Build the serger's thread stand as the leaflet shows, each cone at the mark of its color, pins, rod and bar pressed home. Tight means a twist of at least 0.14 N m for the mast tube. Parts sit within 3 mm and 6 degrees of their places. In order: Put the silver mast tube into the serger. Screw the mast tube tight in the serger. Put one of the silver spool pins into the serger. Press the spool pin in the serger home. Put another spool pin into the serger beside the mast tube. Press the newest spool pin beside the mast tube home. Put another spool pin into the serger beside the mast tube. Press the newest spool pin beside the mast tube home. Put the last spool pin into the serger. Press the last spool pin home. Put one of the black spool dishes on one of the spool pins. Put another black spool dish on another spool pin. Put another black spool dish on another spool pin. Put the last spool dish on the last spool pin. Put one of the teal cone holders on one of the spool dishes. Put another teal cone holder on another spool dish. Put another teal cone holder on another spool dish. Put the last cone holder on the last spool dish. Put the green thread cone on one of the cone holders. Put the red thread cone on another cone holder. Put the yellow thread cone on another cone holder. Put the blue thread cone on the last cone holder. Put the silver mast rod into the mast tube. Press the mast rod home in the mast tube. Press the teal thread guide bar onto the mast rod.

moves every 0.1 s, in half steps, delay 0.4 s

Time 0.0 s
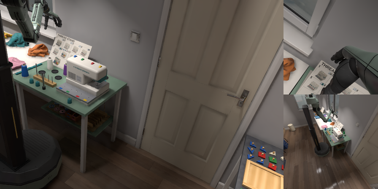C533 R325693781500600500550500586115t519487648i527625649m505626650r484626645e320680679

hold
B497500500
B489500500
B477500500
B466500500
B458500500
B451500499
B446500499
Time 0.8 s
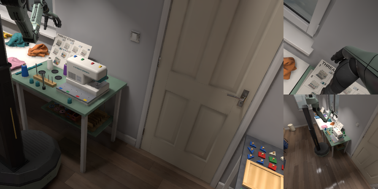C533 R324693779500600500550501586115t519487648i527625649m505626650r484626645e319680677

B443500499
B443500500
B446500500
B450500500
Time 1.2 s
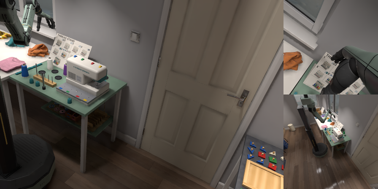C533 R314693761500600500550500586115t519487648i527625649m505626650r484626645e310680662

B457500499
B466500499
B476500500
B487500500
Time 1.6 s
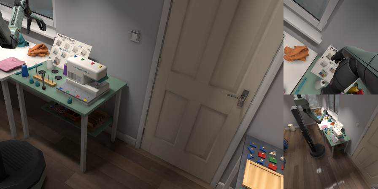C533 R302692740500600500550500586115t519487648i527625649m505626650r484626645e298680641

hold
hold
hold
hold
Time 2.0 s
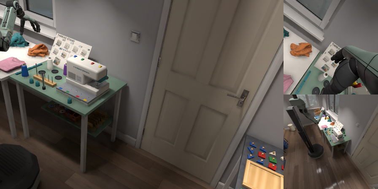C533 R295692728500600500551500586115t519487648i527625649m505626650r484626645e290680627

hold
hold
Ri499500500m500492500r500498500
Ri496500500m500469494r500477500
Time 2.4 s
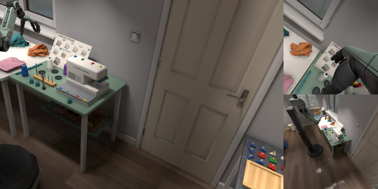C533 R295693729500600500551500586115t519487648i527625649m505626650r484626645e289680626

Ri494500499m501440472r501439484
Ri494500499m502439447r502428449
Rm503463453r502452438
Rr502484454
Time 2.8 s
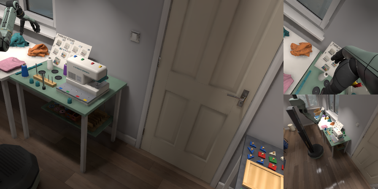C533 R295693728500600500551500586115t519487648i527625649m505620650r484624646e289680626

Rm501497492r501501484
Rm500499494r501500495
hold
Rr500499498
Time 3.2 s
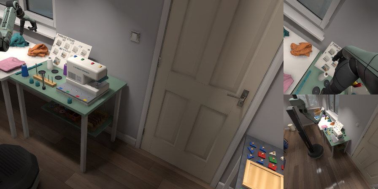C533 R295693728500600500551500586083t519487647i520625648m508554598r486548590e289680626

hold
R504504494t500502501i499491502
R517514478500496500500t500506501i499488502
R531526460502492499500t500509501i500486501
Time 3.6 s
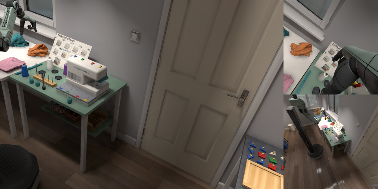C533 R295693728500600500551500586082t519487647i520625648m508552590r487549581e289680626

R544536442503490501500t500511501i500488500
R554544429503488501500t500509501i500489500
R556548424503488501500t500506499i500490500
R554548425503488501500t500505498i500490500
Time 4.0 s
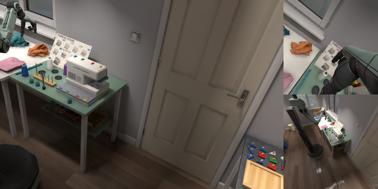C533 R299696724500600501548499588072t520491648i519613650m508552590r487548580e291684621

R555548427503488501500t500507499i500489500
R555548427503488501500t500509500i500489500
R557548426502488499500t499510500i500489500
R557548426502488499500t500511500i501489500
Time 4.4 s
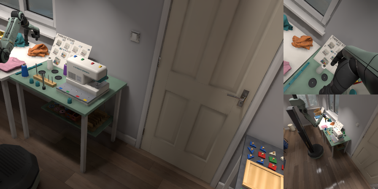C533 R309705710499600503541498591055t520502649i519600650m508552590r487548580e296691607

R555550427501488502500t500511500i500495500
R554550429501488502500t500511500i500495500
R556550428502488499500t500511500i500497500
R555548427502488499500t500511500
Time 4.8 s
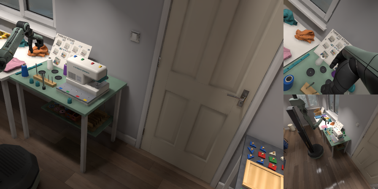C533 R321715694499600505532496595038t519513649i520587650m508552590r487548580e298697588

R555548427500486500500t501504499i501493499m500500499r500500499
R552546430500486500500t500499500i500499500m500500499r500500499
R547542438502490499500t500501500m500501500r499500500
R537534451500492500500t500504499i500497499m500501500r500500501
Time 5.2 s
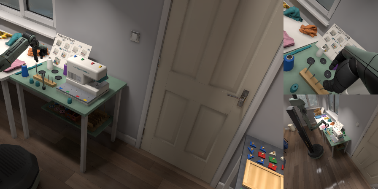C533 R333726677497600506522494597021t519526649i520581650m508552590r487548580e296699572

R523522467500494500500t501517496i502484495m500500497r500500498
R513512480500496500500t500501500i500501500m500499500r501500500
R508508488t500500501i500502501
R504504494t499494502i498510503m500500502r500500501
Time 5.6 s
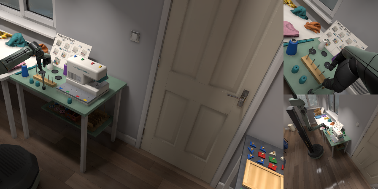C533 R345736662496600508512493599016t520530648i520578650m508553589r486548580e292699565

R503502497
hold
hold
R488514503i500501500
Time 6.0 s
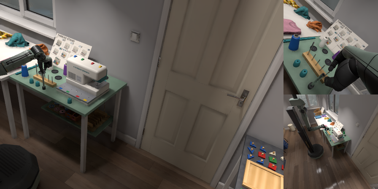C533 R347738659496600508510492599010t520534648i521576649m508552589r487548579e291699564

R479528502
R483534500
R494530500
R498518501
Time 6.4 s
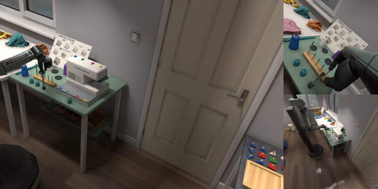C533 R347739659496600508511493599013t519533648i520579650m508552590r487548579e291699564

hold
R500500500
Rt500501500i500498500
Rt500504500i500495500
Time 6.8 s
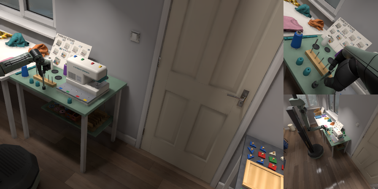C533 R344745659496600507511493599014t519533648i520579650m508552590r487548579e289699562

Ri500495500
Rt500504500i501494500
Rt500503500i501494500
Rt500503500i501494500
Rt500503500i501494500
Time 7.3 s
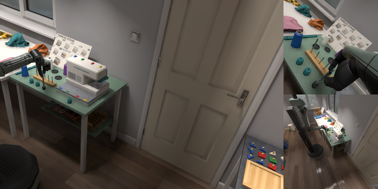C533 R344746659496600508511493599010t519535648i521576650m508552590r487548579e289699562

Rt500504500i501494500
Rt500501500i500498499
Rt501506498i501493497m500500498r500500499
Rt501512496i502488495m500499496r500500496
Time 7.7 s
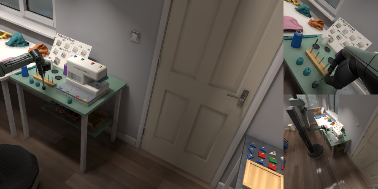C533 R344746659496600508511493599003t520539648i522569651m508552590r487548579e289699562

Rt501515495i502485494
R500498500i502486495m500500496r500500496
R500488500m500500496r500500497
R500476500t502514496m500500496r500500497
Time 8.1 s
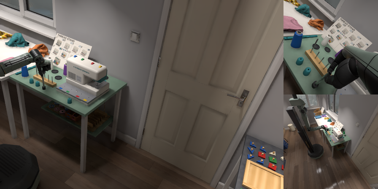C533 R344746659496600508511493599001t520540648i522567650m508552588r487548579e289699562

R500470500m500500496r500501497
R500472500
R500484500m500500496r500501497
hold
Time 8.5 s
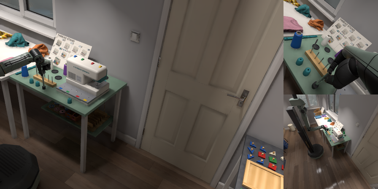C533 R344744659496600508511493599000t519541648i522567650m508552583r487548574e289699562

Rm500501497r500501497
hold
R500498500
R504496499m500501499r500502499
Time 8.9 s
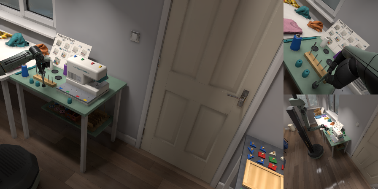C533 R344739659496600508511493599000t519541648i522567650m508552579r487550570e289699563

R510492498500504500500
R525484497501508502500
R539478495501512502500
R559474492500518500500
R575474489500524500500
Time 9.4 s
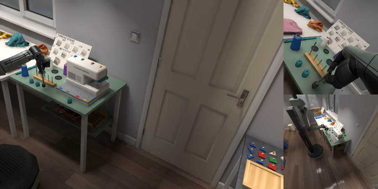C533 R345739659496600508511493599000t519541648i522567650m508553577r487551568e290699563

R585478488501526502500
R592482487500528500500
R596486488499528498500
R596492488499528498500
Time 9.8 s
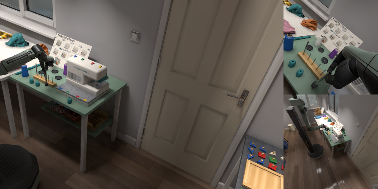C533 R353735658496600509520492598000t519541648i522567650m508554576r487552567e292699566

R596494488501528497500
R595496490500528496500
R593498491499526496500
R587498491499524498500
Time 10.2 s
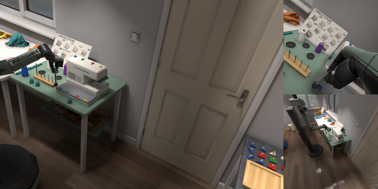C533 R373731655497599510540492591000t519541648i522567650m508554576r487552567e300699571

R574498492499520498500
R562500493499516498500
R545498495499512498500
R531498496499508498500
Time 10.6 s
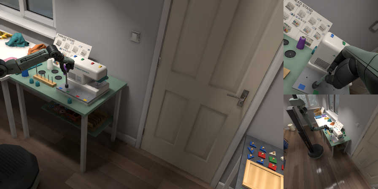C533 R394730652500599510558492581000t519541648i522567650m508554576r487552567e310697576

R518500497499506498500
R511498500
R504498500
hold
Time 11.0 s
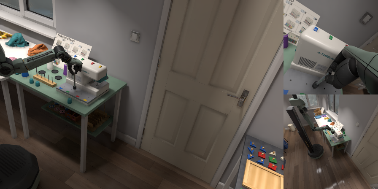C533 R409730651501599510568492573000t519541648i522567650m508554576r487552567e318695580

hold
R500502500
R499504498
R497506499
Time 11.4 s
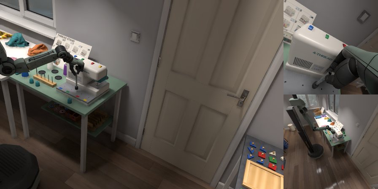C533 R412730651502599510569492572000t519541648i522567650m508554576r487552567e319695581

R497508499
R497508499
R497506499
R500506500
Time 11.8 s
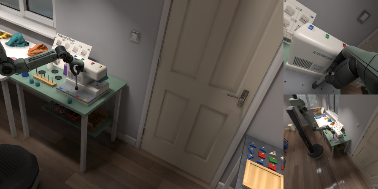C533 R412730650502599510569492572000t519541648i522567650m508554576r487552567e319695580

R500508500
R502506499
R503506501
R503506501
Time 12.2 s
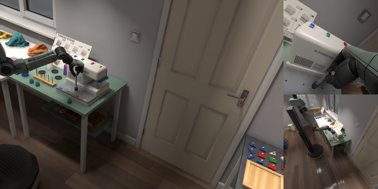C533 R411732650502599510569492572000t519541648i522567650m508554576r487552567e318695580

R500508500
R497510499
hold
hold
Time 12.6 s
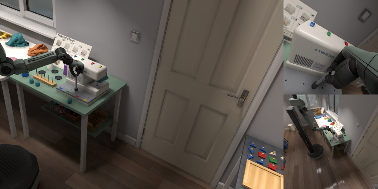C533 R412733650502599510569492572000t519541648i522567650m508554576r487552567e318695580

hold
R500498500
R500490500
R500484500
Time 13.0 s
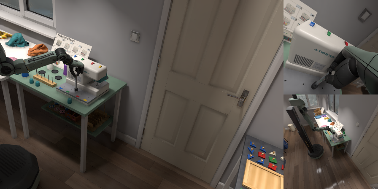C533 R412734650502599510569491571000t519541648i522567650m508554576r487552567e318695580

R500480500
R498486501
R498494501
hold
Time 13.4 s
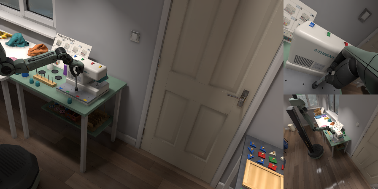C533 R412732650502599510569492572000t519541648i522567650m508554576r487552567e318695580

hold
R500502500
R499504498
R500506500
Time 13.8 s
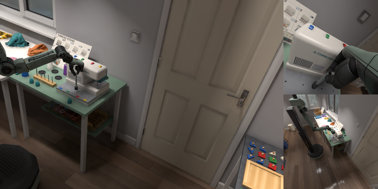C533 R411730650502599510569492572000t519541648i522567650m508554576r487552567e319695580

R500506500
R500506500
R500506500
R500506500
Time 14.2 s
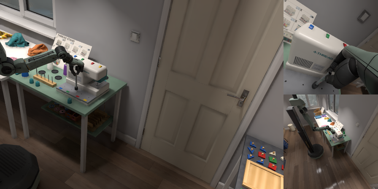C533 R411731650502599510569492572000t519541648i522567650m508554576r487552567e319695580

R501506502
R503508501
R503506501
R500506500
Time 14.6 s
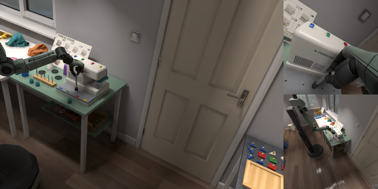C533 R412732650502599510569492572000t519541648i522567650m508554576r487552567e319695580

R500506500
R499506498
hold
hold
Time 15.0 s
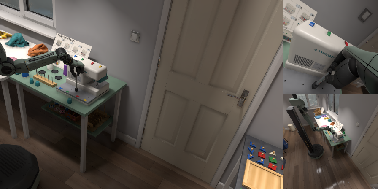C533 R412734651502599510569492572000t519541648i522567650m508554576r487552567e319695580

hold
hold
hold
R498500501t503513496i503483494
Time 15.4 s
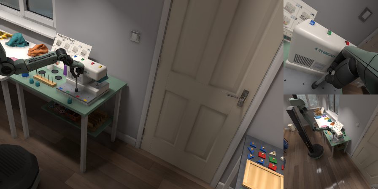C533 R412735651502599510569492572000t519542648i522568650m508554576r487552567e319695580

R498502501500504500500
R499502498499516503500
R499500498498528505500
R498502501498542505500
R498502501498554505500
R497500499500558504500
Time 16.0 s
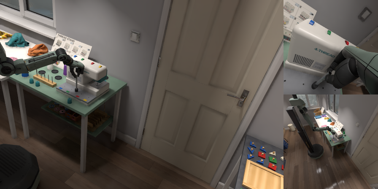C533 R412735651502599510571492570000t519542648i522568650m508554576r487552567e318695580

R497502499499560503500
R497502499499562503500
R498500501499564503500
R498500501499564503500
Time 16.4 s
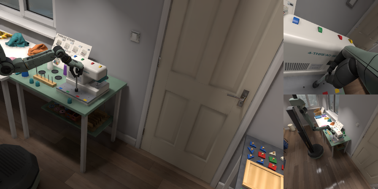C533 R412735650501600509591496542000t520542648i522568650m508554576r487552567e316696581

R498502501499568503500
R498502501500572504500
R498500501501576504500
R498502501504580505500
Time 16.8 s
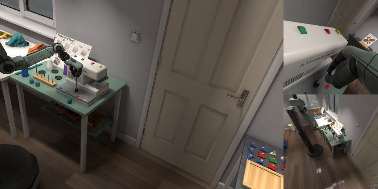C533 R412735650502600508600498496000t520541648i522567650m508554576r487552567e316695586

R498502501507584506500
R498500501507584508500
R500500500507580508500
R500500500507564506500
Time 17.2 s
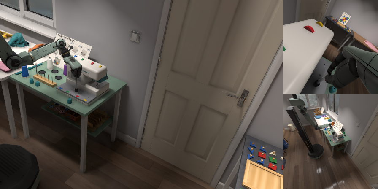C533 R412735650505600509583501444000t519541648i522567650m508554576r487552567e321691596

R500500500504546505500t504516495i502486495
R500500500501524504500
R501500502501508502500
hold
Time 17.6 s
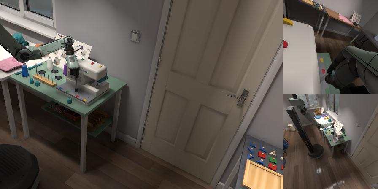C533 R411735650507599512536509407001t518540648i522566650m508554576r487552567e332683607

hold
R501500502497478499500t504512496i502489496
R501500504495454498500t501504499i500496499
R501500502494436496500t500499500i500501500
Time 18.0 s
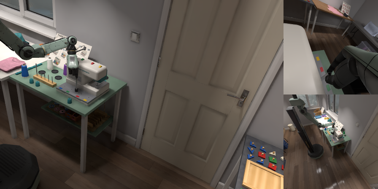C533 R411735650507599512521510403001t518540648i522566650m508554576r487552567e336679611

R501502502493424494500
R501502502491420495500t499499500
R501500502491420495500t499499500i500500499
R501500502493420494500t500497500i500502500
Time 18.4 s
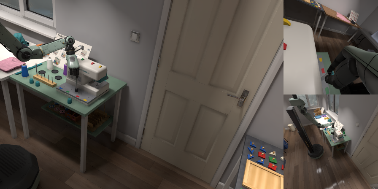C533 R411735650505599510543507410001t519540648i522567651m508554576r487552567e333681609

R500502500498424494500t500497500i500502500
R499500498500428494500t500499500
R500500500502430493500t500501500i500501500m500500501r500499501
R500500500502434493500t500502500i499502500m500499503r500498503
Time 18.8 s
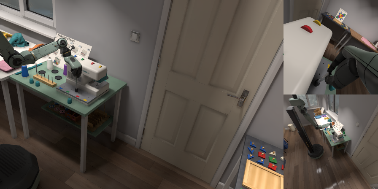C533 R412735650503600506587501450004t519538648i522569650m508554576r487552567e323690598

R499500498502440493500t500502500i499503500m500498504r500498505
R499502498502442493500m500500503r500498507
R500500500502442495500t501501500m500500508r500499507
R500500500502444495500r500499506
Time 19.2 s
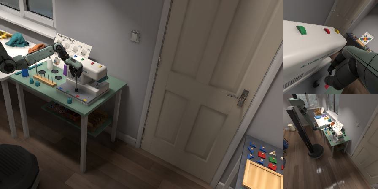C533 R412735650504600507600496503006t519537648i522571650m508554577r487552568e316695587

R502500499503446492500m500500506r500499504
R499502498505446491500m500499504
R499502498505448491500m500500502r500500501
R499500498504448490500m500500502r500500501
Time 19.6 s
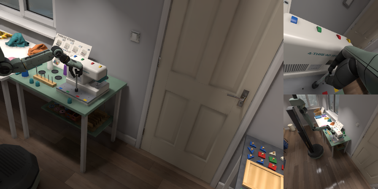C533 R412735651505600509589492546005t519539648i521574650m508553584r487549576e314696581

R499500498506446487500
R499500498507446486500
R499502496509446484500
R499502496508444482500
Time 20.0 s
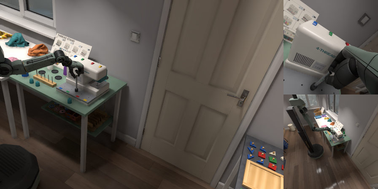C533 R412735651508599513562485577005t519539648i521574650m508552589r487548579e316696578

R497502497507442480500
R497500499504436477500
R499502498497428475500
R500500500490422476500
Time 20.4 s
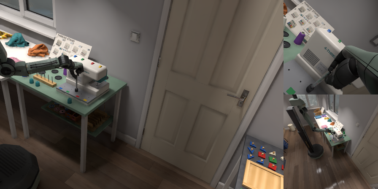C533 R412735650513596523523475594005t519539648i521574650m508552589r487548580e321695578

R501500502481418480500
R501498504471418486500
R500496504468416489500
R500496504470414490500
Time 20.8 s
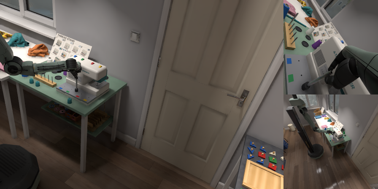C533 R412735650518593531470475592005t520539648i521574650m508552589r487548580e332691579

R500498504473416491500
R499496503478432494500
R498496501486452497500
R499496498491474499500
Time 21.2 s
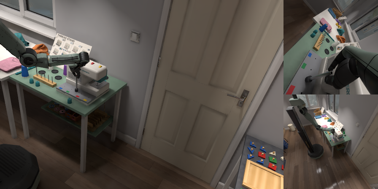C533 R411736651512597523419497558005t520539648i521574650m508552589r487548580e351679589

hold
hold
hold
Rt500501500i500498500
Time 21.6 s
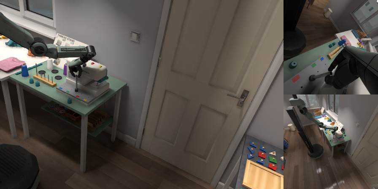C533 R411735651508598516401505516005t520539648i521574650m508552589r487548580e362664602

Rt500504500i501494500
R500502500
Rt500504500i501494500
Rt500503499i500495498
Rt501509497i502489496m500500497r500500497
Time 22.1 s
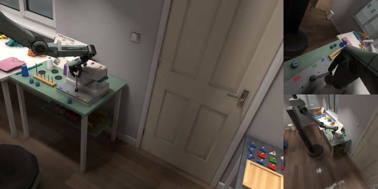C533 R411735651508599514401506515004t520539648i521573650m508552589r487548580e363663603

Rt502515495i503484494m500499496r500500496
R500500500t502516495i503484494
R500500500502504499500i503484494m500500496r500500496
R500500500505522502500i502484494m500500496
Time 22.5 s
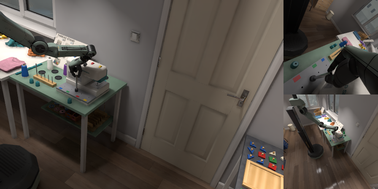C533 R411735651508599514401506515001t519541649i521569651m508552589r487548580e363662604

R500500500510544504500t502516495m500500496r500500497
R499500498517566506500m500500496r500501497
R501500497523580508500
R500502496528586510500m500500496r500501497
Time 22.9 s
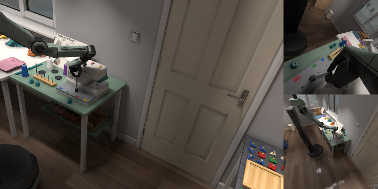C533 R411735651508599515402505518000t520542648i523568650m508552584r487548574e363663603

R500502496531586513500
R500502496529586514500t505515495m500501497r500501497
R502500499521582520500
R503500501514580525500
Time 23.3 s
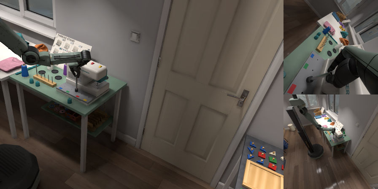C533 R411735651512597522424494565000t518543648i522568650m508552580r487549571e354676592

R503500501505574524500m500501499r500502499
R503500501498564522500
R503500503495558521500
R503500503494554517500
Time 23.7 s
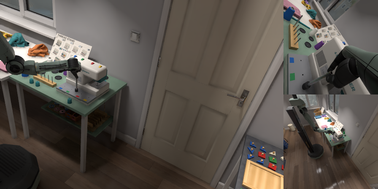C533 R411735650515594530479474594000t517543648i522568650m508553576r487550568e334690580

R503500501493554516500t507514496i503485495
R503500501495554515500t506512496i502486495
R501500502496554512500i502487495
R501500502496554510500t505514496i502485495
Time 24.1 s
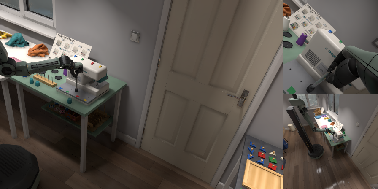C533 R412735651511597521530477592000t517543648i522568650m508554576r487552567e322694578

R501500502496552510500t505515495i503484494
R501500502497552510500
R500500500498554507500
R500500500498556505500t505516495
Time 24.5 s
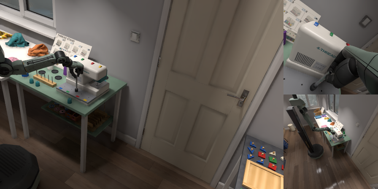C533 R412735650507599513567486573000t519543648i522568650m508554576r487552567e316696578

R498500501500558504500
R498500501500560506500
R500502500500560506500
R500502500500564506500
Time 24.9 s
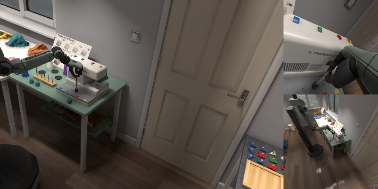C533 R412735650505599509591492540000t520542648i522568650m508554576r487552567e314696580

R498500501500568506500
R499502503500572506500
R500502500503576507500i502486495
R498500501505578507500
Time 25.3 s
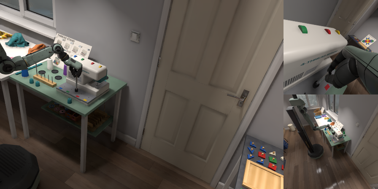C533 R412735650504600508600496496000t520542648i522567650m508554576r487552567e315695585

R498500501507580506500
R500502500507582508500
R500502500508580510500
R500500500507564508500
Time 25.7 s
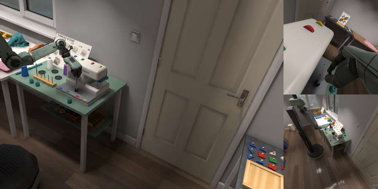C533 R412736650505600509582501443000t519542648i523567650m508554576r487552567e321691596

R500500500505546507500
R500500500504524505500
Rt507517494
hold
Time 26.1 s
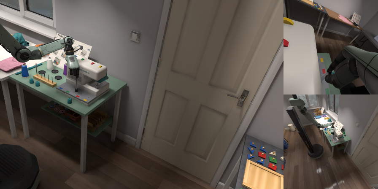C533 R411736650507599511536508407000t519542648i523567650m508554576r487552567e332683608

R502502499501500502500
hold
R503500501500496500500t504513496i501490496
R503500501497478499500t501505499i500497499
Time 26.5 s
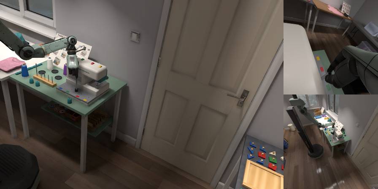C533 R411735650507599512521510403000t520541648i523567650m508554576r487552567e336679611

R503500501495458498500t500499500i500501500
R500502500494438496500
R501502502491424495500i500501500
R500500500491418495500t501500500
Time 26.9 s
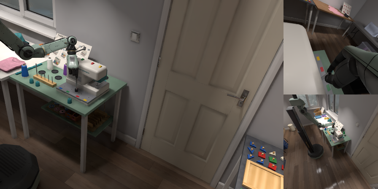C533 R411735650507599512524510404000t520541648i522567650m508554576r487552567e336679611

R500500500494418496500t500498500i500502500
R500502500494420496500
R500502500495424493500
R500502500500428494500t500501500i500502500m500499505r500498504
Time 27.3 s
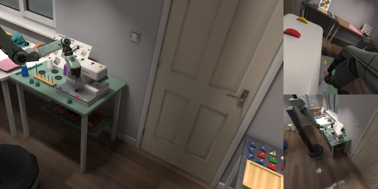C533 R412735650504600508568503427003t520539649i522569650m508554576r487552567e328686604

R498502501502432493500i499502500r500497508
R499500498502436493500t499501500i499502500m500499509r500497509
R499500498502438495500m499500505r500499507
R500502500502440495500m499501505r500499505
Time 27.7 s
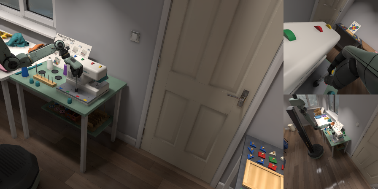C533 R412736650503600506597498477006t520537649i522571650m508554576r487552567e319693592

R500502500502442493500i500501500m500500503
R499500498502444493500m500500503
R499500498503446492500m500500502
R497502499505448491500m500500502
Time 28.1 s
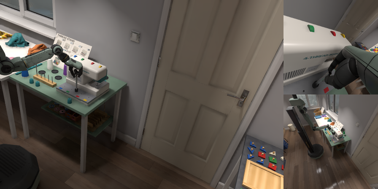C533 R412735650504600508597494525005t519538649i521573650m508553584r487549577e314696583

R498502501505448491500m500500502
R500500500505446491500
R499500498506446489500
R499500496507446486500
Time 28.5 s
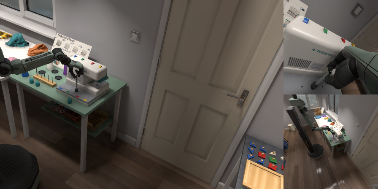C533 R412736650507599510577488563006t519538649i521574650m508553588r487548579e314696579

R499502496509446484500
R499500498508444482500
R497502499506442478500
R499500498504436477500
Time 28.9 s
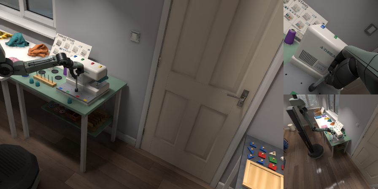C533 R412736650510598517544480587006t519538649i521574650m508553589r487548579e318696578

R497502499497428475500
R500500500490422476500
R501500502482418481500
R501498504473418485500
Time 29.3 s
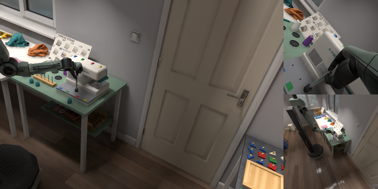C533 R411736650516595528499472596006t519538649i521574650m508553589r487548579e325694578

R500498504468418489500
R500498504470414490500
R500496504473416491500
R499494503478432494500
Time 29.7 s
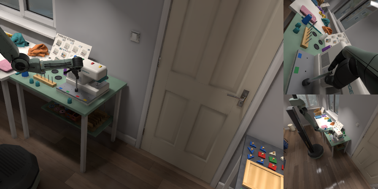C533 R412736651516594529441485579006t519538649i521574650m508553589r487548579e341686583

R500496500485452495500t500502500i499499500
R499498498493474498500t500505500i500496500
Rt500505500
Rt500505500i501495500
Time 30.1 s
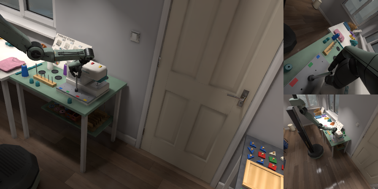C533 R411736651509598518405503531006t519538649i521574650m508553589r487548579e359670597

Rt500499500i500495500
Rt501504499i501497499
Rt501511497i501492497m500500497r500501498
Rt502518494i502487494m500500496r500500496
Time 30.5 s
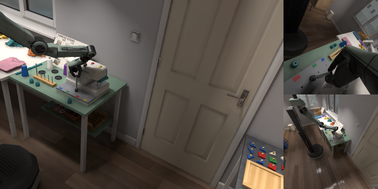C533 R411736651508599515401505514001t519541649i521571650m508553589r487548579e363663603

R500498500500504500500t502518494i502485495
R500498500503522501500t503518494m500500496r500500497
R499500498510544503500i503485495m500500496r500500497
R499500496517566506500m500500496r500500497
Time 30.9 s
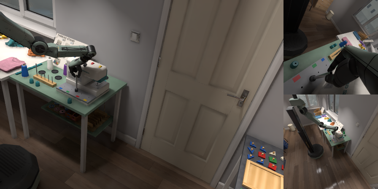C533 R411736651508599515401505515000t519542649i522569650m508553588r487549578e363663603

R499500496523580510500m500500496r500501497
R499502496529586512500m500500496r500501497
R499502496531588513500
R497500497529586514500m500500497r500501497
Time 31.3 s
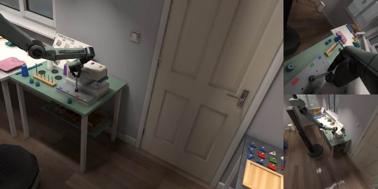C533 R411736651510598517407503538000t519543649i522569650m508553583r487548574e360668599

R500500500521582520500
R501500502512580525500
R501498504505574524500t506516495m500501499r500502499
R503498503500564522500
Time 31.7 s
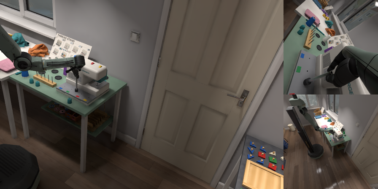C533 R411736650515595528450482585000t518544648i523569650m508553578r487549570e344684585

R503498503497558520500
R504498505494556517500t507515495i501485494
R503498503493554516500t506511497i500489496
R503500503494554513500t506513496i501488495
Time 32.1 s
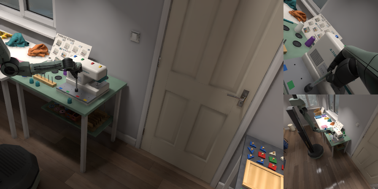C533 R411736650514596526508473596000t517544648i523569650m508554576r487551568e327693578

R503500503496554512500t505515496i502486495
R501500502496554510500t504517495i503485495
R501500502495552509500
R501500502497552508500i502484494
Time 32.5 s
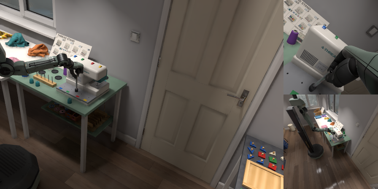C533 R412736650508598516550482585000t519543648i522569650m508554576r487552568e319695578

R501500502498554507500
R503500501498556507500
R502500499498558507500
R500500500500560504500
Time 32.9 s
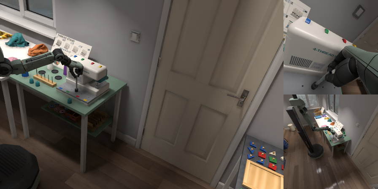C533 R412736650505599510581489558000t520544649i523569650m508554576r487552568e314696579

R500500500500560504500
R500500500498564507500
R500500500498568507500
R500500500500572506500
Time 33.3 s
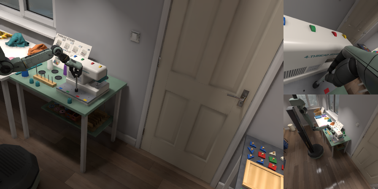C533 R412736650504600509599495513000t520543649i522568650m508554576r487552568e314696584

R500500500502576506500
R499500498504578505500
R499500498507580506500
R499500498507582508500i502486495
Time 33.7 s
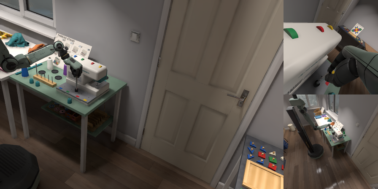C533 R412736650504600508593499463000t520543649i522568650m508554576r487552568e319692593

R499500498506580509500
R499500498506566509500
R499500498505546507500
R499500498502524506500
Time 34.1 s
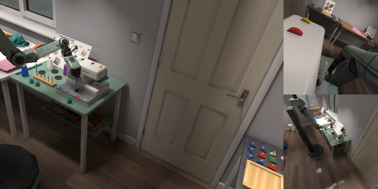C533 R411736650506599511561505421000t520542649i522568650m508554576r487552568e326688602

hold
hold
R502500499497478499500t503514496i501490497
R502500499495454498500t501505499i500497499
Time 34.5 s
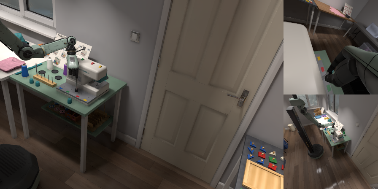C533 R411736650508599512522510403000t519542649i522568650m508554576r487552568e335680610

R500500500492436497500t500499500i500501500
R500500500491424495500
R500502500493420494500t499500500
R500502500493420494500t499500500i500501500
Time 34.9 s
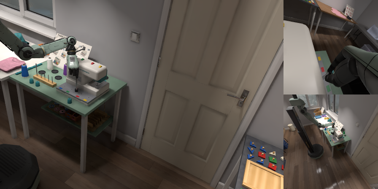C533 R411736650506599511532509406000t519542649i522568650m508554576r487552568e335680610

R500500500493420494500t499498500i499503500
R500500500496424495500t499497499
R500502500500426494500t500497499i500502500
R500502500502430493500t500499499m500500502r500498504
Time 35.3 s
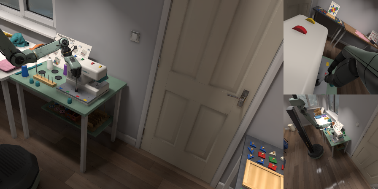C533 R412736650504600508578502438003t519540650i522570650m508554576r487552568e326688601

R499502498502436493500m500498508r500497507
R499500498502440495500t501501500i500501500m500499505r500497508
R500500500500440496500m500499508r500499506
R500500500500442496500t500501500m500500506r500500505
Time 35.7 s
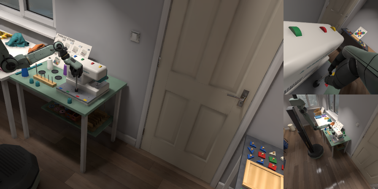C533 R412736650504600506600497491007t519537649i521572650m508554576r487552568e317694589

R500502500502444495500t500501500m500500506r500500503
R499502498505446491500
R497500499505448491500m500500502
R497500499505448491500r500500501
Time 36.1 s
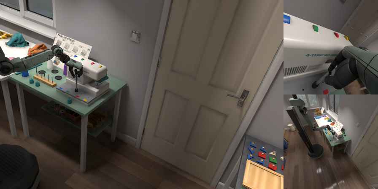C533 R412736650505600507593493536006t520538649i521573650m508552584r487549577e314696582

R500500500506446489500
R499502498506446489500
R499502498507446486500
R499502496509446484500
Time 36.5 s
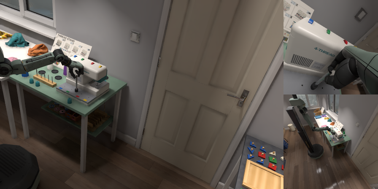C533 R412736650507599512570487570005t520538649i521573650m508552589r487549579e315696579

R497500497508444482500
R497502497507442480500
R499502498504438477500
R499502498497428475500
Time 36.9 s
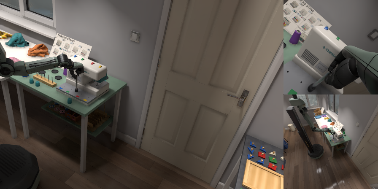C533 R412736651512597520534477591005t520538649i521573650m508552589r487549580e319695578

R498500501490422476500
R501498502482418481500
R501498504471416486500
R500498506470416488500
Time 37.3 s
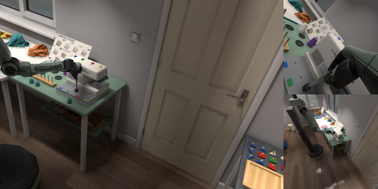C533 R411736650517594530485472595005t520538649i521573650m508552589r487549580e328693578

R500498504470416490500
R499496503473418491500
R499496503480432493500
R498496501485450495500t500502500
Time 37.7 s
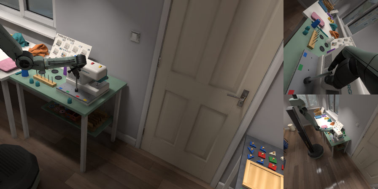C533 R412736651514596526429491570005t520538649i521573650m508552589r487549580e346683586

R497496499491474499500t500505500i500497500
R500498500496492500500t500505500i500496500
Rt500501500
R498500501498500501500
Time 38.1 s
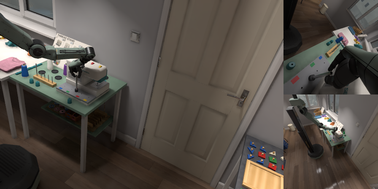C533 R411736651509598517403505522005t520539649i521573650m508552589r487549580e361667600

Rt501506498i501495498m500500499r500500499
R500500500t502514496i502490497m500500496r500500496
Rt502519494i502486495
R499498498500502500500m500500496r500500496
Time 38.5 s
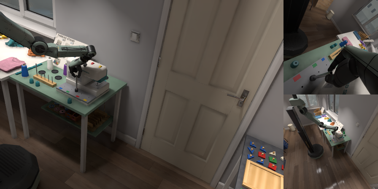C533 R411736651508599515401506515001t519541649i521571650m508552589r487549580e363663603

R499500498505520502500i502486495m500500496r500500497
R497500499510544504500m500500496r500500497
R499500498516564507500m500500496r500500497
R499500496521576509500m500500496r500501497
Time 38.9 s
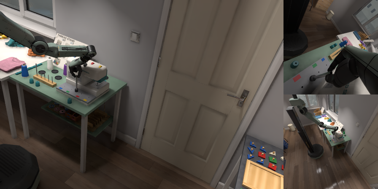C533 R411736651508599514401506515000t519543648i522569650m508552586r487549576e363662604

R499500496525582509500
R499502496530586512500m500500497r500501497
R499502496531586513500
R499500498523584519500t504515495m500501497r500501497
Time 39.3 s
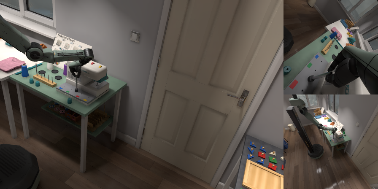C533 R411736651510598519413499550000t518543648i522569650m508553581r487549572e358671596

R501500502514582525500
R501498504508574525500
R501498504500564522500
R504498505495558521500
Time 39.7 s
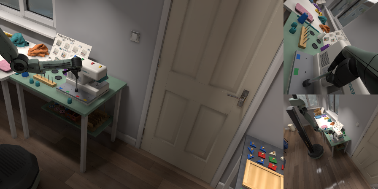C533 R411736650516594530469476592000t517544648i522570650m508553577r487550569e335690580

R504498505494556517500
R504498505493556516500
R503498503495556515500t506515495r499501500
R503500503496554512500
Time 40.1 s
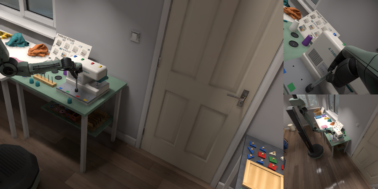C533 R411736650512596524516475595000t517544648i522570650m508554576r487551568e325694578

R503500503497552510500
R503500501497552508500
R503500501495554509500
R503500501497554508500
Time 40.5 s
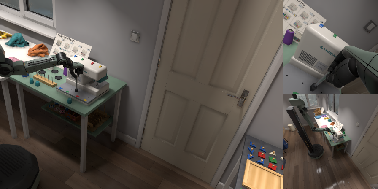C533 R411736650507599515557484580000t519544648i522570650m508554576r486551568e318696578

R503500501498556505500
R501500502498556505500
R501500502500558504500
R503500501500560504500
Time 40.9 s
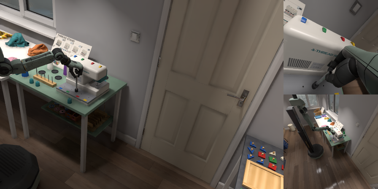C533 R412736650504599510585491551000t520544648i522569650m508554576r486552568e314696579

R502500499498564507500
R502500499500568506500
R502500499500570504500
R500500500502574506500
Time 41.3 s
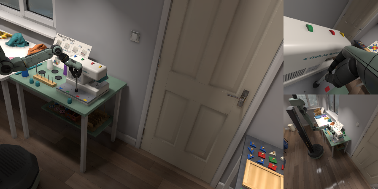C533 R411736650504600508599495510000t520543648i522569650m508554576r486552568e314696583

R500500500505578507500
R501500497505582507500
R499500498505582507500
R499500498507580508500
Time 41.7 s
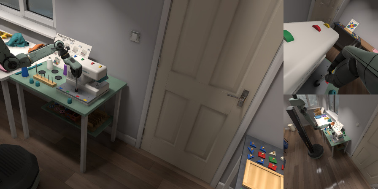C533 R411736650504600508591499459000t520543648i522569649m508554576r486552568e319693592

R499500498507568508500
R499500498505552507500
R501500497502528506500
R501500497501510504500
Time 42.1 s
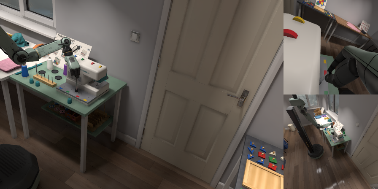C533 R411736650507599511551506414000t519543648i522568649m508554576r486552568e328686604

hold
hold
R502500499497478499500t502510497i501493497
R502500499493454498500t500502500i500499500
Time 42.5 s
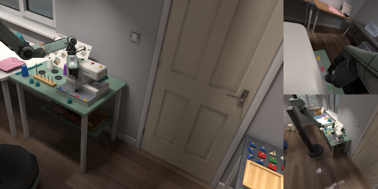C533 R411736650507599512521510403000t519542648i522568649m508554576r486552568e336679611

R502500499492436497500t500499500i500501500
R500500500491424495500
R500500500491418495500t500500499i500501500
R500502500493418494500i500501500
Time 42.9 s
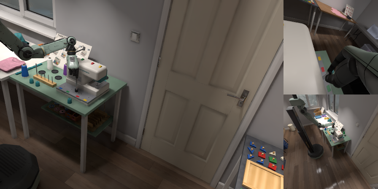C533 R411736650506599511532509406000t519542649i522568649m508554576r486552568e335680610

R500502500494420496500t500500499
R499500498496424495500
R499500498500428494500
R499502498502430493500
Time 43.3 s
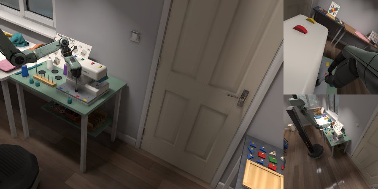C533 R412736650504600507578502438003t519539649i522570649m508554576r486552568e326688601

R500502500502434493500
R500502500502438493500
R500500500500442496500
R500500500500444496500
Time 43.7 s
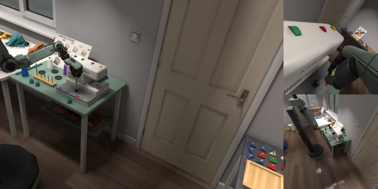C533 R412736650504600506599497490004t519539648i522570649m508554576r486552568e317694589

R500502500502444495500
R497502499503444492500
R497500499505446491500
R499500498507448491500m500500501r500500501
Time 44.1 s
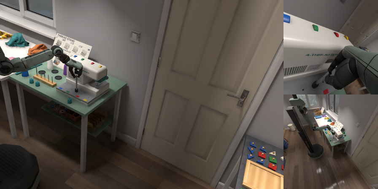C533 R412736650505600507593493536004t519539648i522571649m508554576r486552568e314696582

R499500498506448489500
R499502498506446489500
R499502498507446486500
R497502497509446484500
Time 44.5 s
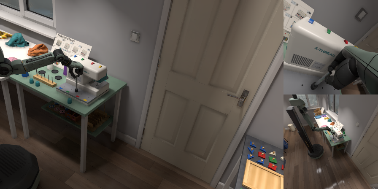C533 R412736650507599512570487570004t519539648i522571649m508554576r486552568e315696579

R497500497508444482500
R497500497506442478500
R499502498504438477500
R499502498497428475500
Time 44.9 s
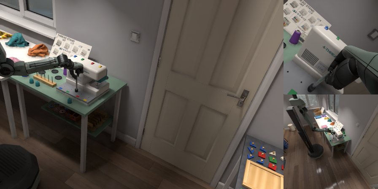C533 R412736651512597520534477591004t519539648i522571650m508554576r486552568e319695578

R500500500490420476500i500499500
R501500502481418480500
R501500504471418486500
R500498504468418489500
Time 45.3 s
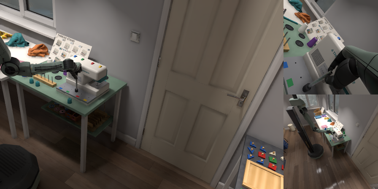C533 R411736650517594530485472595004t519539648i522571650m508554576r486552569e327693578

R500496504470416490500i500499499
R501496502475418491500
R501496502480432493500
R498496501483450496500t500499501i499503501m499499513r501497511
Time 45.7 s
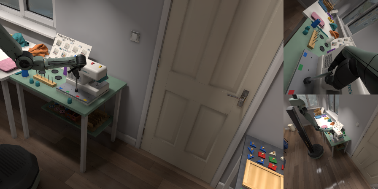C533 R412737651514596526429491570004t519539648i522571650m508554576r486552569e346683586

R497496499488472498500t500503501i499504501
R500498500496490500500
Rt500505500
Rt500503499i500497499
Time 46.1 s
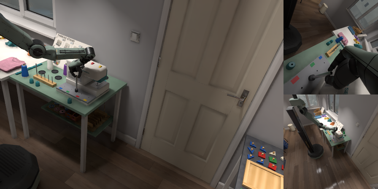C533 R411736651509598517403505523004t519539648i521571649m508554577r486551569e361667600

Rt501507498i501492498m500500498r500500498
Rt501512495i502487496m500500496r500500496
Rt502515495i503486496
R497500499500504500500i502488496m500500496r500500497
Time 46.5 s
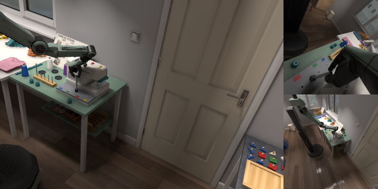C533 R411736651508599515401506514003t519542649i521575650m508553589r487549579e363662604

R497498499505520502500t502515495m500500496r500500497
R499500498510542504500r500500497
R499500498516564507500m500500496r500500497
R499500496521578509500m500500496r500501497
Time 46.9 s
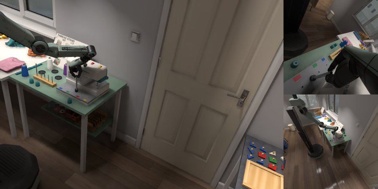C533 R411736651508599515401506515000t519543648i522569649m508553586r487549576e363662604

R499500496526584511500
R499500496530584512500m500500497r500501497
R497500497529584514500
R499500498523584519500t504514496m500501497r500501498
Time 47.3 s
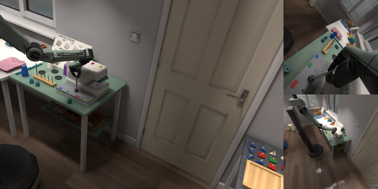C533 R411736651510598519413499550000t519543648i522569649m508553581r487549572e358671596

R501500502516582524500
R501498504507574523500i502487496r499502499
R501498504500566522500
R504498505495560521500
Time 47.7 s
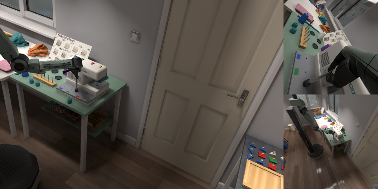C533 R411736650515594529461479590000t517544648i522570649m508553577r487550569e340687582

R504498505495556519500
R504498505493556516500
R503498503494556513500
R503500503496554512500
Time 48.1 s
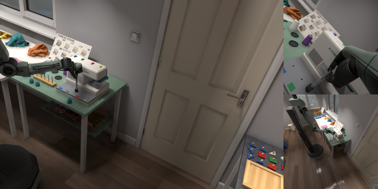C533 R411736650513596524517474595000t518544648i522570650m508554576r486552567e324694578

R503500503496554510500t505514495
R503500503495554509500
R503500501497552508500
R503500501497554508500
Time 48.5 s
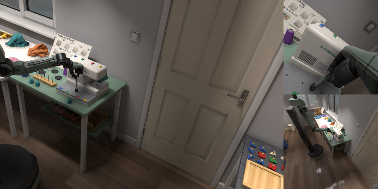C533 R411736650508599515557483580000t519544648i522570650m508554575r486552567e318696578

R503500501498556505500
R503500501500556504500
R503500501500558504500
R503500501498560505500
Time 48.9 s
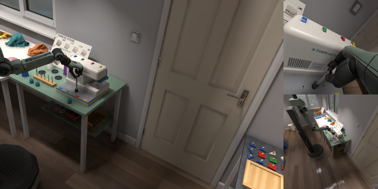C533 R412736650504599510585491552000t520544648i522570650m508554575r486552567e314696579

R503500501498564505500
R502500499500568506500
R502500499500570506500
R500500500502574506500
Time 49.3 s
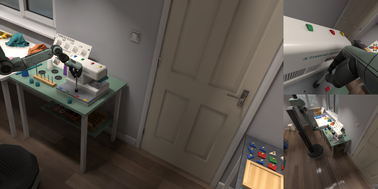C533 R411736650504600508599495510000t520543648i522569649m508554575r486552567e314696583

R500500500504578505500
R501500497505580507500
R501500497505582507500
R500500500507582508500
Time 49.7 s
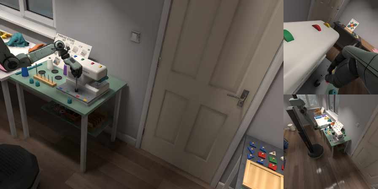C533 R411736650504600508591500459000t520543648i522569649m508554575r486552567e319693592

R499500498507568508500
R501498497505550507500
R501498497502530506500
hold
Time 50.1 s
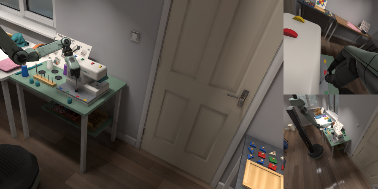C533 R411737650507599511544507411000t519543648i522568649m508554575r486552567e331683607

hold
R502500499497478499500t505514496i501492497
R502500499495454498500t502506499i500496499
R502500499492436497500t499500500i500501500
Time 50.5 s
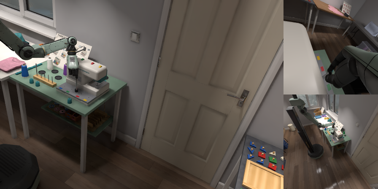C533 R411737650507599512521510403000t519542648i522568649m508554575r486552567e336679611

R502500499491424495500t499500500
R500500500493418494500t499500499
R500500500493418494500t499500499i500501500
R500500500493420494500
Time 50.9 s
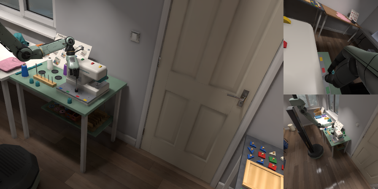C533 R411736650505599511543507410001t520542649i522569649m508554575r486552567e333681609

R500502500496424495500
R499502498498428494500
R499502498500430494500i500499500
R500502500502434493500t499501500
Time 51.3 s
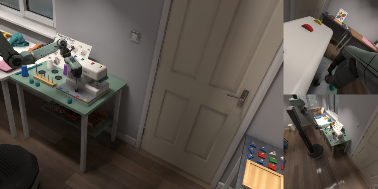C533 R412736650503600507587501451003t520540648i522570649m508554575r486552567e323690598

R500500500502438495500t500501500
R500500500502442495500
R500500500502444495500
R500502500502444493500
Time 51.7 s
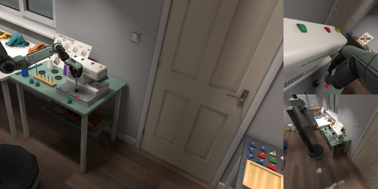C533 R412736650504600506600496503003t519540648i522570649m508554575r486552567e316695587

R500502500503446492500
R499500498505446491500
R499500498507446491500
R499500498507448491500
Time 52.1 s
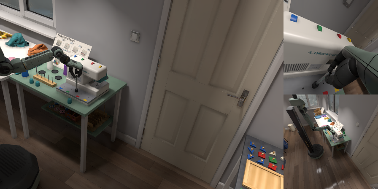C533 R412736650505600508589492546003t519540648i522571649m508554575r486552567e314696581

R499502498506446489500
R499502498505446485500i500498499
R499500498507446484500
R497500497508444482500
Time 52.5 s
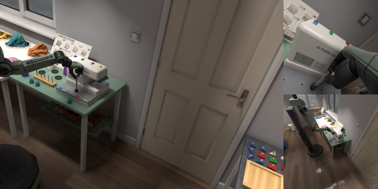C533 R412736650508599514562484577003t519540648i522571650m508554575r486552567e315696578

R497502497508442477500
R499502496504438477500
R499502498497428475500
R500500500490422476500
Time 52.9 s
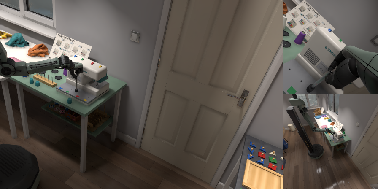C533 R412736651513597522524475594003t519540648i522570649m508554575r486552567e321695578

R501500502482418481500i501497499
R501498504471418486500
R501498504468416489500
R501498502470416490500
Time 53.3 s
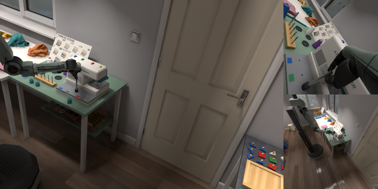C533 R411737650518593531470475592003t519540648i522571649m508554575r486552567e331691579

R501496502475418491500
R500496500480432493500
R500496500485450495500t500499500i499504501m500499514r501496512
R500498500490472497500t500504499i499499500m500498513
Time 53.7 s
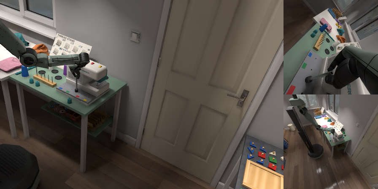C533 R411737651512597523419496558002t519540648i523570649m508554575r486552567e351679590

Rt501511497i500493498m500499507r500498506
Rt502516495i502487495m500500496r500500497
R498498501498504501500i502488496m500500496r500500496
R497498499503520503500m500500496r500500497
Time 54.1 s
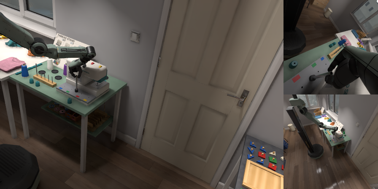C533 R411737651508598516401506516003t519540648i522572649m508552583r486549574e362664602

R499498498510542504500m500500496r500501497
R499500496516564507500r500501497
R499500496521578509500m500500496r500501497
R499500496525582509500r500501497
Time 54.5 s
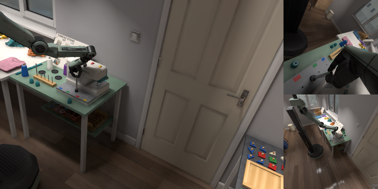C533 R411737651508599515402505517000t519543648i522569649m508552583r487548574e363663603

R499502496530584512500m500501497r500501497
R499500498531586513500
R499500498523584519500m500502498r500501498
R500500500514580525500
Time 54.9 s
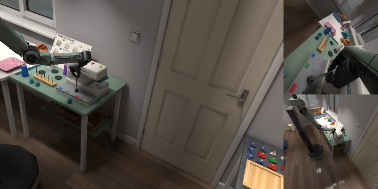C533 R411737651511597522422495563000t518543647i522570649m508552578r486550571e354675592

R501500502505574524500
R501498504500566522500t506512497r500501500
R503498503495560521500
R503500503495556519500
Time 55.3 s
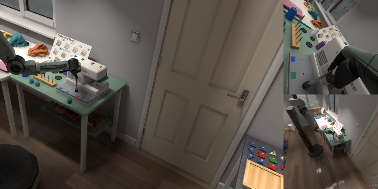C533 R411737650515594530477474594000t517544647i522570649m508554576r486551568e335689580

R501500504493554516500
R501500504493554514500t507513496
R503500501494554513500
R503500501496554510500
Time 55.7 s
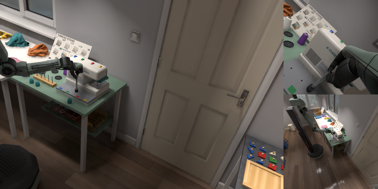C533 R412737650511597521528476593000t517544647i522570649m508555575r486552567e323694578

R501500502497552508500
R501500502497552508500
R501500502497554508500
R501500502498556507500
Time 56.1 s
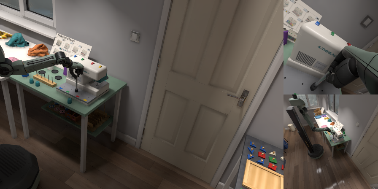C533 R412737650506599513565486574000t518544648i522570649m508555575r486552567e317696578

R501500502498556505500
R501500502498558505500
R501500502498560505500
R503500501500562504500
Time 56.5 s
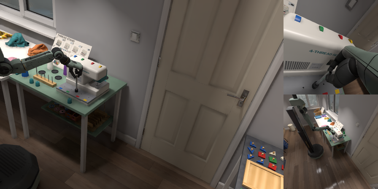C533 R412737650504599510590492542000t519544648i522569649m508555575r486552567e314696580

R503500501500568506500
R500500500500572506500
R500502500500574506500
R500502500502578506500
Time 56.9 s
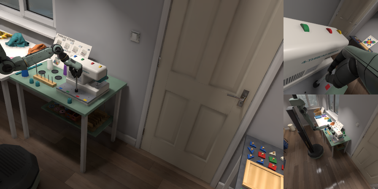C533 R411737650504600508600496499000t519543648i522569649m508555575r486552567e315695585

R500500500505580507500
R502500499507582508500
R502500499507582508500
R499500498505568507500
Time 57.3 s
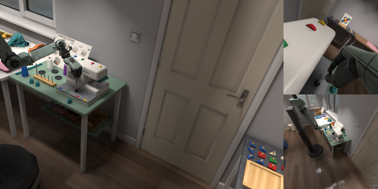C533 R411737650504600508584501446000t519543648i522569649m508555575r486552567e321691595

R499500498505550507500
R501500497504530505500
hold
hold
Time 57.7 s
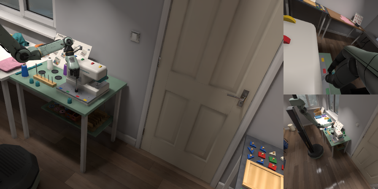C533 R411737650507599512539508408000t519543648i522568649m508555575r486552567e331683607

R502500499496478500500t505513496i501492498
R502500499493454498500t502505499i500497499
R502500499492436497500t500499500i500500499
R502502499491422495500i500501500
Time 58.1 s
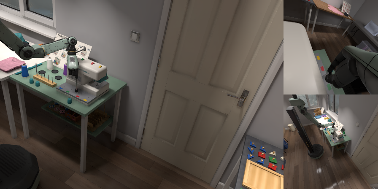C533 R411737650507599513521511403000t519542648i522568648m508555575r486552567e336679611

R502502499491418495500
R500500500492420497500
R500500500494420496500i500499500
R502502499495422493500
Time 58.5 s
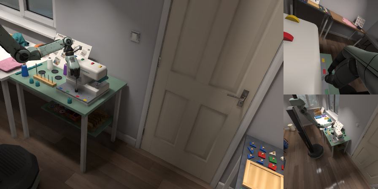C533 R411737650505599510556505417002t520540649i522570648m508555575r486552567e331684607

R501502497500426494500t499502499
R499502498500432494500
R500500500502436493500t499503499
R500500500502438495500i500498499
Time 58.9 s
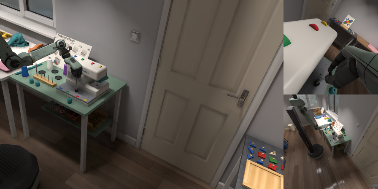C533 R412737650503600506593499464003t520540648i522570649m508555575r486552567e321691595

R500502500502440495500
R502502499502444493500i501498499
R501500497502444493500i501498499
R499500498503446492500
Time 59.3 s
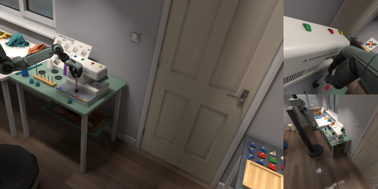C533 R412737650504600507599495515002t519541648i522570649m508554575r486552567e315695585

R500500500505446491500t500500501i499504501m500498507r500498506
R500502500505446491500t501502500i499501501m500498513r500496512
R499502498504448490500t501506498i500496499m500499509r500498508
R499500498504448490500t501498500i500501501m500500506r500499506
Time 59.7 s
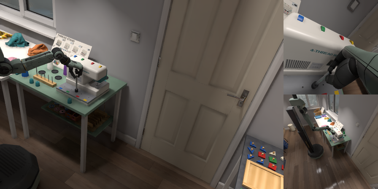C533 R412737650506599509583490555002t519541648i522570648m508555575r486552567e314696580

R499500498507446486500t500496501i499503501m500500503r500500503
R499502498509444484500
R497502499508444482500m500500502
R497500497507444480500
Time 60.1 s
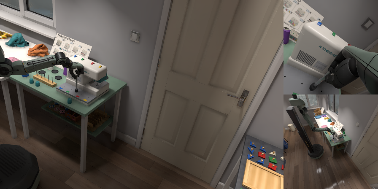C533 R412737650509598515554482582001t519542648i522571649m508552586r486549577e316696578

R499500496505440479500t500501500
R499502498497430477500
R500502500492422475500
R501500502483418479500
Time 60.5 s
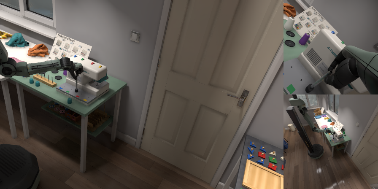C533 R412737650515596525512473595006t519538649i521574650m508552589r486548580e323694578

R501498504473418485500
R500496506468418489500
R500498504470416490500
R499496503473416491500
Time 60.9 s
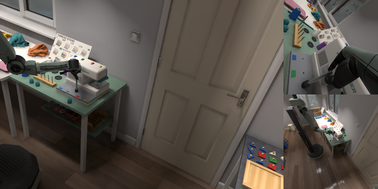C533 R411737650517593532456479587005t519539649i521574650m508552590r486548580e335689580

R498496501478430494500
R498496501483448496500t500502500i500499500
R498496501491470499500t500506500i501495500
R500496500496490500500
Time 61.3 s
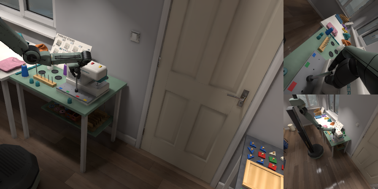C533 R412737651511597521411500546005t519539649i521574650m508552590r486548580e355675593

Rt500501500i501494500
R498500501498500501500t500504499i500498499
R498500501t501510497i501492497m500500498r500500498
Rt502517495i502487495m500499496r500500496
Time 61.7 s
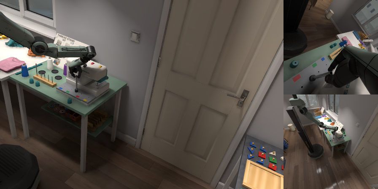C533 R411737651508598515401505515001t519541649i521572650m508552590r486548580e363663603

Rt503519493i503484494
R499500498500502500500m500500496r500500496
R499500498504518500500t502518494m500500496r500500497
R499500498510540503500m500500496r500500497
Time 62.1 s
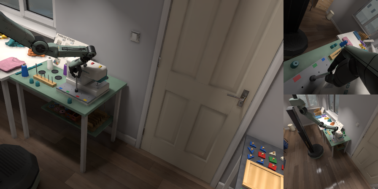C533 R411737651508599514401506514000t519542649i522569650m508552589r486548579e363662604

R499500496516562507500m500500496r500501497
R499500496521576509500
R499500496526584511500t504518494m500500496r500501497
R499502496529586512500
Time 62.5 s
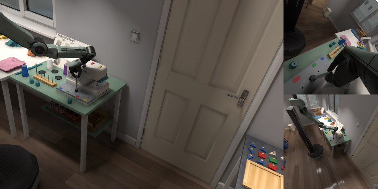C533 R411737651509598516403505524000t518543649i522569650m508552583r486549574e362664602

R499500496529586514500m500501497r500501497
R499500498524584518500
R500500500516582524500t506517495m500502498r500501498
R501498502508576525500
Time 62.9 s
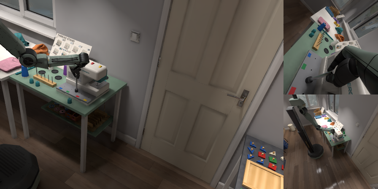C533 R411737650513596525432490573000t517544648i522569650m508552579r486550571e350679589

R501498504500566522500
R504498505497560520500
R504498505495556519500
R503498503493554516500t508516495r500501500
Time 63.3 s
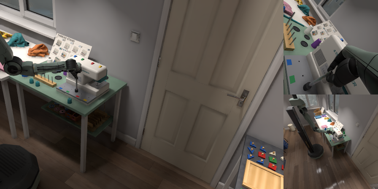C533 R411737650515595528491473596000t516545648i523570650m508554576r486551568e331691579

R503498503494554513500
R503500503496554512500
R501500504496554512500t507514496i501487496
R501500502497554510500t507516495i501485495
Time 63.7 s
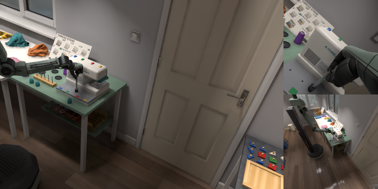C533 R411737650509598519537479590000t517544648i523570650m508554576r486551567e321695578

R499500503497552508500t508517494
R500500504497552508500
R500500504498554507500
R499500503498556505500
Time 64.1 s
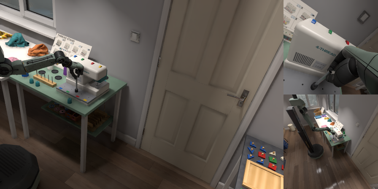C533 R412737650506599512572487568000t518544649i522569650m508554576r486552567e316696578

R498500505498558505500
R498500507500562506500
R498500507500564506500
R500500504500566506500
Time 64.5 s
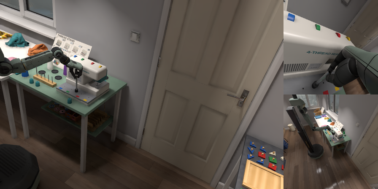C533 R412737650504600509594493534000t518544648i522568650m508554576r486552567e314696581

R500500506500570506500
R499500509502574506500t511516495
R499498509504578505500
R501498508507580506500t514516495
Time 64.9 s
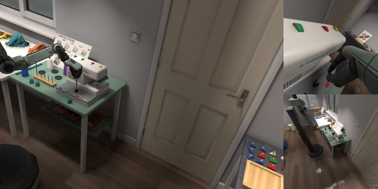C533 R412737649504600508599497487000t516546648i522567650m508554576r486552567e316695586

R503498507507582506500
R504498509507582508500
R506498509507570508500t506513496i502487495
R509496507507552506500
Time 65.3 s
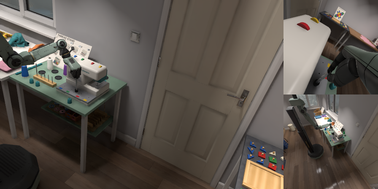C533 R411737649505599509576502435000t515547647i522566649m508554576r486552567e322690597

R509496507503530503500
R507496506503512501500
hold
R509498505
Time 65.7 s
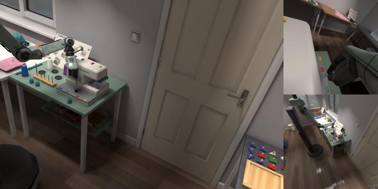C533 R410737649507599511530509405000t513551646i522565649m508554576r486552567e333682608

hold
R509498505501494502500t509504499i502492497m500500502r500499501
R509498505500490500500t508491502i499505500r500498506
R509498505498486501500t507479503i498516501m500499507r500496509
R507498506498482501500t507477503i497519501m499498511r500497509
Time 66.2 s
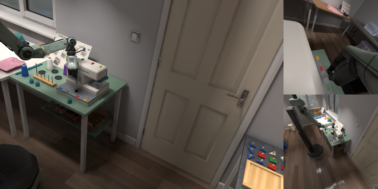C533 R410737649507599512521510403000t512552646i522565649m508554576r486552567e336679610

R507498506497474499500t509478502r500499507
R502502499496464500500t503491500m500500506
R499500498496450500500t501498500m500500503
R497500499495438498500t499502500
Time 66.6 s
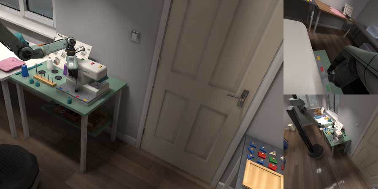C533 R411737650506599511527509404000t512545647i521571649m508554579r486549573e335680610

R498500501494432496500m500500501
R501502502493428494500i500499500
R501500502493432494500
R500500500496442495500
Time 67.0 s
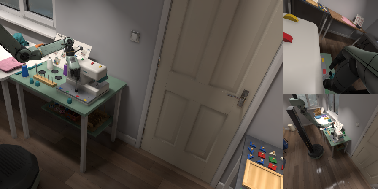C533 R412737650504599510552507415024t520526649i520585650m508552589r486548580e331684606

R499502498506454493500
R500504496517464493500
R498506494522470496500
R500508494525474497500
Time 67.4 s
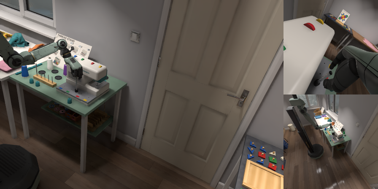C533 R412737650502600506588501452022t520527649i520585650m508552589r486548580e322691596

R500510496525474497500
R500510496525472499500
R500514496526474500500
R502520495524476501500
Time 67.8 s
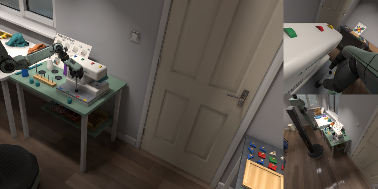C533 R412737650503599515598500481022t520527649i520585650m508552589r486548580e315695586

R502528495520478501500
R500538496516482502500
R501552497514480503500
R504564499514476503500
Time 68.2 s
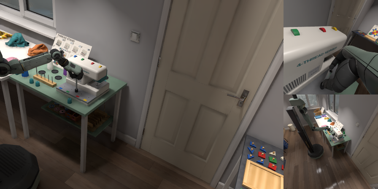C533 R412740650499594533600500502022t520527649i520585650m508552589r486548580e311697579

R504570499515474505500
R506574498515472505500
R506570498510476503500
R504564499505482502500
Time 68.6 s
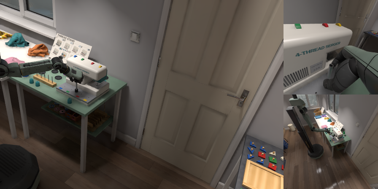C533 R412748650492589544598500518022t520527649i520585650m508552589r486548580e311697576

R500544500503490501500
hold
R500502500
hold
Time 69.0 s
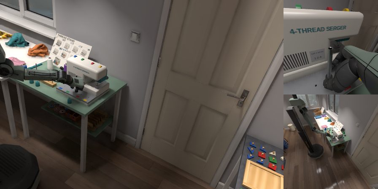C533 R412763650480585549593500538022t519527649i520585650m508552589r486548580e319695577

hold
R498500501
Ri500499500
R499500503t499504500i500496500
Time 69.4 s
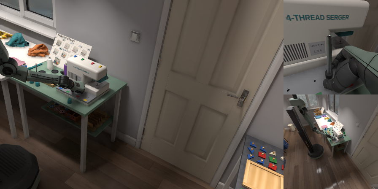C533 R412769650477584549591500542022t520527649i520585650m508552589r486548580e324694578

Rt500505500i501495500
Ri501494500
R500500500t500504500i501494500
Rt499504500i500495500
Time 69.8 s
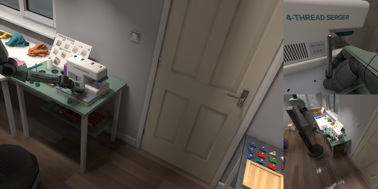C533 R412769650477584549591500542022t520527649i520585650m508552589r486548580e323694578

Rt499504500i500495500
Rt499500500i500498500
Rt501510497i502488496m500500498r500500498
Rt502521493i504479492m500499496r500500496
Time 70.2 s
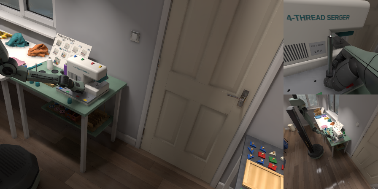C533 R412769650477584549591500542014t520532649i521578650m508552590r486548580e323694578

Rt503527490i505473489
R499498498500504500500t502526491i504474490m500500496r500500496
R499498498500512500500t502526491m500500496r500500497
R497498499500522500500i503474490m500500496r500500497
R497500497500534500500m500500496r500501497
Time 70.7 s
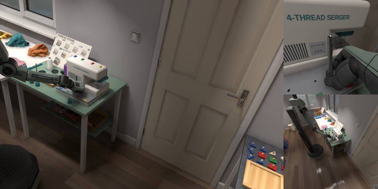C533 R412769650477584549591500542009t520535648i521575650m508552588r486548578e323694578

R496500495499538498500
R496500495499534498500m500500496r500501497
R497500497500532500500
R497500497500532500500t506525492m500501497r500501497
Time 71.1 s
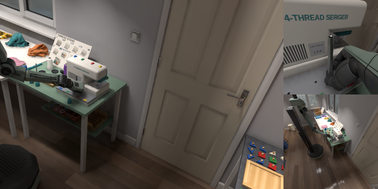C533 R412769651481584551594501533008t519536648i521575650m508552583r486548574e320695577

R496500495499532498500
R496502495499530498500
R497502497500530500500t507524492m500502499r500502499
R495502498500530500500
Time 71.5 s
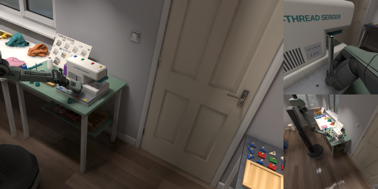C533 R412768651495584554600501508007t517537648i521575650m508552578r486550570e311697576

R495502498500532500500
R496502500500534500500
R496502500499534498500
R496502501497536499500t510524492
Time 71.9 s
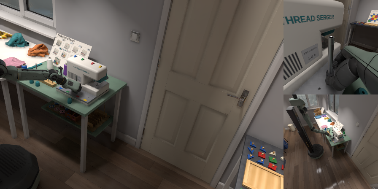C533 R411768650507584554599501486008t516537648i521575650m508553576r486551568e307698576

R496502501498540501500
R496502501500536500500
R496502501500526500500
R498502501499516498500t513523493
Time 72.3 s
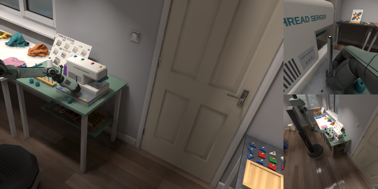C533 R411768650520584551593500463008t515537647i521576650m508554576r486552568e306698577

hold
hold
hold
Rt511522493i504476491
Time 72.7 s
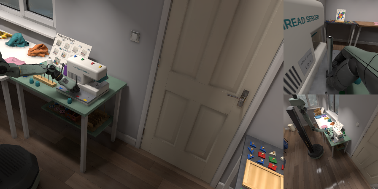C533 R411768650531584545582501442008t513538647i521576650m508554576r486552568e308697581

Rt505510498i502489497
Rt500499500i500500501
Ri500501500
hold
Rt501499500i500500499
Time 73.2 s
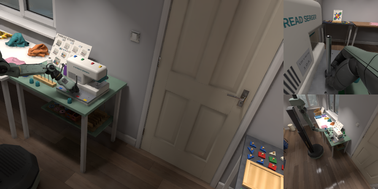C533 R411768650533584543580500440009t516537647i521576651m508554576r486552568e308697582

Rt502498500i500501499
Rt502493500i499505499m500499502r500499502
Rt504490501i499508499m500501504r500498506
Rt504490501i499506500m500498509r500499506
Rt504492502m500498509r500499507
R494486491t501499501i500500501m500498508r500499506
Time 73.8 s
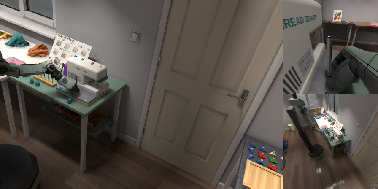C533 R411768650533584543580500440011t515536647i521578650m508554576r486552568e308697582

R487468477t500503500r500498505
R482458464t499504500i500499500m499500503
R479456457t499502500i500498500
R478460466498498501500t499504500i500495500m500501501r500500501
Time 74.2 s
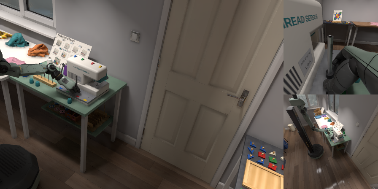C533 R411768650533584543580500440025t520525648i520586650m508552584r486550574e308697582

R477468485496494501500t500505500
R462474508494486502500t500505500i500494500
R438474529491476504500t500505500i501494500
R419476541488470503500t500504500
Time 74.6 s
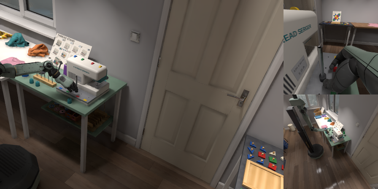C533 R407760643533584544580500440022t520527649i520585650m508552589r486548579e301698575

R413480545488468503500t500502499i500497499
R410488549488468503500t500508498i501491498m500500498r500500498
R409496553488468503500t500501500i499500500m499500500r500499500
R411504557489466500500t500503499i500497499r500500499
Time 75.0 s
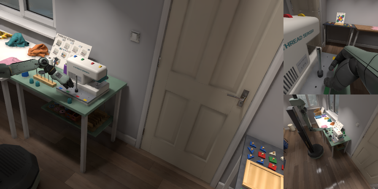C533 R398753644527586543586499448014t519533649i520579650m508553589r486549580e296699569

R413510558489466500500t500497501i499505501r500500501
R423514556491468499500t500499501i500503501m500500501
R435514554493472498500
R452510543496480500500i500501500
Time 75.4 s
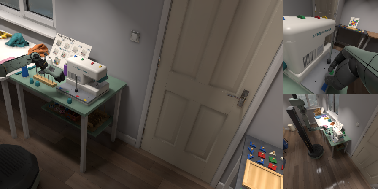C533 R378750654517590539595495470004t520539648i521572649m508553588r486548579e292699565

R471508529496486501500
R485504517498492501500
R493502509500496500500
R498500505
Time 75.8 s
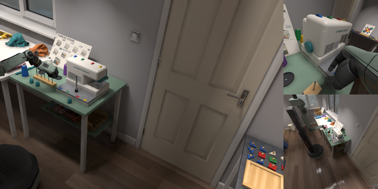C533 R361753666510593535599492493008t519537649i521576650m508553590r486548580e293699564

R499500503501498502500
hold
hold
R482494488500498500500
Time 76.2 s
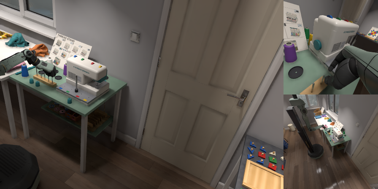C533 R356754671508594534600491500008t519537649i521575650m508553590r486548580e293699566

R462488481500496500500
R441486498499494498500
R425486523499490498500
R421486544500486500500
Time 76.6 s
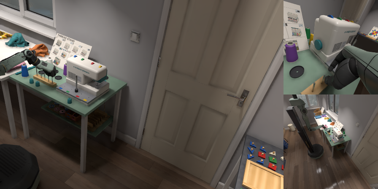C533 R356754671507594534600492500008t519537649i521575650m508553590r486548580e293699566

R424488558500482500500
R427494566498478501500
R431502564498478501500
R443512553501482502500
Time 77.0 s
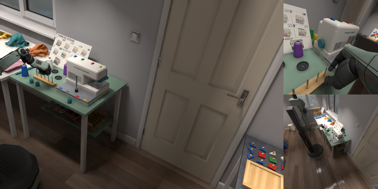C533 R344751671507594534599491505008t519537649i521575650m508553590r486548580e293699561

R458518540501488504500
R472516526501492504500
R483512516
R490508508501498502500
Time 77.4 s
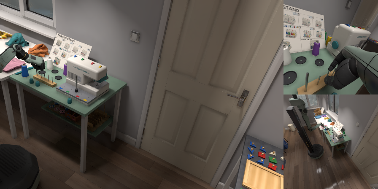C533 R328750684503594534598490520008t519537649i521575650m508553590r486548580e294699568

R496504506
hold
R500502500
hold
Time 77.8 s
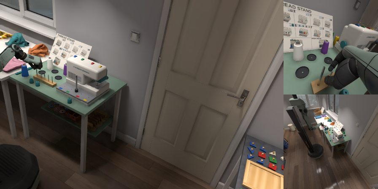C533 R321753690499594535596491526008t519537649i521575650m508553590r486548580e294699573

hold
R494498500
R487498501
hold
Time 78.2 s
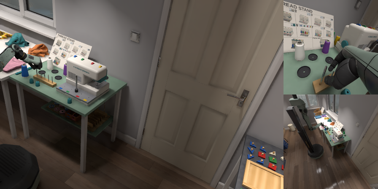C533 R320754691499594535596492526008t519537649i521575650m508553590r486548580e294699573

hold
hold
R517494504
R532488509
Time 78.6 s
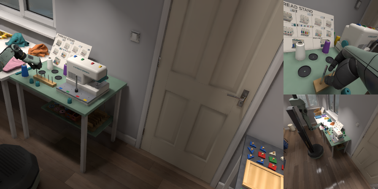C533 R319754691499594535596492526008t519537649i521575650m508553590r486548580e294699573

R537492513
R536502514
R527506509
R517506506
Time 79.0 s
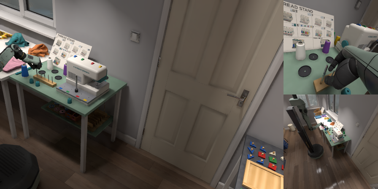C533 R320753692499594535596492526008t519537649i521575650m508553590r486548580e294699574

R510504503
R505502502
R503502501
hold
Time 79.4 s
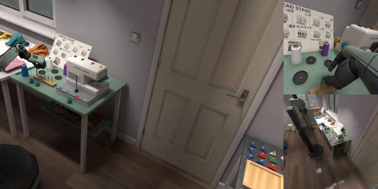C533 R327753694498594535596492526008t519537649i521575650m508553590r486548580e294699576

hold
hold
R501498480
R502498462
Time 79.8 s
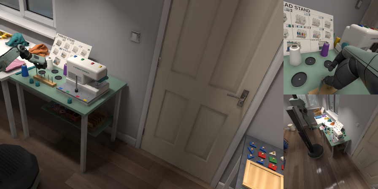C533 R329754695498594535596492526008t519537649i521575650m508553590r486548580e295699577

R504500462
R502500473
R500500485
R501502491
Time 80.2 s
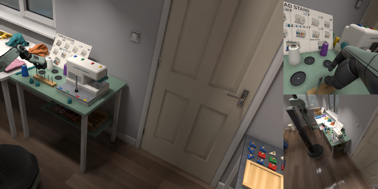C533 R329754692499594535596492526008t519537649i521575650m508553590r486548580e294699576

R500500496
hold
hold
hold
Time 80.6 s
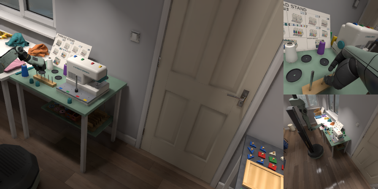C533 R329754686499594535596492526008t519537649i521575650m508553590r486548580e294699569

R496514512
R493528520
R495532515
R500530504
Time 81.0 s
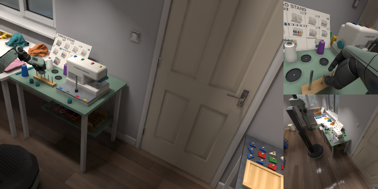C533 R329754686499594535596492526008t519537649i521575650m508553590r486548580e294699569

R500518500
hold
hold
Rt500503500i500499500
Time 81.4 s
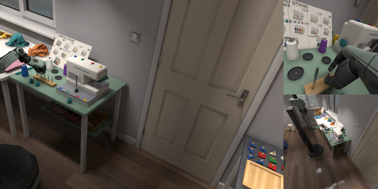C533 R328759689499594535596492526008t519537649i521575650m508553590r486548580e294699572

Rt500506500i500496500
hold
Rt500505500i500496500
Rt500505500i500496500
Rt500505500i501496500
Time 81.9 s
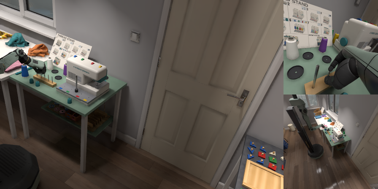C533 R328761689499594535596492526007t519537649i521575650m508553590r486548580e294699572

Rt500505500i501495500
Rt500501500i500499500
Rt500505498i500495498m500500499r500500499
Rt501510496i501491496m500499496r500500496
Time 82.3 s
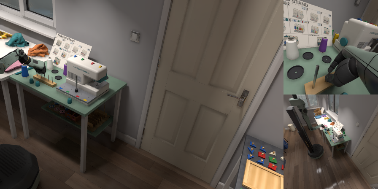C533 R328761689499594535596492526000t520544649i521570650m508553590r486548580e294699572

R500496500t501513495i502488496
R500478500m500500496r500500496
R500460500m500500496r500500497
R500454500r500500497
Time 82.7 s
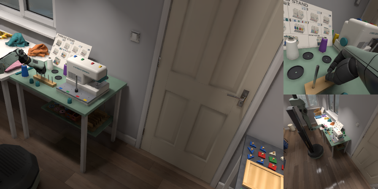C533 R328761689499594535596492526000t520546649i522568650m508553590r486548580e294699572

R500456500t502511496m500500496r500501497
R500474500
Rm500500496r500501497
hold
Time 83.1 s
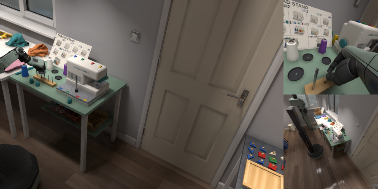C533 R328756689499594535596492526000t519548648i522567650m508553585r486549575e294699571

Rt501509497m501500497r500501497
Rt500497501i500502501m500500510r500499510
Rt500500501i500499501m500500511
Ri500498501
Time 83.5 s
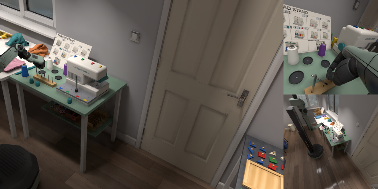C533 R328750689499594535596492526000t519551647i522565649m508553580r486550571e294699571

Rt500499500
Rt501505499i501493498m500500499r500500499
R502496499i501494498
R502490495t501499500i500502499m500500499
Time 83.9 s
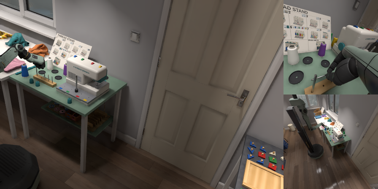C533 R328750689499594535596492526000t519549648i522566650m508552587r487548578e294699571

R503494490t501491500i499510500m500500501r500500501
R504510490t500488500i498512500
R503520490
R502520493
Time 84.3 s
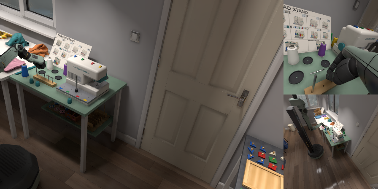C533 R328750689499594535596492526000t519549649i522563650m508552588r486549579e294699571

R501514497i500501500
R501508497
R499504498
R500502500
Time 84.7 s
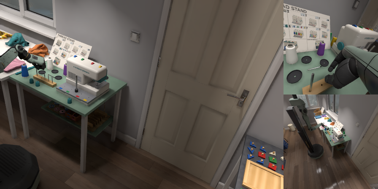C533 R329752687498594535596492526006t519538649i521575650m508553589r486549580e294699569

hold
hold
hold
R496512510
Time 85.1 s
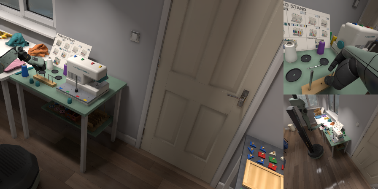C533 R329754686499594535596492526008t519537649i521575650m508553589r486549580e294699569

R493526520
R495532515
R500530504
R500518500
hold
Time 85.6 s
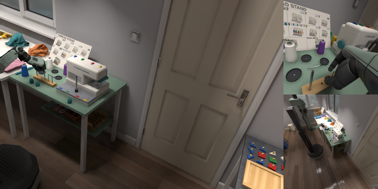C533 R329755687499594535596492526008t519537649i521575650m508553589r486549580e294699570

hold
Rt500502500i500498500
Rt500505500i500495500
Rt500505500i500495500
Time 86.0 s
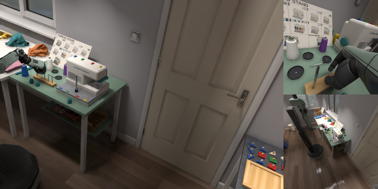C533 R328761689499594535596492526008t519537649i521575650m508553589r486549580e294699572

Rt500505500i501494500
Rt500504500i501494500
Rt500504500i501494500
Rt500504500i501494500
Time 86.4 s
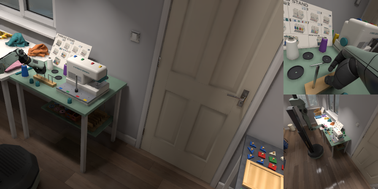C533 R328761689499594535596492526004t519540649i521572650m508553589r486549580e294699572

Rt500505500
R500496500t500505500
R500478500t500502499i500496499
R500460500t501506498i501492498m500500498r500500498
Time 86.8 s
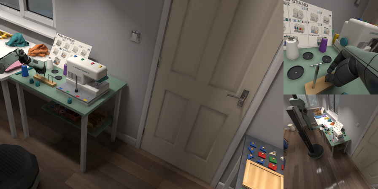C533 R328761689499594535596492526000t519544649i522566651m508553589r486549580e294699572

R500454500t500504498i500495498m500500496r500500496
R500458500i501495499
R500474500m500500496r500500496
Rm500500497r500501497
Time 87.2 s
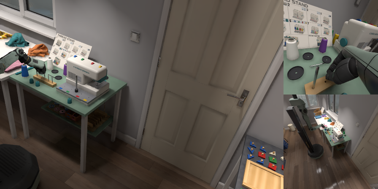C533 R328759689499594535596492526000t519548649i522564651m508553589r486549580e294699572

hold
Ri500496499m500500499
R502498499
R503492497t500500499i500501500m500500501r500499501
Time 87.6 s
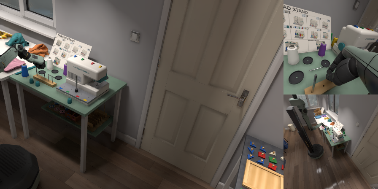C533 R328750689499594535596492526000t519548648i522563650m508553585r486549576e294699571

R503490492t500493500i499508500m500500504r500499504
R503504490t500489500i498515500m500500506r500499506
R502518488i498516501m500500505
R503522490i499508500
R502516495
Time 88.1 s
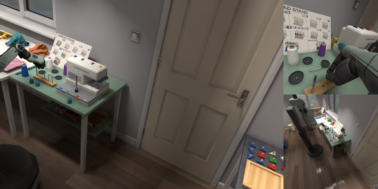C533 R329750689499594535596492526000t519547648i522562650m508553583r486549574e294699571

R501510497
R499506498
R500504500
hold
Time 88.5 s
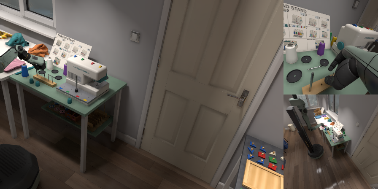C533 R329752687499594535596492526009t519537648i520577651m508553589r487548580e294699569

hold
hold
R496512510
R493526520
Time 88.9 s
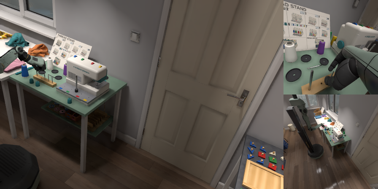C533 R329754686499594535596492526009t519536648i521576651m508553589r487548580e294699569

R495532515
R500530504
R500516500
hold
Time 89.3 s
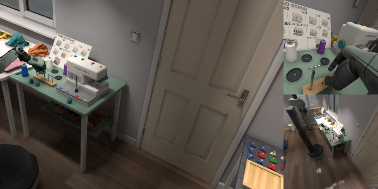C533 R329756688498594535596492526009t519536648i521576651m508553589r486548580e294699570

hold
Rt500501501i500497500
Rt500504500i500494500
Rt500505500
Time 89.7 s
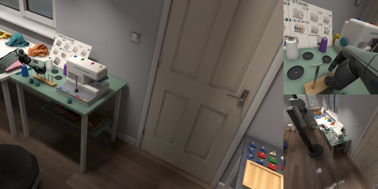C533 R328761689499594535596492526009t519536648i521576651m508553589r486548580e294699572

Rt500506500i501494500
Ri501493500
Rt500504500i501493500
Rt500505500i501494499
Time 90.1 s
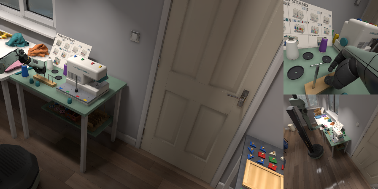C533 R328761689499594535596492526005t519538649i521572651m508553589r487548580e294699572

Rt500505500
R500498500t500505500
R500480500t500502499i500498499
R500460500t501506498i501493498m500500498r500500498
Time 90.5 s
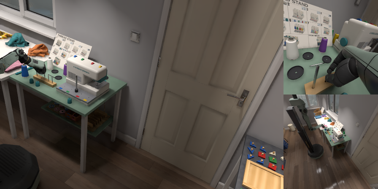C533 R328761689499594535596492526000t519544649i522565651m508553589r486548580e294699572

R500452500t501504499i501494499m500500496r500500496
R500456500
R500474500m500500496r500500497
Rt500504499i500498500r500501498
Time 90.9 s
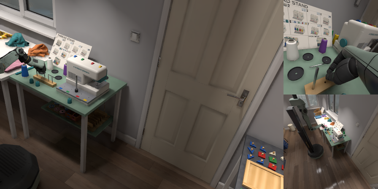C533 R328758689499594535596492526000t519547649i522563650m508553589r487548580e294699572

Rt500504499i500501500m500500501r500501500
Rt500505498i500499499r500500502
R502498499t501506498i501496499m500500501r500500501
R502494495t501501499i500499500m500500501r500499501
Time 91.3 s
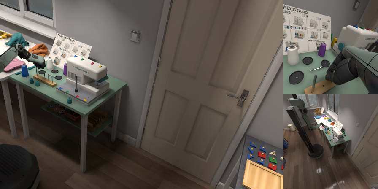C533 R328750689499594535596492526000t519546649i523561650m508553584r487549575e294699571

R503490492t500493500i499507500m500500503r500499502
R503504490t500489500i498513500m500500504r500499504
R503520490t500490500i498514500r500500503
R503522490t500494500i499507499
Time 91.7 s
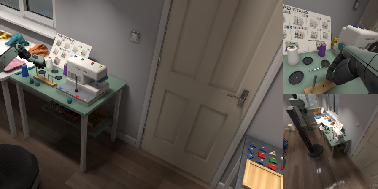C533 R329750689499594535596492526000t519548649i523563651m508553586r487549576e294699571

R502514495
R501510497
R499506498i500501500
hold
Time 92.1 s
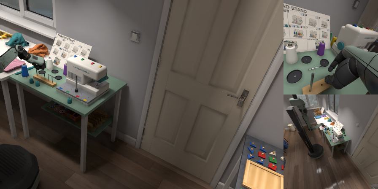C533 R329752687499594535596492526007t519538649i521575651m508553589r487548580e294699570

hold
R501500502
hold
R499502503
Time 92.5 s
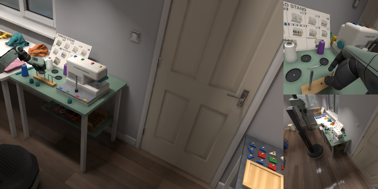C533 R329754686499594535596492526008t519537648i521576650m508553590r487548580e294699569

R496514510
R494526517
R497532514
R500530504
R500518500
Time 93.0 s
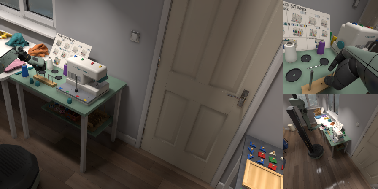C533 R329754686499594535596492526008t519536648i521576650m508553590r487548580e294699569

hold
hold
Rt500501500
Rt500505500i500497500
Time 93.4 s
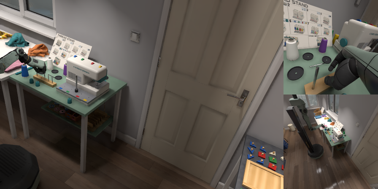C533 R328760689499594535596492526008t519536648i521576650m508553590r487548580e294699572

hold
Rt500504500
Rt500504500i500497500
Rt500504500
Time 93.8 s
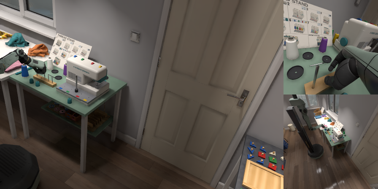C533 R328761689499594535596492526008t519537648i521576650m508553590r487548580e294699572

Rt500504500i500497500
Rt500504500i500497500
Rt500504500i501497500
Rt500504500i501497500
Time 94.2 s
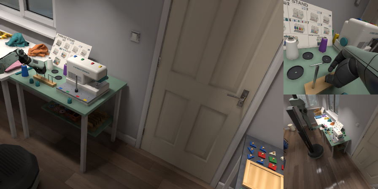C533 R328761689499594535596492526001t520543649i521572650m508553590r487548580e294699572

Rt500504500i501496500
hold
R500496500i500496500
R500478500i500496500
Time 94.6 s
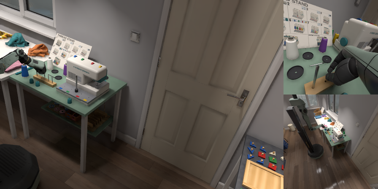C533 R328761689499594535596492526000t520548649i522568650m508553590r487548580e294699572

R500460500t500504499i500497499
R500454500t500506498i500496498m500500497r500500497
R500456500m500499496r500500496
R500474500500498500500i501496499
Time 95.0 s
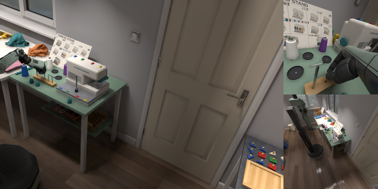C533 R328760689499594535596492526000t520549649i522566651m508553590r487548580e294699572

Rm500500496r500501497
hold
Rr500501498
Rt500504499i500497499m500500499
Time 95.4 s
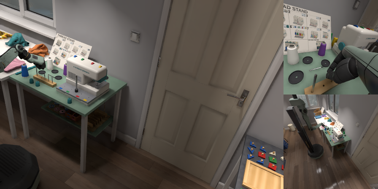C533 R328750689499594535596492526000t519551649i522566650m508552586r487548577e294699571

Rt500496501i499506501
Rt500479504i498524504m500500502r500500501
Rt498460503i497542502m500500504r500499503
Rt501452500i498542499m500500506r500499505
Rt502466498i500530496m500499504r500499505
Rt501473495i500520495m500500503
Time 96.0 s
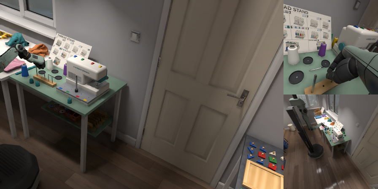C533 R328750689498594535596492527000t519549649i522569651m508553583r487550574e294699571

hold
Ri500507498
hold
hold
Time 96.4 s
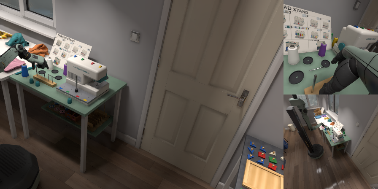C533 R328750689498594535596492527065t520499651i520616651m508552589r487548579e294699571

hold
R491492525497494499500t500506501i500498500
R483482554497486497500t500510501i500495501
R478474580496480495500t500512501i500492501
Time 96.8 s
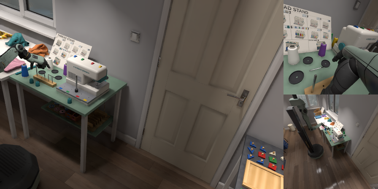C533 R328750689498594535596492527081t519488647i520624649m508552590r487548580e294699571

R476472596493476494500t500511500i500491501
R479470605493472492500t500510500i500490500
R485472603493470494500t500510500i500490500
R487474593496472495500t500510496i500490500
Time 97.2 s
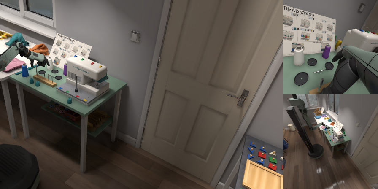C533 R326748697497594533594491533072t519495648i520621649m508552590r487548580e294699576

R490478579499474496500t501511489i500490495
R501496545497480497500t502511484i500489490
R511520513493486498500i501490485
R525550488487482494500t501506490i502491485
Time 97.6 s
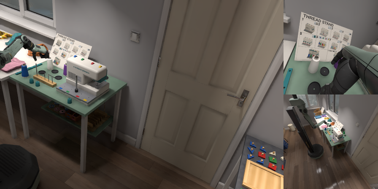C533 R322742719496596527584489553052t519508649i520607650m508552590r487548580e295695595

R536572477481478490500t501507495i502491491
R538586472478476487500t501509497i502491496
R538590472477476485500t500509499i501490499
R538590472477478485500i501490500
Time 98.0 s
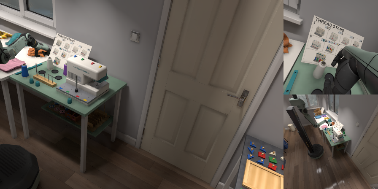C533 R322744727495597522575490565032t522521633i521592637m508552590r487548580e297691606

R536586471479478485500i501495500
R530570473483482485500t500505500i500495500
R520552479489486489500t500499500i500499500
R511526489495494493500t501498499i501496499m500500498r500500499
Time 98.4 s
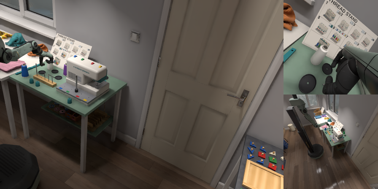C533 R331763720502600504561496579016t522531629i523580630m508552590r487548580e300690608

Rt500499500i500499500m499500500r500501500
R500500500500500500500t500504500r500501500
Rm500500501r500500501
R500500500t500501500
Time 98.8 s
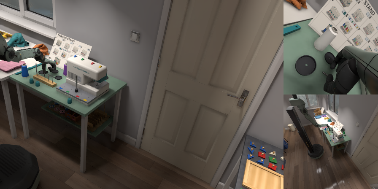C533 R337777715511599493550500587010t522534629i524575630m508552590r487548580e303688612

R500502500t500501499i500497499m500500499r500500499
R500514500t500502500i500500501m500501500r500500499
R501526502t500501500i500499500m500501500
R501528502t500501500i500501500m500500501r500500501
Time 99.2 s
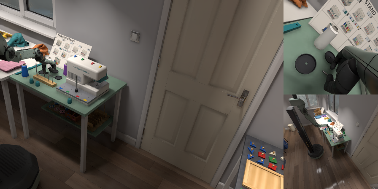C533 R338777715512599493550500587007t522537629i524574630m508552589r487549580e303688612

R501522502t500501500
hold
R499502498
Rt500501500i500499501
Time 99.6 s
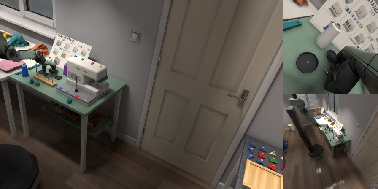C533 R338782715512599493550500586006t522538628i524573631m508553589r487549579e304687615

Rt500504500i500496501
hold
Rt500504500i501495500
Rt500503500i501495500
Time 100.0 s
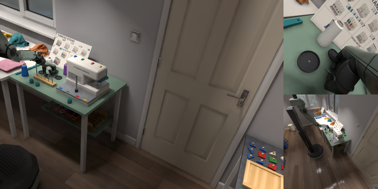C533 R338783715512599493550500586005t522539628i524574630m508552590r487549580e304686616

Rt500503500i501495500
Rt500503500i500496500
Rt500503500i500496500
Rt500499500i500501500
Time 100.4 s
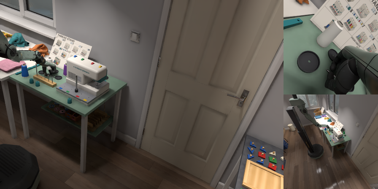C533 R338783715512599493550500586000t522543628i525569630m508552590r487549580e304686616

Rt500502498i500499499m500500499r500500499
Rt500503498i500497499m500499496r500500496
Rt500504498
Rm500500496r500500496
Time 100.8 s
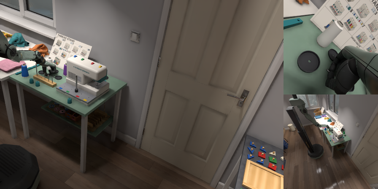C533 R338783715512599493550500586000t522545629i525565631m508552590r487549580e304686616

Rm500500496r500500497
Rm500500496r500500497
Rm500500496r500500497
R502498499m500500496r500501497
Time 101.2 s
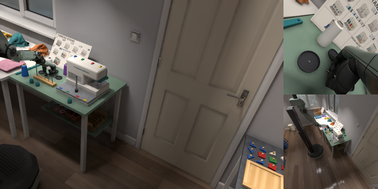C533 R338783715512599493550500586000t522545629i525565630m508552586r487549576e304686616

R502490499
R500484500i501497498m500501498r500501498
R500480500
R500474500
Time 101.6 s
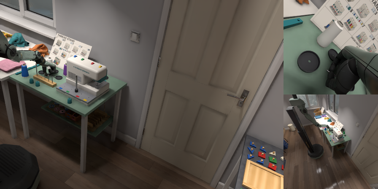C533 R338783715512599493550500586000t522545629i525565630m508552581r487549573e304686616

R501468502
R500464500
R500460500
R500460500
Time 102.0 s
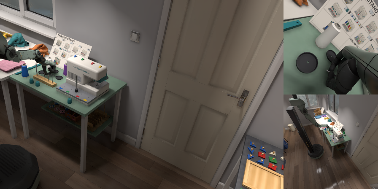C533 R338779715512599493550500586000t522545628i525565631m508553578r487550570e304687614

R500460500
R500462500
R501462502t501503499m500501499r500501499
R501474502
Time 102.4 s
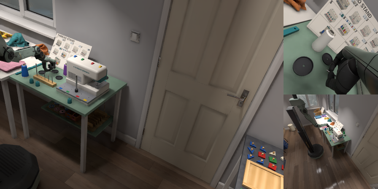C533 R338771715512599493550500587000t522545628i525565631m508553578r487550570e303689610

R500488500
hold
hold
hold
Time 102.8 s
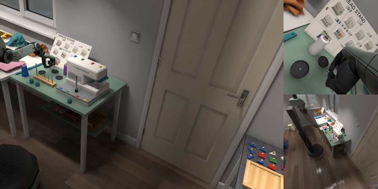C533 R338763715512599493550500586000t522545628i525565631m508554578r486551570e302690608

R500496500t501502499m500499501
R500492500i500498499m500499502r500499501
R500490500t501501500m500499503r500499503
R500492500i500499499m500500504r500499504
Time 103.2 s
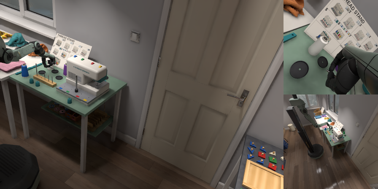C533 R338762715512599493550500586000t522545629i525565631m508554578r486551569e302690607

R500494500m500500504
R500494500m500500503r500499503
R500492500m500500503
R500492500t500501499r500499502
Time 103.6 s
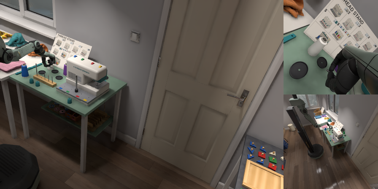C533 R338760715512599493550500586000t522544629i525565630m508553580r487550571e302690607

Rm500500502r500500502
hold
Rm500500501
Rm500500501
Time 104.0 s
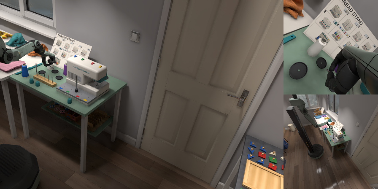C533 R338759715512599493550500586000t522545629i525565630m508553584r487549575e302691607

R500498500500498500500t500502499
R500496500500492500500t500504498i500497499m500500498r500500498
R501494497500484500500m500500496r500500497
R502492495500474500500r500500497
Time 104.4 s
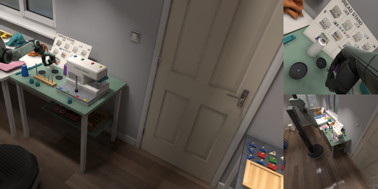C533 R338759715512599493550500586000t522544629i525565630m508552586r487549576e302691607

R502488493500468500500t501504498m500500496r500500497
R504486490501466497500m500500496r500501497
R505488485501464497500r500501497
R507488480500464500500
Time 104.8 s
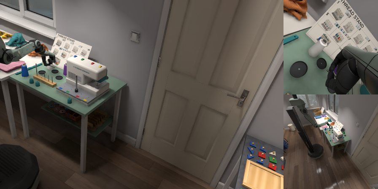C533 R338758715513599494542500591000t522545629i525565630m508553583r487549574e303691606

R510486477500466500500
R512488471500466500500m500501499r500501499
R515488466500466500500
R518486458500466500500
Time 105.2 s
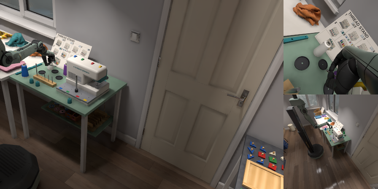C533 R339755712516599498516499599000t522545629i525565631m508553579r487550571e304693601

R519488450500464500500
R520490442500464500500
R524492437500466500500
R528498429498466501500
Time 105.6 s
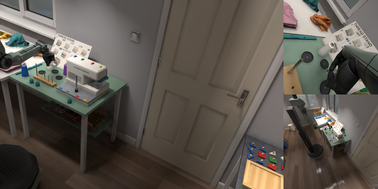C533 R342752706516599503490499600000t522545629i525565631m508553578r487551569e306694596

R528504424498466501500
R527512421498464501500
R527518422498464501500
R527524427498466501500
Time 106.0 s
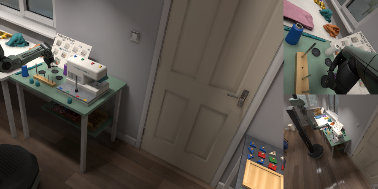C533 R346750693516598508464498593000t522545629i525565631m508554578r487551569e307696590

R524530430496466500500
R522536437496466500500
R518538443496466500500
R517540450496466500500
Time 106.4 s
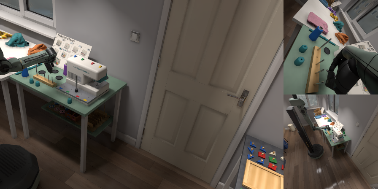C533 R352752676513598513440497580000t522545629i525565631m508554578r487551569e309696584

R517540457496466500500
R517542461497466499500
R515540466497466499500t501503499i501496498
R510538472497470499500
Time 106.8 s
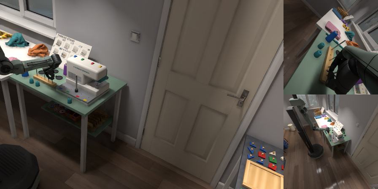C533 R356760663510598515421499562000t522545629i525565631m508554578r487551569e312696583

R507534480497476499500
R504538488499486498500
R501542497
R500540500
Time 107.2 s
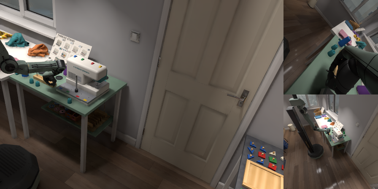C533 R360769655506598517408499539000t522545629i525564631m508554578r487551569e319694586

R500532500
R499524498
R500518500
hold
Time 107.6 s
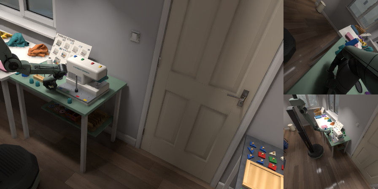C533 R360778653505598517405500531000t522544629i525564631m508554578r487551569e323692589

hold
hold
Rt500502499i500498499
Rt500501500i500500501
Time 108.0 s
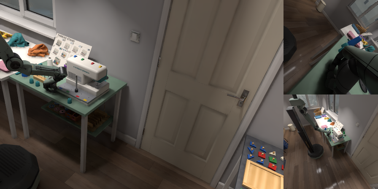C533 R360783653506598517405500531000t523544629i525564630m508554578r487551569e325691591

Rt500499500i500501500
hold
Rt500498500i500502500
Rt500498500i500502500
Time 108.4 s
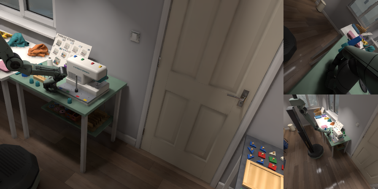C533 R360783653506598517405500531000t522544629i525564630m508554578r487551569e325691591

Rt500495500i499507500m500500501r500500501
Rt500493500i498512500m500499506r500498505
Rt500495500i499509501m500500507r500499506
Ri499504501m500500507r500499506
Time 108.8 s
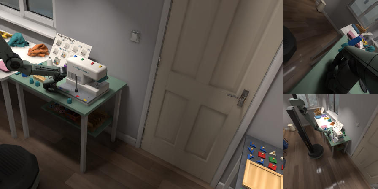C533 R360783653506598517405500531000t522543629i525565630m508554578r487551569e325691591

Rt500501500m500500506r500499505
Rr500499504
R500492500
R500478500
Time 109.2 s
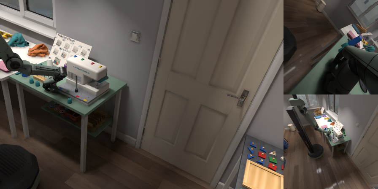C533 R360783653506598517405500531008t522537629i524575630m508553584r487550575e325691591

R500470500498502501500
R500472500498506501500m500500501
R498480501498516501500i500499500
R499488503496526501500
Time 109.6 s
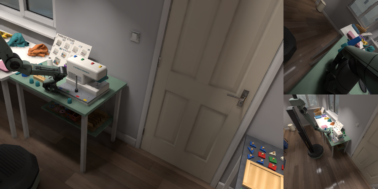C533 R360782653506598517405500531007t522538629i524575631m508553589r487549579e325691591

R501492502495532504500
R501492502495536504500
R499492503496538501500
R498492501496536501500
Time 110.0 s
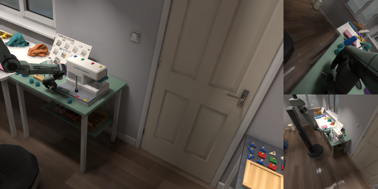C533 R360776653507599514408501539007t522538629i524575631m508553590r487549579e322693588

R498492501495536504500
R501492502495536504500
R500494500497536503500
R500494500497536503500
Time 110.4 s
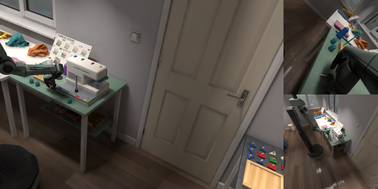C533 R360774653508599509422500563006t522538629i524575631m508553590r487549579e317695584

R500494500497536503500
R501494502497536503500
R500496500497536503500
R500496500498536505500
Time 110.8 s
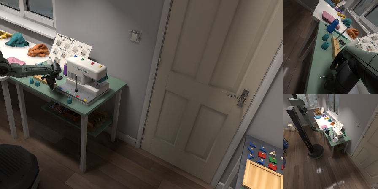C533 R360773653506600503443501582006t522538629i524575631m508553590r487549579e311697580

R499496498498536505500
R501496497500536504500
R501496497500536504500
R503498497500536504500
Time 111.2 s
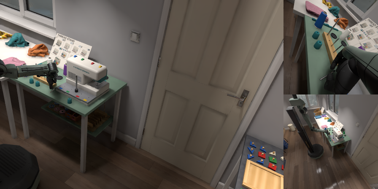C533 R360772653503600499468502595006t522538629i524575631m508553590r487549579e306698576

R503498497500536506500
R503498497502536506500
R501498497502536506500
R500500496502536506500
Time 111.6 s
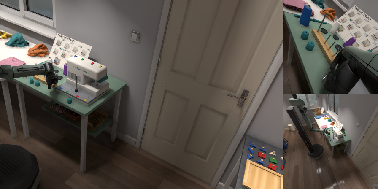C533 R360771653498600498495502600006t522538629i524575631m508553590r487549579e301699573

R502500495504536505500
R502500495504536505500
R502500495503536503500
R500502496503536503500
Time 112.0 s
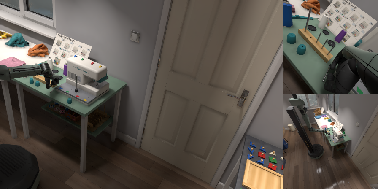C533 R361770652493600501523501597006t522538629i524575631m508553590r487549579e296699569

R500502496504536505500
R500500496506536504500
R501502497505536502500
R500504496505536502500
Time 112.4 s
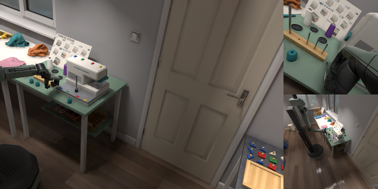C533 R361770651490599506549500587006t522538629i524574631m508553590r487549579e292699565

R501502497505536502500
R499502496505536502500
R499504496505536502500
R499504498507536502500
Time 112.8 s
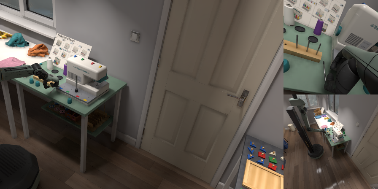C533 R361771650489599513571499570006t522538629i524574631m508553590r487549579e288699562

R499506498507538502500
R499506496505538502500
R497506499505536502500
R498506501507536502500
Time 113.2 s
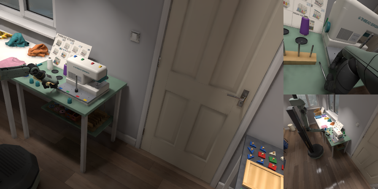C533 R361771650491598520588498548006t522538629i524574631m508553590r487549579e285698558

R498506501506536500500
R498508501504536500500
R496510501505536502500
R497512503507536502500
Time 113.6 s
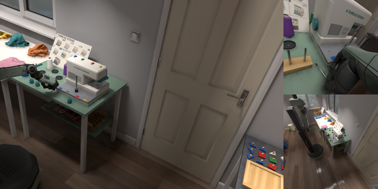C533 R361773650496596526598498521006t522538629i524574631m508553590r487549579e286698556

R495512504504536500500
R496512506504532500500
R498512505503524503500
R497508503503516503500
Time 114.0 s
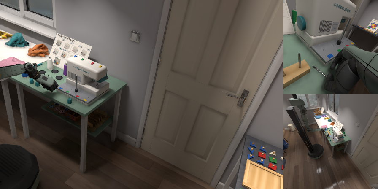C533 R361775650504595531600498494006t522538629i524574631m508553590r487549579e288698557

R498504501501508502500
R498504501500504500500
hold
hold
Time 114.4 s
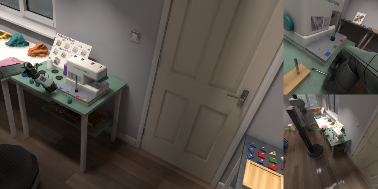C533 R360777651510594533596500472006t522538629i524574631m508553590r487549579e291699561

hold
R503512501500494500500
R504524500500490500500
R504528499500492500500
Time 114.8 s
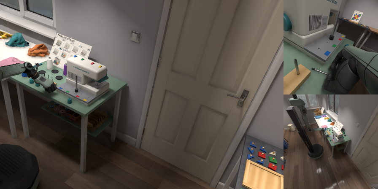C533 R360778651511594533595500469006t522538629i524574631m508553590r487549579e292699563

R500524500500496500500
R499514498
hold
R499502498
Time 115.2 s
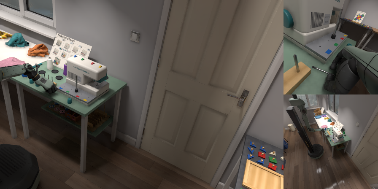C533 R360781651509594533596500474006t522538629i524574631m508553590r487549579e292699563

Rt499500500i500498500
R500502500t500504500i501495500
Ri501495500
Ri501495500
Rt499503500i500495500
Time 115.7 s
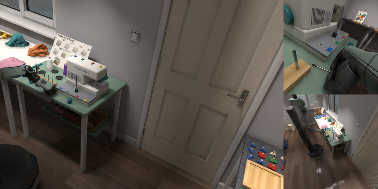C533 R360783651509594533597500475006t523538629i524574631m508553590r487549579e292699563

Ri500495500
Rt499503500i500495500
Rt500503501
Rt500504501i500501500
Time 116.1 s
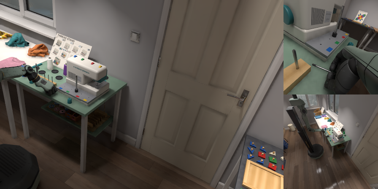C533 R360783651509594533597500475000t523542628i525569631m508553590r487549579e292699563

Rt500499500i500499499
Rt500501499i501496498m500500499
Rt500501498i501494497m500499496r500500496
Rt500502499i501495498
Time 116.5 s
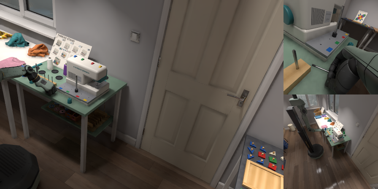C533 R360783651509594533597500475000t522545629i525564631m508553590r487549579e292699563

Rm500500496
Rt500503499i501496498m500500496r500500497
Rm500500496r500500497
hold
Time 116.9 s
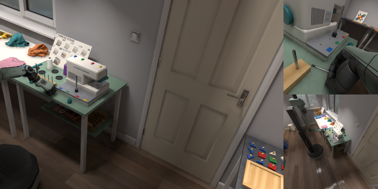C533 R360783651509594533597500475000t523545628i525563631m508552587r487549577e292699563

Rm500500496r500501497
R500494500
R500488500
R501484502t500502499i500498499m500501499r500501499
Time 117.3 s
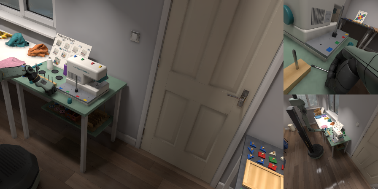C533 R360783651509594533597500475000t523544628i525563631m508552582r487549573e292699563

R501484502m500501501r500501500
R500482500m500501502r500500501
R500476500r500499502
R500468500m500500502
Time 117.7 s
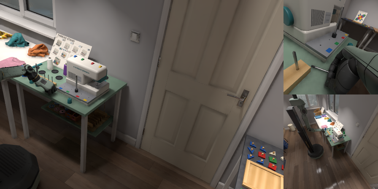C533 R360782651509594533597500475000t523544628i525563631m508552579r487550571e292699563

R500466500
R500466500
R500470500
R500482500
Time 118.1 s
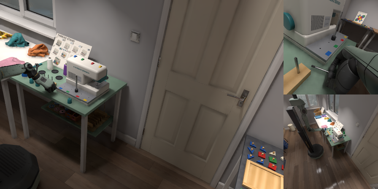C533 R360777651509594533597500475000t522544628i525563631m508553581r487550572e291699562

hold
hold
R501496504494494502500
R503492503488486503500
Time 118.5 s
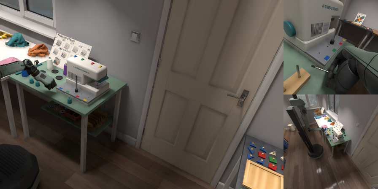C533 R360770651509594533597500475000t522544628i525563631m508553582r487550572e290699560

R504490505482480503500
R504490505477476503500
R505488507475474501500
R505488507474476500500
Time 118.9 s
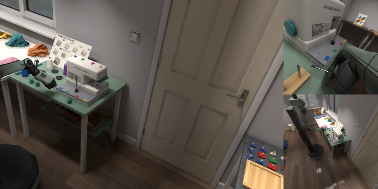C533 R360769652507595531598500478000t522544628i525563631m508553582r487550572e291699560

R506488509475476497500
R506488509475474497500
R506486510477474496500
R508486510477474496500
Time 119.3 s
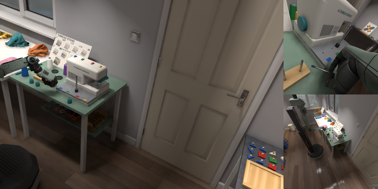C533 R361767652502599514600499496000t522544628i525563631m508553582r487550572e292699563

R508486510476474494500
R509486512477474492500
R509486512477474492500
R511486511477474492500
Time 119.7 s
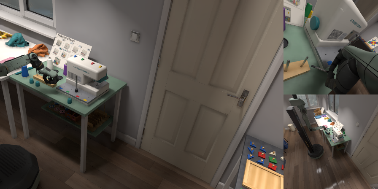C533 R363765653504600496599497516000t522544628i525563631m508553582r487550572e294699568

R511486513478474489500
R511486513480474487500
R511486513480474487500
R511488511481474486500
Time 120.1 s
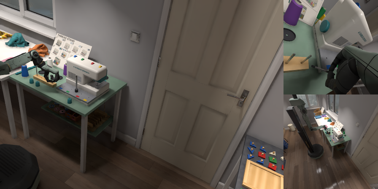C533 R365761655512597480593496536000t522544628i525563631m508553582r487550572e296699573

R513488510481474486500
R512488508483474483500
R511490511483474483500
R510492509483474483500
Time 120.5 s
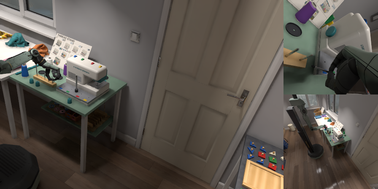C533 R368758657526591468583495555000t522544628i525563631m508553582r487550572e297699576

R513492510484474481500
R512494508486472480500
R512494508487472479500
R512494508487474479500t500503499
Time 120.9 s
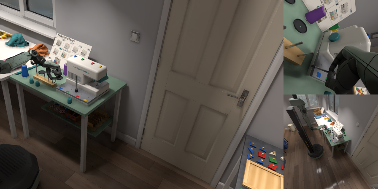C533 R372755659544582463570495571000t522544628i525563631m508553582r487550572e297699576

R514496507487474479500t500504498i500497498m500500499r500501499
R516498507489472478500m500500498r500501498
R516498507491472478500i501496498m500500497
R516496507491472478500
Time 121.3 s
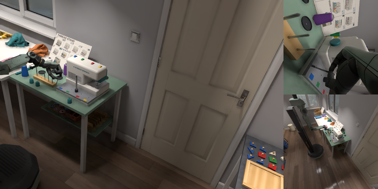C533 R376753661565568466551494586000t522544628i525563631m508553582r487550572e296699574

R520498507493472477500r500500499
R523500508493474477500
R520500507494476479500
R518500508497480482500
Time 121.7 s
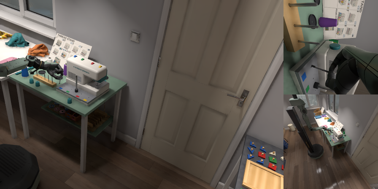C533 R379752663580555475533495594000t522545628i525563631m509553579r487551570e295699571

R513500506499486487500
R510500503499490492500t500503499i500498499r500500501
Rm500500502r500500502
R503500501499498498500
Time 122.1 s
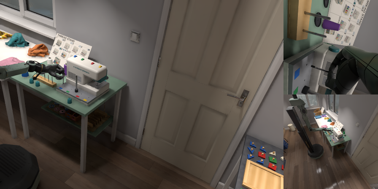C533 R384751666591539489514496599000t522545628i525563631m508553579r487550570e294699568

Rm500500503r500499502
hold
hold
R491506493
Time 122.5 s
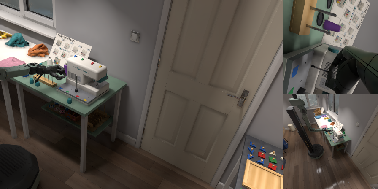C533 R386751667594535494508496600000t522545629i525563631m508553580r487550571e294699568

R480512488502500499500
R476516488504498500500
R477514490
R493512498
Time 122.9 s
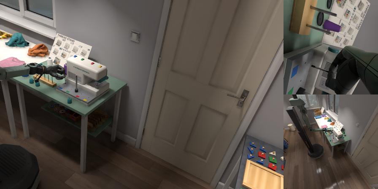C533 R386751667594534494508496600000t522545629i525563631m509553582r487549572e294699568

R511510506
R521510509
R521508509
R509506505
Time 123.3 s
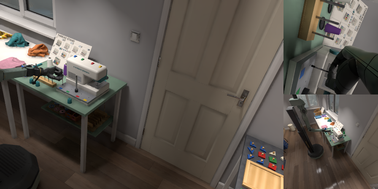C533 R381754664594534496507494600000t522545629i525563631m509553582r487549572e293699565

R497504499
hold
hold
hold
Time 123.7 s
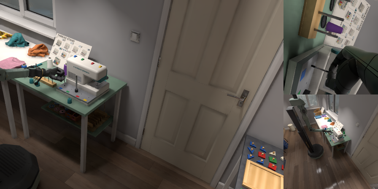C533 R385756666594534496507494600000t522545629i525563631m509553582r487549572e294699568

R501504502500514500500
R501506504500528500500
R500508504500532500500
R499510503500530500500
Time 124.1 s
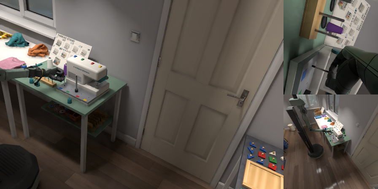C533 R385756666594534496507494600000t522545629i525564631m509553582r487549572e294699568

R501506502500520500500
R500504500i501497498m500500499
R499502498t502503498i501496498r500501499
Rt502504498m500500498r500501498
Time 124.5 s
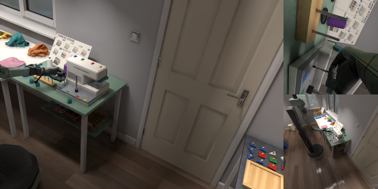C533 R385758666591534478525494597000t522545629i525564631m509553582r487549572e297699575

Rt502505498i501495498m500500498
Rt502507497i501494497m500501497r500501498
R500502500498498501500t502508496i501493496m500501497r500501498
R499502498498490501500r500501498
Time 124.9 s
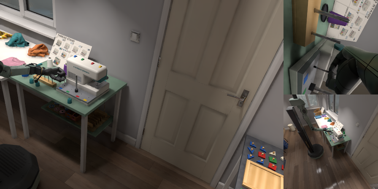C533 R385758665590534473531494595000t522545628i525563631m509553581r487550572e298698579

R501504497500482500500m500500498r500500498
R501506497502478499500
R499506498500476500500
R501506497500478500500
R501504497500482500500
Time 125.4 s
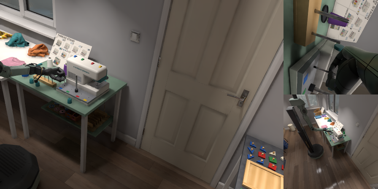C533 R385758666591534475528495596000t522545629i525563631m509554577r487551569e298698578

R499504498500488500500
hold
hold
R500504500t502506497i501495497
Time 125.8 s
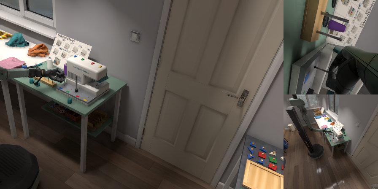C533 R385759666593534490512494599000t521545628i525563631m509554576r487551568e296699571

Rt501502499i501498499
Rt500499500i500501500
hold
Rt500498500i499501500
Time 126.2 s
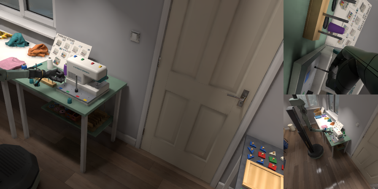C533 R385759666594534495507494600000t521545628i525563631m509554576r487551568e295699570

Ri500502500
Rt500496500i499507500m500499505r500498505
Rt501493500i499509499m500500507r500497507
Rt501491501i499510499m499500507r500497508
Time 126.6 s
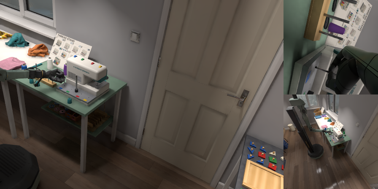C533 R385759666594534495507494600000t521544628i525564631m509554576r487551568e295699570

Rt500495500m499500507r500499507
Rt500499500m500499506
Rr500501503
Rm500500502
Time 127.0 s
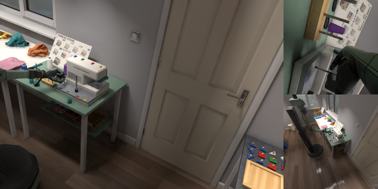C533 R385759666594534495507494600005t522539628i524572631m509553582r487549573e295699570

R497494499500502506500m500500502
R495488498501502514500
R493486498503502518500m500500501
R493488498504502520500
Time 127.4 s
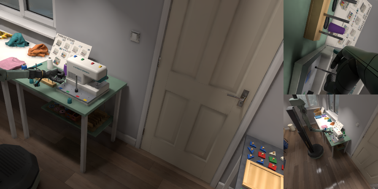C533 R385759666594534495507494600009t522536629i524577630m508552588r487548579e295699570

R493492498504502522500
R496494500504502522500
R496496500504502522500
R497496497504502522500
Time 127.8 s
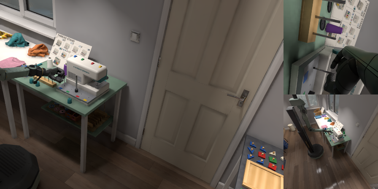C533 R383757666590544494509494599009t522536629i524577630m508552590r487549580e294699568

R497496497502504521500
R497494497502504521500
R497494499504502522500
R499496496504502522500
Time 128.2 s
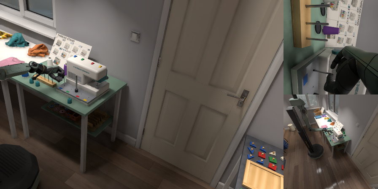C533 R382757665581559495512492599009t522536629i524577630m508552590r487549580e293699566

R499498496503502523500
R499498496503502523500
R499498496503502523500
R500496496503502523500
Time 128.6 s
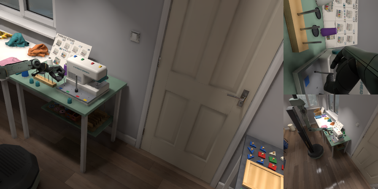C533 R381756665570571495515492599009t522536629i524577630m508552590r487549580e293699566

R500496496503502523500
R499498498502502521500
R501498497502502521500
R500498496503502523500
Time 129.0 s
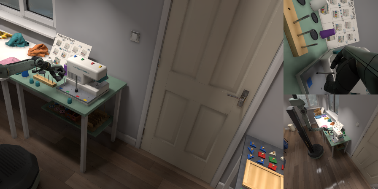C533 R380756664557582496518493598009t522536629i524577630m508552590r487549580e294699567

R500498496503500523500
R502500495502500521500
R502500495502502521500
R502500495503502523500
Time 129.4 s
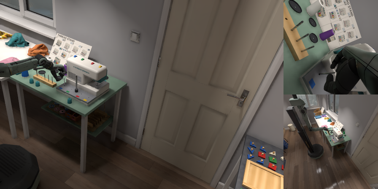C533 R379756663543590497520494598009t522536629i524577630m508552590r487549580e296699570

R503500497503502523500
R503500497503500523500
R502502495503500523500
R502500495502500521500
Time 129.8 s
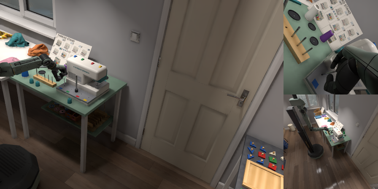C533 R379756662528596498521496598009t522536629i524577630m508552590r487549580e299699572

R504502494502500521500
R502504495501500523500
R502504495502500521500
R502506495501500519500
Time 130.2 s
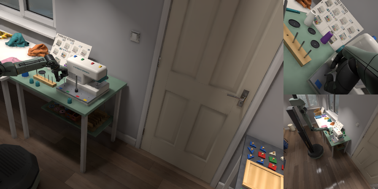C533 R379757661511599500522497597009t522536629i524577630m508552590r487549580e304698575

R503514497
R501522497500502504500
R497526497
R496530495500500500500
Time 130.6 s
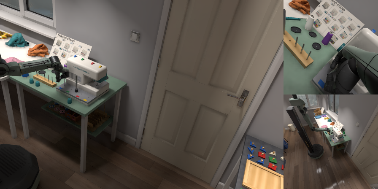C533 R378758660495600502522499597009t522536629i524577630m508552590r487549580e309697578

R496530495
hold
R495520498
Rm499501503
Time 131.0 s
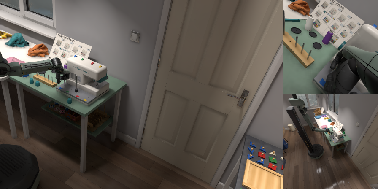C533 R379761660492600503523499597009t522536629i524577630m508552588r487549580e311697579

R495518498
R497504499m500501504
R498484501
R501462502
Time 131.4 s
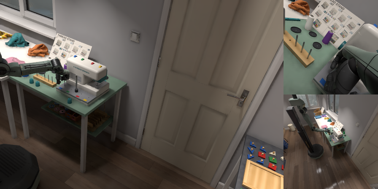C533 R379761660493600504523498597009t522536629i524577630m508552588r487549580e311697579

R501442502t500498500i499502500m500500499
R500430500t500494500i499506500
R500424500t501491501i499509500
R500422500t500489501i499510500
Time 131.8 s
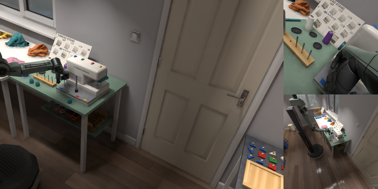C533 R378759660492600503523499597010t522536629i524577630m508553591r487549580e310697579

R501424502t499489504i498510504
R501424502t495489510i497509509
R500422500t496490514i498507513
R500422500t499491514i499509514
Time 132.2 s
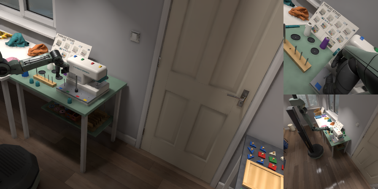C533 R378743660492600502523499597020t522529629i523584630m508553590r487549580e311697579

R500424500t503492509i500511510
R500436500t503489505i500509505
R501452502t502489502i500511502
R501474502t500488500i500511500
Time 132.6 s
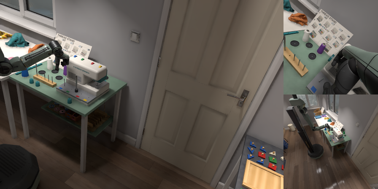C533 R378726660492600502523500597041t518515642i520596642m508553590r487549580e313696581

R500492500t499489500i500512500
Rt498489499i500510499
Rt499491499i500508499
hold
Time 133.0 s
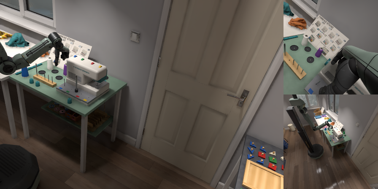C533 R379713660492600502523500597061t521502649i519611650m508553590r487549580e318695584

hold
hold
hold
hold
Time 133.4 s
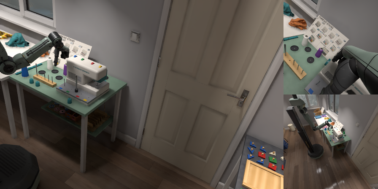C533 R379713660492600502523500597080t520489648i519623649m508553590r487549580e318695584

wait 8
R486518501499500496500t500506501i500492502
R470538505499500492500t500509501i500489502
R458560514500500485500t500511501i500487501
R453574523501500480500t500511500i500489500
R455584528502500478500t500511500i500489500
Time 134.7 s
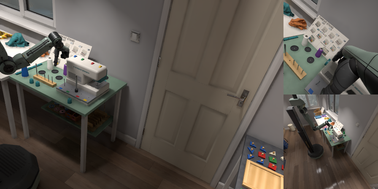C533 R378715660493600502523500597080t520489648i520623649m508553590r487549580e317695584

R459586531503500475500t500511500i500490500
R459586531504500477500t500511500i500489500
R461582531503500481500t500511500i500489500
R467570526503498486500t500510500i500489500
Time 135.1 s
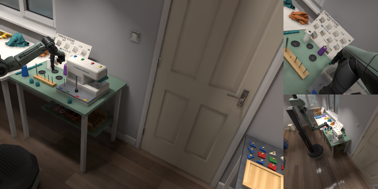C533 R370727664503600501523498597060t520502649i520608650m508553590r487549580e307698579

R474556521503498490500t500510500i500489500
R483538516t499509500i500489500
R491522510501500497500t500510500i501489500
R496512506t500510500
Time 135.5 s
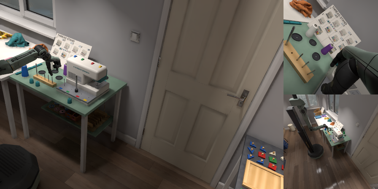C533 R362746671518598503522493597039t520515649i520594650m508553590r487549580e298699572

R497508503t500510500i500495500
Rt500500499
R498500501t500504499i501492499m500500498r500500499
Rt500502500i500498500m500500499r500499500
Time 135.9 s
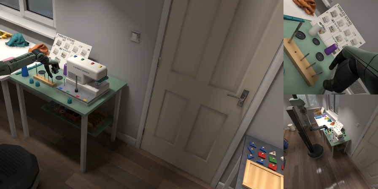C533 R359753674522598503521492597021t519527649i520581650m508553590r487549580e296699570

hold
R498502501t500503500m500500501r500500501
R491514504t500503499i501496499m500499500r500501500
R481528506500498500500t500501500i500501500m500500501
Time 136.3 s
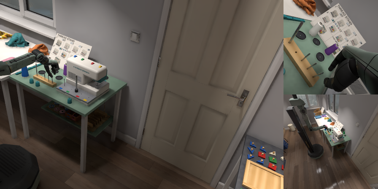C533 R359754674522597503521492597012t520532648i521574650m508553589r487549579e296699570

R484532504t500501500i500501500
R494530500
R500518500
hold
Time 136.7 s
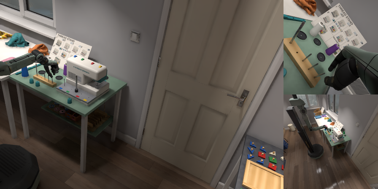C533 R357756675522598503521492597007t520536648i521574650m508552589r487549580e296699570

hold
Ri500499500
Rt499504500i500496500
hold
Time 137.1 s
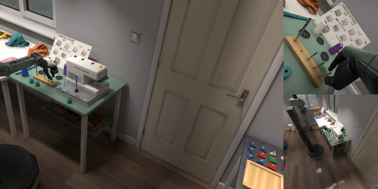C533 R356761675522597504520492598008t520537648i521576650m508553590r487549579e296699570

Rt500504500i500496500
Rt500503500i500496500
Rt500503500i500496500
Rt500503500i500495500
Rt500504500i500495500
Ri501495500
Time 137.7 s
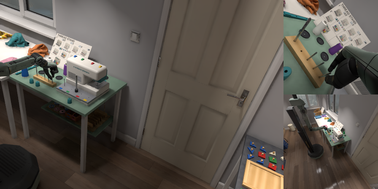C533 R356761675522597504520492598003t519540648i521572650m508553590r487549579e296699570

Rt500499500i500497500
Rt501504499i501495498m500500498r500500499
Rt501510497i501491496m500499496r500500496
R500498500t502514495i502489495
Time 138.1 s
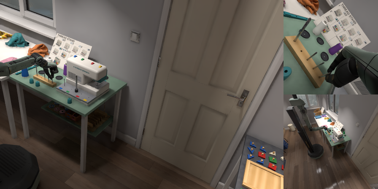C533 R356761675522597504520492598000t519544648i522567651m508553590r487549579e296699570

R500480500t501512496m500500496r500500496
R500460500t501512496i502488496m500500496r500500497
R500452500m500500496r500500497
R500456500m500500496r500501497
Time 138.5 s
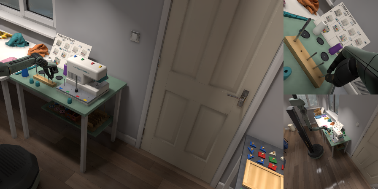C533 R356761675522597504520492598000t519544649i522565650m508553588r487549578e296699570

R500472500m500500496r500501497
hold
Rt502511497m500500497r500501497
hold
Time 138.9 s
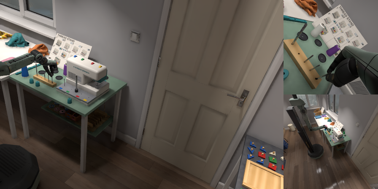C533 R356754675522597504520491598000t519545648i522565650m508552583r487549573e296699570

R502498499500502500500m500501497r500501498
R513486490500508500500
R531474481497516499500
R558476466497522499500
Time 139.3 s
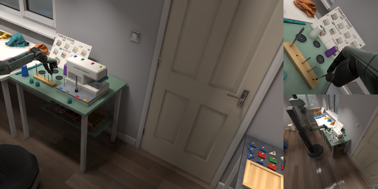C533 R356750675522597504520492598000t519545648i522565650m508552579r487550570e296699570

R578486454498526501500
R588496450500530500500
R592504455501530497500
R595508462503528497500
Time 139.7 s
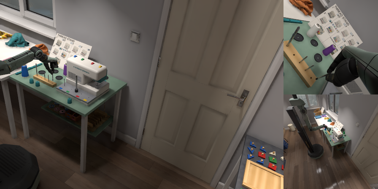C533 R359747673522597502527492596000t519545648i522565650m508553576r487551568e296699570

R594508471503526497500
R585506481503522497500
R573504488503516497500
R551502493500510496500
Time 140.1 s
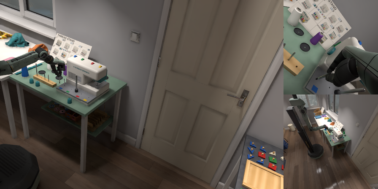C533 R378746663522598497546492588000t519545648i522565650m508553576r487551568e298699571

R529500497499506496500
R516498498501504497500
R508500499
Rt503512496m500501500r500501499
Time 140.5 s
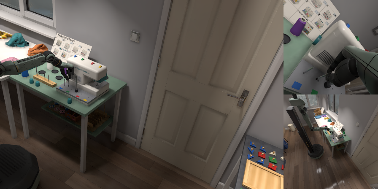C533 R398748657522597496560489579000t519545648i522565650m508553576r487551568e305698577

hold
R500500500
hold
hold
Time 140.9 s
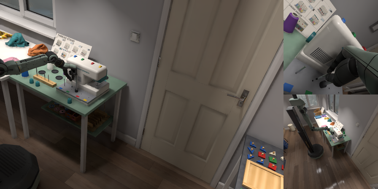C533 R401748657523597496562488577000t519545648i522565650m508553576r487551568e306698578

R497506499
R495512498
R493514498
R493514498
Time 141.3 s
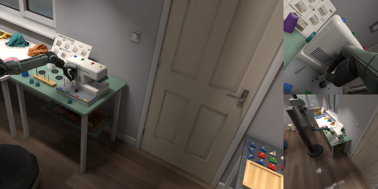C533 R401748657524597496562488577000t520545648i522565650m508554576r487552567e306698578

R497512499
R502510499
R504508500
R504508500
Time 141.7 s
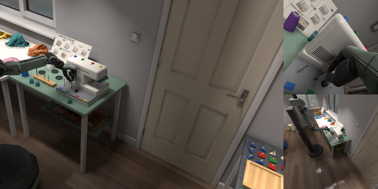C533 R400750657524597496562488577000t520545648i522565650m508554576r487552567e306698577

R503506501
R498504501
hold
hold
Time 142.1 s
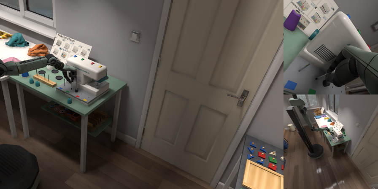C533 R400753657524597496562488577000t520545648i522565650m508554576r487552567e306698577

hold
R499504498500488500500
R501506497500474500500
R501508497500468500500
R502508499500470500500
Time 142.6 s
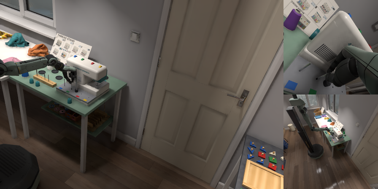C533 R400753657524597496562488577000t520545648i522565650m508554576r487552567e306698577

R500506500501482502500
hold
hold
hold
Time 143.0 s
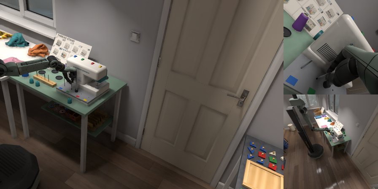C533 R400754657524597500549488586000t520545648i522565650m508554576r487552567e307698577

R500502500498514501500
R500498500498528501500
R500500500500532500500
R501502502500528500500
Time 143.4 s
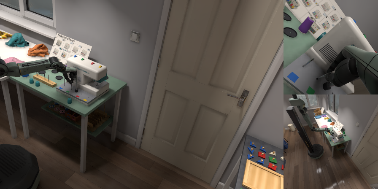C533 R400754657524597502542488590000t520546648i522565650m508554576r487552567e308698577

R498504501499506498500
R499504498499482498500
R501506497500470500500
R502506499500470500500
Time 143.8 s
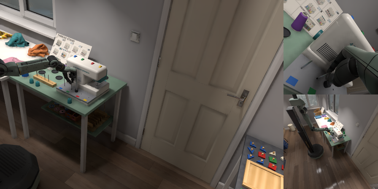C533 R400754657523597498556488582000t520545648i522565650m508554576r487552567e306698577

R500506500500480500500
hold
hold
Rt501509497i501491497
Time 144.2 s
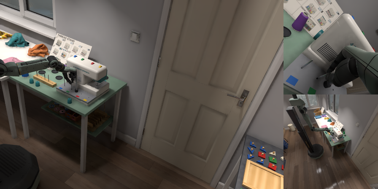C533 R400754657524597499550488586000t520546648i522565650m508554576r487552567e307698577

Rt500503499i500497499
Rt500499500i500501500
hold
Rt501499500
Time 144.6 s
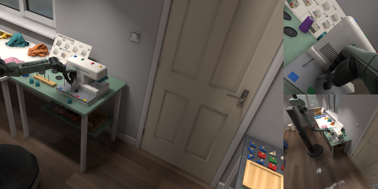C533 R400755657524597502542488590000t520546648i522565650m508554576r487552567e308698577

Rt501499500i500501500
Rt501497500i500503500
Rt500493500i499509499m500499503r500498503
Rt500492500m500499504r500497507
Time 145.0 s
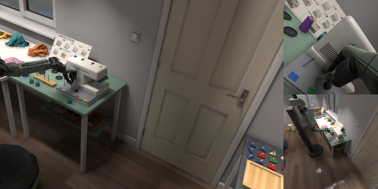C533 R400755657524597502542488590000t519544648i522567650m508554576r487552567e308698577

Rt500495500i499506500m500498509r500497509
Rt500499500m500499505r500498507
R497500503501506504500r500500505
R494500507503512507500m500500503r500500503
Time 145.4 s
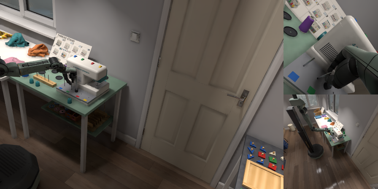C533 R400755657524597502542488590004t520539648i522572650m508554578r487551569e308698577

R490500508504514509500r500500502
R490502506504516511500
R491502504504518511500m500500503r500500501
R492502501504518511500
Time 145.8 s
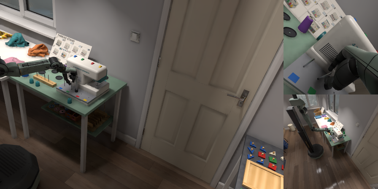C533 R400755657522598502545488588008t520536648i521576650m508552584r487548578e308698577

R493502498504516511500m500500503
R492502497506516510500
R492502497506518509500
R491504495506518509500
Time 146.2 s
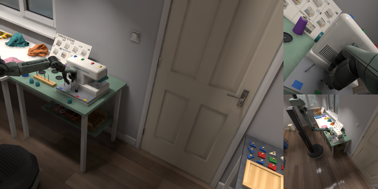C533 R397756658514599503557490582008t520537648i521576650m508552588r487548580e308698577

R491504495506516510500
R491506495506516510500
R493508494506516509500
R493510494507514506500
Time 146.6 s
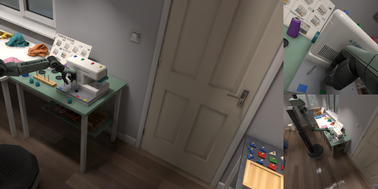C533 R396756658507600505568491573008t520537648i521576650m508552590r487548580e307698577

R496518495
R496526495501502502500
R497528497
R494532496
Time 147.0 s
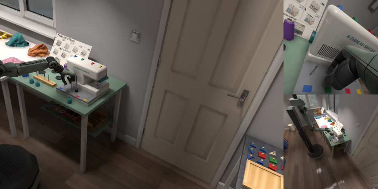C533 R394758657501600510577493563008t520537648i521576650m508552590r487548580e305698576

R494530496m499501501
hold
hold
R496500500m500500503
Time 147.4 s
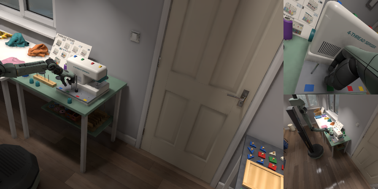C533 R393761656501599512578492562008t520537648i521576650m508552589r487548580e304698575

R496480501
R496462506499500503500
R486452508500502500500m500500499
R456454520499504496500m500500499
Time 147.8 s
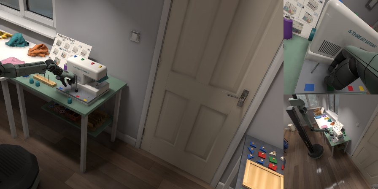C533 R393762656502599512578491561008t520537648i521576650m507553588r487548580e304698575

R427458533496508495500
R412474544496508495500
R407494548494508496500
R403510547494508496500
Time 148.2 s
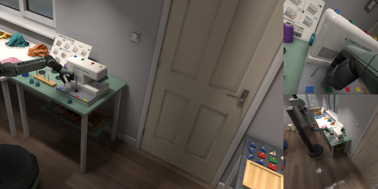C533 R390754657501599511579492561008t520537648i521576650m508553590r487548580e303698574

R404518547495508498500
R411520542
R420516538498502501500
R442510527
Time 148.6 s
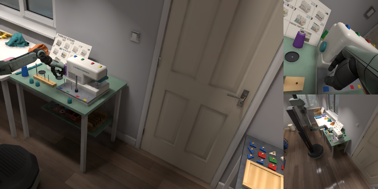C533 R371749667506600507583491556008t520537648i521576650m508553590r487548580e297699571

R464506518501500502500
R482504509
R489502504
hold
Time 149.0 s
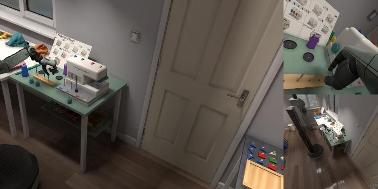C533 R352753675508600504584491553008t520537648i521576650m508553590r487548580e296699572

hold
hold
R495514509
R490528517
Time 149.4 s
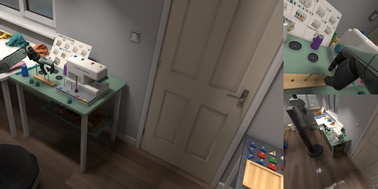C533 R348754677508600504585491553008t520537648i521576650m508553590r487548580e296699573

R493532514
R496528506
R498516501
hold
hold
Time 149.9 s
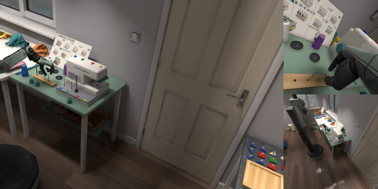C533 R347757679507600504585491553008t520537648i521576650m508553590r487548580e296699574

Ri500499500
Rt500504500i500495500
hold
Ri501495500
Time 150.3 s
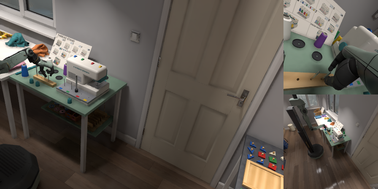C533 R347761680507600504584491553008t520537648i521576650m508553590r487548580e296699575

R500500500t500503500i501495500
Rt500503500i501495500
Rt499503500i500495500
Rt499503500i500495500
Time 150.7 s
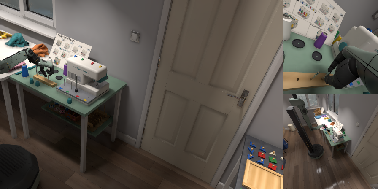C533 R347761680507600505585491553003t520540648i521571650m508552590r487548580e296699575

Rt500504500
Rt501502500i501497499
Rt501507498i501492497m500500497r500500497
Rt501511496i502488495m500500496r500500496
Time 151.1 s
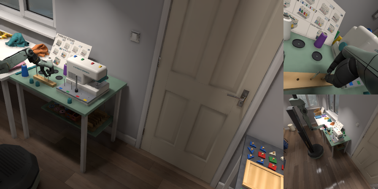C533 R347761680507600505585491553000t519543648i522566651m508552590r487548580e296699575

R500498500t501512496i502488495
R500480500t501513496i502487496m500500496r500500496
R500460500t502513496m500500496
R500452500r500500497
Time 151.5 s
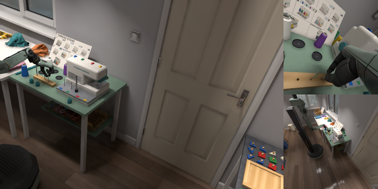C533 R347761680507600505585491553000t519544649i522564650m508553588r487548578e296699575

R500456500i502487495m500500496r500501497
R500474500
Rm500500496r500501497
hold
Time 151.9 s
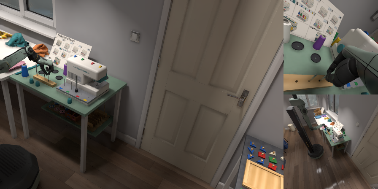C533 R347755680507600505584491553000t519544648i522564651m508553583r487548574e296699574

Rm500501497r500501497
R504498499
R520488486
R539478469502502499500m500501499r500501499
R560478450
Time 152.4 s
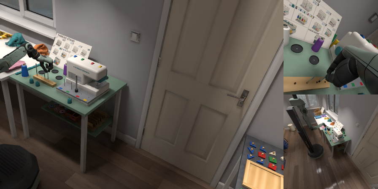C533 R347750680507600505584491553000t519544648i522563650m508553578r487550570e296699575

R577482435501500497500
R585486432501500497500
R584492430501502497500
R585494432503502497500
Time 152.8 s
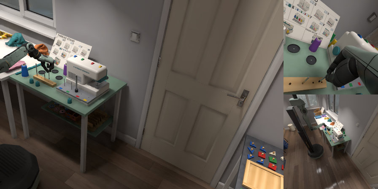C533 R351748677508600505585491552000t519544648i522563650m508554576r487551568e296699573

R586496429
R585496432501502497500
R587498433501502497500
R590502439501502497500
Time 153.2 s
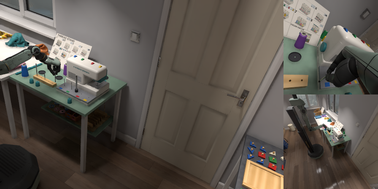C533 R371744660508599507585489552000t519544648i522563650m508554576r487551567e293699567

R592504444501502497500
R599506463501500497500
R603510483
R592510511497500499500t504513496
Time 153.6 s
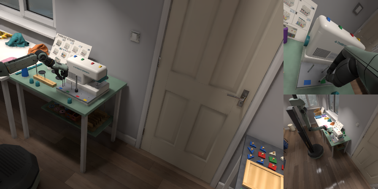C533 R388744647509599508585488551000t519544648i522563650m508554576r487551567e294699567

R577510532495498498500
R552508533
R529504523497500497500
R514502514
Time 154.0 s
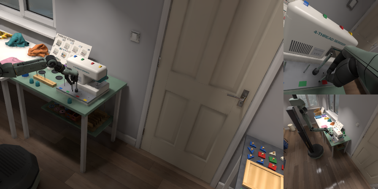C533 R410745638510599510585487551000t519544648i522563650m508554576r487551567e305698573

R506500510
hold
R501500502
hold
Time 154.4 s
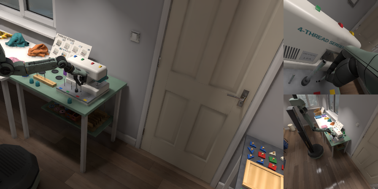C533 R423747644510599507584488552000t520544648i522563650m508554576r487551567e318695580

hold
R496506500
R493512498
R493516498
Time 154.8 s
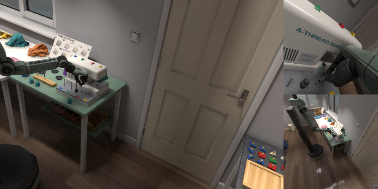C533 R424748645511599506584487552000t520544648i522563650m508554576r487551567e319695580

R496516500
R497512499
R500510500
R504508500
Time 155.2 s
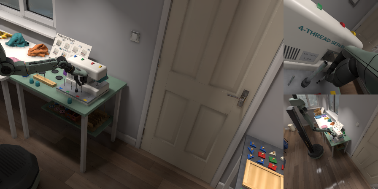C533 R423749645511599507584487552000t520544648i522563650m508554576r487551567e318695580

R504506500
R502506499
hold
R498502501
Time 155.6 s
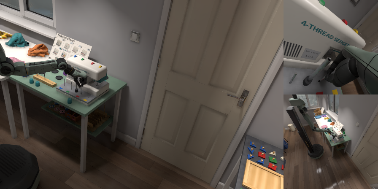C533 R422752645511599507584487552000t520544648i522563650m508554576r487551567e318695580

hold
R500500500
hold
R500500500500498500500
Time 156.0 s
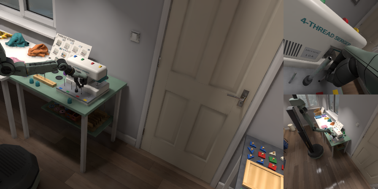C533 R423753645511599507584487552000t520544648i522563650m508554576r487551567e318695580

R500502500500486500500
R500506500500474500500
R501508497500468500500
R499510498501470502500
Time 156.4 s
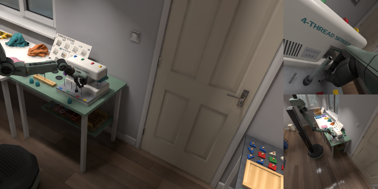C533 R423753645511599507584487552000t520544648i522563650m508554576r487551567e318695580

R500508500501482502500
hold
hold
hold
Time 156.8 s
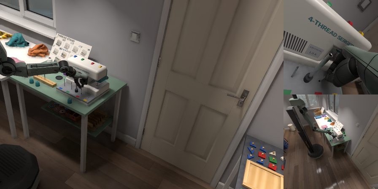C533 R423754645510599508573487567000t520544648i522563650m508554576r487551567e320695580

Rt501507498i501494498
Rt500501500i500499500
Rt500499500i500501500
hold
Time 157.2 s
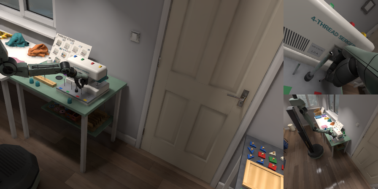C533 R423755645509599509569487571000t520544648i522563650m508554576r487551567e322694580

Rt500499500
Rt501499500i500501500
Rt500495500i499505500m500500501r500500501
Rt500490500i498512499m500501504r500498506
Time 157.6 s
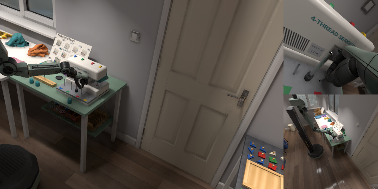C533 R423755645509599509569487571000t519543649i522565651m508554576r487551567e322694580

Rt500493500m500498508
Rt500497500i499506500m500498509r500499506
Rt500502500m500498507r500499506
Rm500500503r500499506
R494500500499498503500m500500503
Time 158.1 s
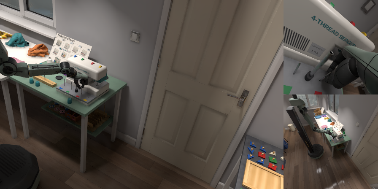C533 R423755645509599509569488571005t519538649i521570650m508555577r487551569e322694580

R483502505498496507500m500500503r500500502
R475504503498492512500
R474506495497490514500
R480508488495492515500
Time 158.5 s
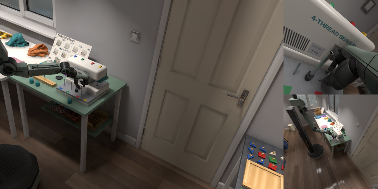C533 R423755645509599509569487571009t519536649i521576650m508552586r487549578e322694580

R483514485497492514500
R489520487497494510500
R495524493
R497524499
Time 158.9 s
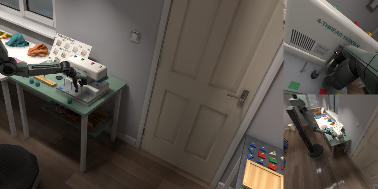C533 R418756645501600508566494575008t519536649i521576650m508552589r487549579e323694580

R495528498
R494530496499500503500
Rm500500502
R495522498
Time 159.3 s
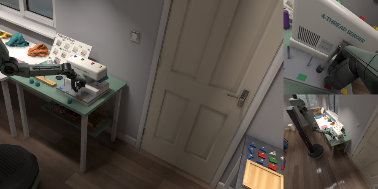C533 R415759642494600506563500577008t519536649i521576650m508552589r487549579e324694580

hold
Rm500501503
R495510498
R498492501
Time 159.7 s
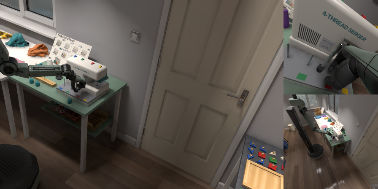C533 R415761642496600507563498577008t519536649i521576650m508552588r487549579e324694580

R500474500m499500502
R499460496501502502500
R480458482506506498500m500500499
R452460465509510496500
R427470473509512496500
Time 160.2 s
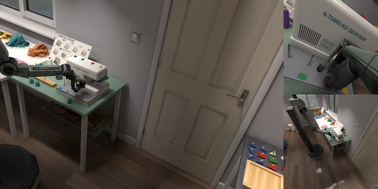C533 R415760642494600506563499578009t519536649i521576650m508553591r487549579e324694580

R410484501507512497500
R405496531504510499500
R407504552502510499500
R411506563500508500500
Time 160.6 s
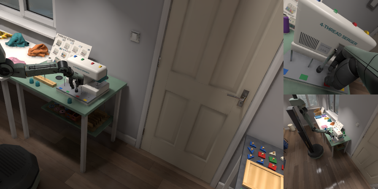C533 R410752638496599510566496575009t519536649i521576650m508553590r487549579e316696576

R416508565498506501500
R420508568496506501500
R420508570496506501500
R418510569497504499500
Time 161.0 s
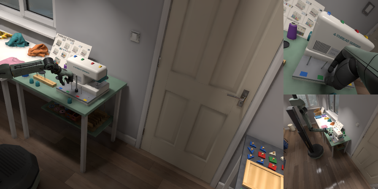C533 R390750644499599513573492568009t519536649i521576650m508553590r487549579e298699569

R417510567497502499500
R417508567497502497500
R416504566497502497500
R418504558497500497500
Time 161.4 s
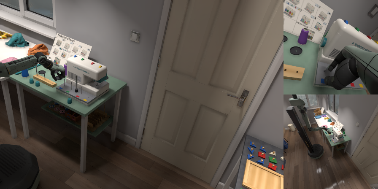C533 R372751659500599510576494565009t519536649i521576650m508553590r487549579e294699567

R427502550499500496500
R441502536499500496500
R461500522
R479500513500498500500
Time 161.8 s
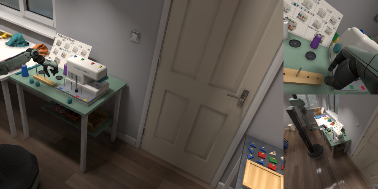C533 R354753673503600507577493563009t519536649i521576650m508553590r487549579e295699569

R488500507
R493500503500500500500
R498500501
hold
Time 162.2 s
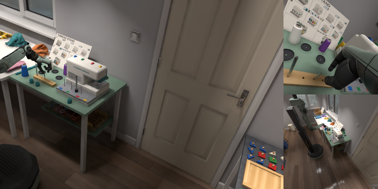C533 R341754681506600505577492563009t519536649i521576650m508553590r487549579e295699572

hold
R495514509
R490528517
R490532513
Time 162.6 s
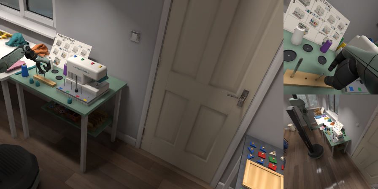C533 R339754682507600505577491563009t519536649i521576650m508553590r487549579e295699573

R495528504
R500516500
hold
R500500500
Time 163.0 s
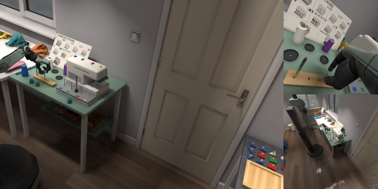C533 R338758685506600505577492563009t519536649i521576650m508553590r487549579e295699575

Rt500502500i500498500
Rt500505500i501495500
Rt500505500i501495500
Rt500505500i501494500
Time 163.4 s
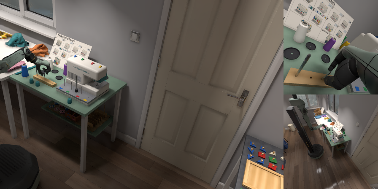C533 R338761685507600505577492563009t519536649i521576650m508553590r487549579e296699575

Rt500505500i500495500
Rt500504500i500495500
Rt500505500i501494500
Rt500501500i500497500
Rt500505498i501494497m500500498r500500499
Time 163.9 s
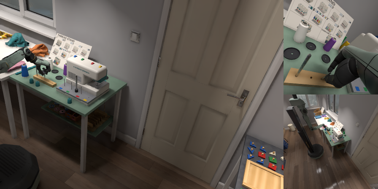C533 R338761685507600505577492563001t519541649i522570650m508553590r487549579e296699575

Rt501510496i502490495m500499496r500500496
R500498500t501514495i502488495
R500478500t502513496m500500496r500500496
R500460500t502512496m500500496r500500497
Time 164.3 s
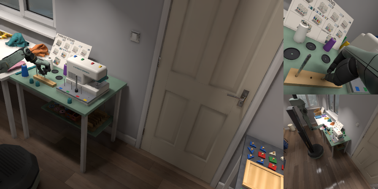C533 R338761685507600505577491563000t519544649i522566651m508553590r487549579e296699575

R500452500m500500496r500500497
R500456500m500500496r500501497
R500474500
Rm500500496r500501497
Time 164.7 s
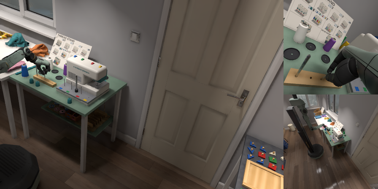C533 R338759685507600506577491563000t519546648i522565650m508552586r487549575e295699575

hold
Rm500500497r500501497
R504498499
R520488486500502500500t503511497m500501498r500501498
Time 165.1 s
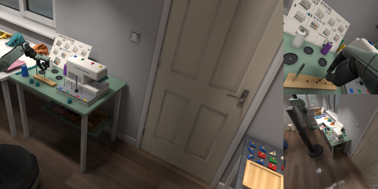C533 R337750685507600506577491563000t519546648i522565650m508553581r487549572e295699575

R541480469502504499500
R563480452501506497500
R579484439501506497500
R586486436
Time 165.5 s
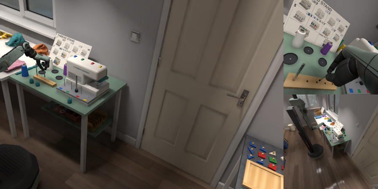C533 R338750685507600505577491563000t519546648i522565650m508553577r487551568e295699575

R587490433501504497500
R587492433501504497500
R587494431501504497500
R587494433501504497500
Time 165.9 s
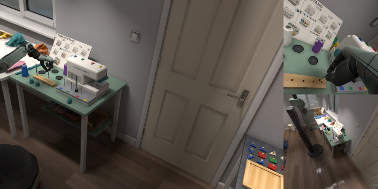C533 R351746675508600506579490560000t519546648i522565650m508554576r487551567e295699569

R587494433501504497500
R588496435
R590500439502502499500
R594502443502502499500
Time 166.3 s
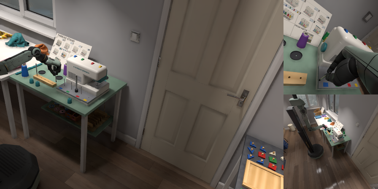C533 R370744660508599507581489558000t519546648i522565650m508554576r487551567e293699566

R596504449
R600506460500504500500
R606508473498504501500
R608510485496504500500
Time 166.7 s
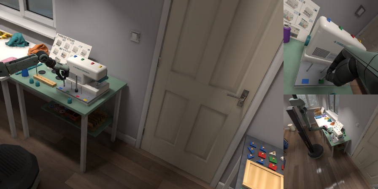C533 R390743646508599509581488557000t519546648i522565650m508554576r487551567e295699568

R607510494496504500500
R599510500496504500500
R587508502496504500500
R562504504496504500500
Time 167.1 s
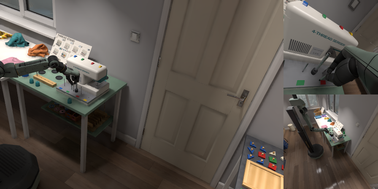C533 R412745637508599509582488555000t519546648i522565650m508554576r487551567e308698574

R536500503
R518500502t504512496i502489496r500501500
R510500503
hold
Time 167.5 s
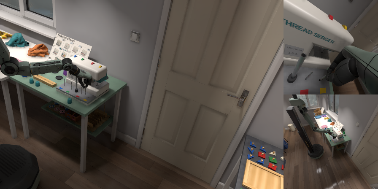C533 R434747636507600506584491554000t519546648i522565650m508554576r487551567e327693580

R501500502499500498500
hold
hold
R497506499
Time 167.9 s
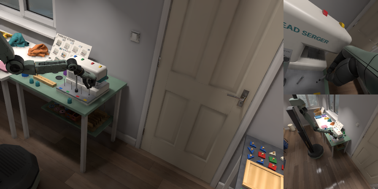C533 R440748636507600505584492553000t520546648i522565650m508554576r487552567e333690582

R495512498
R493516498499500503500
R496514500
R498512501
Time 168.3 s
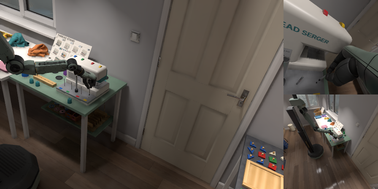C533 R440748636507600505584491553000t520546648i522565650m508554576r487552567e332690582

R500510500
R502508499
R504508499
R502506499
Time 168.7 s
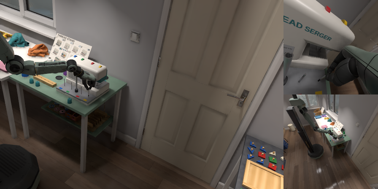C533 R439751636506600504584492553000t520546648i522565650m508554576r487552567e332690582

R500504500
hold
hold
R500488500
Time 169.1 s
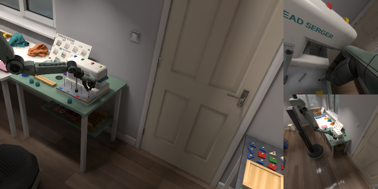C533 R439753636506600504584493553000t520546648i522565650m508554576r487552567e333690582

R503476501
R503476501
R503482501501500497500
R501488502
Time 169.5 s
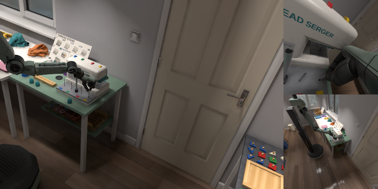C533 R439753636506600504584492553000t520546648i522565650m508554576r487552567e333690582

R501492502
hold
hold
hold
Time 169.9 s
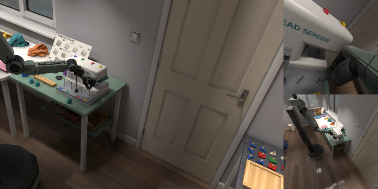C533 R440748636508600505584491553000t520546648i522565650m508554576r487552567e332690582

R497506499
R495512498
R492516497
R495516498
R497514499
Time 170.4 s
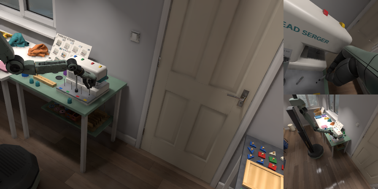C533 R440748636508600505584491553000t520546648i522565650m508554576r487552567e332690582

R500510500
R502508499
R504506499
R502506499
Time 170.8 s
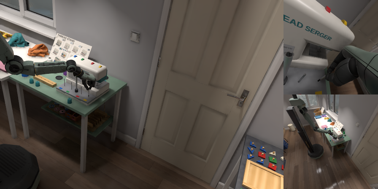C533 R439751635508600505584491553000t520546648i522565650m508554576r487552567e331691582

R500506500
hold
hold
hold
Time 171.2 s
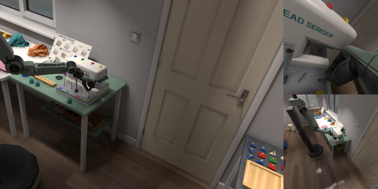C533 R439753635508600505584491553000t520546648i522565650m508554576r487552567e332691582

R500502500500514500500
R500506500500528500500
R498508501500532500500
R498508501500530500500
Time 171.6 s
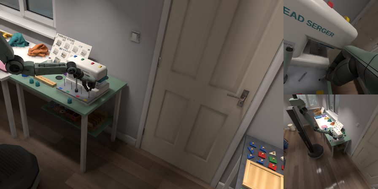C533 R439754635508600505584491553000t520546648i522565650m508554576r487552567e332690582

R498508501498518501500
R498506501498506501500
hold
hold
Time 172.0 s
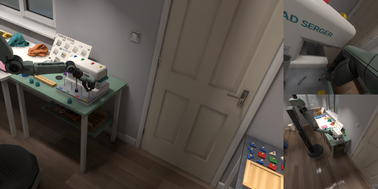C533 R439754635508600504592491538000t520546648i522565650m508554576r487552567e330691583

R500502500500486500500
R500498500500472500500
R501500497500468500500
R502502499500472500500
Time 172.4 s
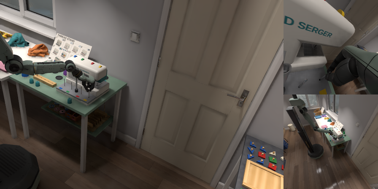C533 R439754635508600503595491530000t520546648i522565650m508554576r487552567e330691584

R500502500500494500500
R498504501500520500500
R498506501500530500500
R498508501500530500500
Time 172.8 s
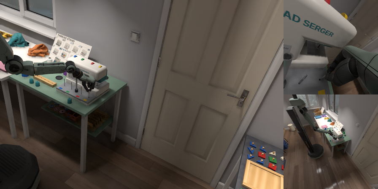C533 R439754635508600504589491545000t521546648i522566650m508554576r487552567e331691582

R498506501500520500500
Rt502511496
hold
hold
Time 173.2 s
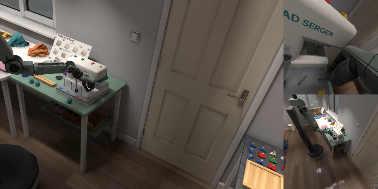C533 R439754635508600503592491539000t520546648i522566650m508554576r487552567e330691583

Rt501509497i501491497
Rt500503499i500497499
Rt500499500i500501500
hold
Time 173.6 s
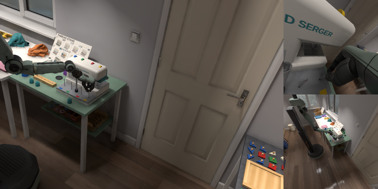C533 R439755635509600503595491530000t520546648i522565650m508554576r487552567e329691584

Rt501499500i500501500
Ri500501500
Rt501497500i500503500
Rt500493500i499508499m500500502r500498503
Rt500493500i499508500m500500505r500497507
Rt499495500m500499505r500497508
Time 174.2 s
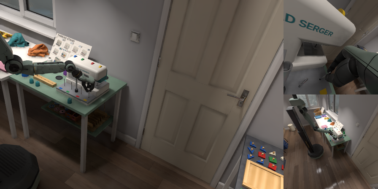C533 R439755635508600503595491530000t520544648i522567650m508554576r487552567e329691584

R499500503m500499508r500498507
R488502509502496506500m500500505r500500505
R476504516504490511500m500501505r500500504
R470506510508488514500m500500503
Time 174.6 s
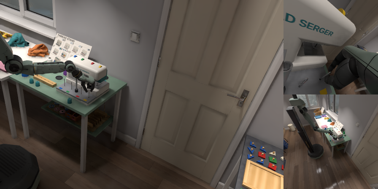C533 R439755635508600503595491530007t520538648i521575650m508553579r487549572e329691584

R468512500508488514500m500500503
R479522495504492509500
R490528496m500500502
R495530498501500502500
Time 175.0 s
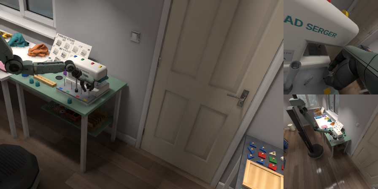C533 R435756638503600505594495535009t520536648i521576650m508553586r487548579e329691584

R495532498
R492530497
Rm499500503
hold
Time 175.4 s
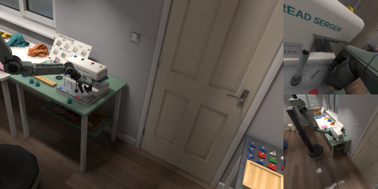C533 R431760637498600508592499539009t520536648i521576650m508553588r487548580e329692582

hold
R497502499
R498484501m500500503
R499470503
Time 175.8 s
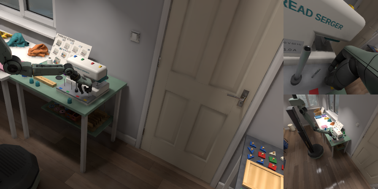C533 R431761637499600508592498539008t520536648i521576650m508552588r487548580e329692582

R491462499501502502500t500498500i499502500m500500499
R463468493499506498500t500494501i499506500
R434476490497508497500t500491501i499509500
R411484492497508497500t500489500i499511500
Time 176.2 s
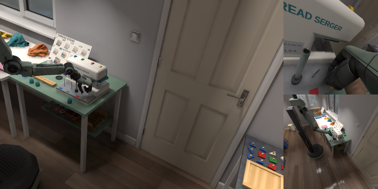C533 R431759637497600508592499539008t520536648i521576650m507552591r487548580e328692582

R400486497496508495500t500489500i499511500
R396490505497508497500t500489500i499511500
R395494512499506498500t500489500i499511500
R398498519499504498500t500490500i500509500
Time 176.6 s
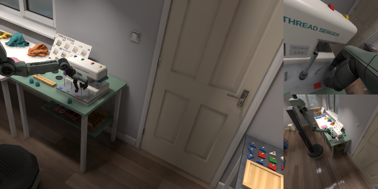C533 R418752636500600507594498534021t519528649i520585650m508552590r487548580e315696578

R399500527499504498500
R404504540t500497500
R410508549501502502500
R416512559503500503500
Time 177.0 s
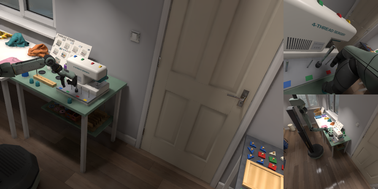C533 R398750637503600505595496530039t519516649i519597650m507552590r487548580e301699572

R425516571
R434520578503498503500
R446522586504498505500
R456524591504498505500
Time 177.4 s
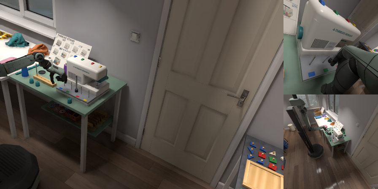C533 R378751646504600505596494527046t519511649i520601650m507552590r487548580e292699565

R467526595504498505500
R476528596504498505500
R485530597
R492530598503498503500
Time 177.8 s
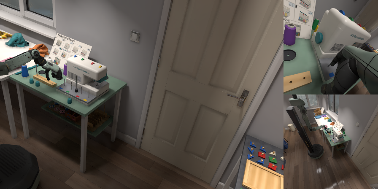C533 R364756664502600508596496528046t519511649i520601650m507552590r487548580e295699569

R498530598503498503500
R504528587
R506522571501500502500
R506514547
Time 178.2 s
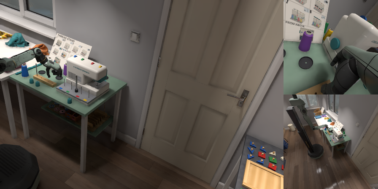C533 R359763685500600509596497529046t519511649i520601650m507552590r487548580e301697584

R505508528
R504506516
R502502510
hold
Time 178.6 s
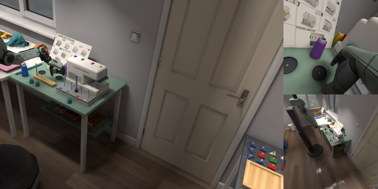C533 R360768703498600510596499529046t519511649i520601650m507552590r487548580e306692603

hold
hold
R501522508
R500542515
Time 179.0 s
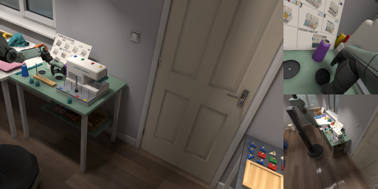C533 R360769706498599510596499529046t519511649i520601650m507552590r487548580e308689609

R498542512
R499532503
R499518498
hold
Rt501504500i500498500
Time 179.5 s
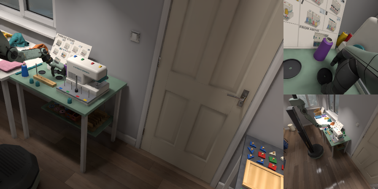C533 R360774708498599510596499529046t519511649i520601650m507552590r487548580e309687613

Rt500505500i500496500
R500504500500500500500
Ri500496500
Rt501505500i500496500
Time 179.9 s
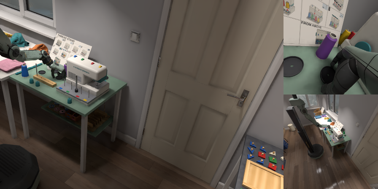C533 R360778708498599510596499529045t519512649i520601650m507552590r487548580e310685615

Ri500495500
Ri500495500
Rt501505500i500494500
Ri500494500
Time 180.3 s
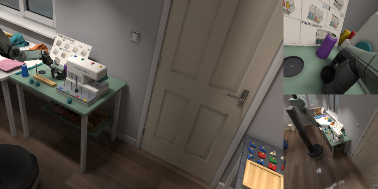C533 R360778708497599510596500529043t519512649i520597650m507552590r487548580e310685615

Rt501502500i500498500
Rt500505500i500497499m500500497r500500498
Rm501500496r500500496
R501494497t500506499i500496499
R501478497m500500497r500500497
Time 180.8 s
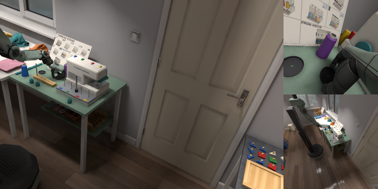C533 R360778708497599510596500529039t519513649i520591651m507552590r487548580e310685615

R500474500m500500497r500501498
R500486500
hold
hold
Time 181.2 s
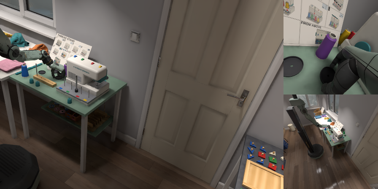C533 R360777708498599510596499529038t519514649i519591650m508552586r487548576e309686615

hold
R499490498502510499500
R499480492503520501500
R498470479503528501500
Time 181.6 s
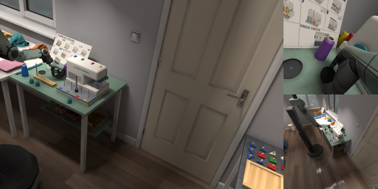C533 R360774708498599510596499529038t519514648i519591650m508552583r487549574e309687613

R497464467503534501500
R499458453502536499500
R501454442502536499500
R505450431502538499500
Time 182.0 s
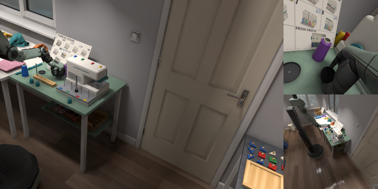C533 R360771707499599512598499519038t519514648i519591650m508552583r487549574e308687613

R513448424502538499500
R524448419502536499500
R534452418502536499500
R548456421502538499500
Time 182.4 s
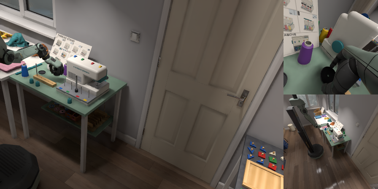C533 R360762696503599515600499492038t519514648i519591650m508552583r487549574e305691606

R559462427502538499500
R569472436502536499500
R577484444501536497500
R581494450501538497500
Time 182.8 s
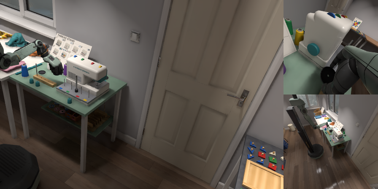C533 R366750679508598517593499464038t519514648i519591650m508552583r487549574e303694596

R581502455501538497500
R573508462503532497500
R564510470503528497500
R545510478501520497500
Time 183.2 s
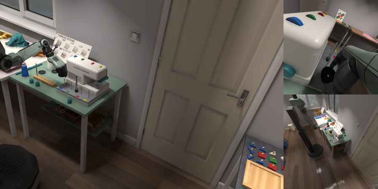C533 R382745665513598516580500440038t519514648i519591650m508552583r487549574e307695594

R529506486501514497500
R514504492
R507502497500504500500
hold
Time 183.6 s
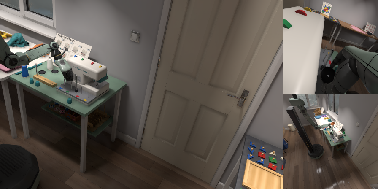C533 R397747658518597515564500423038t519514648i519591650m508552583r487549574e315692598

hold
R499500498499500498500
hold
R500500500t499505500i501495499m500501499r500500499
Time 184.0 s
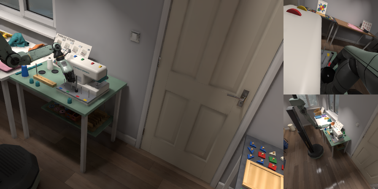C533 R400747656519597515560500420038t519514648i519591650m508552583r487549574e317691600

R500502500
R498512501
R498522501
R500522500
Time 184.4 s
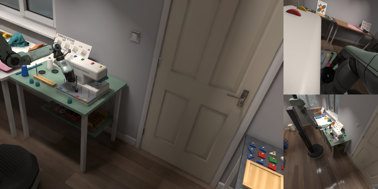C533 R400747656520597514560500420038t519514648i519591650m508552583r487549574e317691600

R500516500
R500508500
hold
hold
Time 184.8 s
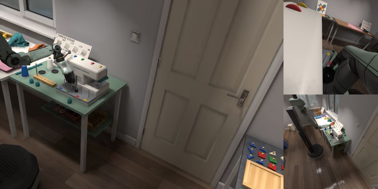C533 R400751656520597514560500420039t518514648i520590649m508553582r487549573e317691600

R497504499503500497500
R497510499508500493500
R497512497510502487500
R497512497511502485500
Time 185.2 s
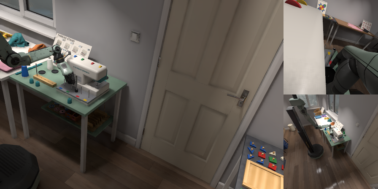C533 R400752656520597514560500420038t518514648i520590649m508553582r487549573e317691600

R497516497511502485500
R497518499511502485500
R495522498509502486500
R495524498509502486500
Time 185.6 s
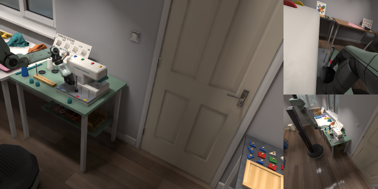C533 R400754656526594520559500419038t518514648i520590649m508553582r487549573e315692598

R497534497509502486500t501505500i500495500
R497544499508502488500
R498542501506500493500
R500534500
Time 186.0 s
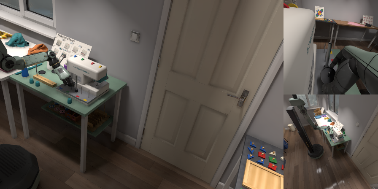C533 R400758656537589526558500418038t518514648i520590649m508553582r487549573e311694593

R500520500
Rt501504500
hold
hold
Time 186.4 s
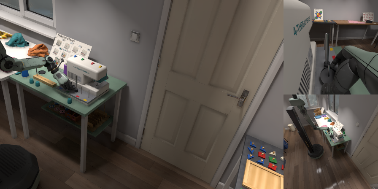C533 R400767656544585530557500418038t519515648i519591650m508553582r487549573e310695592

Rt500502500i501497500
Rt500501500i500499500
Rt500499500i500501500
hold
Rt500498500
Ri500501500
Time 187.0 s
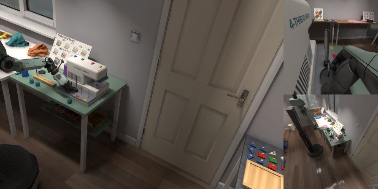C533 R400768655543585531557500418036t520516648i519590650m508553582r487549573e310694593

Rt500497500i500502500
Ri500503500
Ri500502500
hold
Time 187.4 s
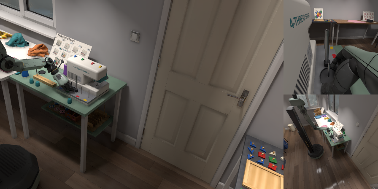C533 R400768656543585530557500418038t520515648i519592650m508553582r487549573e310694593

R500496500
R500474500
R500448500i500502500m500500502r500500502
R500426500t499501500m500500505r500499504
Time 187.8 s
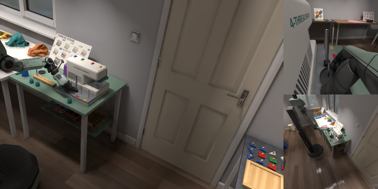C533 R400768656543585530557500418042t520513648i519595650m508553582r487549573e310694593

R498418501i500503500m500500506r500499505
R485432510500492500500t500498500i500505500
R468452523500484500500t500499500i500504500m500500502r500500502
R444472537500476500500t500499500m500500501
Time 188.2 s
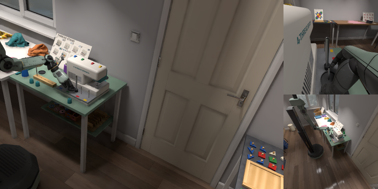C533 R400760656543585531557500418043t520512648i519595650m508553583r487549574e309695591

R427486548503472501500r500500501
R429496543503478501500m500500501
R447498534503486501500
R473502519501492502500
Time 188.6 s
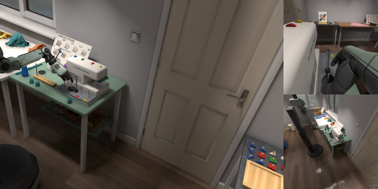C533 R394747659540585534564501423045t519512648i519600650m508553589r487548579e306696588

hold
hold
hold
hold
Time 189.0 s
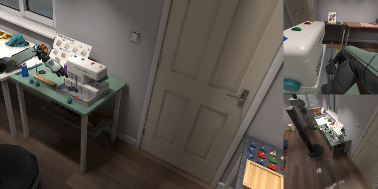C533 R381746668535585540574502433046t519512648i519600650m508553589r487548579e301697584

R500508500e500510500
R500524500e500524500
R500540500e500536500
R500550500e500540500
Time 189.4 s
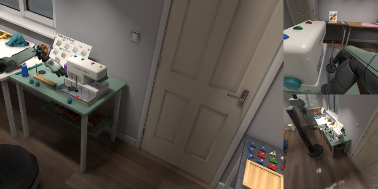C533 R381746668534585541575502433046t519512648i519600650m508553590r487548579e301697584

R500550500e500540500
R500540500e500540500
R500538500e500540500
R500540500e500540500
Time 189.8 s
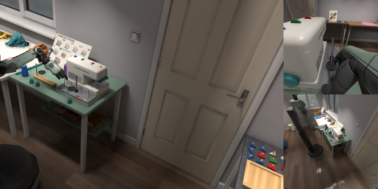C533 R381753668534585541575502433046t519512648i519600650m508553590r487548579e301702584

R500538500e500540500
R500528500e499540498
Re499526498
hold
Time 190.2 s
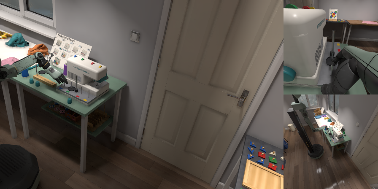C533 R381762668534585541575502433046t519512648i519600650m508553590r487548579e301711584

R500500500
hold
hold
R478492494500498500500
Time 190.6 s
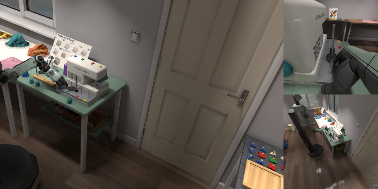C533 R381767668534585541575502433046t519512648i519600650m508553590r487548579e301719584

R452484489499494503500
R431482504496486506500
R419486530490478508500
R423490554487472510500
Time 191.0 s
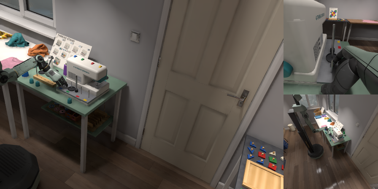C533 R380767668534585541575502434046t519512648i519600650m508553590r487548579e301719584

R432494572485470512500
R438496583485470510500
R440498586483470511500
R440496586482472509500
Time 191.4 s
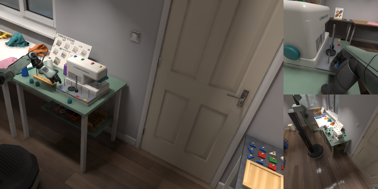C533 R364763671525588540582502443046t519512648i519600650m508553590r487548579e298719580

R440498586481472507500
R439502585481472506500
R436504582481472506500
R430508577480472504500
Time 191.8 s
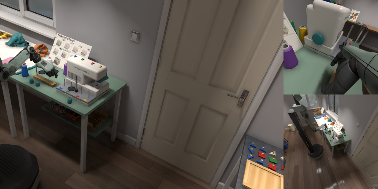C533 R350763689510594533593503462046t519512648i519600650m508553590r487548579e299717592

R427514572481474501500
R432518557484476498500
R442518543488478498500
R457516528493484498500
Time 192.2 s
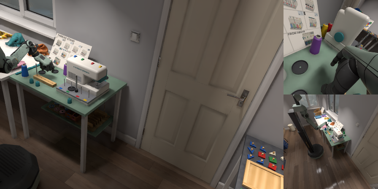C533 R335764707501598519598502482046t519512648i519600650m508553590r487548579e297711609

R474510515496492500500
R486506508498494501500
R493504505
hold
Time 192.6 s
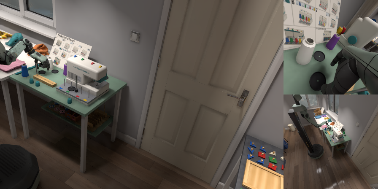C533 R321768718501600507600499499046t519512648i519600650m508553590r487548579e293703623

hold
hold
R500522506
R499544513
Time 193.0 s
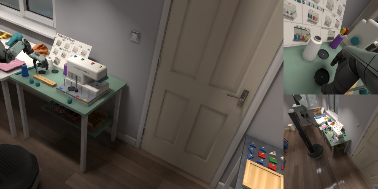C533 R318769720501600505600499503046t519512648i519600650m508553590r487548579e291701626

R500544511
R500532504
R500518500
hold
Rt501504500i500497500
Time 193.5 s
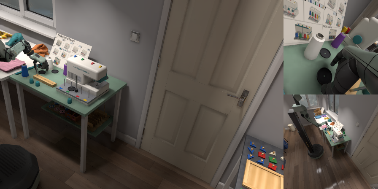C533 R318774721501600505600499503046t519512648i519600650m508553590r487548579e291699629

Rt500506500i500495500
Ri500495500
Ri500495500
Rt500505500i500495500
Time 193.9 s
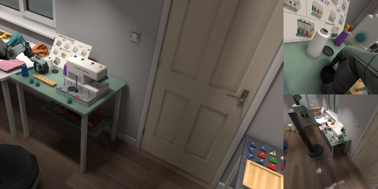C533 R318778722501600506600499503045t519512648i519600650m508553590r487548579e291698631

Ri500495500
Rt500505500i500495500
Rt501502500i501498500
Rt501504500i501497500m500500497r500500498
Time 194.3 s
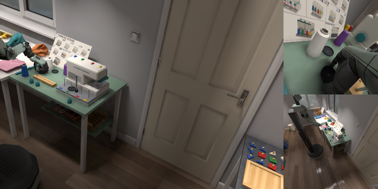C533 R318778722500600506600499503040t519515648i519596650m508553590r487548579e291698631

Rt501505500i501496500m500499496r500500496
R501494497
R501478497m500500496r500500497
R500474500
R500486500r500501498
hold
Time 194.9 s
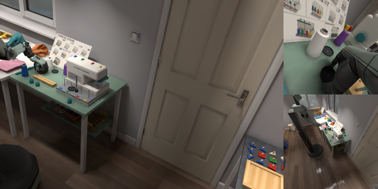C533 R318778722501600506600499503037t519516649i520593650m508552586r487548577e291698631

hold
R500500500
R508490493
R522472480500498500500
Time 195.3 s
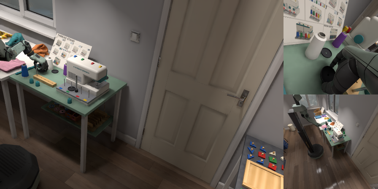C533 R318774722501600506600499503037t520517649i520593650m508553583r487549574e291699629

R538462466
R552460451499498503500
R563460443
R569462436
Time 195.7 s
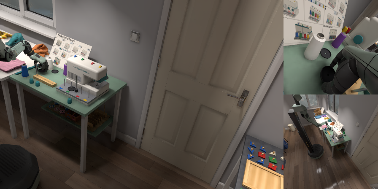C533 R319773721501600505600499503037t520517649i520593650m508553583r487549574e291700628

R569464430498498501500
R570464427
R571466424
R571470424
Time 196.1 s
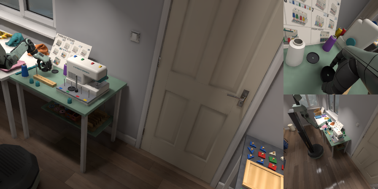C533 R331764710499600506600500505037t520517649i520593650m508553583r487549574e296707617

R570472423497498499500
R570472423
R570474423499500498500
R568476421
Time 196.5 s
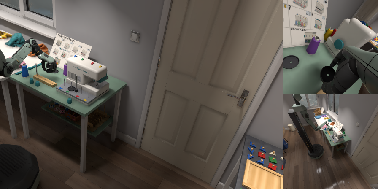C533 R347756693499600505600501506037t520517649i520593650m508553583r487549574e300714603

R568476421499500496500
R568478421
R568480421499498496500
R570482421500498496500
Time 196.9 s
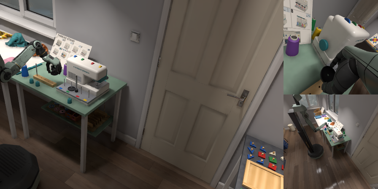C533 R362750676499600505600501507037t520517649i520593650m508553583r487549574e303717591

R572484420
R573486424501500497500
R576490427502498495500
R580494432502498495500
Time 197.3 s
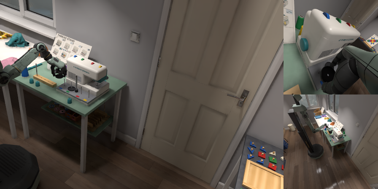C533 R378745659501600505600499508037t520517649i520593650m508553583r487549574e303719583

R587500444503498497500
R595508469506498498500
R595516497506496500500
R581520526505496502500
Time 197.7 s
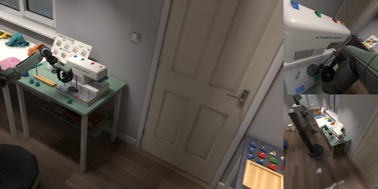C533 R394742642502600507599497510037t520517649i520593650m508553583r487549574e304719577

R562518542503498503500
R538512537
R518508525502500499500
R508504516
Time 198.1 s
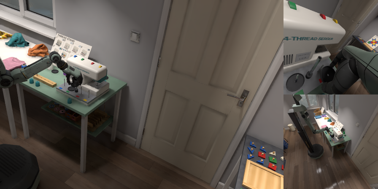C533 R414745637501599511599497512037t520517649i520593650m508553583r487549574e313718579

R506500510
R502502506500498500500
hold
hold
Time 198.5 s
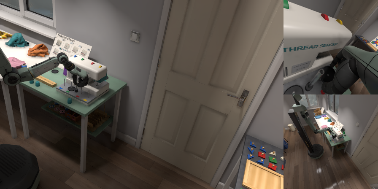C533 R422747644500599512599499513037t520517649i520593650m508553583r487549574e322715584

hold
R498510501
R500522500
R500524500
R500516500
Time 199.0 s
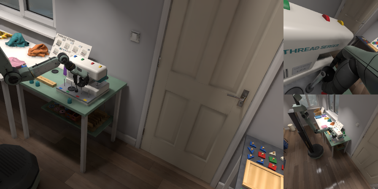C533 R423748645500599512599499514037t520517649i520593650m508553583r487549574e323714585

R500508500
hold
hold
R500520500
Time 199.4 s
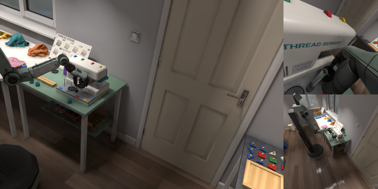C533 R422751645499599512599499514037t520517649i520593650m508553583r487549574e322715585

R500544500
R500556500
R500556500
R498548501
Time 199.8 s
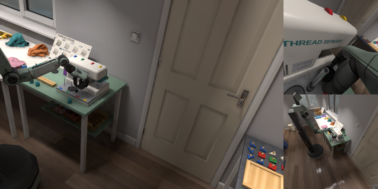C533 R422752645500599512599499514037t520517649i520593650m508553583r487549574e322715585

R497538499
R499520498
R500506500
hold
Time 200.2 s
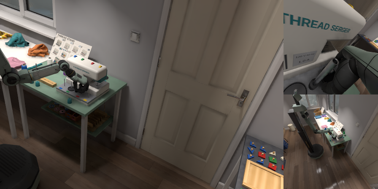C533 R423763645499599512599499514037t520517649i520593650m508553583r487549574e321715584

R500500500
Rt499503500m500500499
Rt500501500i500499500m500500499
Rt500499500i500501500m500500501
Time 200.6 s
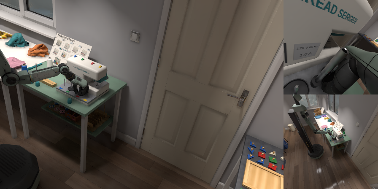C533 R423768645499599512599499514037t520517649i520594650m508553583r487549574e320715584

Rm500500501
Rt500499500i500501500
Rt500499500i500501500
Rt500498500i500502500
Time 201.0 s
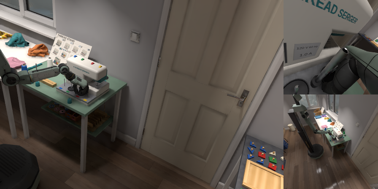C533 R423768645500599512599499514037t519517649i520594650m508553582r487549574e320715584

Ri500502500r500500501
R500496500t500499500m500500503r500499503
R500474500t500501500m500500505r500499504
R500450500t500501500r500499504
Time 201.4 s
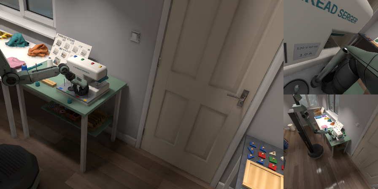C533 R423768645500599512599499514039t520516649i520595650m508553583r487549574e320715584

R500430500m500500503r500500503
R497422499t500498500i500502500
R492438497t500497500i500504500
R482460492t500497500
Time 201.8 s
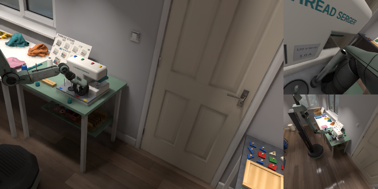C533 R423766645500599512599499514041t520514649i520597650m508552586r487548576e320715584

R456472481502504499500
R427474473504508499500
R406478481503508497500
R396482494503508497500
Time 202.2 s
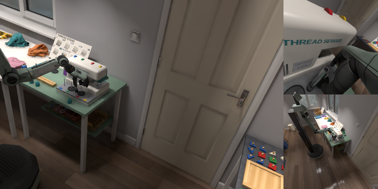C533 R422751644500599512599498514043t520514649i519599650m508552589r487548579e321715584

R396490513504504499500
R402496530504502499500
R408502545504500499500
R413506558503496501500
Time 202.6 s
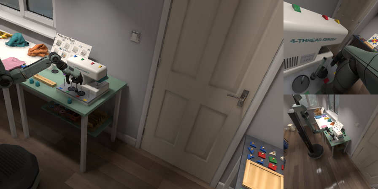C533 R408745640503599515599496509045t520512649i519601650m508552589r487548579e310718578

R420510570503494501500
R430514577503492501500
R438518583503490501500
R442520587501488502500
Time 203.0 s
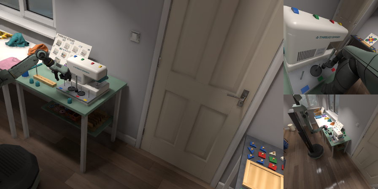C533 R384744647506598517600493507045t520512649i519601650m508552589r487548579e297720570

R447520590501488502500
R453522592501488502500
R457524592501488502500
R462526593501488502500
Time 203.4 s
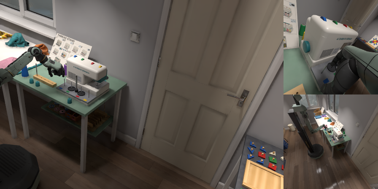C533 R370747662505598519599492511045t520512649i519601650m508552589r487548579e297720573

R464528594499486503500
R467528595499486503500
R469530596497488503500
R471532595496488501500
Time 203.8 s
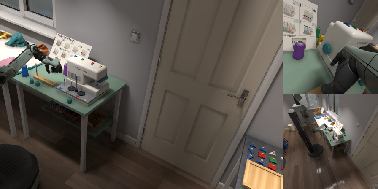C533 R359751682503598519598493520045t520512649i519601650m508552589r487548579e300719583

R474532596496488501500
R475534594496488501500
R479532584496488501500
R484528569496490501500
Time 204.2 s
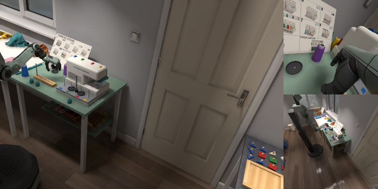C533 R352758703500599516595495529045t520512649i519601650m508552589r487548579e302715598

R489520549498494501500
R495512530498496501500
R498506516
R499502509
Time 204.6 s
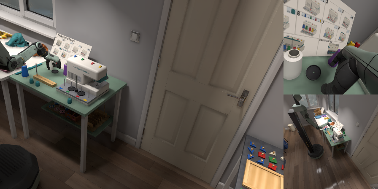C533 R346766723498599512593497538045t520512649i519601650m508552589r487548579e304707616

R500502504
hold
hold
hold
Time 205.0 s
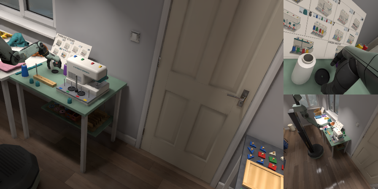C533 R344769731497599510591499541045t520512649i519601650m508552589r487548579e304702625

R500522504
R498544512
R497544510
R499532503
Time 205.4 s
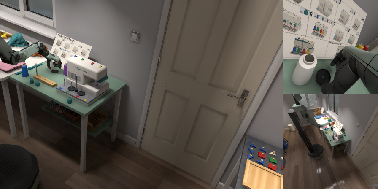C533 R344769731497599510591499541045t520512649i519601650m508552589r487548579e304701625

R499516498
hold
Rt500504500i500498500
Rt500505500i500497500
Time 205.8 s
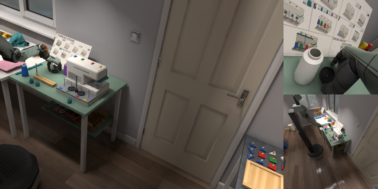C533 R344777733497599510591499541045t520512649i519601650m508552589r487548579e305699629

R500504500
R502504499t500505500i500496500
Rt500505500i500496500
Ri500496500
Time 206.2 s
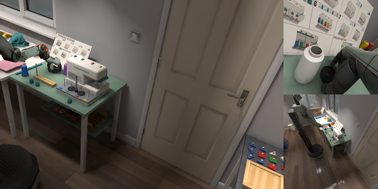C533 R344778733497599510591499541044t520512649i520600650m508552589r487548579e305698629

Rt500505500i500495500
Ri500494500
Ri500494500
Rt500502500i500497500
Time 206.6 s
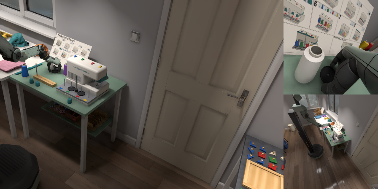C533 R343778733496599510591499541041t519514649i520595650m508552589r487548579e305698629

Rt500504500i500496499m500500498r500500498
Rm500500496r500500497
R500494500t500506499i500496499r500500496
R500480500m500500496
R500474500r500501497
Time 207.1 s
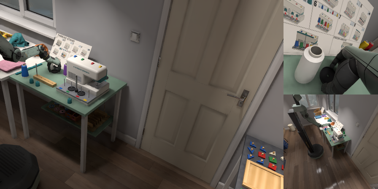C533 R344778733496599510591499541038t519514649i519591651m508552589r487548579e305698629

hold
R500496500
hold
hold
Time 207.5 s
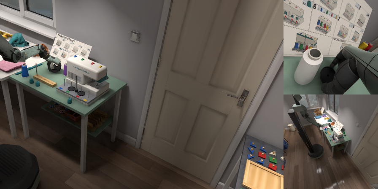C533 R344775733497599510591499541037t520515648i519591650m508553584r487549575e305699628

R506482483499504498500
R512464461501510497500
R519460439502512495500
R524464424500514494500
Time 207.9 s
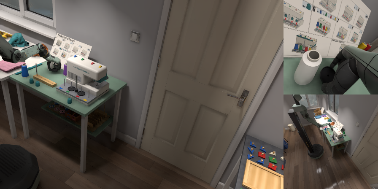C533 R344774733497599510591499541037t520515648i519591650m508553583r487549573e305699628

R527466416500514496500
R528464409500514496500
R529464405500514496500
R531462404500514496500
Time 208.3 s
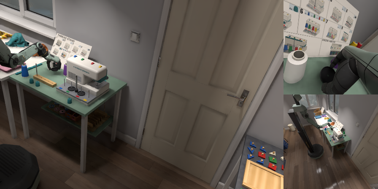C533 R347767723501599511594496534037t520515648i519591650m508553583r487549573e304705620

R533462405501514497500
R534462407502514499500
R539464409500514500500
R546464411501512502500
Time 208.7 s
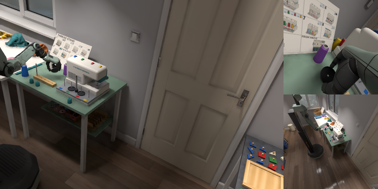C533 R353759703505599513597492524037t520515648i519591650m508553583r487549573e302713603

R557468417500510504500t499505500i502495500m500500499
R569474423498510505500
R575488440496508506500
R574500460496506506500
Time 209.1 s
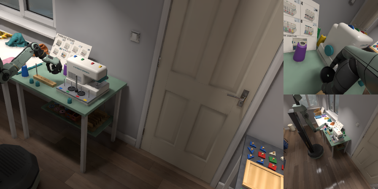C533 R361750683507599514599491514037t519515648i519591650m508553583r487549573e301718589

R558504479496504506500
R539506489
R522504496498502501500
R510502498
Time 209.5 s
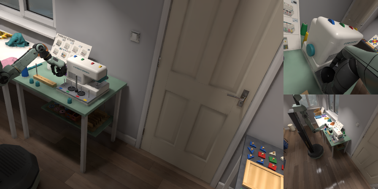C533 R376746668503599513600496508037t518515648i520591650m508553582r487549573e303719583

R504500500497500499500
R502500499
hold
R500500500t501505500i499495499
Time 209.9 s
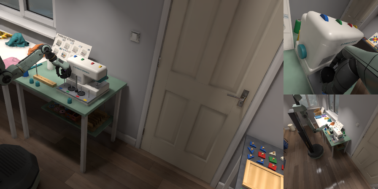C533 R384747666500599511600499506037t518515648i520591650m508553582r487549573e307718586

hold
R500508500
R500520500
R500522500
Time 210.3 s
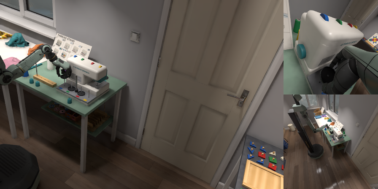C533 R384747666500599510600499507037t518515648i520591650m508553582r487549573e307718586

R500518500
R500512500
hold
hold
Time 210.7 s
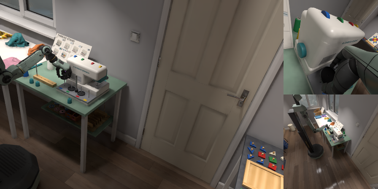C533 R384750666500599510600499507037t519515649i519591650m508553582r487549573e307718586

R500520500
R500544500
R500556500
R500556500
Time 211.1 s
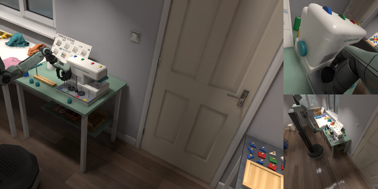C533 R385752666500599510600499507037t519515649i519591650m508553582r487549573e306718585

R499548498
R499536498
R500520500
R500506500
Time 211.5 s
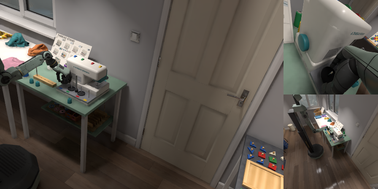C533 R385762666500599510600499507037t519515649i519591650m508553582r487549573e306718584

hold
hold
Rt500502500i500498500
Rt501500500i500499500
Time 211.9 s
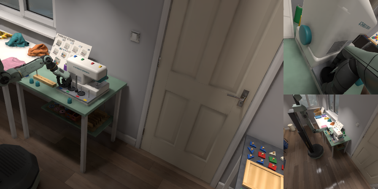C533 R385768666500599510600499507037t519515649i519591650m508553582r487549573e305718583

Rt500499500i500501500
hold
Rt500499500i500501500
Rt500499500i500501500
Rt500498500i500502500
Ri500503500m500500501r500500501
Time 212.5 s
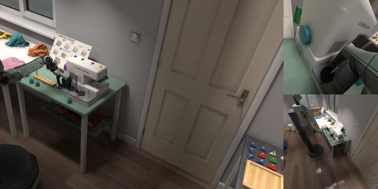C533 R385768666500599510600499507039t519514649i519592650m508553582r487549573e305718583

Rt500501500i501504500m500500504r500499503
Rt500502500m500500505r500499505
R500488500t500503500m500500505
R500468500r500500503
R500444500m500500502
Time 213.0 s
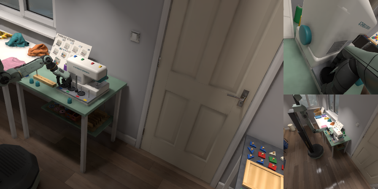C533 R385768666500599510600499507042t519512649i519594650m508553582r487549573e305718583

R500426500r500500501
R501428497
R502444493500496500500
R500456474501488502500t500497500i500504500
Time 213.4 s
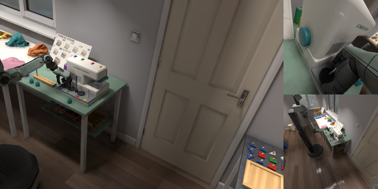C533 R385765666501599510600499507041t519514649i520597650m508552588r487548578e305718583

R498464447501480502500
R498468423503474501500
R496474409503470501500
R497482406502468499500
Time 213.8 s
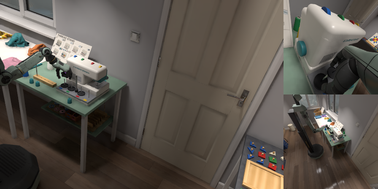C533 R385751665501599511600498508041t519515649i520597650m508552589r487548579e306718584

R497490406499468498500
R498494419497472499500
R499494438496480501500
R500496461496488501500
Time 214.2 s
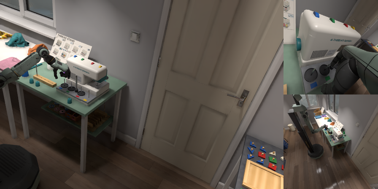C533 R384743649498599512596499526045t519512649i520601650m508552589r487548579e301720574

R500498483
hold
hold
hold
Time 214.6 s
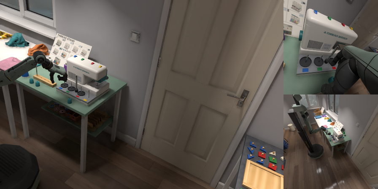C533 R383741632496599511589498546045t519512649i520601650m508552589r487548579e294720567

B500500499
B500500495
B500500489
B500500483
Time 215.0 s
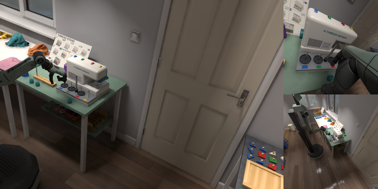C533 R383741630496599510588499548045t519512649i520601650m508552589r487548579e293720567

B500500478
B500500474
B500500469
B501500463
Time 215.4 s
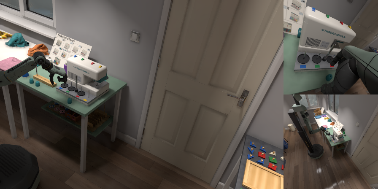C533 R385741627496599510589499546045t519512649i520601650m508552589r487548579e294720567

R501500497 B501500459
B500500455
B500500451
B500500447
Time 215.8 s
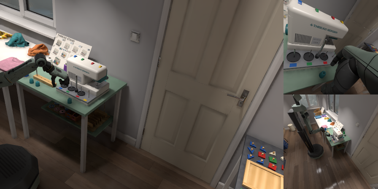C533 R391741618497599510593499538045t519512649i520601650m508552589r487548579e295720566

B501500443
B501500440
B500500438
B500500436
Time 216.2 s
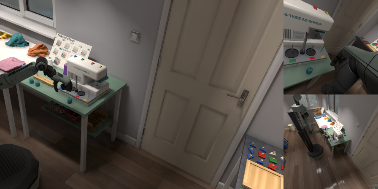C533 R400741602498599511597499524045t519512649i520601650m508552589r487548579e297720564

B501500434
R500500500 B501500432
B500500431
B500500430
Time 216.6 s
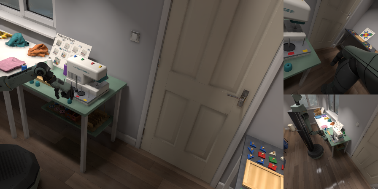C533 R408741580500599511600499506045t519512649i520601650m508552589r487548579e300720562

B501500430
B501500431
B501500432
R500500500 B500500433
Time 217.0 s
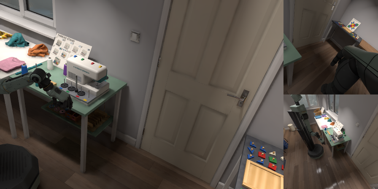C533 R412741553502599511599499485045t519512649i520601650m508552589r487548579e302720558

B500500434
B501500436
B501500439
B500500442
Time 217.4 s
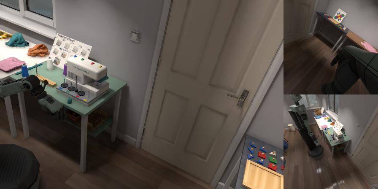C533 R410741526505599510593499464045t519512649i520601650m508552589r487548579e304720555

B500500445
B501500448
B501500452
B500500456
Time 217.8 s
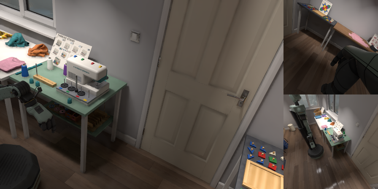C533 R403741503506599509585499447045t519512649i520601650m508552589r487548579e304720551

R502500502 B500500461
B500500465
B500500470
B500500475
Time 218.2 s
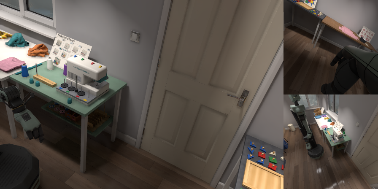C533 R394741485508599508575499434045t519512649i520601650m508552589r487548579e304720548

B500500481
B500500486
R500500502 B500500491
B501500496
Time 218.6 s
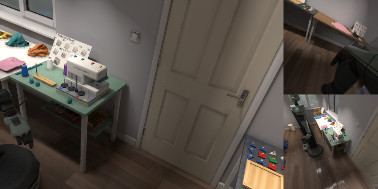C533 R387741474508599507568499427045t519512649i520601650m508552589r487548579e304720546

B503500500
B507500502
B512500502
B517500502
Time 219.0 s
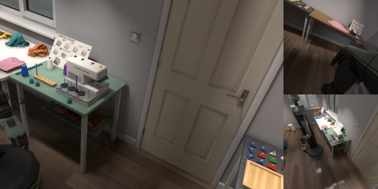C533 R384741470509599507565499424045t519512649i520601650m508552589r487548579e303720545

B522500503
B527500504
B532500504
B536500504
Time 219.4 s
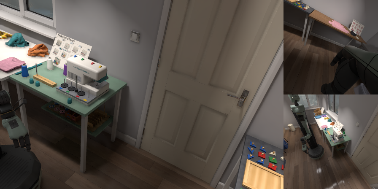C533 R388741470509599506566499425045t519512649i520601650m508552589r487548579e306720544

B539500505
B544500506
B548500506
B551500506
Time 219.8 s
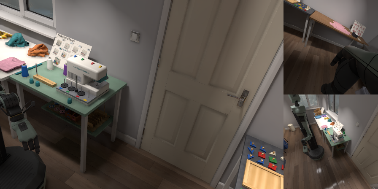C533 R401741467509599507566499425045t519512649i520601650m508552589r487548579e317720541

B554500507
B557501507
B559501508
B561500506
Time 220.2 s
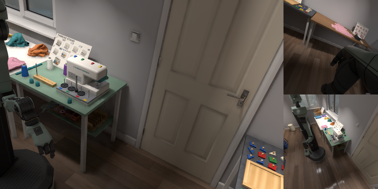C533 R421741463509599507568499426045t519512649i520601650m508552589r487548579e336720535

B563500506
B564501508
B565501509
B565501507
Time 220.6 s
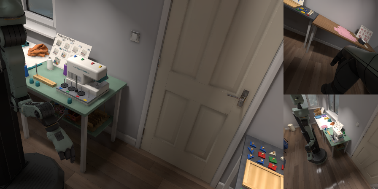C533 R448741458508599507569499428045t519512649i520601650m508552589r487548579e360720529

B566500507
B566500507
B565501508
B563501508
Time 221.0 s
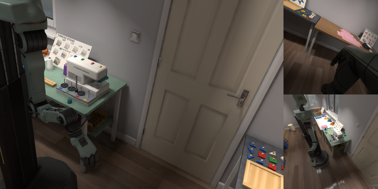C533 R477741454508599507571499430045t519512649i520601650m508552589r487548579e387720522

B563500506
B561500506
B558501508
B556501508
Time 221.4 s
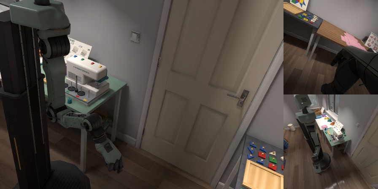C533 R507741450508599507573499431045t519512649i520601650m508552589r487548579e416720516

B553500505
B550500504
B546500506
B542500506
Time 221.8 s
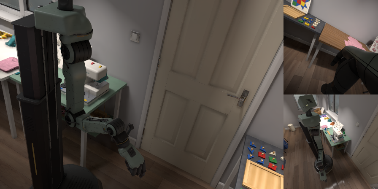C533 R538741447508599508574499433045t519512649i520601650m508552589r487548579e448720510

B539500505
B535500505
B530500504
B525500503
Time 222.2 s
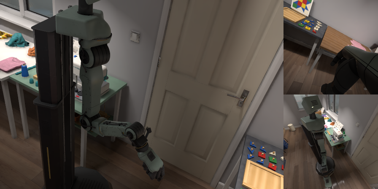C533 R557741445508599508575499434045t519512649i520601650m508552589r487548579e464720507

B520500502
B515500502
B511500502
hold
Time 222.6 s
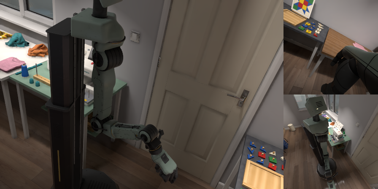C533 R572741444507599508576499435045t519512649i520601650m508552589r487548579e479720505

B502500501
B501500503
B502500506
B502500510
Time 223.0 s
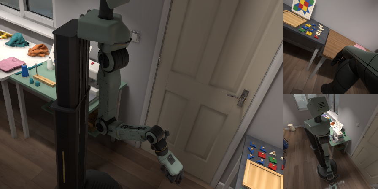C533 R578741443507599508576499436045t519512649i520601650m508552589r487548579e487720504

B504500514
B505500518
B506500521
B507500524
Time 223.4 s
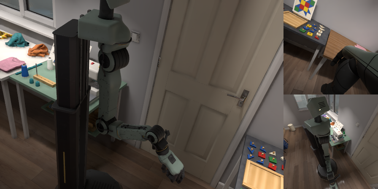C533 R580741445508599508577499436045t519512649i520601650m508552589r487548579e487720504

R502500502500498500500 B508500527
B509500530
B510501534
B511501537
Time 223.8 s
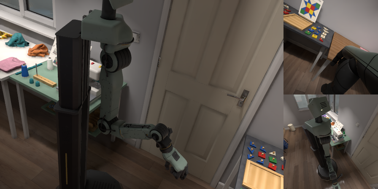C533 R585741451507599508581499441045t519512649i520601650m508552589r487548579e490720505

B511501539
B512501541
B513501544
B514501548
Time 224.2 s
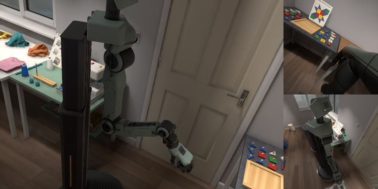C533 R595741462506599509587499450045t519512649i520601650m508552589r487548579e494720506

B515501550
B516501552
B516501554
B516501557
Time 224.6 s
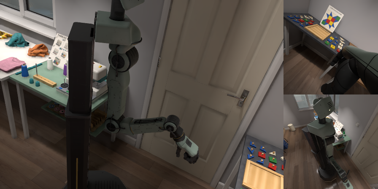C533 R605741479505599510592499462045t519512649i520601650m508552589r487548579e499720509

B517501559
B518501561
B519501563
B519501564
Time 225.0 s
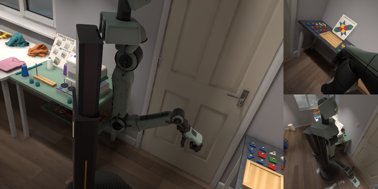C533 R615741501503599510597499478045t519512649i520601650m508552589r487548579e505720514

B519501565
B520502567
B520502569
R500500503 B520502568
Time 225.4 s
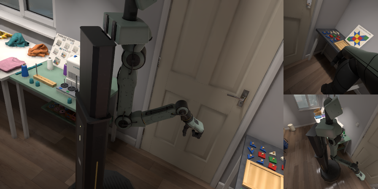C533 R621741529501599511600499497045t519512649i520601650m508552589r487548579e511720520

B520502569
B521502569
B521502570
R500500500 B521502570
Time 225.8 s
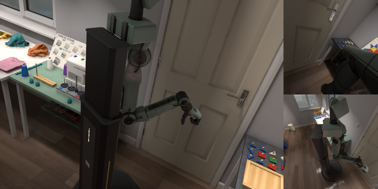C533 R622741560499599511598499518045t519512649i520601650m508552589r487548579e516720528

B520502570
B520502570
B521502570
B521502571
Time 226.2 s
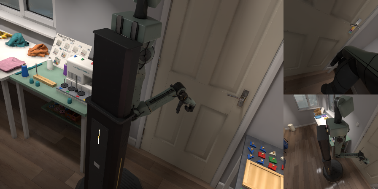C533 R616741592496599510592499539045t519512649i520601650m508552589r487548579e519720538

B520502569
B520502568
B520502567
B519502566
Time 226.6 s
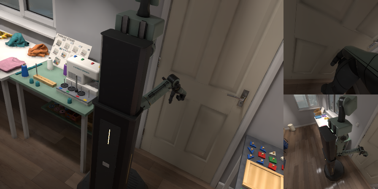C533 R602741622494599509582499558045t519512649i520601650m508552589r487548579e521720548

B519502566
B519502565
B518502562
B517502560
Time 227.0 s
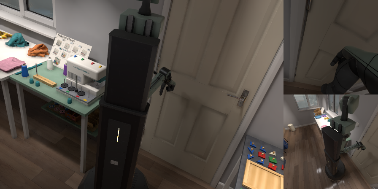C533 R584741648493599508567499574045t519512649i520601650m508552589r487548579e520720558

B517502559
B517502557
B516502554
B515502551
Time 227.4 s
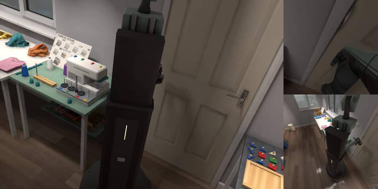C533 R562741668491599506551499586045t519512649i520601650m508552589r487548579e517720567

B514502549
B514502547
B513502544
B512502540
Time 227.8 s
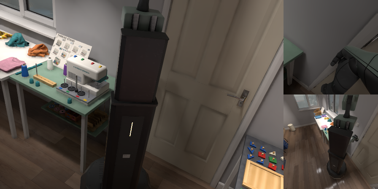C533 R539741681490599504535499594045t519512649i520601650m508552589r487548579e513720574

B511502538
R503500499 B510502535
B510502533
B509502530
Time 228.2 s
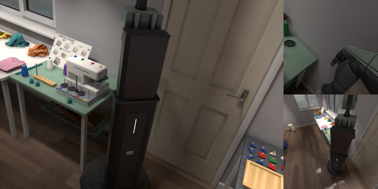C533 R519741689490599503521499598045t519512649i520601650m508552589r487548579e508720580

B508501526
B506501523
B506501521
B505501519
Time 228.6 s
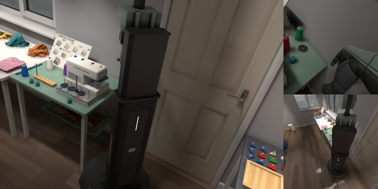C533 R503741693489599502510499600045t519512649i520601650m508552589r487548579e505720583

B504501514
R502500501 B502501512
B502501509
B501501507
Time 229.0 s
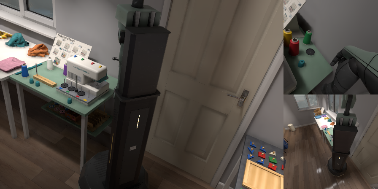C533 R493741695489599501503499600045t519512649i520601650m508552589r487548579e502720586

hold
hold
hold
R493508512500492500500 B500500500
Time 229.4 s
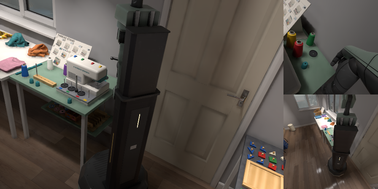C533 R489741696489599501500499600045t519512649i520601650m508552589r487548579e500720587

R483518527501484498500
R472526539500476497500
R468532548500470497500
R464536556501468498500
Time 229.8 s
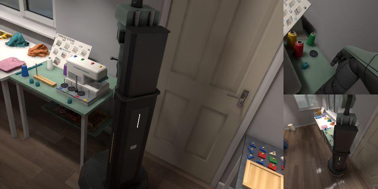C533 R488741696489599501499499600045t519512649i520601650m508552589r487548579e500720587

R461536556503466500500
R459538559503466500500
R457540561501468498500
R456542565501468498500
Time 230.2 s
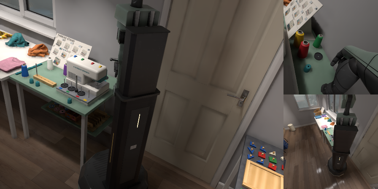C533 R482748706491600498479500598045t519512649i520601650m508552589r487548579e500720595

R456542565503468500500
R456540562503468500500
R459538559503468500500
R465532549504472501500
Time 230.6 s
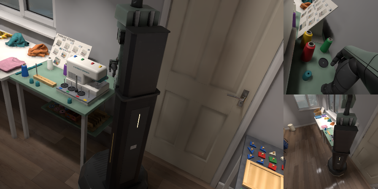C533 R473757719493600497455500589045t519512649i520601650m508552589r487548579e499718610

R474526538504478501500
R482516524503486500500
R490510515503492500500
R495506509503494500500
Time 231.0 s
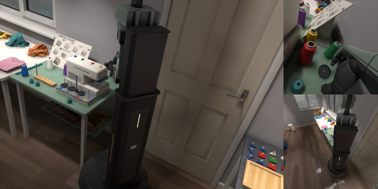C533 R464765732495600496435500576045t519512649i520601650m508552589r487548579e497712627

R496502505
hold
R500502500
hold
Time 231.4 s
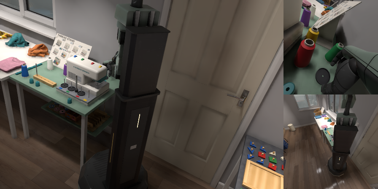C533 R461769737496600497427499569045t519512649i520601650m508552589r487548579e496708636

R500500500
R498502499
R494522495
R491542492
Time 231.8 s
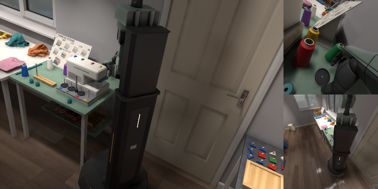C533 R460769738496600497427499568045t519512649i520601650m508552589r487548579e496707637

R492544494
R496532499
R500516500
hold
hold
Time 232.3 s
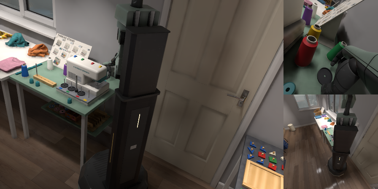C533 R459774737496600497427499568045t519512649i520601650m508552589r487548579e496708637

Rt500504500i500497500
Rt500506500i500495500
hold
Ri500495500
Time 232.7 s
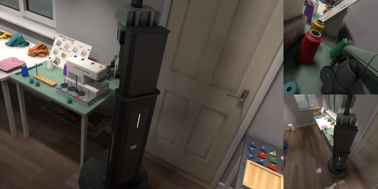C533 R459778737496600497427499568045t520512649i520601650m508552589r487548579e495707637

Rt500505500i500495500
Ri500495500
Ri500495500
Rt500503500i500498500
Rt500504500i500497500m500500497r500500497
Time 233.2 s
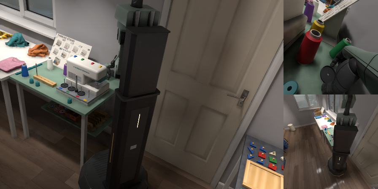C533 R459778737496600497427499568040t519515649i520596650m508552589r487548579e495707637

Rt500505500i500496500m500500496r500500496
R500494500
R500478500m500500497r500501497
R500474500
R500486500
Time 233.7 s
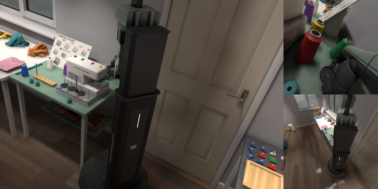C533 R459778737496600497427499568038t519515649i519592650m508552588r487549578e495707637

hold
Rt501505499m500500499r500500499
hold
R506492492500504500500
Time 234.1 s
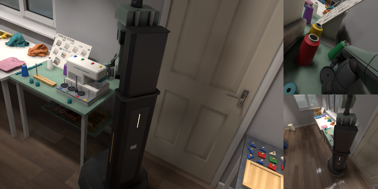C533 R459774737496600498427499568037t519516649i519592650m508552584r487549574e495708636

R515478479502510501500
R530472460502518501500
R547474443502524504500
R558482433502528507500
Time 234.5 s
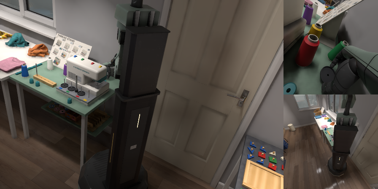C533 R459774737496600497427499569037t520517648i519592650m508552583r487549573e495708636

R563490427502530507500t499504500i501495499m500500499
R559496422501532506500
R549498416500532503500
R532498420500528500500
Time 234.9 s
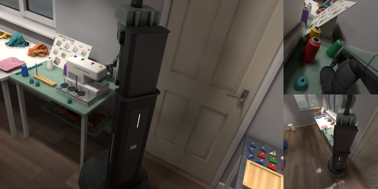C533 R467768727493600500438496579037t520517648i519592650m508552583r487549573e498714623

R514498436498520496500
R503498459498512493500
hold
R500500497
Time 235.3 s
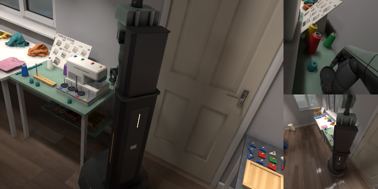C533 R479767708489599504461492592037t519516649i520591650m508552582r487549573e500720594

hold
hold
R500496500
R500484500e500484500
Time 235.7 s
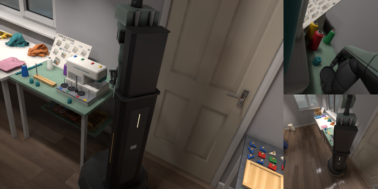C533 R479767702493600504466494594037t519516649i520591650m508552582r487549573e500720588

R500468500e500466500
R500456500e500458500
R500450500e500460500
R500452500e500460500
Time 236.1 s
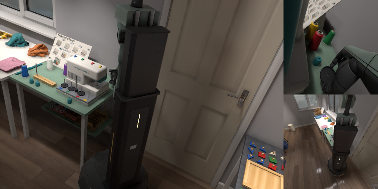C533 R479766702493600504466494594037t519516649i520591650m508552582r487549573e500720588

R500456500e500460500
R500462500e500460500
R500470500e500460497
R500484500e500470497
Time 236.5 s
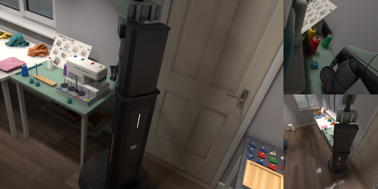C533 R479756702493600504466494594037t519516649i520591650m508552582r487549573e500712588

hold
R500500500500502500500t501505500i500496500
hold
hold
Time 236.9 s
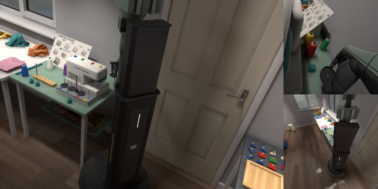C533 R479748702493600504466494594037t519516649i520592650m508552582r487549573e500703588

hold
B500500499
B499500496
B498500492
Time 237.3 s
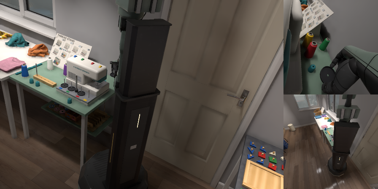C533 R479748702493600504466494594037t519516649i519592650m508552582r487549573e500702588

B496500489
B495500486
B495500483
B494500480
R502500501 B492500477
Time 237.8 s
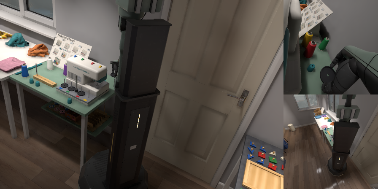C533 R482748702493600504468494595037t519516649i519592650m508552582r487549573e501702587

B491500473
B491500470
B490500467
B489500464
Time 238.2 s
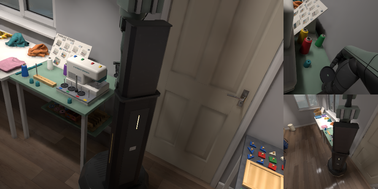C533 R489748702493600504472494596037t519516649i519592650m508552582r487549573e503702586

B488500461
B487501458
B486501455
B485501454
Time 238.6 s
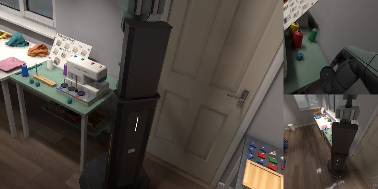C533 R503748699493600505481494598037t519516649i519592650m508552582r487549573e506702583

B484501451
B484501448
B483501446
B482501444
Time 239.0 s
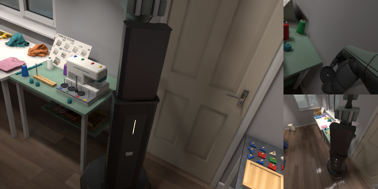C533 R523748694494600505494494600037t519516649i519592650m508552582r487549573e511702578

B482501442
B481501440
R500500500 B480501438
B480501436
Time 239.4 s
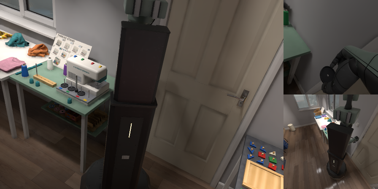C533 R545748684495600506510494599037t519516649i519592650m508552582r487549573e515702572

B480501435
B480502434
R500500500 B479502432
B478502432
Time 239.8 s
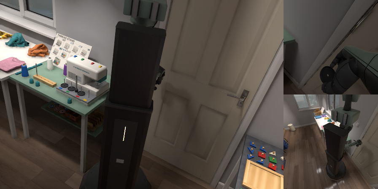C533 R569748668496600507528494596037t519516649i519592650m508552582r487549573e519702563

B478502432
R500498498 B478502431
B478502431
B478502430
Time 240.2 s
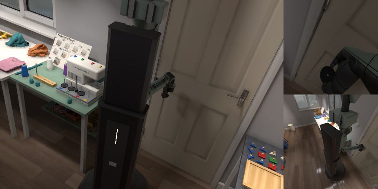C533 R593748645498600508547494588037t519516649i519592650m508552582r487549573e521702554

B478502430
B478502429
B478502429
B478502429
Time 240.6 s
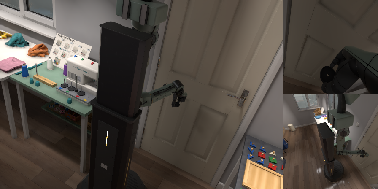C533 R611748617499600508565494576037t519516649i519592650m508552582r487549573e521702543

B478502431
B478502431
B478502432
B479502432
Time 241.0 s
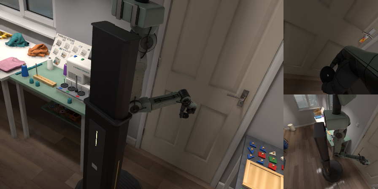C533 R623748584501600508580494560037t519516649i519592650m508552582r487549573e519702532

Rt499505499i501495499 B479502433
B479502434
B480502436
B481502437
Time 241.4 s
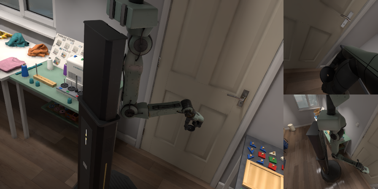C533 R627748551503600508591494541037t519516649i519592650m508552582r487549573e515702522

B481502439
B482502441
B482502443
B483502445
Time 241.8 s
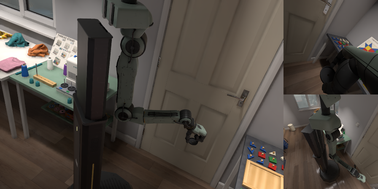C533 R625748519504600507598494521037t518516648i520592650m508552582r487549573e509702513

R499500502t501505500 B483502448
B484502450
B485502453
B486502456
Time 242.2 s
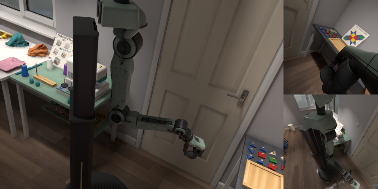C533 R617748490506600506600494502037t518516648i520592650m508552582r487549573e502702507

B487502458
B488502461
B488502463
B489502466
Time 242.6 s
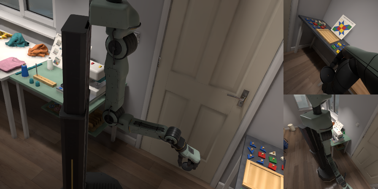C533 R606748468507600505599494486037t519516648i520592650m508552582r487549573e495702503

B490502470
B491501473
R502500502 B492501476
B494501478
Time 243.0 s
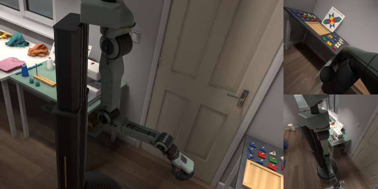C533 R594748451507600504596494473037t519516648i520592650m508552582r487549573e489702500

B495501479
B495501482
B496501485
B497501489
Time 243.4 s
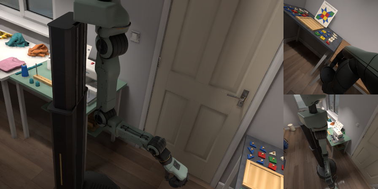C533 R585748441508600503593494465037t519516648i520592650m508552582r487549573e484702499

B498501492
B499501495
B499501497
B495501498
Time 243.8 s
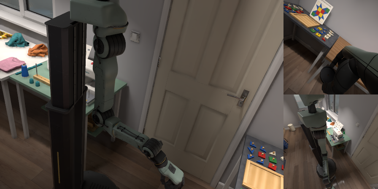C533 R579748435508600503592494460037t519516648i520592650m508552582r487549573e482702498

B489501498
B483501501
B477501505
B471501507
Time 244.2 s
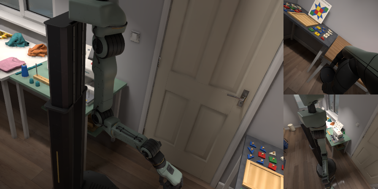C533 R577748434508600503591494459037t519516648i520592650m508552582r487549573e481702498

Rt502505500i500496500 B465500509
B460500510
B456500508
B451499507
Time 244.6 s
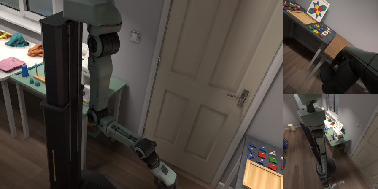C533 R569748432508600503590494457037t519516648i520592650m508552582r487549573e474702499

B447499507
B444499505
B441498504
Rt499504500 B439498503
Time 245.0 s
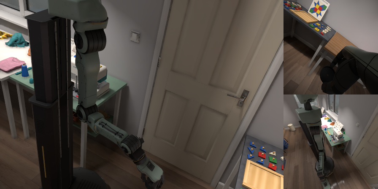C533 R552748436508600503590494456037t520517649i519592650m508552582r487549573e457702504

B437498500
B436498498
B436498497
B436499495
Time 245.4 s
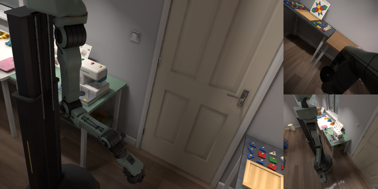C533 R528748443508600503590494456037t520517649i519592650m508552582r487549573e433702510

B436499493
B437499494
B439499495
B441499494
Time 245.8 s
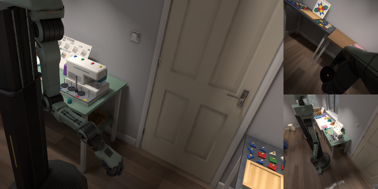C533 R497748450508600502589494456037t519516649i519592650m508552582r487549573e399702519

B444499494
B448499494
B452499494
B456499494
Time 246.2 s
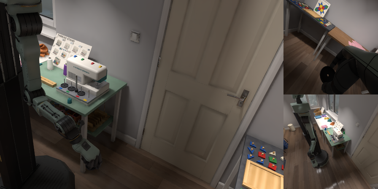C533 R473748456508600502589494455037t519516649i519592650m508552582r487549573e379702525

B461499494
B466500495
B472500496
B477499497
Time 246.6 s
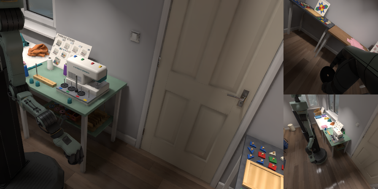C533 R450748461508600502589494454037t519516649i519592650m508552582r487549573e357702531

B483499498
B489499498
B495499499
B499499503
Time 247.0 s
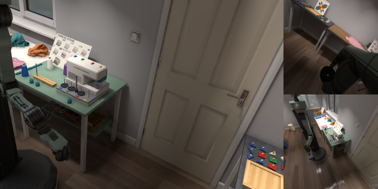C533 R434748464508600502588494453037t519516649i519592650m508552582r487549573e342702535

B501499510
B501499518
B501499524
R500500502 B501500530
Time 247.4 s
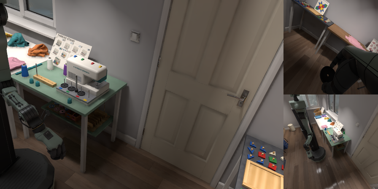C533 R428748465508600502588494452037t519516649i519592650m508552582r487549573e337702537

B501500536
R502500502 B501500541
B502500546
B502500550
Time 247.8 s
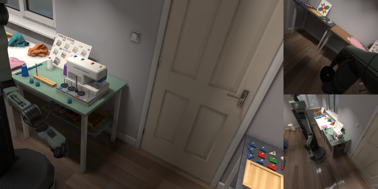C533 R432748470508600503590494456037t519516649i519592650m508552582r487549573e337702537

B502500555
R500500502500498500500 B502500559
B502500562
B502500564
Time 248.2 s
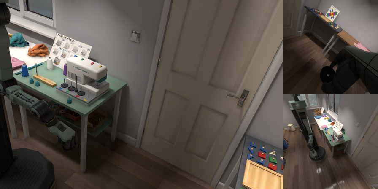C533 R441748484507600503594494467037t519516649i519592650m508552582r487549573e338702540

B503500566
B503500567
B503499568
B503499568
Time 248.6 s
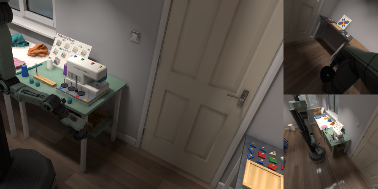C533 R450748507506600505599494485037t519516649i519592650m508552582r487549573e339702543

B503499568
B502499566
B502499564
B503499561
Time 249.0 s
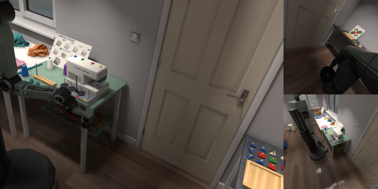C533 R456748538505600506599494508037t519516649i519592650m508552582r487549573e340702548

B503499558
B502499553
B502499549
B502499543
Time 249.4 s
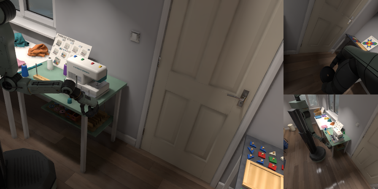C533 R455748563504600507596494526037t519516649i519592650m508552582r487549573e339702552

R500498497 B502499538
B502499532
B502499526
B501499520
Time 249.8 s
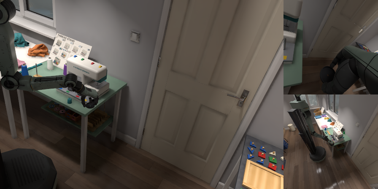C533 R451748585503600507591494541037t519516649i519592650m508552582r487549573e338702555

B501499513
R500500497 B501499505
hold
hold
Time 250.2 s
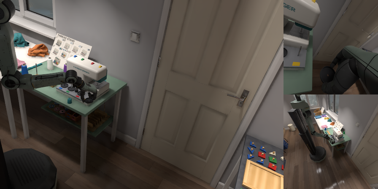C533 R446748598502600508586494551037t519516649i519592650m508552582r487549573e338702557

R496496521500508500500 B500500500
R492492545498516501500
R489488566497524503500
R488486581498530501500
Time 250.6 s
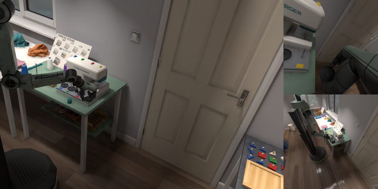C533 R445748601502600508585494553037t519516649i519592650m508552582r487549573e337702557

R486490591498532501500
R486496591500532503500
R487502580501528504500
R489506566501522502500
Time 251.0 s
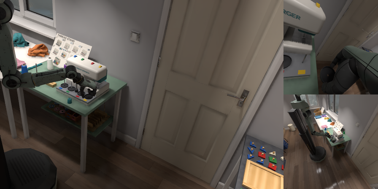C533 R444747609502600506590496543037t519516649i519592650m508552582r487549573e338702558

R492508545501516502500
R496508527501510502500
R498504514
R498504510501502502500
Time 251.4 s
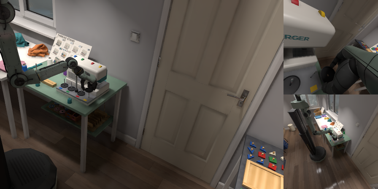C533 R441746628501600505598498520037t519516649i519592650m508552582r487549573e344701563

hold
hold
hold
R499510498
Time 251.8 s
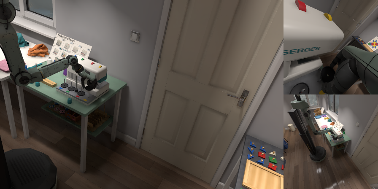C533 R439747636501600505599498512037t519516649i519592650m508552582r487549573e346701566

R497520497
R499522498t499505500
R500518500
R500510500
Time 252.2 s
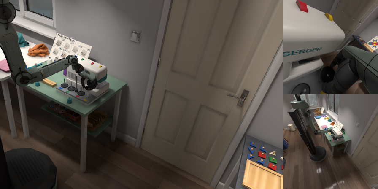C533 R439748636501600506599499511037t519516649i519592650m508552582r487549573e347701567

hold
hold
R500520500
R500544500
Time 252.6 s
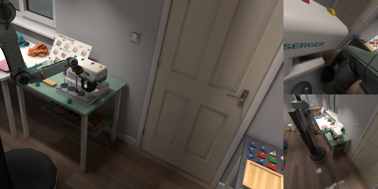C533 R439752636500600506599499511037t519516649i519592650m508552582r487549573e346701566

R500554500
R500556500499502498500
R500548500
R500538500500500500500
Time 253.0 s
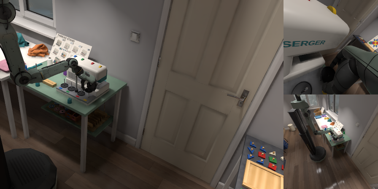C533 R439754636500600506599499511037t518517649i519592650m508552582r487549573e346701566

R500520500
hold
hold
Rt501503500i501496500
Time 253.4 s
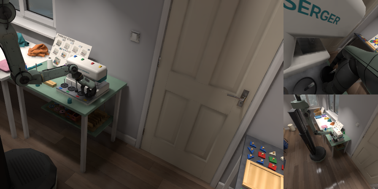C533 R439766636501600505599499511036t518517649i519592650m508552582r487549573e347701567

Rt500501500i500499500
Rt500499500i500501500
hold
Rt500499500i500501500
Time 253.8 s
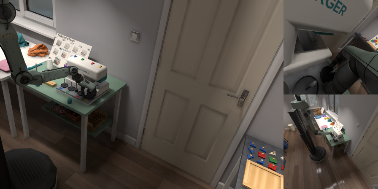C533 R439768636501600505599499511037t519516649i519593650m508552582r487549573e347701567

Rt500499500i500501500
Rt500497500i500502500
Rt500498500i500502500
R500496500t500500499i500503500m500500504r500499503
R500472500t500501500i500502500m500500505r500499505
R500446500m500500506r500499505
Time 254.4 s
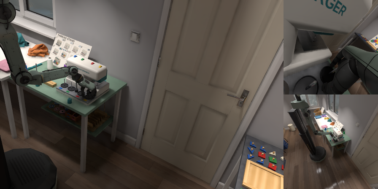C533 R439768636501600505599499511039t519515649i519594650m508552582r487549573e347701567

R500426500r500500503
R499422498t501502500i500498500m500500503r500500502
R499444498503506500500t501505500i500495500
R500474500506516501500t500509500i500491500
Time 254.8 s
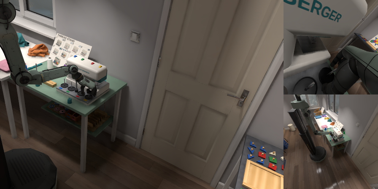C533 R439764636501600505599499511041t519514649i519597650m508552586r487548577e347701567

R497488497510524500500t500511500i500495500
R496490495513530500500t500504500i500494500
R489492493514534499500t500503500i500495500
R485494491514534499500i500496499m500500499
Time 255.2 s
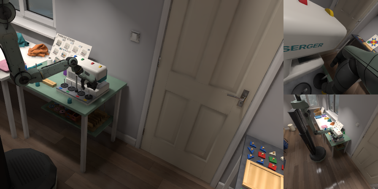C533 R439750636501600507600498507036t519517649i519594650m508552590r487548579e346701566

R476498486513534497500t501504499i501495499m500500497r500500498
R465502485512534496500t500502500i500499500m499500500r500500501
R454512481512534496500t500503499i500497500m499500500r500500499
R447520479512534496500t500499500i500501500m500500502r500500501
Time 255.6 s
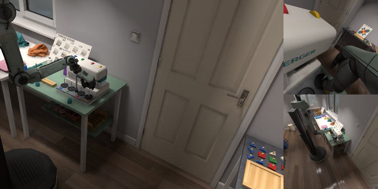C533 R438748635505599517599498483025t519525649i519587650m508552590r487548580e345701565

R441530478511534494500
R440534479512532493500t500499500
R441536481512532493500
R441534481511534491500
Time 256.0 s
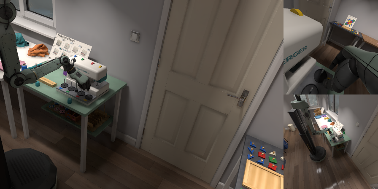C533 R430749632513596524591498458021t520528648i520584650m508552589r487548579e340702561

R441534481511534491500
R442536482511532491500
R448534486510530490500
R454528488508526491500
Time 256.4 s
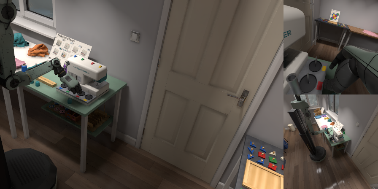C533 R417756627526592528577497436022t520527648i520585650m508552590r487548580e334702553

R468520492505518496500
R481512495502512499500
R490508498502506499500
R494504499
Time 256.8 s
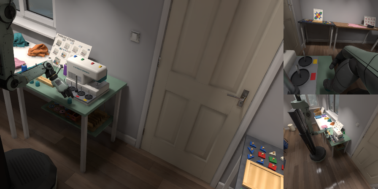C533 R405763623541587527559497419022t520527648i520585650m508552590r487548580e334701550

R497502500501502502500
hold
hold
R509520508
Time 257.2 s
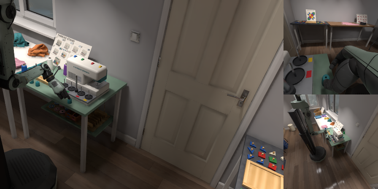C533 R401766622545585525553497415022t520527648i520585650m508552590r487548580e335701550

R516538513
R512542508
R504536505
R500520500
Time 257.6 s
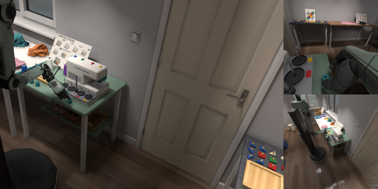C533 R401766622545586525552498414022t520527648i520585650m508552590r487548580e335701551

hold
R500500500
Rt500501500
Rt500504500i500497500
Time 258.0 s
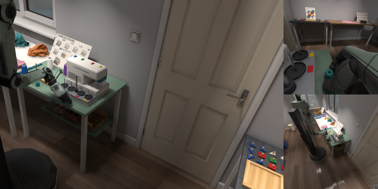C533 R404775624545586525552498414022t520527648i520585650m508552590r487548580e336702555

hold
Rt500504500i500497500
Rt500503500i500497500
Rt500503500i500497500
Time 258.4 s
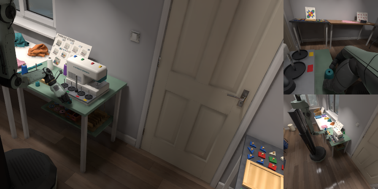C533 R404775624545586525552498414022t520528648i520585650m508552590r487548580e336702555

Rt500503500i500497500
Ri500496500
Rt499500500i500499500
Rt500504499i501496499m500500498r500500498
Rt500506498i501494498m500499496r500500496
hold
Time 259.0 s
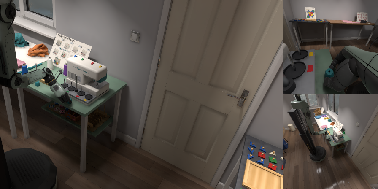C533 R404775624545586525552498414014t520533648i520580650m508552590r487548580e336702555

Rt500507499i500494499m500500496r500500496
Rt501507499m500500496r500500497
Rm500500496r500500497
R500496500m500500496r500501497
R499480508500498500500
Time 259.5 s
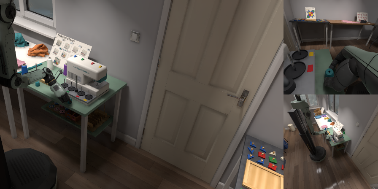C533 R404775624545586525552498414012t520534648i521579649m508551586r487548576e336702555

R498462520m500500496r500501497
R496444539499496498500
R494432556m500501497r500501497
R494430563500496500500
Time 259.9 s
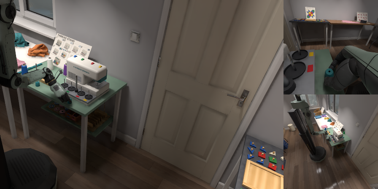C533 R404775624545586525552498414012t520534648i520579650m508552582r487549572e336702555

R493432565498494501500
R493434567498492501500m500501499r499501499
R493440567500492500500
R494456559502494499500
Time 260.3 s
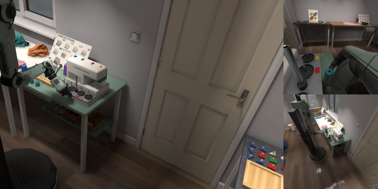C533 R403763632545585526554497416012t520534648i520579650m508552578r487550569e337702559

R494472551502496499500
R496486537500496500500
R496496524
R497500512
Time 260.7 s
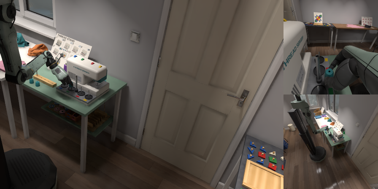C533 R401749647543586528558497419013t520534648i520579650m508554576r486551567e339701569

R498500507
R500500503
hold
hold
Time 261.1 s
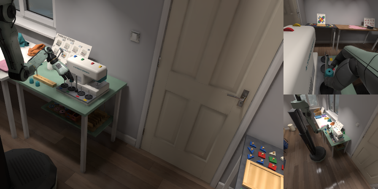C533 R400745655542586529560497420013t520534648i520579650m508554576r486551567e340700576

R500512500
R500522500
R500522500
R498516501
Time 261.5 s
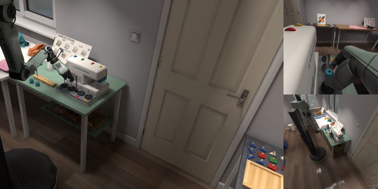C533 R399745656542586529560497420013t520534648i520579650m508554576r486551567e340700577

R500508500
R500502500
hold
hold
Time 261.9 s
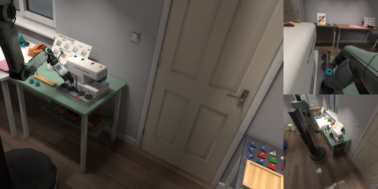C533 R399749656542586529560497420013t520534648i520579650m508554576r486551567e340700577

R500520500
R500542500
R500552500
R500552500
R500546500
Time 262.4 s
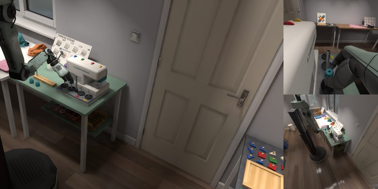C533 R399750656542586529560497420013t520534648i520579650m508554576r486551567e340700577

R499534498
R499518498
hold
hold
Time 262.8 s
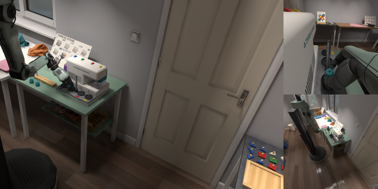C533 R399760656543586529560497420013t520534648i520579650m508554576r486551567e340699578

hold
Rt500504499i501495499
Rt500501500i500498500
Rt500499500i500501500
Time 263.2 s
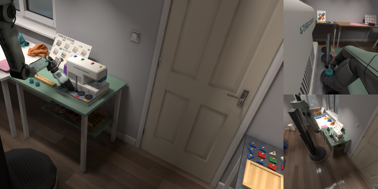C533 R399765656542586529560497420013t520535648i520579650m508554576r486551567e340699579

hold
Rt500499500i500501500
Rt500499500i500501500
Rt500497500i499503500
hold
Rt500497500i500502500m500499503r500499503
Rt500498500m500500507r500499506
R500496500m500500507r500499507
R500474500t500499500m499500507r501499507
R500450500m500500503r501499506
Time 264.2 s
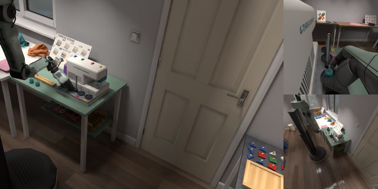C533 R399765656542586529560497420018t520531648i520583650m508554576r486551567e340699579

R500438500m500500503r501499505
R497436500500498500500t500498500i500501500m500500503
R482452499500494503500
R459472497498486504500m500500502
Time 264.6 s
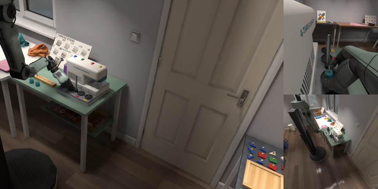C533 R399763656542586529560497420020t520529648i520584650m508553584r486550575e340699579

R431484497497476505500m500500502
R409490499496470508500
R400500500495468509500
R398510505492466509500
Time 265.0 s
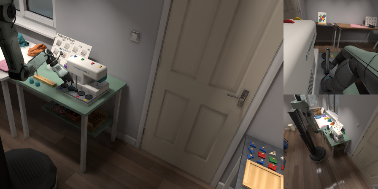C533 R397750656540586530562498422022t520528648i520585650m508553587r487549580e339700576

R399520509492466509500
R402528512489466509500
R403534516488466507500
R405540520489466506500
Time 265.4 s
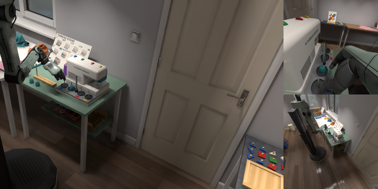C533 R376748656528590535579500439023t520527648i520585650m508553589r487549580e336701565

R407544521488468504500
R408544523490470503500
R415538519490472503500
R427532515491474502500
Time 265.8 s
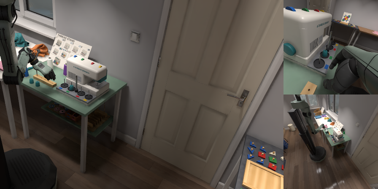C533 R356753658516593533591499458023t520527648i520585650m508553589r487549580e335701565

R449520510494482502500
R469512507496490501500
R483506504498494501500
R491502502
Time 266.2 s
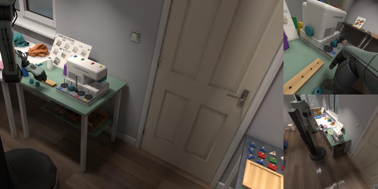C533 R336763662508596528598498479023t520527648i520585650m508553589r487549580e332701569

R496500501
R498500501500498500500
hold
hold
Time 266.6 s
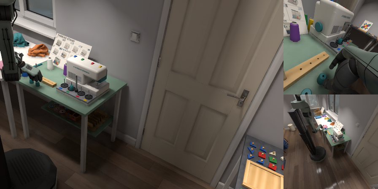C533 R328766664506597525599497489023t520527648i520585650m508553589r487549580e330701572

R502518512
R503536523
R502542519
R499536508
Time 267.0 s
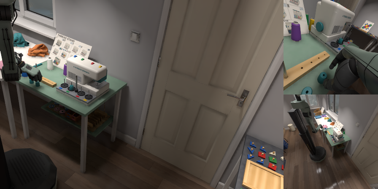C533 R327766664505597525599497490023t520527648i520585650m508553589r487549580e330701572

R500522500
hold
hold
Rt500501500i500498500
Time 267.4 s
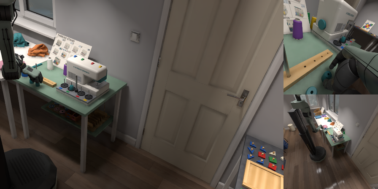C533 R328772668505597525599497490023t520527648i520585650m508553589r487549580e328700576

Rt500504500i500495500
Ri500495500
Rt500504500i500494500
Rt500503500i501494500
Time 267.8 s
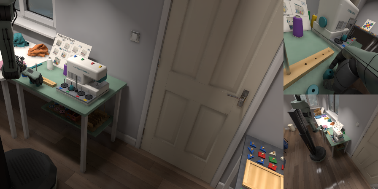C533 R328775668505597526599497490023t520527648i520585650m508553589r487549580e328700576

Rt500503500i501494500
Rt500501500i500497499
Rt500506499i500494498m500500497r500500497
Rt501507498i501493497m500500496
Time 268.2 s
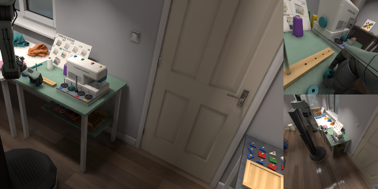C533 R328775668505597526599497490016t520531648i520580650m508553589r487549580e328700576

Rt501509498i501492498r500500496
Rm500500496r500500497
Ri501493499m500500496r500500497
Rm500500496r500500497
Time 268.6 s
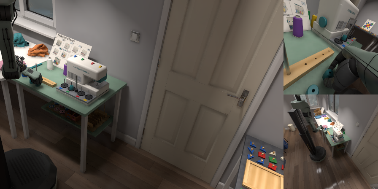C533 R328775668505597526599497490015t519531649i521577650m508553588r487549578e328700576

R504496499m500500496r500500497
R521484494m500500496r500501497
R544472488498500501500r499501497
R572468478497498500500m500500497r499501497
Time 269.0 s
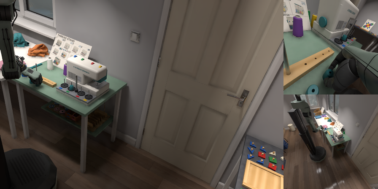C533 R328775668505597526599497490014t520532648i521577650m508553583r487549575e328700576

R591468470497496500500
R598468465497496500500m500501498r500501498
R599468464
R599470464499496498500
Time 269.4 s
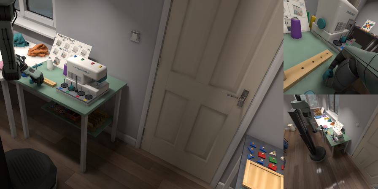C533 R333772666505597525599498490014t520532648i521577650m508553579r487550571e330700573

R598470462497496500500
R597470461497496500500
R597470461497496500500
R595468462498494501500
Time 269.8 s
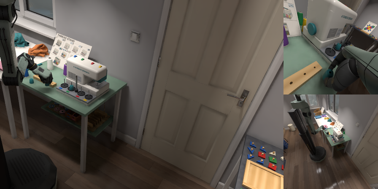C533 R353765659503597523600498493015t520532648i521577650m508554576r486551568e336702560

R594468463500494500500
R595468465499494498500
R596468469499494498500
R599468480503492497500
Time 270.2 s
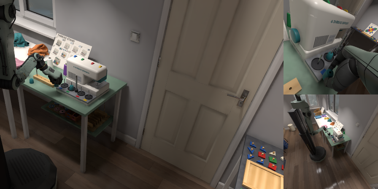C533 R375758650501598520600500497015t520532648i521577650m508554576r486551568e336701550

R603472491505492496500
R597478502505494496500
R587484512506494495500
R565490514506496495500
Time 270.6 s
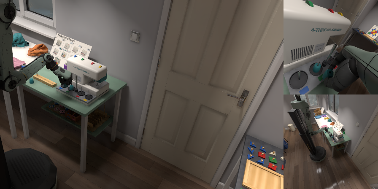C533 R395751643498598520600502502015t520532648i521577650m508554576r486551568e333701547

R540496512505498496500
R522498508
R511498504500500497500
hold
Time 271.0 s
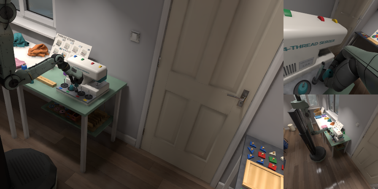C533 R416746643498597524600500509015t519532648i521577650m508554576r486551568e335702555

R503500500502500499500
hold
R500500500
hold
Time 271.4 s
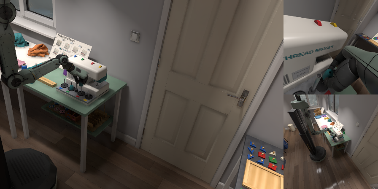C533 R423745644499597525600498510015t520532648i521577650m508554576r486551568e337702558

R500510500
R499520498t502508499r500501499
R500522497
R502518499
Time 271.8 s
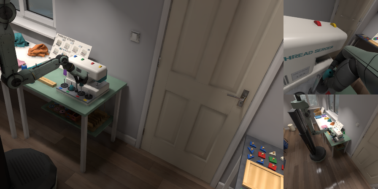C533 R423745644500597526599498510015t520532648i521577650m508554576r486551568e337702558

R500510500
hold
hold
R500520500
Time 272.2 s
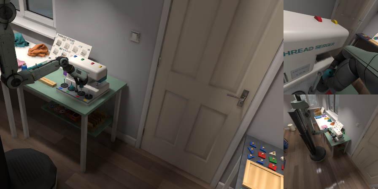C533 R423749644500597526600498510015t520532649i521577650m508554576r486552567e337702557

R500542500
R500554500
R500554500
R500546500
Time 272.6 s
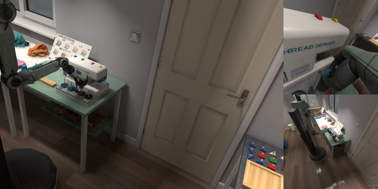C533 R423750644500597526599498510015t520532649i521577650m508554576r486552567e337702557

R500534500
R499518498
hold
hold
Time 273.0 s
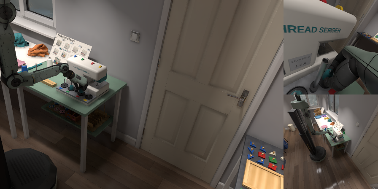C533 R423762644499597526599498510015t520532649i521578650m508554576r486552567e337702557

hold
Rt500504499i500496499
Rt499500500i500499500
Rt500499500i500501500
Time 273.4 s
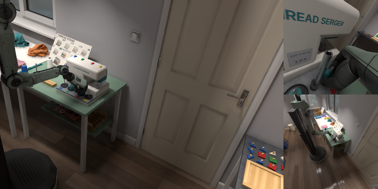C533 R423765644500597526600498510015t520532649i521578650m508554576r486552567e337702558

hold
Rt500499500i500501500
Rt500499500i500501500
Rt500495500i499505500m500500501r500500501
Rt500496500i499505500m500499506r500498506
Rt499498500m500498509
Rt500501500m500498509r500499506
R501486502m500498505r500499506
R501462502t500501500m499500503r500499506
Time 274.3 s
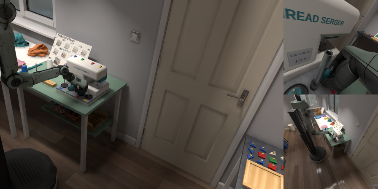C533 R423765644500597526600498510021t520528649i520582651m508554577r486552567e337702558

R500442500m499501502
R499434498m500501502r500499502
R489440496t500499500m500501502
R473456491496502501500m500501502r500500501
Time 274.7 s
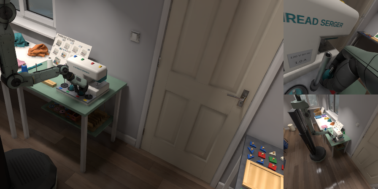C533 R423763644500597526600498510021t520528649i520585651m508551586r486549576e337702558

R448470486493504501500
R422474486493506501500
R404482490494506499500
R400492500496506501500
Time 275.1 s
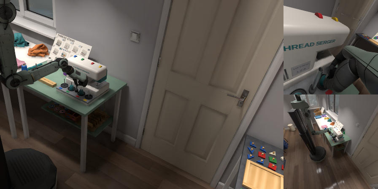C533 R421750643500597526600498509022t520527649i520585651m508552588r486548579e336702556

R402500512496506501500
R406508524497504500500
R405516532
R408522538500502500500
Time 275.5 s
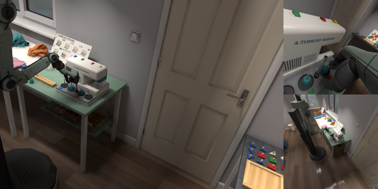C533 R403744641502598521600497505023t520527649i520585651m508552589r486549580e332701549

R409524543
R409526547501500502500
R409530547503500503500
R409530547504500502500
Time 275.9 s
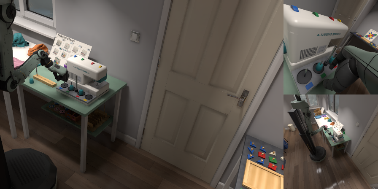C533 R383746646504598520600496501023t520527649i520585651m508552589r486549580e334701545

R408530545
R406530542503498503500
R408530538503498503500
R406528537503498503500
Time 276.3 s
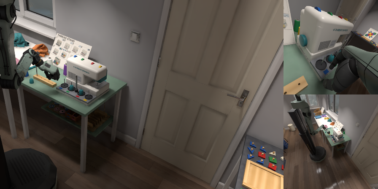C533 R363752656505598521600495500023t520527649i520585651m508552589r486549580e337702552

R403526532503498503500
R402526528503496503500
R406524524
R419518517501498504500
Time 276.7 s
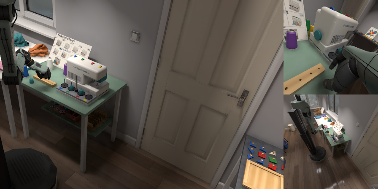C533 R343759665505597524600495500023t520527649i520585651m508552589r486549580e335702563

R435514511501498504500
R457510507501498504500
R474504503
R486502501
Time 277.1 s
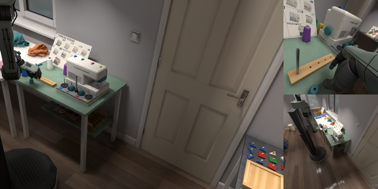C533 R322764670504597525600495502023t520527649i520585651m508552589r486549580e329700574

R493502501
hold
hold
R500500500
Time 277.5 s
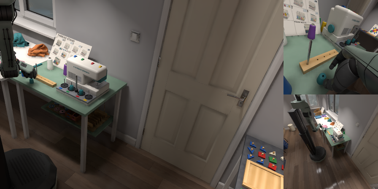C533 R313766672502596526600497503023t520527649i520585651m508552589r486549580e324699578

hold
R499506506
R501522517
R500536523
R500540516
R499532506
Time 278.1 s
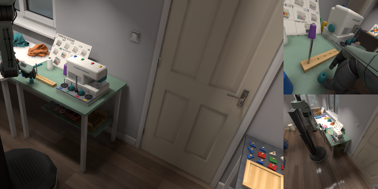C533 R313766672502597526600497503023t520527649i520585651m508552589r486549580e324699579

R500516500
hold
hold
Rt500504500i501495500
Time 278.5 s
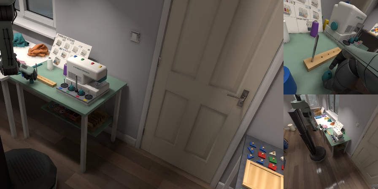C533 R313773675502597526600497502023t520527649i520585651m508552589r486549580e322697583

Rt500506500i501492500
hold
Rt500505500i501493500
Rt500501499i500496499
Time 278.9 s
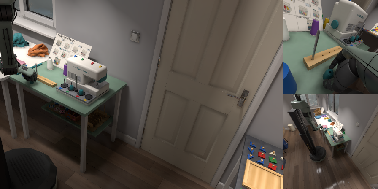C533 R313775675502597526600497503023t520527649i520585651m508552589r486549580e322697584

Rt500505499i501493498m500500499r500500499
Rt500508498i501491497m500500496r500500496
hold
Rt501510498m500500496r500500496
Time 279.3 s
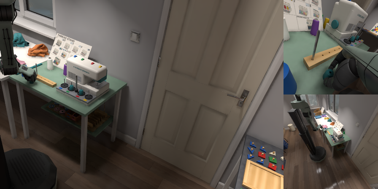C533 R313775675502597526600497503014t520532649i521578651m508553589r486549580e322697584

Rt501509498m500500496r500500497
Rm500500496r500500497
Rm500500496r500501497
hold
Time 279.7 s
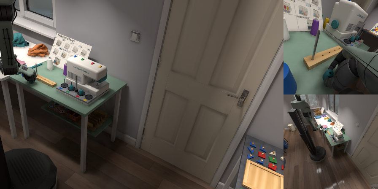C533 R313775675502597526600497503014t520531649i521576650m508553586r486549577e322697584

R507494499m500500496r500501497
R526478497
R548462492m500500497r500501497
R575456488m500501497
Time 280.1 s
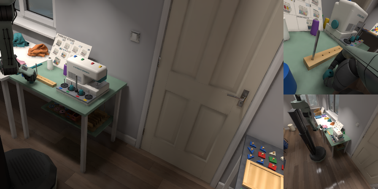C533 R313775675502597526600497503013t520532649i521576650m508553582r486549573e322697584

R592456487
R600458487500500500500r500501499
R600458487
R598458488
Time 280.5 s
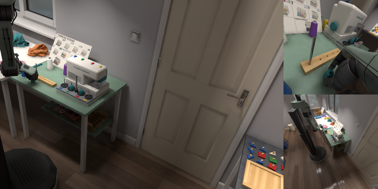C533 R318770675502597526600498503013t520532649i521576650m508553578r486550570e325698580

R598458488502500499500
R598460485
R598462485
R601464485
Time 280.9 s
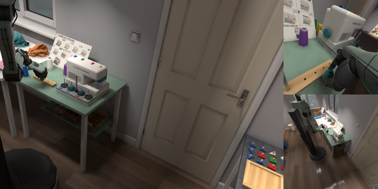C533 R339761672500597526600499503014t520532649i521577650m508554575r486551568e333701570

R598468485
R587474487
R571480489
R549488494
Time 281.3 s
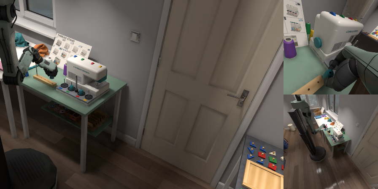C533 R361752669500597526600499504014t520532649i521577650m508554575r486552568e336702563

R530492496499502496500
R516496497
R507498499
hold
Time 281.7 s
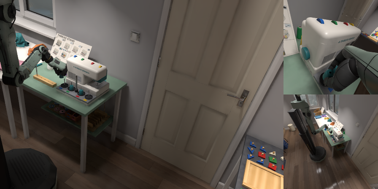C533 R380746666500597526600499504014t520532649i521577650m508554575r486552568e337702561

hold
hold
R499512498
R497522497
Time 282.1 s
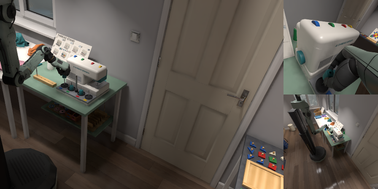C533 R384745665502597526600497503014t520532649i521577650m508554575r486552568e338702562

R499522498
R499516498
R500510500
R500504500
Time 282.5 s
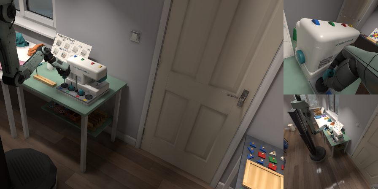C533 R384746665502597526600497503014t520532649i521577650m508554575r486552568e338702561

hold
hold
R500520500
R500542500
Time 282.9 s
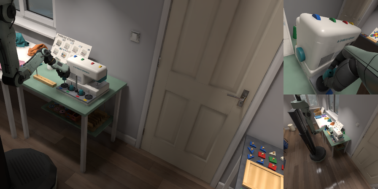C533 R384749665502597526600497503014t520532649i521577650m508554575r486552568e337702561

R500552500
R500552500
R500546500
R502534499
R502518499
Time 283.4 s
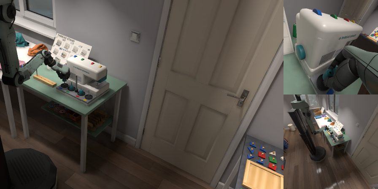C533 R384755665502597526600497503014t520532649i521577650m508554575r486552568e337702561

hold
hold
Rt501506499i501494499
Rt500502500i500498500
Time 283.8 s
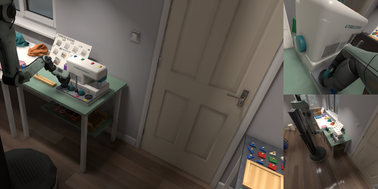C533 R384764665502597526600497503014t520532649i521577650m508554575r486552568e337702561

Rt500499500i500501500
hold
Rt500499500
Rt500499500i500501500
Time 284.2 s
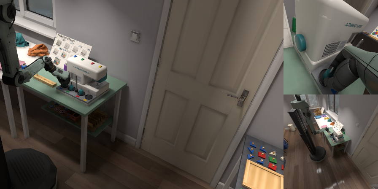C533 R384765665502597526600497503014t520532649i521577650m508554575r486552568e337702561

Rt500497500i499503500
Rt500496500i499504500
Rt500497500i499505500m500499503r500499503
Rt500499500m500499507r500499506
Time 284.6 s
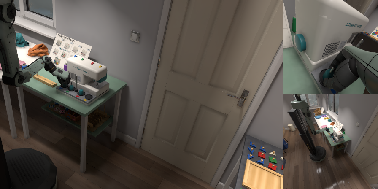C533 R384765665502597526600497503016t520530649i521578650m508554575r486552568e337702561

Rt500501500m500501508r500499506
Rm500499505r500499506
R500496500m500500503r500499505
R500478500m500500503r500498505
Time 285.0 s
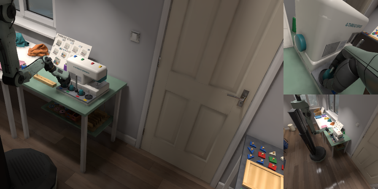C533 R384765665502597526600497503022t520527649i520582650m508554576r486551568e337702561

R500456500m500500503
R500434500500498500500
R500420497500496500500t500499500i500500499m500500503
R504414489500486500500
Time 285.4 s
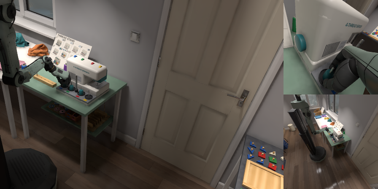C533 R384764665502597526600497503022t520528649i520585650m508553584r486550576e337702561

R508414478500474500500i500501500m500500503
R513414469500468500500
R515414465500468500500
R514416463500468500500
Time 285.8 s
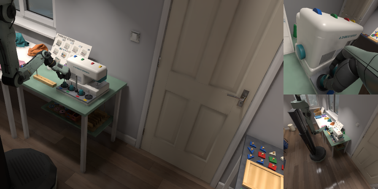C533 R384751665502597526600497504022t520528649i520585650m508552587r486548579e337702560

R512420464500468500500
R512434473500474500500
R508454478498482501500
R504476489
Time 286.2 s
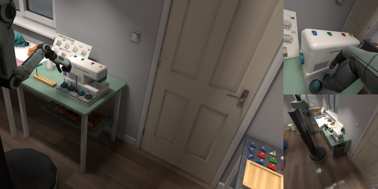C533 R386732659496596526597497526023t520527649i520586650m508552590r486548579e335702553

R502494499500498500500
R500500500
hold
hold
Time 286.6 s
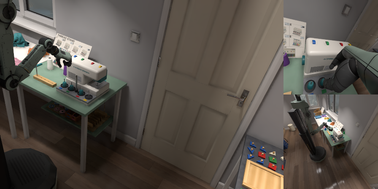C533 R388717652491597525590497544023t520527649i520586650m508552590r486548579e334702552

B500500496
B499500490
B498500483
B498500476
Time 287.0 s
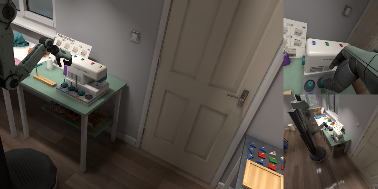C533 R389716652491597525589497545023t520527649i520586650m508552590r486548579e334702552

R502500499 B498500469
B497500463
B496500457
B496500452
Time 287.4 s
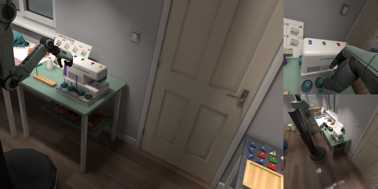C533 R392716649492597525591497542023t520527649i520586650m508552590r486548579e334702551

B496500447
R501500498 B496500443
R501500498 B495500439
B495500437
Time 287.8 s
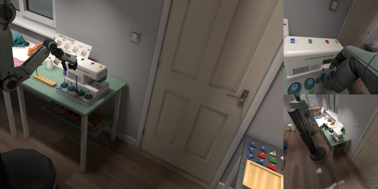C533 R403716639495597526595497531023t520527649i520586650m508552590r486548579e334702549

B495500435
B494500433
B494500432
B495500432
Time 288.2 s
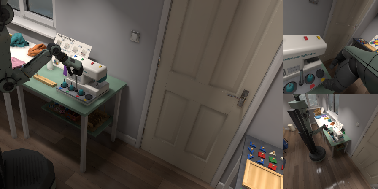C533 R418716621499597526599497513023t520527649i520586650m508552590r486548579e333702546

B495500434
B494500435
B494500437
B495500440
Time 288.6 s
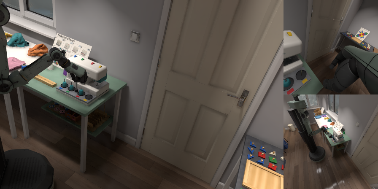C533 R429716599505597526600497493023t520527649i520586650m508552590r486548579e331702542

B496500444
B496500448
B496500453
B496500459
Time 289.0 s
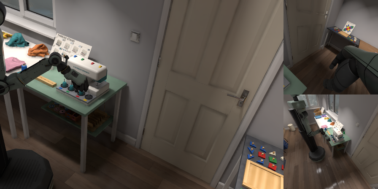C533 R436716575510596524596497473023t520527649i520586650m508552590r486548579e328702539

B497500465
R500500502 B498500471
B498500478
B498500485
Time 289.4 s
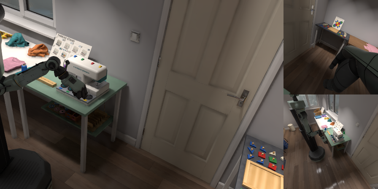C533 R438716556513596523591497459023t520527649i520586650m508552590r486548579e326702537

R500500502 B499500492
B501500497
B506500500
B512500500
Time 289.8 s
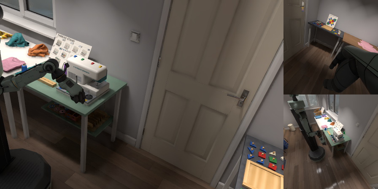C533 R438716546515596522587497451023t520527649i520586650m508552590r486548579e325702536

B518500500
B525500499
B532500499
B537500499
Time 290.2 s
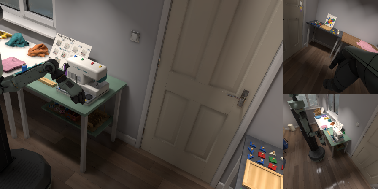C533 R439716544516596521587497450023t520527649i520586650m508552590r486548579e325702535

B542500498
B547500497
B551500496
B555500496
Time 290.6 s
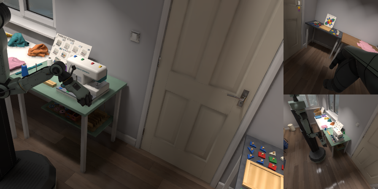C533 R451716541516596521586497450023t520527649i520586650m508552590r486548579e336702533

B558500496
B561500495
R500500500 B562500495
B563500495
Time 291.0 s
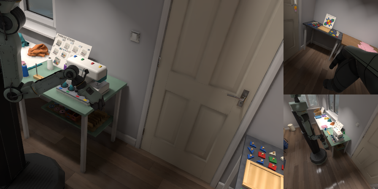C533 R472716534516597521586497449023t520527649i520586650m508552590r486548579e355702527

B564500494
B564500494
B562500495
B561500495
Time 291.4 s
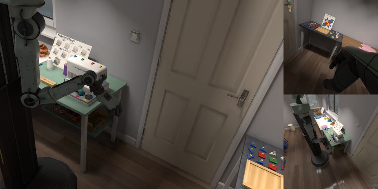C533 R498716525516597521585497448023t520527649i520586650m508552590r486548579e381702520

B558500495
B555500495
B552500496
B548500496
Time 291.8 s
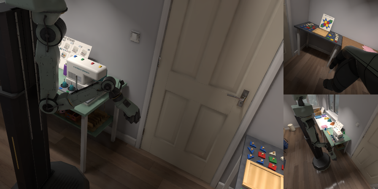C533 R525716515516597521584497447023t520527649i520586650m508552590r486548579e408702512

B543500496
B537500497
B531500498
B525500498
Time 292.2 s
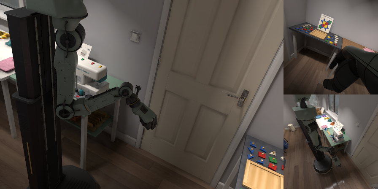C533 R548716507516597520584497446023t520527649i520586650m508552590r486548579e431702505

B519500498
R498498500 B513500499
B506500500
B502500502
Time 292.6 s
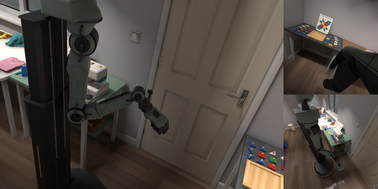C533 R563716501516597520583497445023t520527649i520586650m508552590r486548579e447702500

B502500505
B504500509
B506500513
B508500517
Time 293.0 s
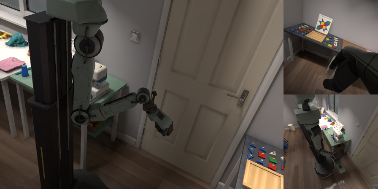C533 R567716499516597520583497445023t520527649i520586650m508552590r486548579e453702498

B509500521
B511500525
B513500529
B515500532
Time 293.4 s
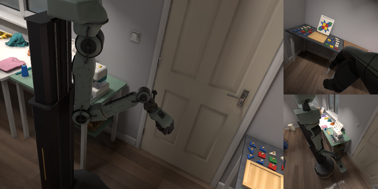C533 R569716502516596521585497447023t520527649i520586650m508552590r486548579e455702497

B517500536
B519501540
R500500502 B520501543
B521501545
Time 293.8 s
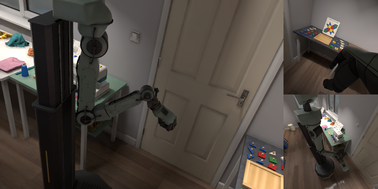C533 R573716511515597522589497454023t520527649i520586650m508552590r486548579e460702497

B522501548
B524501552
B526501554
B527501556
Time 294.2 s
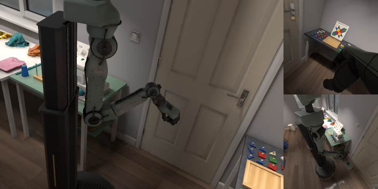C533 R580716526512597523594497465023t520527649i520586650m508552590r486548579e468702498

B528502560
R499500502 B529502562
B529502562
B530502563
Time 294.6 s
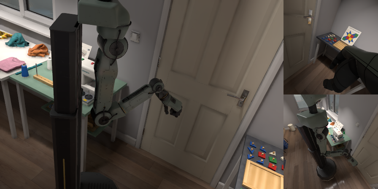C533 R585716545508597525598497481023t520527649i520586650m508552590r486548579e479702499

B531502566
B532502567
B532502568
B533502570
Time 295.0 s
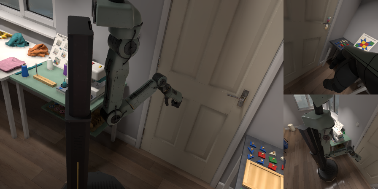C533 R587716570503597526600497500023t520527649i520586650m508552590r486548579e492702504

B533502571
B533502570
B533503571
B533503571
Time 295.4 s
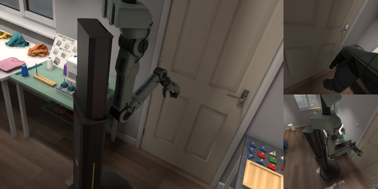C533 R584716596497597526598497521023t520527649i520586650m508552590r486548579e504702512

B533502568
B533502567
B533502569
B532502569
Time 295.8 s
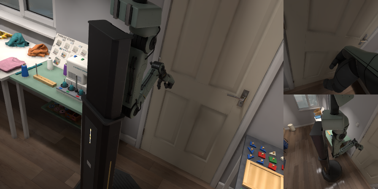C533 R574716622491597525591497542023t520527649i520586650m508552590r486548579e515702523

B531502567
B530502565
B530502564
B529502562
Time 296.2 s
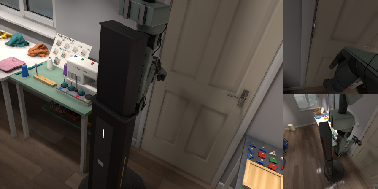C533 R561716645486597522580497560023t520527649i520586650m508552590r486548579e524702536

B528502559
B527502557
B526502554
B525502551
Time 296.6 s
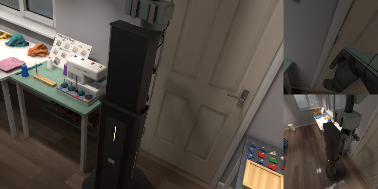C533 R543716664482597519566497575023t520527649i520586650m508552590r486548579e529702549

B523502548
B522502545
B520502542
B519501539
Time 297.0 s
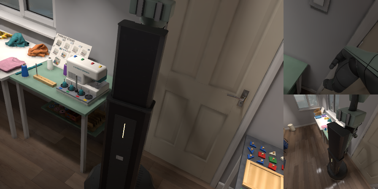C533 R525716677479597516552497585023t520527649i520586650m508552590r486548579e532702561

B517501536
R502500500 B515501534
B514501530
B512501526
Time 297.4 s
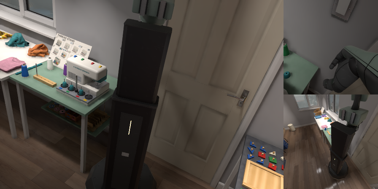C533 R509716685477597513539497592023t520527649i520586650m508552590r486548579e532702572

B510501522
B508501519
B507501515
R502500498 B505501511
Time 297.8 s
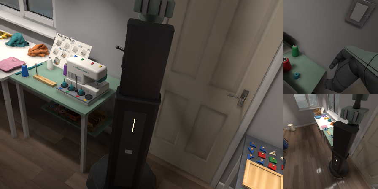C533 R498716689476597510530497595023t520527649i520586650m508552590r486548579e531702579

B503501507
hold
hold
B500500500
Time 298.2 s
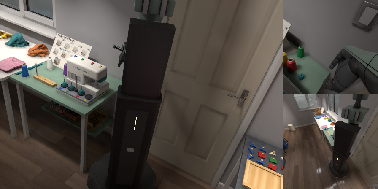C533 R492716691476597509525497597023t520527649i520586650m508552590r486548579e530702583

E510500
E535500
E568500
E598500
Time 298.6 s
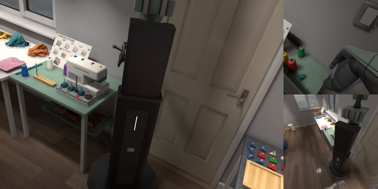C533 R491716691475597509525497597023t520527649i520586650m508552590r486548579e530702584

E615500
E616500
E599500
E566501
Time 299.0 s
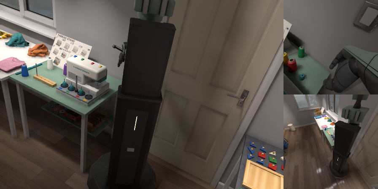C533 R491716691475597509525497597023t520527649i520586650m508552590r486548579e530702584

hold
hold
hold
hold
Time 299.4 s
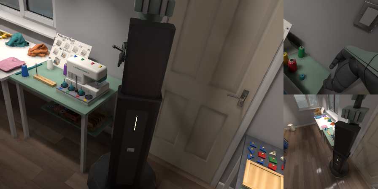C533 R491716691475597509525497597023t520527649i520586650m508552590r486548579e530702584

hold
hold
R491520507500494503500
R480542516502488506500
R471562525502482509500
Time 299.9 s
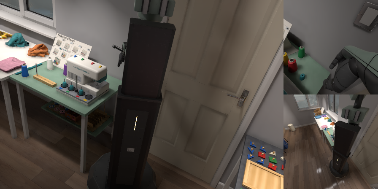C533 R491716691475597509525497597023t520527649i520586650m508552590r486548579e530702584

R465576530501476512500
R462582532501474514500
R459584532502474516500
R460584534502474516500
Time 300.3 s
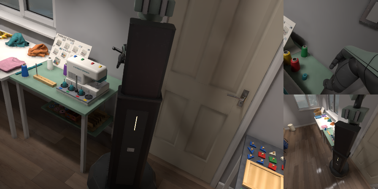C533 R488722693472596508519497598023t520527649i520586650m508552590r486548579e530702584

R460582534501476514500
R460580534501476514500
R462578532501476514500
R468568527500480513500
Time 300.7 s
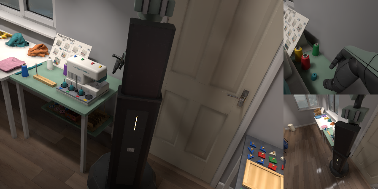C533 R479741700462593501499498600023t520527649i520586650m508552590r486548579e529702586

R474554523500484510500
R482538516499490506500
R487522510498494504500
R492512506500496503500
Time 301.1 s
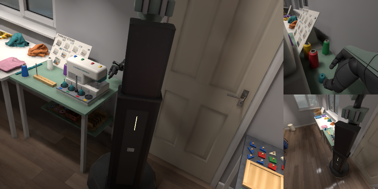C533 R470758707453588492480498598023t520527649i520586650m508552590r486548579e526701597

R495508504
hold
hold
hold
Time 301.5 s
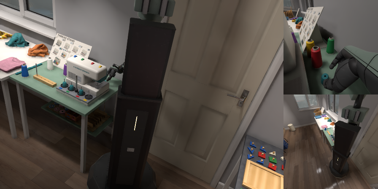C533 R466765710450586488473498596023t520527649i520586650m508552590r486548579e524700606

R489520496
R479538493
R484542495
R493536498
R499522498
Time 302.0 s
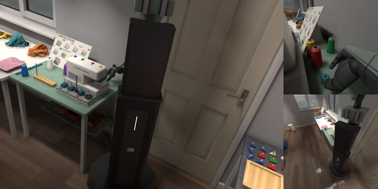C533 R466766710450586488473498596023t520527649i520586650m508552590r486548579e524700607

hold
hold
Rt500502500i500497500
Rt500506500i500494500
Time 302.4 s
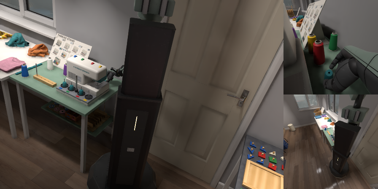C533 R462775709450586487473498596023t520527649i520586650m508552590r486548579e523700610

hold
Rt500505500i501494500
Rt500504500i501494500
Rt500501500i500499500
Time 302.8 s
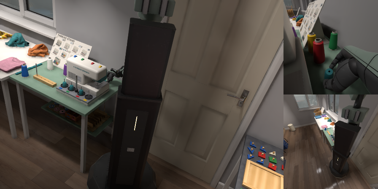C533 R463775709450586488473498596022t520527649i520585650m508552590r486548579e523700610

Rt500504499i500496499m499500499
Rt500508498i501492498m500500496r500500497
Ri501492498r500500496
Rt500509498i501491498m500500496
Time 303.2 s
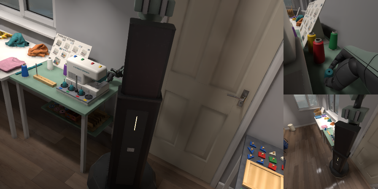C533 R463775709450586488473498596014t520533649i521579651m508552590r486548579e523700610

Rm500500496r500500497
Rt501508498m500500496r500500497
Rm500500496r500500497
R500496500m500500496r500501497
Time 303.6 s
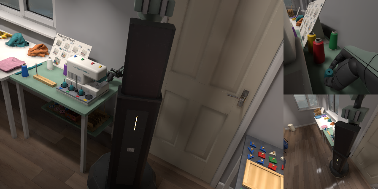C533 R463775709450586488473498596013t520534649i520578650m508553586r486548577e523700610

R502474499500506500500m500500496r500501497
R503450498502516499500
R506432495502524496500m500501497r500501497
R509418493501528494500
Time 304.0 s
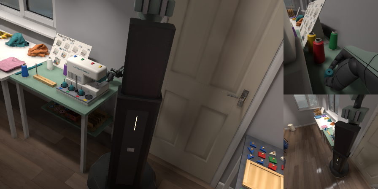C533 R463775709450586488473498596013t520534649i520578650m508553582r486548573e523700610

R515412490502530493500
R519412488503532490500r500502499
R522414486503534488500
R525418480502534486500
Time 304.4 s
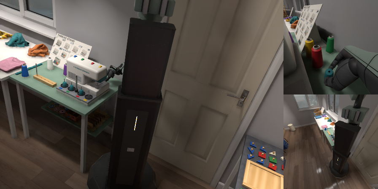C533 R463766709450587494483497599013t520534649i520578650m508553578r486549570e524701602

R526424472500532484500
R529428465499532486500
R530434454498532484500
R531442443498532484500
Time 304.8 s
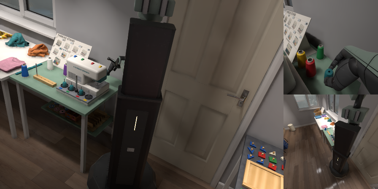C533 R468746707457590508508495600013t520534649i520578650m508554576r486551568e527702592

R529454427497532487500
R527468411496530488500
R518486402497524492500
R510502399498518497500
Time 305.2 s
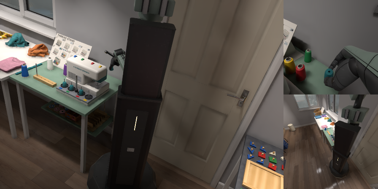C533 R475730699470594517532493594013t520534649i520578650m508554576r486552568e529702588

R502516399497514500500
R493526404500510503500
R484534411499508506500
R477538419501506507500
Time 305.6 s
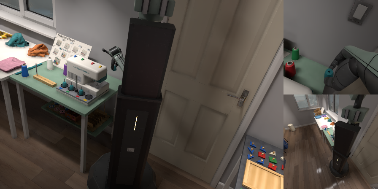C533 R481722681481596523552490585013t520534649i520578650m508554576r486552568e536701582

R472540423501504507500
R462542426500502510500
R455544429500502510500
R444544435501504512500
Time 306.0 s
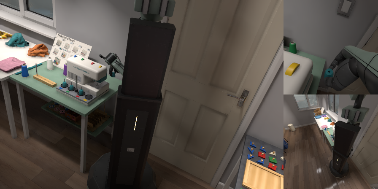C533 R480726660481595526560490579013t520534649i520578650m508554576r486552568e549699579

R430546440503504513500
R417544453503506513500
R409538467503508513500
R411526483500508510500
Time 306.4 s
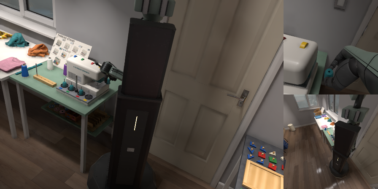C533 R472734644475592530563492577013t520534649i520578650m508554576r486552568e553698585

R421514496501508507500
R444508503499506506500
R465502504500504503500
R481500505
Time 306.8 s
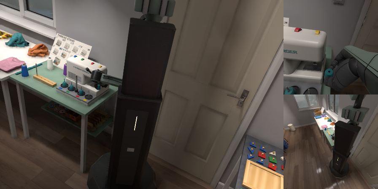C533 R454743635468587537569495573013t520534649i520578650m508554576r486552568e540701590

R490500503
R496500501498500501500
hold
hold
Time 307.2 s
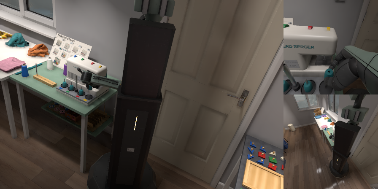C533 R441745635466586539573497569013t520534649i520578650m508554576r486552568e527702590

R502512499
R502522499
R500522500
R498516501
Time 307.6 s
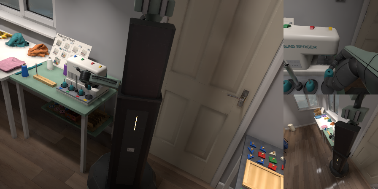C533 R440745635466586539573498568013t520534649i520578650m508554576r486552568e525702590

R500508500
hold
hold
hold
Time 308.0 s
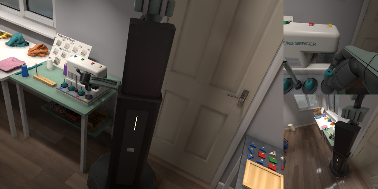C533 R440749635466586539573498569013t520534649i520578650m508554576r486552568e525702590

R500520500
R500542500
R500552500
R500554500
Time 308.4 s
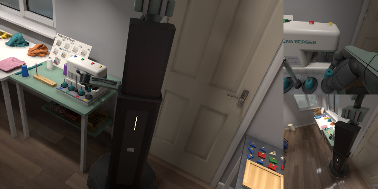C533 R440750635466586539573498569013t520534649i520578650m508554576r486552568e525702590

R500546500
R502534499
R502518499
hold
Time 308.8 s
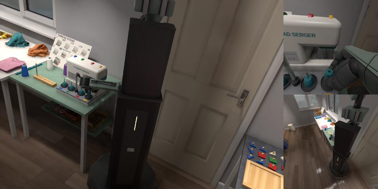C533 R440757635466586539573498568013t520534649i520578650m508554576r486552568e525702590

hold
R500500500t501506499i501494499
Rt500502500i500498500
Rt500499500i500501500
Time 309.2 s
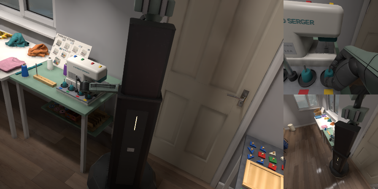C533 R440765635466586539573498569013t520534649i520578650m508554576r486552568e524702590

hold
Rt500499500i500501500
Rt500499500
Rt500497500i499503500
Rt500495500i499505500m500499503r500499503
Rt500497500m500497505r500499506
Rm500498509r500499506
Ri500500499m500499508r500499506
Rm500500503r500498505
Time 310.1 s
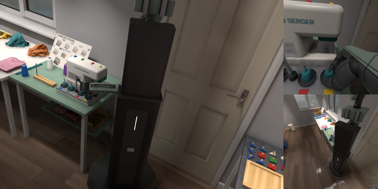C533 R440765635466586539573498569018t520530649i520581651m508554576r486552568e524702590

R500496500m500500503r500498505
R500474500
R500450500
R500434500m499501502
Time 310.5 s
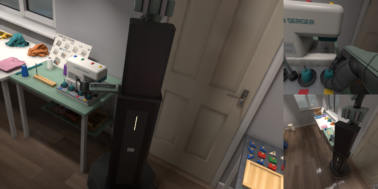C533 R440765635466586539573498569021t520528649i520585650m508551586r486550575e524702590

R499430498t500498500i500502500
R488428494502494499500t500494500i500505500
R477426490500488497500t500493500i500506500m500501501
R469416493499482496500t500495500
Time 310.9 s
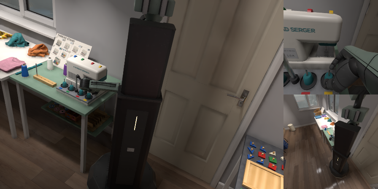C533 R440758635466586538573498569021t520528649i520585650m508551588r486548579e525702590

R464406500501476494500
R466402511499472493500
R467404523497470492500
R473412537495468491500
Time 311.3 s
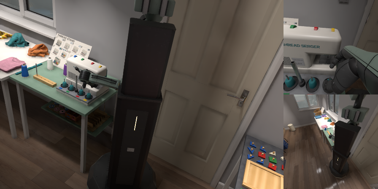C533 R437741633465586536568497573030t519522649i520590650m508552589r486548579e525702590

R477422548497466490500
R483434559497468487500
R489444567497470487500
R492454575499468486500
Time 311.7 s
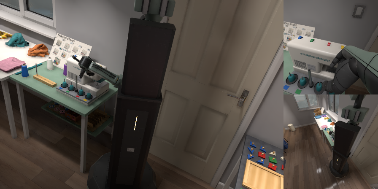C533 R429720636463589526550496586031t519521649i520591650m508552589r486548579e520701590

R496464582499468486500
R502476590498470484500
R504484596499470483500
R508494601501470482500
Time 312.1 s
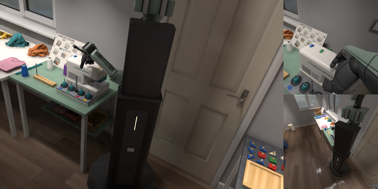C533 R426706649467593514527495596031t519521649i520591650m508552589r486548579e513701593

R510502604501470482500
R512510603502472483500
R514518603504472482500
R516524602504474482500
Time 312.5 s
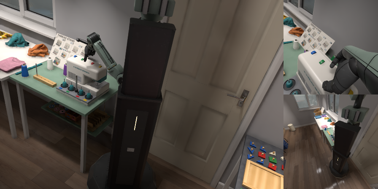C533 R427702669478597505502495600031t519521649i520591650m508552589r486548579e506699601

R516530599504474482500
R515536597505474484500
R517540596508476484500
R517544593508476484500
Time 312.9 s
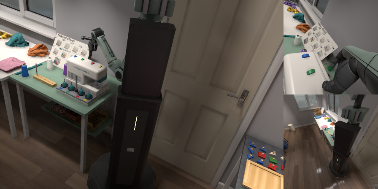C533 R430704692491600502479496598031t519521649i520591650m508552589r486548579e501695612

R517548590508476484500
R516554589509476485500
R516558586510474487500
R516562582512474486500
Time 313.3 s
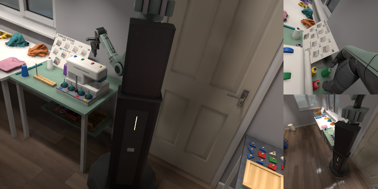C533 R434712713504600505460497592031t519521649i520591650m508552589r486548579e499692624

R513568579512472486500
R511574573513472487500
R510576565513472490500
R507570551512472493500
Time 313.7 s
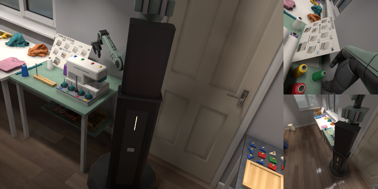C533 R438723733515598512442498582031t519521649i520591650m508552589r486548579e498687634

R503560536511476494500
R500546520509482495500
R497530510506488498500
R498518501503494500500
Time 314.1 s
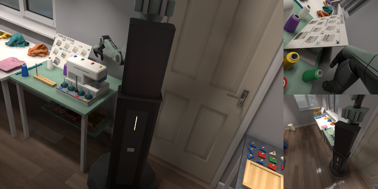C533 R441738750521595524426499568031t519521649i520591650m508552589r486548579e497681643

R498510501
hold
R499502498500498500500
hold
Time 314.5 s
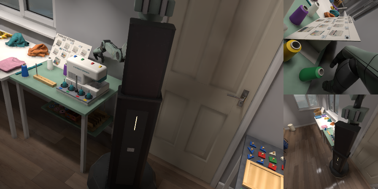C533 R441747755520593531419498558031t519521649i520591650m508552589r486548579e497678648

hold
R494512492
R490524485
R490538485
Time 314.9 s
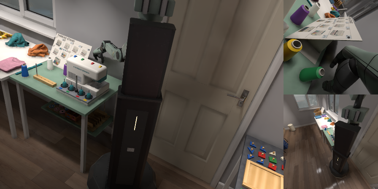C533 R441748755520593532418498557031t519521649i520591650m508552589r486548579e497677648

R493544491
R496538495
R499526498
R502514499
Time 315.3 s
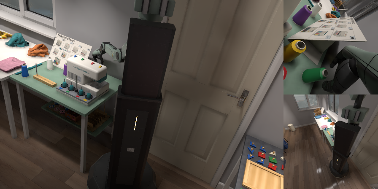C533 R440751753519593532418498557031t519521649i520591650m508552589r486548579e497678648

hold
hold
Rt500504500i500499500
Rt500507500i500496500
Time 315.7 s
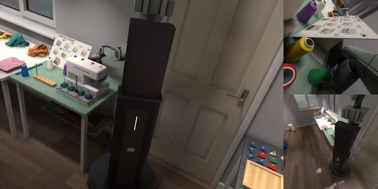C533 R439759752520593532418498557031t519521649i520591650m508552589r486548579e495676649

hold
Rt500505500i500496500
Rt500504500i500496500
R500500500t500504500i500496500
Rt500501500i500499500
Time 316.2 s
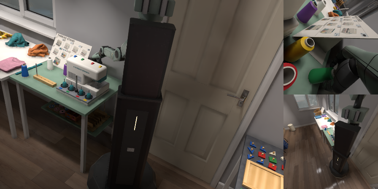C533 R439759752520593532418498557028t520524649i520590650m508552589r486548579e495676649

Rt500505499i500495499m500500499r500500499
Rt501510497i501491498m500500496r500500496
Rt501513497i501488498
Rm500500496r500500496
Ri502488498m500500496r500500497
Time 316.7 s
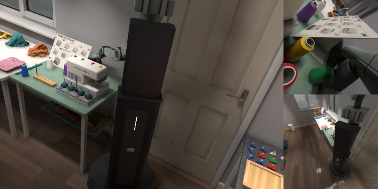C533 R439759752520593532418498557022t519528649i520587650m508552589r486548579e495676649

Rm500500496r500500497
Rm500500496r500501497
hold
R500496500t501512497m500500496r500501497
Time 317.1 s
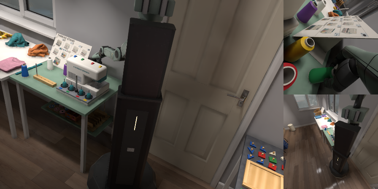C533 R439759752520593532418498557020t520530648i520585650m508552585r486548575e495676649

R500474497
R498448494502502499500i501488498m500501497r500501497
R495428487503502500500
R494418479503502500500
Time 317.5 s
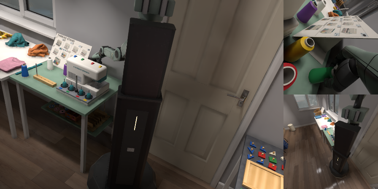C533 R439759752520593532418498557020t520530648i520585650m508552580r486549571e495676649

R491412472503502498500m500501499r500501499
R484406467503504498500
R481404459503504498500
R476404453503504498500
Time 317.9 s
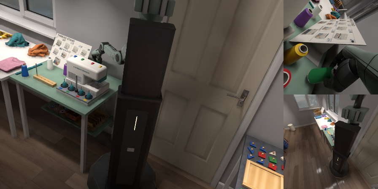C533 R439747750520592533418497558020t520530648i520585650m508553577r486550568e497680644

R472408448503506498500
R470412445503506498500
R464416441503506498500
R460418440503506498500
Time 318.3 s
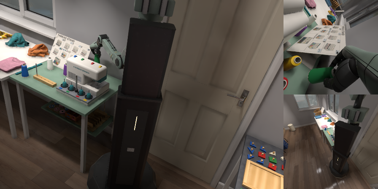C533 R435727742521591535420496559020t520530648i520585650m508554576r486551567e498685637

R457422435503506498500
R451426431503506498500
R447434429503508498500
R445440426502508496500
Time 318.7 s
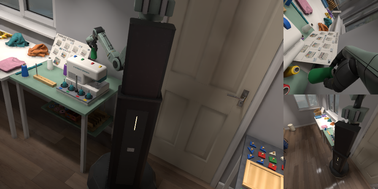C533 R429708729524590537422494563020t520530648i520585650m508554576r486551567e494687631

R440446423500508497500
R437454420502508499500
R436464418502508499500
R433474418500508500500
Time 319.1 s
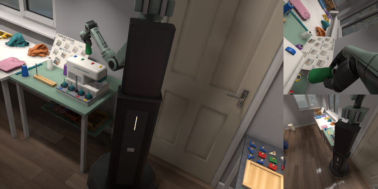C533 R418693714527588539425493566020t520530648i520585650m508554576r486551567e486685627

R433488418498508501500
R435502416497508500500
R439518416497508500500
R445534416497508502500
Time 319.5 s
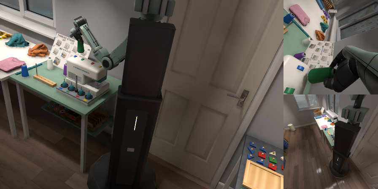C533 R405684697529588538430493571020t520530648i520585650m508554576r486551567e476681622

R457552422495508504500
R470566429495508504500
R489578440495506504500
R506588449492506503500
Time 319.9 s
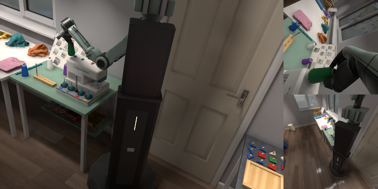C533 R391686678531588535434494575020t520530648i520585650m508554576r486551567e467678614

R525592460494506505500
R539594469494506505500
R546586477495504504500
R547572486495504504500
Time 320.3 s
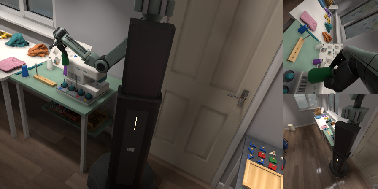C533 R386701663531590530439495579020t520530648i520585650m508554576r486551567e467680606

R542554492
R529534498
R517520499
R509510498498502501500
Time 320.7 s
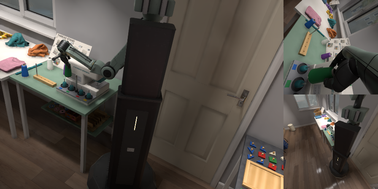C533 R394721656530592525442497582020t520530648i520585650m508554576r486551567e478688601

R504506499
hold
hold
hold
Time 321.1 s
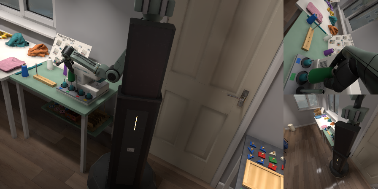C533 R400728656529593523443497582020t520530648i520585650m508554576r486551567e485692600

R500516500
R500536503
R500548503
R500550500
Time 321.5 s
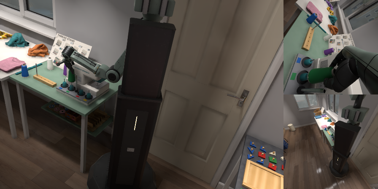C533 R400729656529593523444497583020t520530648i520585650m508554576r486551567e486692600

R502552499
R500550500
R500542500
R500530500
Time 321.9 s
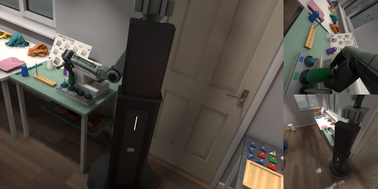C533 R400737656529593523444498583020t520530648i520585650m508554576r486551567e487693600

R502516499
R500504500
hold
hold
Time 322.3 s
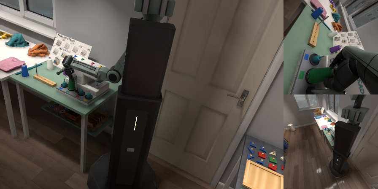C533 R400748656529593523444498583020t520530648i520585650m508554576r486551567e487693600

Rt501506499i501494499
Rt501500500i500499500
Rt500499500i500501500
hold
Rt499500500i500501500
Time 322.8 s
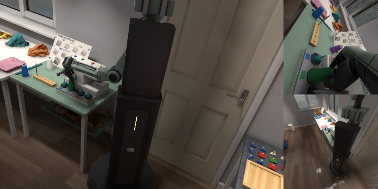C533 R400749656529593523444497583021t519530648i520585650m508554576r486551567e488693600

Rt500499500i500501500
Rt500496500i500504500
hold
Rt500496500i500502500m500499503r500499502
Rm500498508r500499506
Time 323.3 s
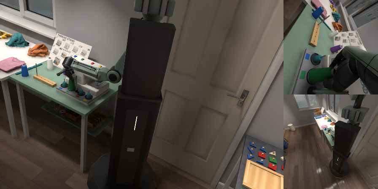C533 R400749656529593523444497583023t520528649i520587650m508554576r486551567e488693600

R500486500i500499500m500498509r500497508
R500462500m500499508r500498508
R500434500t500498500i500501500m500500506r500499506
R503410500500498497500r500500504
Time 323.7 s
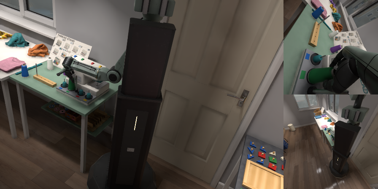C533 R400749656529593523444497583029t519524649i520591650m508554576r486551568e488693600

R505398503
R509396508499496496500
R518402519499492493500m500500501
R527408535501488492500
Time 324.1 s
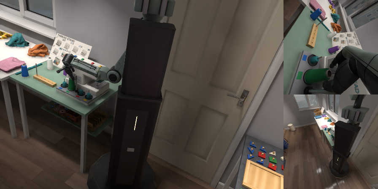C533 R400741656529593523444497583029t519523649i520590650m508552587r486548577e488693600

R537424554502482493500
R547446570502476496500
R553466581502472499500
R553482588501470502500
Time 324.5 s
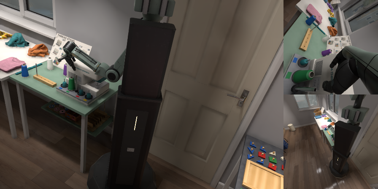C533 R402718658530592524440498580031t519521649i520591650m508552589r486548579e485692601

R554494592501470502500
R553506593501470504500
R551516592501470504500
R552526589499468506500
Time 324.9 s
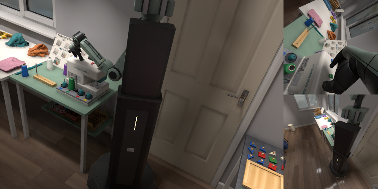C533 R412706673528591531427499568031t519521649i520591650m508552589r486548579e490693607

R549538586499468506500
R547548583498468504500
R543560575498468504500
R539572566498468504500
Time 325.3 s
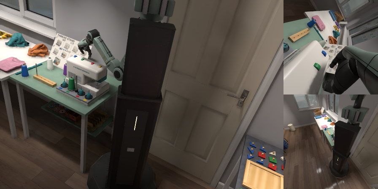C533 R423706693518592536413497549031t519521649i520591650m508552589r486548579e499695614

R536584553498468501500
R529592541499470498500
R522592528500476497500
R517584515502480496500
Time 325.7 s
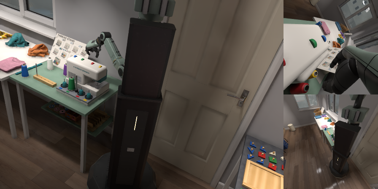C533 R433717711505593537404495526031t519521649i520591650m508552589r486548579e506694621

R511564504502486496500
R506542501502492499500
R502524499500496500500
R502514499500496500500
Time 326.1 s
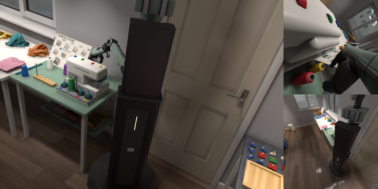C533 R439736721498593537400496504031t519521649i520591650m508552589r486548579e509693627

R500508500
hold
hold
hold
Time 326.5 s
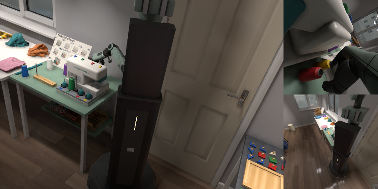C533 R440746722496593537400497497031t519521649i520591650m508552589r486548579e510692629

R501512489
R501524479
R501538482
R499544488
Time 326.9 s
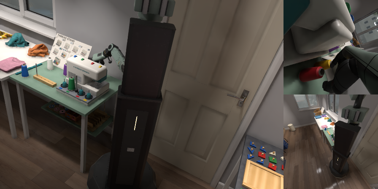C533 R440748722496593537400497496031t519521649i520591650m508552589r486548579e510692629

R499540493
R502528499
R500514500
hold
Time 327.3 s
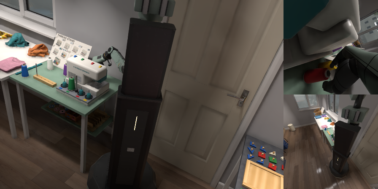C533 R440754719496593537400497496031t519521649i520591650m508552589r486548579e510693627

hold
Rt500502500i499498500
Rt500505500i499495500
Ri500494500
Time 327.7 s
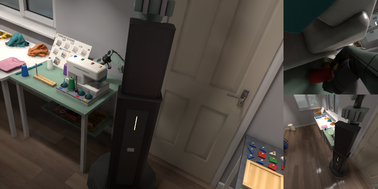C533 R440759718496593537400497496031t519521649i520591650m508552589r486548579e510693626

Rt500504500i500494500
Rt500504500i501494500
Ri501494500
Rt500501500i500496499
Rt501506499i501492498m500500498r500500498
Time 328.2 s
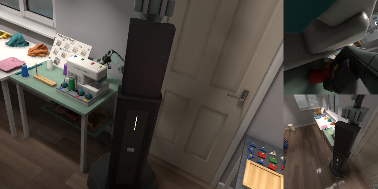C533 R440759718496593537400497496025t519525649i520587650m508552589r486548579e510693626

Rt501511498i501488497m500500496r500500496
Rt501513497
Rt501514497i502487497m500500496r500500496
Rm500500496r500500497
Rm500500496r500500497
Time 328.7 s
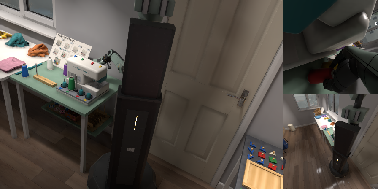C533 R440759718496593537400497496022t519526649i520583650m508552589r486548579e510693626

Rm500500496r500501497
hold
R502494499m500500496r500501497
R502472499500498500500
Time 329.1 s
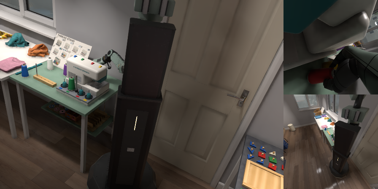C533 R440759718496593537400497496021t520528648i520583650m508552584r486548574e510693626

R503444498500496500500m500501497r500501497
R505416496501494502500
R507398492501492502500
R505390486500490503500m500501499r500501499
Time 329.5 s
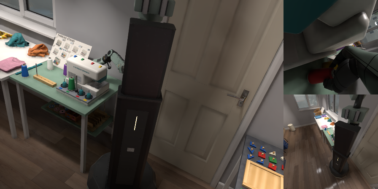C533 R440759718496593537400497495021t520527648i520583650m508552579r486549571e510693626

R504392482500490503500
R501392479498490501500
R500392474498488501500
R497394467500488503500
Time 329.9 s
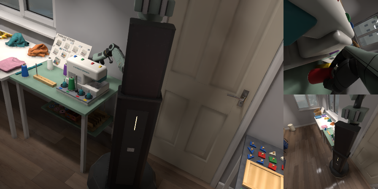C533 R441742717493592538400496491021t520528648i520583650m508553576r486550568e512694625

R495398461500488503500
R491402453498488501500
R488406446498488501500
R484412437498488501500
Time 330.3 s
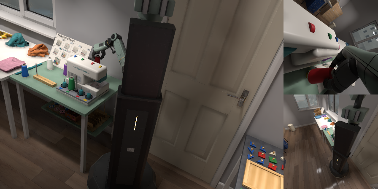C533 R441718712488592538402494483022t520528648i520583650m508554576r486551567e511693627

R479422428498488501500
R475436416498490501500
R471450408498490501500
R466472402497492500500
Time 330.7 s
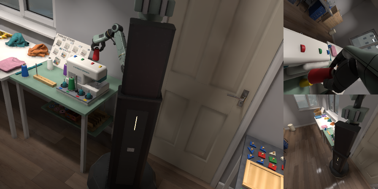C533 R440696702483591537404493474022t520528648i520583650m508554576r486551567e509692629

R464492399497492500500
R464516399499494498500
R465534406499496498500
R467552412499496498500
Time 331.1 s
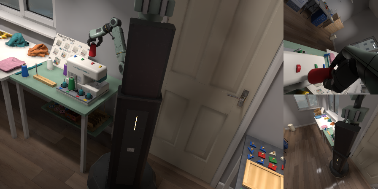C533 R434682684479591536406492467021t520528648i520583650m508554576r486551567e505692627

R471566421499498498500
R477580432499498498500
R484590444499498498500
R490598457500500497500
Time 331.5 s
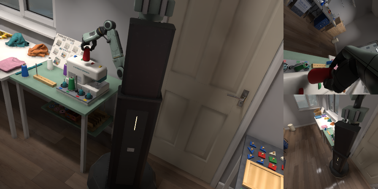C533 R426685662479592534407493463021t520528648i520583650m508554576r486551567e504696615

R497602470500500497500
R503598485
R509586498500498500500
R509560505
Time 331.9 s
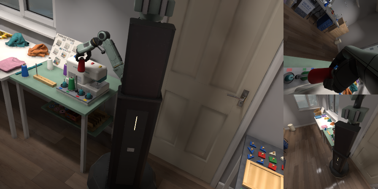C533 R421702647481592534408495462021t520528648i520583650m508554576r486551567e513700601

R508536507500500500500
R507520505
R502510503
R501504502
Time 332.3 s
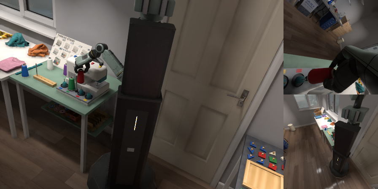C533 R421723643483593534408497462021t520528648i520583650m508554576r486551567e522702594

hold
hold
hold
R498518501
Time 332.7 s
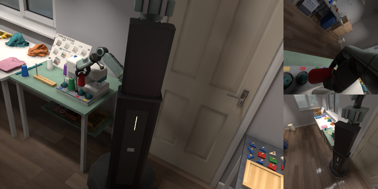C533 R422728644483593534408497462021t520528648i520583650m508554576r486551567e524702592

R498538504
R500548503
R502550499
R502552499
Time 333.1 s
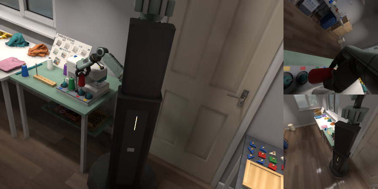C533 R422729644483593534408497462021t520528648i520583650m508554576r486551567e525702592

R502550499
R500542500
R500532500
R500516500
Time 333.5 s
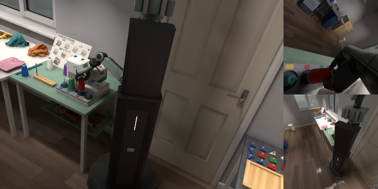C533 R422740644484593534408497462021t520528648i520583650m508554576r486551567e526702591

hold
hold
R500500500t501510498i501490498
Rt500503500i500497500
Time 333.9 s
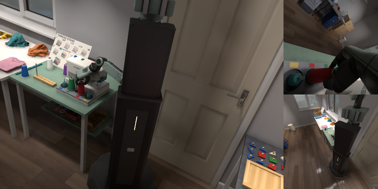C533 R422749644484593534408497462021t520528648i520583650m508554576r486551567e527702590

Rt500499500i500501500
hold
Rt500499500
Rt500499500i500501500
Rt500497500i500503500
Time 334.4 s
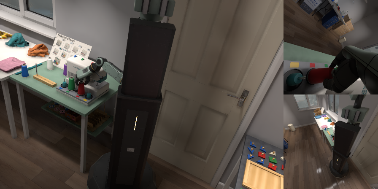C533 R422749644483593534408497462022t520527648i520583650m508554576r486551567e527702590

Rt500496500i500504500
Rt500497500i500504500m500499502r500499502
Rt500499500m500499507r500498506
R500496500m500498509r500498509
R500474500m500499509r500498508
R500446500t500499500i500502500m500500507r500499506
R499422498499506498500
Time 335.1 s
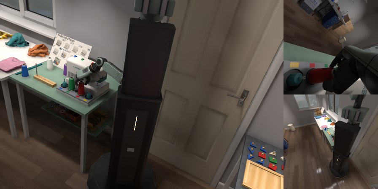C533 R422749644483593534408497462029t520522649i520588650m508554576r486551567e527702590

R499404498499512498500r500500502
R497396502499516498500m500500501
R498396507499518498500
R500400526499520498500
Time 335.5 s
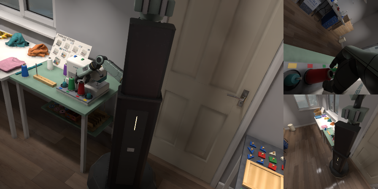C533 R422743644483593534408497462029t520522649i520590650m508552587r486548577e527702591

R501410547499520498500
R504428570497518500500
R506446589498516501500
R509464599498512501500
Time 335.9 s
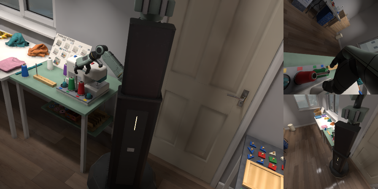C533 R422721645487593535404497472031t519521649i520591650m508552589r486548579e522702594

R509478602498508501500
R508492605498506501500
R508502605
R508512605500502500500
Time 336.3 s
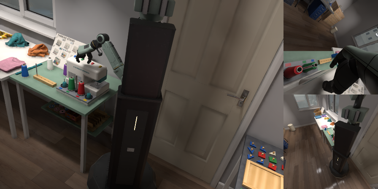C533 R423705659492593535401496486031t519521649i520591650m508552589r486548579e512700603

R507520603498504501500
R505530600
R502538597
R500550591498502501500
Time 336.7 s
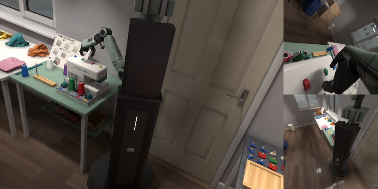C533 R425702682492594534401496490031t519521649i520591650m508552589r486548579e506696616

R498560585
R495570578500502500500
R492578567500502500500
R486584554500502500500
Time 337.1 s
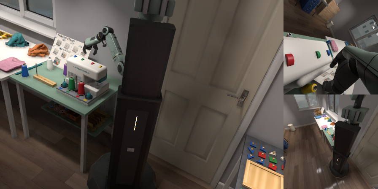C533 R426710707493595532400495492031t519521649i520591650m508552589r486548579e503690631

R485588542500502497500
R485586530500502497500
R486576518502502499500
R489556509502502499500
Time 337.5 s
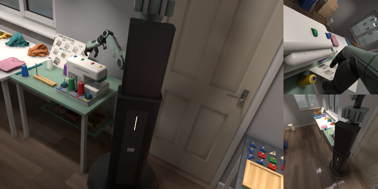C533 R426724722493595530400495493031t519521649i520591650m508552589r486548579e501685638

R493536501502502499500
R494520499
R496512498
hold
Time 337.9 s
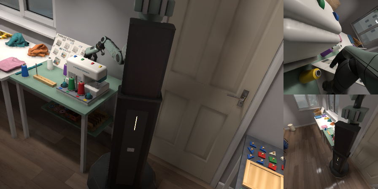C533 R423742730496596529400497495031t519521649i520591650m508552589r486548579e497680645

hold
hold
R500512490
R501526482
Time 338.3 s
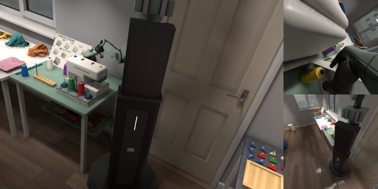C533 R422747730497596529400498496031t519521649i520591650m508552589r486548579e496679646

R501538482
R500544487
R501540494
R502528499
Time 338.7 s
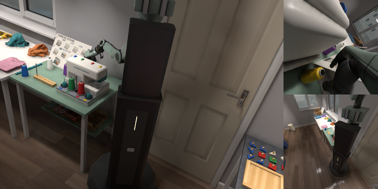C533 R422749729497596529400498496031t519521649i520591650m508552589r486548579e496679645

R502514499
hold
R500498500
Rt500502500i500498500
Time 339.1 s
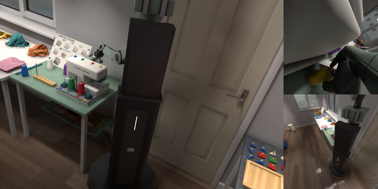C533 R422757726497596529400498496031t519521649i520591650m508552589r486548579e496680644

Rt500505500i500495500
Ri500495500
Rt500504500i500495500
Rt500504500i500495500
Ri500495500
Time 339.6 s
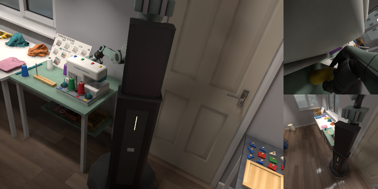C533 R422759726497596529400498496031t519522649i520591650m508552589r486548579e496680645

Rt500501500i500497500
Rt500505499i500493498m500500498r500500499
Rt500511498i501488497m500500496r500500496
Rt501513497i502487497
Rt501514497m500500496r500500496
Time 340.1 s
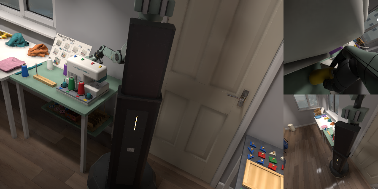C533 R422759726497596529400498496023t520527649i520585651m508552589r486548579e496680645

Rm500500496r500500497
Ri501487497m500500496r500500497
Rm500500496r500501497
hold
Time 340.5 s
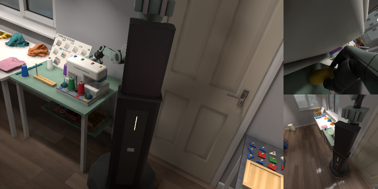C533 R422759726497596529400498496021t519527649i520583650m508552586r486548576e496680645

R500494500m500500496r500501497
R502472499
R504446499500502500500m500501497r500501497
R510426497
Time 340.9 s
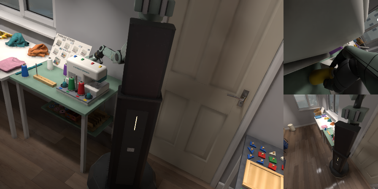C533 R422759726497596529400498496021t519527648i520583650m508552580r486549572e496680645

R513412495500502500500
R517406489500502500500m500501499r500502499
R520400484502502499500
R523398477502502499500
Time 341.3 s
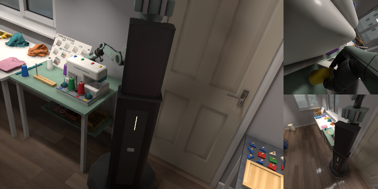C533 R422751726497595530400498496021t519527648i520583650m508553577r486550568e497681643

R522398470502502499500
R520402461
R518404455502502499500
R517410446
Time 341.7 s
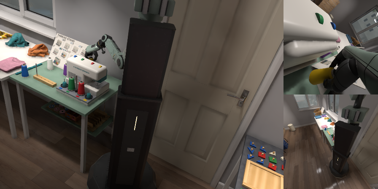C533 R426730724497595531400497498022t519527648i520583650m508554575r486552567e501686638

R512414437500502500500
R506420429500502500500
R504426421500502500500
R498436413
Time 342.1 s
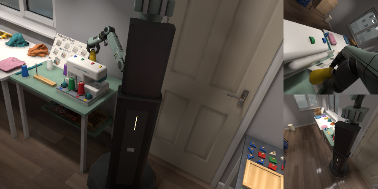C533 R431708715497594533400497499022t519527648i520583650m508554575r486552567e503688634

R496446407499502498500
R492458402
R488470397500502500500
R488486393
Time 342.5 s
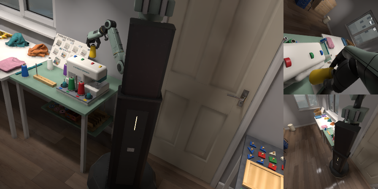C533 R433691699497594535400496501022t519527648i520583650m508554575r486552567e502691629

R486498391
R488516393497500500500
R490532399496500501500
R494550408
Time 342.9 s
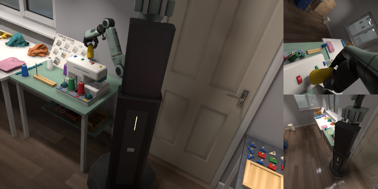C533 R431683677497593536400496503022t519527648i520583650m508554575r486552567e501693621

R500564416497500500500
R509576430496500501500
R516586442496500501500
R523594454
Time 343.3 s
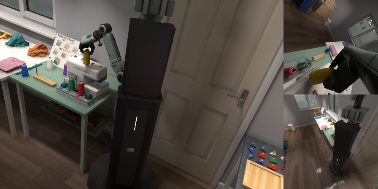C533 R428688654497594534400496503022t519527648i520583650m508554575r486552567e505698607

R528598468496500498500
R531592481494498499500
R528582491
R523560497
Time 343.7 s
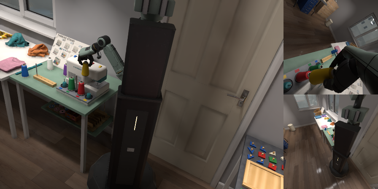C533 R431705639498595532400497504022t519527648i520583650m508554575r486552567e521701594

R516538498
R510522500499500498500
R506512501
R501504502500500500500
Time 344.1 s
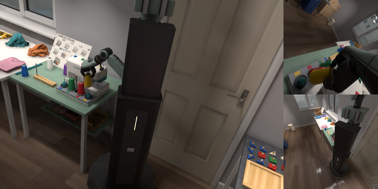C533 R437725635499595530400498503022t519527648i520583650m508554575r486552567e537701585

hold
hold
R502518499
R503538500
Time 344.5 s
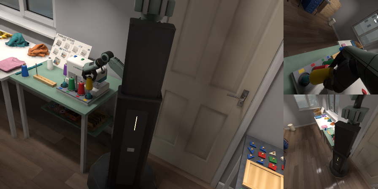C533 R439729635499596529400498503022t519527648i520583650m508554575r486552567e541701583

R503548500
R500550500
R500552500
R500550500
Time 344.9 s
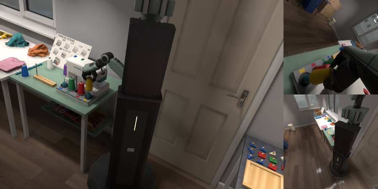C533 R439732635499596529400498503022t519527648i520583650m508554575r486552567e542701582

R500542500
R500532500
R502518499
hold
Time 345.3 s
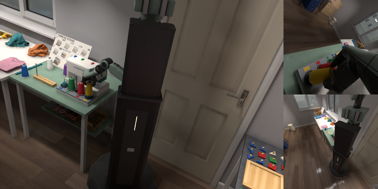C533 R439743635499596529400498503022t519527648i520583650m508554575r486552567e544700581

hold
Rt501507499i501494499
Rt501500500i500499500
Rt500499500i500501500
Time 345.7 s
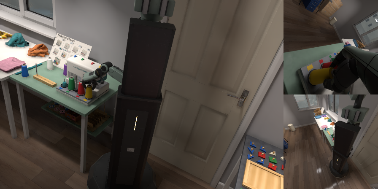C533 R439749635499596530400498503022t519528648i520583650m508554575r486552567e545700580

Rt500499500
Rt500499500i500501500
Rt500499500
Rt500496500i500503500
Ri500504500
Rt500498500i500503500m500500501r500500501
Rm500499506r500498505
R500490500m500499507r500499506
R498472501m500500507r500499506
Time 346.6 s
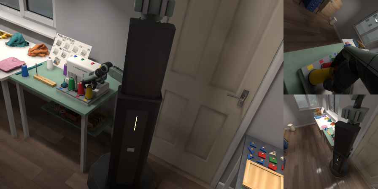C533 R439749635499596530400498503028t519524649i520587650m508554575r486552567e545700580

R502456499500502500500t501498500i500502500m500500507r500499506
R508450494500508497500m500499506r500498505
R525456486498516494500m499499505r500498505
R544464476498524491500
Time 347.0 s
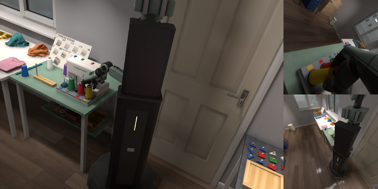C533 R439747635499596530400498503029t519523649i520589650m508553582r486551572e545700580

R551476471498524491500m500500501
R543488474498518494500
R528496483499512496500
R512500493
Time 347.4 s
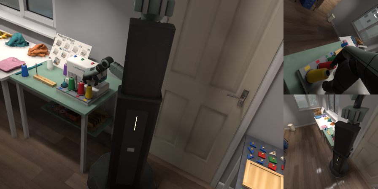C533 R443738633504596529401500512032t520521649i520591650m508552589r486548579e546700581

hold
hold
hold
B500500499
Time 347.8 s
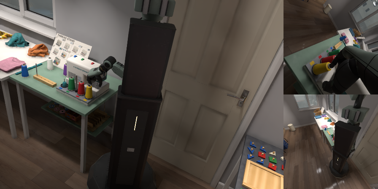C533 R451735628511596527403504524032t520521649i520591650m508552589r486548580e553698580

B498500497
B496500493
B494500489
B493500486
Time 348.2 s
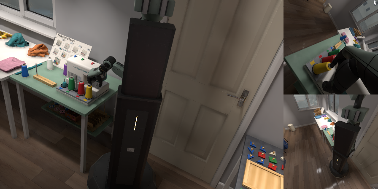C533 R451735628511596527403504524032t520521649i520591650m508552589r486548580e553698580

B491500483
B488500479
B486500476
B485500473
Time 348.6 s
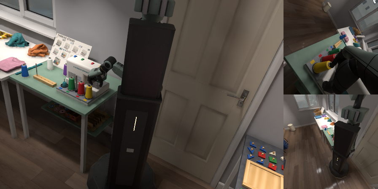C533 R453735628512596527404504526032t520521649i520591650m508552589r486548580e554698578

R500500500 B484500469
B482501466
B479501463
B478501461
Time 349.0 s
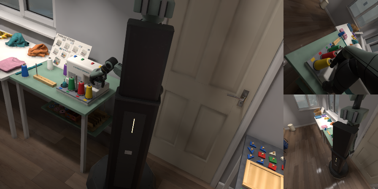C533 R457735628513596526405504532032t520521649i520591650m508552589r486548580e554698572

B476501458
B475501455
B474501452
B472501450
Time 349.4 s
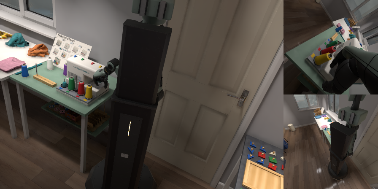C533 R463735627516596524410504542032t520521649i520591650m508552589r486548580e554698561

B470502447
B469502444
B469502444
R500500500 B467502443
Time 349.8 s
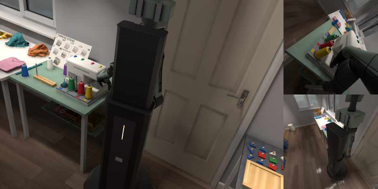C533 R471735624519596522416504555032t520521649i520591650m508552589r486548580e552698547

B466502440
R500500500500502500500 B465502438
B464502436
B463502434
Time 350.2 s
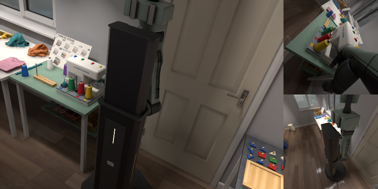C533 R481735619523596518427504568032t520521649i520591650m508552589r486548580e547698529

B463503433
B462503431
B462503433
B461503432
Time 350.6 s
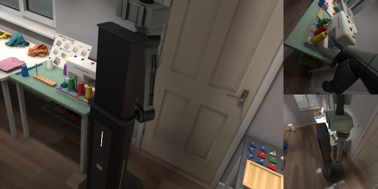C533 R490735612526596513442504582032t520521649i520591650m508552589r486548580e538698511

B461503431
B461503430
B460503429
B460503430
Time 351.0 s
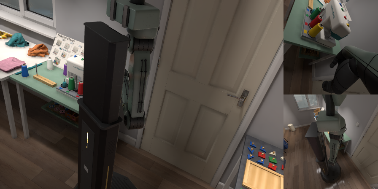C533 R499735602528596507461504592032t520521649i520591650m508552589r486548580e524698494

B461503430
B461503430
B461503431
B461503431
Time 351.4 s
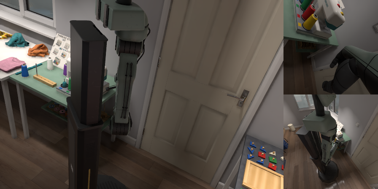C533 R505735590529596501482504598032t520521649i520591650m508552589r486548580e506698479

B461503431
B462503432
B463503434
B463503435
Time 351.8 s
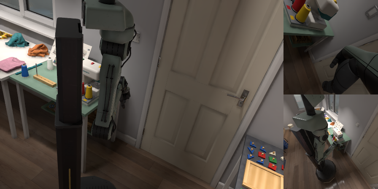C533 R509735578529596495504504600032t520521649i520591650m508552589r486548580e485698469

B464503437
B465503438
B466503441
B467503443
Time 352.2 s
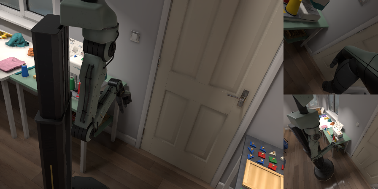C533 R509735565527596489525504597032t520521649i520591650m508552589r486548580e463698463

B468503445
B470502448
B471502452
B472502454
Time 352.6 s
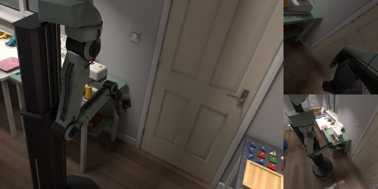C533 R508735553524596484544504590032t520521649i520591650m508552589r486548580e442698463

B473502456
B475502459
B476501462
B478501465
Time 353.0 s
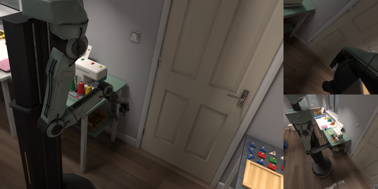C533 R504735543521596480559504581032t520521649i520591650m508552589r486548580e424698465

B480501467
B482501469
B483501472
B485501475
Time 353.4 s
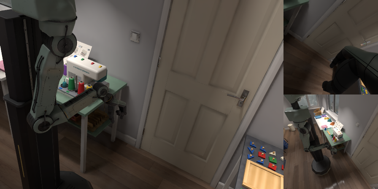C533 R500735536518596477569504572032t520521649i520591650m508552589r486548580e409698470

B486501477
B488501480
B490501483
R500500502500498500500 B492501486
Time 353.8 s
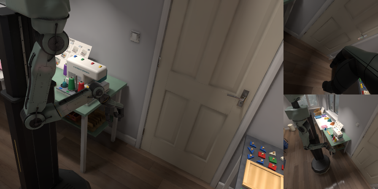C533 R496735530515596475577504564032t520521649i520591650m508552589r486548580e397698476

B494501489
B496501492
B498501494
B499501497
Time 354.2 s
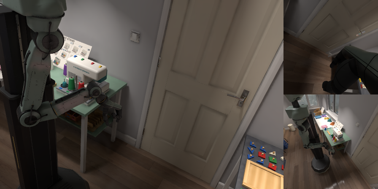C533 R494735528514596474580504560032t520521649i520591650m508552589r486548580e393698479

B496501499
B492501501
B487501506
B481500510
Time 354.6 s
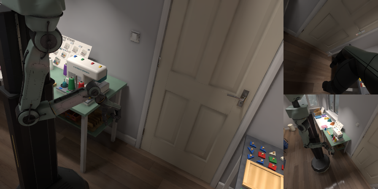C533 R493735528514596474580504559032t520521649i520591650m508552589r486548580e391698480

B476500514
B472500517
B467499521
B463499524
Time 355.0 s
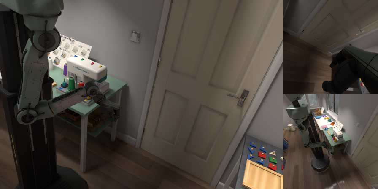C533 R490735530514596474581504559032t520521649i520591650m508552589r486548580e388698482

B459499523
B455498523
B451498525
B448498524
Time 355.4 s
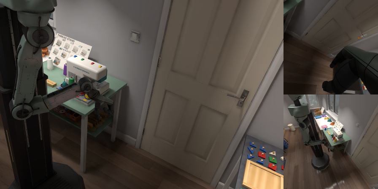C533 R479735541514596475579504561032t520521649i520591650m508552589r486548580e379698490

B445497524
B443497524
B440497522
B438497521
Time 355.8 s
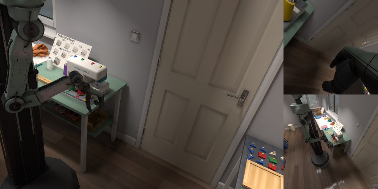C533 R461735558516596475575504565032t520521649i520591650m508552589r486548580e365698501

B436497521
B436497520
B435497520
B434497519
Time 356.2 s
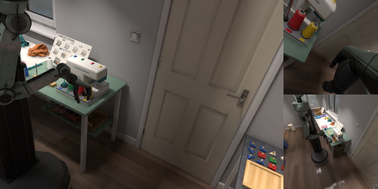C533 R437735578517596477571504571032t520521649i520591650m508552589r486548580e345698514

B434498519
B434498519
B435498520
B436498520
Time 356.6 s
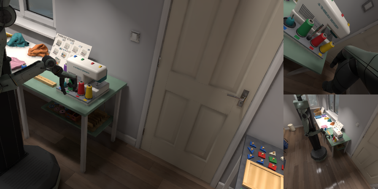C533 R408735598519596478565504576032t520521649i520591650m508552589r486548580e322698527

B438498519
B440498518
B442498517
B444498517
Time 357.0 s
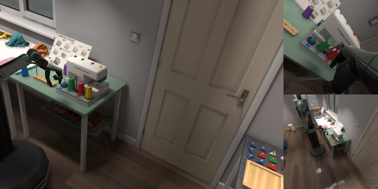C533 R379735615521596479560504580032t520521649i520591650m508552589r486548580e297698539

B447498516
B451499513
B455499511
B458499512
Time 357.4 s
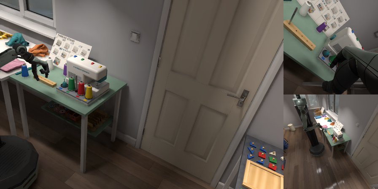C533 R351735629522596481555504583032t520521649i520591650m508552589r486548580e274698548

R503500500 B462499510
B466499508
B471500506
B476500504
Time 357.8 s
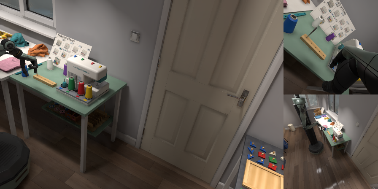C533 R328735640523596482551504586032t520521649i520591650m508552589r486548580e254698555

B480500504
B485500503
B490500502
hold
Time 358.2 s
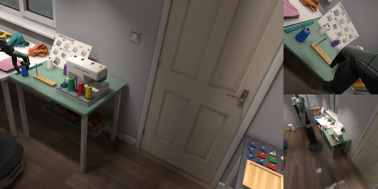C533 R312735646524596482548504588032t520521649i520591650m508552589r486548580e241698559

B499500504
B501500509
B502500516
B503500523
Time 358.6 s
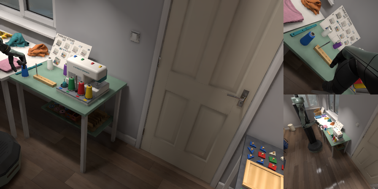C533 R306735648524596483547504588032t520521649i520591650m508552589r486548580e234698561

B504500530
B504500536
R500500500 B505500541
B506500545
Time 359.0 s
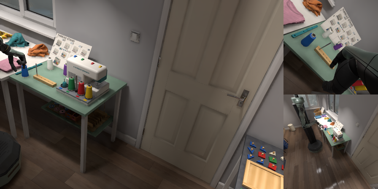C533 R305735650524596483545504589032t520521649i520591650m508552589r486548580e235698561

B507500551
B508500556
B508500559
B508500562
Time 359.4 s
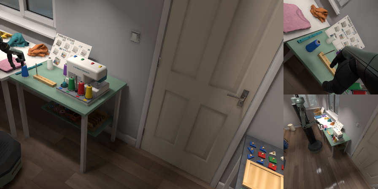C533 R299735657526596486535504594032t520521649i520591650m508552589r486548580e239698561

R498500501 B509500565
B509500567
B509500569
B509500570
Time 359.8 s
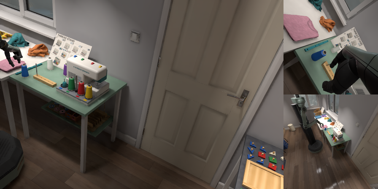C533 R289735668528596491518504598032t520521649i520591650m508552589r486548580e247698562

B509500570
B509500569
B509500567
B509500564
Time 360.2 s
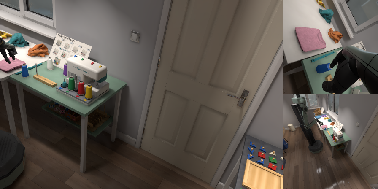C533 R276735677529596496498504600032t520521649i520591650m508552589r486548580e255698566

B509500561
B508500557
B507500554
B507500548
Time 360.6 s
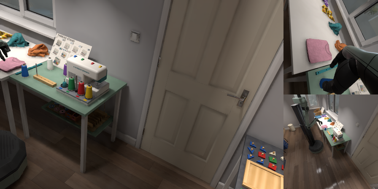C533 R260735684529596502478504597032t520521649i520591650m508552589r486548580e263698571

R500500500 B506500542
B505500536
B504500530
B504500523
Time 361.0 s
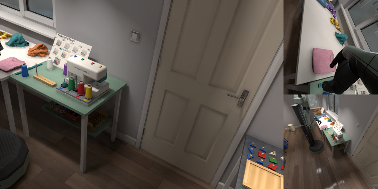C533 R247735688528596507462504592032t520521649i520591650m508552589r486548580e268698576

B503500515
R502500500 B501500508
hold
hold
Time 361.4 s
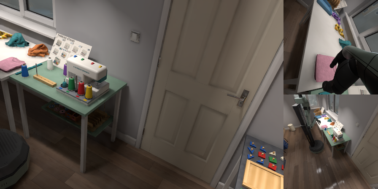C533 R238735689527596510452504588032t520521649i520591650m508552589r486548580e272698580

hold
hold
B500500500
E488500
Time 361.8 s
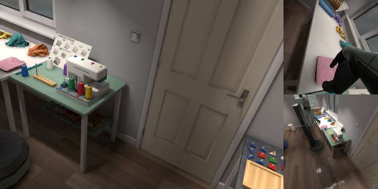C533 R237735689527596511450504587032t520521649i520591650m508552589r486548580e272698582

E463500
E430500
E398500
E374500
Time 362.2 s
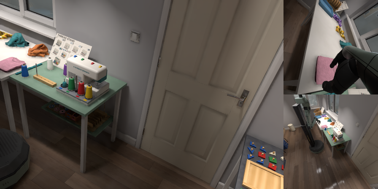C533 R237735689527596511450504587032t520521649i520591650m508552589r486548580e272698582

E360500
E359500
E370500
E393500
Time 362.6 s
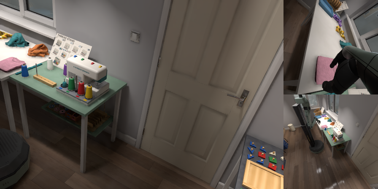C533 R237735689527596511450504587032t520521649i520591650m508552589r486548580e272698582

E426501
hold
hold
hold
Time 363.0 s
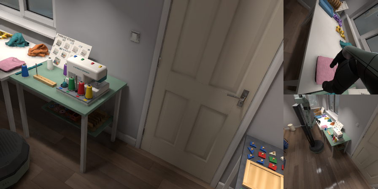C533 R237735689527596511450504587032t520521649i520591650m508552589r486548580e272698582

hold
hold
hold
hold
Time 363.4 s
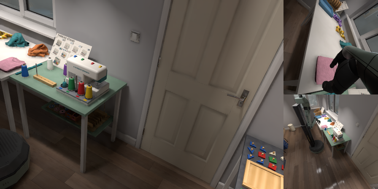C533 R237735689527596511450504587032t520521649i520591650m508552589r486548580e272698582

R521502511496502502500
R543506525492506505500
R560508533489510507500
R570510535482512506500
R574510532482510506500
R576512526487510509500
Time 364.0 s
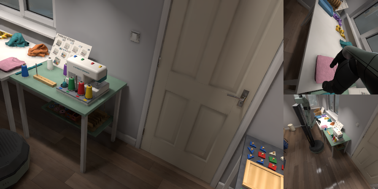C533 R240735690526596509451505587032t520521649i520591650m508552589r486548580e271698582

R577512520491510511500
R577514513496508514500
R576516507499508516500
R577518506503508518500
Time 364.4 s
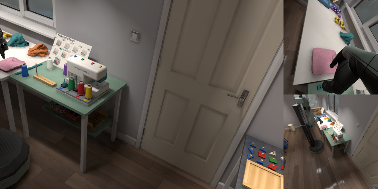C533 R255738697520598496457513590032t520521649i520591650m508552589r486548580e263700590

R578518504506510518500
R579520502507510516500
R574520499508510514500
R568520497507510511500
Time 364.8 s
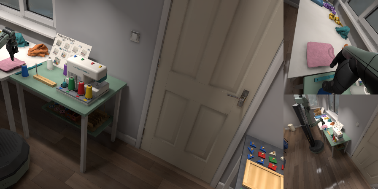C533 R271741699507599492462510592032t520521649i520591650m508552589r486548580e259701597

R552514497506508506500
R532508499503504502500
R517506499
R510504499500502500500
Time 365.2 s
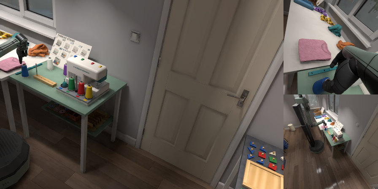C533 R287746700494600498468500595032t520521649i520591650m508552589r486548580e259702602

R504500500
hold
hold
R490512496
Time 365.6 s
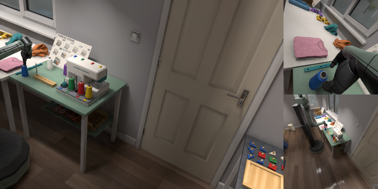C533 R294748699491600500471497596032t520521649i520591650m508552589r486548580e260702605

R483526494
R485538493
R489544495
R494538499
R498526499
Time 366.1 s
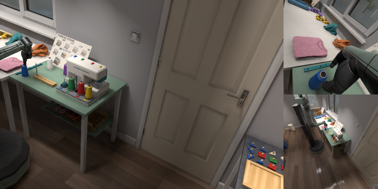C533 R294749699491600500471497596032t520521649i520591650m508552589r486548580e260702604

R501514498
hold
R500500500
Rt500502500i500498500
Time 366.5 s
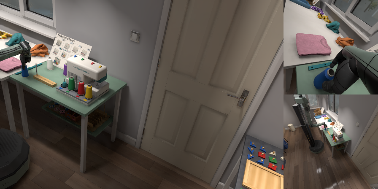C533 R291757698491600500471497596032t520521649i520591650m508552589r486548580e258702602

Rt500505500i500495500
Ri500495500
Rt500504500i500495500
Rt499504500i500495500
Ri500495500
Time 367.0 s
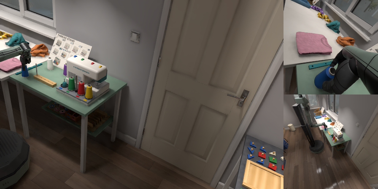C533 R291759698491600500471497596031t520521649i520591650m508552589r486548580e258702602

Rt500499500i500499500
Rt501504499i501495499r500500499
Rt501509498i501490498m500500496r500500496
Rt501513498i502487497
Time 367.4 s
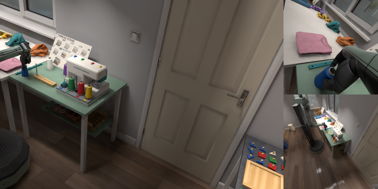C533 R291759698491600500471497596023t520526649i520585650m508552589r486548580e258702602

Rm500500496r500500496
Rt501513498i502487497m500500496r500500497
Rm500500496r500500497
Rm500500496r500501497
Rm500500496r500501497
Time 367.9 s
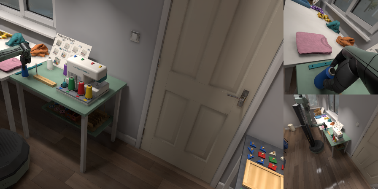C533 R291759698491600500471497596021t520527648i520583650m508552586r486548576e258702602

R503496499500502500500
R513480491500508500500m500500497r500501497
R523464482497518501500
R541452469497528501500m500501498r500501498
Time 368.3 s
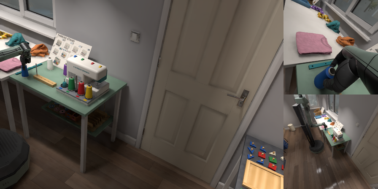C533 R291759698491600500471497596021t520527649i520583650m508552581r486549572e258702602

R555446461497532501500r500501498
R563448457497534501500
R567454457497536501500
R568458460499536502500
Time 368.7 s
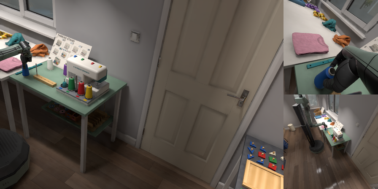C533 R295754695491600500481498598021t520527649i520583650m508553577r486550569e257701601

R569460461499536502500
R571464462497536501500
R573466466498536499500
R574470468500536500500
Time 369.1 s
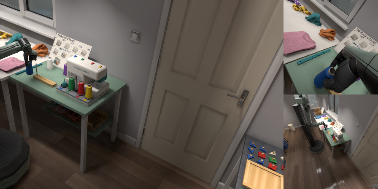C533 R309743686490599502507498600022t520527649i520583650m508553576r486551567e253701599

R573476470500536500500
R575480474500536500500
R578482478501538498500
R577488482499538497500
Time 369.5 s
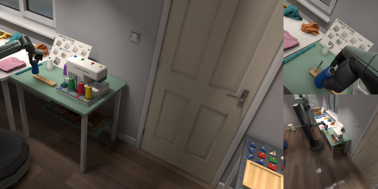C533 R324735678489599505534498594022t520527649i520583650m508553576r486551567e253701602

R578492485499536497500
R578496488500536496500
R580498489500536496500
R577498489498536496500
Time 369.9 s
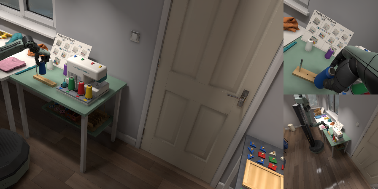C533 R341731672491599509559498580022t520527649i520583650m508553576r486551567e258702605

R577496489498538496500
R576498491498538496500
R575498490497536498500
R570496490497532498500
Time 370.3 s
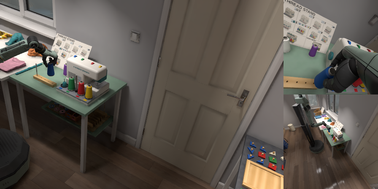C533 R358730670495599512579497561022t520527649i520583650m508553576r486551567e264702608

R560494490497528498500
R542496493497520498500
R527498495498512499500
R514498497498506499500
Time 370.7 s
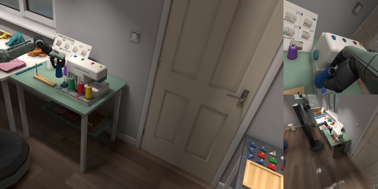C533 R375729667499599511593497538022t520527649i520583650m508553576r486551567e273701612

R507498500498504499500
hold
hold
hold
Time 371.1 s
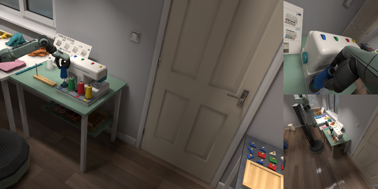C533 R383729665500600510597498525022t520527649i520583650m508553576r486551567e280700615

R499518497
R500538496
R499548497
R500550500
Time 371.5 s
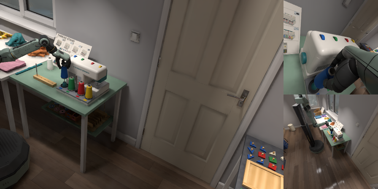C533 R384729665500600509597497524022t520527649i520583650m508553576r486551567e281700615

R500552500
R500550500
R500542500
R498532499
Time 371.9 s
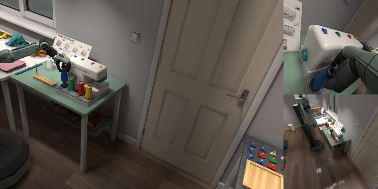C533 R384737665500600509597498524022t520527649i520583650m508553576r486551567e279700614

R498518499
hold
R500500500
hold
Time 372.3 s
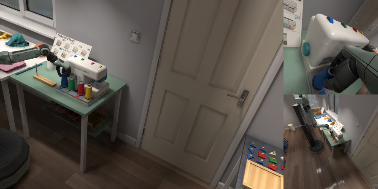C533 R384747665500600509597498524022t520527649i520583650m508553576r486551567e278700614

Rt502510498i501491498r500501500
Rt500503500i500497500r500501500
Rt500499500i500501500r500499500
Rr500499500
Rt500499500
Rt500499500i500501500
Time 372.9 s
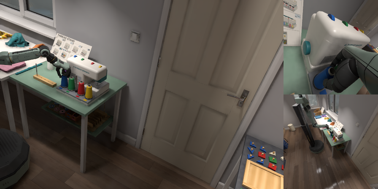C533 R384749665500600509597497524022t520527649i520583650m508553576r486551567e277700613

Rt500497500i500503500
Rt500496500i500504500
Rt500497500m500500502r500500502
Rm500499507r500499506
R500496500t499500500m500498509r500499506
R500476500m500499509r500499507
R497456501t499503500i499498500m500500507r500499507
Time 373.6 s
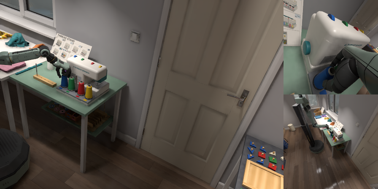C533 R384749665501600509597497524028t520523649i520588650m508553576r486551567e277700613

R488452504500502500500t500506500i500495500r500499506
R472456511500506500500t500509500i500492500
R443460516503512499500t500511500i501490500
R415466522504518500500t500503499i500497499m499501500
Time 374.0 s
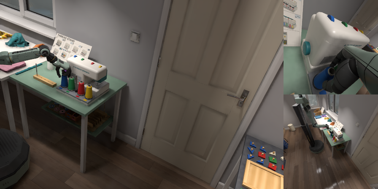C533 R384747665501600509597497524029t520522649i520589650m508552586r486550574e277700614

R402476524504522500500t501507498i501493498m500500497r500500497
R397488525506526501500t500501500i500498500m500501500r500499500
R398500528506524501500t500501501m500500501r500500501
R400506532506522501500t499497501i499504501
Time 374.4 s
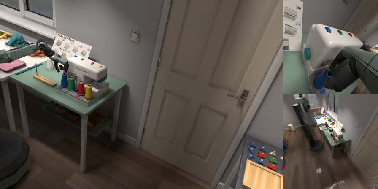C533 R377737667502599510598496519017t519531649i520582650m508552590r486549580e273701613

R405512535504520500500t500504499i500496499m500500499r500501499
R409514535504518500500t500501500i500499500m499500500r500500499
R413516538504516500500t500503500i500498500m500500499
R416518540503514499500t501506499i501495499m500500498r500500498
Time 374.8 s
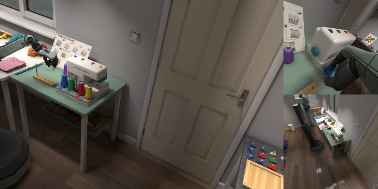C533 R355733673505599514600495500012t520534648i521578650m508553589r486548579e260702606

R421520543501512498500t501512497i502489497m500500496r500500496
R427520542501510498500t500498500i500501500m500500501r500500501
R439516537501508498500i499505502
R460512527
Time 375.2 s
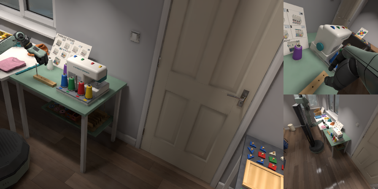C533 R335735680508598517599494485010t520536648i521577650m508552589r486548579e257701599

R476508516501502503500m500500501
R487504509
R494502506500500500500
hold
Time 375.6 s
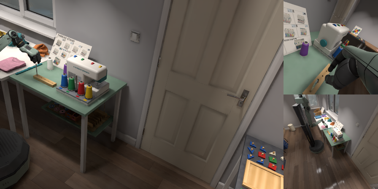C533 R320739689513598517597491477006t520538648i521574649m508552588r486548579e260702600

hold
R503520511
R503540521
R503556518
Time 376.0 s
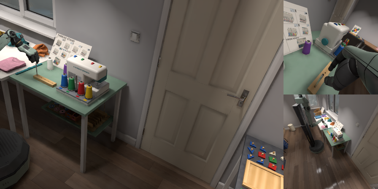C533 R316740691513598517597491476010t520536648i521577650m508552589r486548579e261702602

R501562510
R500556504
R500542500
R500522500
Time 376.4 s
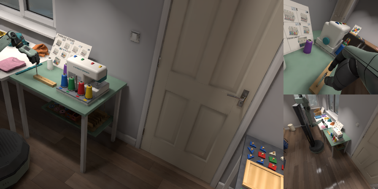C533 R317744694513598517597491476010t520536648i521577650m508552589r486548579e261702604

hold
hold
Rt500501501i500497500
Rt500504501i501494500
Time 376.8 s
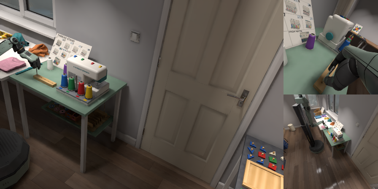C533 R317756695513598516597491476010t520536648i521577650m508552589r486548579e261702605

Rt500505500i501494500
Rt500506500i501494500
Rt499506500i500494500
Ri500494500
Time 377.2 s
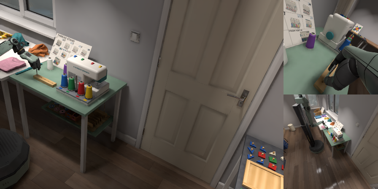C533 R317757695513598517597491476009t520536649i521575651m508552589r486548579e261702605

Rt500505500i501493500
Rt501503499i501495499
Rt501508497i501491497m500500498r500500498
Rt502514495i502489495m500500496r500500496
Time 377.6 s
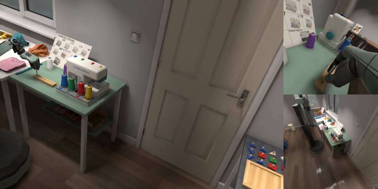C533 R317757695513598517597491476000t519543649i522567651m508552589r486548579e261702605

R500498500t502518494
R500480500m500500496r500500496
R500460500t502514495i502488495m500500496r500500497
R500452500t502512496m500500496r500500497
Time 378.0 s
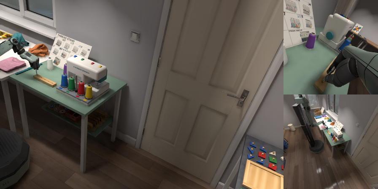C533 R317757695513598517597491476000t519541650i522563650m508552588r486549578e261702605

R500456500m500500496r500501497
R500474500
Rm500500496r500501497
hold
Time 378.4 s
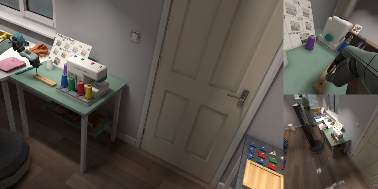C533 R317750695513598517597491476000t519545648i522566650m508553582r486549573e261702605

Rm500501497r500501497
R504496498500498500500
R517480492500492500500
R534466483502482501500
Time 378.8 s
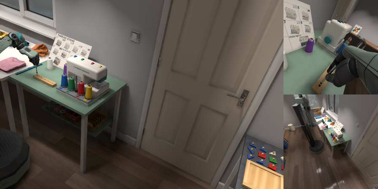C533 R317747695513598517597491476000t519545648i523566650m508553578r486550570e261702605

R552458474502476501500
R566456466500472500500t503511496r500501499
R570458464500472500500
R569462465502472501500
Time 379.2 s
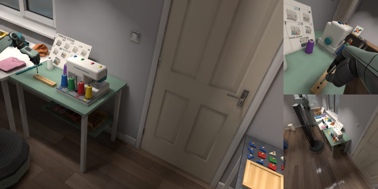C533 R319744694512598517598491480000t519545648i523566650m508554576r486551568e261702604

R568464467501474498500
R568466467501474498500
R567468469501474498500
R568466470501476498500
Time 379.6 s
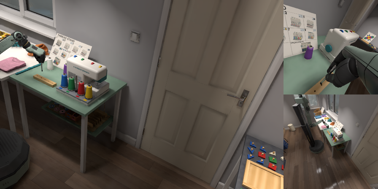C533 R333735687506598520600493501000t519545648i523566650m508554576r486551567e258701599

R571468469501474498500
R575468467501472498500
R582468464501472498500
R588466461499468497500
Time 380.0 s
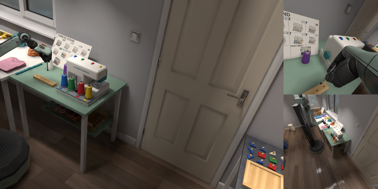C533 R348727680502598521597493522000t519545648i523566650m508554576r486552567e257701602

R594466460498466499500
R596466459498466499500
R598470460499466497500t504512497
R598472460501464498500
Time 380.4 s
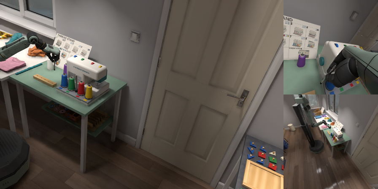C533 R365720673498597522590492542000t519545648i523566650m508554576r486552567e267702609

R595472461500466500500
R597474462498466499500
R589478464499468497500
R577482468499474497500
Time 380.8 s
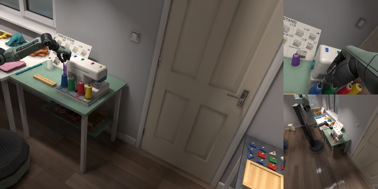C533 R386714664493598521575491565000t520544648i523566650m508554576r486552567e290697613

R557486477498482499500
R535490486498488499500
R518494494499494497500
R509498496499498497500
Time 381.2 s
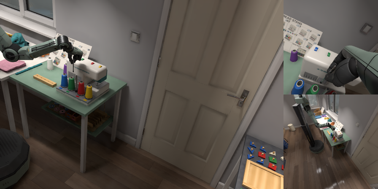C533 R407709655488598519556491582000t521544649i523566650m508554576r486552567e317686611

R504498498
R503498499500500500500
hold
R500500500
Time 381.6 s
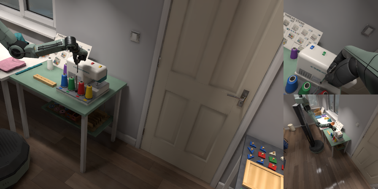C533 R414707652487598517549491587000t521544649i523566650m508554576r486552567e328678610

hold
R497502498
R496504495
R494510491
R492512490499498502500
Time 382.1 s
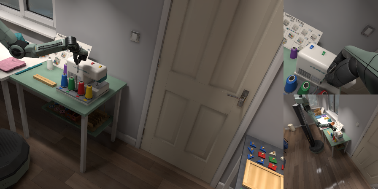C533 R414707652487598517549491587000t521544649i523566650m508554576r486552567e328677610

R492512490
R495508492
R498508496
R500508500
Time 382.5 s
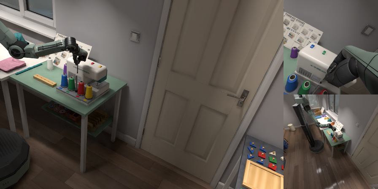C533 R413708651488598517549491587000t521544649i523566650m508554576r486552567e327678609

R501510503
R501508503
R501506503
R500504500
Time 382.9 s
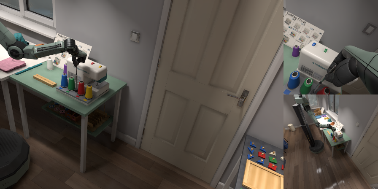C533 R412710649487598516548492587000t521544649i523566650m508554576r486552567e327679609

hold
hold
hold
R499504502500488500500
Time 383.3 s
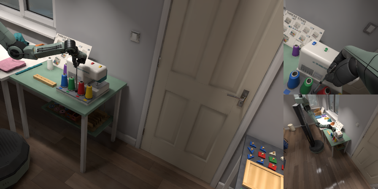C533 R413712650487598516548492587000t521544649i523566650m508554576r486552567e326679609

R499510502500474500500
R502512501500468500500
R502508501500470500500
R502504501500482500500
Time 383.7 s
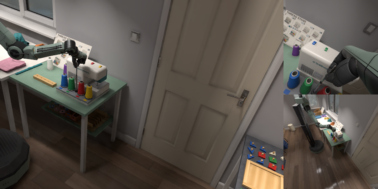C533 R413713650487598516547492588000t521544649i523566650m508554576r486552567e326679609

Rt502512496
hold
hold
Rt501509497i501490496
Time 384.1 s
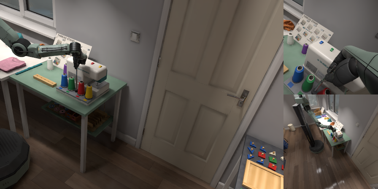C533 R413715650483598513527492596000t521544649i523566650m508554576r486552567e333673609

Rt500503499i500497499
Rt501500500i500501500
Rt501500500
Rt500499500i500501500
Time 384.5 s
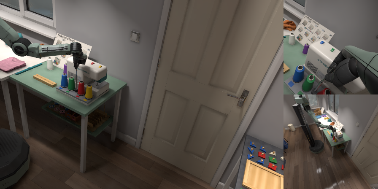C533 R413715650483598513526492596000t520544648i523566650m508554576r486552567e334672609

Rt500499500
Rt500497500i500503500
Rt500494500i499508500m500500502r500499504
Rt500493500i499508500m500497505r500498506
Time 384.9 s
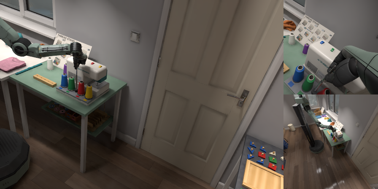C533 R413715650483598513526492596000t521543649i522568651m508554576r486552567e334672609

Rt500496500m500499508r500499506
Rt499498500m500500505r500499507
Ri499501500m500500503r500499506
R500498500m500500503r500499505
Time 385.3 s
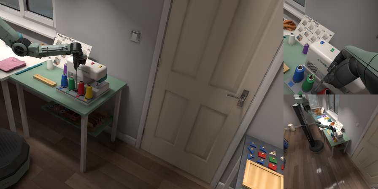C533 R413715650483598513526492596005t520538649i522573650m508553577r486551569e334672609

R497482501r500499503
R493464500498500499500m500500503
R482458498495498497500m500500503
R471464494492498495500
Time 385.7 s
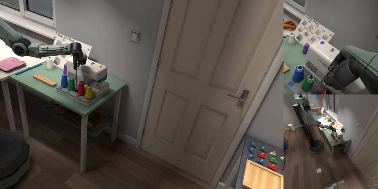C533 R413715650483598513526492596009t520535649i521577650m508552584r486549578e334672609

R470482484489498491500m500501502
R474502477487498490500
R486518482490500494500
R494526491
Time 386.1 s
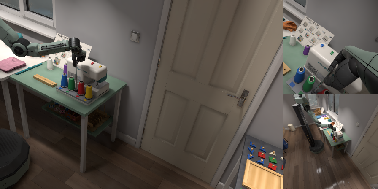C533 R410708649485598510525494597010t519535649i521577650m508552588r487548580e333673609

R497528498
R497524498
R496524500m499500502
hold
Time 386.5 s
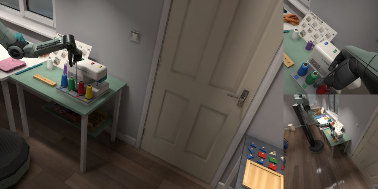C533 R406709645492600502525500597010t519535649i521577650m508553589r487548580e327678610

hold
Rm500499502
hold
R498508499
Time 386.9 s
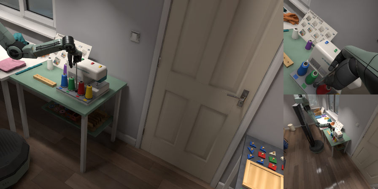C533 R406710645493600504525498597010t519535649i521577650m508553589r487548580e325679609

R500494500
R500482500
R500470500
R500478500m500500499
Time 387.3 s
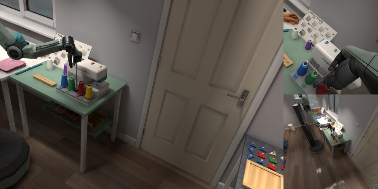C533 R406710645493600504525498597010t519535649i521577650m508552590r487548580e325680609

R499492502
hold
hold
hold
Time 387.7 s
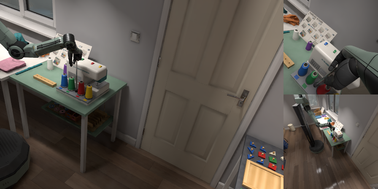C533 R406706645491600502525500597010t519535649i521577650m508552591r487548580e327678609

Rt500495501i500507501m500500504
Rt499481503i499523503m499506526
Rt500466502i506535502m497534551
Rt501461498i506534498m498559552
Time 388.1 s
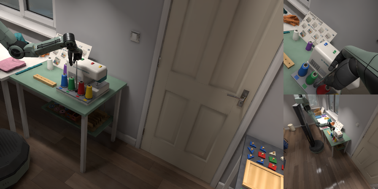C533 R406706645491600502525500597010t519535649i521577650m508552590r487548580e327678610

Rt501470496i507526496m501559531
Ri506514496m500547513
R502522513498498503500m502546506
R502522523i503502500m503548503
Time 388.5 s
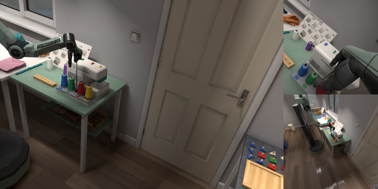C533 R406705645491600502525500597055t519510652i523606653m506562627r487548580e327678610

Rm504554500
Rm503560498
Rm503564495
R500524531t500503501m503561495
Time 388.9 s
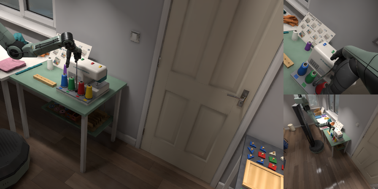C533 R406703642493600504526498597098t520488648i530625649m507586646r487548580e327678608

R486526541496494502500t500508501i500496501m501508503
R463530555498494499500t500511501i500493501m500498502
R433536569502492497500t500512500i500491500m501495502
R416528558504496490500t500511500i500493499m500486499
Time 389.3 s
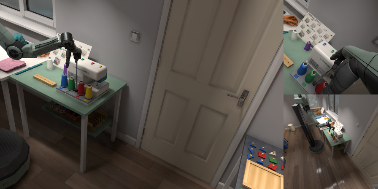C533 R406703641494600504527497596101t520487648i531625649m508591649r487548580e327678608

R404516544506498487500t500510500m500493499
R403516538507498488500t500510500i500495499m500495499
R410520542508498491500t500511500i500493500m500496500
R420522549507498493500t500511500i500491500m500497500
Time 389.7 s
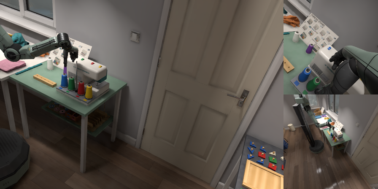C533 R396708653497600506524495597081t520501649i531614652m508587651r487548580e319685611

R429528550504492498500t500511500i500490500
R435536547500480500500t500511500i500490500
R436542550499472502500t500510500i500490500
R433548555498468503500t500510500i500489500
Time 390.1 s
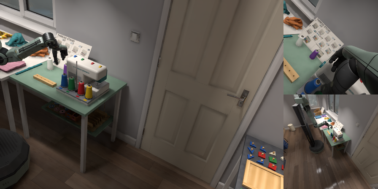C533 R376711661507599511523487597060t520513649i531606650m508580650r487548580e297695612

R428552559497466505500t500504500i500489500
R425552559495466504500t500504500i500489500
R426552558496466502500t500503500i500494500
R426550558496466502500t499500500
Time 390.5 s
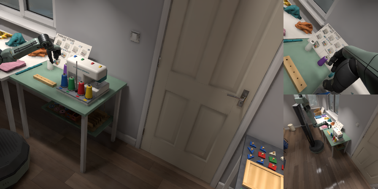C533 R361720673506599512507488599041t520526649i531594650m508579650r487548580e285699613

R426548558499466502500t500504499i500498499m500498499r500500499
R425550559499464502500t500501500i500497500m500499500r500501500
R425550559499464502500m500501500r500500501
R427550560500466500500i500499500m500501500r500500501
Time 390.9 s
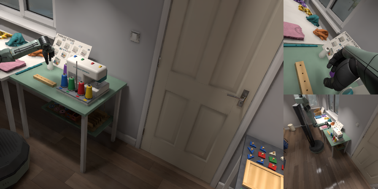C533 R345731686501600509481492598030t520532649i531582650m508579650r487548580e281700615

R427550560500466500500
R428550559500466500500
R426550558500466500500
R425552559502464501500
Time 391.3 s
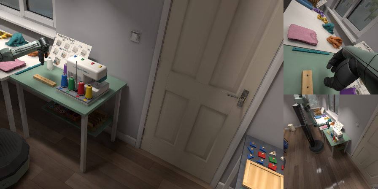C533 R328743699498600506456494589027t520533649i531579650m508579650r487548580e279700619

R425550559500464500500
R426550558501466498500
R429546553501468498500
R435540547498472499500
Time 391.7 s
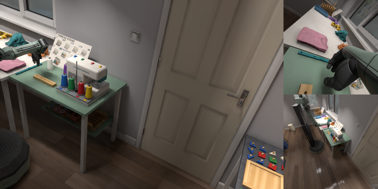C533 R311754712497600504434495575027t520532649i531579650m508579650r487548580e279699625

R450530535498480499500
R469518523498488499500
R483510513500492500500
R490504508
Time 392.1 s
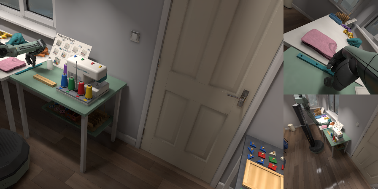C533 R295765724498600502417497555027t520533649i531579650m508579650r487548580e280696636

R495502504500498500500
R499500502
hold
hold
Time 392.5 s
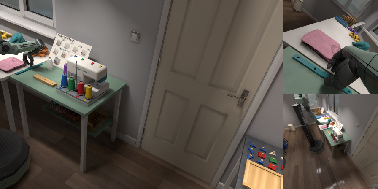C533 R288769728498600501412498547027t520533649i531579650m508579650r487548580e281693643

R502502501
R501518503
R499536506
R497540505
R499532502
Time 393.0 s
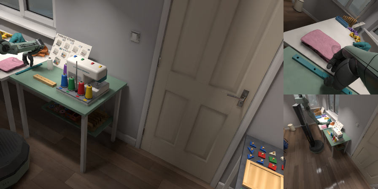C533 R288769728498600500412498547027t520533649i531579650m508579650r487548580e281693644

R500516500
R501504498
hold
Rt500503500i500499500m500499500
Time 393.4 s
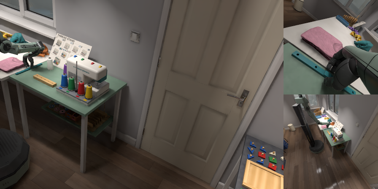C533 R288776729498600500412498547027t520533649i531579650m508579650r487548580e282691647

Rt500506500i500495500m500496500
hold
Rt500505500i500495500m500496500
Rt500505500i500495500m500496500
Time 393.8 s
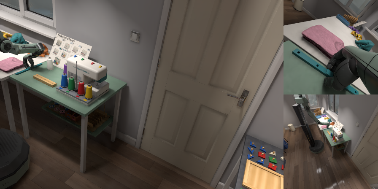C533 R288778729498600501412498547027t520533649i531579650m508579650r487548580e282691647

Rt500505500i500495500m500496500
Rt500500499i500500499m500499500
Rt500509497i499496499m500497499r500500498
Rt501518494i499492497m499493497r500500496
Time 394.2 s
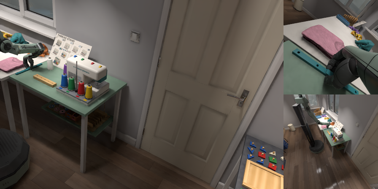C533 R288778729498600501412498547017t520538649i531575650m508575650r487548580e282691647

Rt502525491i498488496m499490495
R500498500t502523492r500500496
R500488500r500500497
R500478500t503522492r500500497
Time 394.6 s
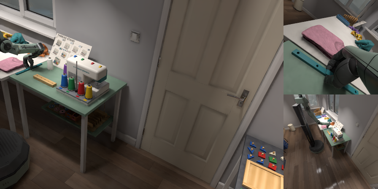C533 R288778729498600501412498547015t520539649i531573650m508573650r487548580e282691647

R500474500r500501497
R500478500
R500488500r500501497
R500496500
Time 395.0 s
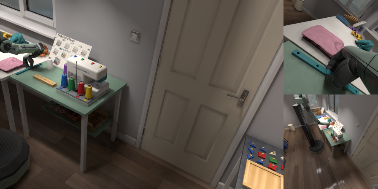C533 R288777729498600500412498547012t519541648i530572650m508573649r487548575e282691647

Rr500501497
hold
R500494500
R504474498503502499500r500501499
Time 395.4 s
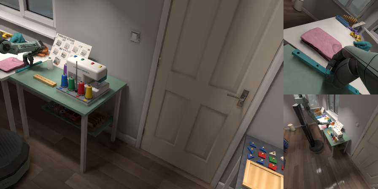C533 R288772729499600501412498547012t519541648i530572650m508573649r487550571e281692645

R511452490504504500500
R524436477506508499500
R537430467508514498500
R550432458511518497500
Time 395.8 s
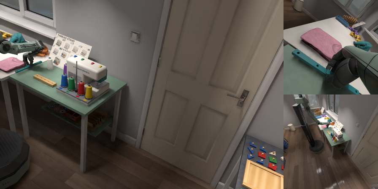C533 R288772729498600501412498547012t519541648i530572650m508573649r486550568e281692645

R560436450512522496500
R566438447512524496500
R570442445512526496500
R573446444510526495500
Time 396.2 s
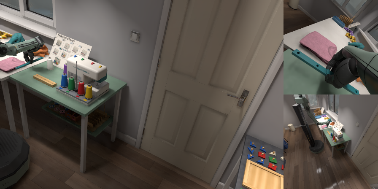C533 R293759725500600506415497552012t519541648i530572650m508573649r486551568e279696636

R576448446509528494500
R577450449508528495500
R576450451505528496500
R578450450503530495500
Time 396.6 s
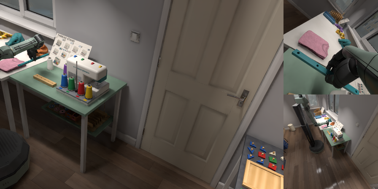C533 R307745714505599516425493566012t519541648i530572650m508573649r486551568e276699623

R578450450503532495500
R579450453502532497500
R581450454501530498500
R582450455500532500500
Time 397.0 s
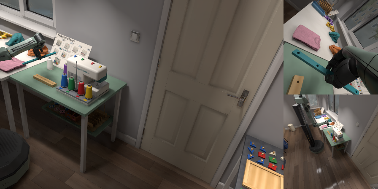C533 R324733703512597521440490580012t519541648i530572650m508573649r486551568e275700617

R582450455500532500500
R582450455497532501500
R584450456496532502500
R586452457497534505500
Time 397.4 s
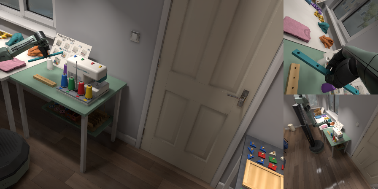C533 R341722692518596520460489591012t519541648i530572650m508573649r486551568e278700616

R586454457497534508500
R587458455497534508500
R590460455497532508500
R589464452496532510500
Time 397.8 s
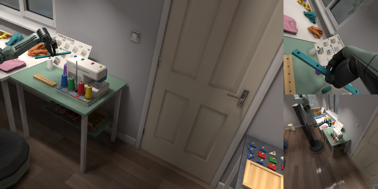C533 R359711682521597514483489598012t519541648i530572650m508573649r486551568e287698617

R590468450497534512500
R591476448499532513500
R593484445499530513500
R584492449499528513500
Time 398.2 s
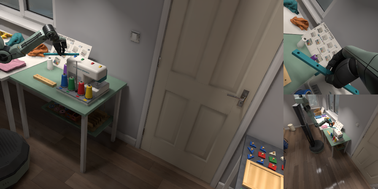C533 R379702672517598508509490599012t519541648i530572650m508573649r486551568e301693617

R572500453498524511500
R551504464499516506500
R531504477500510504500
R517504487499506502500
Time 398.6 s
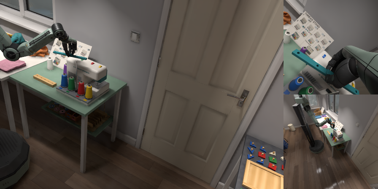C533 R398697660507600504534494594012t519541648i530572650m508573649r486551568e316685615

R510502495500504500500
R506500499
hold
hold
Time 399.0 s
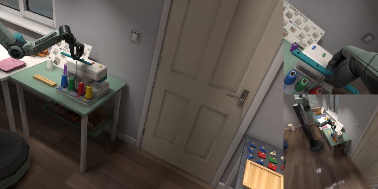C533 R410697651500600503546497589012t519541648i530572650m508573649r486551568e325680613

R497508501
R496514500
R496516500
R498514499
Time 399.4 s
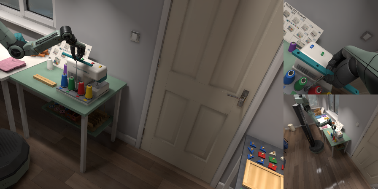C533 R412697651500600503548498588012t519541648i530572650m508573649r486551568e325679613

R500508500
hold
hold
R498512499500498500500t504526491i498486495m499488495
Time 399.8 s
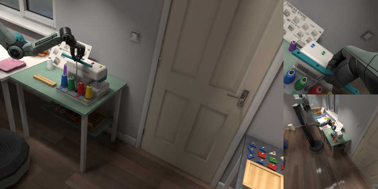C533 R411700651500600503548498588012t519541648i530572650m508573649r486551568e324680612

R498524499t505535485i497481493m499483492
R496528500t505536484i497480492
R494532499m499483492
R497532498t505537483i497481493
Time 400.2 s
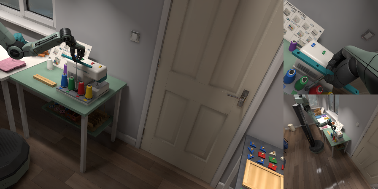C533 R411701651500600503548497588012t519541648i530573650m508573649r486551568e324681612

hold
hold
R498520499
R498510499
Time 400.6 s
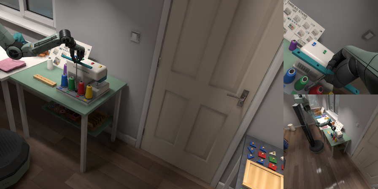C533 R411703651501600504547496588011t519542648i530572650m508573649r486551568e323681612

R500502500
R502494501
R500494500
R500494500
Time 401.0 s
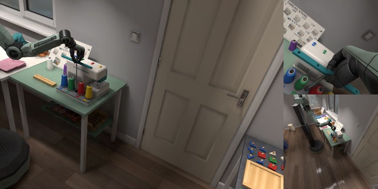C533 R411703651501600504547496588011t519542648i530573650m507573649r486551568e323681612

hold
hold
R500498500t502519493i499490496m500491496
R498500499t500501500i500499500m500499500
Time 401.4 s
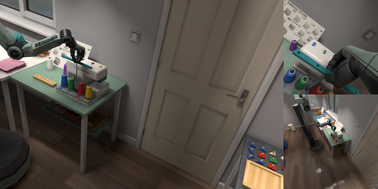C533 R411703651500600503547498588011t519542648i530573650m507573649r486551568e323681612

R498500499t500499500i500501500m500501500
R500496500
R500480500t500500499i500501500m500501500
R498462499i500499500m500500499
R490456496503500499500t500498500i499503500m500503500
R478460493507500497500t500492500i500507499m500507500r500498504
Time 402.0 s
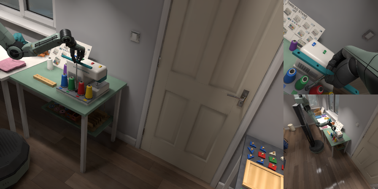C533 R411702651500600503547497588015t519540649i530574650m507575650r486551568e323681612

R453470485510502495500t500489501i500510500m500510501r500497507
R426480475513502494500t500488500i501511500m501512500r500497508
R412488471516500493500t500488500i501511500m501512500r500499507
R406496469517500492500t500488500i501511500m501512500r500500505
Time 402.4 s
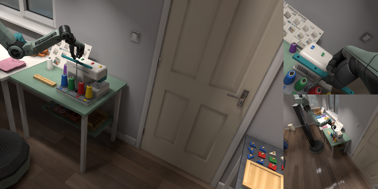C533 R410695650501600505547496588018t519539648i530576650m507577649r486551568e325680612

R406502469517500492500t500490500m500508500
R411502473513498494500i500504500m500504500
R428502479511498497500m499500500r500500501
R450502485507498500500m500499500
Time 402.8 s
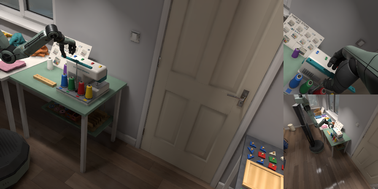C533 R394690645507599515547483586047t519524648i531590650m508591650r487548577e313688608

R475502491
R492502497502500501500
hold
hold
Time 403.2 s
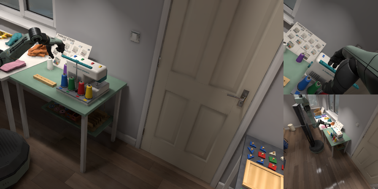C533 R377690640513596525546472584060t519516648i531595650m508597650r487548580e295696604

hold
hold
hold
hold
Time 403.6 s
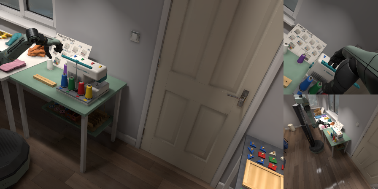C533 R375690640512596526546471584060t519516648i531595650m508596650r487548580e291697604

hold
hold
hold
hold
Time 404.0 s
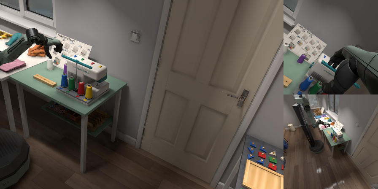C533 R375690640512596526546471584060t519516648i531595650m508596650r487548580e291697604

hold
hold
hold
hold
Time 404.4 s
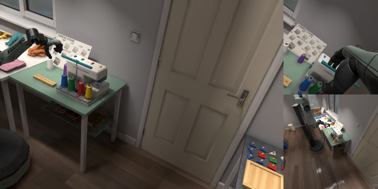C533 R375690640512596526546471584060t519516648i531595650m508596650r487548580e291697604

done
